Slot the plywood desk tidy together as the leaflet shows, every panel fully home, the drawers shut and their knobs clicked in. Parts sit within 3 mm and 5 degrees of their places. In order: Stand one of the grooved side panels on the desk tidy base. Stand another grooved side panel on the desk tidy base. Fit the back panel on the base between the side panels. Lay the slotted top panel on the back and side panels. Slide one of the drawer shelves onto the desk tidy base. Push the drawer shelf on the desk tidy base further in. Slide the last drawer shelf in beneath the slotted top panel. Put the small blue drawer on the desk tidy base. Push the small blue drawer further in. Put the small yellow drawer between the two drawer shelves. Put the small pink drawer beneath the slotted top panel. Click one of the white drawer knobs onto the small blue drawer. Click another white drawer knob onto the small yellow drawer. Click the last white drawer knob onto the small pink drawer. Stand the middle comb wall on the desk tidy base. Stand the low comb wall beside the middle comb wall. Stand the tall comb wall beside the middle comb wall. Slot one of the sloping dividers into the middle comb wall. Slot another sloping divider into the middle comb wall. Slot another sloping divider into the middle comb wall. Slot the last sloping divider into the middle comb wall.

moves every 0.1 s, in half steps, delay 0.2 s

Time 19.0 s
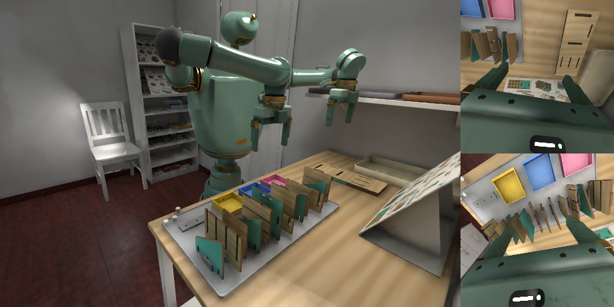C521 R532556410499600500587501550110e462484405 L604544452500600500587500550110e631501518

hold
R499500502 L499500502e501486506
Le500466507
Le497452505
Le495450507
L500496500e494446505
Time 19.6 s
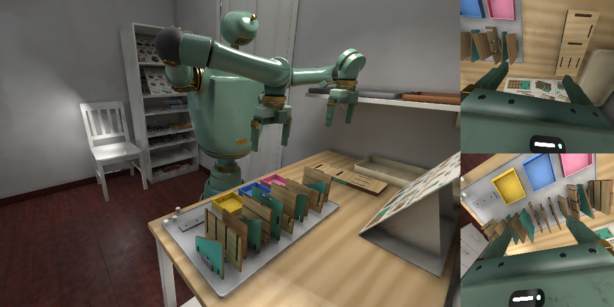C521 R532556410499600500587501550110e462484405 L604544452500600500587500550110e630495519

Le488442504
R500498500 L498498499e486442503
Le484446501
Le480440501
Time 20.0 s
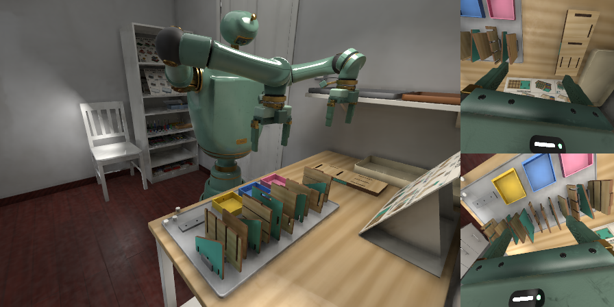C521 R532556410499600500587501550110e462484405 L604544452500600500587500550110e628483520

Le481452499
hold
hold
hold
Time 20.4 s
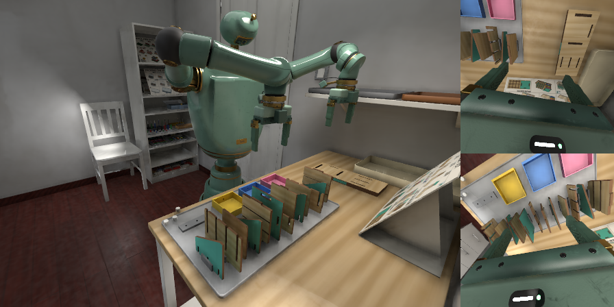C521 R532556410499600500587501550110e462484405 L604544452500600500587500550110e625474520

L499498502
hold
B500497499
B499491495
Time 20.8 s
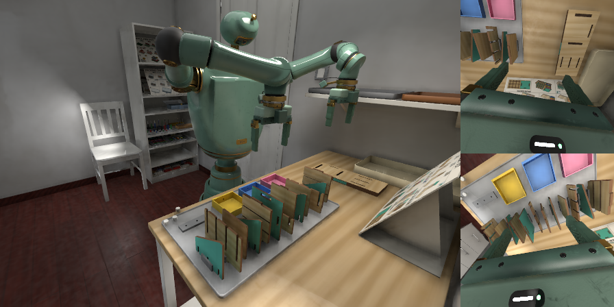C521 R532556410499600500587501550110e462484405 L604544452500600500587500550110e625474520

B499482491
B498472487
B497464483
B497458479
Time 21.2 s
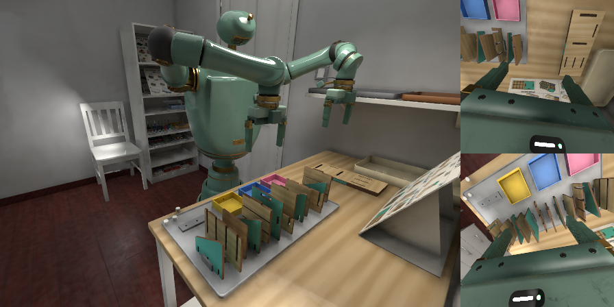C521 R520556405499600500588501547110e452484402 L593544444500600500588500547110e618474513

B497451476
B496446474
B495443472
B495442471
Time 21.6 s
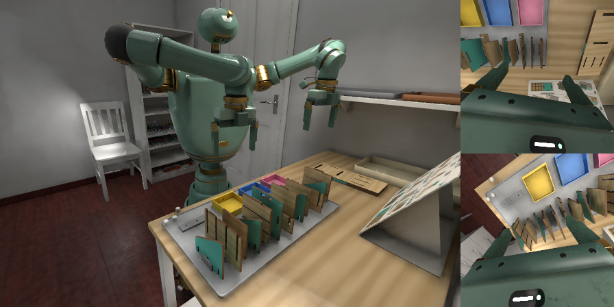C521 R491556394499600500591501541110e425484397 L567544428500600500592500540110e598474496

B495442471
B495443472
B496447474
B497451477
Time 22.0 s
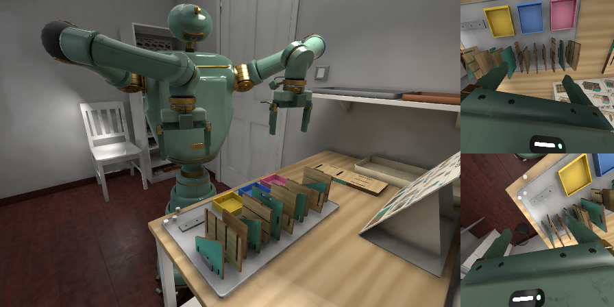C521 R461556386499600500594501534110e391484393 L539544413500600500594500533110e572474477

B497457480
B497465483
B498473486
B499482491
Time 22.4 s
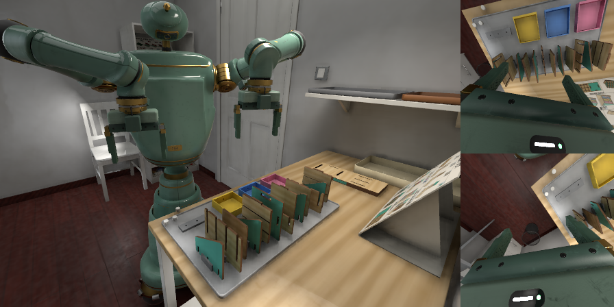C521 R433556380499600500596501527110e366484392 L513544402500600500596499527110e552474464

B500492496
hold
hold
hold
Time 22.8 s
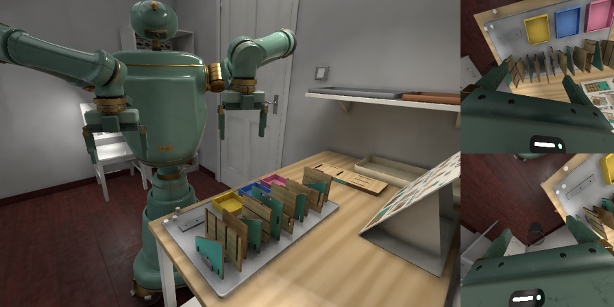C521 R429556379499600500597501526110e360484392 L509544400500600500597500526110e547474461

hold
hold
hold
hold
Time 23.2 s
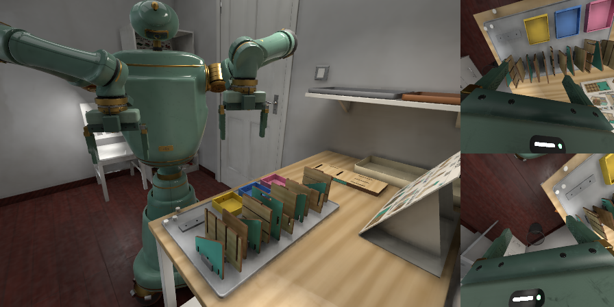C521 R429556379499600500597501526110e360484392 L509544400500600500597500526110e547474461

E514500
E541500
E575500
E603500
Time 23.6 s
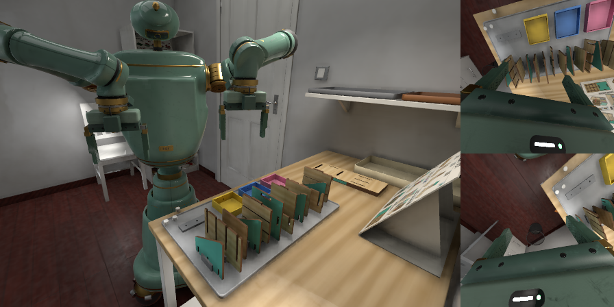C521 R429556379499600500597501526110e360484392 L509544401500600500597500526110e547474461

E617500
E613500
E592500
E557500
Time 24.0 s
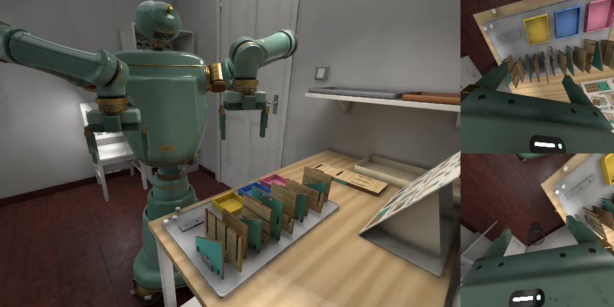C521 R429556379499600500597501526110e360484392 L509544401500600500597500526110e547474461

hold
hold
hold
hold
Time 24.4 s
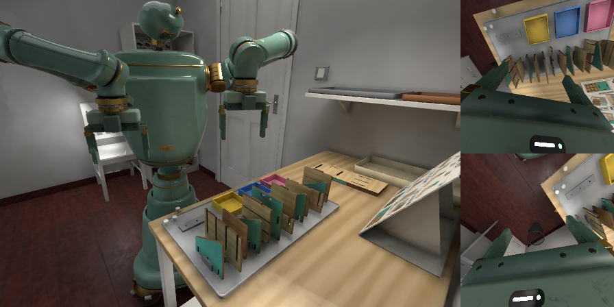C521 R429556379499600500597501526110e360484392 L509544401500600500597500526110e547474461

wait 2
L523510508503498501500
L548522516506494503460
L574532521508490507460e534540531
L588540522509488508460e537554534
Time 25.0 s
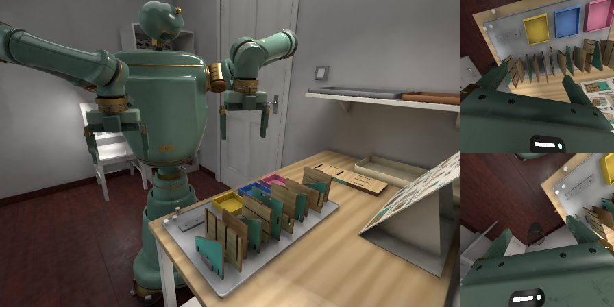C521 R429556379499600500597501526110e360484392 L514546402499600502596500528098e549476463

L595544522511488508460
L591544520510488506500
L591544522509488504500e520542523
L592544524509488504500e519544521
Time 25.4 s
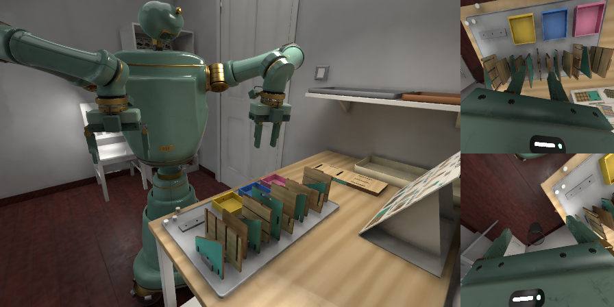C521 R429556379499600500597501526110e360484392 L532554406493599509594504535030e556486470

L595544529510488501500
L592542533510488501500
L590538534510488501500
L591536539510486501500
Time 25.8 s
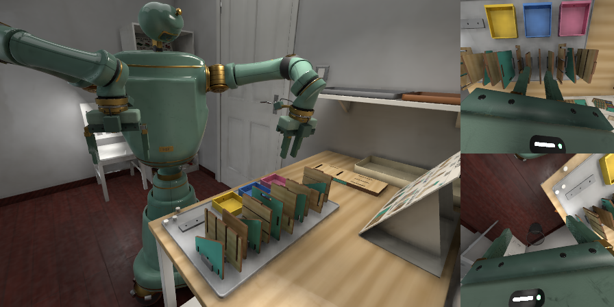C521 R429556379499600500597501526110e360484392 L554565412488598516589503545030e559495474

L591530543510486501500
L590526546510486501500
L588526549512484505500
L579528550513484507500
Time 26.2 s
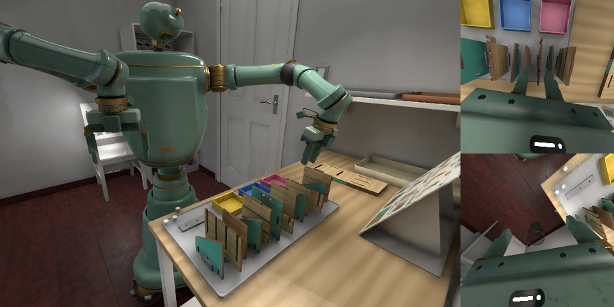C521 R429556379499600500597501526110e360484392 L572572420484596522585502553030e560500475

L556530542512486505500e494540481
L530530529508488502500
L512520516
L500506504502498499500
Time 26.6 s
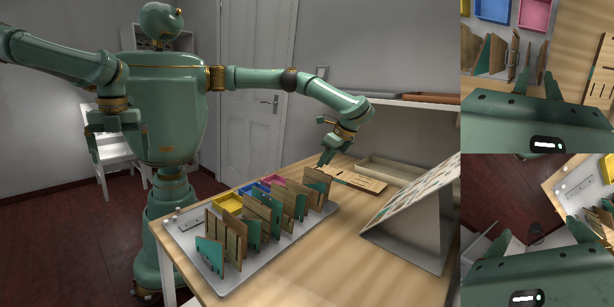C521 R429556379499600500597501526110e360484392 L586578430477593528578501562030e559507472

hold
L500498500
L500498500
hold
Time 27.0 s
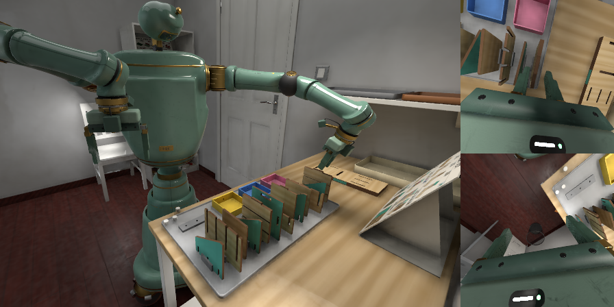C521 R429556379499600500597501526110e360484392 L587580431476593529577500564030e559508472

hold
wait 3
L494514506
L490530510
L487538514
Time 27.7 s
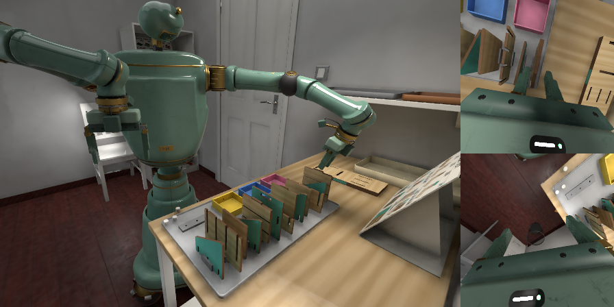C521 R429556379499600500597501526110e360484392 L587580431476593529577500564030e559508472

L487540514501502502500
L489536513
L490530510
L493516508
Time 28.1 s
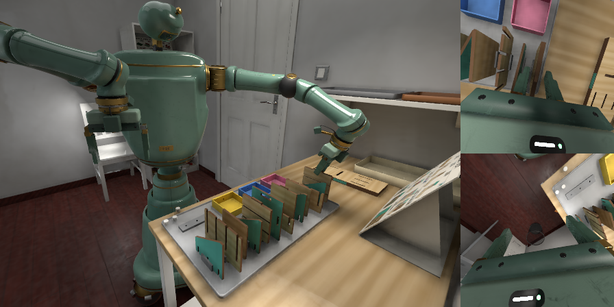C521 R429556379499600500597501526110e360484392 L584589434476592530578500563030e559511474

hold
L500498500
hold
L500500500500500500470
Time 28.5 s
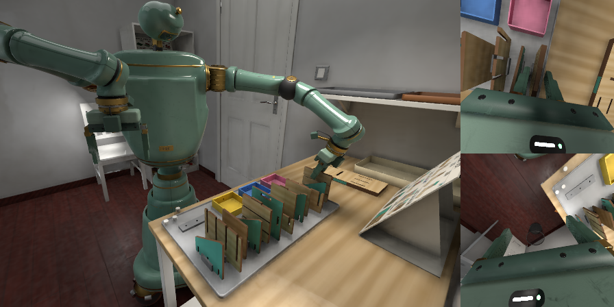C521 R429556379499600500597501526110e360484392 L583592435476592529578500563030e560512475

hold
hold
hold
hold
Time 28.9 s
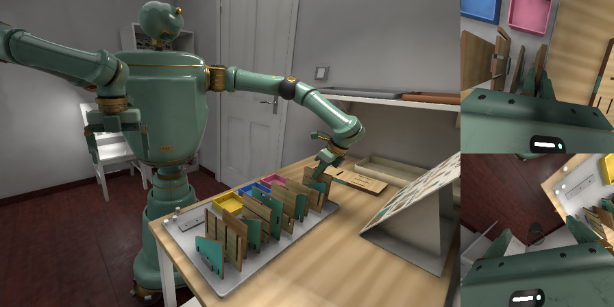C521 R429556379499600500597501526110e360484392 L583592435476592529577500563008e560512474

hold
hold
L498498501
hold
L498496501
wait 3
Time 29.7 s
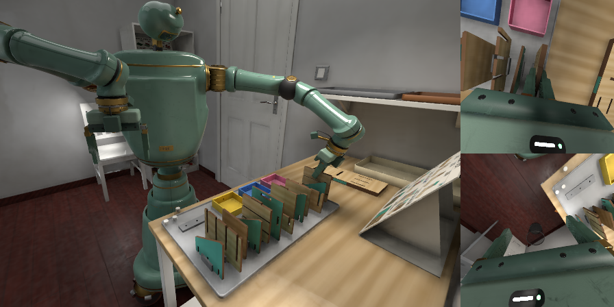C521 R429556379499600500597501526110e360484392 L583592435476592529577500563008e560512475

L500474500
L501450502500502500500
L509446511500514500500
L516456521500528500500
L528468530500534500500
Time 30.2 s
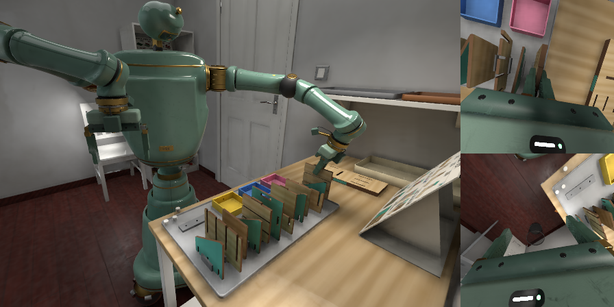C521 R429556379499600500597501526110e360484392 L583585435477593530579500562008e561508478

L537480537500536500500
L543492544501536502500
L546498550502536499500
L549502550502536499500
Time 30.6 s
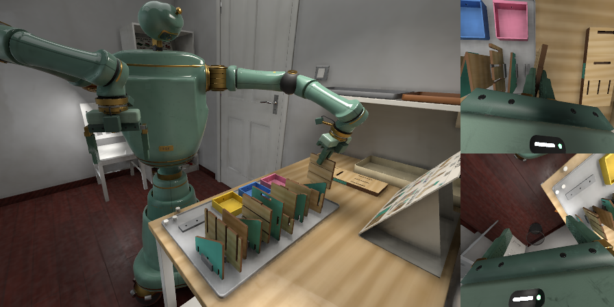C521 R429556379499600500597501526110e360484392 L590579442485593534592501539008e562507483

L552502551500536500500
L552502551500536500500
L550504552499536498500
L549502550499536498500
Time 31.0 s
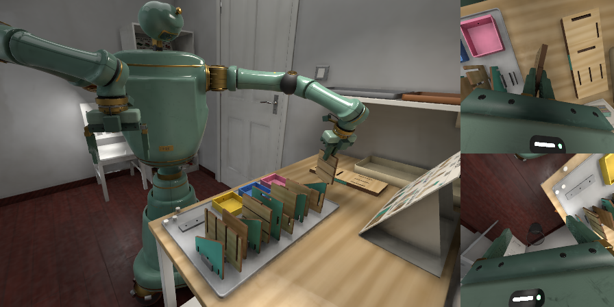C521 R429556379499600500597501526110e360484392 L601580453494592538599501513008e563508489

L551500549499536498500
L552498551500536500500
L552498551500536500500
L551496549499536498500
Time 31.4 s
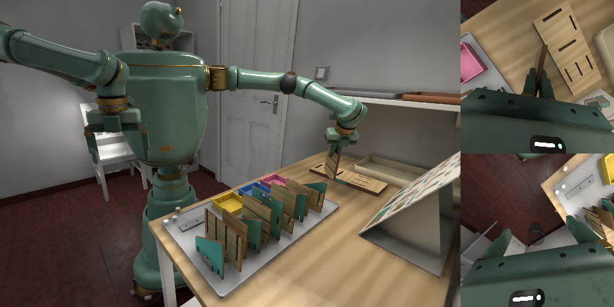C521 R429556379499600500597501526110e360484392 L612580464505593537599500486008e564508496

L551496549499536498500
L550496548500536500500
L547496547502536499500
L546500545501536497500
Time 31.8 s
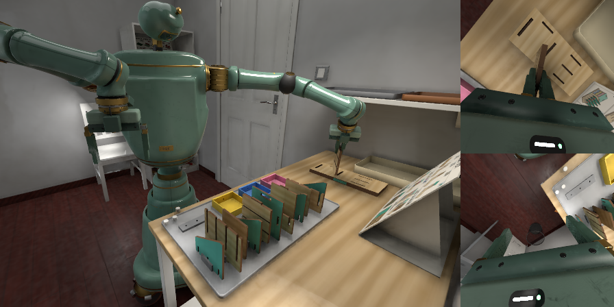C521 R429556379499600500597501526110e360484392 L624580474514593534592501460008e564508502

L542504538499536498500
L537514532500536500500
L528520525500532500500
L519522517499526498500
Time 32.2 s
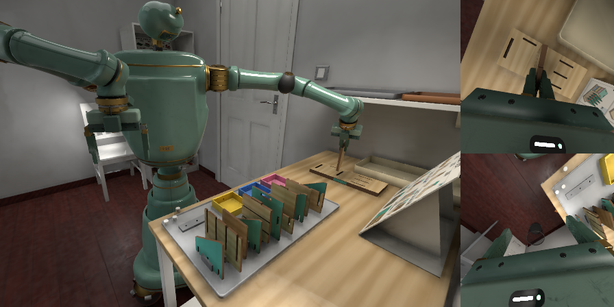C521 R429556379499600500597501526110e360484392 L633581483523593530577501437008e563508507

L510518510499520498500
L505510504
hold
hold
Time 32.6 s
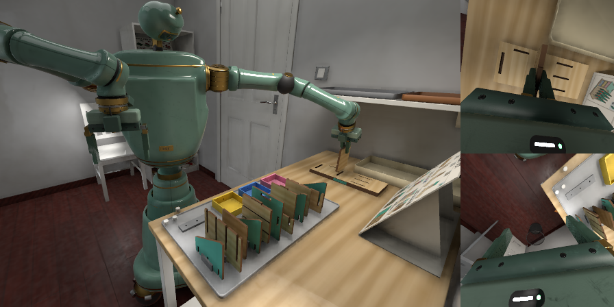C521 R429556379499600500597501526110e360484392 L637585487529592525565500424008e563509508

hold
hold
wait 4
L497508499498502501500
L495516498
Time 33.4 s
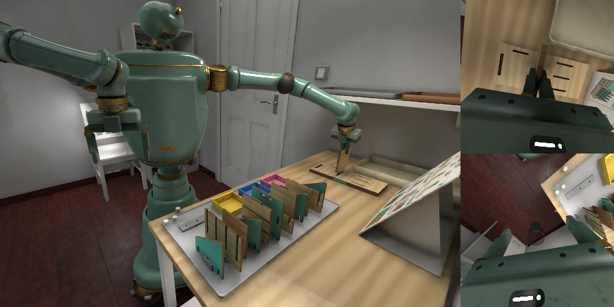C521 R429556379499600500597501526110e360484392 L637586487529592525565500424008e563509508

L495518498
L497514499497500499500
L500512500
L498512501
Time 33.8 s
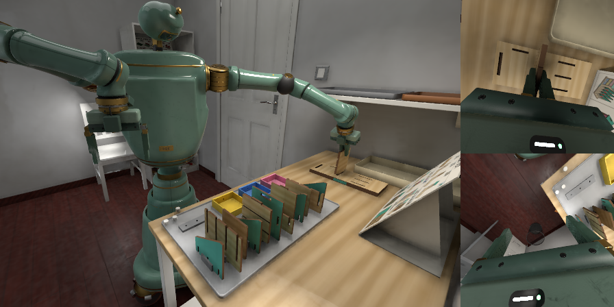C521 R429556379499600500597501526110e360484392 L637589486529593524564500423008e563510507

hold
L500502500
hold
hold
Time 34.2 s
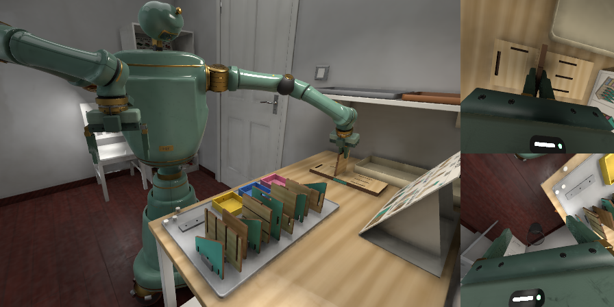C521 R429556379499600500597501526110e360484392 L636591486529593523564499423008e563510507

L491498500501506502500
L484494500500514500500
L471496498499520503500
L464496497499524503500
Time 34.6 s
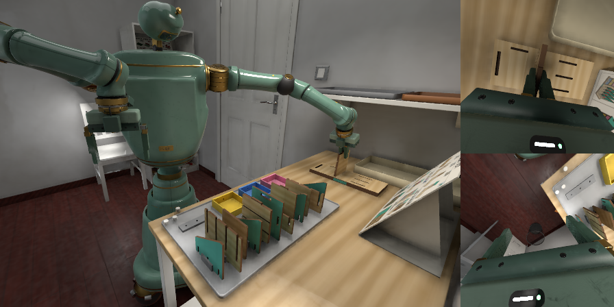C521 R429556379499600500597501526110e360484392 L636591486530593523562499422008e563509510

L459496496502528503500
L459496496502528503500
L457498497502526503500
L454498496501528502500
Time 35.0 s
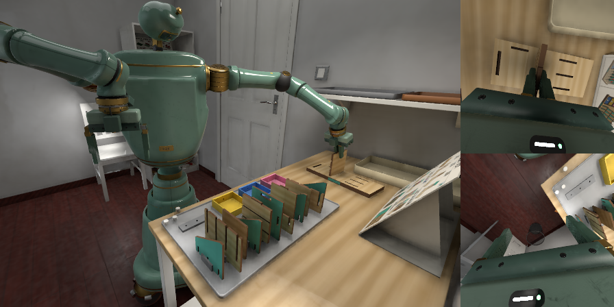C521 R429556379499600500597501526110e360484392 L629590485534593517548498412009e561506519

L454500496502528503500
L456500495502526503500
L455500493502526503500
L457502492501526502500
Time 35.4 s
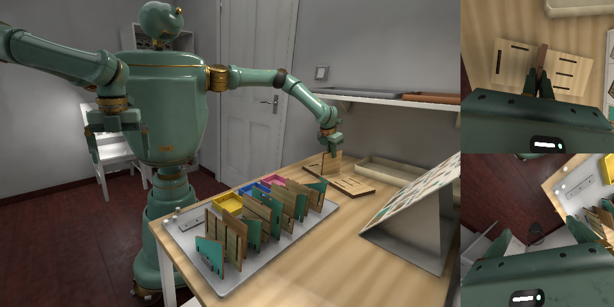C521 R429556379499600500597501526110e360484392 L620590484536593510531499405009e558503527

L464504497502520503500
L472506500502514503500
L486508499501506502500
L493510499501500502500
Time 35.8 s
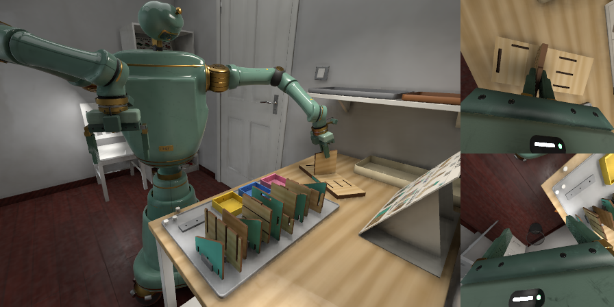C521 R429556379499600500597501526110e360484392 L612590483537593505516499401008e556501532

hold
L494512501
hold
hold
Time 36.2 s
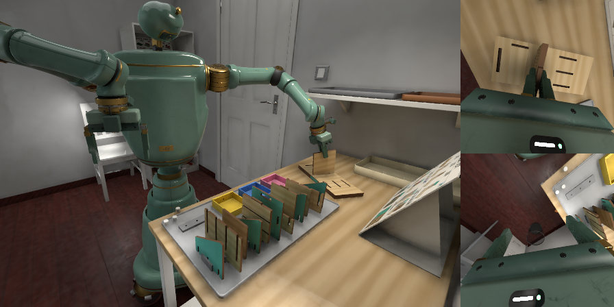C521 R429556379499600500597501526110e360484392 L612590482538592505515499401008e556501532

L498512501501500506500
L501512502500500509500
L501512502499500507500
L503510501499500507500
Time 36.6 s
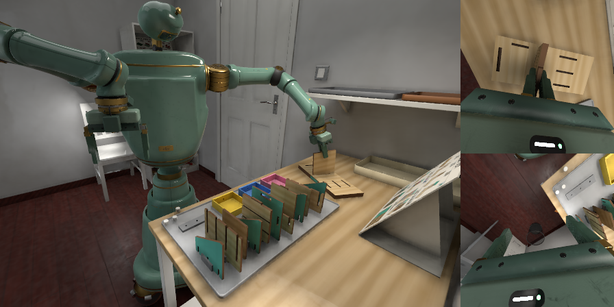C521 R429556379499600500597501526110e360484392 L612590482535593505516499401008e556501531

L503510501499498507500
L504510500499498507500
L504508500
L504506500500498504500
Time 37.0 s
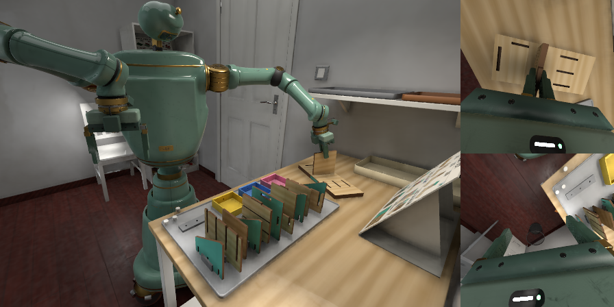C521 R429556379499600500597501526110e360484392 L613590483531595504517499401008e557502530

L505506502498498505500
L505504502
hold
L503502501500500500500
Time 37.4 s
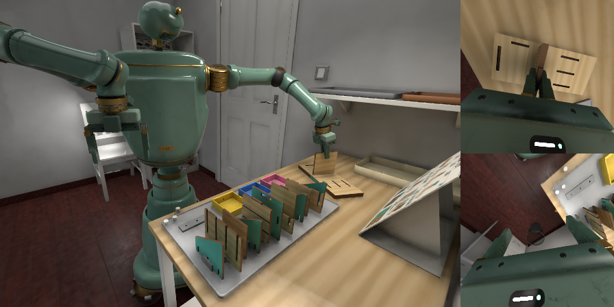C521 R429556379499600500597501526110e360484392 L614591483527596504517499401008e557502529

hold
hold
hold
L500498500500500500500
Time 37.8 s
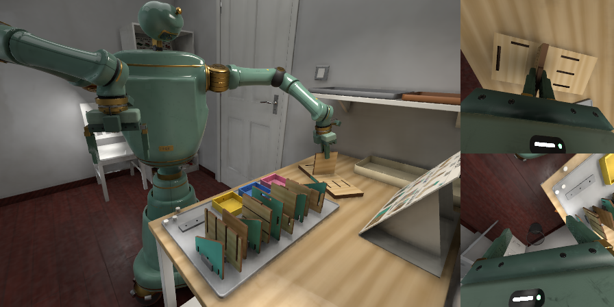C521 R429556379499600500597501526110e360484392 L614591483527596504517499401008e558502529

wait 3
L500500500500500500514
L500500500500500500511
hold
hold
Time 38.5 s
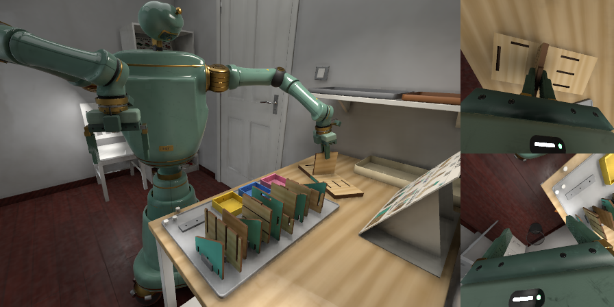C521 R429556379499600500597501526110e360484392 L614591483527596504517499401019e558503529

L497490502
L491470500501498497500
L484448495501500497500
L473436488500506500500
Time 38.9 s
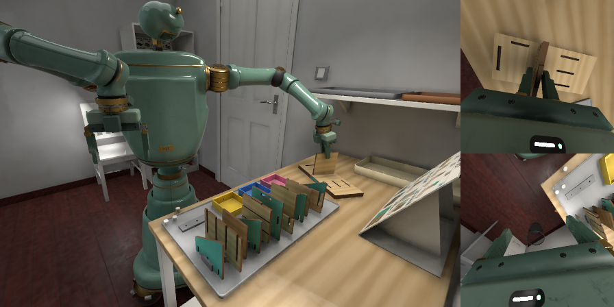C521 R429556379499600500597501526110e360484392 L613588483527596504518499402019e557502530

L460440474500512500500
L443460452499520498500
L429482432499526498500
L425496423499526498500e509510483
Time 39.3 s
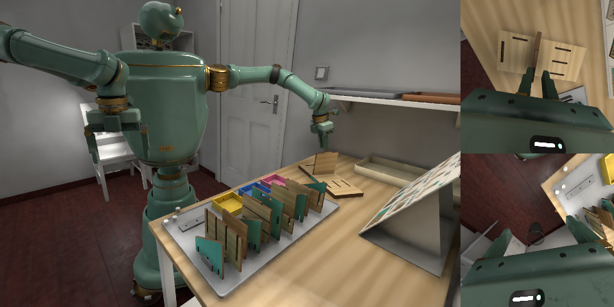C521 R429556379499600500597501526110e360484392 L604576477529596501509499400019e554499535

L425502420499524498510e513516474
L427504419499522498500
L425508420499522498500
L425506420499522498500
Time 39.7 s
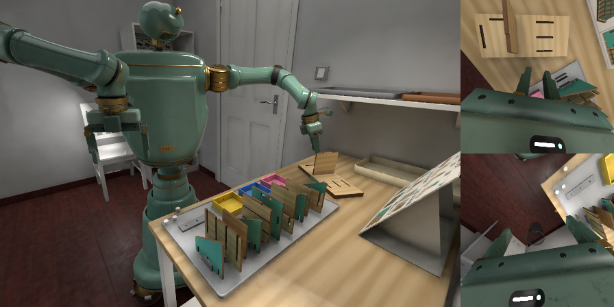C521 R429556379499600500597501526110e360484392 L588576460531595495490498400029e557501530

L424504421499524498500
L424504421499524498500
L425502420499524498500
L426500422499524498500
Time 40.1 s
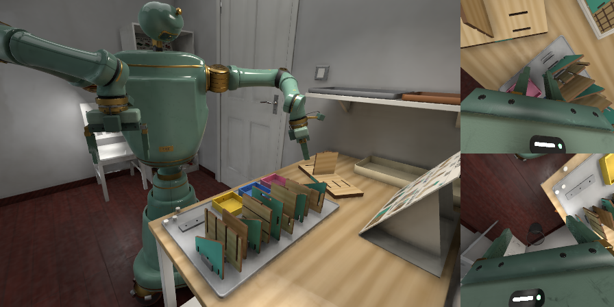C521 R429556379499600500597501526110e360484392 L572578442531594490473498404029e561505517

L425498423497524499500
L424496421497524499500e505516419
L425496423499524498500e500516415
L425494423499522498500
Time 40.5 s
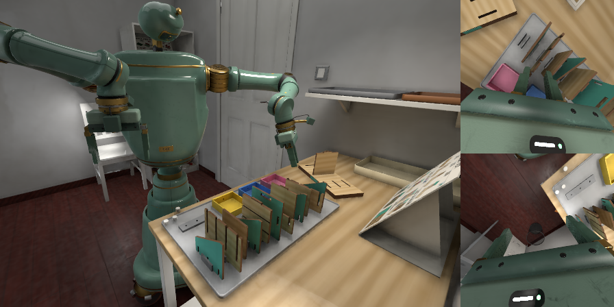C521 R429555379499600500597501526110e360484392 L554577423530594482454498411029e564510501

L421494425499522498500
L423492424499520498500
L423492424499520498500
L421492425499522498500
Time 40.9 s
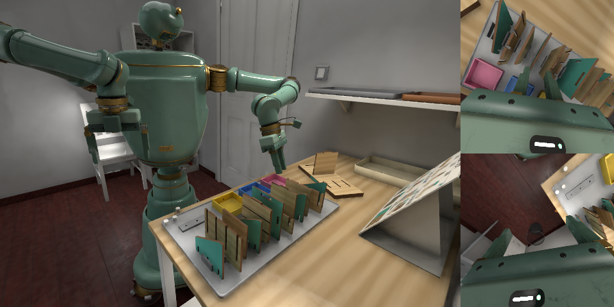C521 R429556379499600500597501526110e360484392 L537576406528594478441499420029e561514482

L423494424499522498500
L426500425499522498500
L434508432499522498500
L457516448499518498500
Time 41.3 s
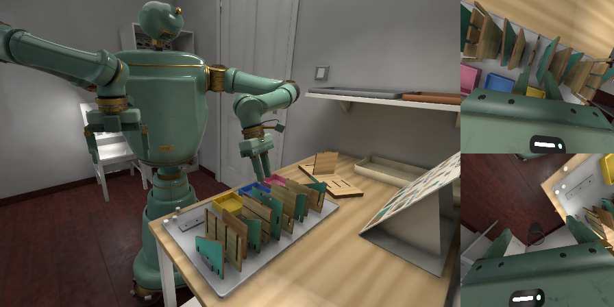C521 R429556379499600500597501526110e360484392 L523575392526593474430500429029e554517462

L478520464497514499500
L491512484498508501500
hold
hold
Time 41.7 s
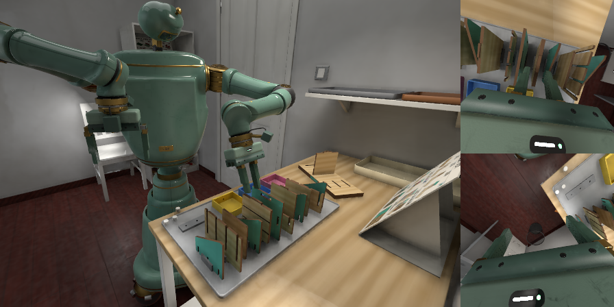C521 R429556379499600500597501526110e360484392 L516579383524593471423500437029e549520455

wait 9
L501500502
hold
hold
L504514495
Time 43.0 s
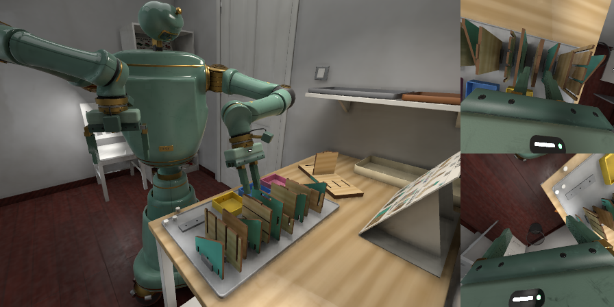C521 R429556379499600500597501526110e360484392 L516579383523593471423500437029e549520456

L510532490
L511542487
L513542486e494514497
L512538489
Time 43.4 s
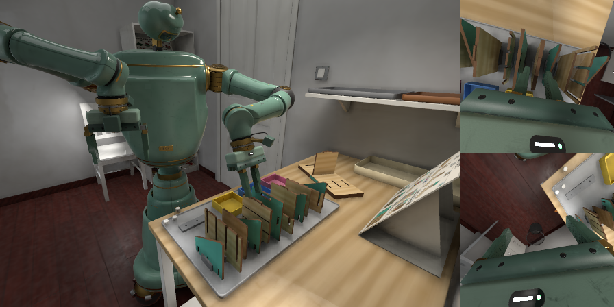C521 R429556379499600500597501526110e360484392 L518584382523593471423500437029e548523455

L508530491
L504518495
hold
hold
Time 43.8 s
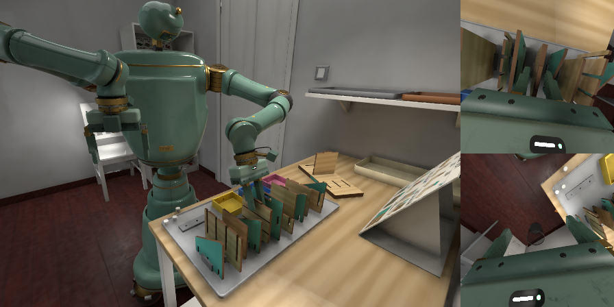C521 R429556379499600500597501526110e360484392 L520591379523593471423500437029e547525454

L500498500498500501470
hold
hold
hold
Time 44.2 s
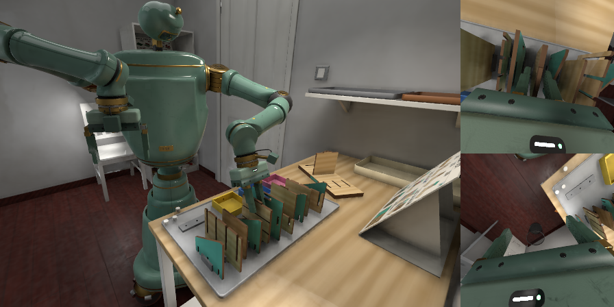C521 R429556379499600500597501526110e360484392 L520592379523593471423499437008e547525455

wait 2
L498472501
L498442501
L501414502500498500500
L504398503501496502500
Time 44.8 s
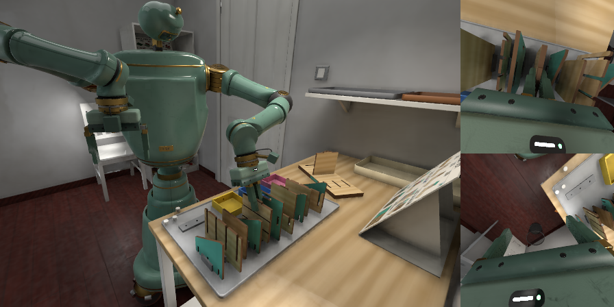C521 R429556379499600500597501526110e360484392 L520586379523593470422499437008e548523455

L509392504502494503500
L515394510503492505500
L528400521503490510500
L542416538503488514500
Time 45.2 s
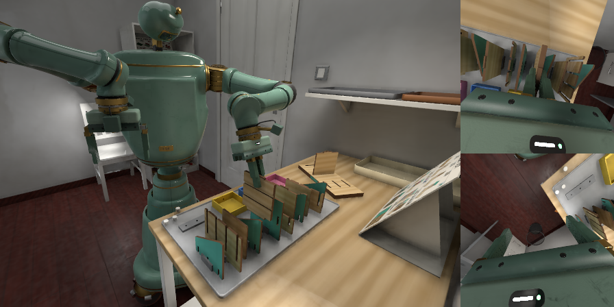C521 R429556379499600500597501526110e360484392 L521567380522593471425498434008e551512456

L555448561502484515500
L561476580502482515500
L559494593505480513500
L553500599506480510500
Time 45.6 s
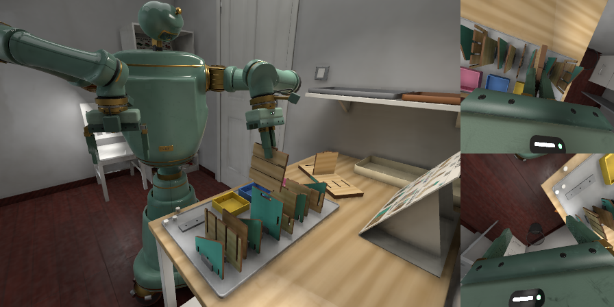C521 R429556379499600500597501526110e360484392 L531552390516595474432492427008e558506470

L547502600504478507500
L546502603506478506500
L545502605505478504500
L545502605505478504500
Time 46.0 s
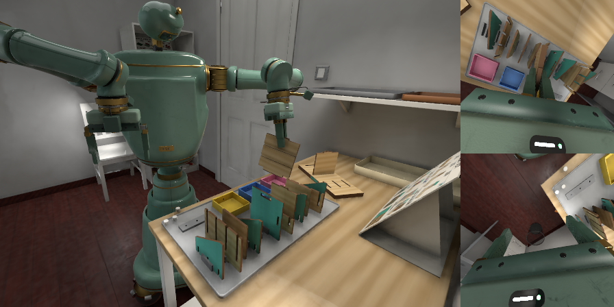C521 R429556379499600500597501526110e360484392 L543552413512597479446489416008e563505492

L544502603505478502500
L546504603505480502500
L548506602504480500500
L548506602504478500500e472496601
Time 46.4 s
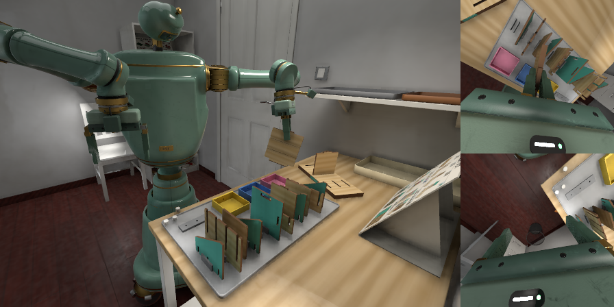C521 R429556379499600500597501526110e360484392 L553553435514598484460491409008e562504515

L551508602504478500500
L553510599503480498500
L555514598504480495500
L557514597504480495500e455502571
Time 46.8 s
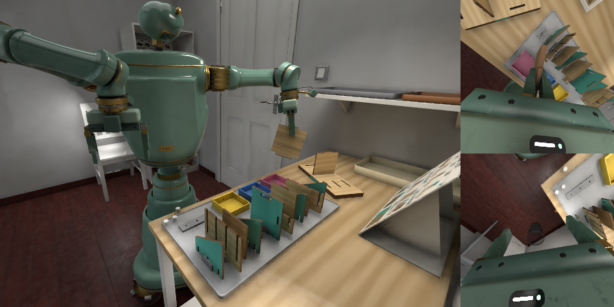C521 R429556379499600500597501526110e360484392 L564555456516598488475493404008e554502536

L561518592503480494500e456508564
L563522588503482494500e459510553
L567526586502482492500e461512545
L568528584502482492500e467514535
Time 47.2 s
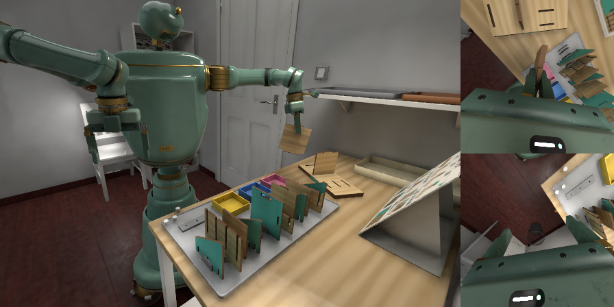C521 R429556379499600500597501526110e360484392 L576559474521597493487495401008e545504550

L570532580503482489500e474516526
L570536575503484489500e478518522
L572542572503484489500e486520512
L571546568503484489500e495522503
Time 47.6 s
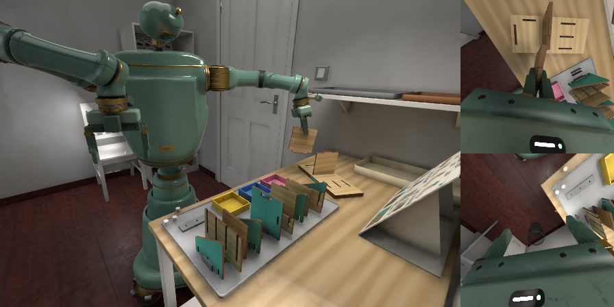C521 R429556379499600500597501526110e360484392 L593567494528596498501498400008e539507556

L567556561503484489500e499526498
L558562550503484489500e503528494
L542558534502488492500e511522487
L524546519502492495500e508514491
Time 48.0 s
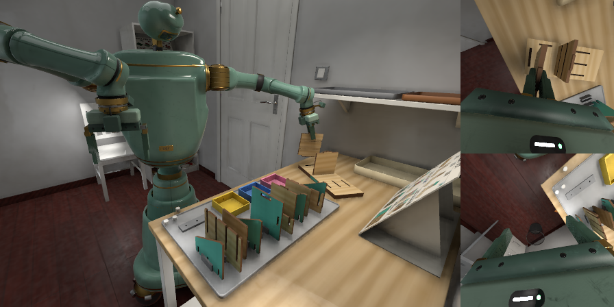C521 R429556379499600500597501526110e360484392 L607579507535594504514500401008e538513556

L509524508
L502506499
hold
hold
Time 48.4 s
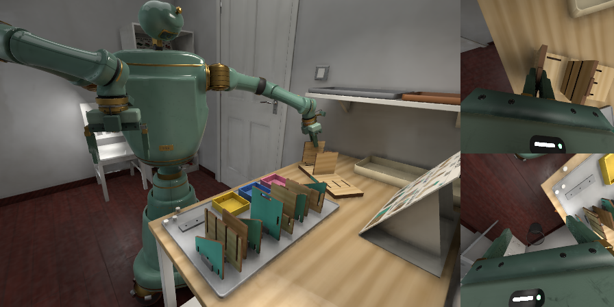C521 R429556379499600500597501526110e360483392 L611586510537593506517500401008e539515554

hold
hold
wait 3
L500506500500498500500
L500514500
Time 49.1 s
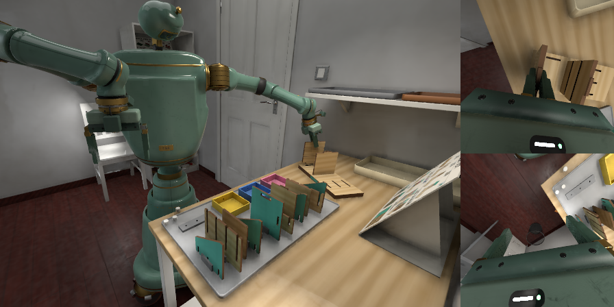C521 R429556379499600500597501526110e360483392 L611586509537593506517500401008e539515554

L499516498
L498514501498500501500
L498512501
L498512501
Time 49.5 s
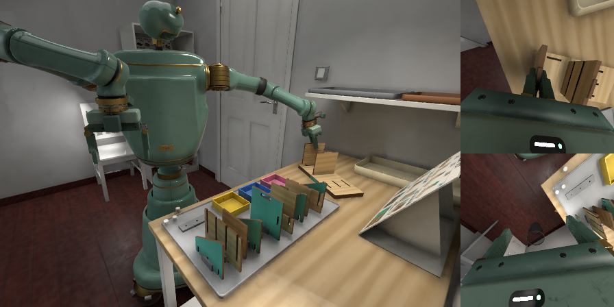C521 R429556379499600500597501526110e360483392 L611589509537593506518500402008e540515553

hold
hold
hold
L500500500501500502515
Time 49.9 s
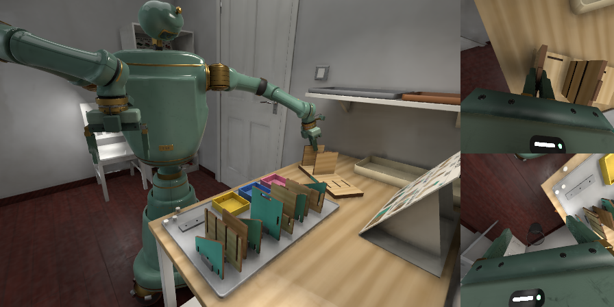C521 R429556379499600500597501526110e360483392 L611591509537593506518499402008e540516553

L500500500501500502511
hold
hold
L494486501
Re499500498 L486464499e487496514
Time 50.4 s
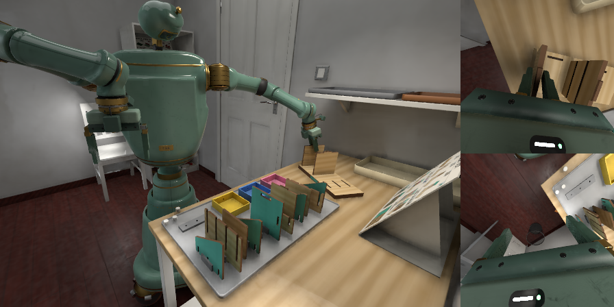C521 R429556379499600500597501526110e360483392 L611591509536593507518500402019e541515553

L475446493500502500500
L468436484500506500500
L462444464500514500500e489480513
L452466435500522500500e502490499
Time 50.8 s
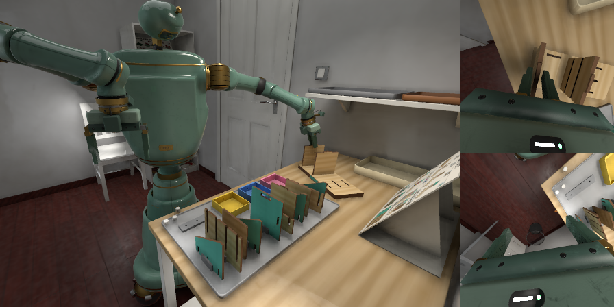C521 R429556379499600500597501526110e360483392 L607582508536593506517500401019e538512556

L445484414501526502500e515494487
L444496405501526502500e527494475
L446504404499526503510e535498464
L447508406499524503500e538498458
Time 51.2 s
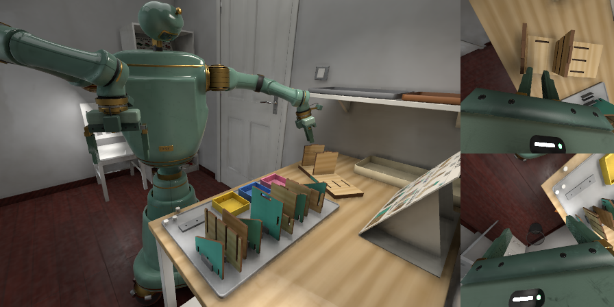C521 R429555379499600500597501526110e360484392 L595576491537593500498500400019e540511554

L446508404498524501500e540498452
L447506406500526500500e541496447
L446504409500526500500e541496442
L445502407498526501500e541494438
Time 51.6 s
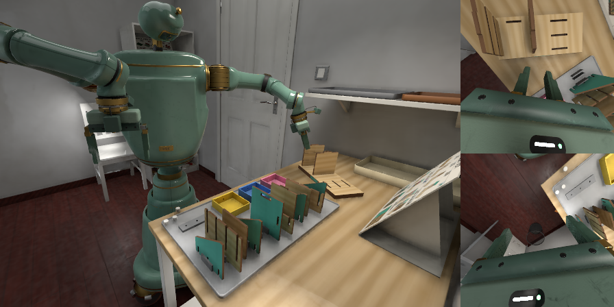C521 R429556379499600500597501526110e360484392 L585577473536593494482500402029e549510544

L444500408498528501500e537494431
L444498408498528501500
L441496407498528501500
L442494409498526501500
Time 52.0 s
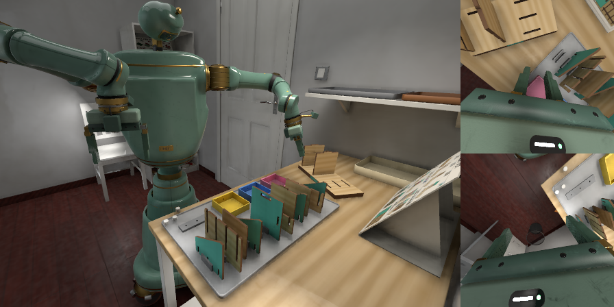C521 R429556379499600500597501526110e360484392 L573578453534593487463500407029e558508529

L441494412500524500500
L440492410499524498500
L438490411497524499500
L438490411498524501500
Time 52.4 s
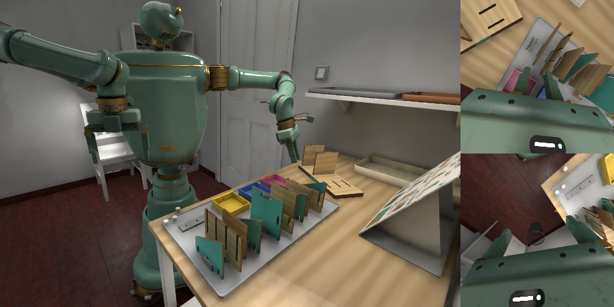C521 R429556379499600500597501526110e360484392 L560577433531593480446500416029e563506509

L441494412500522500500e499486400
L443500411499524498500e491486399
L454508423497524499500
L471518445498520501500
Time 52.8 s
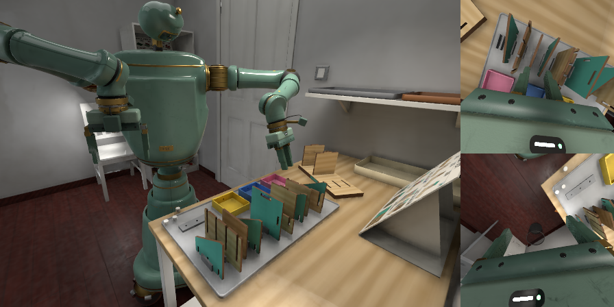C521 R429556379499600500597501526110e360484392 L546576411527593475430501428029e563504487

L487518468498514501500
L496508489
hold
hold
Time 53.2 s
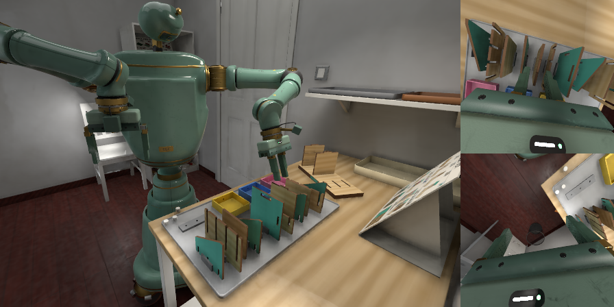C521 R429556379499600500597501526110e360484392 L541579403524593471423500436029e561505479

hold
hold
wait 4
L505516497
L508532493
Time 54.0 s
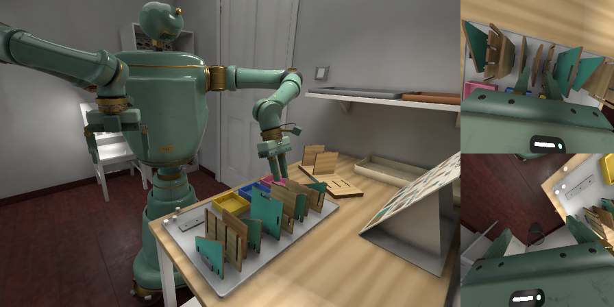C521 R429556379499600500597501526110e360484392 L541579403524593471423500436029e561505479

L508540491
L509542488
L509538488
L507530492499502498500
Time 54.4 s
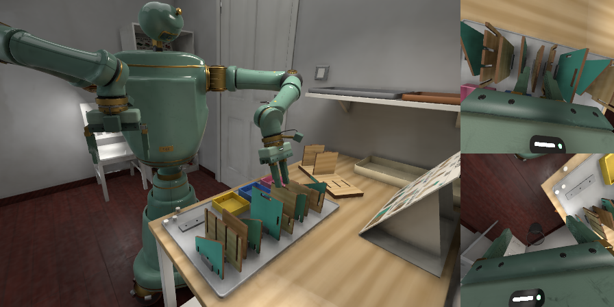C521 R429556379499600500597501526110e360484392 L543587400523593471423500436029e561508476

L503516498
L501504502500500500500
hold
L500498500
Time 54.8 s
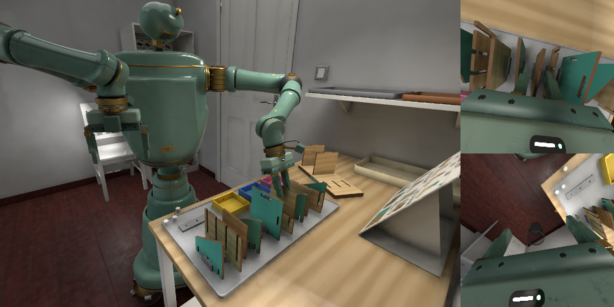C521 R429556379499600500597501526110e360484392 L544592399524593471423500437029e560510475

L500498500500500500470
hold
hold
hold
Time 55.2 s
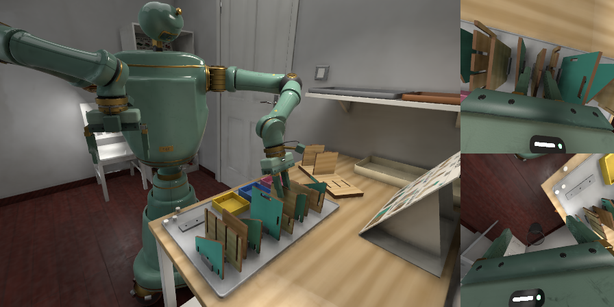C521 R429556379499600500597501526110e360484392 L544592399524593471423500437005e560510475

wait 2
L500472500
L500440500500496500500
L500412504498484501500
L502396508497470504500e504458516
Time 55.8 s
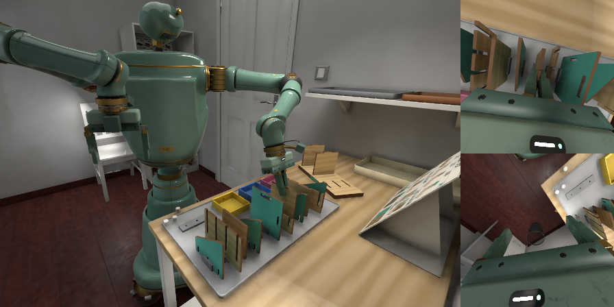C521 R429556379499600500597501526110e360484392 L545588399524593471423500436005e561508476

L509398516495464507500e506458527
L514410524492464511500
L523434540489466513500
L534452557486466512500
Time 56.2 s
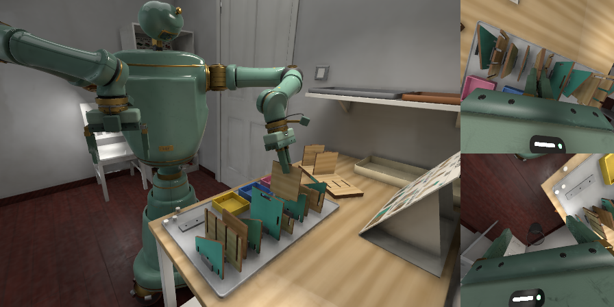C521 R429556379499600500597501526110e360484392 L546565402526593473441493420005e562500482

L546468570488466511500
L556478583490464510500
L560486590495462507500
L561488592498460505500
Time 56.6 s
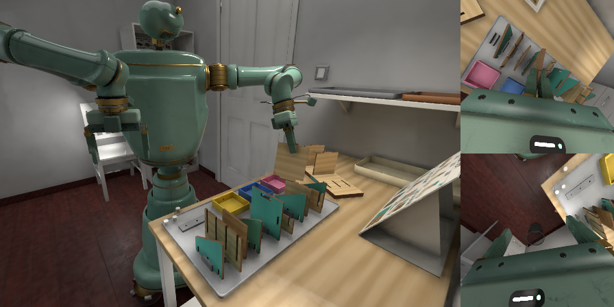C521 R429556379499600500597501526110e360484392 L556557417525592471464481409005e564502502

L561490592502460503500
L563490591504462503500e482524570
L562490589506462503500e481526559
L561490587506460503500e481522552
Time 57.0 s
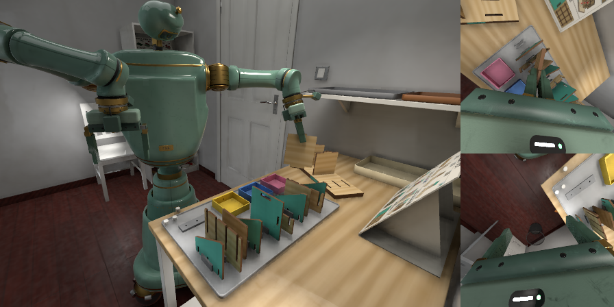C521 R429556379499600500597501526110e360484392 L567555434529593477489480403005e560507521

L560490586508460502500e483514544
L561490585508462502500e483510539
L561492583508462502500e485508531
L560492581507460501500e487504526
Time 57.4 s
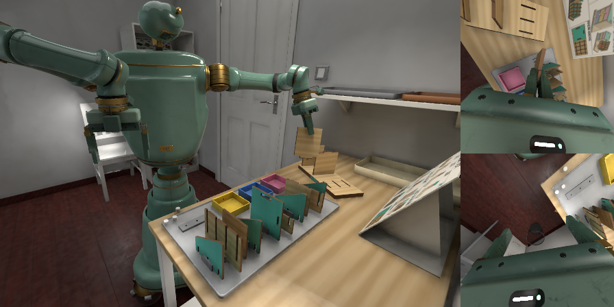C521 R429556379499600500597501526110e360484392 L582552455531595492520485403005e556511531

L559492577507460501500e492498518
L557490573507462501500e493496513
L556492572510462501500e497498506
L554494568509462500500
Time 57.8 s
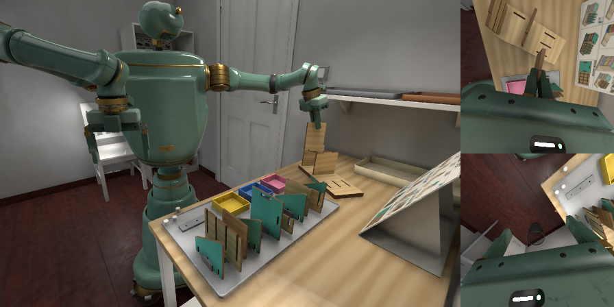C521 R429556379499600500597501526110e360484392 L594551469531595504545489411005e554511536

L554496564509460500500
L552496560509462500500
L549500555507462501500
L545504548507462501500
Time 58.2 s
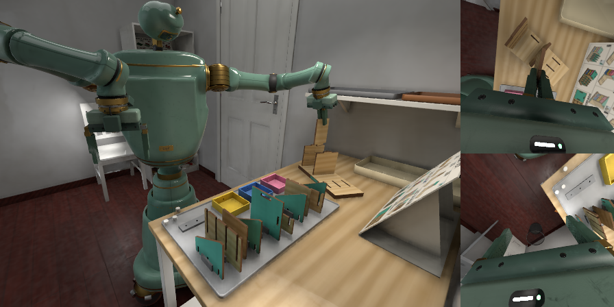C521 R429556379499600500597501526110e360484392 L605550484527595518568495427005e554509535

L541508544507462501500
L536512539506462499500e512496477
L528520530506462499500e511500475
L520526523504464500500
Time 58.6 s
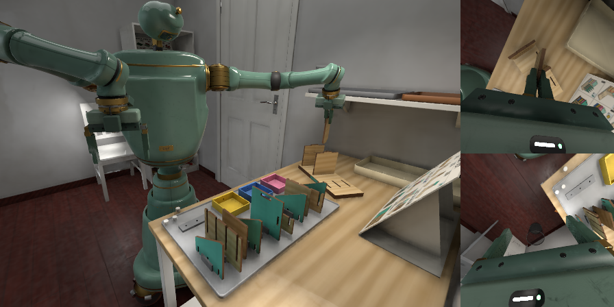C521 R429556379499600500597501526110e360484392 L615552494519594529586499449005e557507531

L512526514504470500500
L507520508502478499500
L502510503
L499502503500498500500
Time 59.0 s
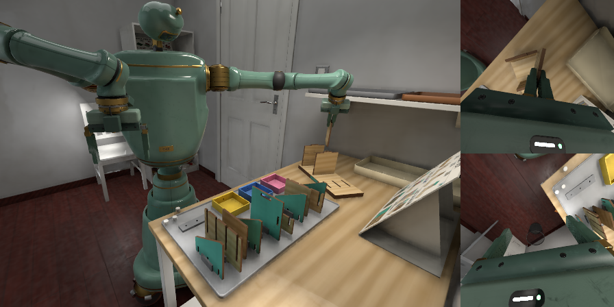C521 R429556379499600500597501526110e360484392 L619558498510593536596500473005e559507526

hold
hold
hold
hold
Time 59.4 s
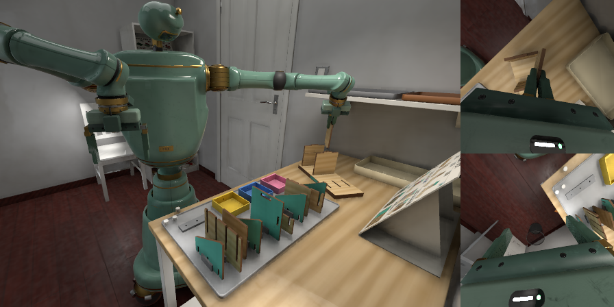C521 R429556379499600500597501526110e360484392 L619558498510593536597500474005e559507526

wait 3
L500516500
L501534502
L501548502
L500554500
L500556500
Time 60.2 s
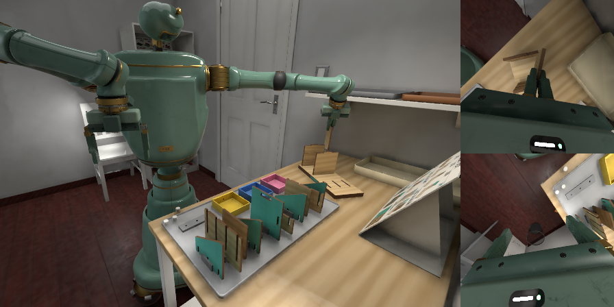C521 R429556379499600500597501526110e360484392 L619563499509593537597500474005e559507525

L500556500
L500558500
L500554500499498498500
L504536503499490498500
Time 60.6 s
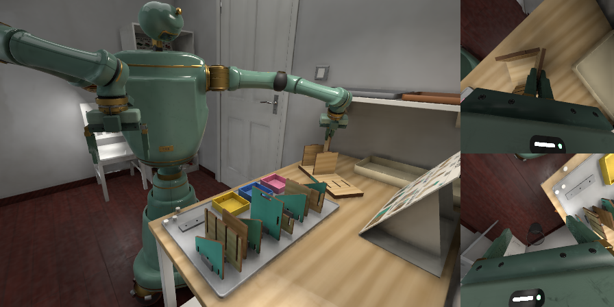C521 R429556379499600500597501526110e360484392 L620576498509593537597500474005e560507522

L505518502500482500500
L508510502500476500500
L510506501500474500500
L510504501500474500500
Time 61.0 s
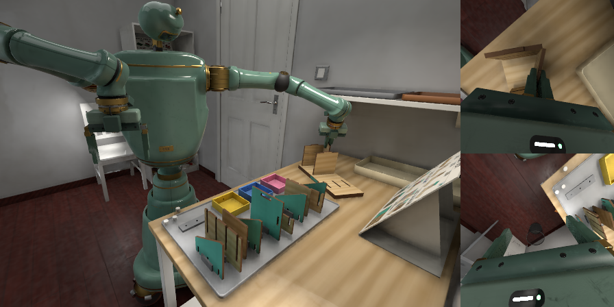C521 R429556379499600500597501526110e360484392 L620584499506593537599500484005e562508517

L508504502500476500500
L508504502499476498500
L509504504499476498500
L508502502500478500500
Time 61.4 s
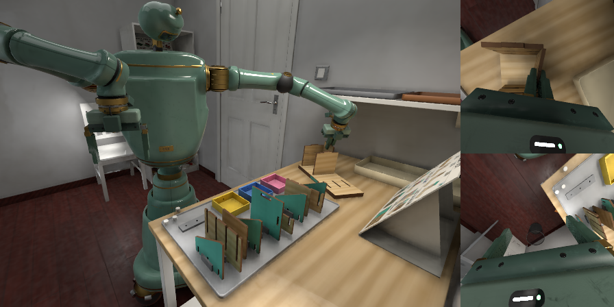C521 R429556379499600500597501526110e360484392 L623585499499593538600500503005e563509509

L507502501500484500500
L504500500500492500500
hold
hold
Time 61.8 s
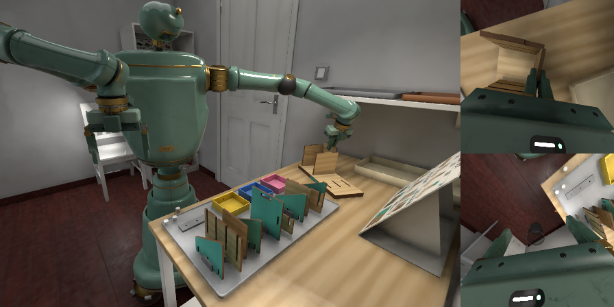C521 R429556379499600500597501526110e360484392 L624586500494593537598500517005e563511502

L498500501
hold
hold
L500498500500498500500
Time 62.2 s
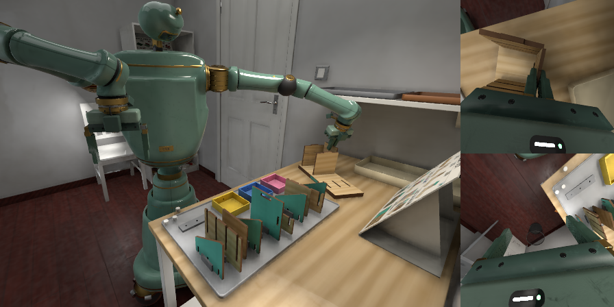C521 R429556379499600500597501526110e360484392 L624586500494593537598500517005e563511502

hold
hold
hold
L498500501
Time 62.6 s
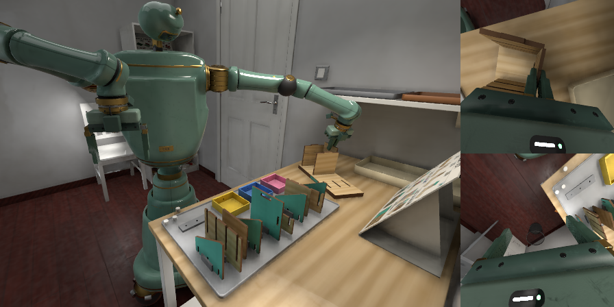C521 R429556379499600500597501526110e360484392 L624586499493593537598500518005e563511502

L498506501
L497510502
L497510502501500497500
L498508501
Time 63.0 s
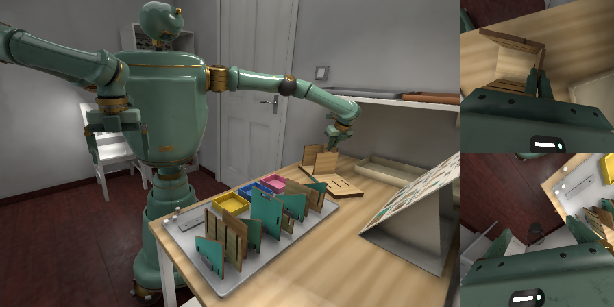C521 R429556379499600500597501526110e360484392 L624587500493593537598500518005e563511501

L500508500
L500510500
L501512502
L501510502
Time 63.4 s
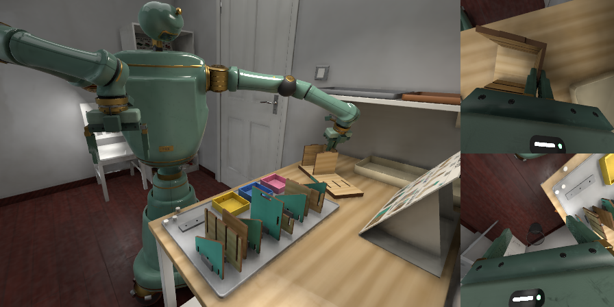C521 R429556379499600500597501526110e360484392 L624590500494593537598499518005e563512501

hold
L500498500
hold
hold
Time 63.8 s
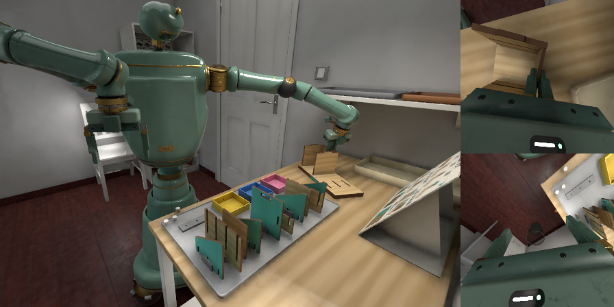C521 R429556379499600500597501526110e360484392 L624591500494593537598499518005e563513501

hold
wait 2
L500500500500500500514
L500500500500500500512
hold
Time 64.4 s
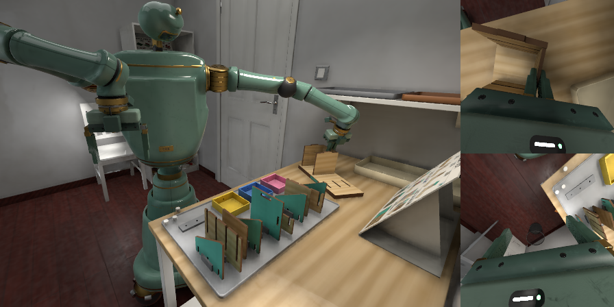C521 R429556379499600500597501526110e360484392 L624591500494593537598499518010e563513500

hold
L500492500
L501472490
L503452480
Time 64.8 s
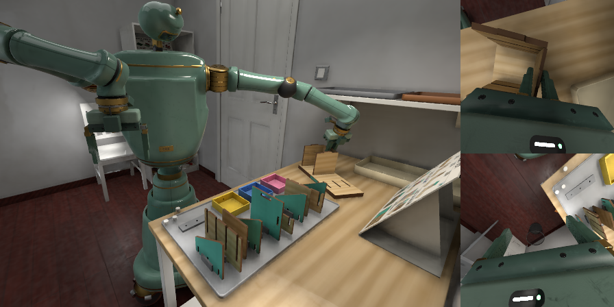C521 R429556379499600500597501526110e360484392 L624591500494593537598499518017e563513501

L502442476501506497500
L500442475502516495500
L494454478504526491500
L489464476505532488500
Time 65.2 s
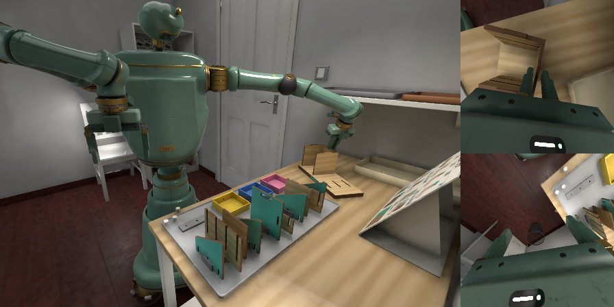C521 R429556379499600500597501526110e360484392 L625580495497593538599497515017e563508505

L482470471505536488500
L475474464504536486513
L469480460504536486500
L461486460505536488500
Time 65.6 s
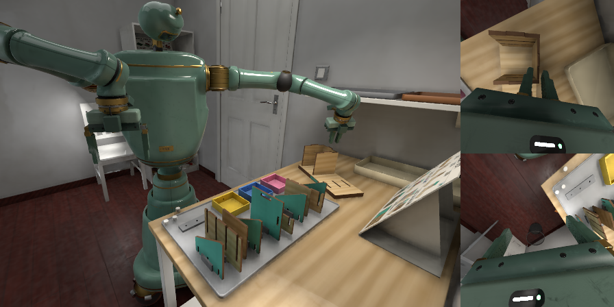C521 R429556379499600500597501526110e360484392 L622573489514591539599489490017e561507517

L457488456503536489500
L454492455502534487500
L452494451502536487500
L451498450501536490500e495504507
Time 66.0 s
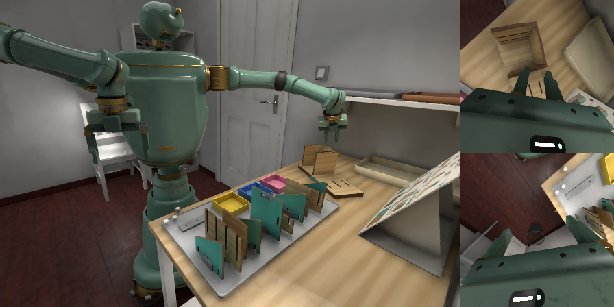C521 R429556379499600500597501526110e360484392 L613570480534588535591479464030e560507523

L450500448501536490500e498506501
L452500447502536487500e500502496
L453502449501534486500e501500490
L453504449500534488500e503500489
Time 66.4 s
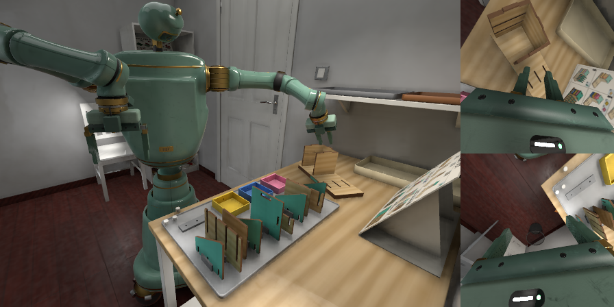C521 R429556379499600500597501526110e360484392 L603569468550583524575472440030e559507524

L456506447500536488500e503502485
L459506447501536486500
L460506449501536486500
L458506450499536487500
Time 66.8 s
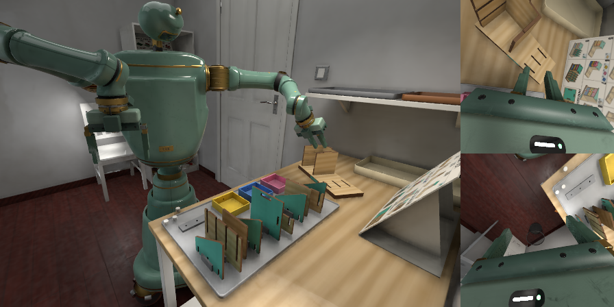C521 R429556379499600500597501526110e360484392 L592570455564576508551465421030e560507521

L457508448499536487500
L458510450501536486500
L458510450501534486500
L456510451499534487500
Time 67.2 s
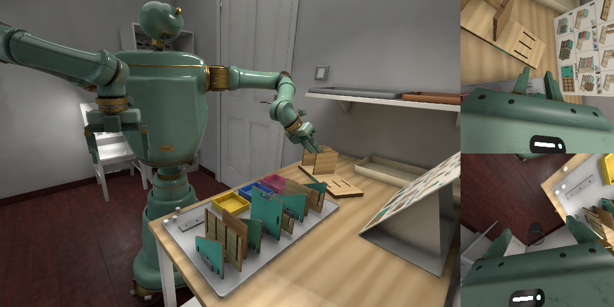C521 R429556379499600500597501526110e360484392 L582572444572569489523462411030e562508515

L454512450501536486500
L452512451501536486500
L450512452502536487500
L446514453504536486500
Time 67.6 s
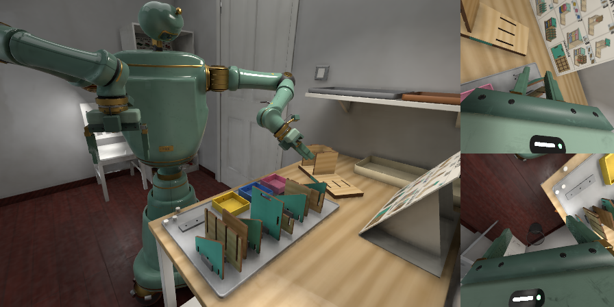C521 R429556379499600500597501526110e360484392 L573575433574561471495462408030e563509507

L441516453503536485500
L436518456505534484500e500510438
L428520458506534483500
L421520457506534483500e489530431
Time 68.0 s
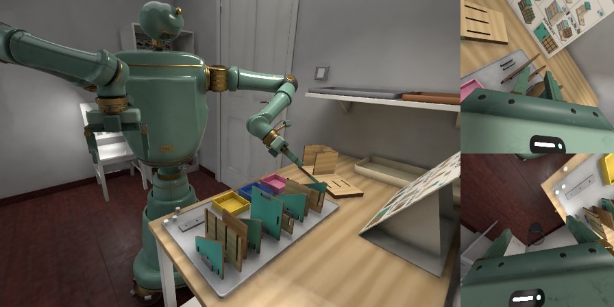C521 R429556379499600500597501526110e360484392 L562578424570555455470466411030e563512495

L411524460508532482500e483544429
L405526462509530479500
L400526465509528479500
L398528466509524479500
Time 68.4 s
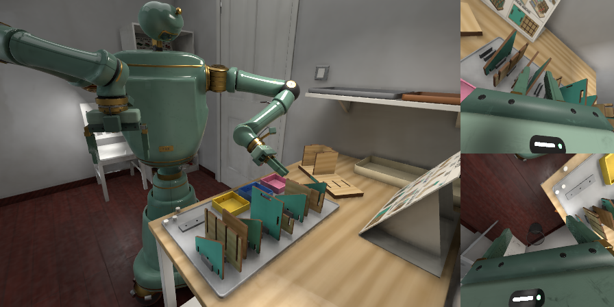C521 R429556379499600500597501526110e360484392 L543583415565548441445477420030e559521478

L400530465507522475500e442564418
L408532462507522475500e438558427
L435530463505518481500e450536443
L465524467502514487500
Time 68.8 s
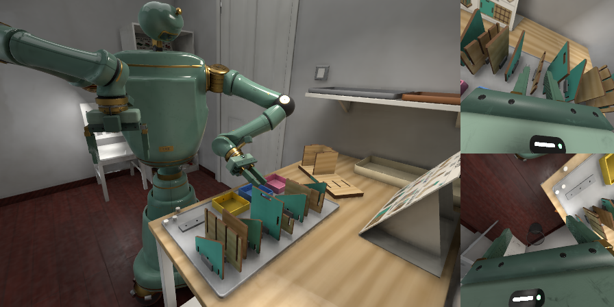C521 R429556379499600500597501526110e360484392 L520590406561540432427495432030e548534461

L487512482
L497502495
hold
hold
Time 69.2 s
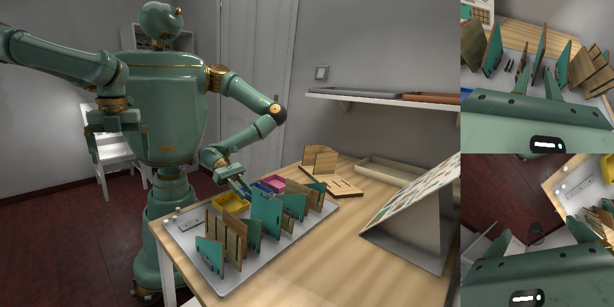C521 R429556379499600500597501526110e360484392 L515594401559537428423500436030e543536456

hold
hold
L500500500
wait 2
L502500499502500499500
L510506490
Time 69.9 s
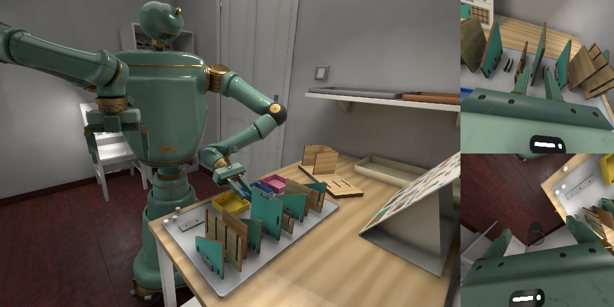C521 R429556379499600500597501526110e360484392 L515594401559537428423499436030e543536456

L518512479
L523514471
L525516470
L524516473
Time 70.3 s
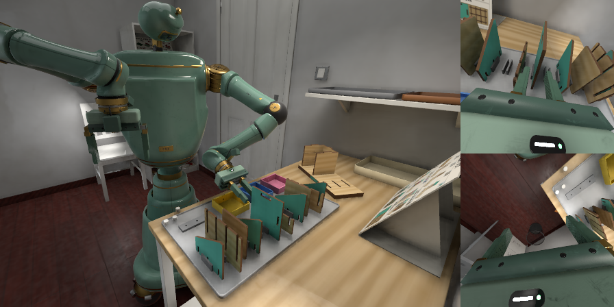C521 R429556379499600500597501526110e360484392 L519597396559537429423500436030e543534454

L518512479
L511506487
hold
hold
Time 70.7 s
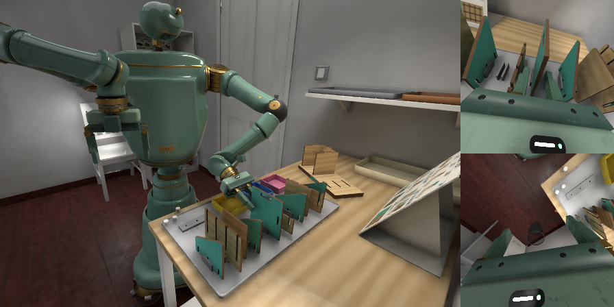C521 R429556379499600500597501526110e360484392 L523599392559537429423500436030e542532452

L499498503
L499498503500500500470
hold
hold
hold
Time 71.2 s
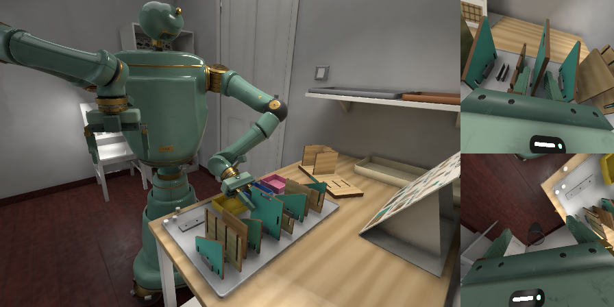C521 R429556379499600500597501526110e360484392 L523599392559538429423500436006e543532452

hold
hold
L500472500498500501500e507484501
L501444502496498500500e517474506
L509432511484492504500e523484521
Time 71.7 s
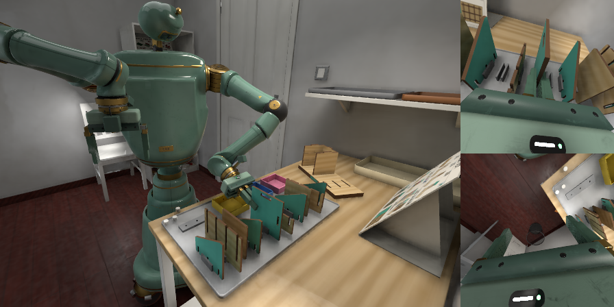C521 R429556379499600500597501526110e360484392 L523597392559538428423500437005e543531452

L517436522473488509500e525500536
L530440536464486509500e530506550
L538448552463486507500
L549456567463486507500
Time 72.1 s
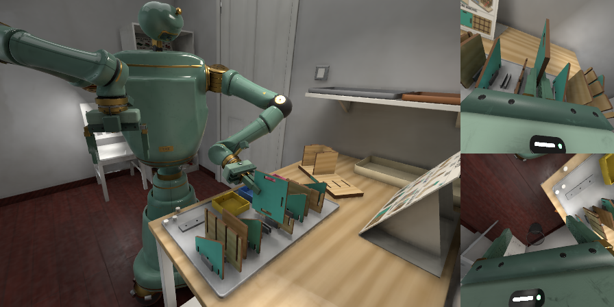C521 R429556379499600500597501526110e360484392 L526583397562529427428484432005e549529460

L558460578463486507500
L561468585464484506500
L565472587464484506500
L569476590463482507500e522490584
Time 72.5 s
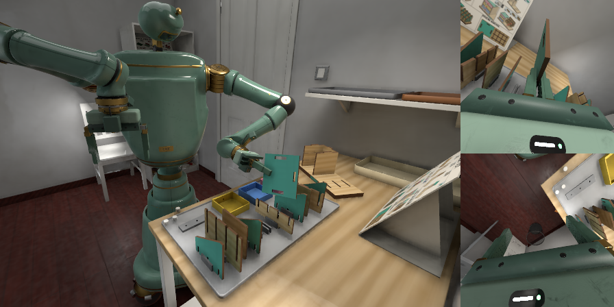C521 R429556379499600500597501526110e360484392 L539574415570512429439459432005e557530477

L571482593465482508500e517482580
L571486593466482510500
L574488594466482510500
L573490592466480510500
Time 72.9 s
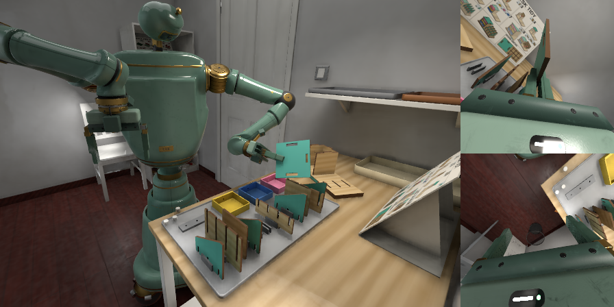C521 R429556379499600500597501526110e360484392 L555571435578501437451438438005e561526496

L572492591467480511500
L573494590470480512500
L573496590470482512500
L573496590468482513500
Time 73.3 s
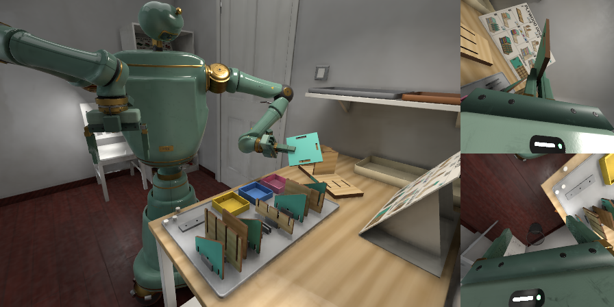C521 R429556379499600500597501526110e360484392 L569570452585495448464423448005e562519510

L574496591469482515500
L574498591468482516500
L573502590468482516500
L573506585468484516500
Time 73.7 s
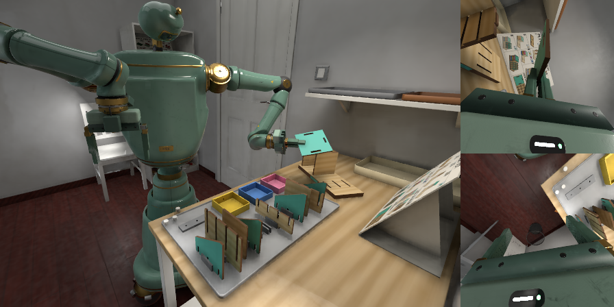C521 R429556379499600500597501526110e360484392 L587569474593494463480408467005e561510518

L569510583469484518500
L562520573469484518500
L553532562469486515500
L535538542475488512500
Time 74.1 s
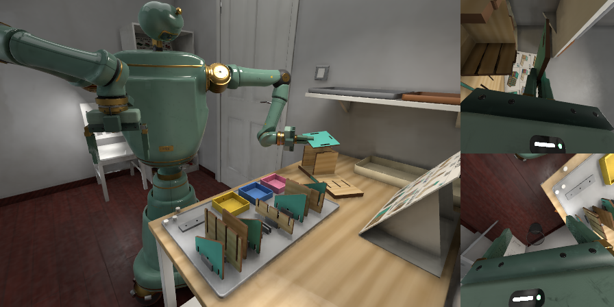C521 R429556379499600500597501526110e360484392 L601573490597497474494401489005e560504522

L517536522482490508500
L505522509491494505500
L501508502
hold
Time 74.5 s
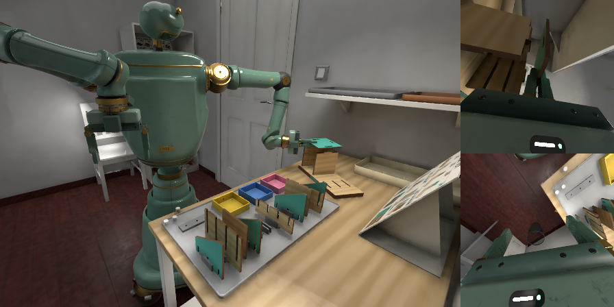C521 R429556379499600500597501526110e360484392 L605579495598500480500400500005e561508520

hold
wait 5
L498500501
L498506501
L497510504498500501500
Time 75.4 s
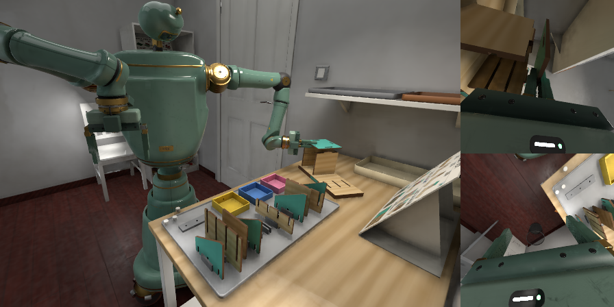C521 R429556379499600500597501526110e360484392 L605579495598500480500400500005e561508520

L497510504
L498510501
L498510501
L498510501
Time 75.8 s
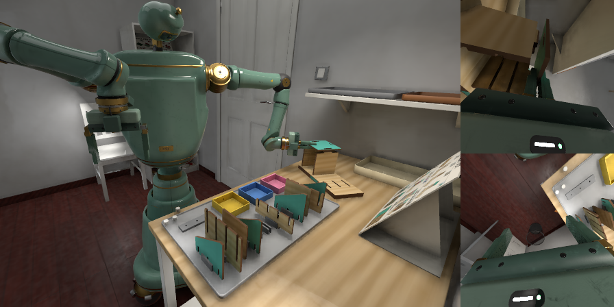C521 R429556379499600500597501526110e360484392 L604581495598500480501400500005e561510519

L498510501
L500510500
L500510500
L498508501
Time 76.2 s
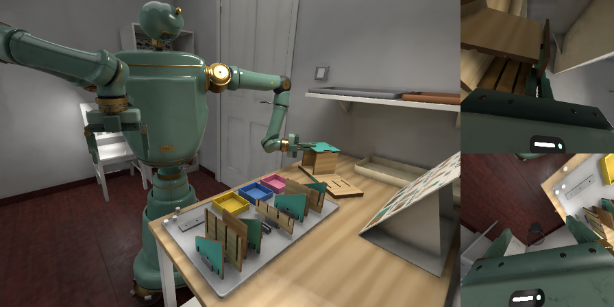C521 R429556379499600500597501526110e360484392 L604583495598500480500400500005e561512517

L500500500
L500500500
hold
hold
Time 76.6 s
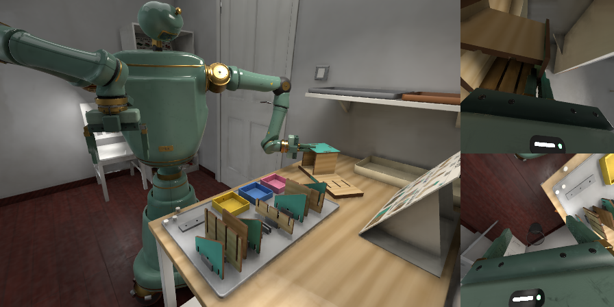C521 R429556379499600500597501526110e360484392 L604584495598500480500400500005e561513517

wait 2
L500500500500500500514
L498500501500502500511
hold
L482498505
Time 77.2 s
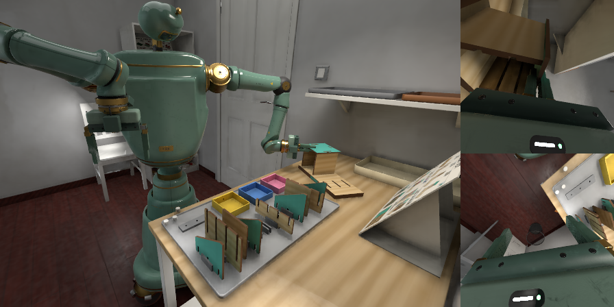C521 R429556379499600500597501526110e360484392 L604584495598501480501400500019e561513517

L459498509
L446498510503502498500
L442496507510506497500
L452496500517510493500
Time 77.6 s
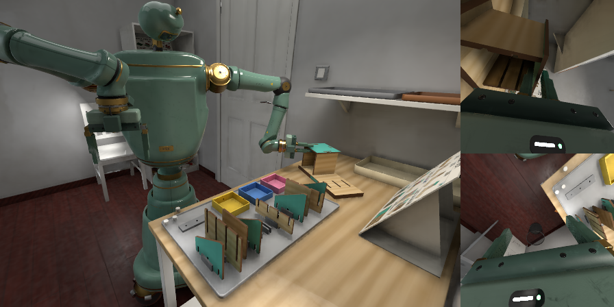C521 R429556379499600500597501526110e360484392 L597584497598500479500400499016e561514517

L468494493525514491500
L480490484529516491500
L483488478531518490500
L484488472531518490500
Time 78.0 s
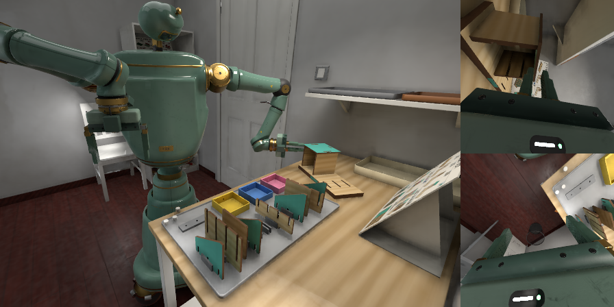C521 R429556379499600500597501526110e360484392 L589583496596500471495401485016e561514518

L488488470531518490513
L488488466532518491500
L484490463530518492500
L483492461529518491500
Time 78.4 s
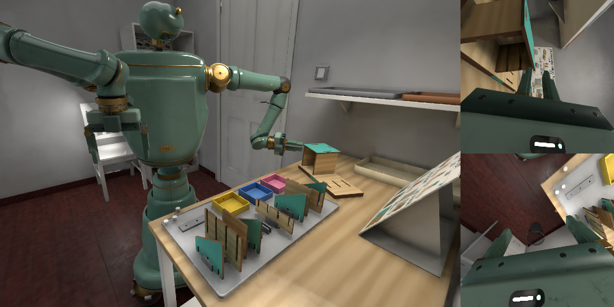C521 R429556379499600500597501526110e360484392 L586580490591501458485408464029e561511519

L480494461531518490500
L475496456531518490500
L472496454530518488500
L468500451529518486500
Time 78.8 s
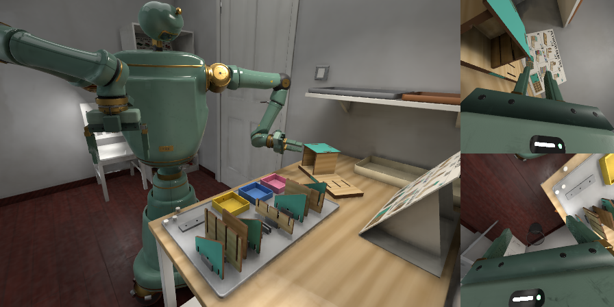C521 R429556379499600500597501526110e360484392 L582579481585506447473420446029e561508520

L463504450528520484500
L456508447528520484500
L451510445528518484500
L447514443525518484500
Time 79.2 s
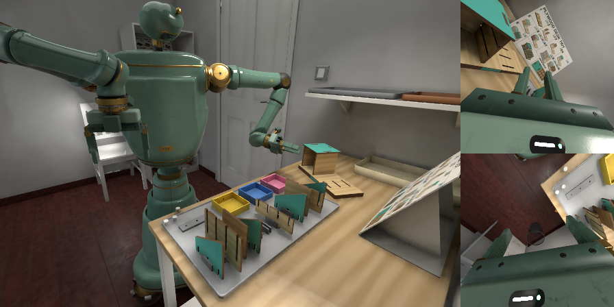C521 R429556379499600500597501526110e360484392 L575579470578510438456437436029e561509519

L442518438527520483500
L438522434527518483500
L435524433527516483500
L435528429529516482500e495554455
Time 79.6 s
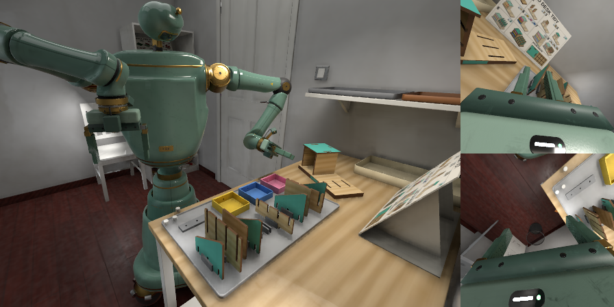C521 R429556379499600500597501526110e360484392 L561584455569515430439460432029e561517515

L440532426528516480500e494554444
L454534423529514482500
L471534424528512484500
L491528434524510486500
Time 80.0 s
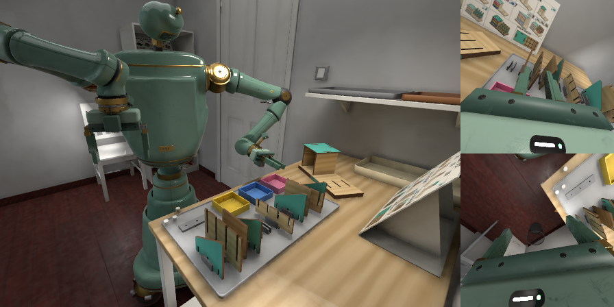C521 R429556379499600500597501526110e360484392 L549590438564520426427484433029e560529504

L504522450519508489500
L508512473510506494500
L504502491
hold
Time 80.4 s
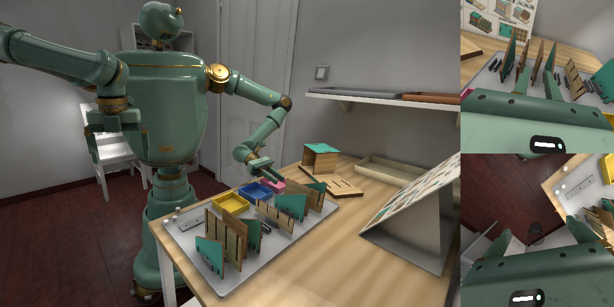C521 R429556379499600500597501526110e360484392 L548595427561525425423499436029e559532497

hold
hold
hold
hold
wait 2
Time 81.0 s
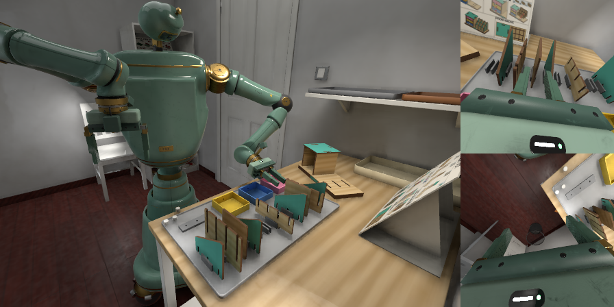C521 R429556379499600500597501526110e360484392 L548595427561525425422500437029e559531497

L513506486
L525512470501498502500
L529514465
L526510469
L515504482
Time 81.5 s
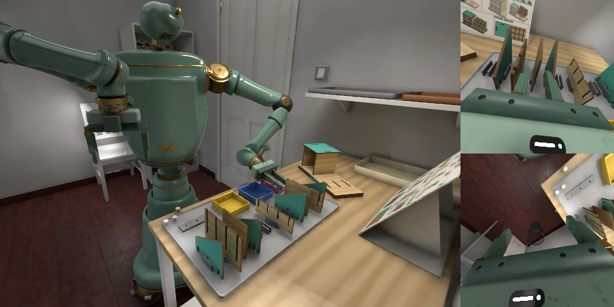C521 R429556379499600500597501526110e360484392 L553598422561526425423499436029e559532495

hold
hold
L500500500500500500470
L500500500
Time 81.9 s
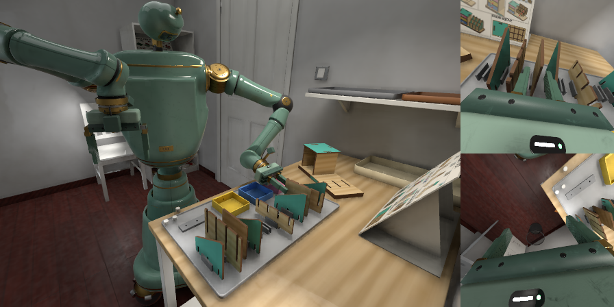C521 R429556379499600500597501526110e360484392 L555598419561526425423499436029e559532494

hold
hold
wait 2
L498474501
L499448503497498502500
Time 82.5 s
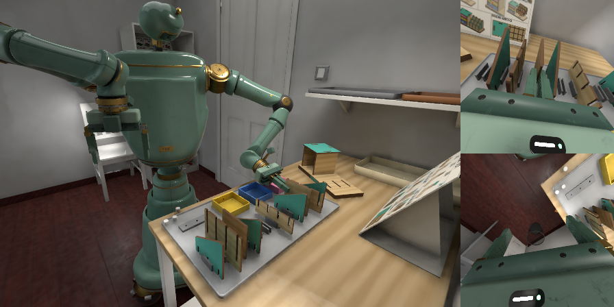C521 R429556379499600500597501526110e360484392 L555598419561526425423499437005e559532494

L498444505487492505500
L499452510474488508500
L496462514468486509500
L495466516468484509500
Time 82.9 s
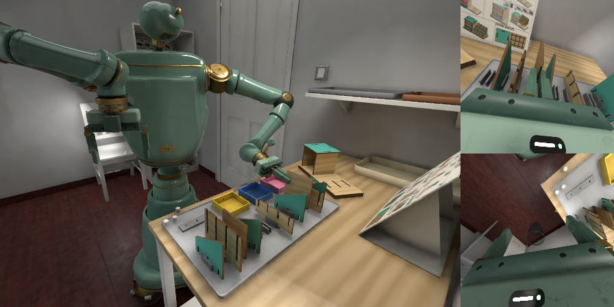C521 R429556379499600500597501526110e360484392 L554588421564522426426490433005e560528498

L494470522468484509500
L494474526468486509500e496514500
L496478530466486510500
L496480530468486509500
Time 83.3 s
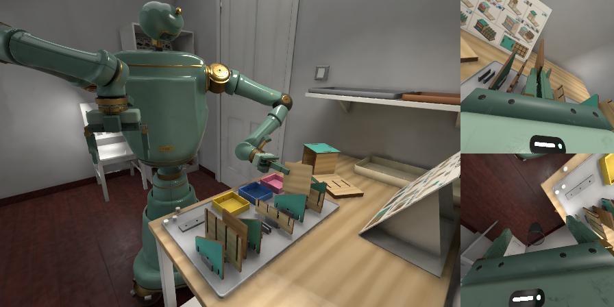C521 R429556379499600500597501526110e360484392 L553581425571510430436468430005e559531499

L495484532468484509500
L496488537468484509500
L499492539468486509500
L500494541469486510500
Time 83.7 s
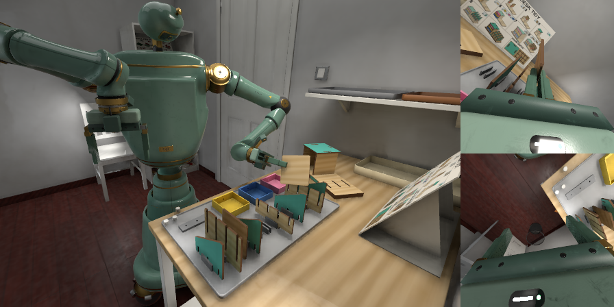C521 R429556379499600500597501526110e360484392 L553578433579499439448445434005e557536501

L505498545468484513500
L507502549468484513500
L512508553469486515500e483518544
L516514557471486514500e482514554
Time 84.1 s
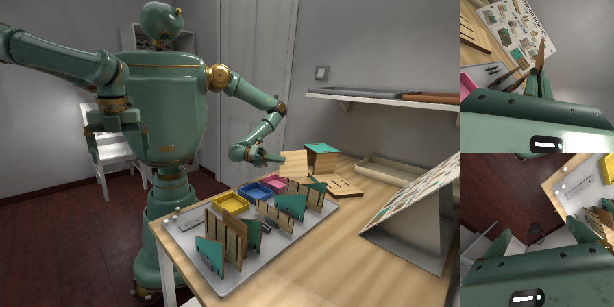C521 R429556379499600500597501526110e360484392 L554578443586494449462426444005e555540507

L522520563470486517500e481510556
L525526569471486518500e485504554
L527532577473486517500
L526536582472484516500
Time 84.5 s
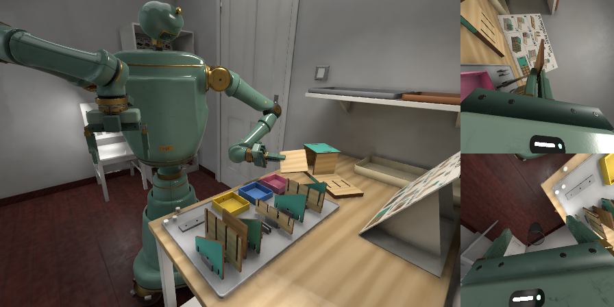C521 R429556379499600500597501526110e360484392 L559583458591495460478412459005e551542519

L524540587472482516500
L522542591474482515500
L521542587473480513500
L524542583473478513500
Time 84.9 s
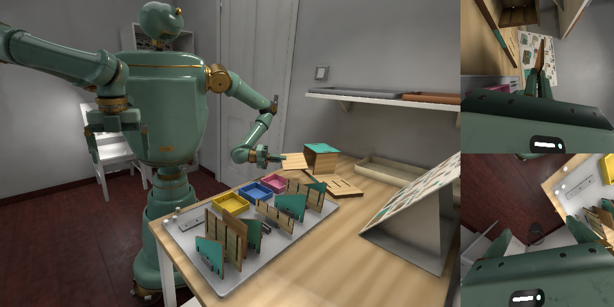C521 R429556379499600500597501526110e360484392 L564591474596498471491404474005e547542529

L530538573473478513500
L535534558475480512500
L532528541480484509500
L526520526486488508500
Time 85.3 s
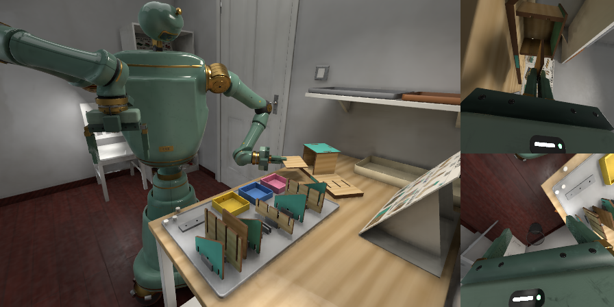C521 R429556379499600500597501526110e360484392 L570599490599502486502400494005e543542536

L514510513
hold
L500500500500500500500
hold
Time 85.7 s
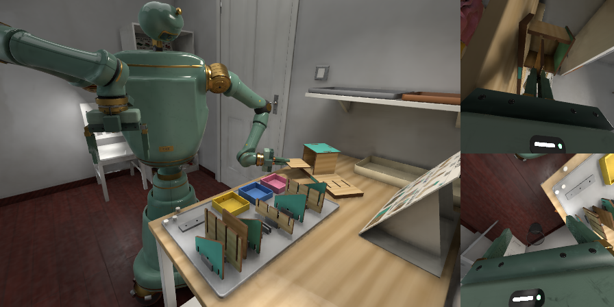C521 R429556379499600500597501526110e360484392 L574602494599505491505400501005e543542537

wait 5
L505500502498498501500
L514502504
L518502504
L518500504
L518498504
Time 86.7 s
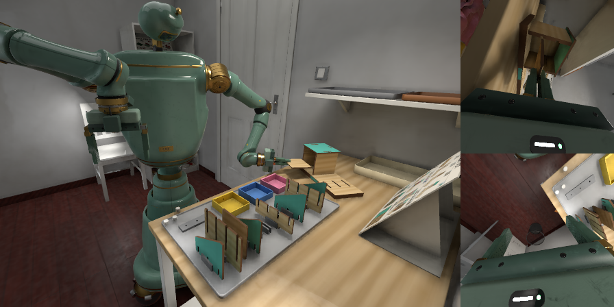C521 R429556379499600500597501526110e360484392 L577602494600505492506400501005e544541536

L516498505
L516498505
L515498503
L510498501500500500500
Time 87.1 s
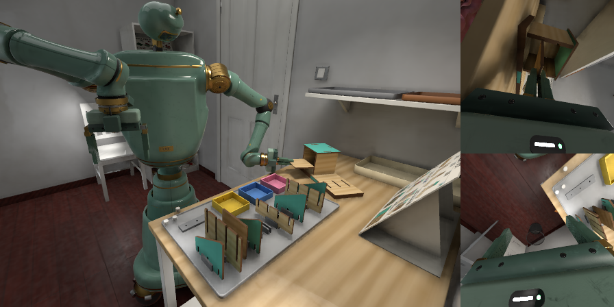C521 R429556379499600500597501526110e360484392 L580602495599506492506400501005e546539535

hold
hold
L507500501499500498500
L514500504500500496500
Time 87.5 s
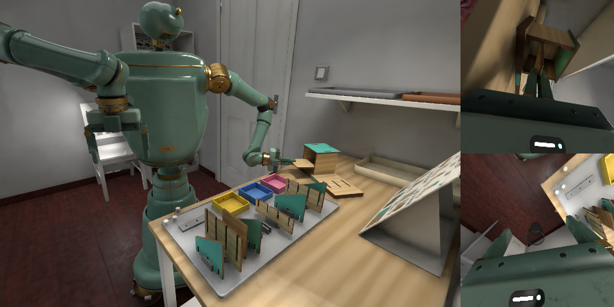C521 R429556379499600500597501526110e360484392 L582602495599506492507400501005e546538535

L516500505
L515500503501500497500
L510500501
L503500501500500500514
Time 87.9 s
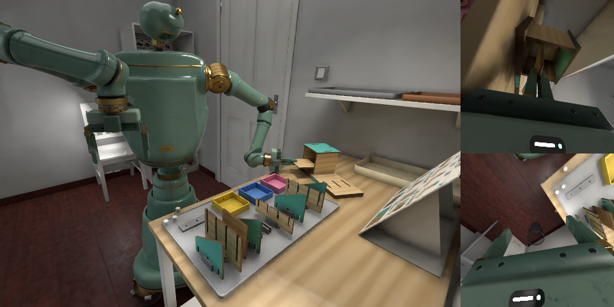C521 R429556379499600500597501526110e360484392 L584602496600504492505400501005e547538534

L500500500500500500512
hold
hold
L497498502
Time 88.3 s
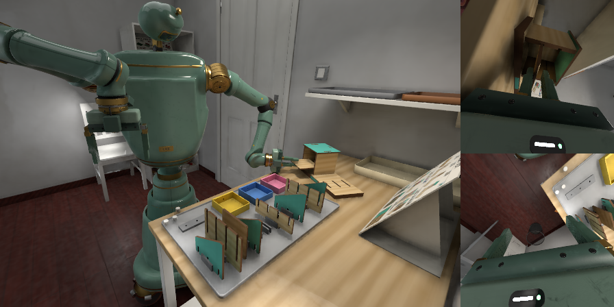C521 R429556379499600500597501526110e360484392 L585603496600504492504400501017e547538534

L481498504
L465498504
L461498504
L465498503
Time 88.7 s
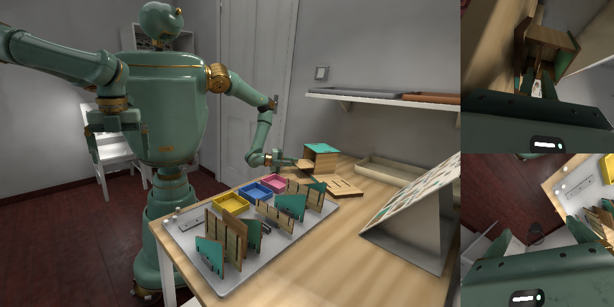C521 R429556379499600500597501526110e360484392 L583603496600504492504400501017e545539536

L479500503
L493500499
L501496490499500498500
L502492483500498496500
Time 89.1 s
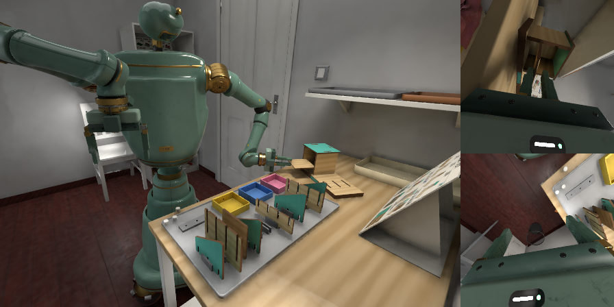C521 R429556379499600500597501526110e360484392 L577602497600504492504400501017e543541537

L503492480
L502494483501500497500e507502487
Le506500490
L503498498
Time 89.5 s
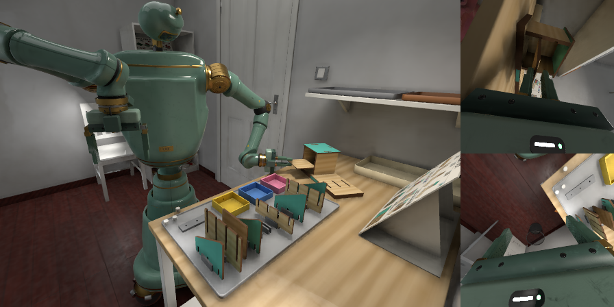C521 R429556379499600500597501526110e360484392 L577601493600502493502400501017e543542536

L518498504
L532496505
L539496508
L542496509
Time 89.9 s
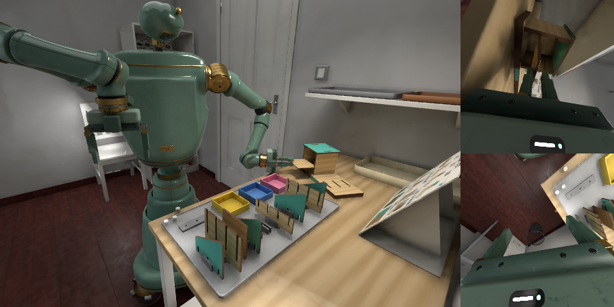C521 R429556379499600500597501526110e360484392 L580601493600501492501400501017e545541535

L543496508
L541498507
L538498506
L533498506
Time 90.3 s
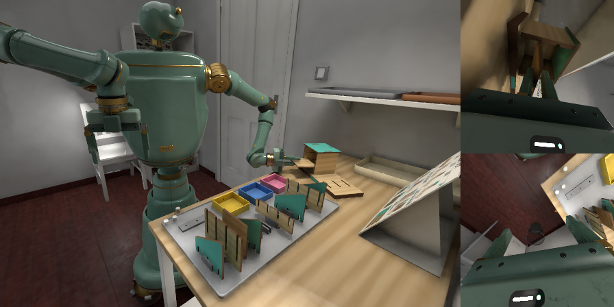C521 R429556379499600500597501526110e360484392 L590600494600501492501400501017e548537532

L526498506
L521498504
L511498503
hold
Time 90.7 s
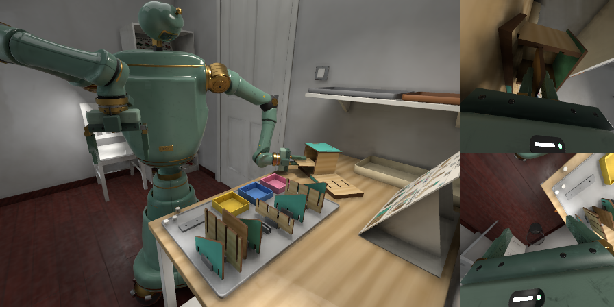C521 R429556379499600500597501526110e360484392 L596600496600501492502400501017e550534531

hold
hold
L500500500500500500505
hold
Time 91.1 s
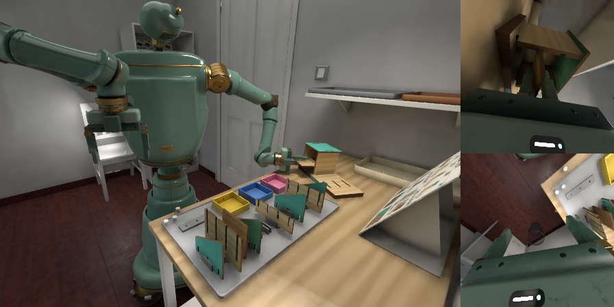C521 R429556379499600500597501526110e360484392 L597600496600502492502400501017e550534531

hold
hold
L498498501500500500506
hold
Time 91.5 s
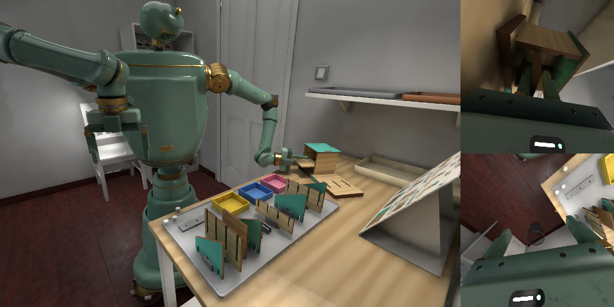C521 R429556379499600500597501526110e360484392 L597600496600502492502400501022e550534531

L500498500499500498505
hold
L500500500500500500506
hold
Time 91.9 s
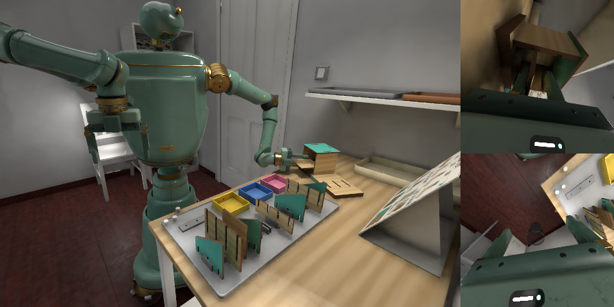C521 R429556379499600500597501526110e360484392 L597600496600501492501400501033e550534531

hold
hold
L490498499
L473498497
L458500494e491512508
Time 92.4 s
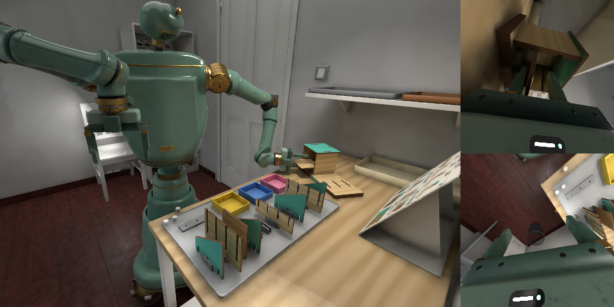C521 R429556379499600500597501526110e360484392 L596600495600501492501400501039e550535531

L452500492e488516507
L449500492
L449500492
L452500493
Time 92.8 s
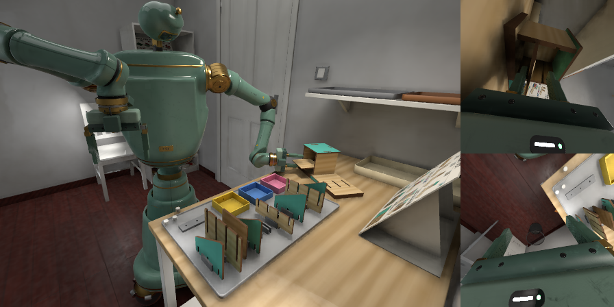C521 R429556379499600500597501526110e360484392 L588600494600502492502400501039e547538533

L457498492
L472498495
L487500498
hold
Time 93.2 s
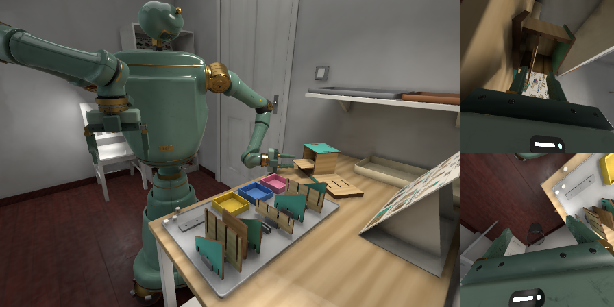C521 R429556379499600500597501526110e360484392 L577600492600502492502400501039e543542536

hold
L500500500500500500477
hold
hold
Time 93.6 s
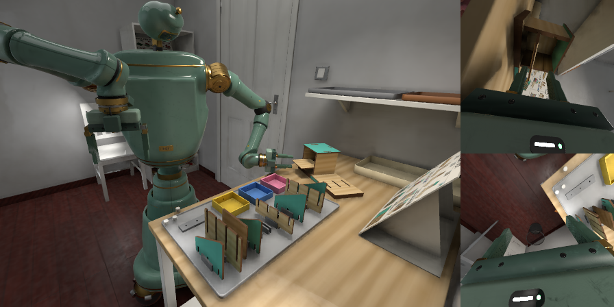C521 R429556379499600500597501526110e360484392 L577600492600501492501400501037e543542536

hold
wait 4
L509498504
L521496504
L526496506
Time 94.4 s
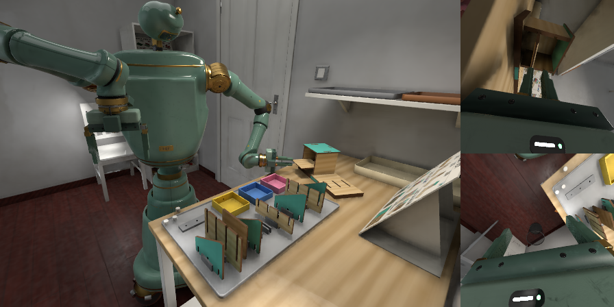C521 R429556379499600500597501526110e360484392 L577600492600501492502400501016e543542536

L526498506
L531500506
L538498506e519482485
L541498507e521480484
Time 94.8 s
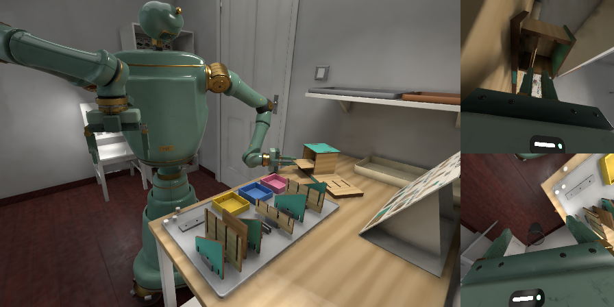C521 R429556379499600500597501526110e360484392 L583600493600501492501400501016e546539534

L541498507e517482486
L536498507
L532498507
L524500505
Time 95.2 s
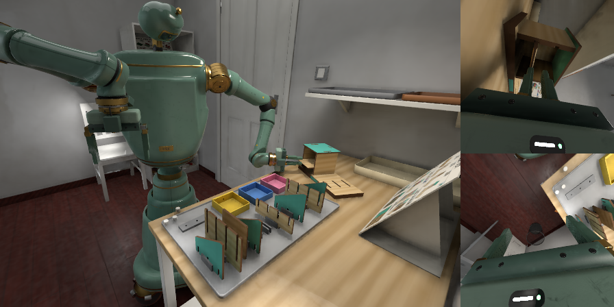C521 R429556379499600500597501526110e360484392 L593600495600501492501400501016e550535531

L520498503
L511498503
hold
hold
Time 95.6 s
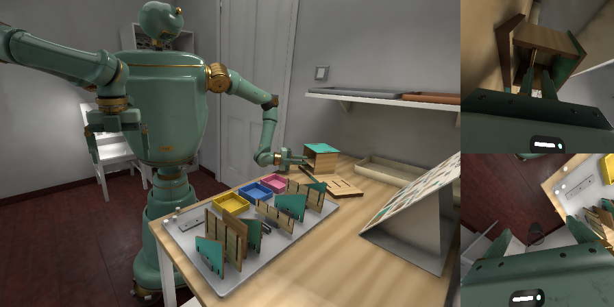C521 R429556379499600500597501526110e360484392 L597600496600501492501400501016e551534530

hold
L476492495
L452482488503502498500
L431476475513508495500
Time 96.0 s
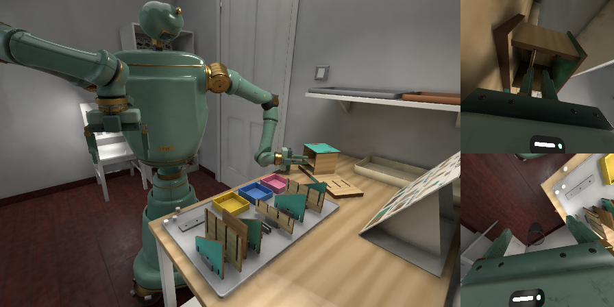C521 R429556379499600500597501526110e360484392 L595599495600502492502400501016e551533531

L421472457525514491500
L419474442530518488500e492522498
L422480431530520488513e493528488
L426484422528520489500e494532481
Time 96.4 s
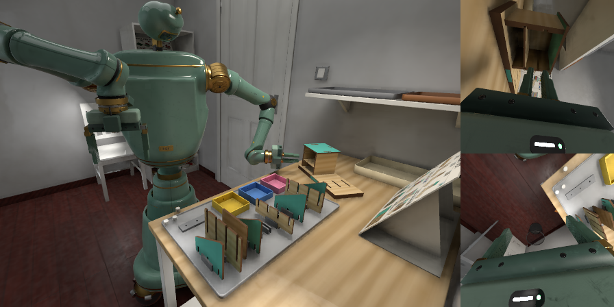C521 R429556379499600500597501526110e360484392 L577593485598498482495402483019e548536532

L427486419529520491500e492534474
L430488416531520490500e493536467
L431490415530518488500e494538457
L432494412530518488500
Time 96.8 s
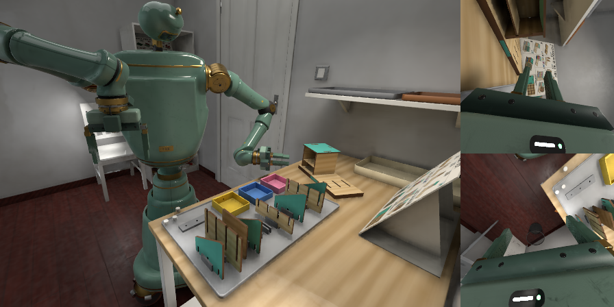C521 R429556379499600500597501526110e360484392 L562591467595497468484408463029e547544527

L431496410531520490500
L431498415530520488500
L432500416530520488500
L431502415530518488500
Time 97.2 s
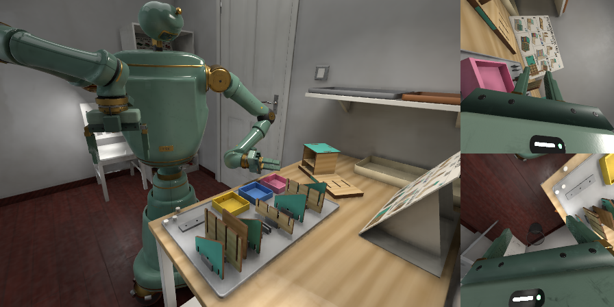C521 R429556379499600500597501526110e360484392 L549590451590497456472419449029e545552516

L430502416530518488500e488528429
L429502418530518488500e486524425
L427504419530518488500e483522425
L425506420530518488500
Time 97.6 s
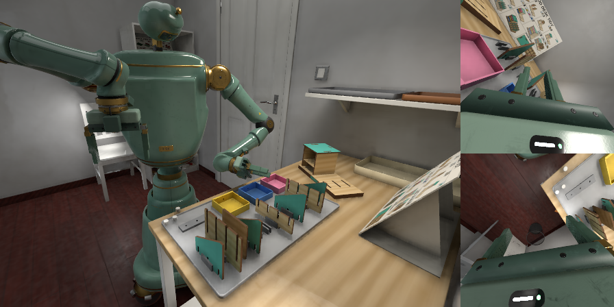C521 R429556379499600500597501526110e360484392 L532591431583501443457437436029e541559502

L424504421532518487500
L422504422532518487500
L420504423530518488500
L418504424530518488500e463506418
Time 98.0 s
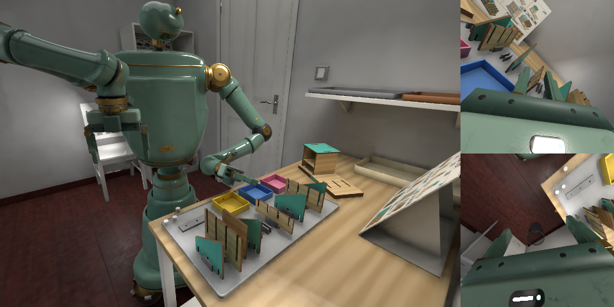C521 R429556379499600500597501526110e360484392 L518592416576506435445454430029e535564486

L420506428532518487500
L424504426532516487500
L428506426531516490500
L439508424531516490500
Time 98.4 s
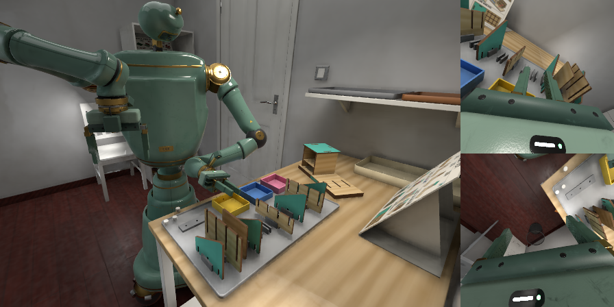C521 R429556379499600500597501526110e360484392 L501593399569514429432477430029e526565469

L453510425528516489500e469468425
L477510435523514492500
L498510451518510495500
L504506475
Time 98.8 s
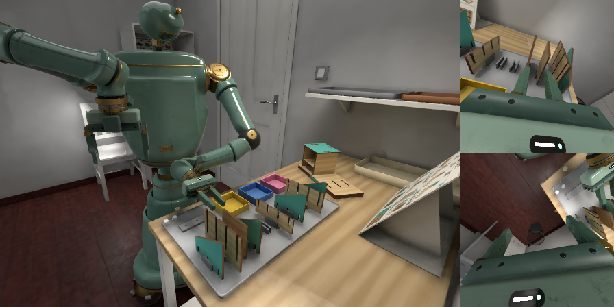C521 R429556379499600500597501526110e360484392 L491595382562524425423498436029e519559454

hold
hold
hold
hold
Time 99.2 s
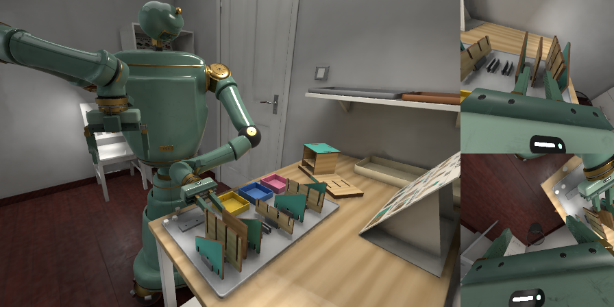C521 R429556379499600500597501526110e360484392 L491596380561526425423500437029e519557452

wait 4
L514504485
L528508468501500502500
L530508464
L526508469501500502500
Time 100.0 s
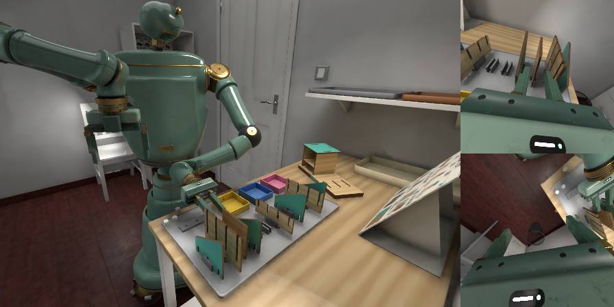C521 R429556379499600500597501526110e360484392 L494596378561526425423500437029e520555450

L517504481
hold
hold
L499500503500500500470
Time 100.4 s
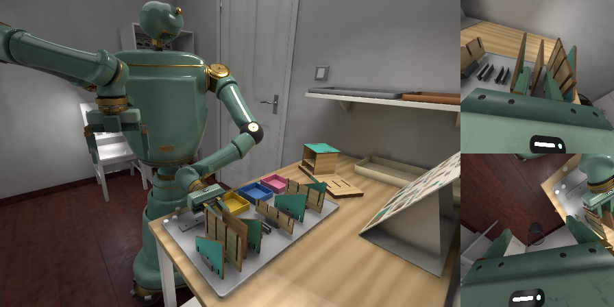C521 R429556379499600500597501526110e360484392 L498598372561527425423500437029e521553448

hold
hold
hold
hold
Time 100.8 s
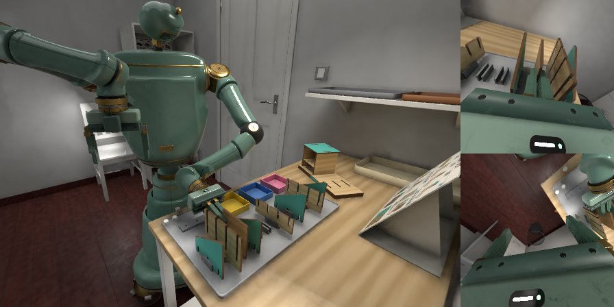C521 R429556379499600500597501526110e360484392 L498598372561527425423499437005e521553448

hold
L498472501
L499442503498500501500e521482497
L502418508487494505500e523486503
L504406516473490509500
L510408534466488510500
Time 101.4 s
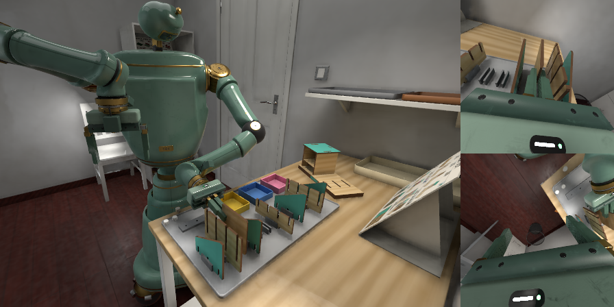C521 R429556379499600500597501526110e360484392 L498590373561526425423498436005e525551449

L519420554464490509500
L531446575464492509500
L541468589465490508500
L549486596465488508500
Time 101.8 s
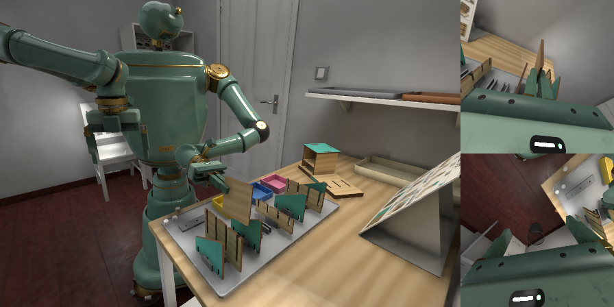C521 R429556379499600500597501526110e360484392 L501572382565514425429476434005e531554458

L554500596468486509500e532518581
L560508595469484510500
L563512591470482512500
L565516592470480512500e515516600
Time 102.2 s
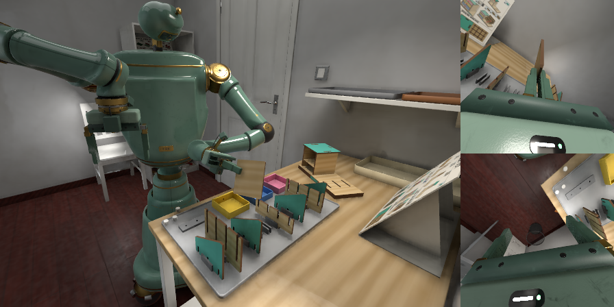C521 R429556379499600500597501526110e360484392 L514570404571501430438453437005e538558476

L566518593470480512500
L565520592471480514500
L565522592470480517500e504498597
L565522592471480514500
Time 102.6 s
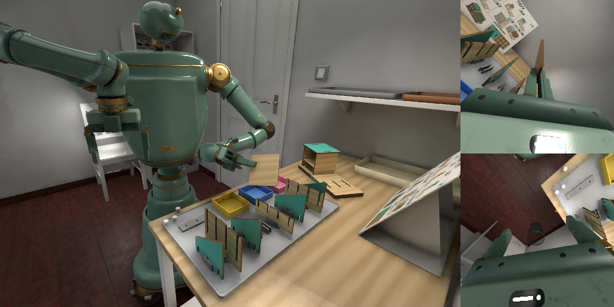C521 R429556379499600500597501526110e360484392 L526574421580495440451437440005e541559497

L565522594471480514500
L562524594471480514500
L558524596471480514500
L556522595471480514500
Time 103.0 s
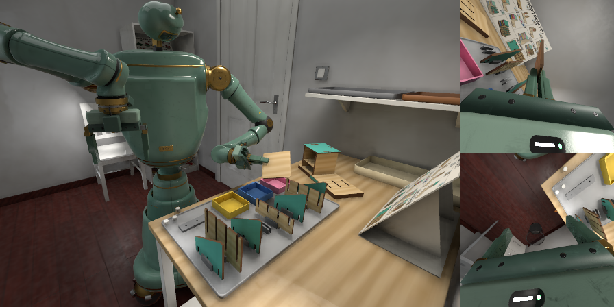C521 R429556379499600500597501526110e360484392 L542579443589494454469418451005e542556515

L553522599471480514500
L551524600470480512500e492472564
L551524602469480510500
L551524600469480510500
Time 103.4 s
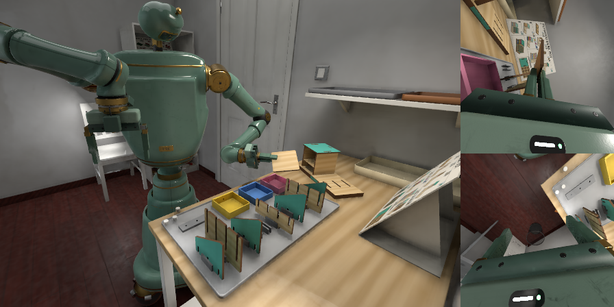C521 R429556379499600500597501526110e360484392 L554584464595495468484407467005e541550530

L550524598470480512500
L555526593472480511500
L559528584473480509500e491476533
L553524562476482507500e498482517
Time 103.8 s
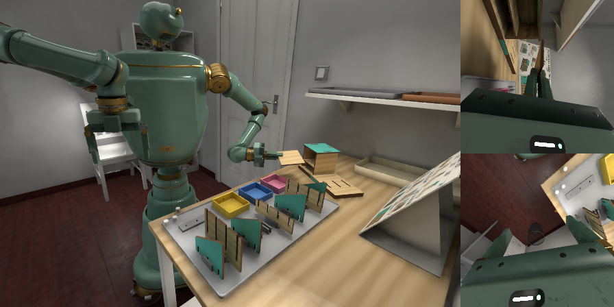C521 R429556379499600500597501526110e360484392 L563589482598497481494401484005e538543542

L542518538482488505500
L525510520490492503500
hold
hold
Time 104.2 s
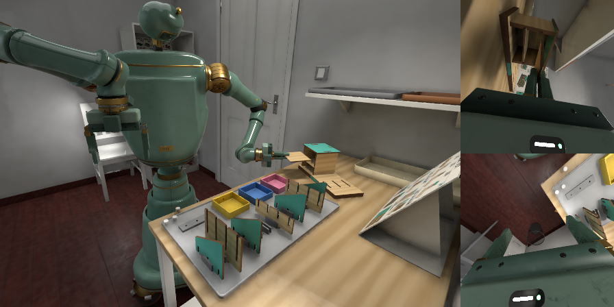C521 R429556379499600500597501526110e360484392 L574594494600500492500400500005e538541544

hold
hold
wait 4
L506498503499502503500
L515498506
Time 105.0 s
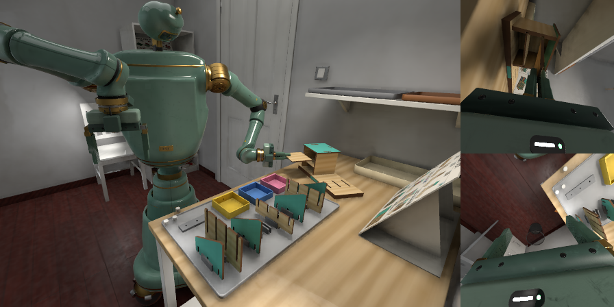C521 R429556379499600500597501526110e360484392 L574594494600500493500400500005e538541544

L518498504
L518498504
L518498504
L516500505
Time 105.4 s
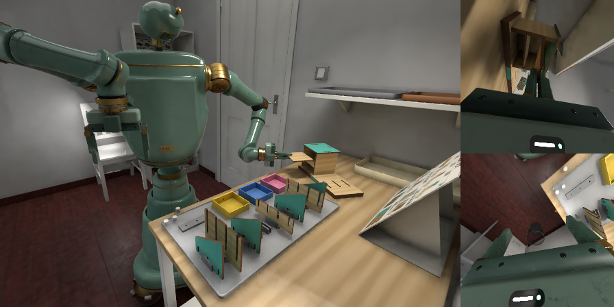C521 R429556379499600500597501526110e360484392 L577593495600501492501400500005e540538543

L516500505
L516498505
L510498501
hold
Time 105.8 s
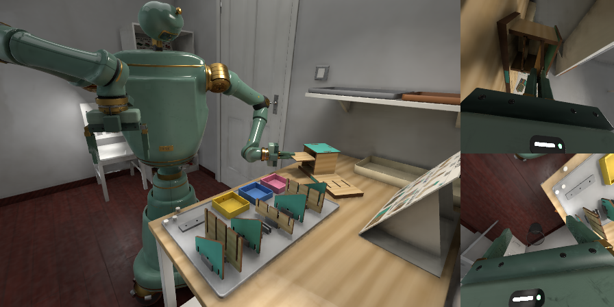C521 R429556379499600500597501526110e360484392 L581593495600501492501400500005e542536543

hold
L498500501500502500500
hold
hold
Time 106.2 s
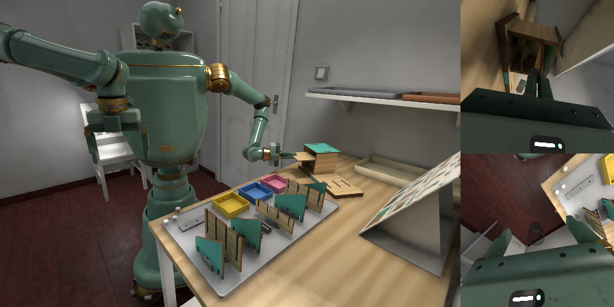C521 R429556379499600500597501526110e360484392 L582593495600501492501400500005e542536542

L518498504
L536498507e522480486
L546500508
L546500508
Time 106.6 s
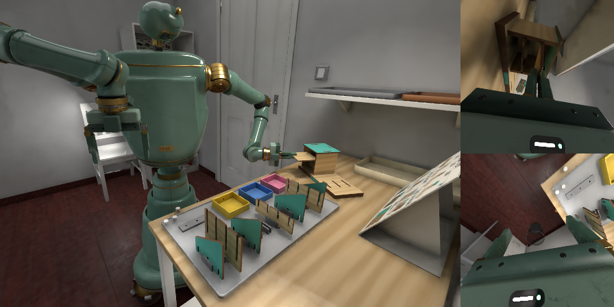C521 R429556379499600500597501526110e360484392 L586593496600501491501400500005e544534541

L546498508
L543498508
L541498507
L535498505
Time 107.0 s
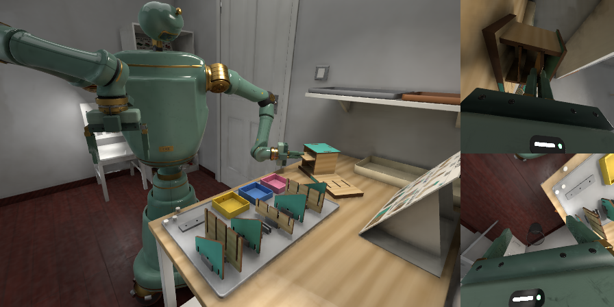C521 R429556379499600500597501526110e360484392 L595593498600501491501400500005e548530538

L528498505
L520498503
L510498501
hold
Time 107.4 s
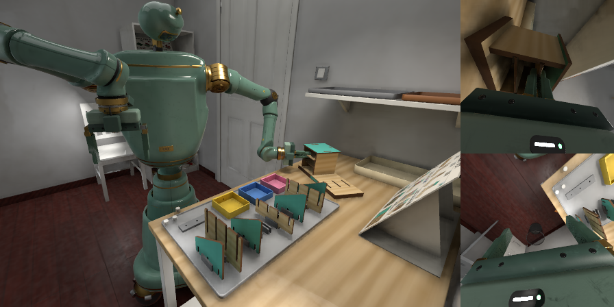C521 R429556379499600500597501526110e360484392 L602593499600501491501400500005e550528536

hold
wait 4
L497500499498500501515
L497500499498500501512
L500498500500500500500
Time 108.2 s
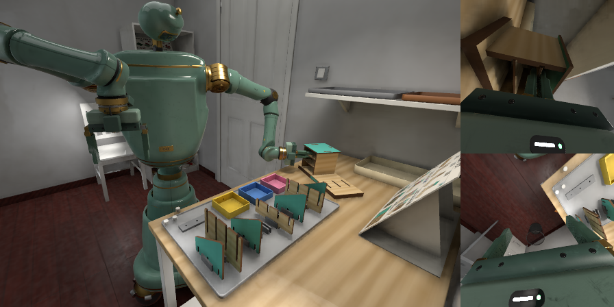C521 R429556379499600500597501526110e360484392 L602594499600502491502400501020e550528536

hold
L486500503
L459500505e491506512
L437498503506504499500e486508517
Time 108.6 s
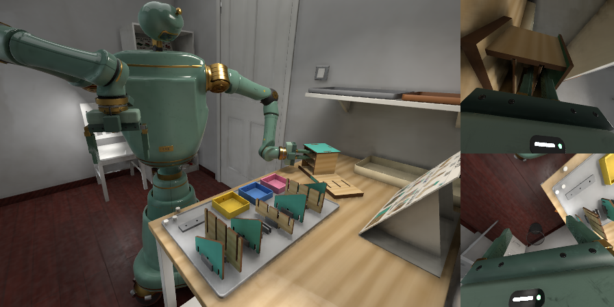C521 R429556379499600500597501526110e360484392 L600593499600502491502400500017e550528536

L427498497516510496500e483512519
L426500491526516492500e485516513
L430502482531518490500
L436502472531520490500
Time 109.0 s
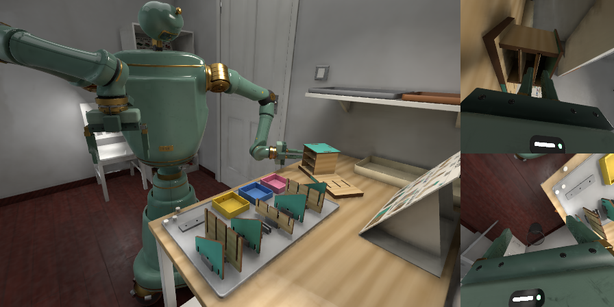C521 R429556379499600500597501526110e360484392 L587593499599501485499401489017e547530540

L438502468532520491500
L441502464534520490540
L444504462534522490540
L446506461532522491540
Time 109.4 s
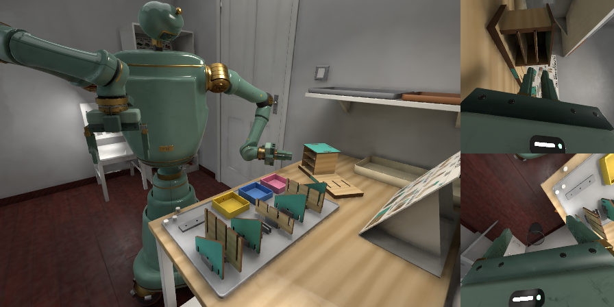C521 R429556379499600500597501526110e360484392 L571594491595499469488408464034e545534540

L445506460532520491540
L445506460532520491540e508514477
L447506459532522491522
L447508459532522491500
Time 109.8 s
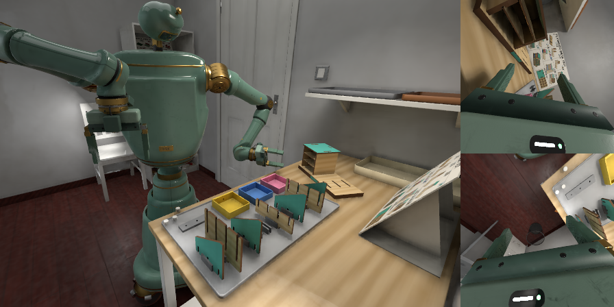C521 R429556379499600500597501526110e360484392 L561595483590502457477418448098e546537536

L445510460534522490500
L443508461532522491500
L443508461533522493500
L442510462533520493500
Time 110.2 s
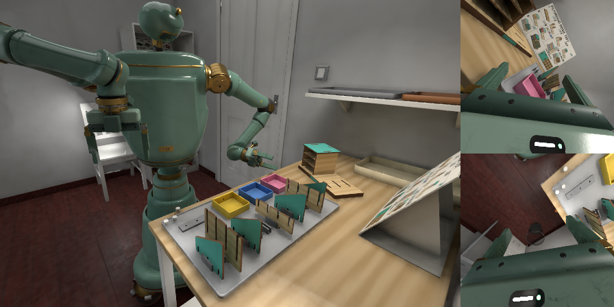C521 R429556379499600500597501526110e360484392 L549597474583508444463434435110e547540532

L440510463532520491500
L438510464532522491500
L438510464533522493500e501518469
L438510464533522493500
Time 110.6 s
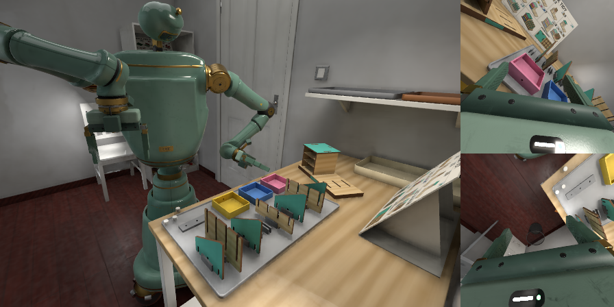C521 R429556379499600500597501526110e360484392 L536599466574518436449453428110e546544528

L438512464533520493500
L441512464533520493500
L445512467533522493500
L456516467533520493500
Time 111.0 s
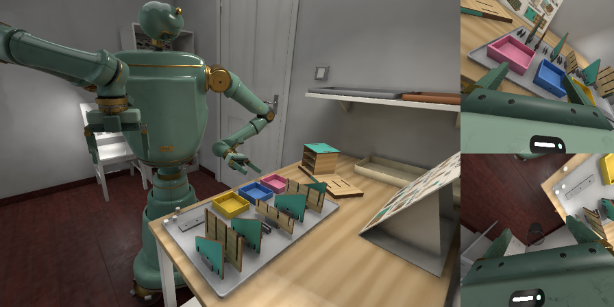C521 R429556379499600500597501526110e360484392 L521602458565533431434478428110e545550522

L467518466533520493500
L481516470528518493500
L492514477520514495500
L498510485512508498500
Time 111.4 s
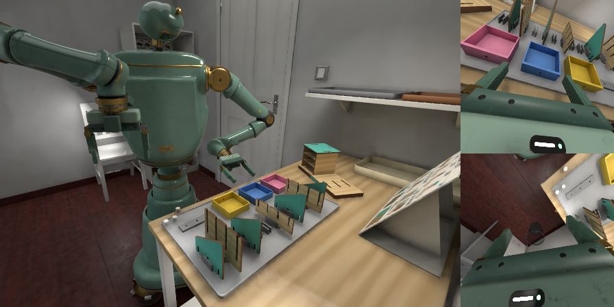C521 R429556379499600500597501526110e360484392 L515605451557545431424497435110e545552516

L499504494506504499500
hold
hold
hold
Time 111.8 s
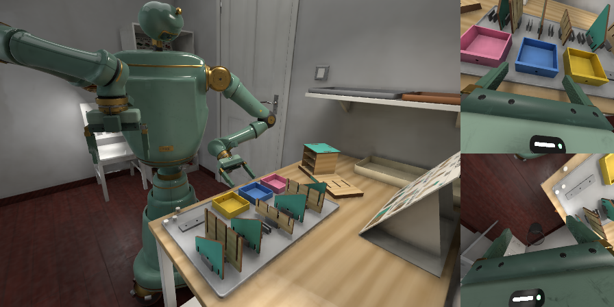C521 R429556379499600500597501526110e360484392 L515606449556547432422500437110e546552514

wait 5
L508508491499498503500
L518516479
L524518473499498503500
L524518473
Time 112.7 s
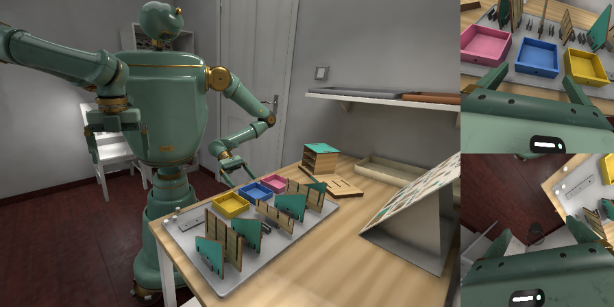C521 R429556379499600500597501526110e360484392 L517608447556547432423499436110e546552513

L520516475
L518514479
L509508488e506496485
hold
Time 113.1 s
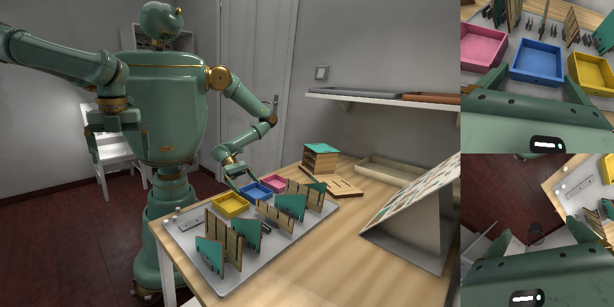C521 R429556379499600500597501526110e360484392 L521612441556548432423499436110e547552510

hold
hold
L500500500500500500460
L500500500500500500460
L500498500500500500460
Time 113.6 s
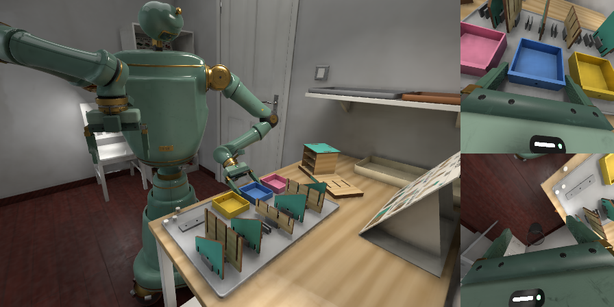C521 R429556379499600500597501526110e360484392 L522612441556548432423499436098e547551509

L500498500500500500490
L500498500500500500490
L500500500500500500490
hold
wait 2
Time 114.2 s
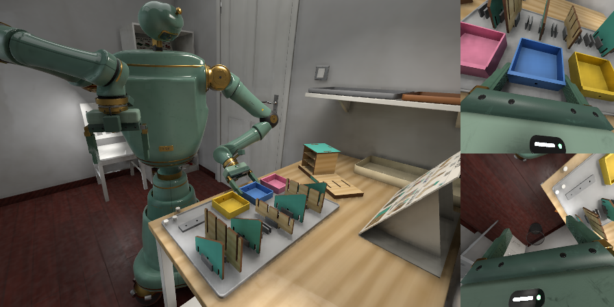C521 R429556379499600500597501526110e360484392 L522612441556548432423498436097e547551509

hold
L500474504500494500500
L505448509499488498500
L514438520499478494500
L522444531498470492500
L531458542497466490500
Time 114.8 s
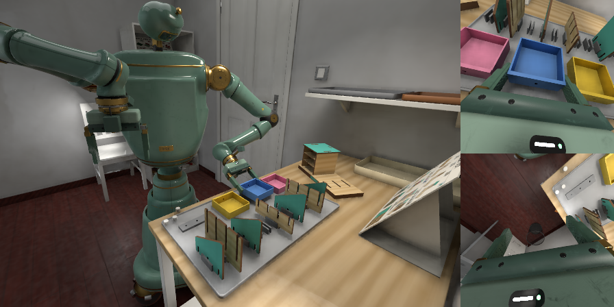C521 R429556379499600500597501526110e360484392 L523604443562547437429500429097e547550511

L541476553496464489500
L551486563496464489500
L561490567497464490500
L571492570497462495500
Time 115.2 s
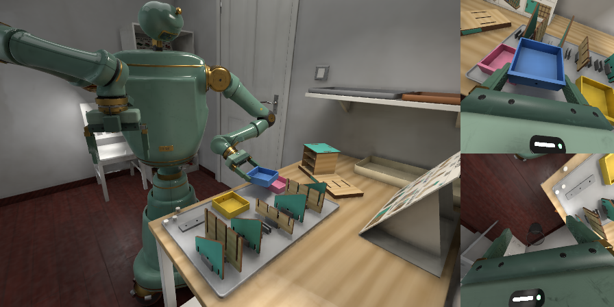C521 R429556379499600500597501526110e360484392 L532597454579541455450502414097e544552520

L579492575497460499500
L583496575498462501500e519452533
L585502574499462503500e525446520
L584514572498462505500
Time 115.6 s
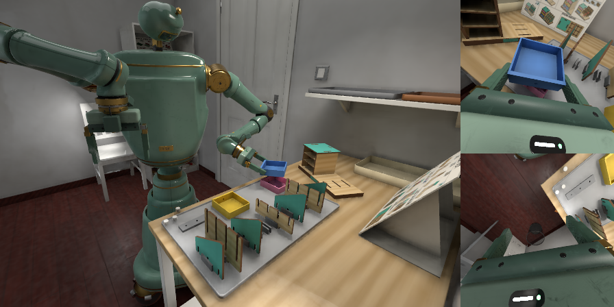C521 R429556379499600500597501526110e360484392 L548596469589540477475501403097e546544528

L579526570499462507500
L576538565499462507500
L574544557499464507500
L560538542499472507500
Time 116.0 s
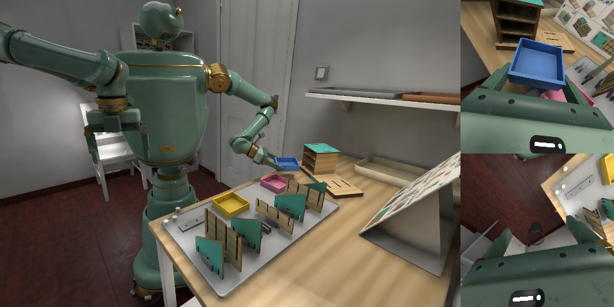C521 R429556379499600500597501526110e360484392 L566602484590544502502500400097e551534530

L545528527500480504500
L524514514499488503500
hold
L501498502500500500500
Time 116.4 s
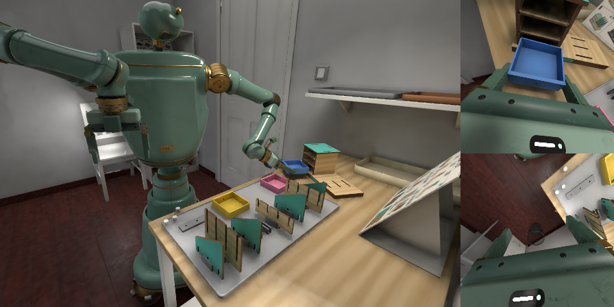C521 R429556379499600500597501526110e360484392 L575608490587547515517500401097e552532528

hold
hold
hold
hold
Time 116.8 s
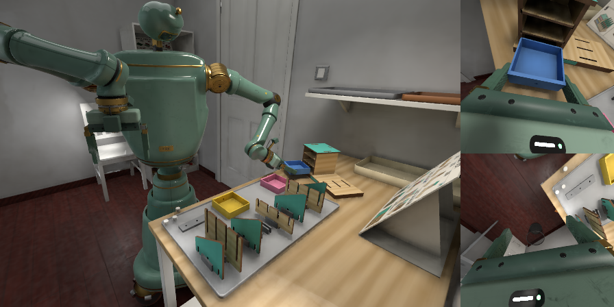C521 R429556379499600500597501526110e360484392 L576608491587547515517500402097e553532528

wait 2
L506502499500498500500
L513504499498496501500
L516502500
L517500502
L518500504
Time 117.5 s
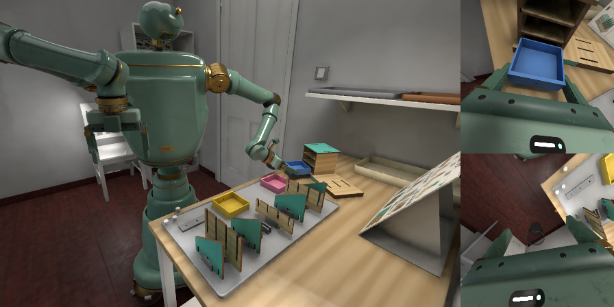C521 R429556379499600500597501526110e360484392 L578609490586548517519500402097e553531528

L516500505
L515498503
L515498503
L508498502
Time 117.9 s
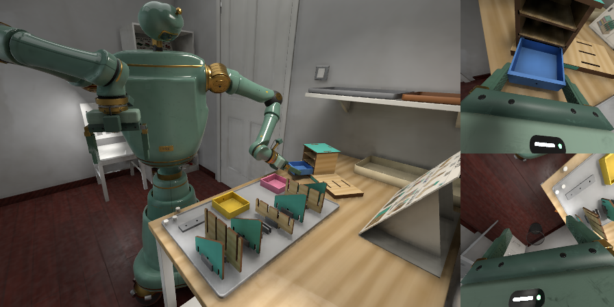C521 R429556379499600500597501526110e360484392 L581609491586548517519500402097e555529526

hold
hold
hold
L514500504
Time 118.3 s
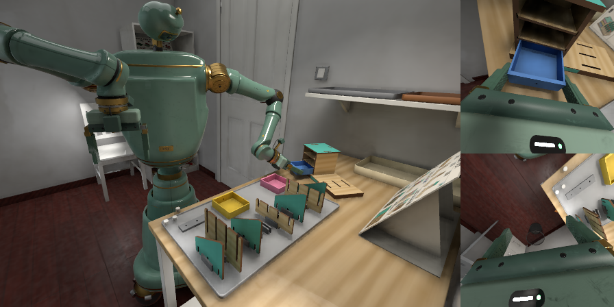C521 R429556379499600500597501526110e360484392 L583609491586548517519500402097e555528526

L529500507
L536498507
L536498507
L533498506
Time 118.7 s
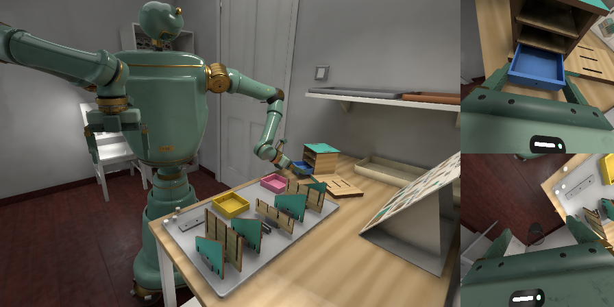C521 R429556379499600500597501526110e360484392 L588609492586548517519499402097e556525524

L526498506
L515498503
L504498500500500500514
L500498500
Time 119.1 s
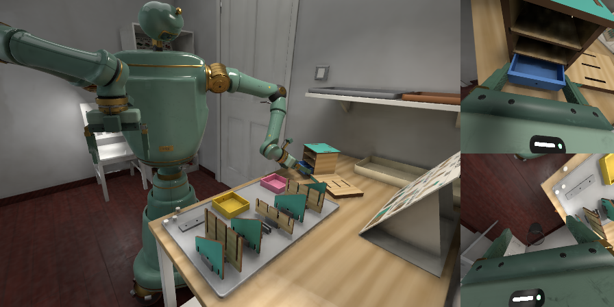C521 R429556379499600500597501526110e360484392 L594609494586548517519500402098e558522523

hold
hold
L496500500
L477500497
L459498493
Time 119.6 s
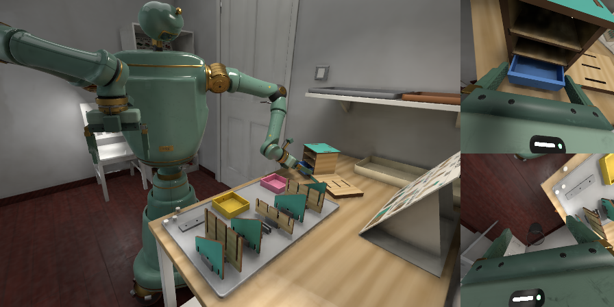C521 R429556379499600500597501526110e360484392 L593609493586548517519500402110e558522523

L454498492
L457500492
L475500496
hold
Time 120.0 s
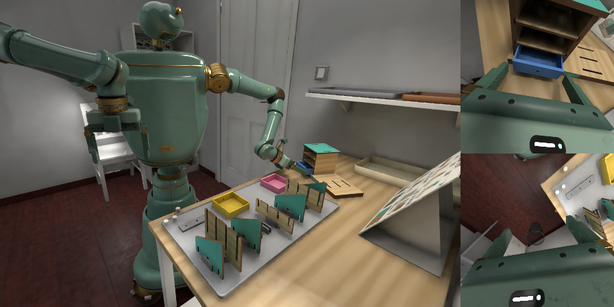C521 R429556379499600500597501526110e360484392 L585609492586548517519500402110e556527525

L498500501
L498500501500500500460
L500500500500500500460
L500500500500500500460
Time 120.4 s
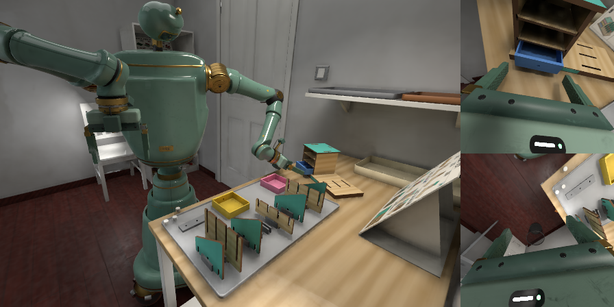C521 R429556379499600500597501526110e360484392 L584609491586548517519500402110e555528526

hold
hold
L501498502500500500470
hold
hold
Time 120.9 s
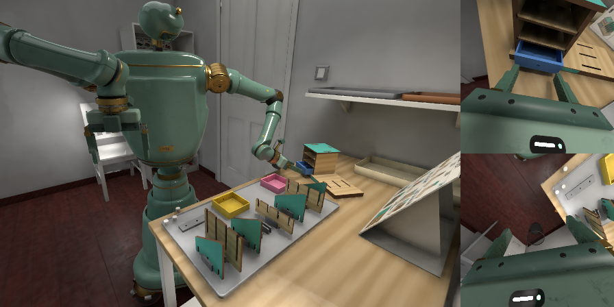C521 R429556379499600500597501526110e360484392 L584609492586548517519500402050e555527526

hold
L514500504
L528500505
L536498507
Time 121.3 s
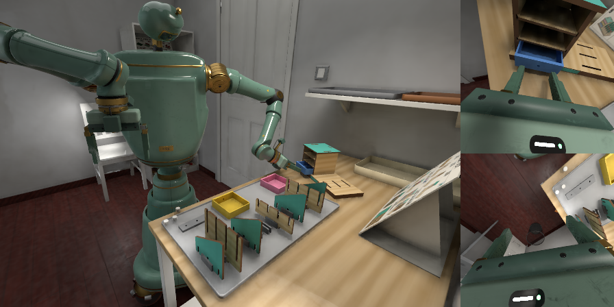C521 R429556379499600500597501526110e360484392 L586609492586548517519500402050e556527525

L536498507
L533498506
L529498507
L524498505
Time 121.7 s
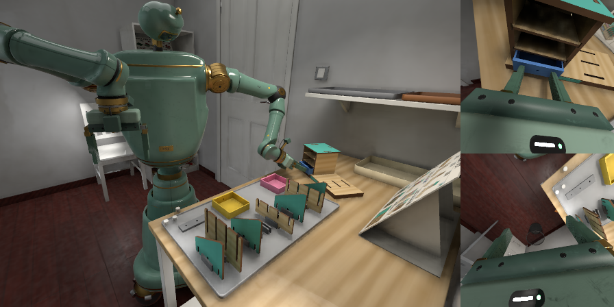C521 R429556379499600500597501526110e360484392 L593609493586548517519500402050e558523523

L518498504
L510498501
hold
hold
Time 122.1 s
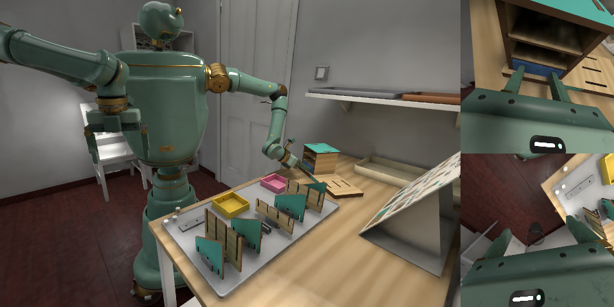C521 R429556379499600500597501526110e360484392 L597609494586548517519500402050e558521522

L474490494500502500500
L447482487501506502500
L424476471501514506500
L408476455503522510500
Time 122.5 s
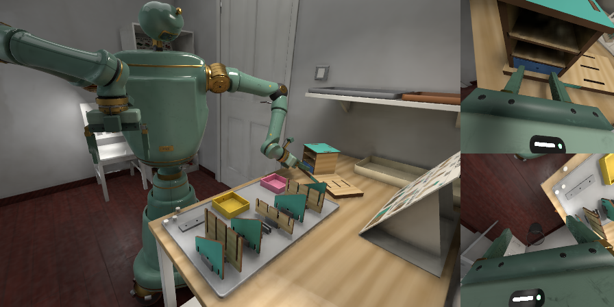C521 R429556379499600500597501526110e360484392 L591607493586548515517500401050e559520522

L404480444505526509500
L407486437505526509540
L406488431503526510540
L407490428503526510540
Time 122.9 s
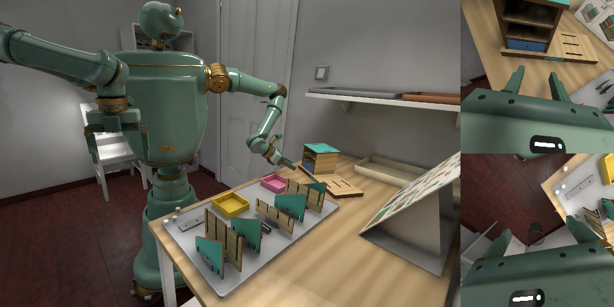C521 R429556379499600500597501526110e360484392 L571602481584554502500504400058e557524524

L409494427505526509521
L409498427505528509500
L409500427503530510500e468572479
L408502426503532510500e469566469
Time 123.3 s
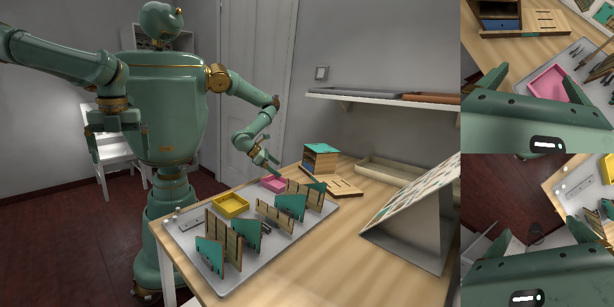C521 R429556379499600500597501526110e360484392 L551601465579560488480506402109e549541526

L405504425503534510500e466564464
L401504427503534510500e464562461
L401502434501532511500e464556456
L398498438502532512500
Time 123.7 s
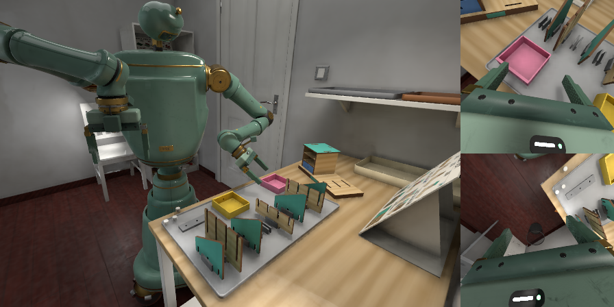C521 R429556379499600500597501526110e360484392 L529601448568567470454507411109e541556518

L396496442503532514500
L393496445505530513500
L391496444505530513500
L399498447503530514500
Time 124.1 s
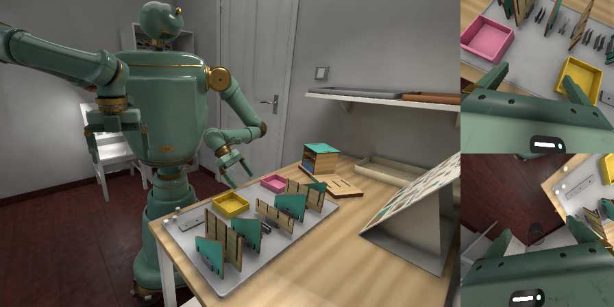C521 R429556379499600500597501526110e360484392 L506601435553574459435504424109e531567508

L424506455502526512500e484512447
L453514465503520510500
L478512481502510508500
L492504493500504504500
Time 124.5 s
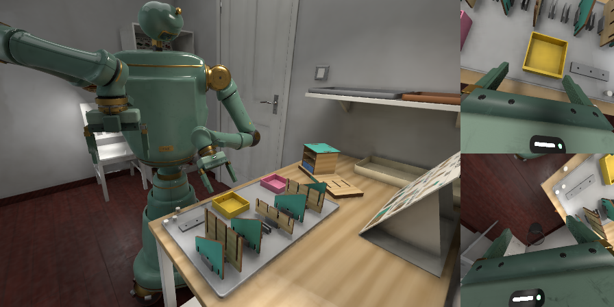C521 R429556379499600500597501526110e360484392 L493602427541578453424501435109e526572498

hold
hold
hold
hold
hold
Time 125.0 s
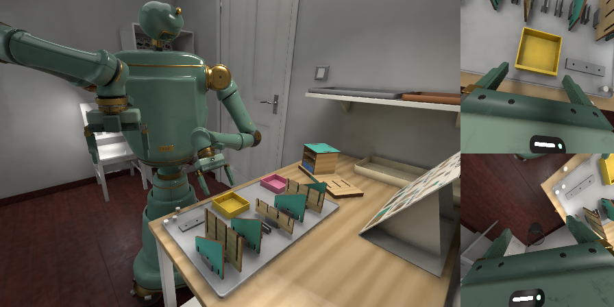C521 R429556379499600500597501526110e360484392 L492603426539579452423500436109e526571497

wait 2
L508510493501500502500
L516522484
L519530480
L517530481
L514528483
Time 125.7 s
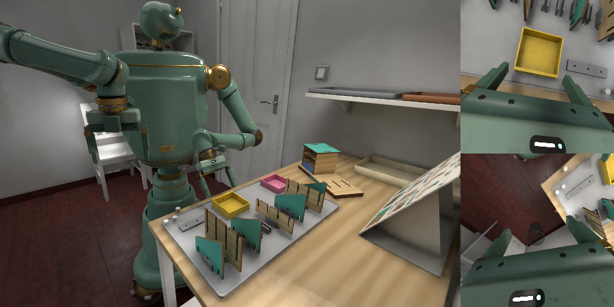C521 R429556379499600500597501526110e360484392 L494606424539579453423500436109e529569495

L513524486499500503500
L508514493
hold
hold
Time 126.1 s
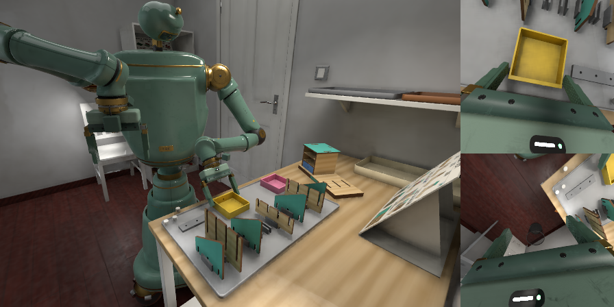C521 R429556379499600500597501526110e360484392 L497612420538579453423499436109e532567493

L498498501500500500460
L500498500500500500460
L500500500500500500460
L500500500500500500490
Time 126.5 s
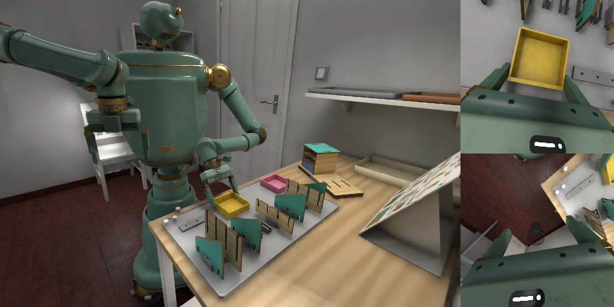C521 R429556379499600500597501526110e360484392 L497612420538580453423499436097e532567493

L500500500500500500490
L500500500500500500490
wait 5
L505474509501494497500
L512452521503486496500
L531452547503476494500
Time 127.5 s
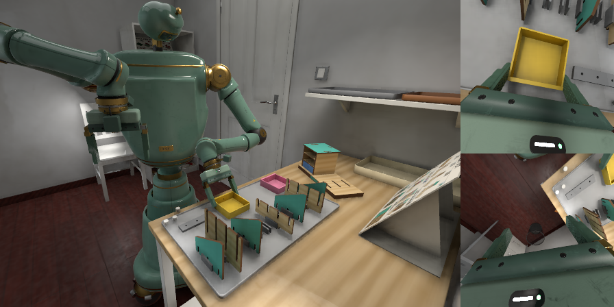C521 R429556379499600500597501526110e360484392 L498608421540579454425500434097e531568494

L552466572506468490500
L570478587508464486500
L580486588512464484500
L587488584511464487500
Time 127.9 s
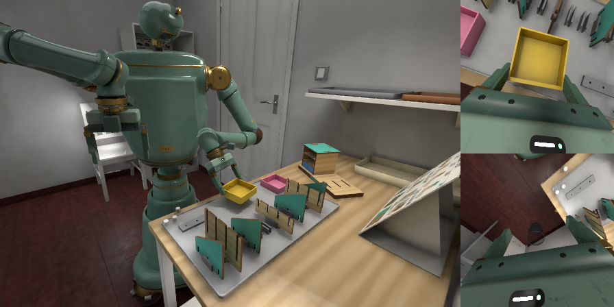C521 R429556379499600500597501526110e360484392 L507602434552579466439506421097e528570505

L591484580510462490500
L593480572511462491500e494488559
L595476566510462494500
L597474562507462496500
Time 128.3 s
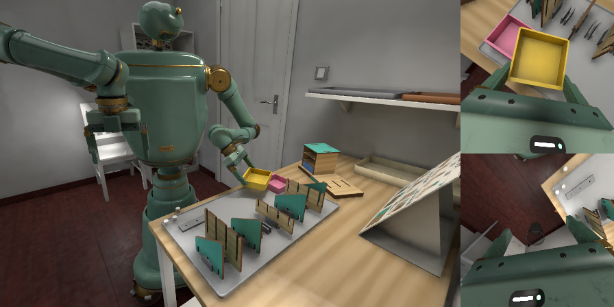C521 R429556379499600500597501526110e360484392 L527599451563577489463516408097e527567520

L599474561503462498500
L595478563499464498500
L594482569496466500500
L589490576491470500500
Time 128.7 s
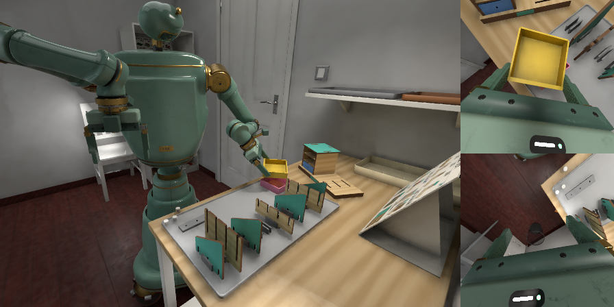C521 R429556379499600500597501526110e360484392 L550594466564577510493518402097e528562530

L579500579485472502500
L574510578479476500500
L570516575478480498500
L560516558485486497500
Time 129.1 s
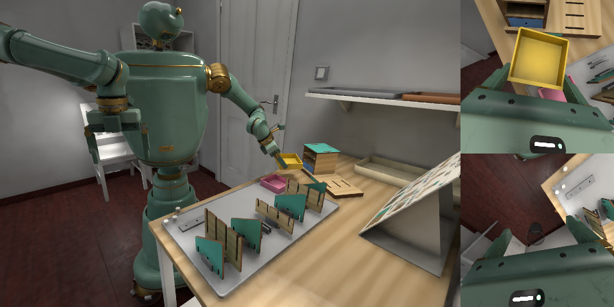C521 R429556379499600500597501526110e360484392 L565595481560579513510508401097e534543546

L547514538492488498500
L527508519
L508502507499498498500
hold
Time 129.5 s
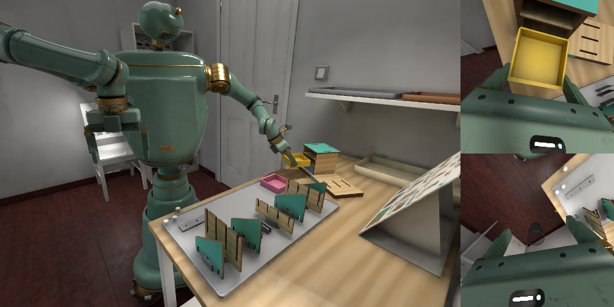C521 R429556379499600500597501526110e360484392 L575598490560579512519501402097e532537553

hold
hold
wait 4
L506502499498500501500
L513502499
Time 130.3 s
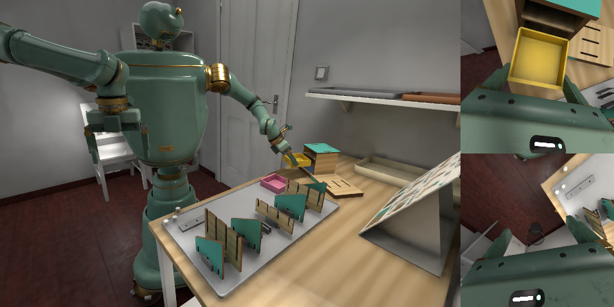C521 R429556379499600500597501526110e360484392 L575598490560579512519500402097e531537553

L519502501499500503500e498504501
L518500504e492510502
L518500504e491512500
L518498504499500498500e489512501
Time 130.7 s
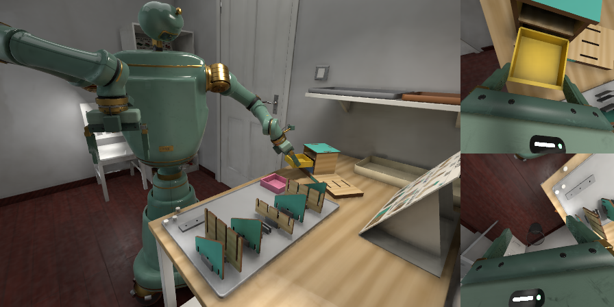C521 R429556379499600500597501526110e360484392 L579599490559580511519500402097e531538553

L518498504
L516498505
hold
L503500501
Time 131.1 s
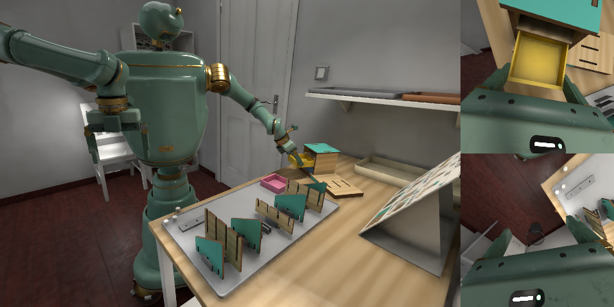C521 R429556379499600500597501526110e360484392 L583599491559580511519499402097e530539553

hold
hold
L514498504
L529498507
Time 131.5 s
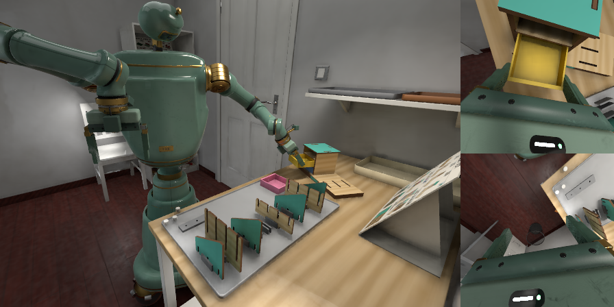C521 R429556379499600500597501526110e360484392 L583599491560580511519499402097e530539553

L533498506
L534498508
L533498506
L528498505
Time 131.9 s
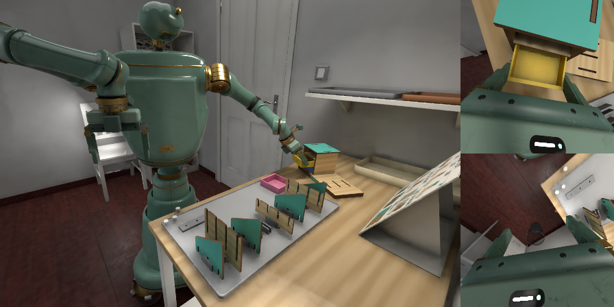C521 R429556379499600500597501526110e360484392 L590599493559580511519499402097e532537552

L515498503
L504498503500500500514
hold
hold
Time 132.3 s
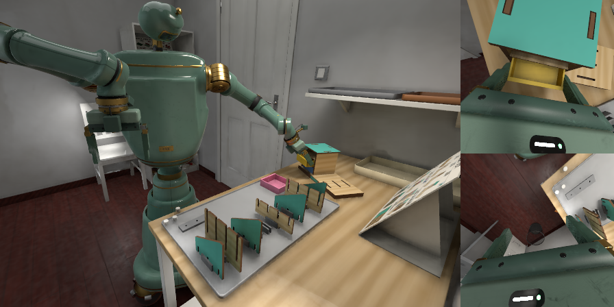C521 R429556379499600500597501526110e360484392 L594599493559580511519499402102e534536551

hold
L496500500
L477500497
L459500493
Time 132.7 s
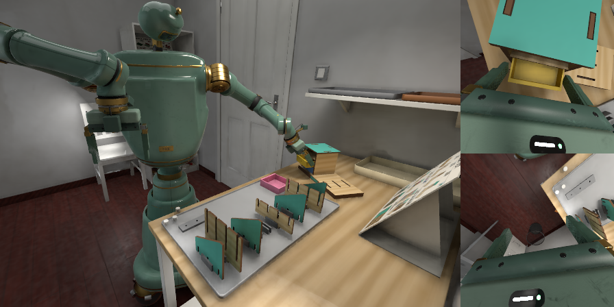C521 R429556379499600500597501526110e360484392 L593599493560580511519499402110e533536551

L452500492
L458500491
L476500495
hold
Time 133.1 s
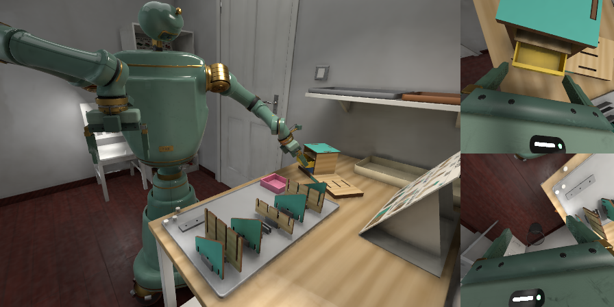C521 R429556379499600500597501526110e360484392 L584599491560580511519499402110e531538553

L498500501
L498498501500500500460
L500498500500500500460
L500500500500500500461
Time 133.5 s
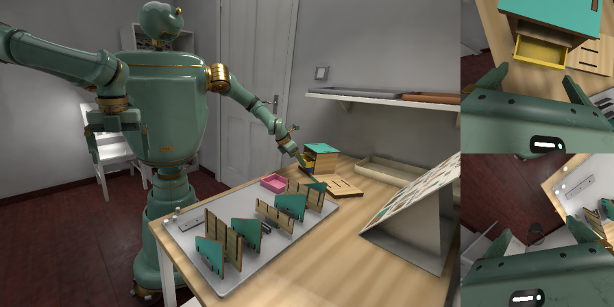C521 R429556379499600500597501526110e360484392 L584599491560580511519499402074e531538553

L500500500
L503500501
L514498504
L526498506
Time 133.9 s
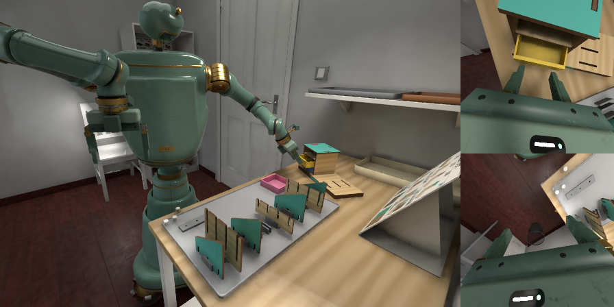C521 R429556379499600500597501526110e360484392 L584599491560580511519499402050e531538553

L533498506
L533498506
L532498507
L526498506
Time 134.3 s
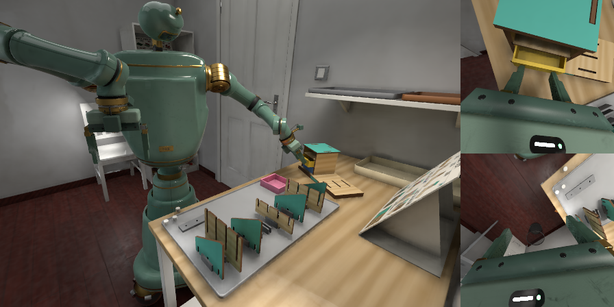C521 R429556379499600500597501526110e360484392 L591599493559580511519499402050e533537552

L522498506
L518498504
hold
hold
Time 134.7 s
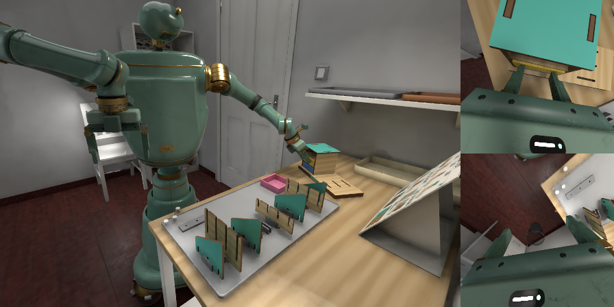C521 R429556379499600500597501526110e360484392 L596598494559580511519499402050e534536551

hold
hold
L475492496
L447484488501504497500e472522511
L427484472505514488500e458542507
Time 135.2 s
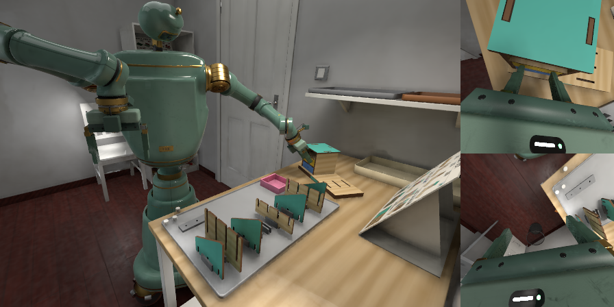C521 R429556379499600500597501526110e360484392 L595598493560580511519499402050e534536552

L414492454507522480500e465544499
L413502443509524475500
L416510440507524471540
L421510446500524472540
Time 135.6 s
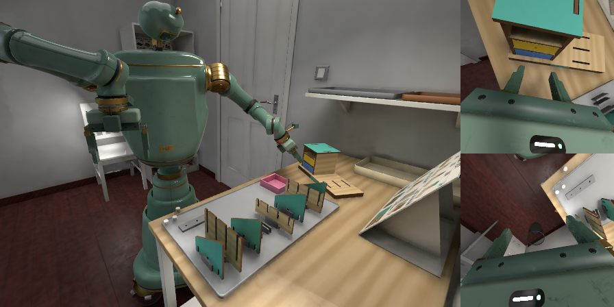C521 R429556379499600500597501526110e360484392 L579596486569573506507502400050e527545551

L423510454498528476540
L428508465495532480521
L432508474491534484500
L438508484491536489500
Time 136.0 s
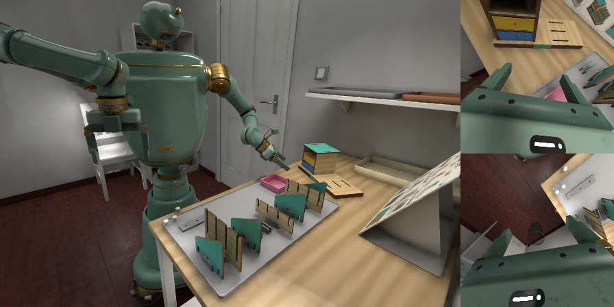C521 R429556379499600500597501526110e360484392 L562598475581558493489503401109e524550549

L446508494493538492500
L452510500494540497500
L455512502495540498500e546444500
L461514504497540499500e550446490
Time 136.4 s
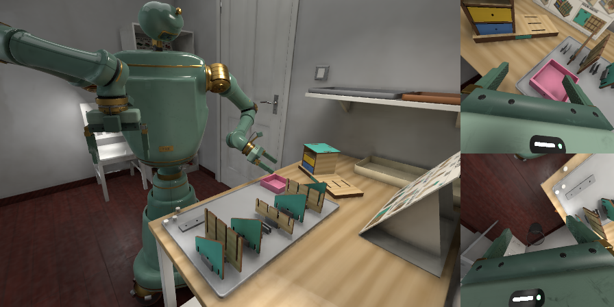C521 R429556379499600500597501526110e360484392 L549599472581550468463499407110e529541552

L468514504500538500500
L477518499501538497500
L485520494501536497500
L494518490501530497500
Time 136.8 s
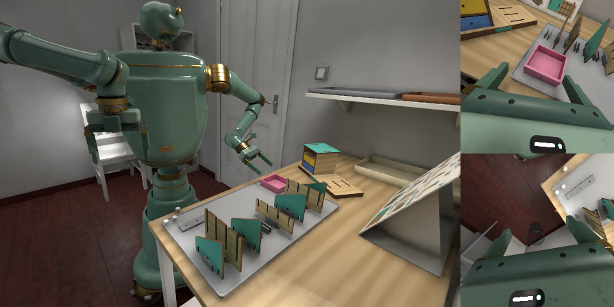C521 R429556379499600500597501526110e360484392 L541602472568548445438498422110e539532549

L500514488501522497500
hold
L501500497500504500500
hold
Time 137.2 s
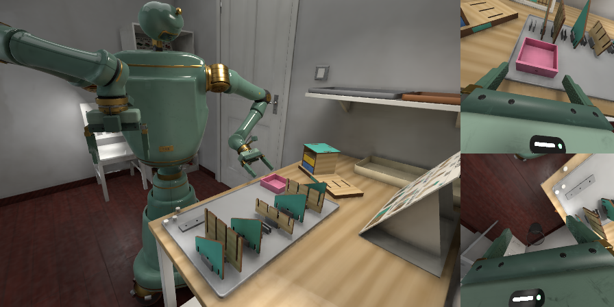C521 R429556379499600500597501526110e360484392 L540606470557547432423500436110e544529545

hold
hold
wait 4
L508508491501498502500
L519518480
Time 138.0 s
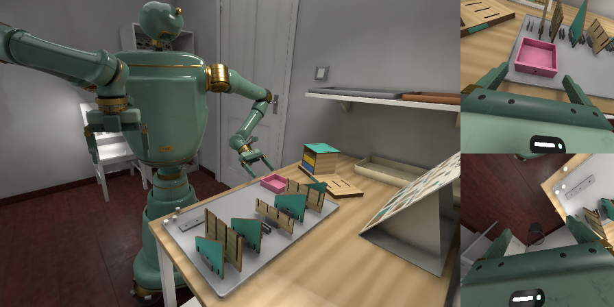C521 R429556379499600500597501526110e360484392 L540606470556547432423500436110e544528544

L525520475
L524520473
L521518477
L517514481
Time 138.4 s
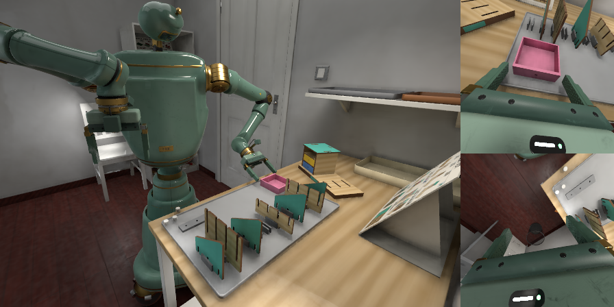C521 R429556379499600500597501526110e360484392 L544610466556548432423500436110e544532542

L509506488
hold
hold
L499500503498500501460
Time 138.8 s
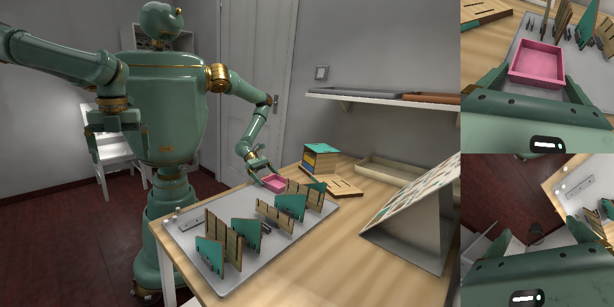C521 R429556379499600500597501526110e360484392 L547612462556548433423500436110e544534541

L500500500498500501460
L500500500500500500460
hold
hold
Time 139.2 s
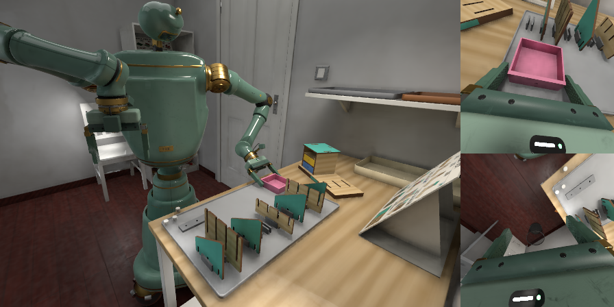C521 R429556379499600500597501526110e360484392 L547612462556548432423499436110e544534541

L500498500500500500460
L500498500500500500490
L500498500500500500490
L498500501500500500490
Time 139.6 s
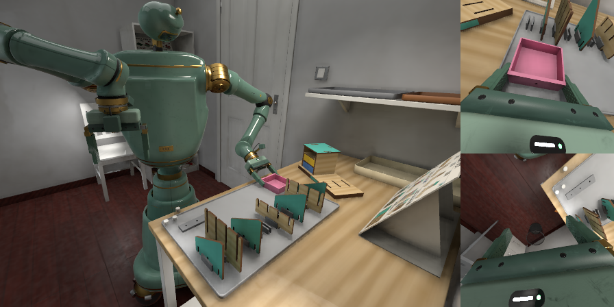C521 R429556379499600500597501526110e360484392 L547612462556548432423499436097e545534541

hold
hold
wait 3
L502478503500494500500
L507460508500488500500
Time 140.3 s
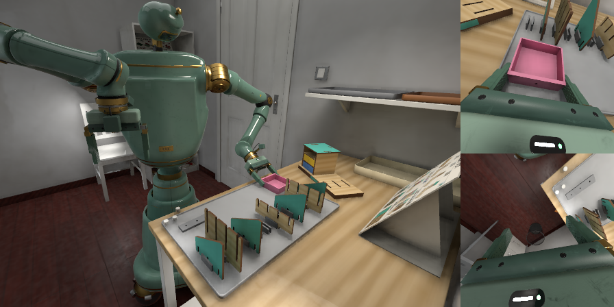C521 R429556379499600500597501526110e360484392 L547612462556548432423499436097e544534541

L515456514500478500500
L523458521499468498500e486498520
L527466528499464498500e477508524
L532474532499462498500e471516526
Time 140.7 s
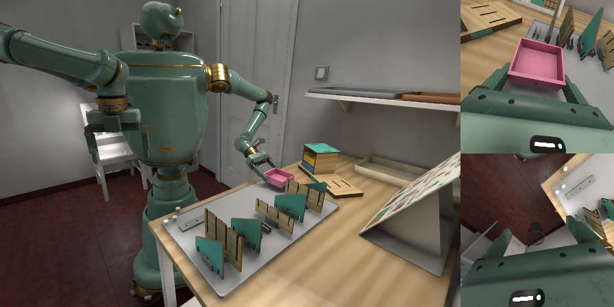C521 R429556379499600500597501526110e360484392 L550604465566548442434499425097e544530543

L535480533501462497500
L535482533501464497500
L535482533498464497500
L535482533498462497500
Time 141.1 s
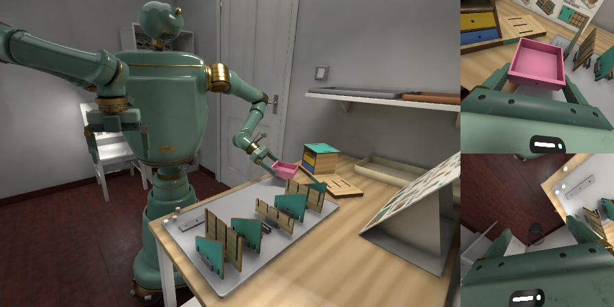C521 R429556379499600500597501526110e360484392 L557599472579548462457500410097e538534549

L533480534501462497500
L531478535502464499500
L531474538500464500500
L531470538499464498500
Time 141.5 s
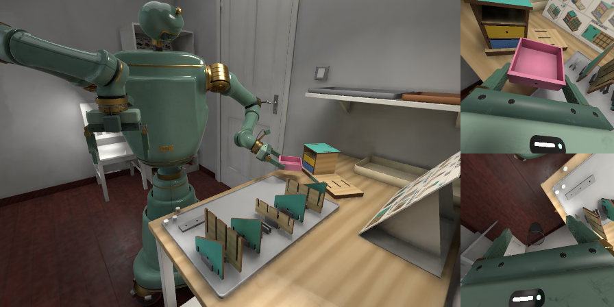C521 R429556379499600500597501526110e360484392 L566594480588547489487500401097e529541552

L532470537499464498500
L534476536500466500500e474532494
L532486528500472500500
L525492520500480500500
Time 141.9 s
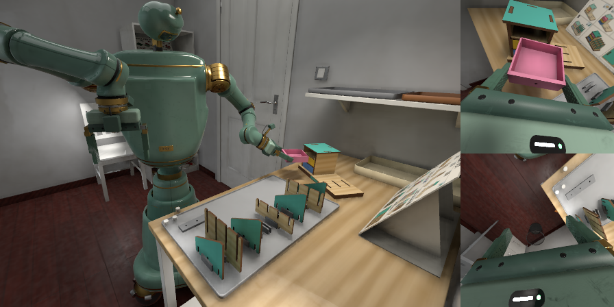C521 R429556379499600500597501526110e360484392 L572589487588547509510500400097e522547553

L513496511500490500500
hold
hold
hold
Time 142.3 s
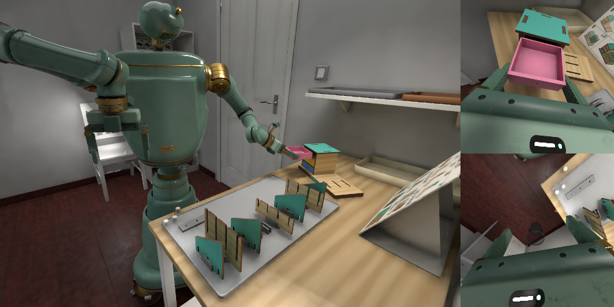C521 R429556379499600500597501526110e360484392 L575588490587547517519500402097e520550552

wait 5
L509502500
L517502502498500501500
L520502503
L518502504498502501500
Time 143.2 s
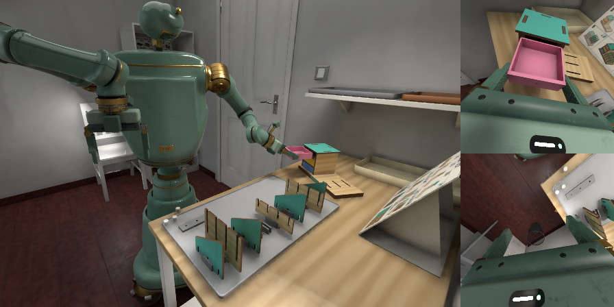C521 R429556379499600500597501526110e360484392 L577589490587547517519500402097e521550551

L518500504
L518498504
L518498504
L516498505
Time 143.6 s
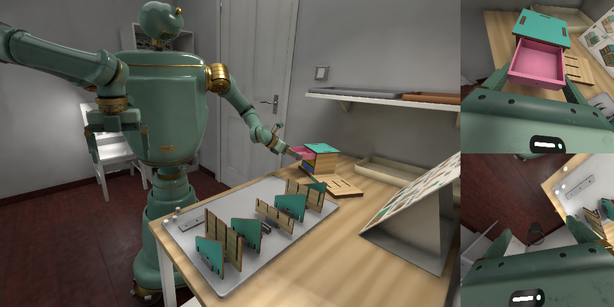C521 R429556379499600500597501526110e360484392 L581589491586548516518499402097e524547552

L511498503
hold
hold
hold
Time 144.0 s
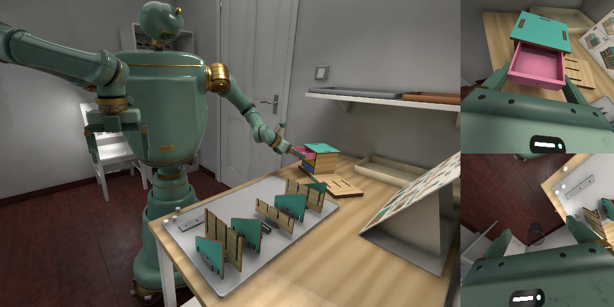C521 R429556379499600500597501526110e360484392 L584589491587548516518499402097e525546552

L513500502
L526500506
L534500508
L536498507
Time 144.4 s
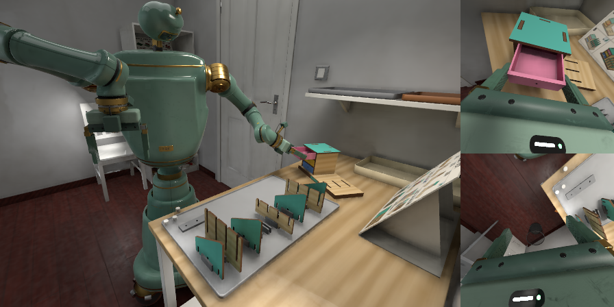C521 R429556379499600500597501526110e360484392 L588589492586548516518499402097e526545552

L533498506
L526498506
L515498503
L504498500500500500514
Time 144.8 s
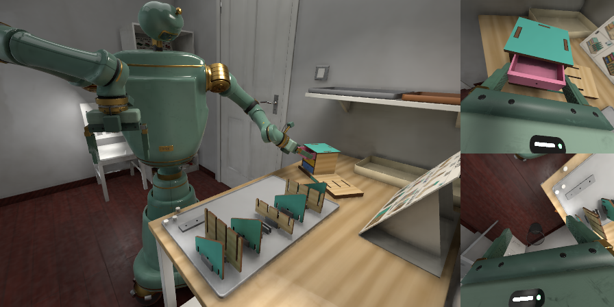C521 R429556379499600500597501526110e360484392 L594589493586548516518499402097e529542552

L500498500
hold
hold
L496500500
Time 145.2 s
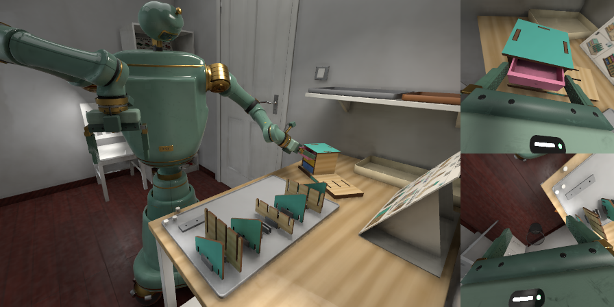C521 R429556379499600500597501526110e360484392 L595589493586548516518499402110e530541551

L477500497e494506501
L458500491e485516502
L452500492e479520503
L458498494e480518502
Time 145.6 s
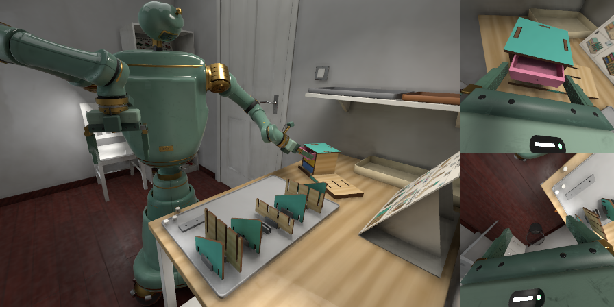C521 R429556379499600500597501526110e360484392 L589589492586548515518499402110e528543552

L475500496e488512500
Le496506497
hold
hold
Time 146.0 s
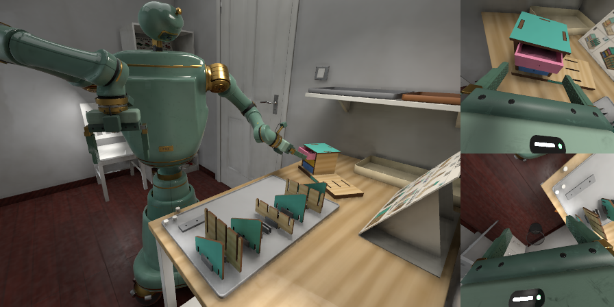C521 R429556379499600500597501526110e360484392 L584589491587548516518499402110e525546552

L501498502500500500460
L501498502500500500460
L500500500500500500460
L498500501500500500480
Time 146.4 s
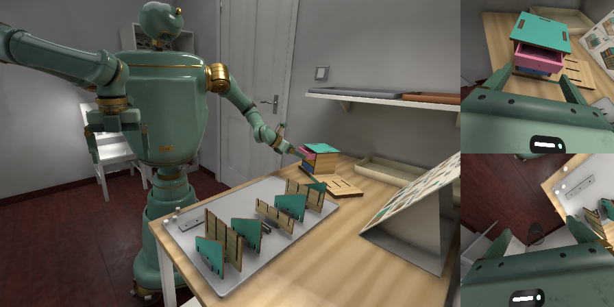C521 R429556379499600500597501526110e360484392 L584589491586548516518499402057e525545552

hold
L500498500
L508498502
L523498503
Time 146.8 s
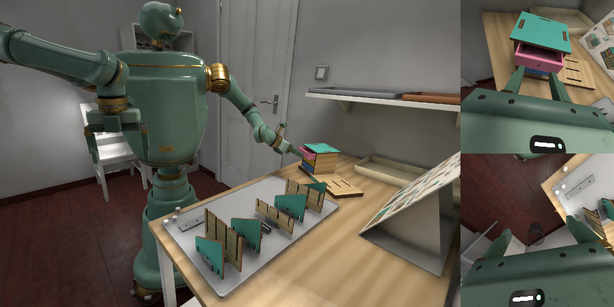C521 R429556379499600500597501526110e360484392 L584589491586548516518499402050e525546552

L532498505
L536498507
L534498508
L531498506
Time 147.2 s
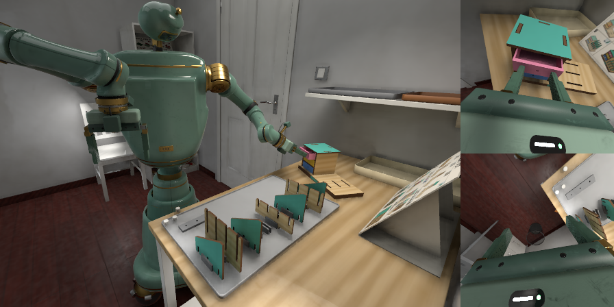C521 R429556379499600500597501526110e360484392 L591589493586548516518499402050e528543552

L526498506
L521498504
L513498502
hold
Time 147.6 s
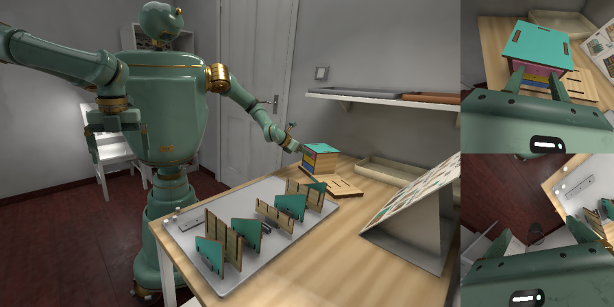C521 R429556379499600500597501526110e360484392 L597589494586548516518499402050e531540551

hold
hold
L475490496498498501500
L449484487496498505500e482514505
L443488472490496515500
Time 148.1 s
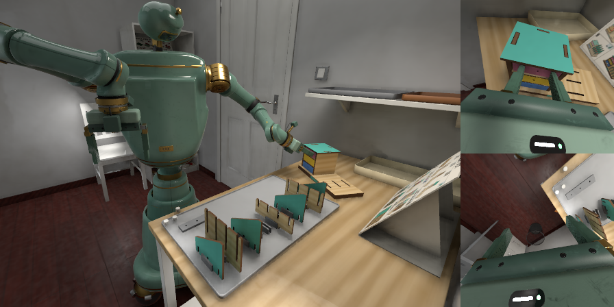C521 R429556379499600500597501526110e360484392 L595588493586548516519499402050e530541552

L450496459485494527500
L457502453481494531500
L464506452479494532482
L465506451479492532500
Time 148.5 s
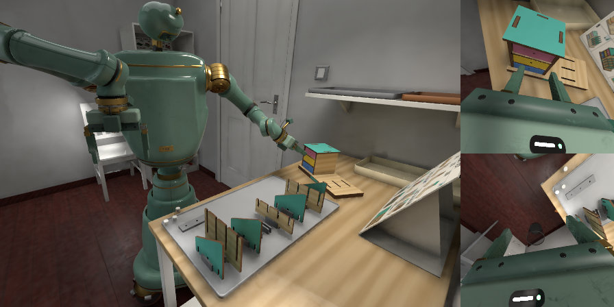C521 R429556379499600500597501526110e360484392 L583587484575565512524491403049e527548549

L466504448479490532500
L467504445478488531500
L467504445479486528500
L466502443481484527500
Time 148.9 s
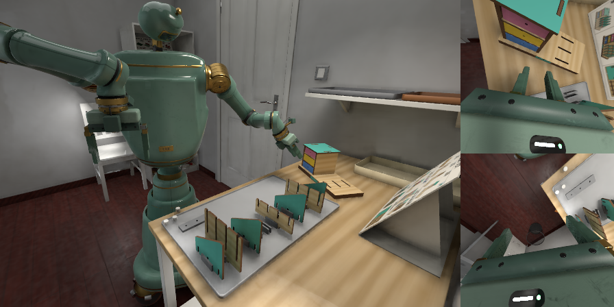C521 R429556379499600500597501526110e360484392 L577588474559581506533483407032e526558539

L462500441481482527500
L458496438481478524500e516520438
L458494438482472521500e542490453
L458492438486468520500e569458463
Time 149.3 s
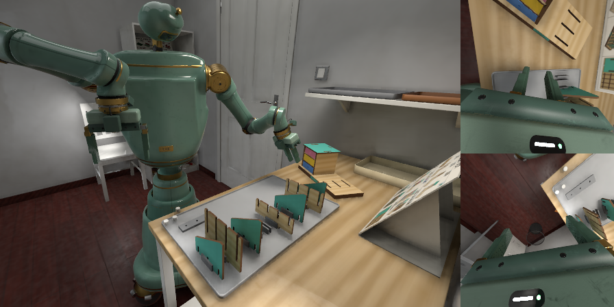C521 R429556379499600500597501526110e360484392 L567588459540592500552478417032e528565525

L458490441489466518500e586434465
L456488447493466513500e590418461
L454490450495464512500e583414451
L453490453498462513500e562430440
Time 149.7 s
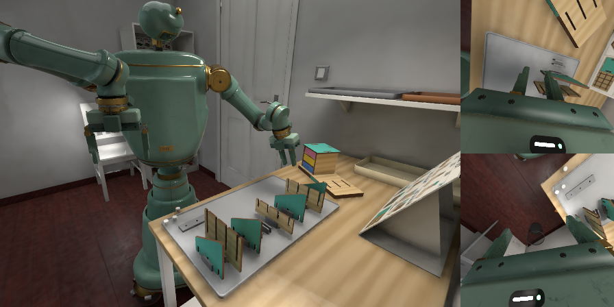C521 R429556379499600500597501526110e360484392 L559586448530595502570479432032e545552517

L452490456500462512500e537456431
L450488457501462511500e523474430
L451490459501462511500
L447492459503462510500e510478432
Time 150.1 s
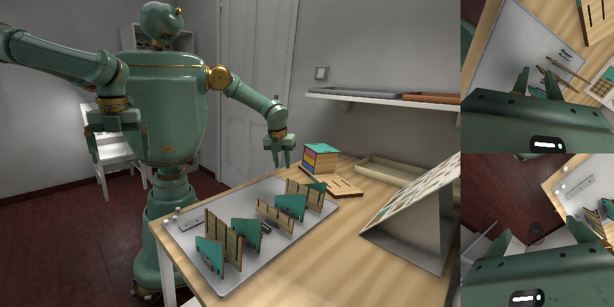C521 R429556379499600500597501526110e360484392 L548584437521597511590486458032e555541502

L445494460503462510500e506478433
L443496461503462510500e500484436
L442498462506464510500e496486436
L439498461506464510500
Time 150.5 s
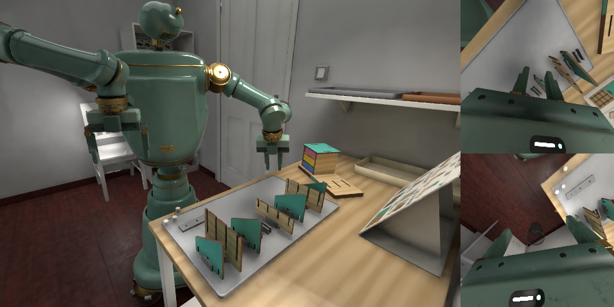C521 R429556379499600500597501526110e360484392 L538583429511598518598492482032e556537487

L437500462505462509500
L433502462507462508500
L430504461508464509500
L428506462508464509500
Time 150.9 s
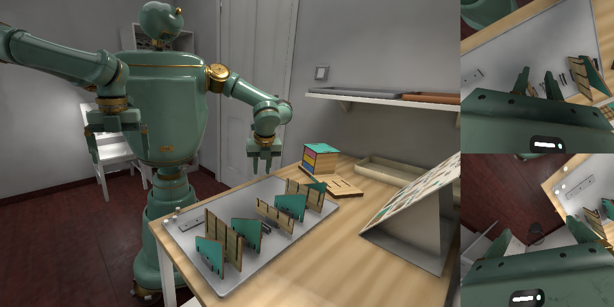C521 R429556379499600500597501526110e360484392 L524583421499597525600498509032e553536474

L427510463508464507500e466514448
L424512463508464507500e462518448
L421514462510464506500e459518452
L419516463510464506500e457518453
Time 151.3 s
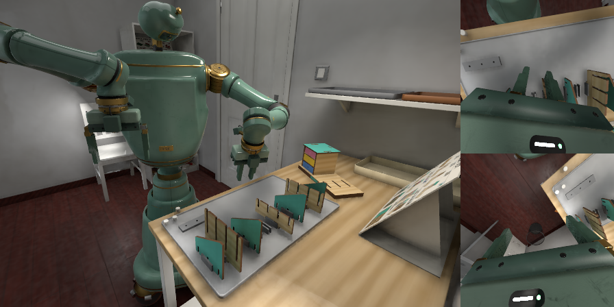C521 R429556379499600500597501526110e360484392 L506585411485594531592502539032e546538462

L418518464510464506500e456520458
L416522465511464508500e453522462
L419522465509464508500e452524467
L420524467509464508500e450526473
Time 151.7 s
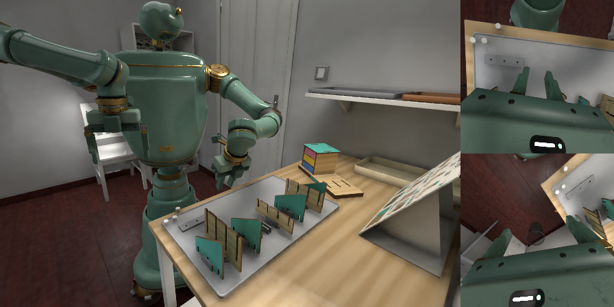C521 R429556379499600500597501526110e360484392 L490589404474591533580501560032e536542451

L419528470509464508500e449528478
L420532472508464507500e451530486
L424534474507462508500
L429536480504462507500
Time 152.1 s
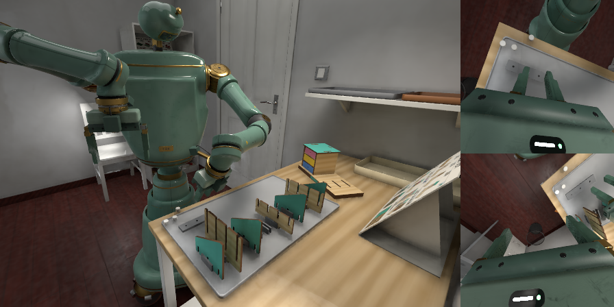C521 R429556379499600500597501526110e360484392 L473595397460586532561499579032e525547446

L438538484501464506500
L453532490498470505500
L469526494496478505500
L487514498497488502500
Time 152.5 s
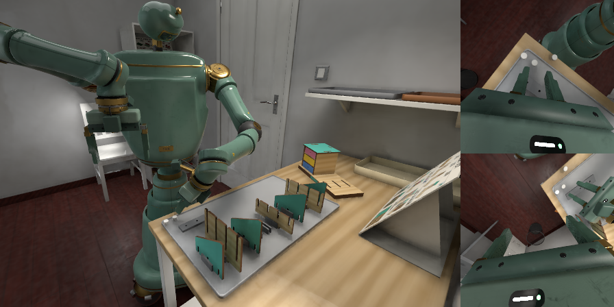C521 R429556379499600500597501526110e360484392 L459603393449583523539498592032e518554446

hold
hold
hold
hold
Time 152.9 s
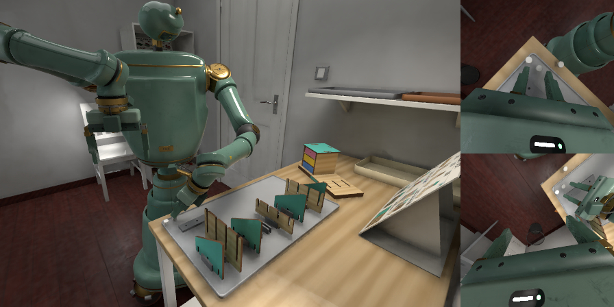C521 R429556379499600500597501526110e360484392 L458604393447583519534500594032e517555448

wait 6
L499500503
hold
hold
hold
L499498503500492500500
L499500503500484500500
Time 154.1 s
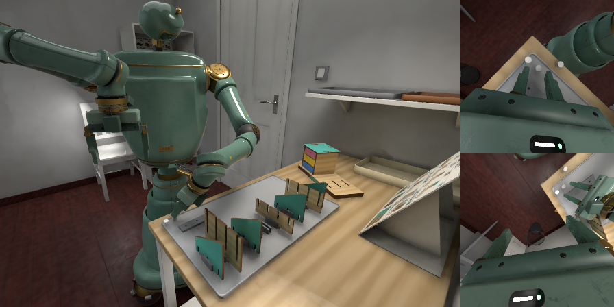C521 R429556379499600500597501526110e360484392 L458605393447583519534500594032e518555448

L498500505498480501500
L498500505498478501500
L498502505500478500500
L500502504500478500500
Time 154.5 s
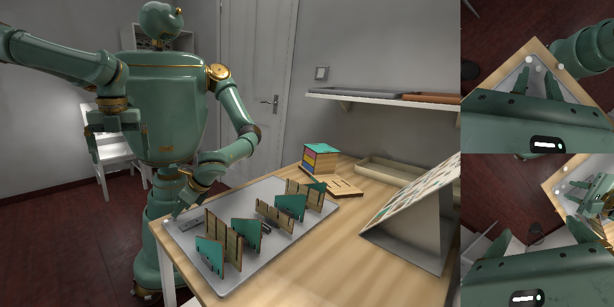C521 R429556379499600500597501526110e360484392 L457605394445583512522500597032e521557453

L498502505500478500500
L498500505500480500500
L498502505500478500500e506514522
L499500503500478500500
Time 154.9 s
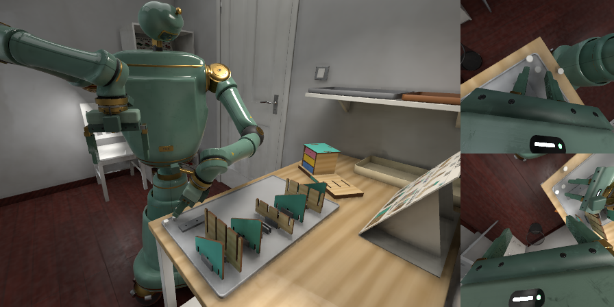C521 R429556379499600500597501526110e360484392 L457605395444583503506500600032e523559457

L500500504500478500500
L500500504500478500500
L498502505500480500500
L498500505500484500500
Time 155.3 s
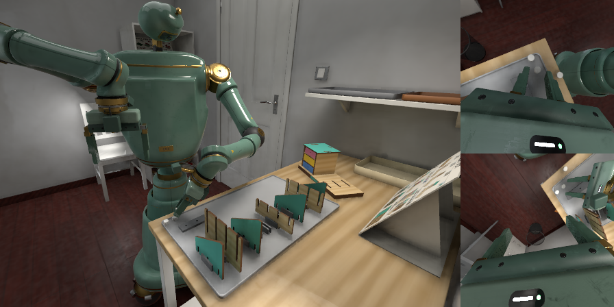C521 R429556379499600500597501526110e360484392 L457605395444583494489500599032e525562462

hold
hold
L500500500
hold
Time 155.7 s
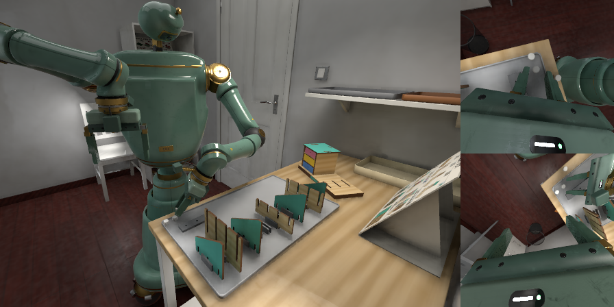C521 R429556379499600500597501526110e360484392 L457606396445583489480500598032e526562464

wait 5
L492512498
L485522497
L482524496
L485522497
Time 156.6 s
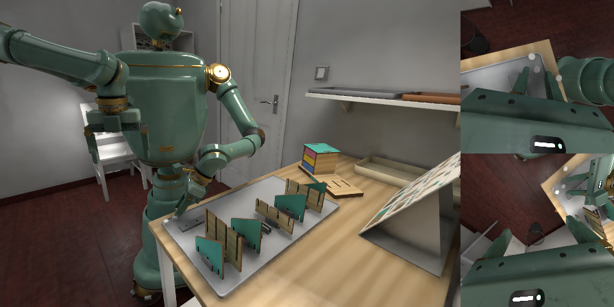C521 R429556379499600500597501526110e360484392 L456608396445583489480500598032e524563463

L491514500499498498500
hold
hold
hold
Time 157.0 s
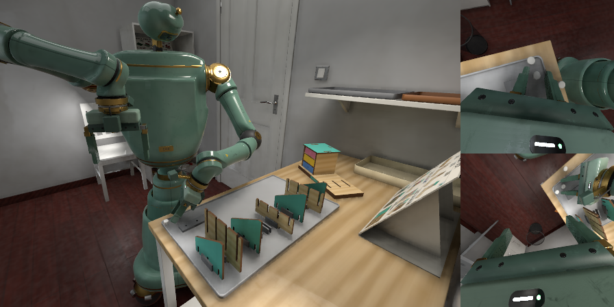C521 R429556379499600500597501526110e360484392 L453611395446583488479500598032e521565463

L500498500500500500468
hold
hold
hold
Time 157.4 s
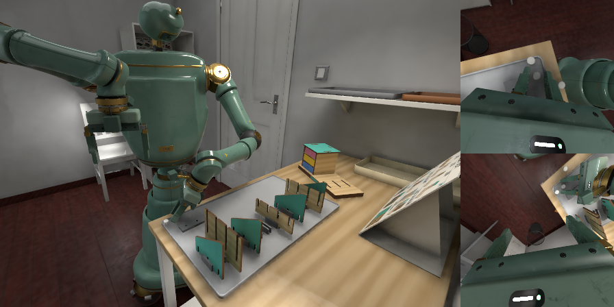C521 R429556379499600500597501526110e360484392 L453611395446583488479500598014e522565463

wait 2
L504474503498502497500
L510450506497502490500
L533446518490504483500
L555456533485508477500
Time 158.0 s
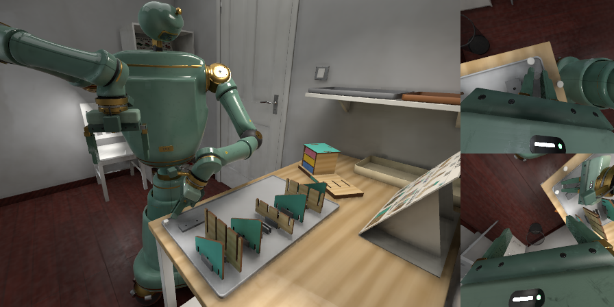C521 R429556379499600500597501526110e360484392 L454606396448585487480503598014e524563462

L577470546479512475500
L589484556477512476500e564480569
L592494561481510479500
L591500564487508477500
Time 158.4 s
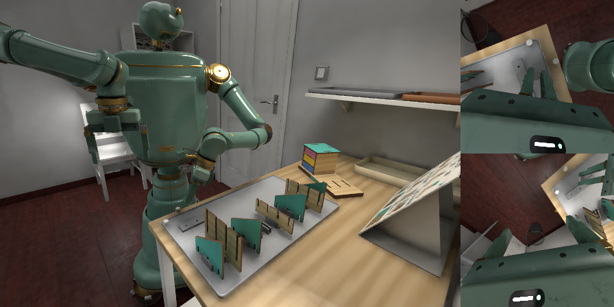C521 R429556379499600500597501526110e360484392 L469599405462590477489520597014e537558472

L592500565493504476500
L593500567499498478500
L594498569505492476500
L595496571509488475500
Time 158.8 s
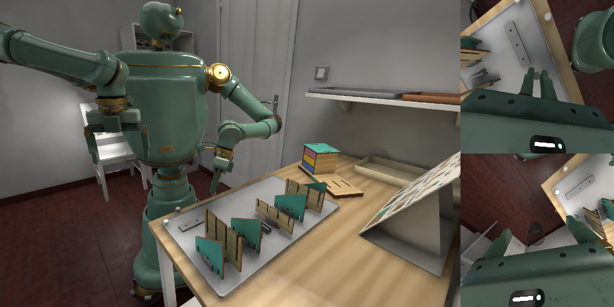C521 R429556379499600500597501526110e360484392 L489599418476593472495528596014e549549489

L593494572512486473500
L590494571515482473500
L576496561514484476500e511472544
L561498551512488480500e486522556
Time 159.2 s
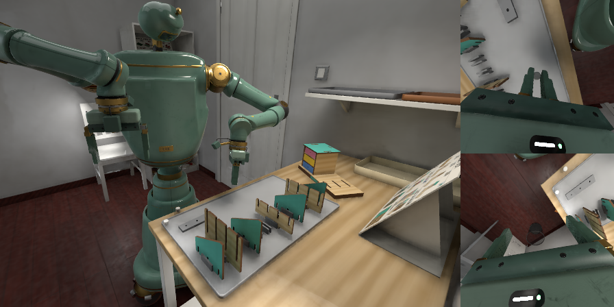C521 R429556379499600500597501526110e360484392 L508598433497597478489522597014e557535500

L552498544511488482500e467554564
L563498552512486480500e453566575
L580498565513482474500e443562583
L594500578515482469500e459526578
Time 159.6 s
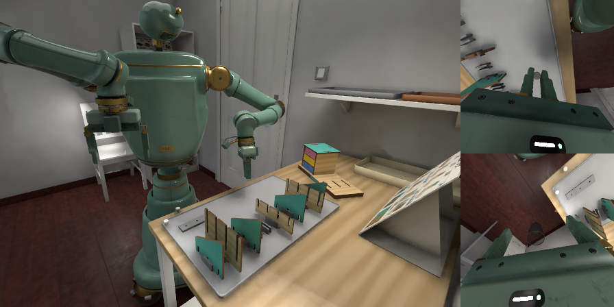C521 R429556379499600500597501526110e360484392 L523597445514598487482516597014e552543514

L595502579515484466500e490480560
L595504575515488469500e488476557
L593506572513492470500e459506566
L594508573513494470500e435530571
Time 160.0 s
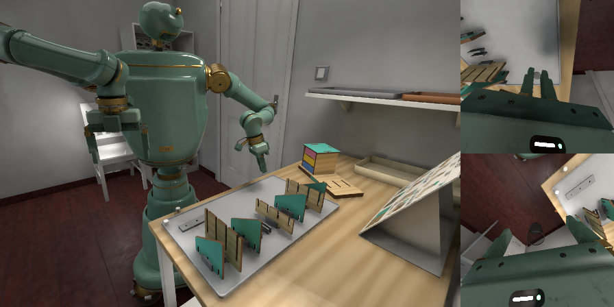C521 R429556379499600500597501526110e360484392 L544597461536593499475511596014e546543529

L592512574514496472500e446516563
L594514573514500472500e472482552
L595514571513502470500e491462544
L593514567515504469500e500460532
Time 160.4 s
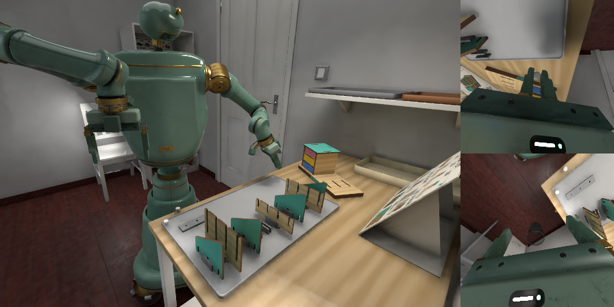C521 R429556379499600500597501526110e360484392 L561600474552585507475508596014e536544543

L594516564515506469500e491478525
L590516557514506467500e486494520
L584516551514504464500e495498507
L565512539512504468500e503498498
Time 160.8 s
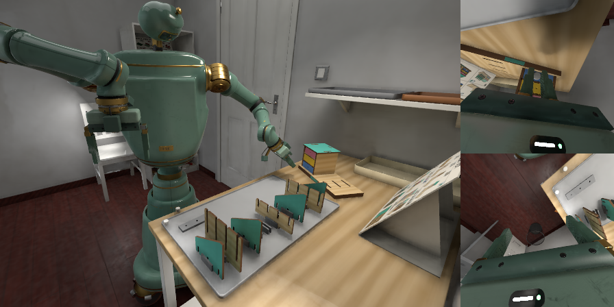C521 R429556379499600500597501526110e360484392 L583604489572568513480503598014e535539548

L545508523508502477500e504502495
L525504511506502485500
L507500505
hold
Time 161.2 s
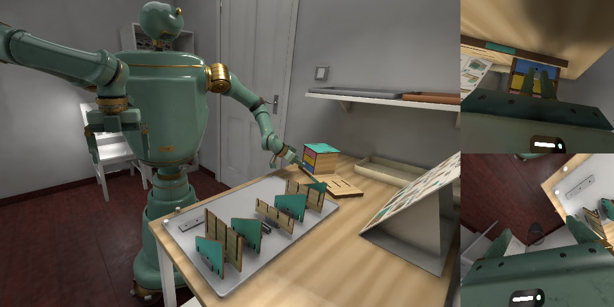C521 R429556379499600500597501526110e360484392 L591605493582556515482500598014e536540547

hold
L501500502
hold
hold
hold
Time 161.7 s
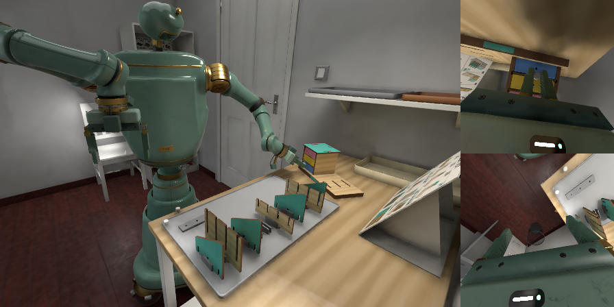C521 R429556379499600500597501526110e360484392 L591605493582555515482500598014e536540547

hold
L500500500
L503504501
L503508501500498500500
L503510501
L504510500
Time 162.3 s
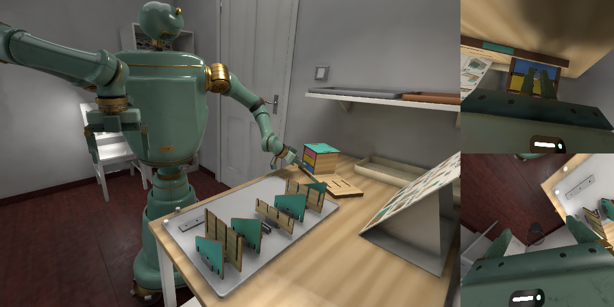C521 R429556379499600500597501526110e360484392 L592606493582555516481500598014e536540547

L504510500
L503510501
L503510501
L505506502
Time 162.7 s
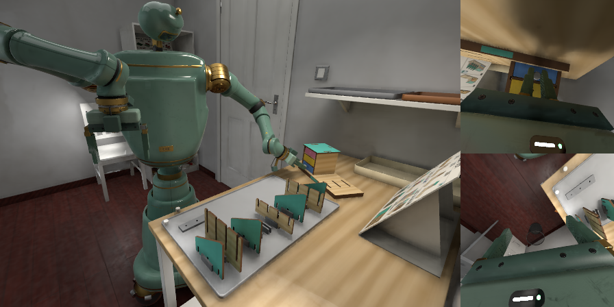C521 R429556379499600500597501526110e360484392 L593609493582555516481500598014e536541546

L508502502500498500500
L511500503
L511500503e509492495
L510500501
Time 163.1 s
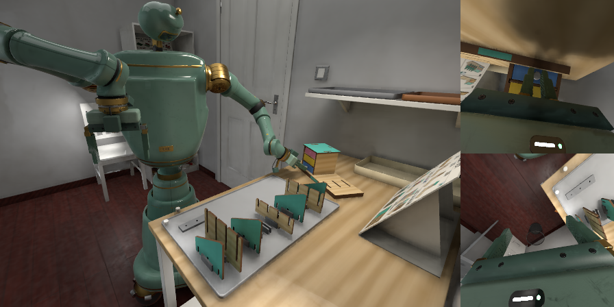C521 R429556379499600500597501526110e360484392 L595610493582555517480500598014e536542545

L510500501
L511498503
hold
L497500499
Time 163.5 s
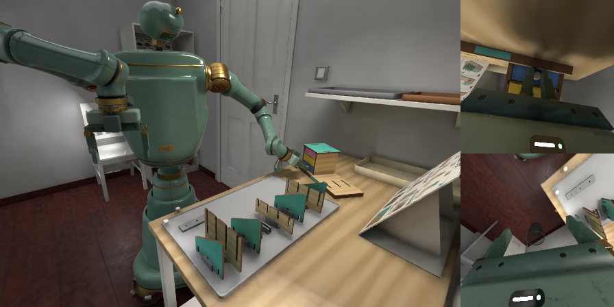C521 R429556379499600500597501526110e360484392 L596610494581556517480500598014e538540544

L497500499
hold
hold
hold
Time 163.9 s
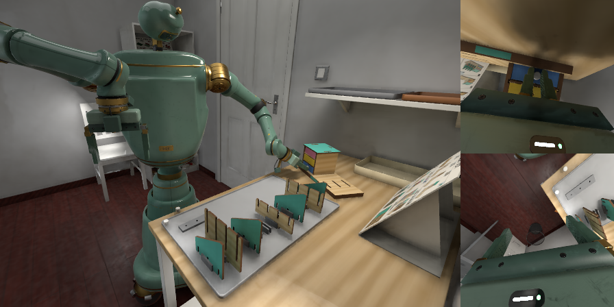C521 R429556379499600500597501526110e360484392 L596610494582555516480500598014e537541544

hold
L498500501
L496500500
hold
L498500501500500500514
L498500501500500500512
hold
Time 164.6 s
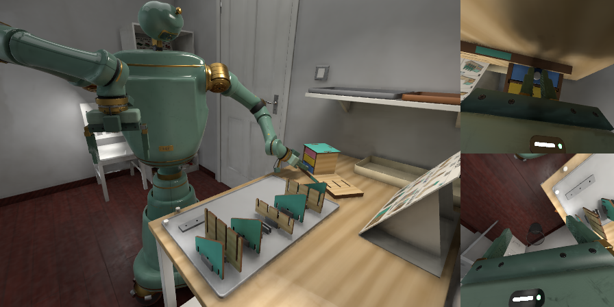C521 R429556379499600500597501526110e360484392 L596610494582555516480500598016e537541544

L500498500
L497498499
L475496493499500503500
L451494486498502505500e485506511
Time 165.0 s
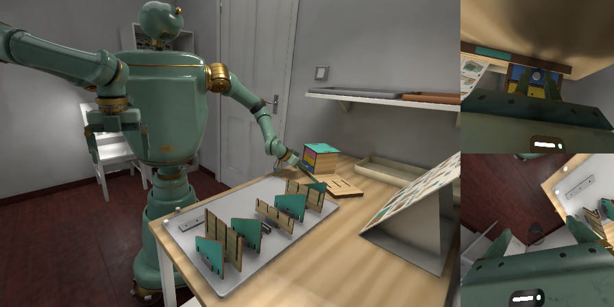C521 R429556379499600500597501526110e360484392 L595610493582555517480500598026e537541545

L434494473498508517500e492500509
L425496457497512527500e499498503
L421498441495514532500e504502495
L422498434495516532506e506508485
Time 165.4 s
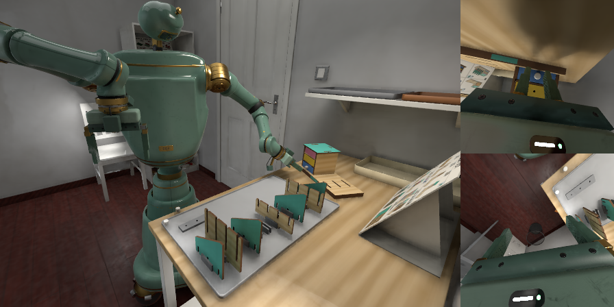C521 R429556379499600500597501526110e360484392 L580608486573567510487500599026e535542546

L419498429494516533500e508514477
L417498425492514534500e509520472
L417498425494514533500e510526465
L413498423495514535500e509530458
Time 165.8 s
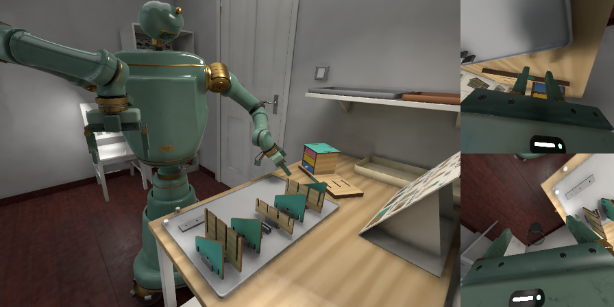C521 R429556379499600500597501526110e360484392 L565608473558581501496502600032e536545542

L414498425495514535500e506534453
L412500430495514535500e504534450
L409502432496512537500
L407500433497512536500
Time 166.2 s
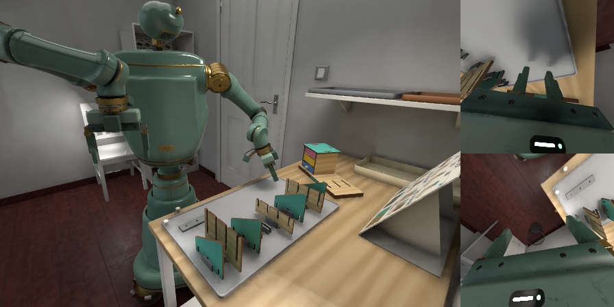C521 R429556379499600500597501526110e360484392 L546608457536593492506506600032e537552532

L404500435500512537500
L404500439502512536500
L403500442502512536500
L401498443503510535500
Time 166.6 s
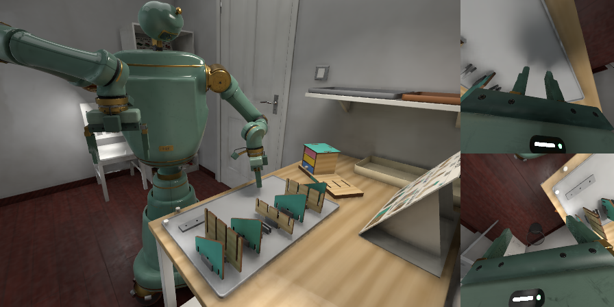C521 R429556379499600500597501526110e360484392 L526608443510599490513508599032e536560518

L401496446505510534500e477532426
L402494448505510534500e472530426
L401492446507510533500e469526421
L402490448509510529500e470520418
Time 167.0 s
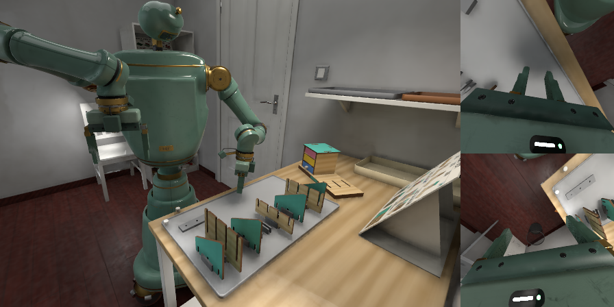C521 R429556379499600500597501526110e360484392 L504608431485599494518508598032e532567503

L402486448509510525500e466516416
L405486450511510524500e463510418
L405484450512508521500e457506416
L405484453512508521500e450502420
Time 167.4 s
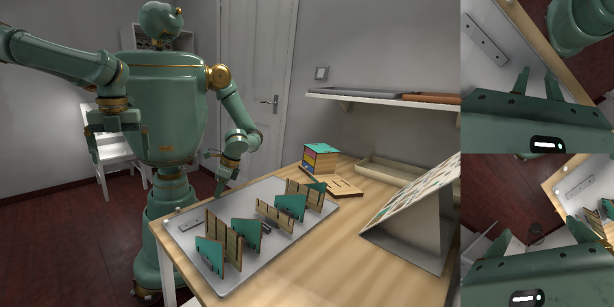C521 R429556379499600500597501526110e360484392 L481605418464593506526504597032e525571484

L402490456512510521500e444502426
L405498462512512521500e440502438
L427510477508510518500e445508464
L449518492504506516500
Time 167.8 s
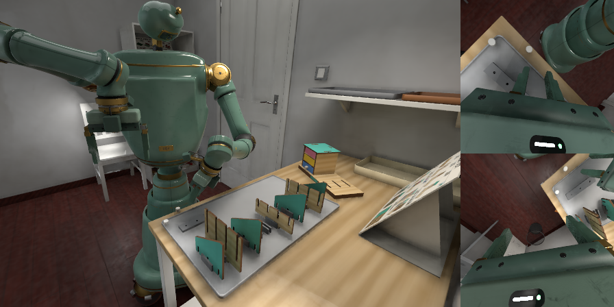C521 R429556379499600500597501526110e360484392 L463603410454587516532499595032e513571468

L475514500501502511500
L493504499
hold
hold
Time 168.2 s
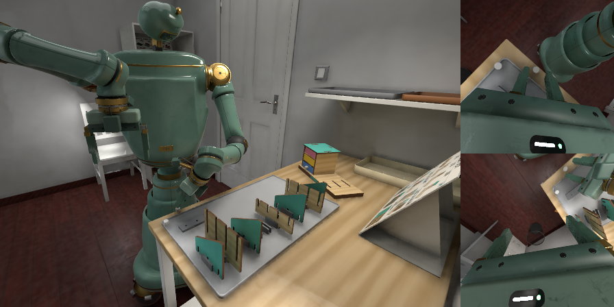C521 R429556379499600500597501526110e360484392 L456606409447583520535500594032e507572466

hold
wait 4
L493514504
L485528506
L483530507
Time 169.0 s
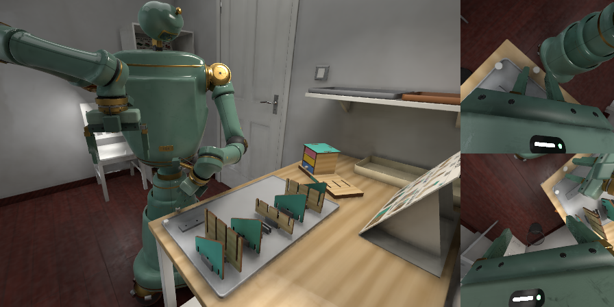C521 R429556379499600500597501526110e360484392 L456607409447583519535500594032e507573466

L487526505499500498500
L491516505
hold
hold
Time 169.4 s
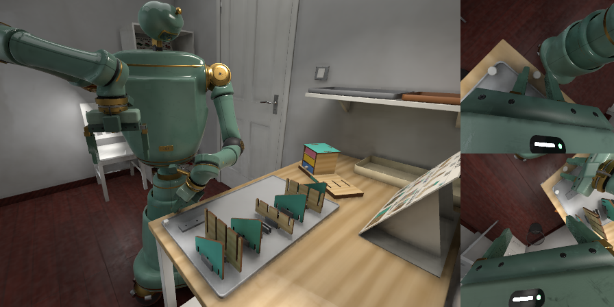C521 R429556379499600500597501526110e360484392 L453613410448583520535500594032e503574468

hold
L500500500500500500468
hold
L500498500
hold
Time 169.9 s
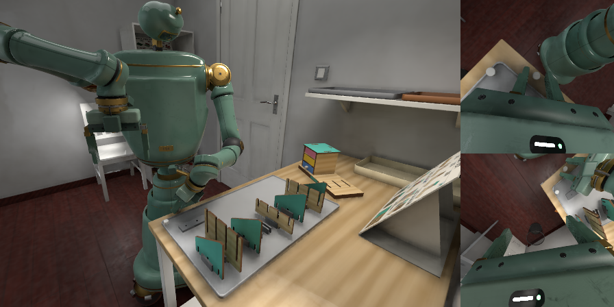C521 R429556379499600500597501526110e360484392 L453613410448583519535500594014e503574468

hold
hold
L506474503498498497500
L520452507498496492500e528492500
L552456519495494487500e549490518
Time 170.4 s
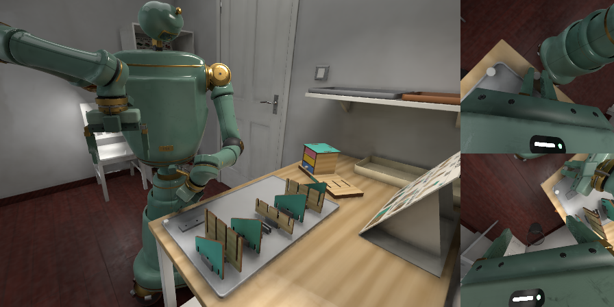C521 R429556379499600500597501526110e360484392 L453612410448583519535500594014e505574468

L582470532492490482500e570490539
L598484539489490481500e573490556
L601494542489492481500e568488563
L601500542491492480500e558486566
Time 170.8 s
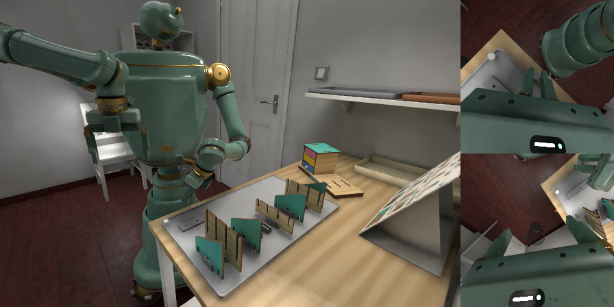C521 R429556379499600500597501526110e360484392 L466604415457590511529502596014e518572476

L602504543491492480500e553484569
L604504542492492477500e549482571
L605504544492490474500e544478569
L605504544492490474500e539474570
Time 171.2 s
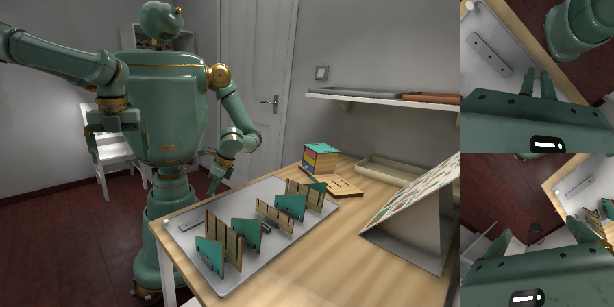C521 R429556379499600500597501526110e360484392 L488604424470595501523506597014e529569491

L605502544494492473500e534472568
L604500547495490471500e528470567
L604500550496490468500e526468566
L602498551496490465500e522466563
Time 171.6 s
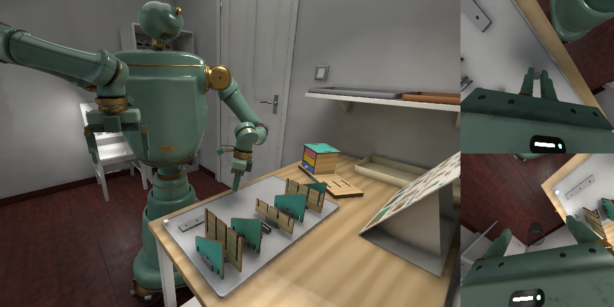C521 R429556379499600500597501526110e360484392 L514604435492599494517508598014e537563507

L604494554498488464500e517464564
L603492557500488463500e514462561
L600492559500488463500e508462560
L597490562503488464500e504464560
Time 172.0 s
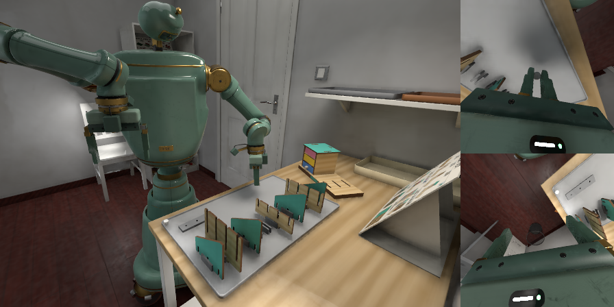C521 R429556379499600500597501526110e360484392 L533604444514599492511507599014e541555521

L593488567503486464500e500464557
L589486572504486463500
L586484575504488463500
L586482580505486465500
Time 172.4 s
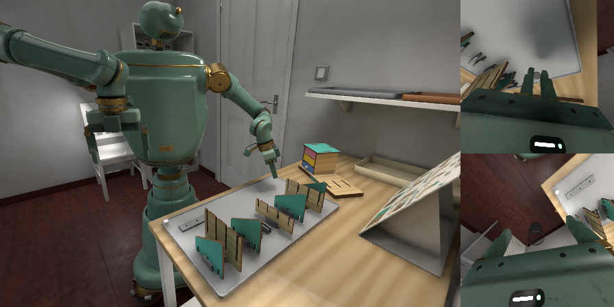C521 R429556379499600500597501526110e360484392 L553602458539592495503504600014e541547534

L584482584507484464500
L580482586507484464500e480474546
L578482585507486464500e481472543
L576486579505486465500e482478533
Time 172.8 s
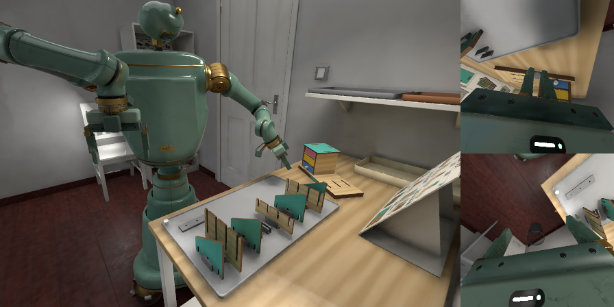C521 R429556379499600500597501526110e360484392 L574597477564577505492500600014e537541545

L572490572504486466500e487486521
L558494550502488471500e494494510
L541498532502492478500
L522500515
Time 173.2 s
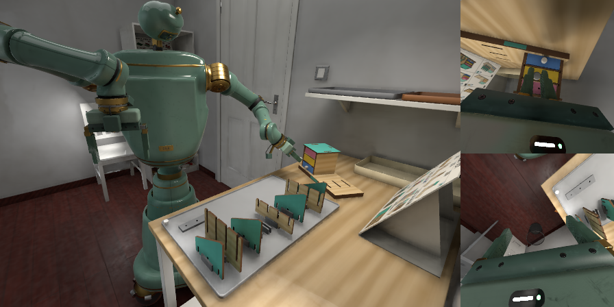C521 R429556379499600500597501526110e360484392 L588595491579560514483500599014e534537550

L507502508501498497500
hold
hold
hold
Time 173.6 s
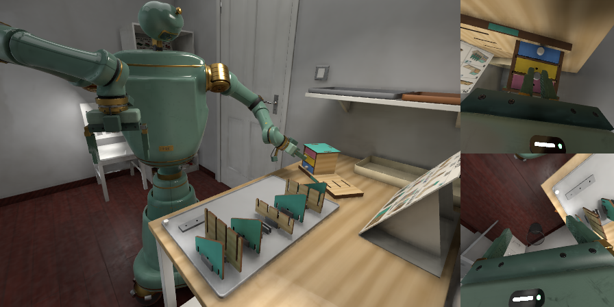C521 R429556379499600500597501526110e360484392 L591595493582556516481500598014e534537550

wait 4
L500500500
L503504501
L504508500
L505510502
L504510503
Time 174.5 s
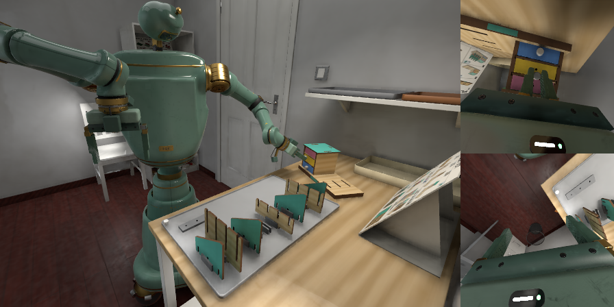C521 R429556379499600500597501526110e360484392 L592596493582556516481500598014e534538550

L503510501
L504510500
L505508502
L505506502
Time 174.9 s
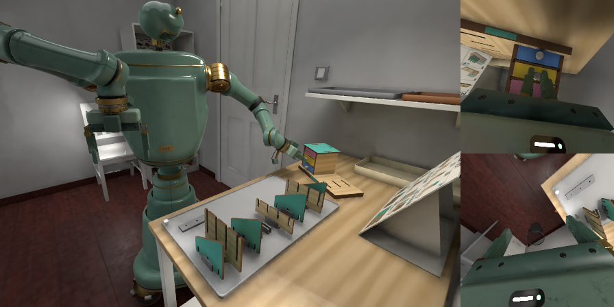C521 R429556379499600500597501526110e360484392 L593599493582556516481500598014e535538549

L508502502
L510500501e510490497
L510500501
L511500503
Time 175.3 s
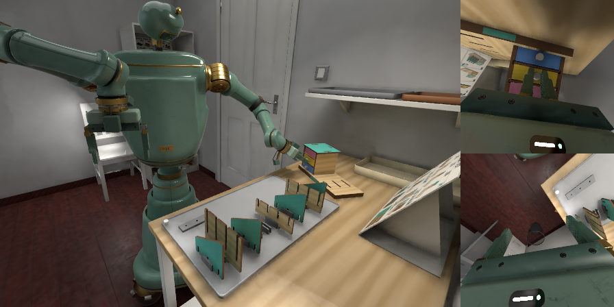C521 R429556379499600500597501526110e360484392 L595600493582556516481500598014e536537548

L511498503
L511498503
hold
L500500500500500500500
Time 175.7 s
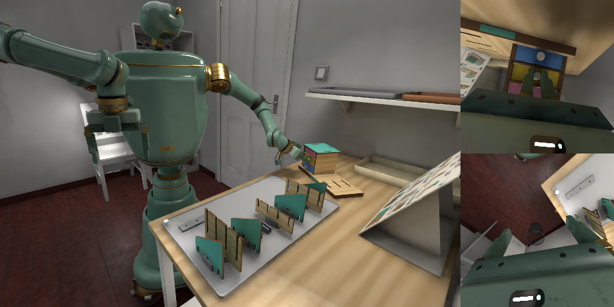C521 R429556379499600500597501526110e360484392 L597600494581556516481500598014e537536548

hold
hold
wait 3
L498498501
L496498500
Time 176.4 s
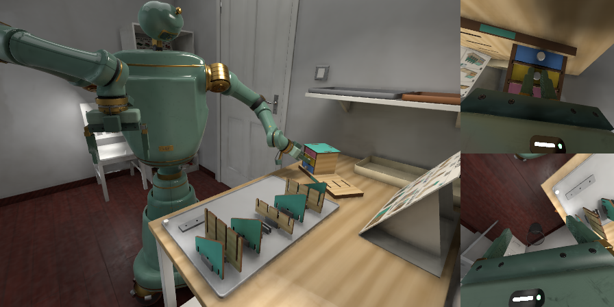C521 R429556379499600500597501526110e360484392 L597600494581556516481500598014e537537548

hold
L498500501499500498514
L500500500499500498512
hold
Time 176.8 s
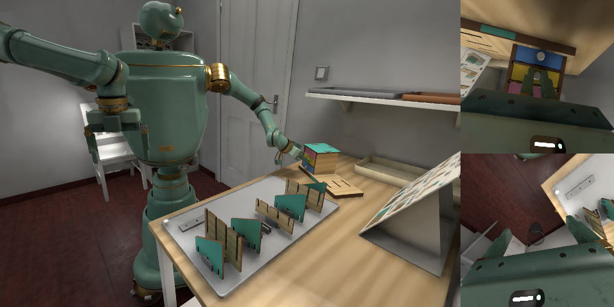C521 R429556379499600500597501526110e360484392 L596600494582556515481501598028e536537548

hold
L496498500
L474496494501500502500
L451496486499502507500e487510505
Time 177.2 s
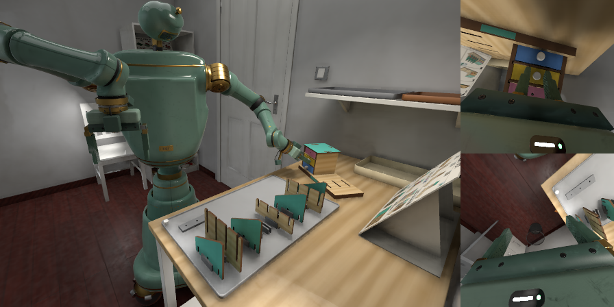C521 R429556379499600500597501526110e360484392 L596600494582555515481501598026e536537548

L436502467499508519500e495504503
L431510451498514529500e504502495
L430514436495518532500e511508482
L426516425494518533506e516512475
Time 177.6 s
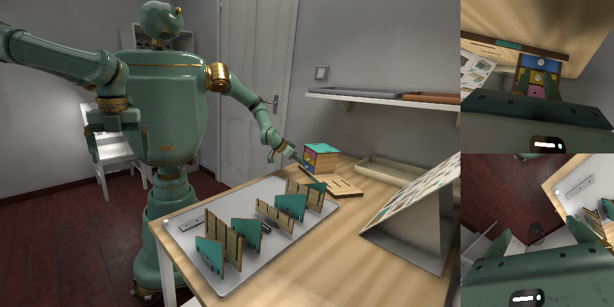C521 R429556379499600500597501526110e360484392 L583600487575565511486499599026e535539548

L424516419494518533500e520516466
L423516417492518534500e521518460
L421516416492516534500e520522454
L418514415492516534500e517526449
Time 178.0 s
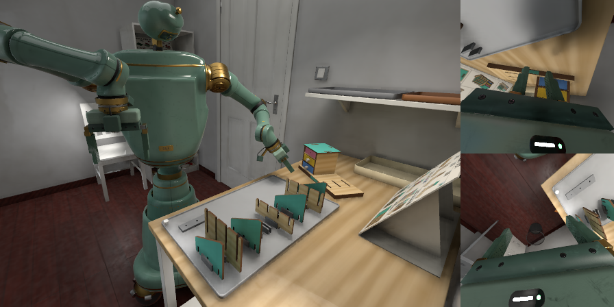C521 R429556379499600500597501526110e360484392 L567604470558582498499503600032e539542542

L415510419493516536500e515528446
L414508420495516535500
L411504424497514536500
L409502427498514538500
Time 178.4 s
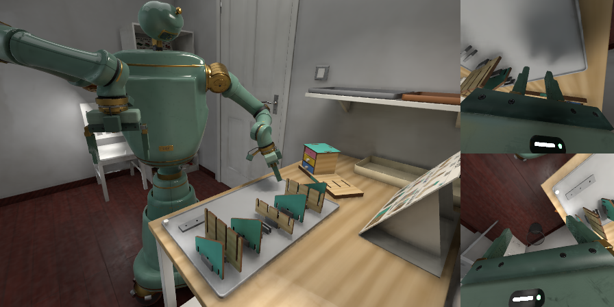C521 R429556379499600500597501526110e360484392 L549606453535593489510508599032e542549530

L405500429498514538500
L403496433501514538500
L402494436504512536500
L401492439506512536500e482534419
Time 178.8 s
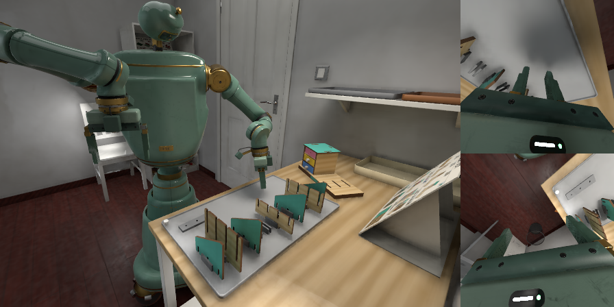C521 R429556379499600500597501526110e360484392 L529606437508599487517512598032e541557515

L399490440505512534500e474532418
L400488441507510533500e474528416
L403488442509510529500e470522414
L404488439509510527500e464518412
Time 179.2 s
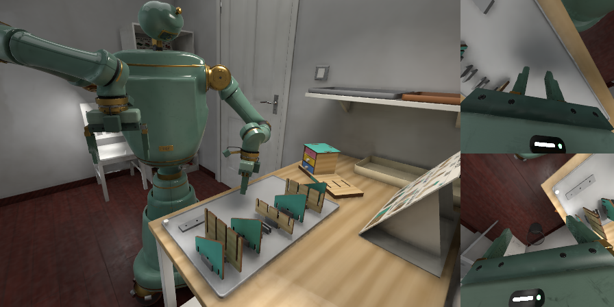C521 R429556379499600500597501526110e360484392 L508605424483598492522512597032e537563497

L406488438508508523500e460514412
L406488438510508522500e453510409
L407488437511506519500e447504410
L410492438511506515500e442500413
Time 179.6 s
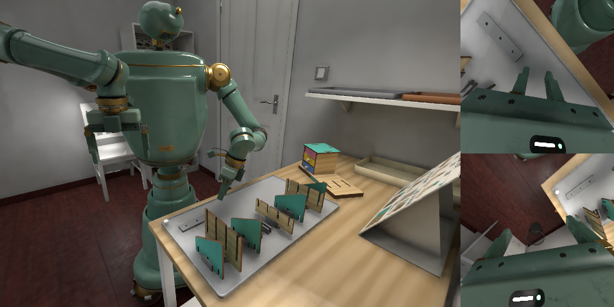C521 R429556379499600500597501526110e360484392 L487602411465594502528508596032e528567477

L412496437510504513500e435496417
L412498437511504512500e430490420
L411504440511504512500e423486424
L414510445510504513500e422484434
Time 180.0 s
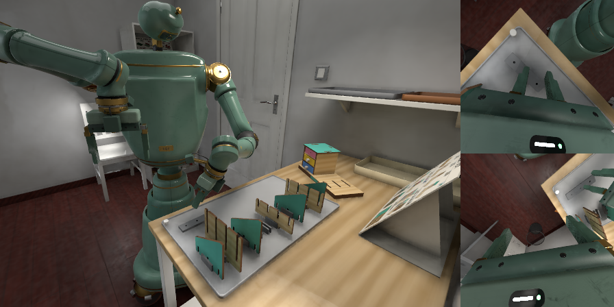C521 R429556379499600500597501526110e360484392 L468601397456589512531503595032e514565459

L429518464507504512500e434488457
L448522481504504511500
L475514493
hold
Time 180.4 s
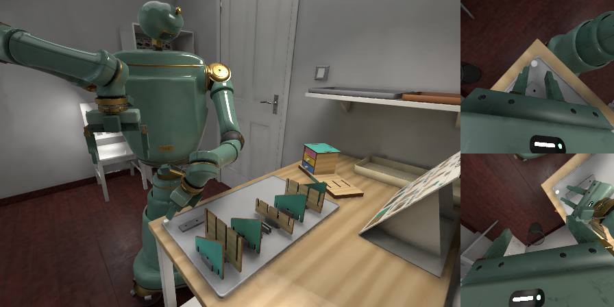C521 R429556379499600500597501526110e360484392 L452605389448583520535499594032e500562448

L500502500
hold
hold
hold
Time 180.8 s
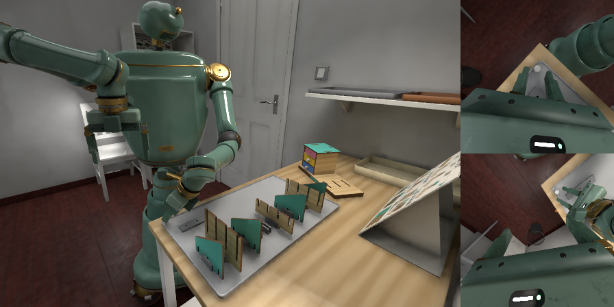C521 R429556379499600500597501526110e360484392 L452605389448583519535500594032e499562448

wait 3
L493510504501500502500
L484522509
L482526508
L485522506
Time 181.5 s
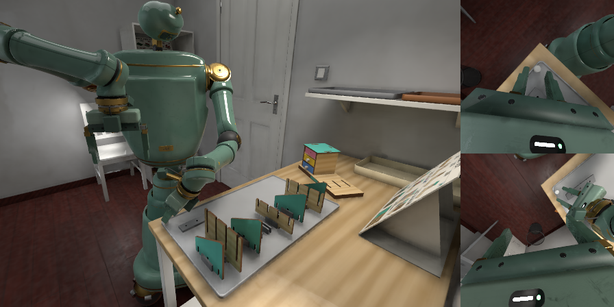C521 R429556379499600500597501526110e360484392 L450608389448583520535500594032e498563448

L490514506
L497504504498500501500
hold
L500498500
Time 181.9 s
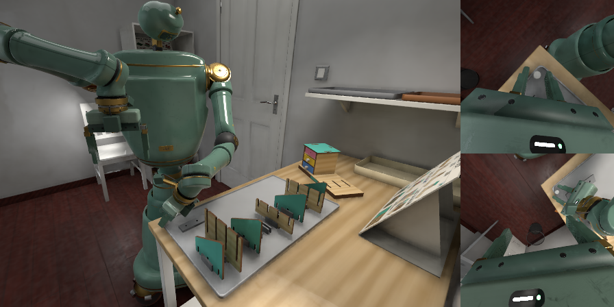C521 R429556379499600500597501526110e360484392 L448611390448583520535500594032e497564449

hold
L498498501500500500468
hold
L500500500
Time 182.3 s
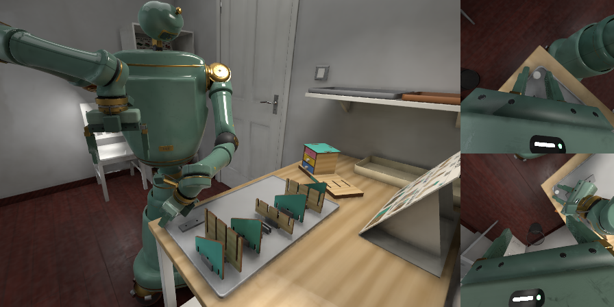C521 R429556379499600500597501526110e360484392 L448611390447583519535500594018e497564450

hold
hold
hold
L507474505501498497500
L521450513499496494500
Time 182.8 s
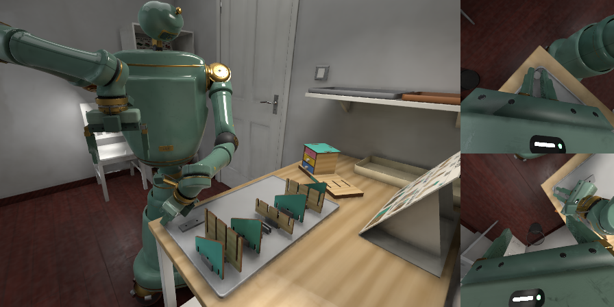C521 R429556379499600500597501526110e360484392 L448611390447583519535500594014e497564449

L550452532494496490500
L577466551493496488500e575514552
L592480561493494488500e579512563
L599488561493494488500e583506570
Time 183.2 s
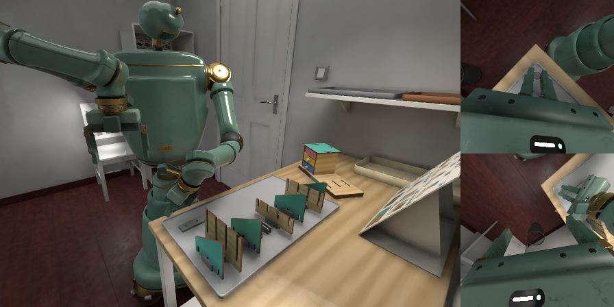C521 R429556379499600500597501526110e360484392 L455603395452586515532502595014e508566456

L596492561493496488500e578498569
L598494560493496488500e572494572
L601496560494494485500e568488576
L601498560493494483500e564482577
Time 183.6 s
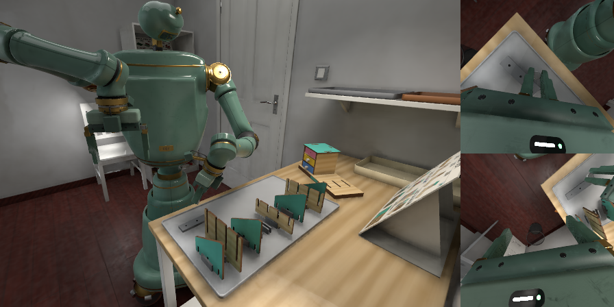C521 R429556379499600500597501526110e360484392 L479600409460592506527506596014e525567472

L600496556494494481500e557478576
L605494556493494479500e552472576
L607494555493494476500e548468576
L606494553494492473500e544464574
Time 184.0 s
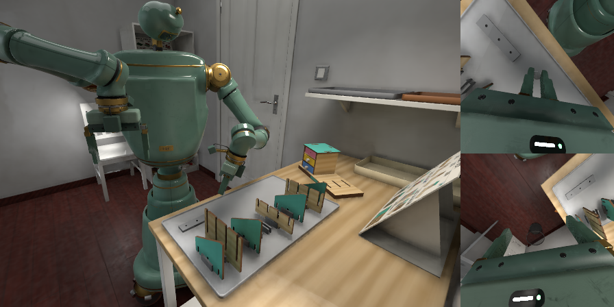C521 R429556379499600500597501526110e360484392 L501599421473596498523508597014e537562489

L606490553495492471500e538460572
L606488553496492468500e532458574
L608488557495490466500e528454574
L609486558496490464500e522452572
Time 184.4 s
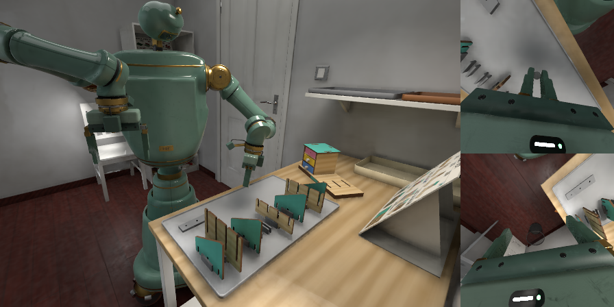C521 R429556379499600500597501526110e360484392 L523597432493600493519508598014e545554506

L606484562497490463500e517452571
L601484565499488462500e508456567
L597482570501488461500e497464568
L595480575503488461500e484478569
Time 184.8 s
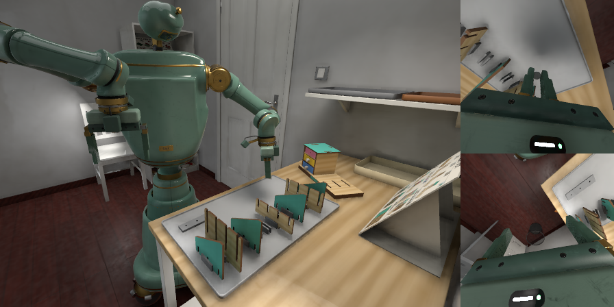C521 R429556379499600500597501526110e360484392 L546594445520598490512507599014e549544522

L590482582504486463500
L584482588506484462500
L579480591508484461500
L576480595508484461500
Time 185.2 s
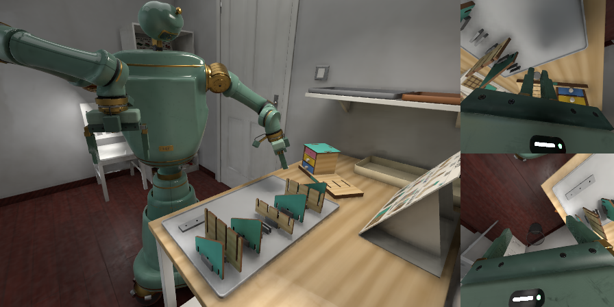C521 R429556379499600500597501526110e360484392 L565591462546589496504503600014e543541537

L574482594507482464500
L570484591507482464500e463486548
L565486583506482462500e470486540
L555490570504484466500e475492525
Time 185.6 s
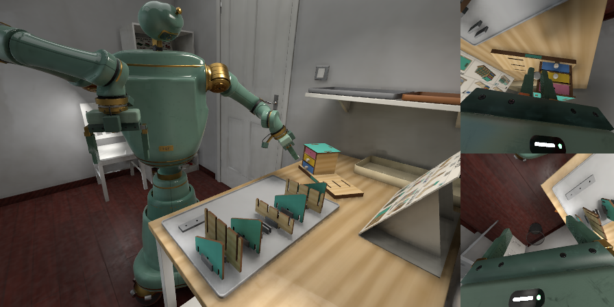C521 R429556379499600500597501526110e360484392 L579587479565576505493499600014e534539549

L544494549502486471500e485498513
L530498529501492477500
L516500512499496487500
L505500504
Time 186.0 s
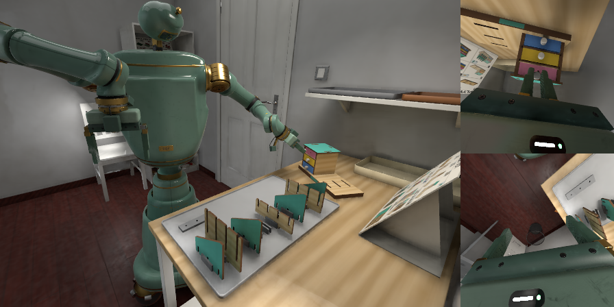C521 R429556379499600500597501526110e360484392 L590586492579559515482499598014e530538553

hold
hold
hold
hold
hold
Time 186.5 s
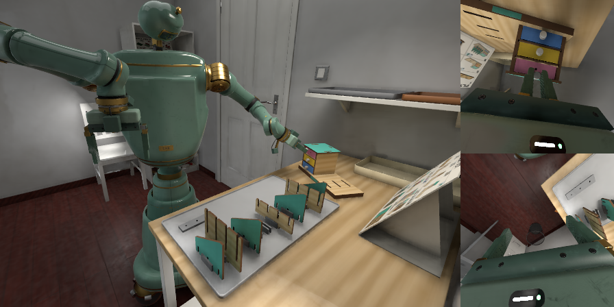C521 R429556379499600500597501526110e360484392 L591586493581556515481500598014e530539553

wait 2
L501500502
L503504501
L504508500
L507510501
L505510502
L504510500
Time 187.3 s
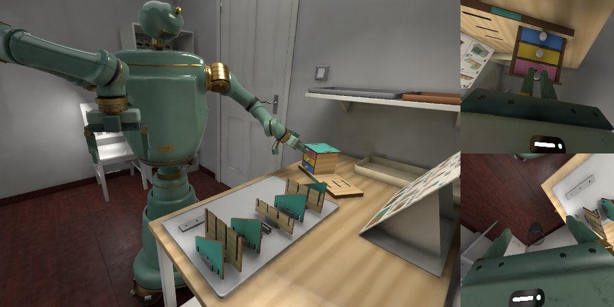C521 R429556379499600500597501526110e360484392 L592587493581556516481500598014e530539552

L504508500
L505508502
L505506502
L508502502
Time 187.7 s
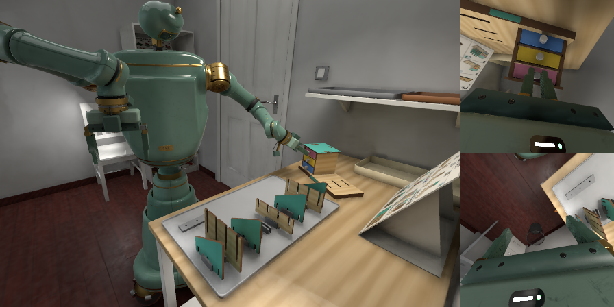C521 R429556379499600500597501526110e360484392 L594590493581556516481500598014e531539552

L511500503
L511500503e510492497
L511500503
L513498502
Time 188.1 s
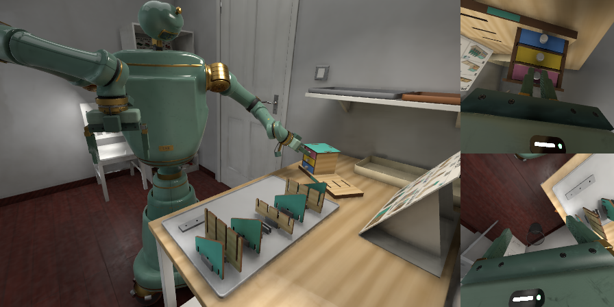C521 R429556379499600500597501526110e360484392 L596590494581556516481500598014e532538551

hold
L498500501
L497502499
hold
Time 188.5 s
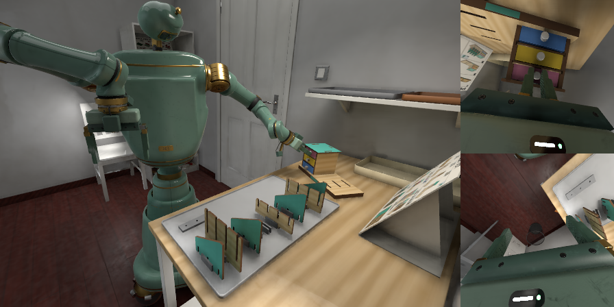C521 R429556379499600500597501526110e360484392 L596590494581556515481500598014e532538552

hold
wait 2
L497500499
L496500500
L496500500
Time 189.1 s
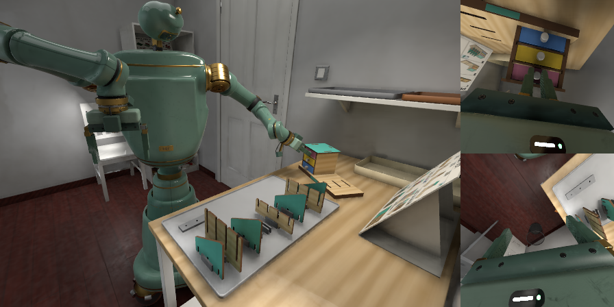C521 R429556379499600500597501526110e360484392 L596590493581556516481500598014e532538551

L497500499500500500514
L498500501500500500512
L500498500
L500498500
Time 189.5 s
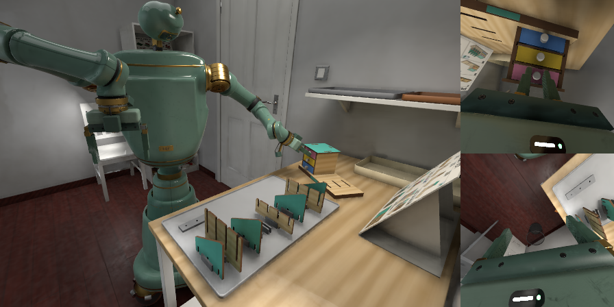C521 R429556379499600500597501526110e360484392 L596590494581556516481500598026e532538551

L496498497
L475496493501502502500
L454494484502506503500e492506502
L448496460505516509500e505500497
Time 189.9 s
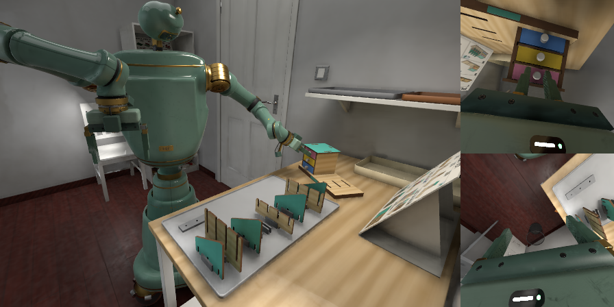C521 R429556379499600500597501526110e360484392 L592589492581557515482500598026e531539552

L455500436506526515500e522496483
L467504417507530517500e539496467
L475506406506532519504e550494451
L478504404506532519500e554488445
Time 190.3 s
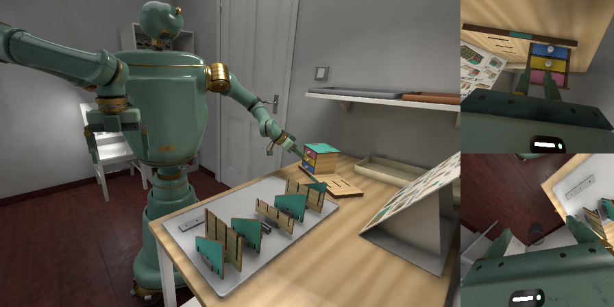C521 R429556379499600500597501526110e360484392 L584589480577563504499495600026e535539548

L477500405506532519500e553484443
L473496412506532519500e547480446
L472494417506532519500e546474447
L469492421506532519500
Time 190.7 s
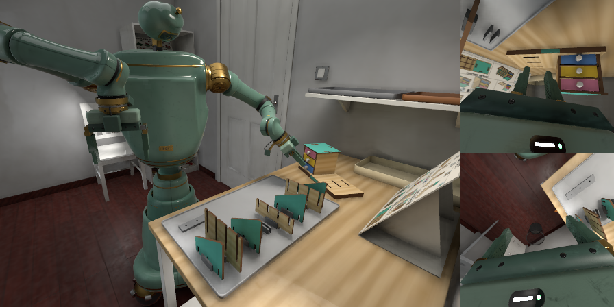C521 R429556379499600500597501526110e360484392 L579590460567574491523491597030e546536536

L468492424506532519500
L468488426506532519500
L468486426505532520500
L471486429505532520500
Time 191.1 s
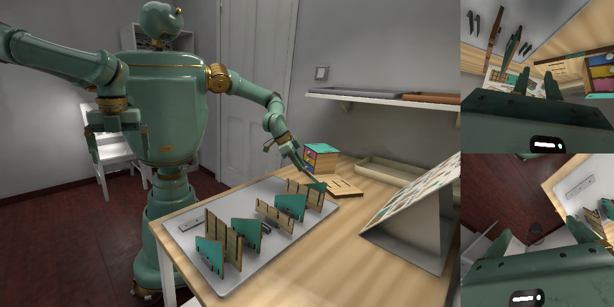C521 R429556379499600500597501526110e360484392 L572588443553582481546491588030e555529524

L473488432506532519500
L480498440506532519500
L486508446504530519500
L491516459502526515500
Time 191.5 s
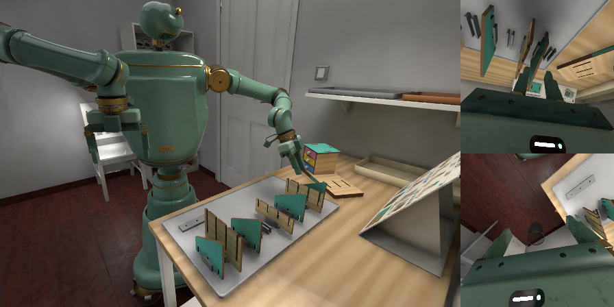C521 R429556379499600500597501526110e360484392 L566587428533591474569496572030e559527514

L495516475501518511500
L499510489501510506500
hold
hold
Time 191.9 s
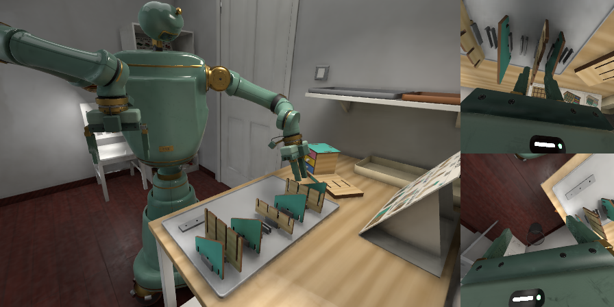C521 R429556379499600500597501526110e360484392 L565590423524593472577499564030e558533510

hold
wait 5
L503512496
L507526492
L508534491498500501500
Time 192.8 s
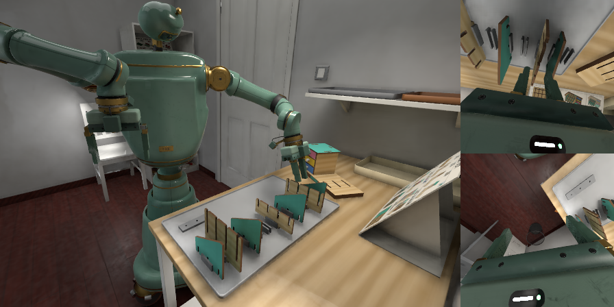C521 R429556379499600500597501526110e360484392 L566591422524593472577500564030e557534510

L508534491
L507530492
L506524494
L505514497
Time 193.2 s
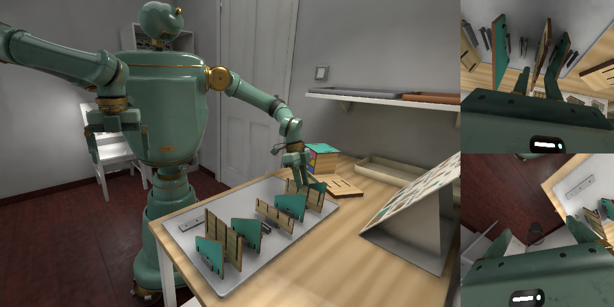C521 R429556379499600500597501526110e360484392 L567597420523593471577501564030e555540508

hold
hold
L498498501500500500470
hold
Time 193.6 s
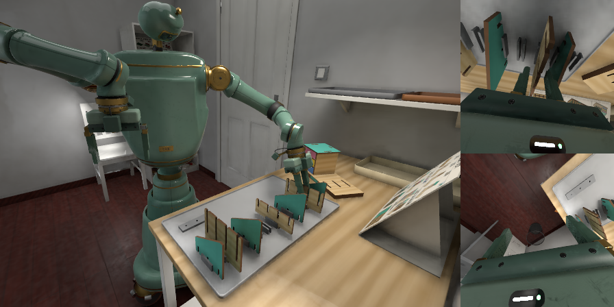C521 R429556379499600500597501526110e360484392 L568600420523593471577501564030e554541508

hold
hold
hold
hold
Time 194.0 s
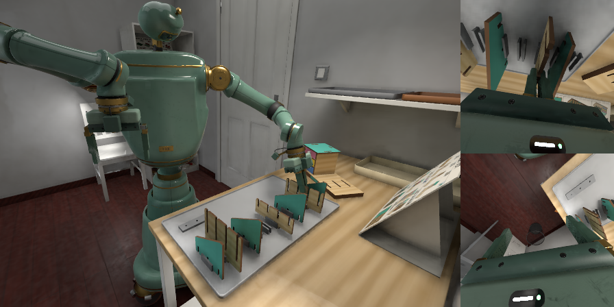C521 R429556379499600500597501526110e360484392 L568600420523593471577501564005e554541508

L500472500
L502442499
L507414501498506501500
L514400501497514502500e524432514
L531400506495518503500e522422522
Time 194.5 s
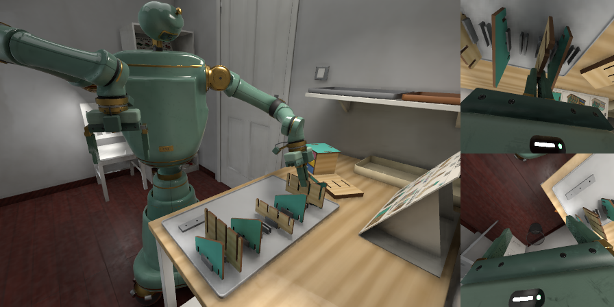C521 R429556379499600500597501526110e360484392 L569586420522592469579501561005e557534509

L545408511493520504500e516428528
L559434524494524501500e501474534
L569466541496524497500e486526536
L576502558500520496500
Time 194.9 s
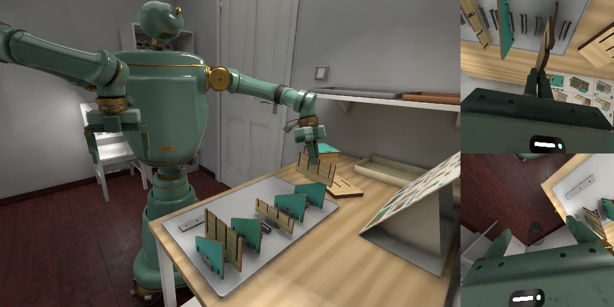C521 R429556379499600500597501526110e360484392 L578570422516591463587505549005e560522515

L577526571503518494500
L576540574505516493500
L575544572507514492500
L578546569506512494500
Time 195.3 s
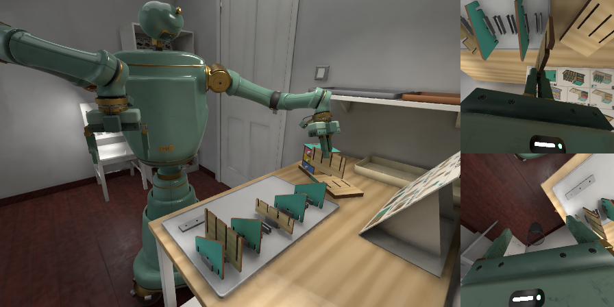C521 R429556379499600500597501526110e360484392 L594573436513591461593502536005e555532521

L579546568506512499500
L576550565505514502500
L568556563504514503500
L548554549503512501500
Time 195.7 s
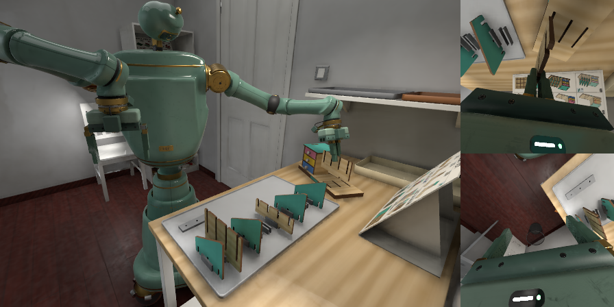C521 R429556379499600500597501526110e360484392 L611583450510592463597500526005e554535521

L529548534502510499500
L514532520502506499500
hold
hold
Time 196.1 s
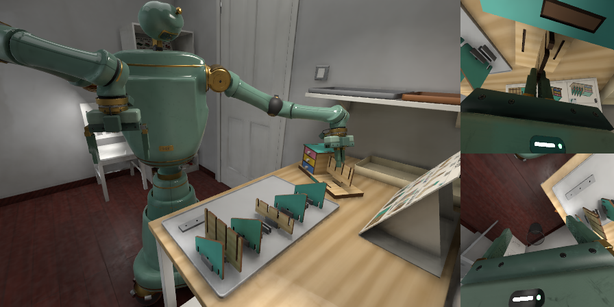C521 R429556379499600500597501526110e360484392 L619593458507593463598501519005e554537517

hold
hold
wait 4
L498508501
L499518503501502502500
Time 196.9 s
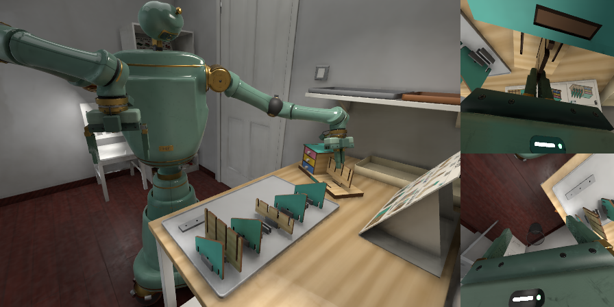C521 R429556379499600500597501526110e360484392 L619593458507593463598500519005e554537517

L501520502
L500516500
L500514500
L499514503
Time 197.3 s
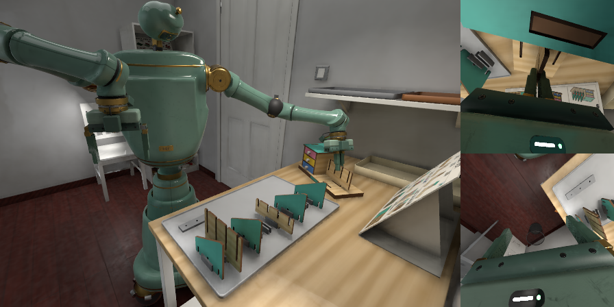C521 R429556379499600500597501526110e360484392 L619597458505593463598501518005e554539515

hold
hold
hold
L500502500500500500514
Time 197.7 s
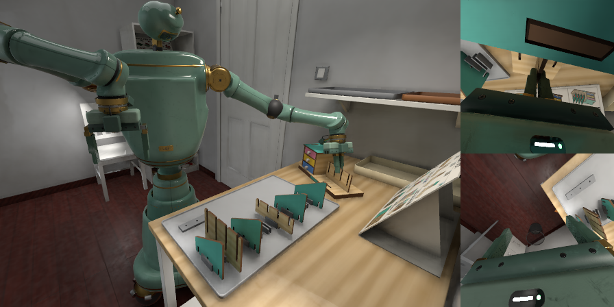C521 R429556379499600500597501526110e360484392 L619599458506593463598501518005e554539515

L500502500500500500512
hold
hold
L498486505
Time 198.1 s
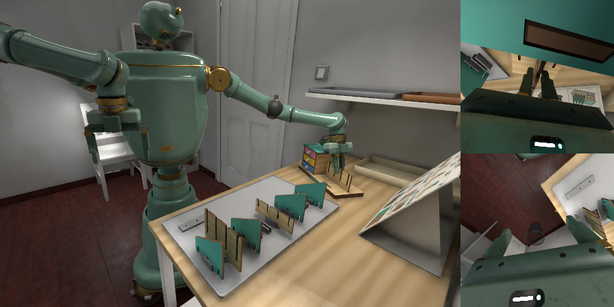C521 R429556379499600500597501526110e360484392 L619599458506593463598501518017e553540514

L497464515
L486448512504498503500
L469444499509494504500
L450458476513490507500
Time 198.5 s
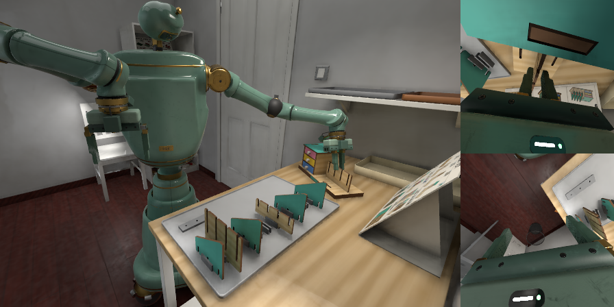C521 R429556379499600500597501526110e360484392 L618593460506593464598501518017e554537519

L433478450516488507500
L423494436517488509500
L421500430517488509500e521470468
L419500429518488508513e523468455
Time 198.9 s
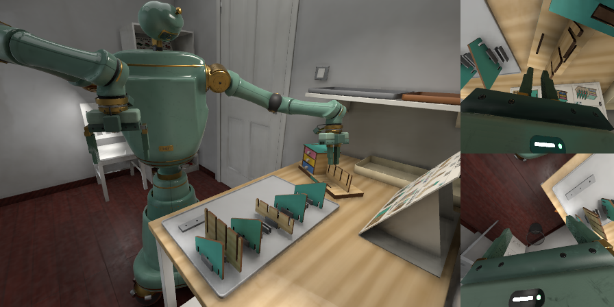C521 R429556379499600500597501526110e360484392 L602587449503597477596503528017e556531520

L422496434518486508500e520478445
L421492437519484510500e510504437
L421490437521484509500e501526424
L419488433522486511500e493536410
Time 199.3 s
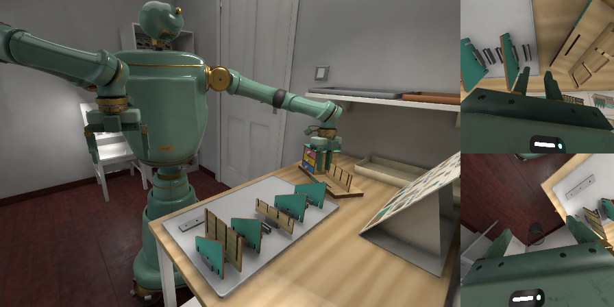C521 R429556379499600500597501526110e360484392 L587587436500599490593504537030e559528509

L420486431522486511500
L422488431521486509500
L425490428520488507500
L427494427518488508500
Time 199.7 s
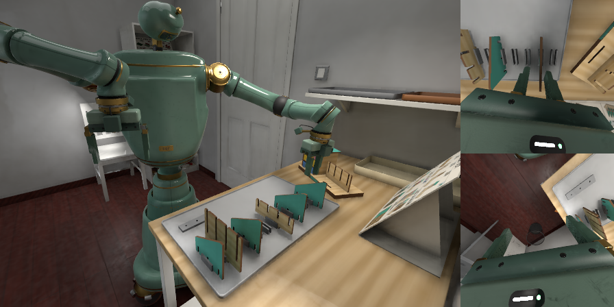C521 R429556379499600500597501526110e360484392 L570585421493600506588503548030e557534489

L426500425517488509500
L428506426514490508500
L427512424514490508500
L429522432514488508500
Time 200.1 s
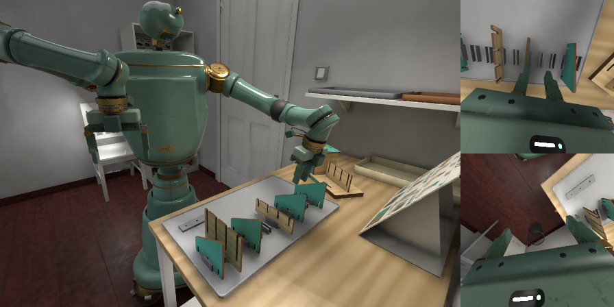C521 R429556379499600500597501526110e360484392 L554585405486597518583502555030e550535466

L431536438514488508500
L440544455511490508500
L458544478508492507500
L476534495505494504500
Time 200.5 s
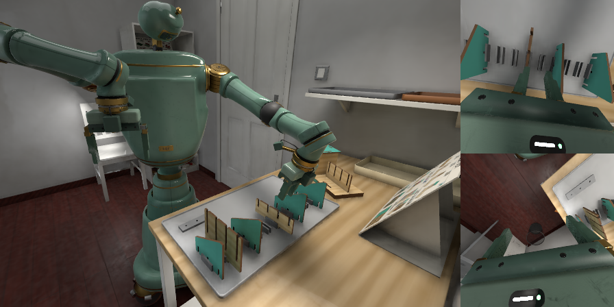C521 R429556379499600500597501526110e360484392 L539593391477593528578500562030e536535447

hold
L499504503
hold
hold
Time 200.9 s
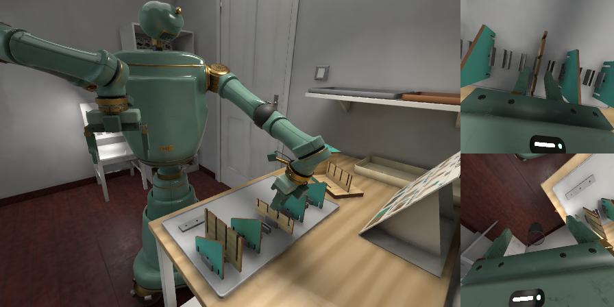C521 R429556379499600500597501526110e360484392 L537596391476592529577500564030e533536445

hold
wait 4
L495520507
L491540512499500498500
L488544516
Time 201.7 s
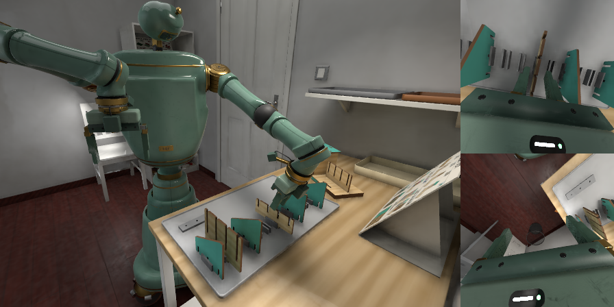C521 R429556379499600500597501526110e360484392 L537598391476593529577500564030e533537446

L490538515499500498500
L493524508
hold
hold
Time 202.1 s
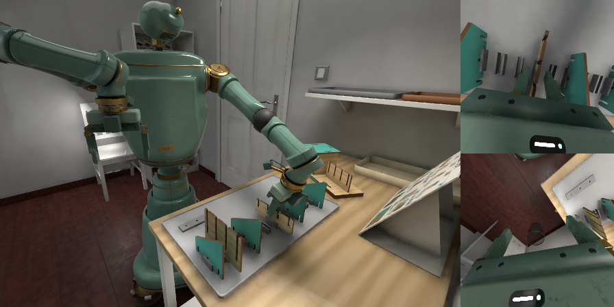C521 R429556379499600500597501526110e360484392 L535605394477593529577499564030e533542448

L501498502500500500470
hold
hold
hold
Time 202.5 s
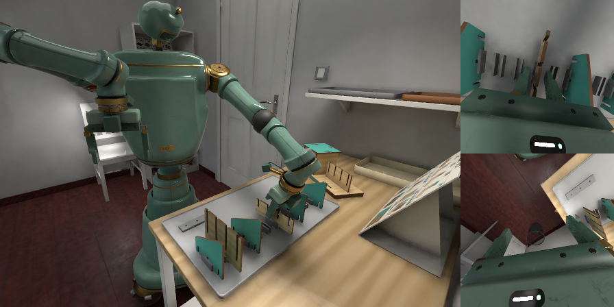C521 R429556379499600500597501526110e360484392 L535606394477593529577500564009e533542448

hold
hold
L498472501
L498442501500498500500
L503422505500484500500
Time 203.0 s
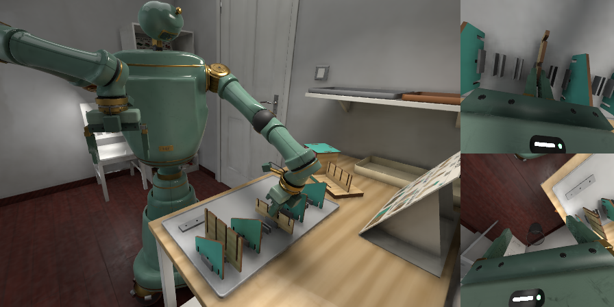C521 R429556379499600500597501526110e360484392 L535605394477593529577499564005e534541449

L507414508500470500500e542474527
L512418514500464500500e544472533
L515428519502462499500
L520440523503460501500
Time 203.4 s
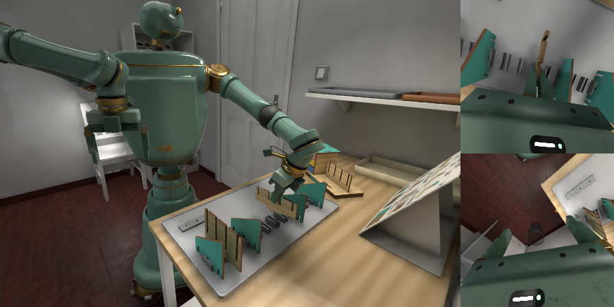C521 R429556379499600500597501526110e360484392 L536589395474594524567499574005e542536455

L524448526503462501500
L527456528502462499500
L528464530502462499500
L531470531500462500500
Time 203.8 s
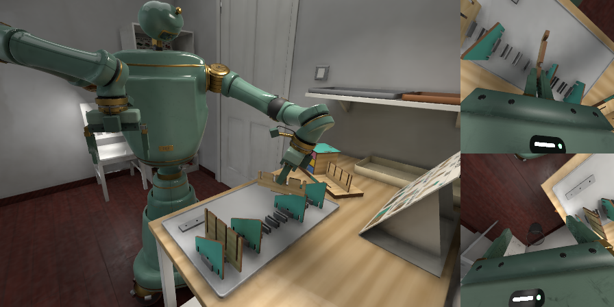C521 R429556379499600500597501526110e360484392 L540577400469593517543498590005e551530464

L532474532500462500500
L533478534502462499500
L535482533503462501500
L535486533501462502500
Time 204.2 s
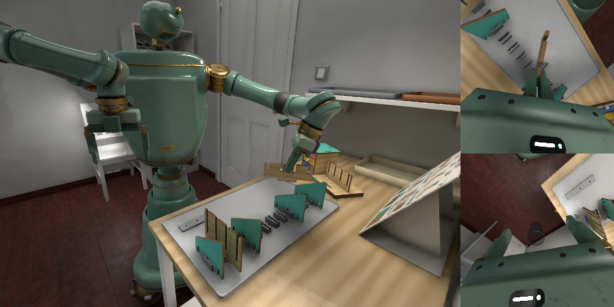C521 R429556379499600500597501526110e360484392 L548570408466594507512497599005e557525476

L537490532500464500500
L537492534500464500500e513490552
L537496534500464500500
L539498533500462500500
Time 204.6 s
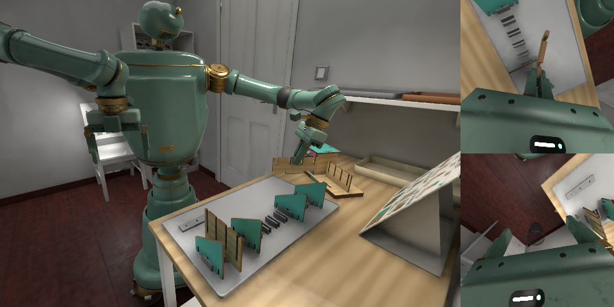C521 R429556379499600500597501526110e360484392 L555568414465594499487496599005e561522487

L541498532498462501500
L542502534498464501500
L545504535500462500500
L544506533500462500500
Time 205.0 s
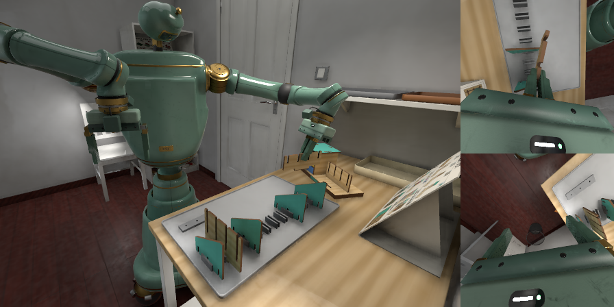C521 R429556379499600500597501526110e360484392 L564568421466593489459496591005e563517499

L544506533499464498500
L546508534497464499500
L547510535497462499500
L550512536497462499500
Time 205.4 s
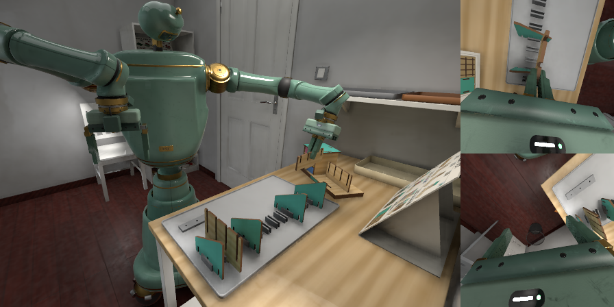C521 R429556379499600500597501526110e360484392 L575570429471593478433497574005e563510508

L551512538499462498500
L553514537499462498500
L553516537499462498500
L553518537499464498500
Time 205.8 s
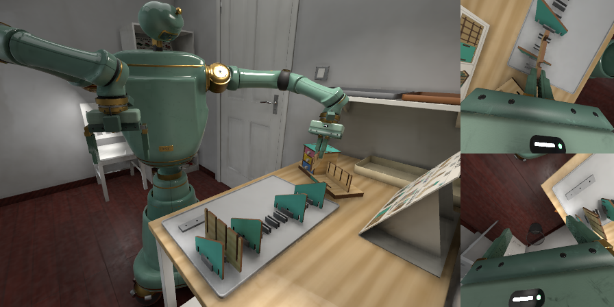C521 R429556379499600500597501526110e360484392 L586574437479593470414498552005e562503514

L553522537499462498500
L549528539499462498500
L547534538498462497500
L541542536499462498500
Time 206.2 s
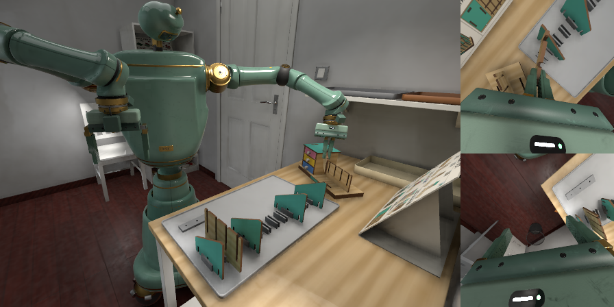C521 R429556379499600500597501526110e360484392 L597579445489593465403499526005e561499516

L537550537499462498500
L529560534499464498500
L520566532499464498500
L510558526500472500500
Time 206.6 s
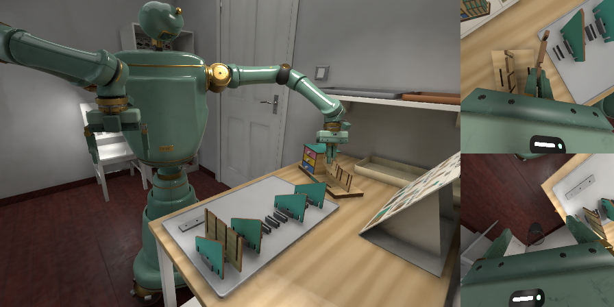C521 R429556379499600500597501526110e360484392 L605590452501593462400500498005e561500517

L505542518502480499500
L502522508501490497500
hold
L499498503500500500500
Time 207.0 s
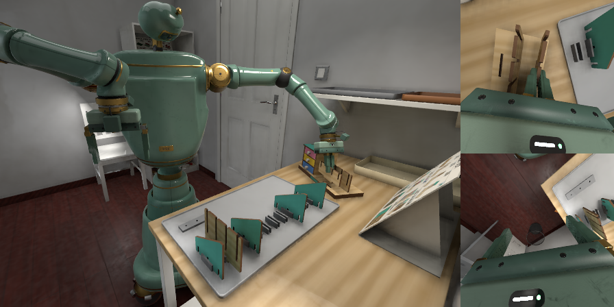C521 R429556379499600500597501526110e360484392 L607599456507593463402500482005e562503516

hold
hold
hold
hold
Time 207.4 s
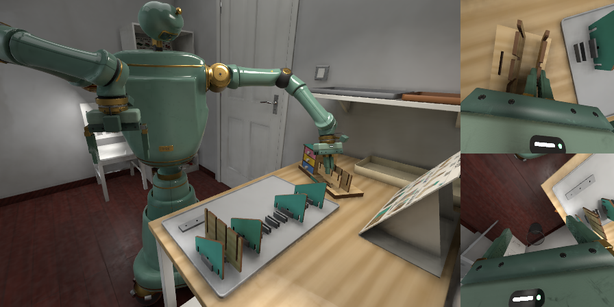C521 R429556379499600500597501526110e360484392 L607600456507593463402500482005e562503516

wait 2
L498510497501500502500
L497520495500500504500
L498522497
L500518500
L498516501
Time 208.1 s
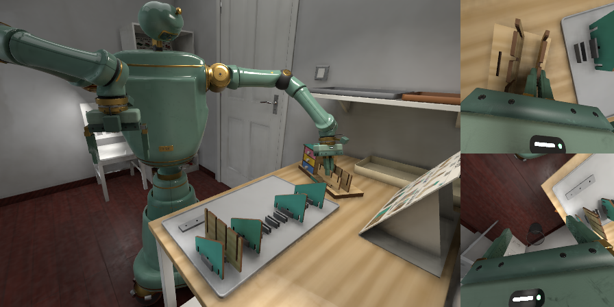C521 R429556379499600500597501526110e360484392 L607602456505593463402498482005e562507514

L498514501
L500508500
hold
hold
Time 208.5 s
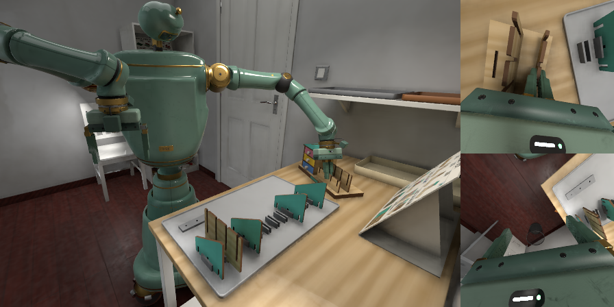C521 R429556379499600500597501526110e360484392 L607605456505593463402499482005e562509514

hold
L500500500
hold
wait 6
L500500500500500500514
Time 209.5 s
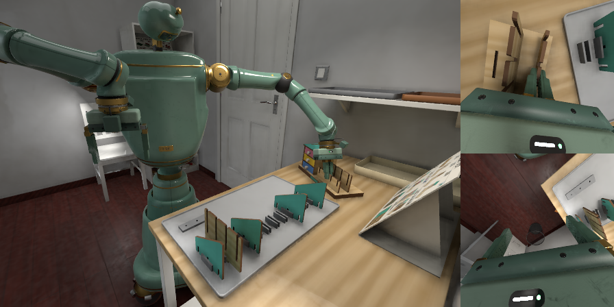C521 R429556379499600500597501526110e360484392 L607605456505593463402498482005e562509514

L500500500500500500512
hold
hold
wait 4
L499492503
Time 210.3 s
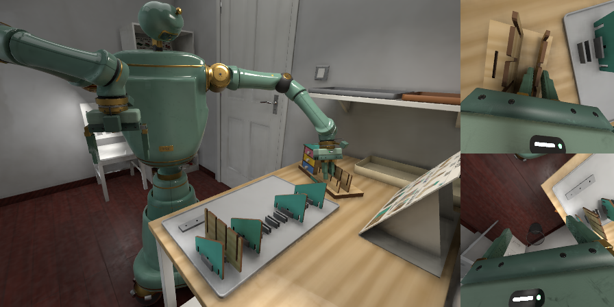C521 R429556379499600500597501526110e360484392 L607605456505593463402498482017e562509514

L497474511
L495456519502502499500
L490448519502512495500
L484450512502524492500
L477460499504532491500
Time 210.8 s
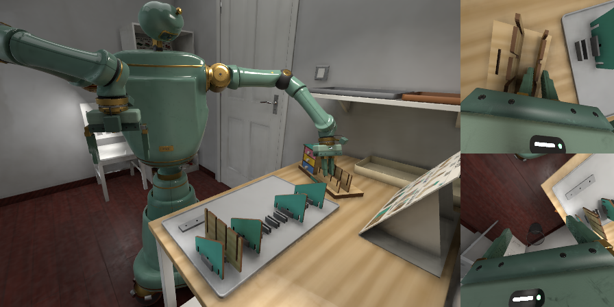C521 R429556379499600500597501526110e360484392 L606598459506593464401501485017e561500517

L470472487506534490500
L464480477507536487500
L458486471507536487513
L453488465505536488500
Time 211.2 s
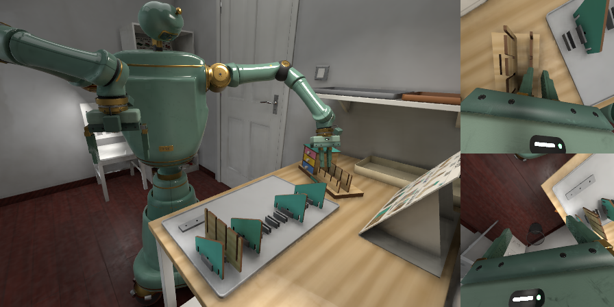C521 R429556379499600500597501526110e360484392 L601591457505594466401508507017e560494518

L451490461505536488500
L449492458505538488500
L445496455505536488500
L444496453505536488500
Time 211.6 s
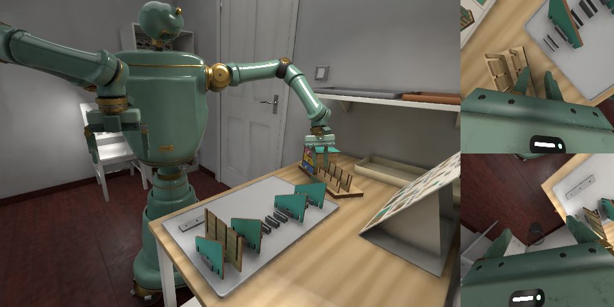C521 R429556379499600500597501526110e360484392 L591589449505595468408517534030e561493517

L443496452505536488500
L439496449505536488500
L441496448505536488500
L440496447505536488500
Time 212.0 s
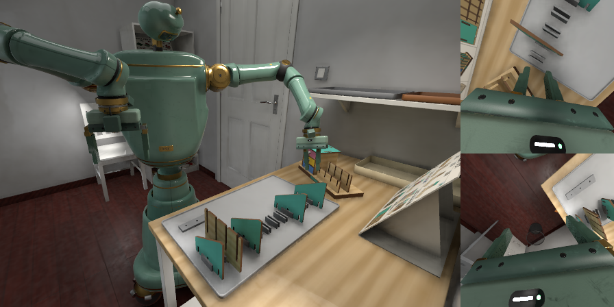C521 R429556379499600500597501526110e360484392 L577588437506595471425523562030e562498515

L437496446505536488500
L437494446505536488500
L436494444507536487500
L434494443507534487500e493574451
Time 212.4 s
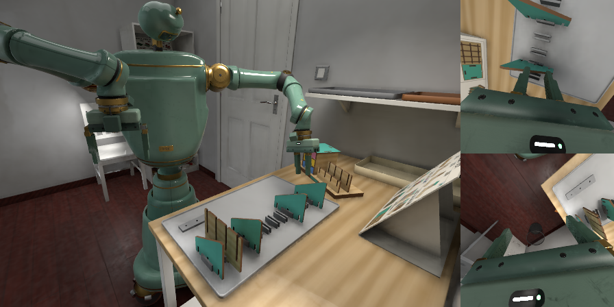C521 R429556379499600500597501526110e360484392 L565587427507596472444527579030e562513510

L432494440504534486500
L432492440504536486500
L427492440507536487500
L425490437507536487500
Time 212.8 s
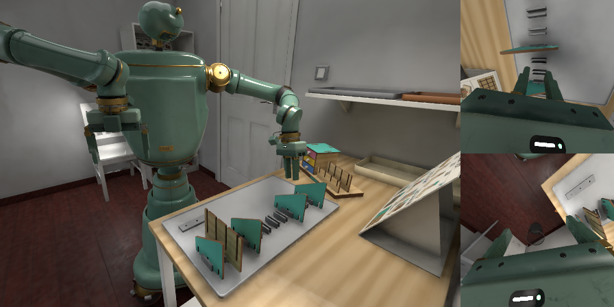C521 R429556379499600500597501526110e360484392 L549586413509596474473527592030e560528498

L425488437504536486500
L423486436504536486500
L420486435506536485500
L419486433506534485500
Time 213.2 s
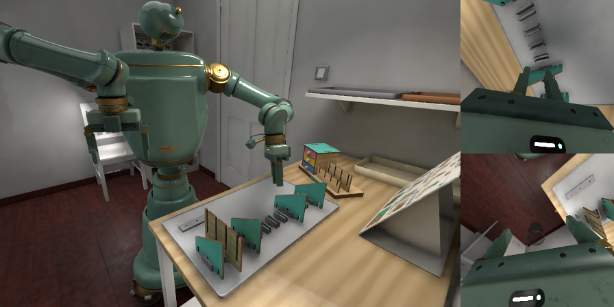C521 R429556379499600500597501526110e360484392 L535584400512596475499525597030e554538479

L417484434506534485500
L417484434506536485500
L418484436503534485500
L422486438503534485500
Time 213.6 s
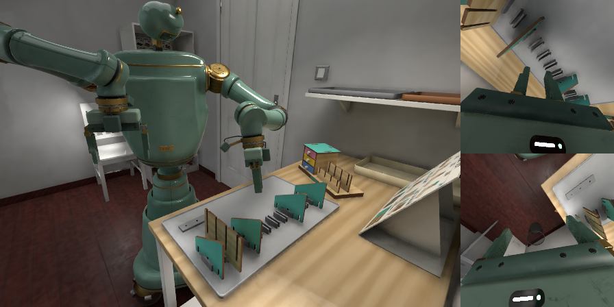C521 R429556379499600500597501526110e360484392 L515580384516596476531518593030e542541458

L427490440504536486500
L435498445504536486500
L446504453503534485500
L461512460504534486500
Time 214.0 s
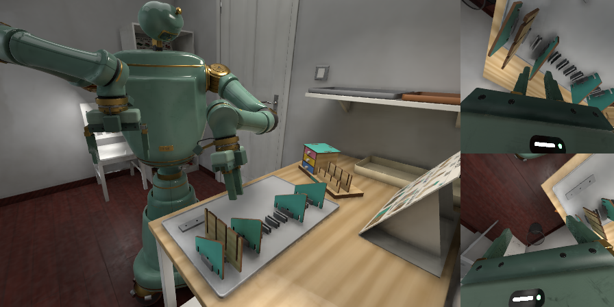C521 R429556379499600500597501526110e360484392 L501578372520595474553512584030e529540443

L474518466505534488500
L488522479503526489500
L496518489501518493500
L500510496501510497500
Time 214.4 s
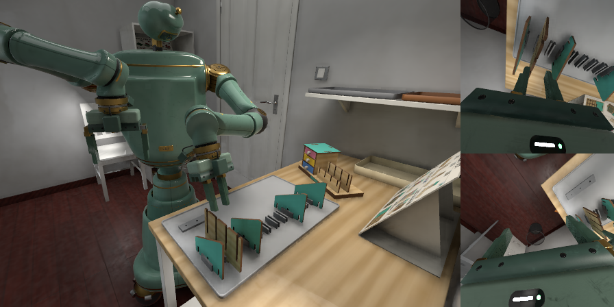C521 R429556379499600500597501526110e360484392 L493581363524593472573502568030e520540438

hold
hold
hold
hold
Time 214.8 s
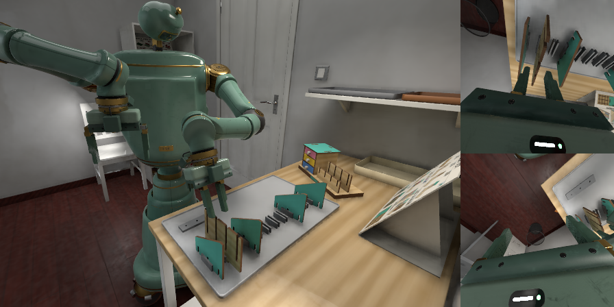C521 R429556379499600500597501526110e360484392 L493583362524593471577500564030e520540438

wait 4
L504520495
L508540491497500499500
L510546490
L510540490497502499500
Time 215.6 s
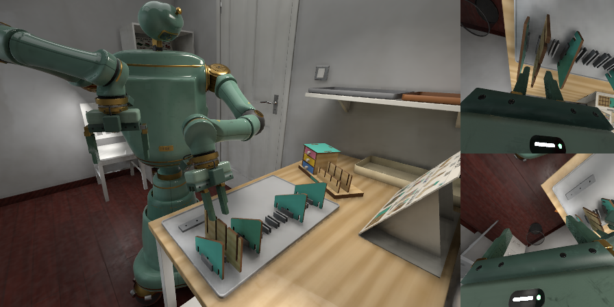C521 R429556379499600500597501526110e360484392 L494589361524593471577500564030e519541438

L506524494497502499500
hold
hold
hold
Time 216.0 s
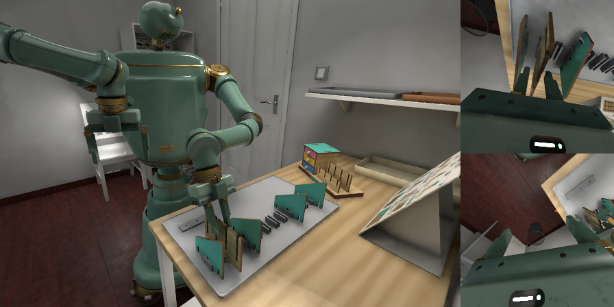C521 R429556379499600500597501526110e360484392 L495593359524592470577500563030e518543439

L501498502500500500470
hold
hold
hold
hold
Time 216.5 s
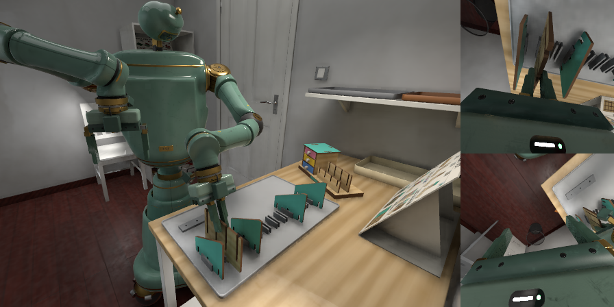C521 R429556379499600500597501526110e360484392 L495593360524592470578500563005e519543439

hold
L498472501
L501442502
L512416509500504500500
L524404519500508500500
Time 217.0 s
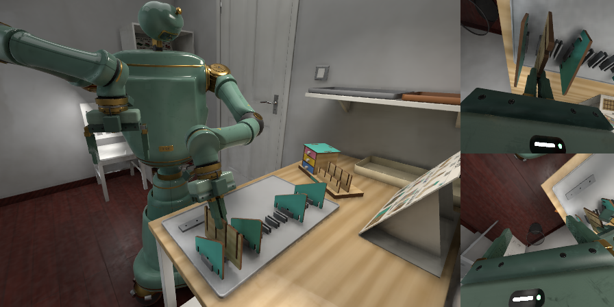C521 R429556379499600500597501526110e360484392 L495587360524592469578501563005e520541438

L541408532500510500500
L557422544500508500500
L571434552498508501500
L576448558500510500500
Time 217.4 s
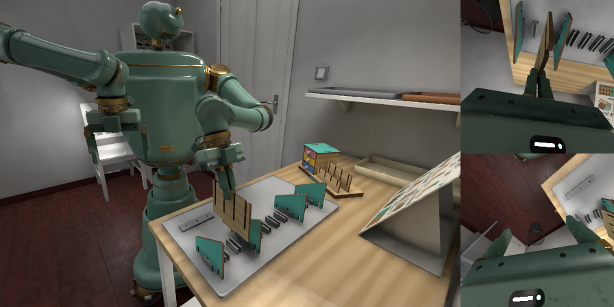C521 R429556379499600500597501526110e360484392 L505566367522592466582502557005e531535443

L581458562500510500500
L584466563500510500500
L586476564500510500500
L588482563502510499500
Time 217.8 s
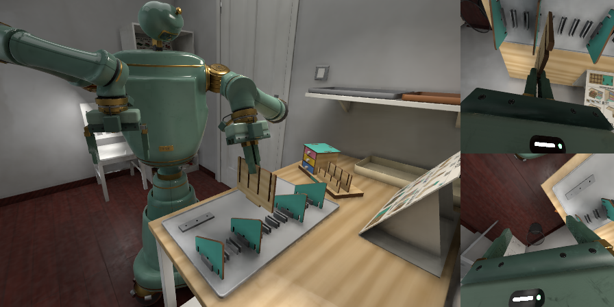C521 R429556379499600500597501526110e360484392 L523558380519591464586502551005e547531457

L589486565503510501500
L589490565503508501500
L591496564502508499500
L593500563502510499500
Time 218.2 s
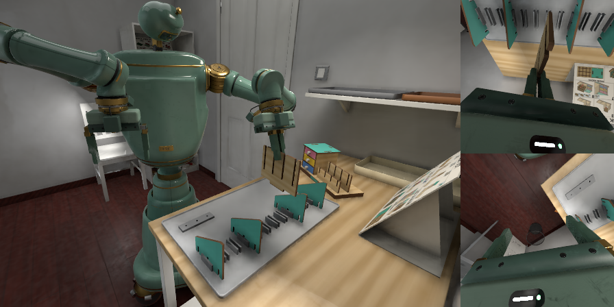C521 R429556379499600500597501526110e360484392 L540556392516592464589502545005e557526477

L590502562502510499500
L590504562502510499500
L590506562502510499500
L589506560502508499500
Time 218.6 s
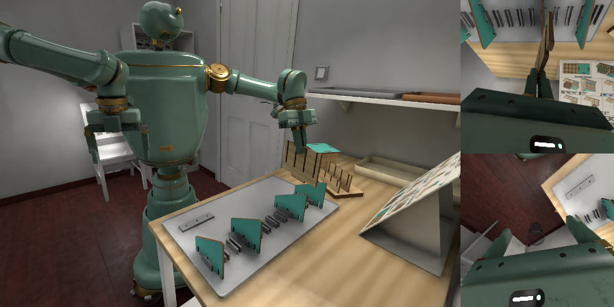C521 R429556379499600500597501526110e360484392 L560557406514592463592501538005e563518497

L592506561502508499500
L591506559502508499500
L592506561502508499500
L592506561502508499500
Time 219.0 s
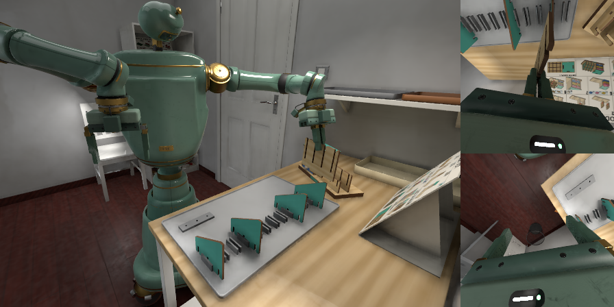C521 R429556379499600500597501526110e360484392 L580559419512592464595501532005e563506511

L591504559502508499500
L591502559502506499500
L592504561502506499500
L590508562502506499500
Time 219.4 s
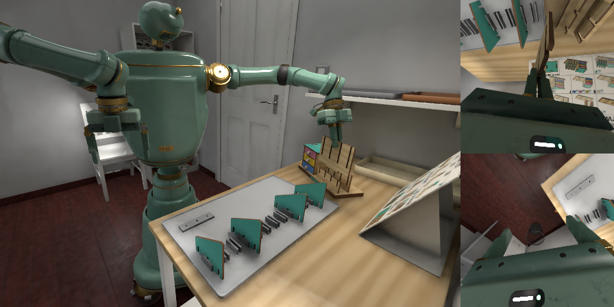C521 R429556379499600500597501526110e360484392 L602560433510593464596500527005e562499516

L586516564502506499500
L582526564501506497500
L572544563499504498500
L559562561500504500500
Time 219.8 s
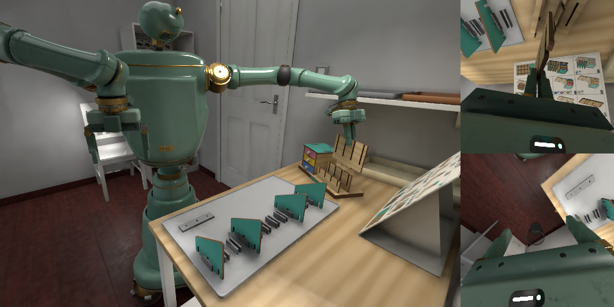C521 R429556379499600500597501526110e360484392 L619564445508593464597500523005e562502514

L542578554502506499500
L526586545
L512576534501504497500
L504556523
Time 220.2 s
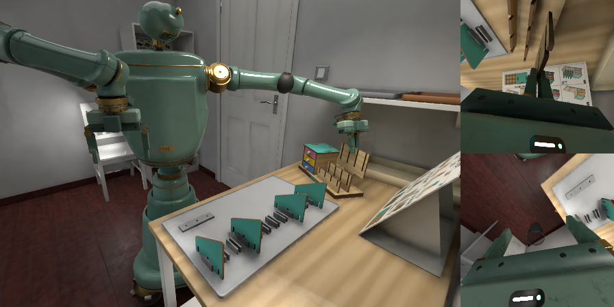C521 R429556379499600500597501526110e360484392 L629580457507593463598500519005e563511509

L500530512
hold
hold
hold
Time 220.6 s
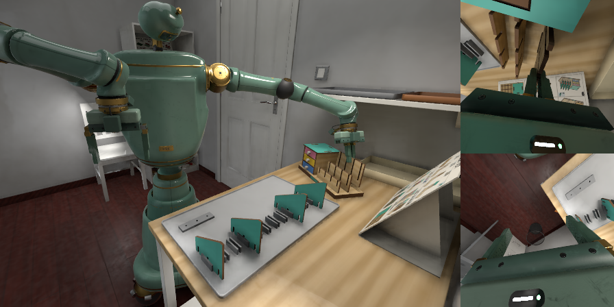C521 R429556379499600500597501526110e360484392 L630588460507593463598500518005e562515508

hold
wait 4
L499508503498500501500
L499516503
L500518500
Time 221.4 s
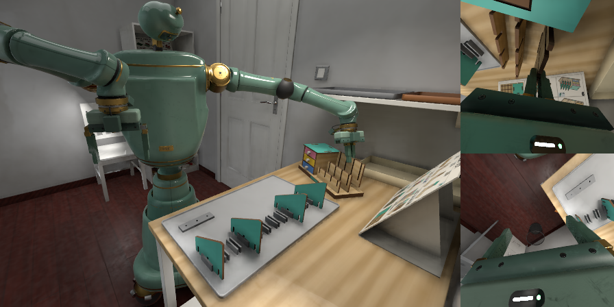C521 R429556379499600500597501526110e360484392 L630588460507593463598500518005e562515508

L500516500
L500514500
L498514501
hold
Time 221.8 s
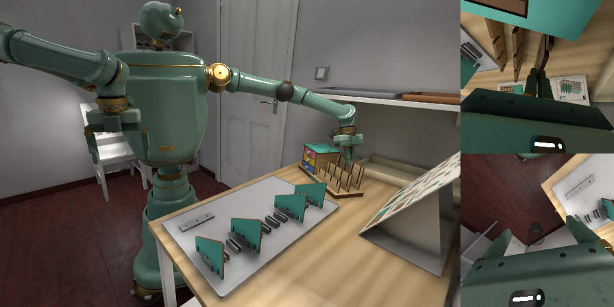C521 R429556379499600500597501526110e360484392 L630592460507592462598500518005e562518506

L499502503
hold
hold
L500500500500500500500
hold
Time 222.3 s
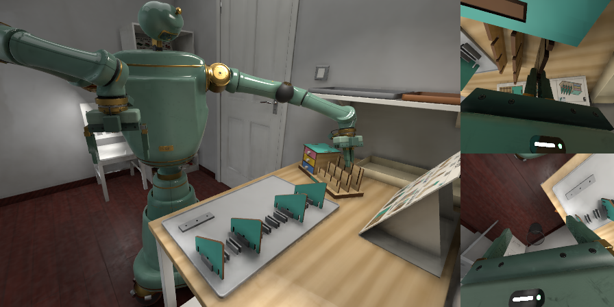C521 R429556379499600500597501526110e360484392 L630593460507592462598500518005e562519506

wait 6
L500500500500500500515
L500500500500500500512
hold
hold
L497492504
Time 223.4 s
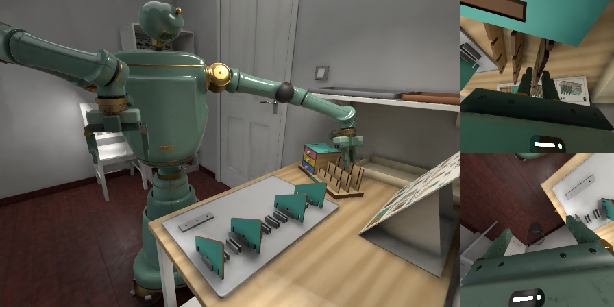C521 R429556379499600500597501526110e360484392 L630593460507592462598500518017e562519506

L497474511
L493456516503498501500
L478446506506494503500
L459450489507490505500
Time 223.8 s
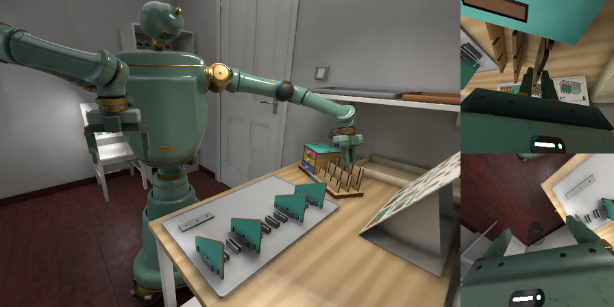C521 R429556379499600500597501526110e360484392 L630589461507592462598500518017e562513510

L438472464510486506500
L426496443513484507500
L421506432514482508500
L421506432514480508513
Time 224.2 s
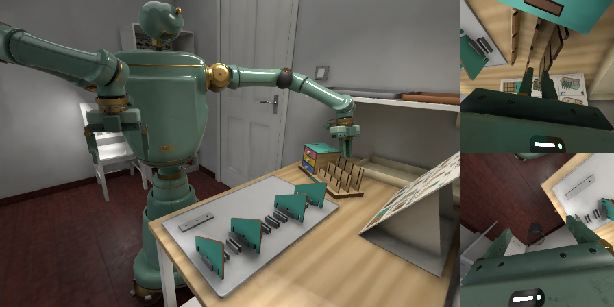C521 R429556379499600500597501526110e360484392 L617582455507595471596502529017e562502514

L422504434517478509500
L422502434518476508500
L423498436518474508500
L423494436516476507500
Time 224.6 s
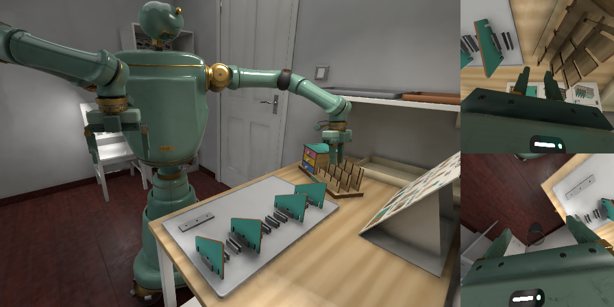C521 R429556379499600500597501526110e360484392 L600583440505599484590503544030e563511510

L423496436515478506500
L429502439513480507500
L444514453511482508500
L464520472510486506500
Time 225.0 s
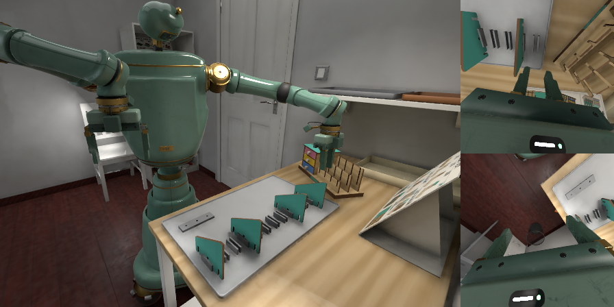C521 R429556379499600500597501526110e360484392 L586582428503600494582501557030e561523498

L482514489
hold
hold
hold
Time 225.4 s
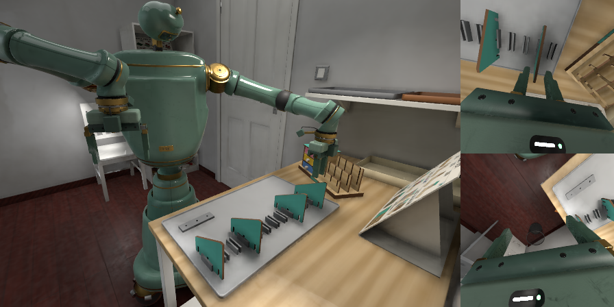C521 R429556379499600500597501526110e360484392 L579585422500600500577500563030e560527492

hold
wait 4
L501516502
L501532502
L499542503
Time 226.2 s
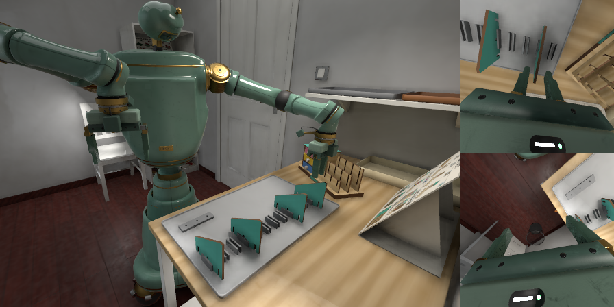C521 R429556379499600500597501526110e360484392 L579586422499600500578500563030e560527492

L498542501499498498500
L500538500
L501532502
L499518503
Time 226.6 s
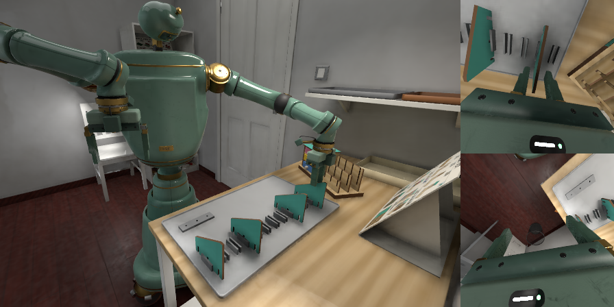C521 R429556379499600500597501526110e360484392 L579595422500600500577500564030e559531492

hold
L500498500
hold
L500498500500500500470
hold
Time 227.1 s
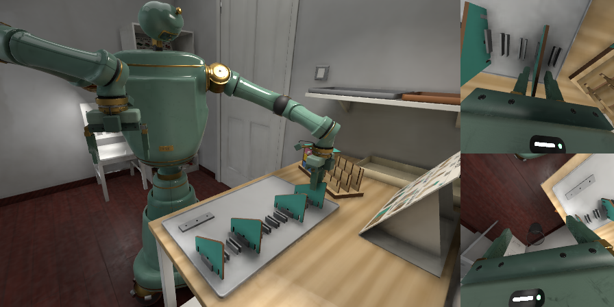C521 R429556379499600500597501526110e360484392 L579598423500600500577500564030e558532492

hold
L498500501
hold
hold
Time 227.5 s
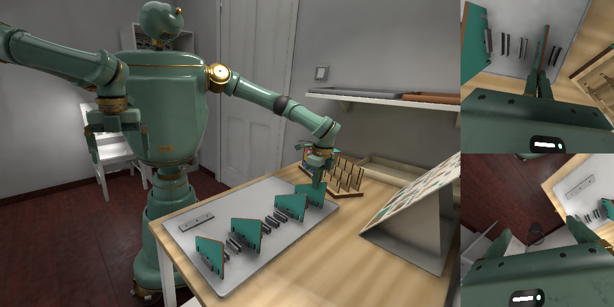C521 R429556379499600500597501526110e360484392 L579598423500600500577500564005e558532492

L500472500
L502444503500496500500
L513430518500484500500
L523430537500470500500
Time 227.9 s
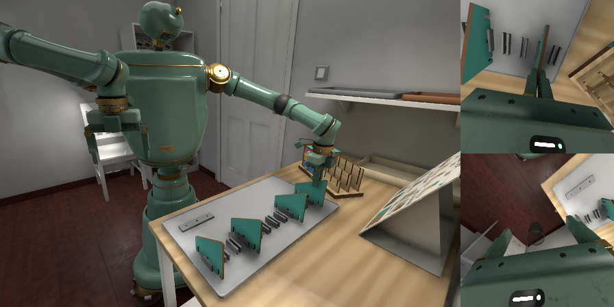C521 R429556379499600500597501526110e360484392 L580592423500600500576500565005e560529493

L539438556501464502500
L551450570501462502500
L558458578501462502500
L558462578501462502500
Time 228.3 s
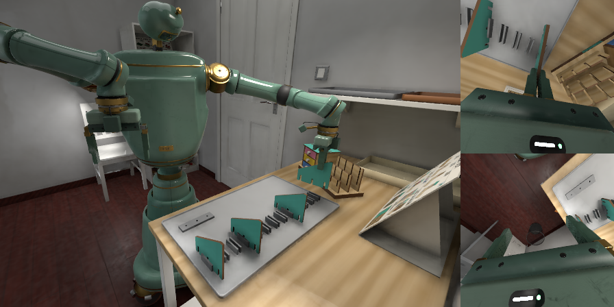C521 R429556379499600500597501526110e360484392 L587579434500600500558500582005e562518502

L558464575501462502500
L560462574500462500500
L560462574500464500500
L560460574500464500500
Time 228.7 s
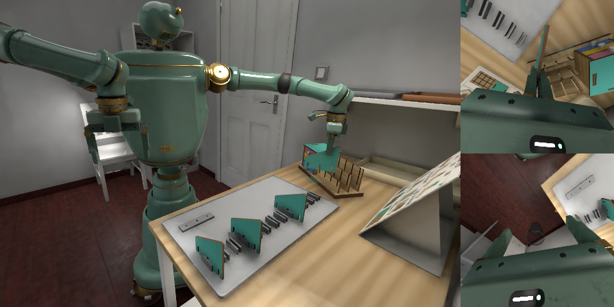C521 R429556379499600500597501526110e360484392 L600571450499600500532500595005e563506511

L561458576502462499500
L557460573502462499500
L553472569501464497500
L544490558501466497500
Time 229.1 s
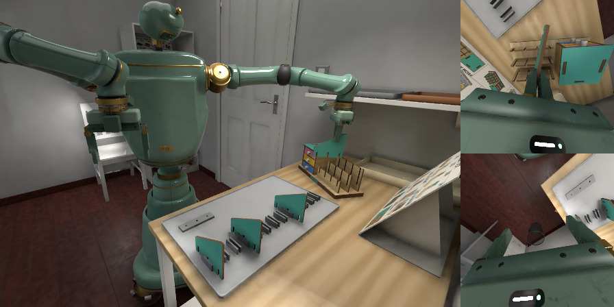C521 R429556379499600500597501526110e360484392 L614563466499600500504500600005e562498516

L530506541502470499500
L517516522500478500500
L507512508
L501502502
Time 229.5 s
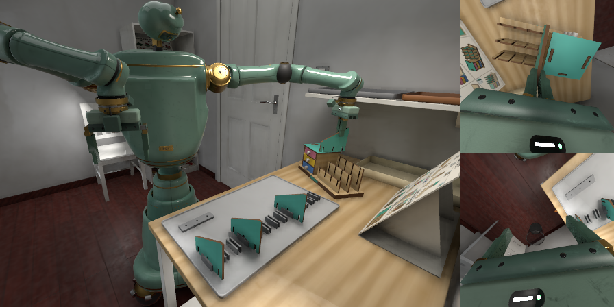C521 R429556379499600500597501526110e360484392 L621564476499600500481500598005e561498516

hold
hold
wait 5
L499512498
L501524497501500502500
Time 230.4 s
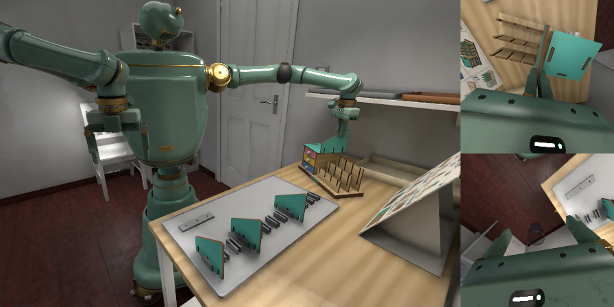C521 R429556379499600500597501526110e360484392 L621564475500600500482500598005e561498516

L503530496
L501532497
L500534500
L501534502
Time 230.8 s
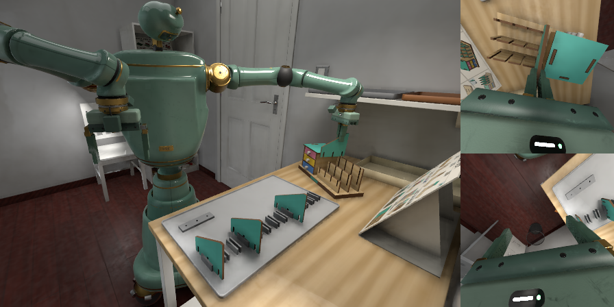C521 R429556379499600500597501526110e360484392 L621571475499600500482499598005e562502514

L501534502
L500534500
L500536500
L500534500
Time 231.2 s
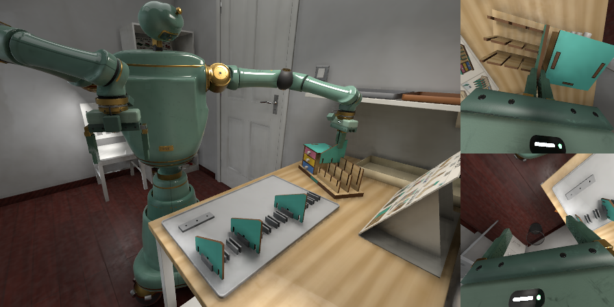C521 R429556379499600500597501526110e360484392 L621579475499600500482499598005e562505513

L498534501
L498530501
L500518500
hold
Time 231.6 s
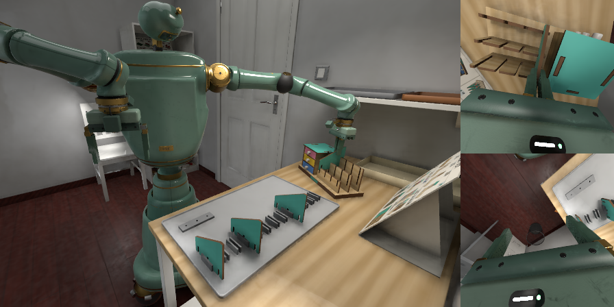C521 R429556379499600500597501526110e360484392 L621586475499600500482499598005e563509511

hold
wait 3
L499496498
hold
hold
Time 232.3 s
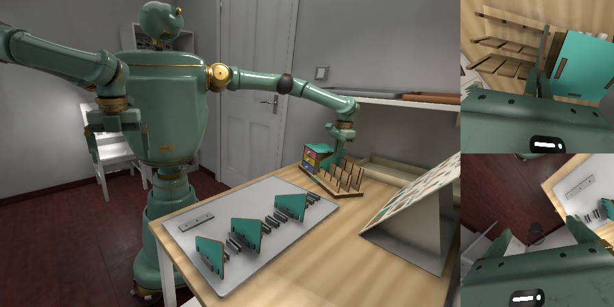C521 R429556379499600500597501526110e360484392 L621586475499600501482499598005e563510511

hold
L497508499499500498500
L497516499
L499520498
L500520500
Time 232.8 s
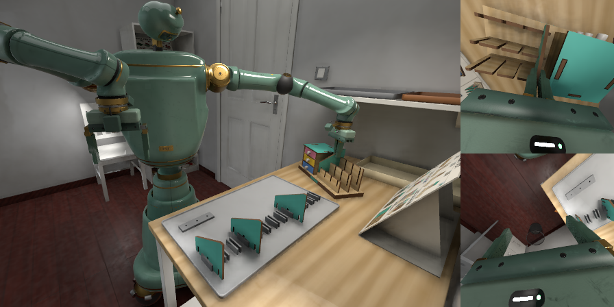C521 R429556379499600500597501526110e360484392 L621588475500600500482500598005e563510511

L500520500
L500520500
L500520500
L500516500
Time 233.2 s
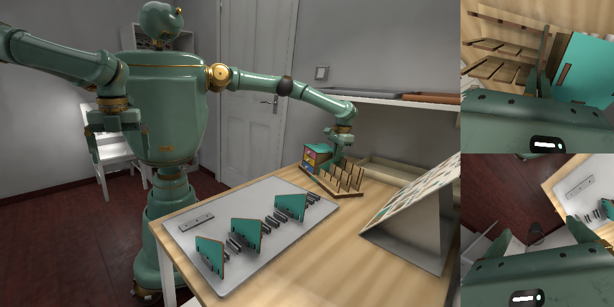C521 R429556379499600500597501526110e360484392 L621592475500600500482500598005e562513510

L499510498
hold
hold
L500500500500500500514
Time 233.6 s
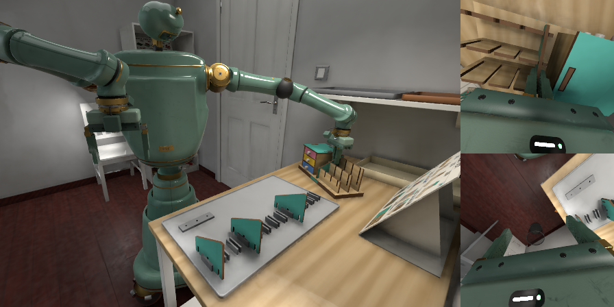C521 R429556379499600500597501526110e360484392 L621595475500600500482500598005e562514509

L500500500500500500508
hold
hold
L498494501
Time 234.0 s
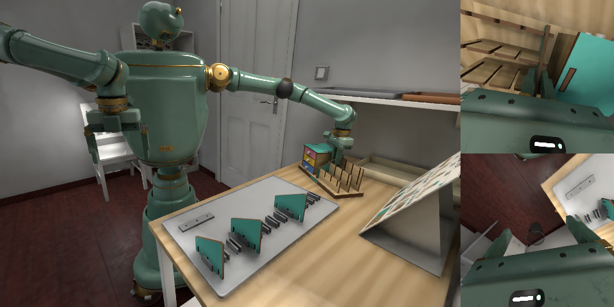C521 R429556379499600500597501526110e360484392 L621595475500600500482499598013e562515509

L500474500
L497452499
L484440488500508500500
L470442475500516500500
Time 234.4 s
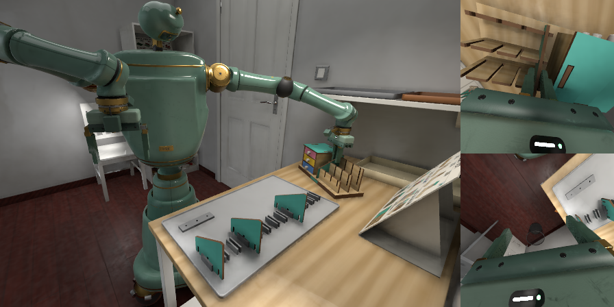C521 R429556379499600500597501526110e360484392 L621590474500600500482500598013e563511511

L449464458498522501500
L430488441498528501500
L422506434501530502500
L421512432501530502500
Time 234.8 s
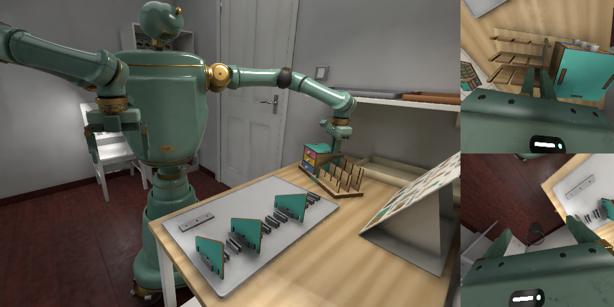C521 R429556379499600500597501526110e360484392 L611582466500600500498500600013e562502514

L422512431498532501500
L422512431498532501517
L423510433499532503500
L422510434499534503500
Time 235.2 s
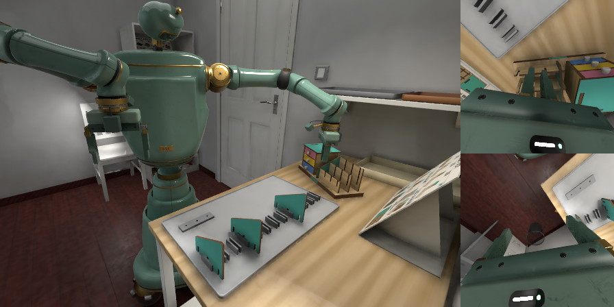C521 R429556379499600500597501526110e360484392 L594584451500600500521500598027e563506512

L421506432500534500500
L421504432500534500500e499544462
L423502433498532501500
L422500431500530500500
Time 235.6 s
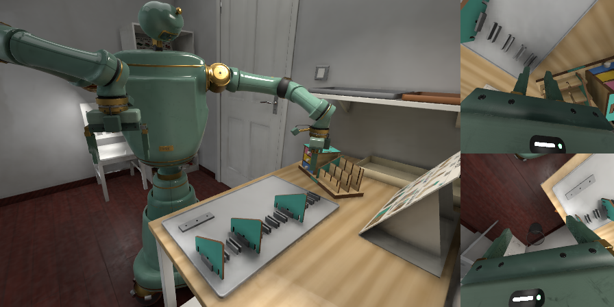C521 R429556379499600500597501526110e360484392 L575586434500600500548500588030e563516506

L422502434500528500500
L421502432500528500500
L423506436500528500500
L428514437500526500500
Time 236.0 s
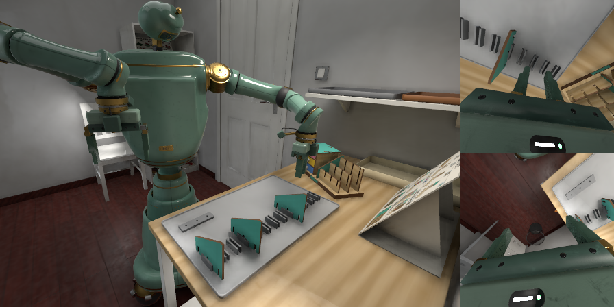C521 R429556379499600500597501526110e360484392 L558586419500600500566500575030e561526494

L448524456500522500500
L467528475500518500500
L485518490
hold
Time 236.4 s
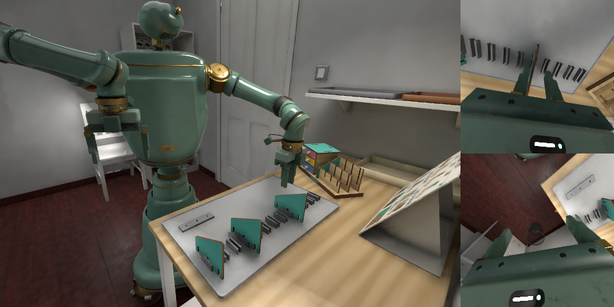C521 R429556379499600500597501526110e360484392 L548591411500600501577499564030e556534483

L500500500498500501500
hold
hold
hold
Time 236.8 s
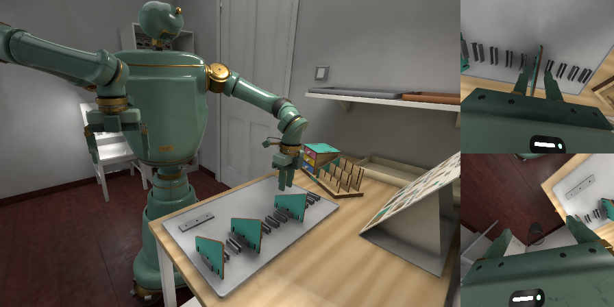C521 R429556379499600500597501526110e360484392 L548592411500600500577500564030e556534483

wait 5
L499500503
hold
hold
hold
L501514502
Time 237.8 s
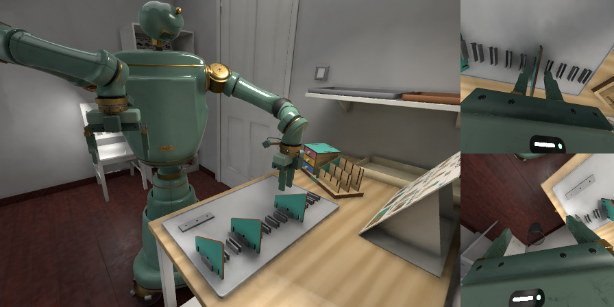C521 R429556379499600500597501526110e360484392 L548592411500600500577500564030e556534483

L501530502
L499540503499500498500
L499540503
L500538504
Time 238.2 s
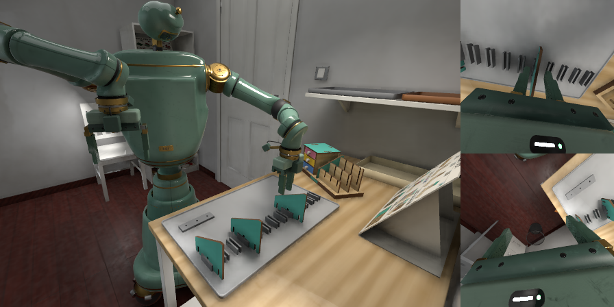C521 R429556379499600500597501526110e360484392 L548598411500600500577500564030e555536483

L499530503
L498516501
L501504502
hold
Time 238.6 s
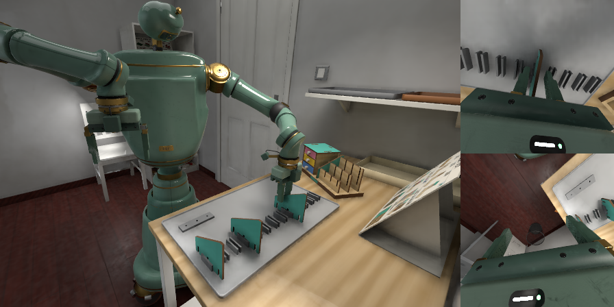C521 R429556379499600500597501526110e360484392 L548604412500600500577500564030e554539483

hold
L500500500500502500470
hold
hold
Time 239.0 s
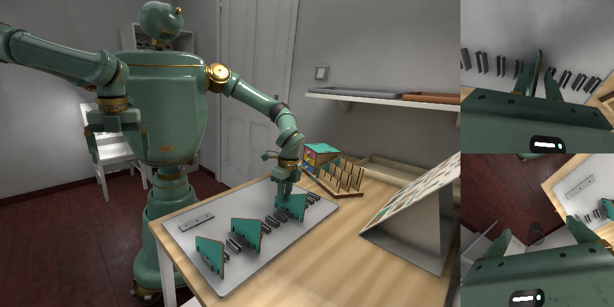C521 R429556379499600500597501526110e360484392 L548604412500600500577500564028e554539484

hold
hold
hold
L501470502
L505442504500496500500
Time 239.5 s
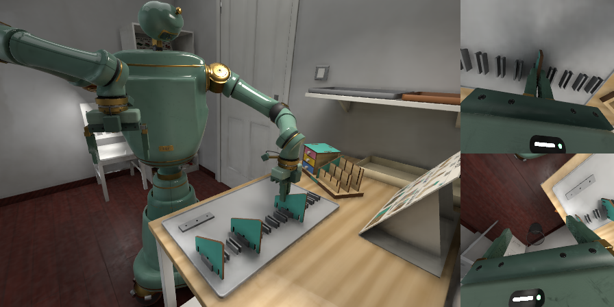C521 R429556379499600500597501526110e360484392 L548604412500600500577500563005e554539484

L525428520500482500500
L549428541500470500500
L566440557499464503500
L576456565499462503500
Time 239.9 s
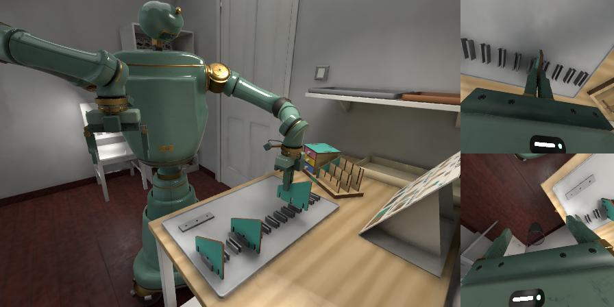C521 R429556379499600500597501526110e360484392 L555589417500600499567500574005e559531489

L581462567499462503500
L582466569501462502500
L582466569501462502500
L581464567502462499500
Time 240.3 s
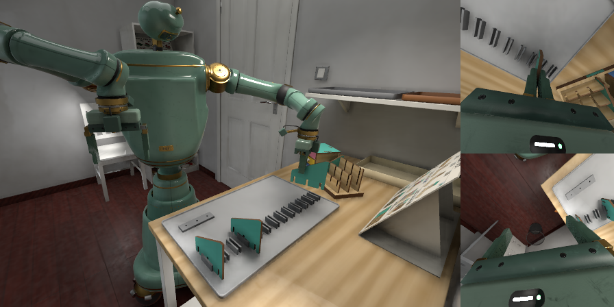C521 R429556379499600500597501526110e360484392 L570582430499600499546502589005e562518502

L581462567502462499500
L580462565502462499500
L583462566502464499500
L583464566502464499500
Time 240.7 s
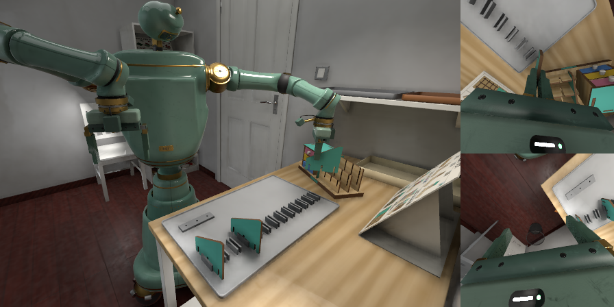C521 R429556379499600500597501526110e360484392 L588575444499600500519501598005e563506511

L583470566502464499500
L578478562501466497500
L561494548501472497500
L541510532501480497500
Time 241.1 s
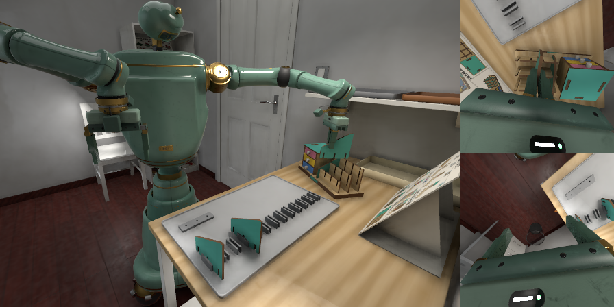C521 R429556379499600500597501526110e360484392 L606568458499600500492500600005e562501515

L518512515501490497500
L505504504
L498498501500500500500
L498498501
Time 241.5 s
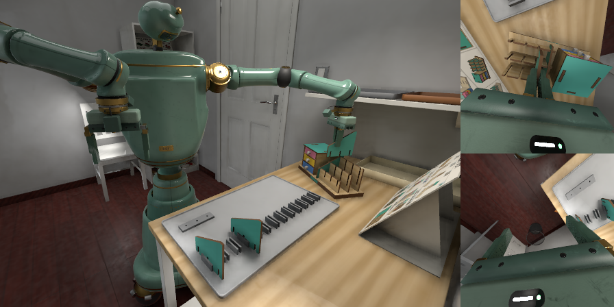C521 R429556379499600500597501526110e360484392 L612570463500600500482500598005e562502514

hold
hold
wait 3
L500512500
L499524498500498500500
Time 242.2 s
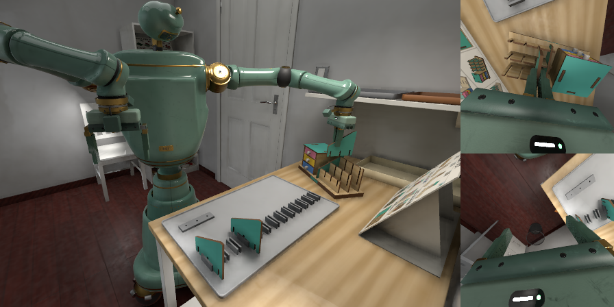C521 R429556379499600500597501526110e360484392 L612570463500600500482500598005e562502514

L499532498
L500532500
L500532500498500501500
L500534500
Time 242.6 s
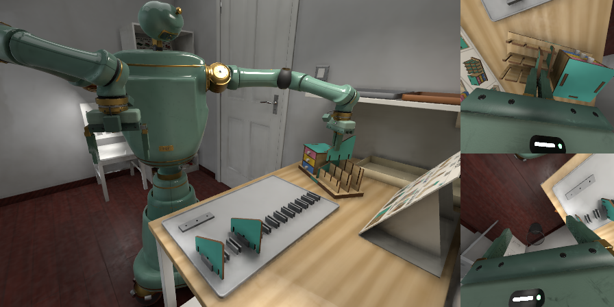C521 R429556379499600500597501526110e360484392 L612577462500600500482500598005e562504513

L498536501500500500500
L498536501
L500534500
L500534500
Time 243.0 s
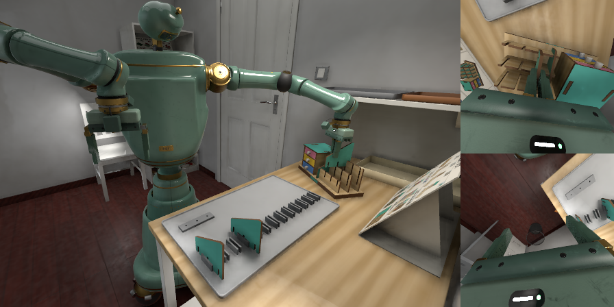C521 R429556379499600500597501526110e360484392 L611584462499600500482500598005e563508511

L500534500
L500528500
L500516500
L500504500
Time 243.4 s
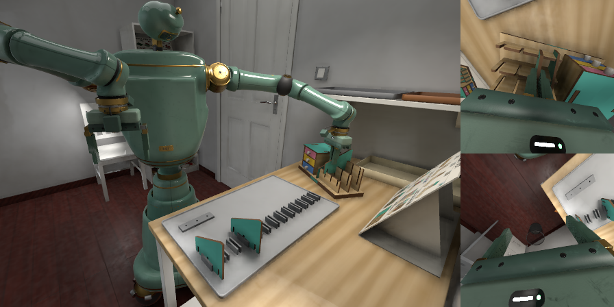C521 R429556379499600500597501526110e360484392 L612592462499600500482500598005e563512510

hold
hold
L498508501
L498516501
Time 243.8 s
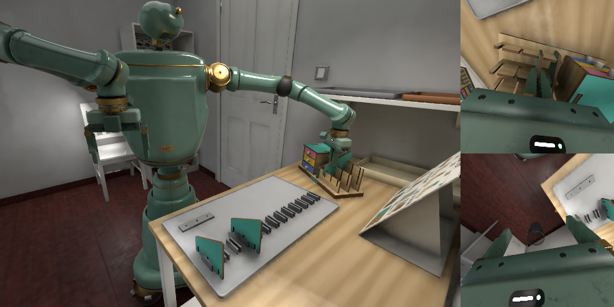C521 R429556379499600500597501526110e360484392 L612592462499600500482500598005e563512509

L498522501
L500522500
L500522500
L500518500
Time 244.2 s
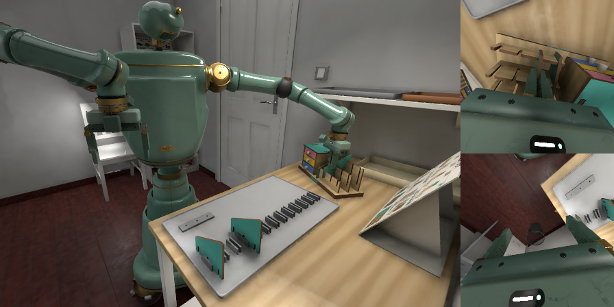C521 R429556379499600500597501526110e360484392 L611597463499600500482500598005e562515508

L500518500
L500518500
L500510500
hold
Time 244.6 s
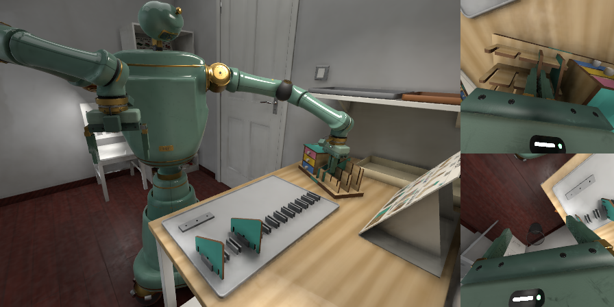C521 R429556379499600500597501526110e360484392 L611601463499600500482500598005e562517507

hold
L500502500500500500514
L500502500500500500508
hold
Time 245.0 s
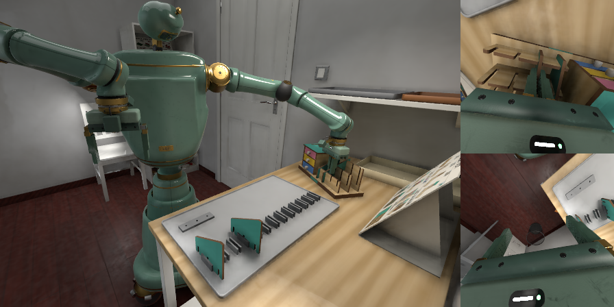C521 R429556379499600500597501526110e360484392 L612601463499600500482500598018e562518507

hold
L498486501
L500462500
L493442495499504498500
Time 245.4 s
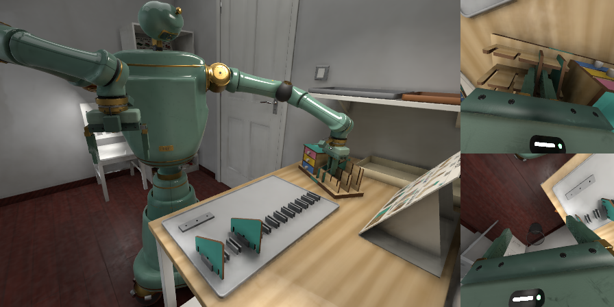C521 R429556379499600500597501526110e360484392 L611601462499600500482500598013e562517507

L478436485498510497500
L458448471500516496500
L434472452499520494500
L421494441496522493500
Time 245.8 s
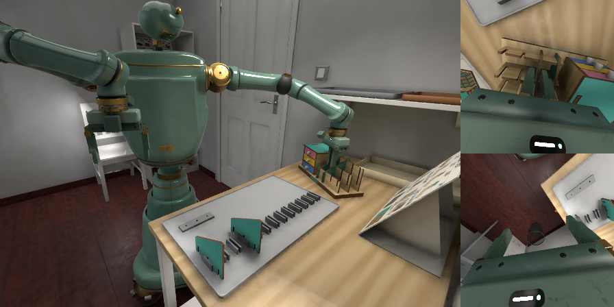C521 R429556379499600500597501526110e360484392 L605588458503600499490501600013e563508512

L415504438497522495500
L415506438497522495517
L416508437496520493500
L415508438496520493500
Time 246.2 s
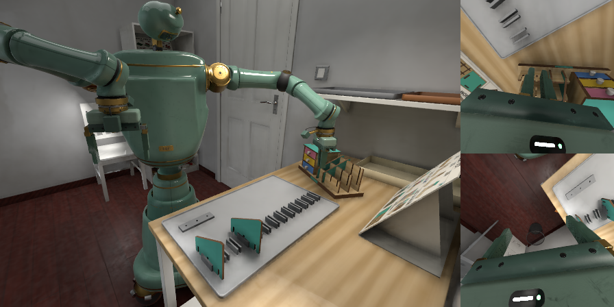C521 R429556379499600500597501526110e360484392 L587588444508600496507503600013e563508512

L415508438498522492500
L416508437498524492500
L417506434496524493500
L418504436496524493500
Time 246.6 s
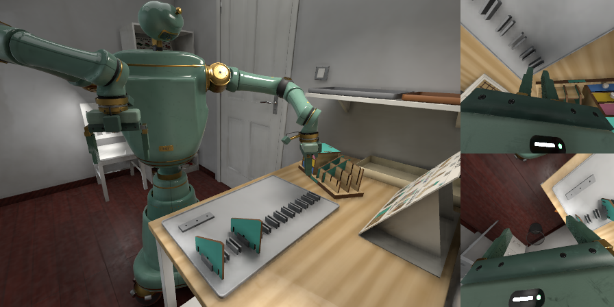C521 R429556379499600500597501526110e360484392 L571590432512599493522504597030e562517506

L415502435497524490500
L415500435497524490500
L415500435497524490500
L416498437495524491500e478540432
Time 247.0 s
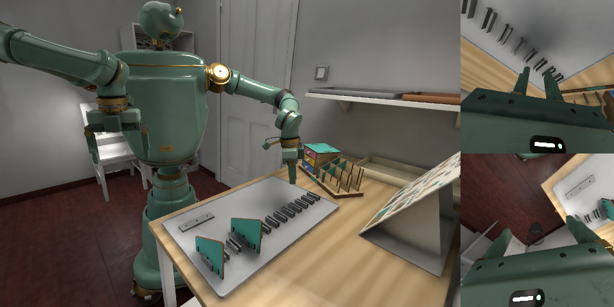C521 R429556379499600500597501526110e360484392 L553591418517598488539505592030e560529495

L416496437495522491500
L415494438496522493500
L413494439498522492500
L416496440498520492500
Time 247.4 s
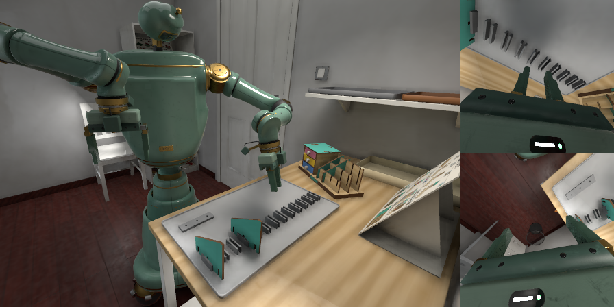C521 R429556379499600500597501526110e360484392 L532590402521596481557504582030e554538479

L413498439496520493500
L413500439496522493500
L416504437495522491500
L432512444496520493500
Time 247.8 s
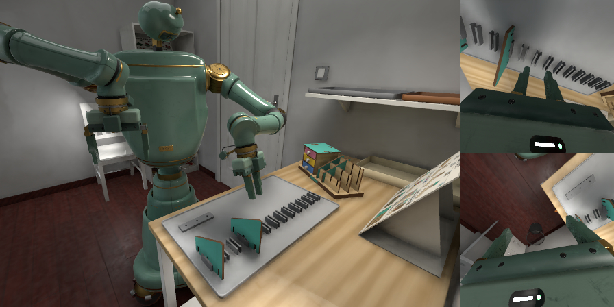C521 R429556379499600500597501526110e360484392 L516589390523594477568502574030e543544463

L456520458497518495500
L479518475498512497500
L493510492
L500502500497502499500
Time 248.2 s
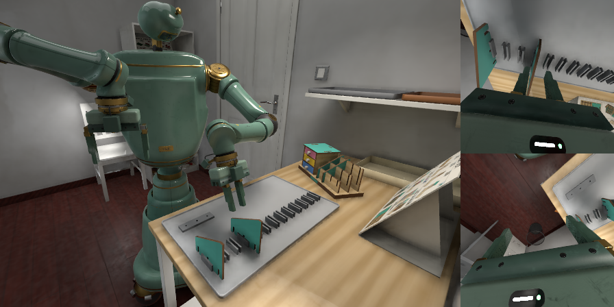C521 R429556379499600500597501526110e360484392 L505593380524593472576499565030e534547454

hold
hold
hold
hold
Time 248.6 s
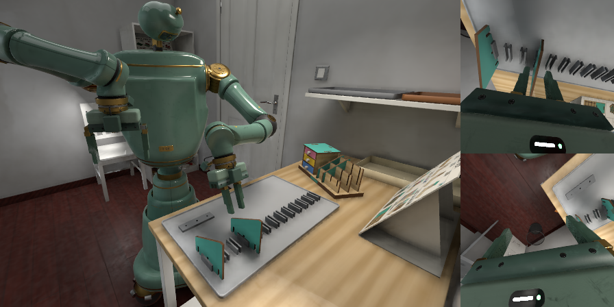C521 R429556379499600500597501526110e360484392 L505593380524592471577500564030e534547455

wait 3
L503512496
L505526493
L507534492
L509534492
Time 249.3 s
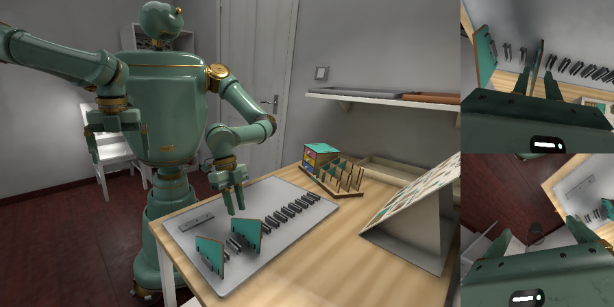C521 R429556379499600500597501526110e360484392 L506596379524593471577500564030e534548455

L509532492499500503500
L508524493
L503514496
hold
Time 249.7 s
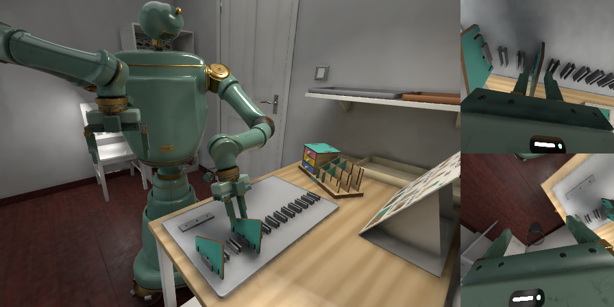C521 R429556379499600500597501526110e360484392 L508603377523593471577501564030e533550455

hold
L501498502499502498470
hold
L500498500500500500500
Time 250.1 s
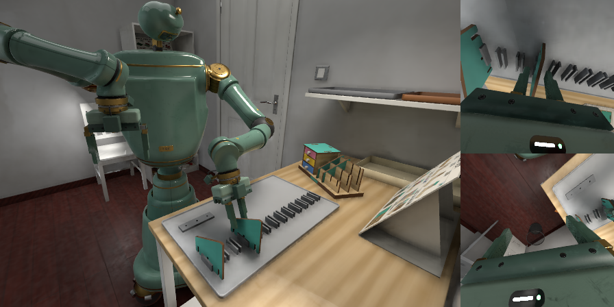C521 R429556379499600500597501526110e360484392 L508604377523593471577501564009e532550456

hold
hold
hold
L499472503
L505448504500498500500
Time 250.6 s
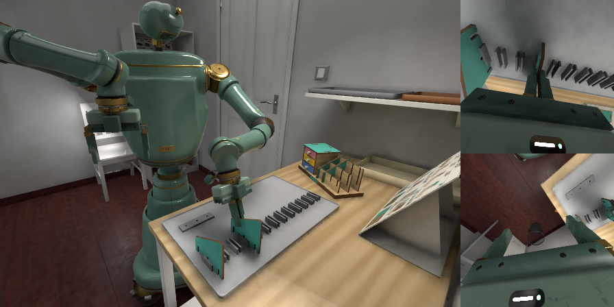C521 R429556379499600500597501526110e360484392 L508604377523593471577501564005e532550456

L531440522500486500500
L560444542500476500500
L578458557500472500500
L587472561502474499500
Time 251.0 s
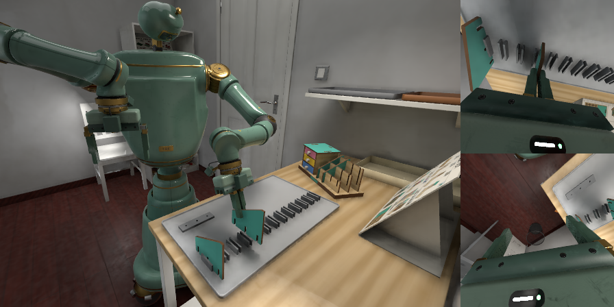C521 R429556379499600500597501526110e360484392 L514592382526593472571501570005e538546458

L590482562502476499500
L591484564502476499500
L589484565502474499500
L589484565503474501500
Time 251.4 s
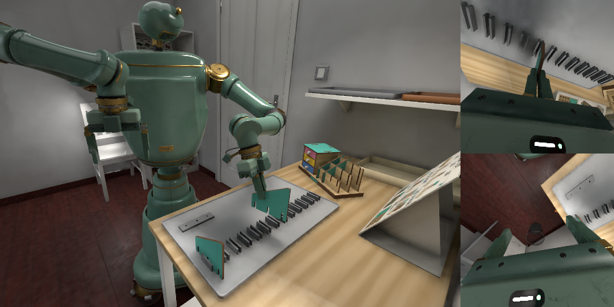C521 R429556379499600500597501526110e360484392 L531588393530593477559501581005e550540472

L592482565501474502500
L588480563500476500500
L588480563502474499500
L588478563502474499500
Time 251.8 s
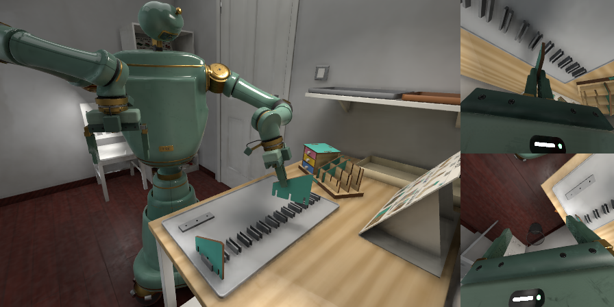C521 R429556379499600500597501526110e360484392 L552584409533593485541501591005e558532486

L588476563500474500500
L587474561500474500500
L585472562502476499500
L585470562502476499500
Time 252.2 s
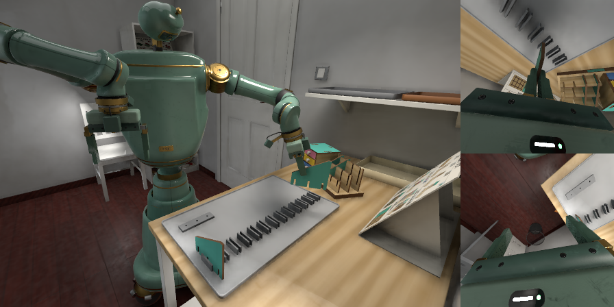C521 R429556379499600500597501526110e360484392 L569580421535593491524500597005e562521498

L584470560500478500500
L587470561500478500500
L585472562499480498500
L585472562499480498500
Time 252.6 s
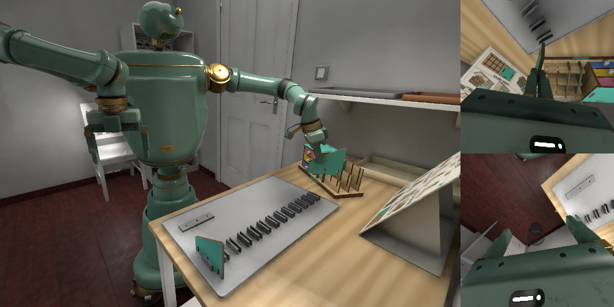C521 R429556379499600500597501526110e360484392 L590573435536593499505499600005e563511508

L585476562500478500500
L581484558500478500500
L562498545501480497500
L541510532501484497500
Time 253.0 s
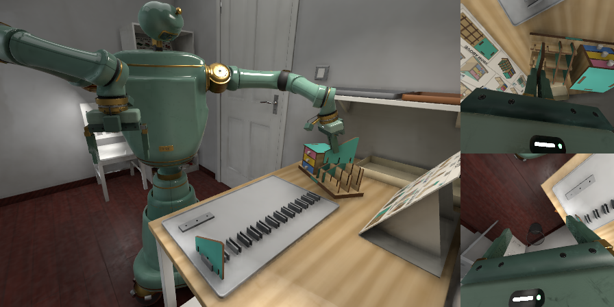C521 R429556379499600500597501526110e360484392 L607569447536593503491500600005e562504513

L519510517
hold
hold
L500498500500498500500
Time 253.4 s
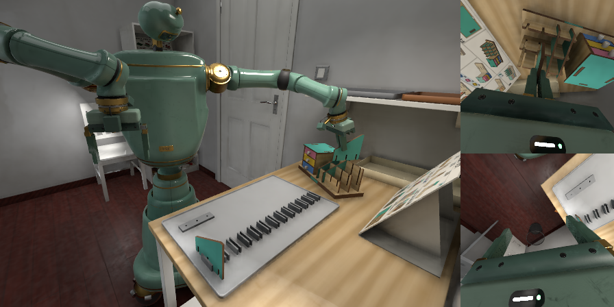C521 R429556379499600500597501526110e360484392 L615570453536593507482500598005e562505513

hold
L498500501500500500500
L498498501
hold
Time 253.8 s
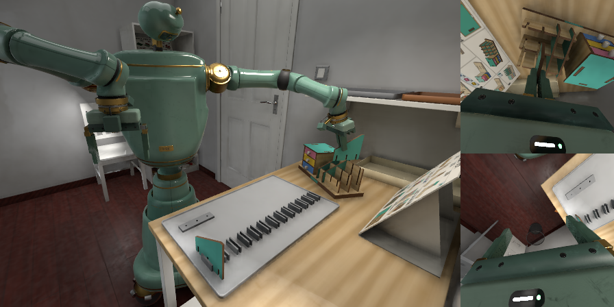C521 R429556379499600500597501526110e360484392 L615571453536593507481500598005e562505512

hold
hold
L499512498
L499524498500502500500
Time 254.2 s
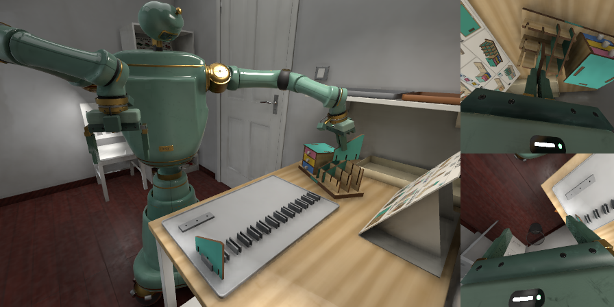C521 R429556379499600500597501526110e360484392 L615570453536593507481500598005e562505512

L499530498
L500532500
L500534500
L498534501
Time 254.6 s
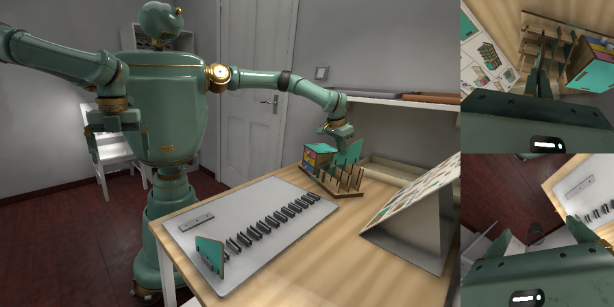C521 R429556379499600500597501526110e360484392 L615577452536593507482499598005e563507511

L498532501
L500534500
L501534502
L500534500
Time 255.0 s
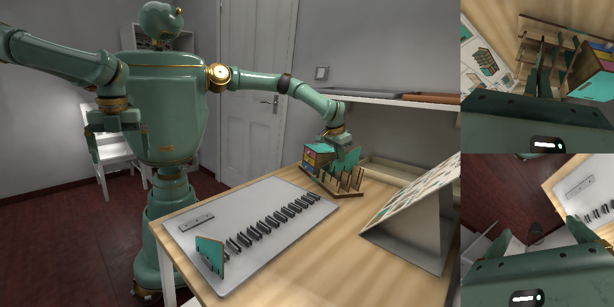C521 R429556379499600500597501526110e360484392 L615584452536593507482499598005e563510510

L500530500
L498528501
L498516501
hold
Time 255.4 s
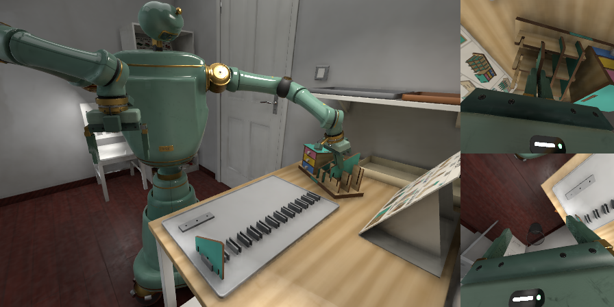C521 R429556379499600500597501526110e360484392 L614592452536593507482500598005e563514508

L500498500
hold
L500500500
L498506501498500501500
L498516501
L500520500
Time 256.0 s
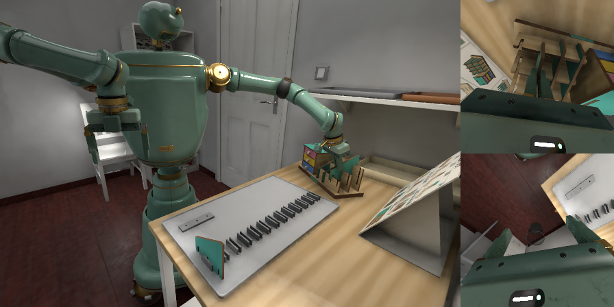C521 R429556379499600500597501526110e360484392 L614593452536593507482500598005e563514508

L500520500499500498500
L498520501
L498520501
L500520500
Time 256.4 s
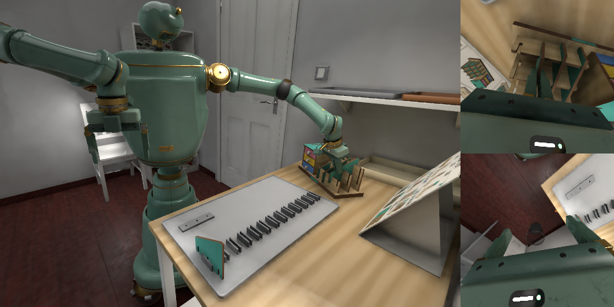C521 R429556379499600500597501526110e360484392 L614597452536593506482501598005e562517507

L500516500
L500508500
L500502500
L500502500
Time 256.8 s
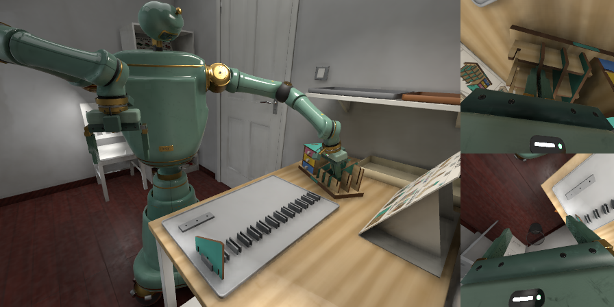C521 R429556379499600500597501526110e360484392 L614601452537593506482501598005e562519506

hold
L500500500500500500500
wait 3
R478494506 L500500500500500500514
R452490509 L498496501500500500508
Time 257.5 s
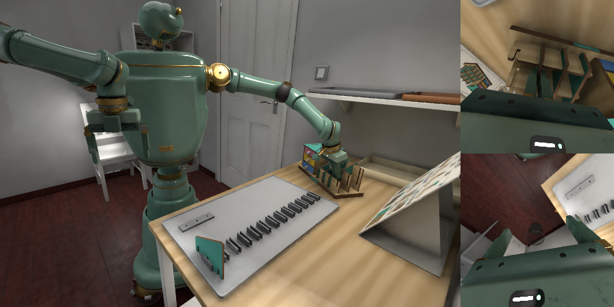C521 R429556379499600500597501526110e360484392 L614601452537593506482500598005e562519506

R429486512 L490476499498500501500
R414482514 L479452496498502501500
R404480517 L459442484500508500500
R402480518 L440444472500516500500
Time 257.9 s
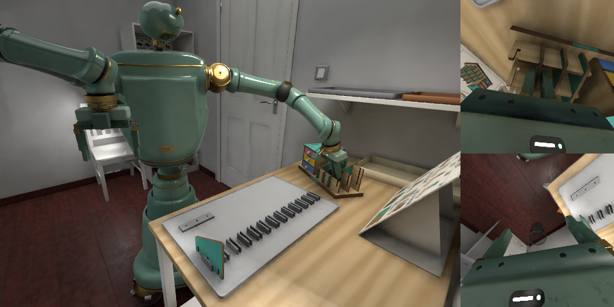C521 R418553381499600500597501526110e346482395 L613598452536593506482501598013e562515508

R406482516 L424464455501520502500
R414482514 L413488443501522502500
R430486514 L407502437501522502500
R452490509 L409504436501520502517
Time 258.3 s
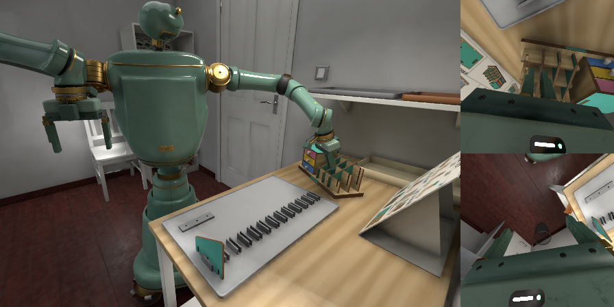C521 R395549385500600500597500526110e326482405 L596588443537593501497501600013e563512509

R475494505 L407506433501520502500
R492498502 L408508435500520500500
L408510435500520500500
L408510435500520500500
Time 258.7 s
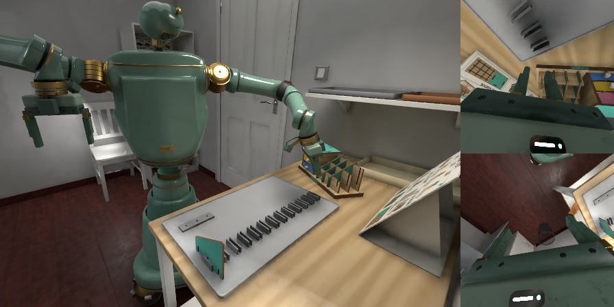C521 R389547386499600500597501526110e321482409 L577589429536593495512500599030e562522502

L409506436500520500500
L408504435500520500500
L405504434500520500500
L408502435500520500500
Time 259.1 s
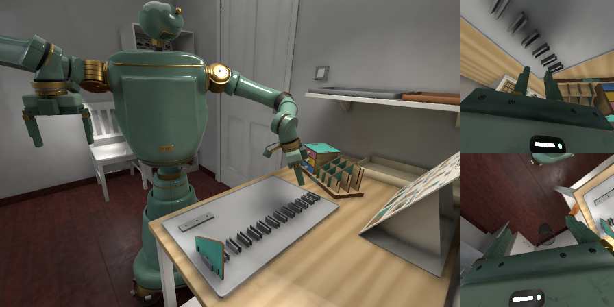C521 R389547386499600501597501526110e321482409 L557591414535593490527500596030e558533489

L406502436500520500500
L406500436500520500500
L406498436500520500500
L407496437500520500500
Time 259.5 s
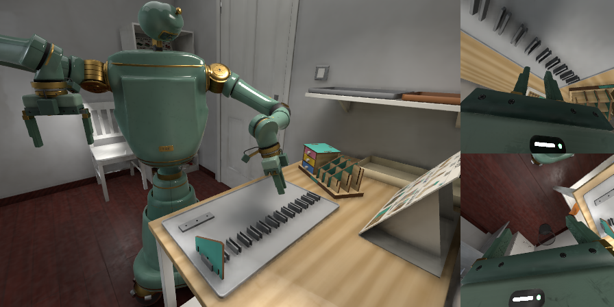C521 R389547386499600501597501526110e321482409 L539591402534593486540500592030e550542473

L405494437498520501500
L405494437498520501500
L406494438499520498500
L406494438499520498500
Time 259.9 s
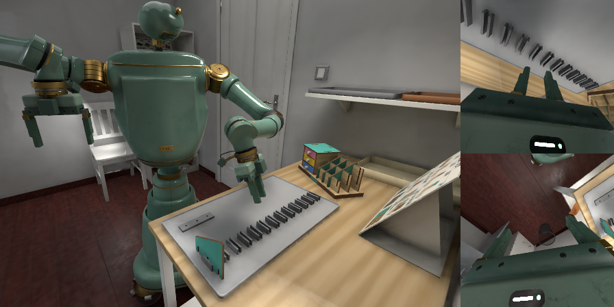C521 R389548386499600501597501526110e321482409 L519590388531593481553500585030e538546458

L404494439498520501500
L407496440498520501500
L408500439498520501500
L413506439498520501500
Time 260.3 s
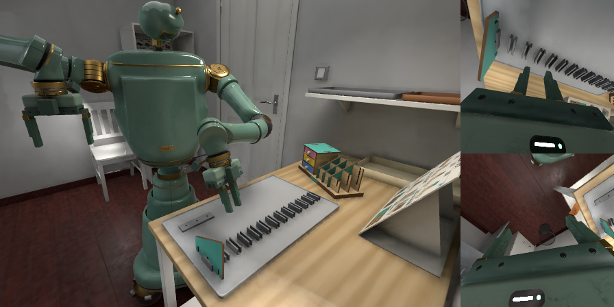C521 R389548386499600501597501526110e321482409 L495589372528593476566499575030e523546444

L435516449498520501500
L462520464497518499500
L483514482
L496506493498504501500
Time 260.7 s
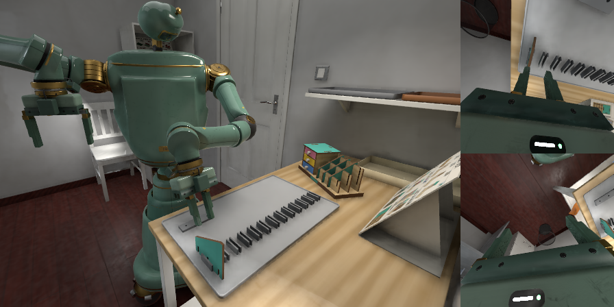C521 R388548386499600501597501526110e321482409 L482591362525593473575499566030e509545436

hold
hold
hold
hold
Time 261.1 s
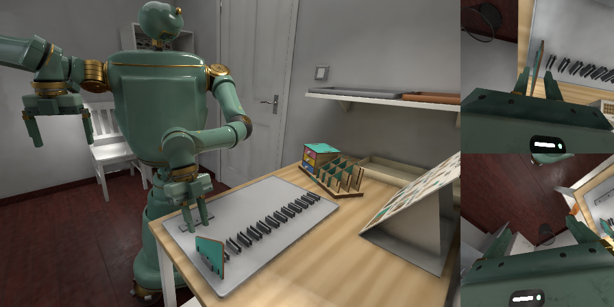C521 R389548386499600501597501526110e321482409 L480593360524593471577500564030e509545435

hold
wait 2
L503512498
L508526493
L509534492498500501500
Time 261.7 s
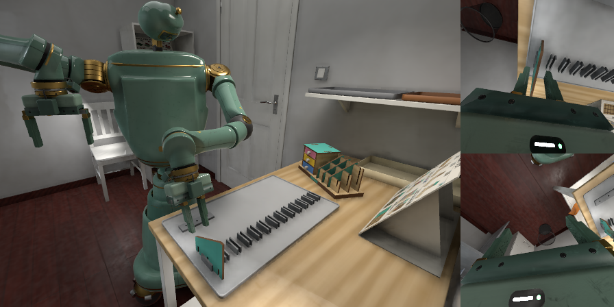C521 R389548386499600501597501526110e321482409 L481594360524593471577500564030e509545436

L511534491
L509530492
L506522494
L505512497
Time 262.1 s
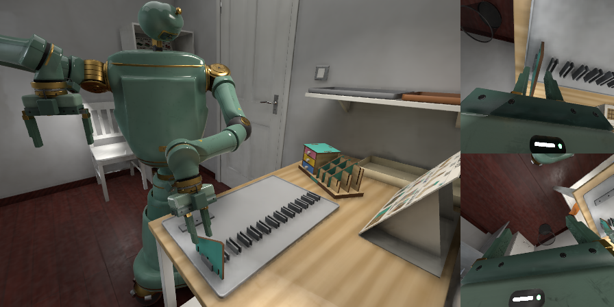C521 R389548386499600501597501526110e321482409 L483602358524593471577500564030e507547436

hold
hold
L500500500498500501470
hold
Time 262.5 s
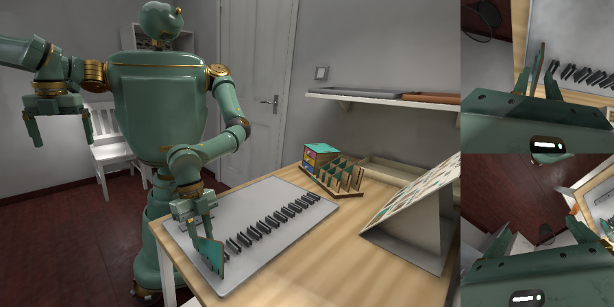C521 R389548386499600501597501526110e321482409 L483603357524593470577501564030e507547436

hold
hold
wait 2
L499470503e510486494
L506444506500498500500
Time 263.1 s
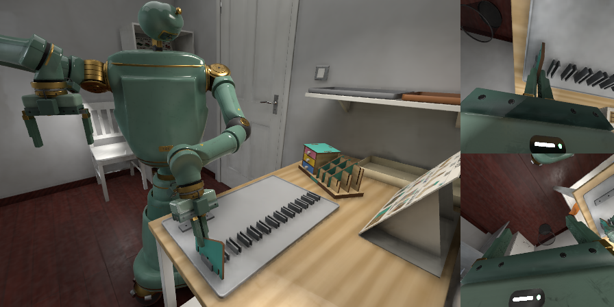C521 R389548386499600501597501526110e321482409 L483603357523593470577501564005e507547436

L533438523500488500500
L565446542502478499500
L585460553502478499500
L592474558502480499500
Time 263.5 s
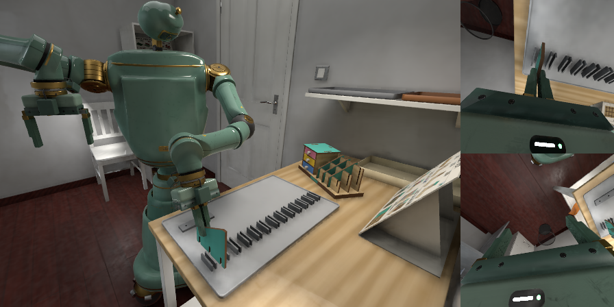C521 R388548386499600501597501526110e321482409 L488593361525592471574502568005e516545438

L594482562502482499500
L596484561502482499500
L596486561502482499500e571486557
L596488561502482499500
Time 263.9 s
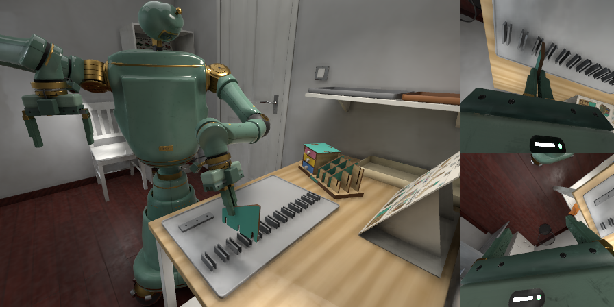C521 R389548386499600501597501526110e321482409 L510587374529592475562501578005e532545450

L596488561501482502500
L596488561501482502500
L596488561502480499500
L594486562502480499500
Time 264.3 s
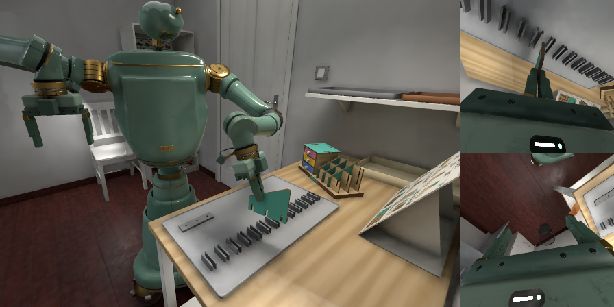C521 R389548386499600501597501526110e321482409 L528585386531593479553501585005e545541463

L593484560500478500500
L593484560500478500500
L592482558500478500500
L592480558500476500500
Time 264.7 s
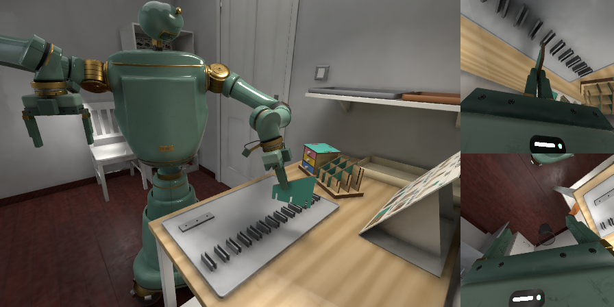C521 R389548386499600501597501526110e321482409 L551582400534593485537501593005e555534477

L592478558502476499500
L593476560503476501500
L592474558500478500500
L590474557500478500500
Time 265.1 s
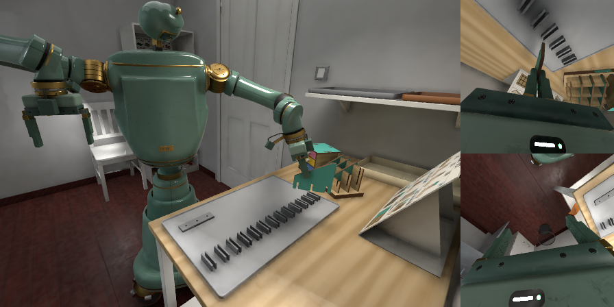C521 R389548386499600501597501526110e321482409 L569578411536593491522500597005e560526489

L591474559500478500500
L591474559500480500500
L589476560501482497500
L589478560501482497500
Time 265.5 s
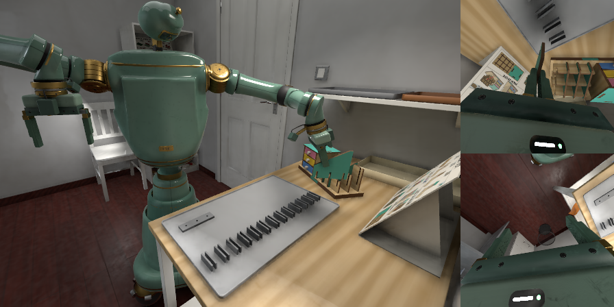C521 R389548386499600501597501526110e321482409 L589573424536593497506500600005e562519499

L589482560500480500500
L587488557500478500500
L567500545501480497500
L545512532501484497500
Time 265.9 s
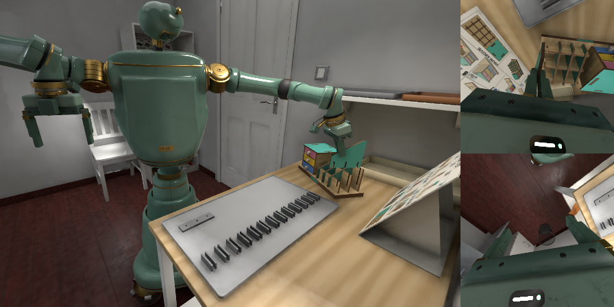C521 R389548386499600501597501526110e321482409 L608569437536593503491500600005e563514503

L520510516
hold
hold
L498500501
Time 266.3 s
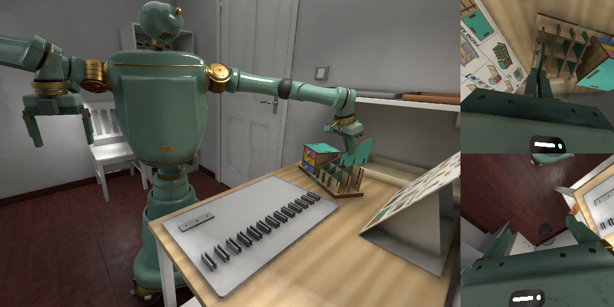C521 R389548386499600501597501526110e321482409 L617571442537593507482500598005e563515503

hold
hold
hold
hold
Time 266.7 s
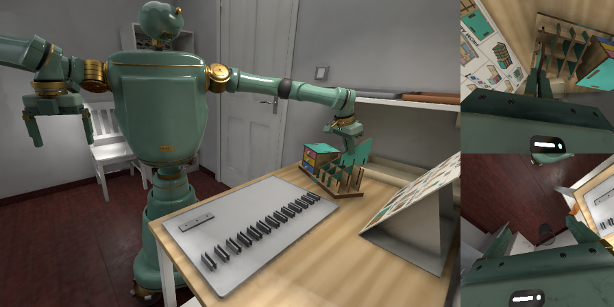C521 R389548386499600501597501526110e321482409 L617571442537593507482500598005e563515503

hold
L499510498
L499522498498498501500
L499530498
L499532498
L500534500
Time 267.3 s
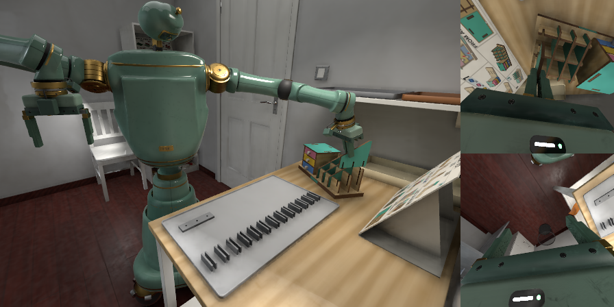C521 R389548386499600501597501526110e321482409 L617576442536593507481500598005e563516502

L498532501
L498532501
L500534500
L500534500
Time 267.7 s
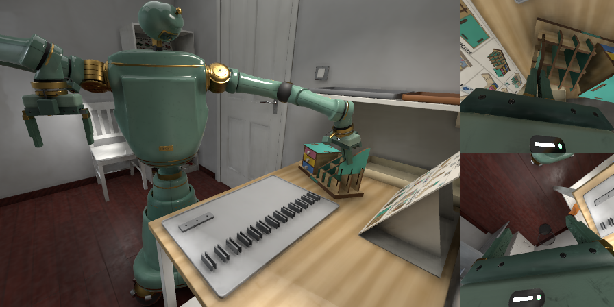C521 R389548386499600501597501526110e321482409 L616582442536593506482500598005e562519501

L500532500
L500530500
L498528501
L498518501
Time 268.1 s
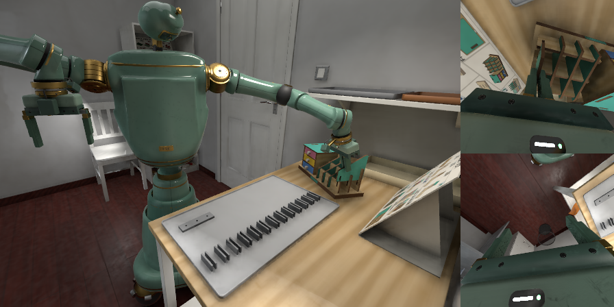C521 R389547386499600501597501526110e321482409 L617590442536593507481500598005e562522500

hold
hold
hold
L500506500499502498500
L498516501
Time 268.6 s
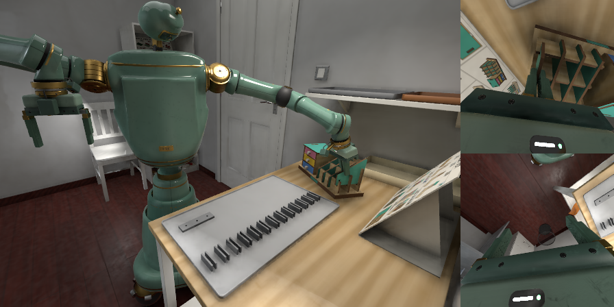C521 R389548386499600501597501526110e321482409 L616592442536593506482500598005e562523500

L497522499
L500522500
L500522500
L500520500
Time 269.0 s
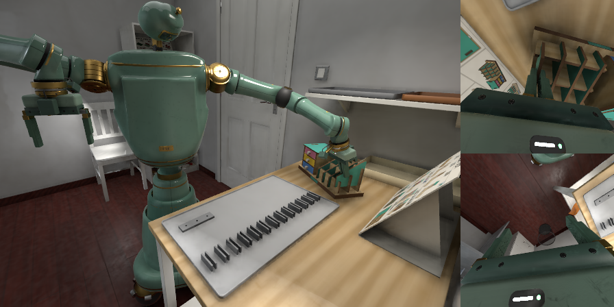C521 R389548386499600501597501526110e321482409 L616596442537593506482501598005e561525499

L500520500
L500518500
L500510500
R500500500
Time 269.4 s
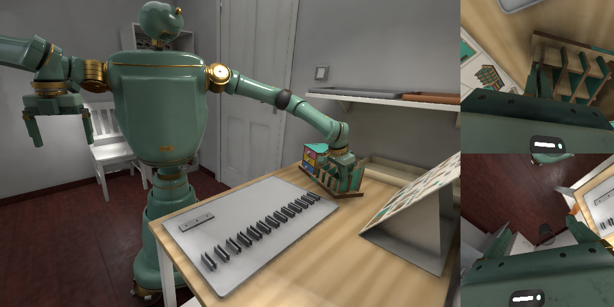C521 R389547386499600501597501526110e321482409 L616600442537593506482501598005e560527498

L500508500
hold
L500500500
hold
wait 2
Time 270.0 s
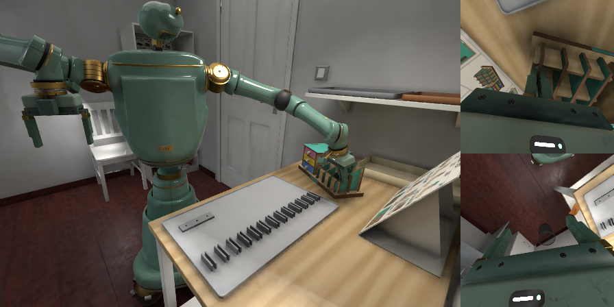C521 R389548386499600501597501526110e321482409 L616600442537593506482501598005e561527498

L500500500500500500515
L500500500500500500508
hold
L494486501
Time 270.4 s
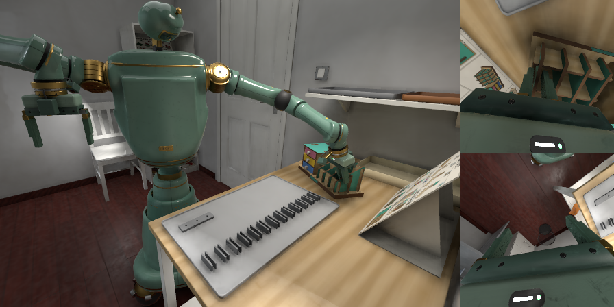C521 R389548386499600501597501526110e321482409 L616601442537593506482501598018e560527498

L486468499
L477450497
L470436496
L462428494
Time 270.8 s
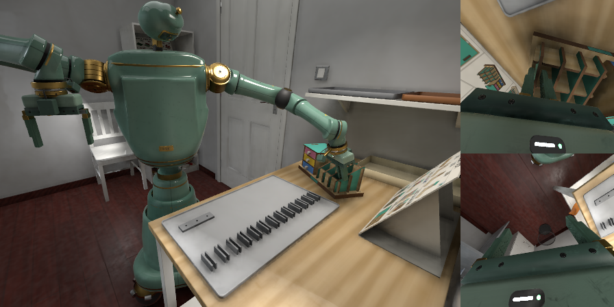C521 R389548386499600501597501526110e321482409 L613595441537593506482501598013e561523500

L457426492
L459438493
L468458495500500500540
L482478496500500500540
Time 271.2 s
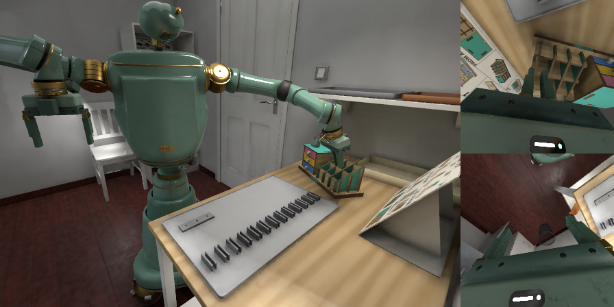C521 R388548386499600501597501526110e321482409 L605580440537593506483501598013e563515505

L493492499501500502540
L498498501501500502537
hold
hold
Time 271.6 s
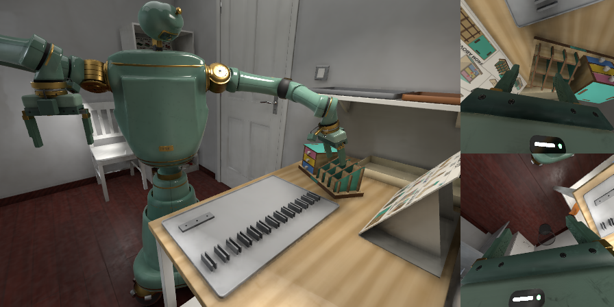C521 R389548386499600501597501526110e321482409 L603577439537593506483501598090e563514506

hold
hold
hold
hold
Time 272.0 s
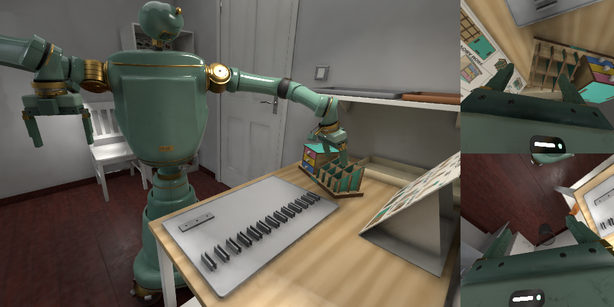C521 R389548386499600501597501526110e321482409 L603577440537593506483501598090e563514505

hold
hold
hold
hold
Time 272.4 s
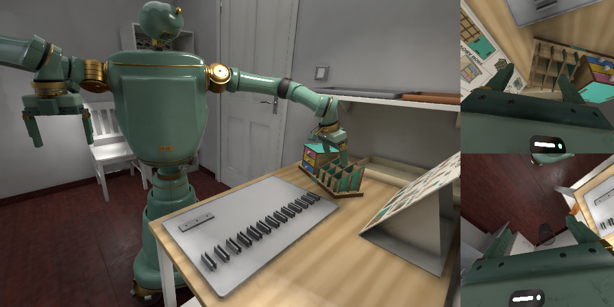C521 R389548386499600501597501526110e321482409 L603577440537593506483501598090e563514505

done
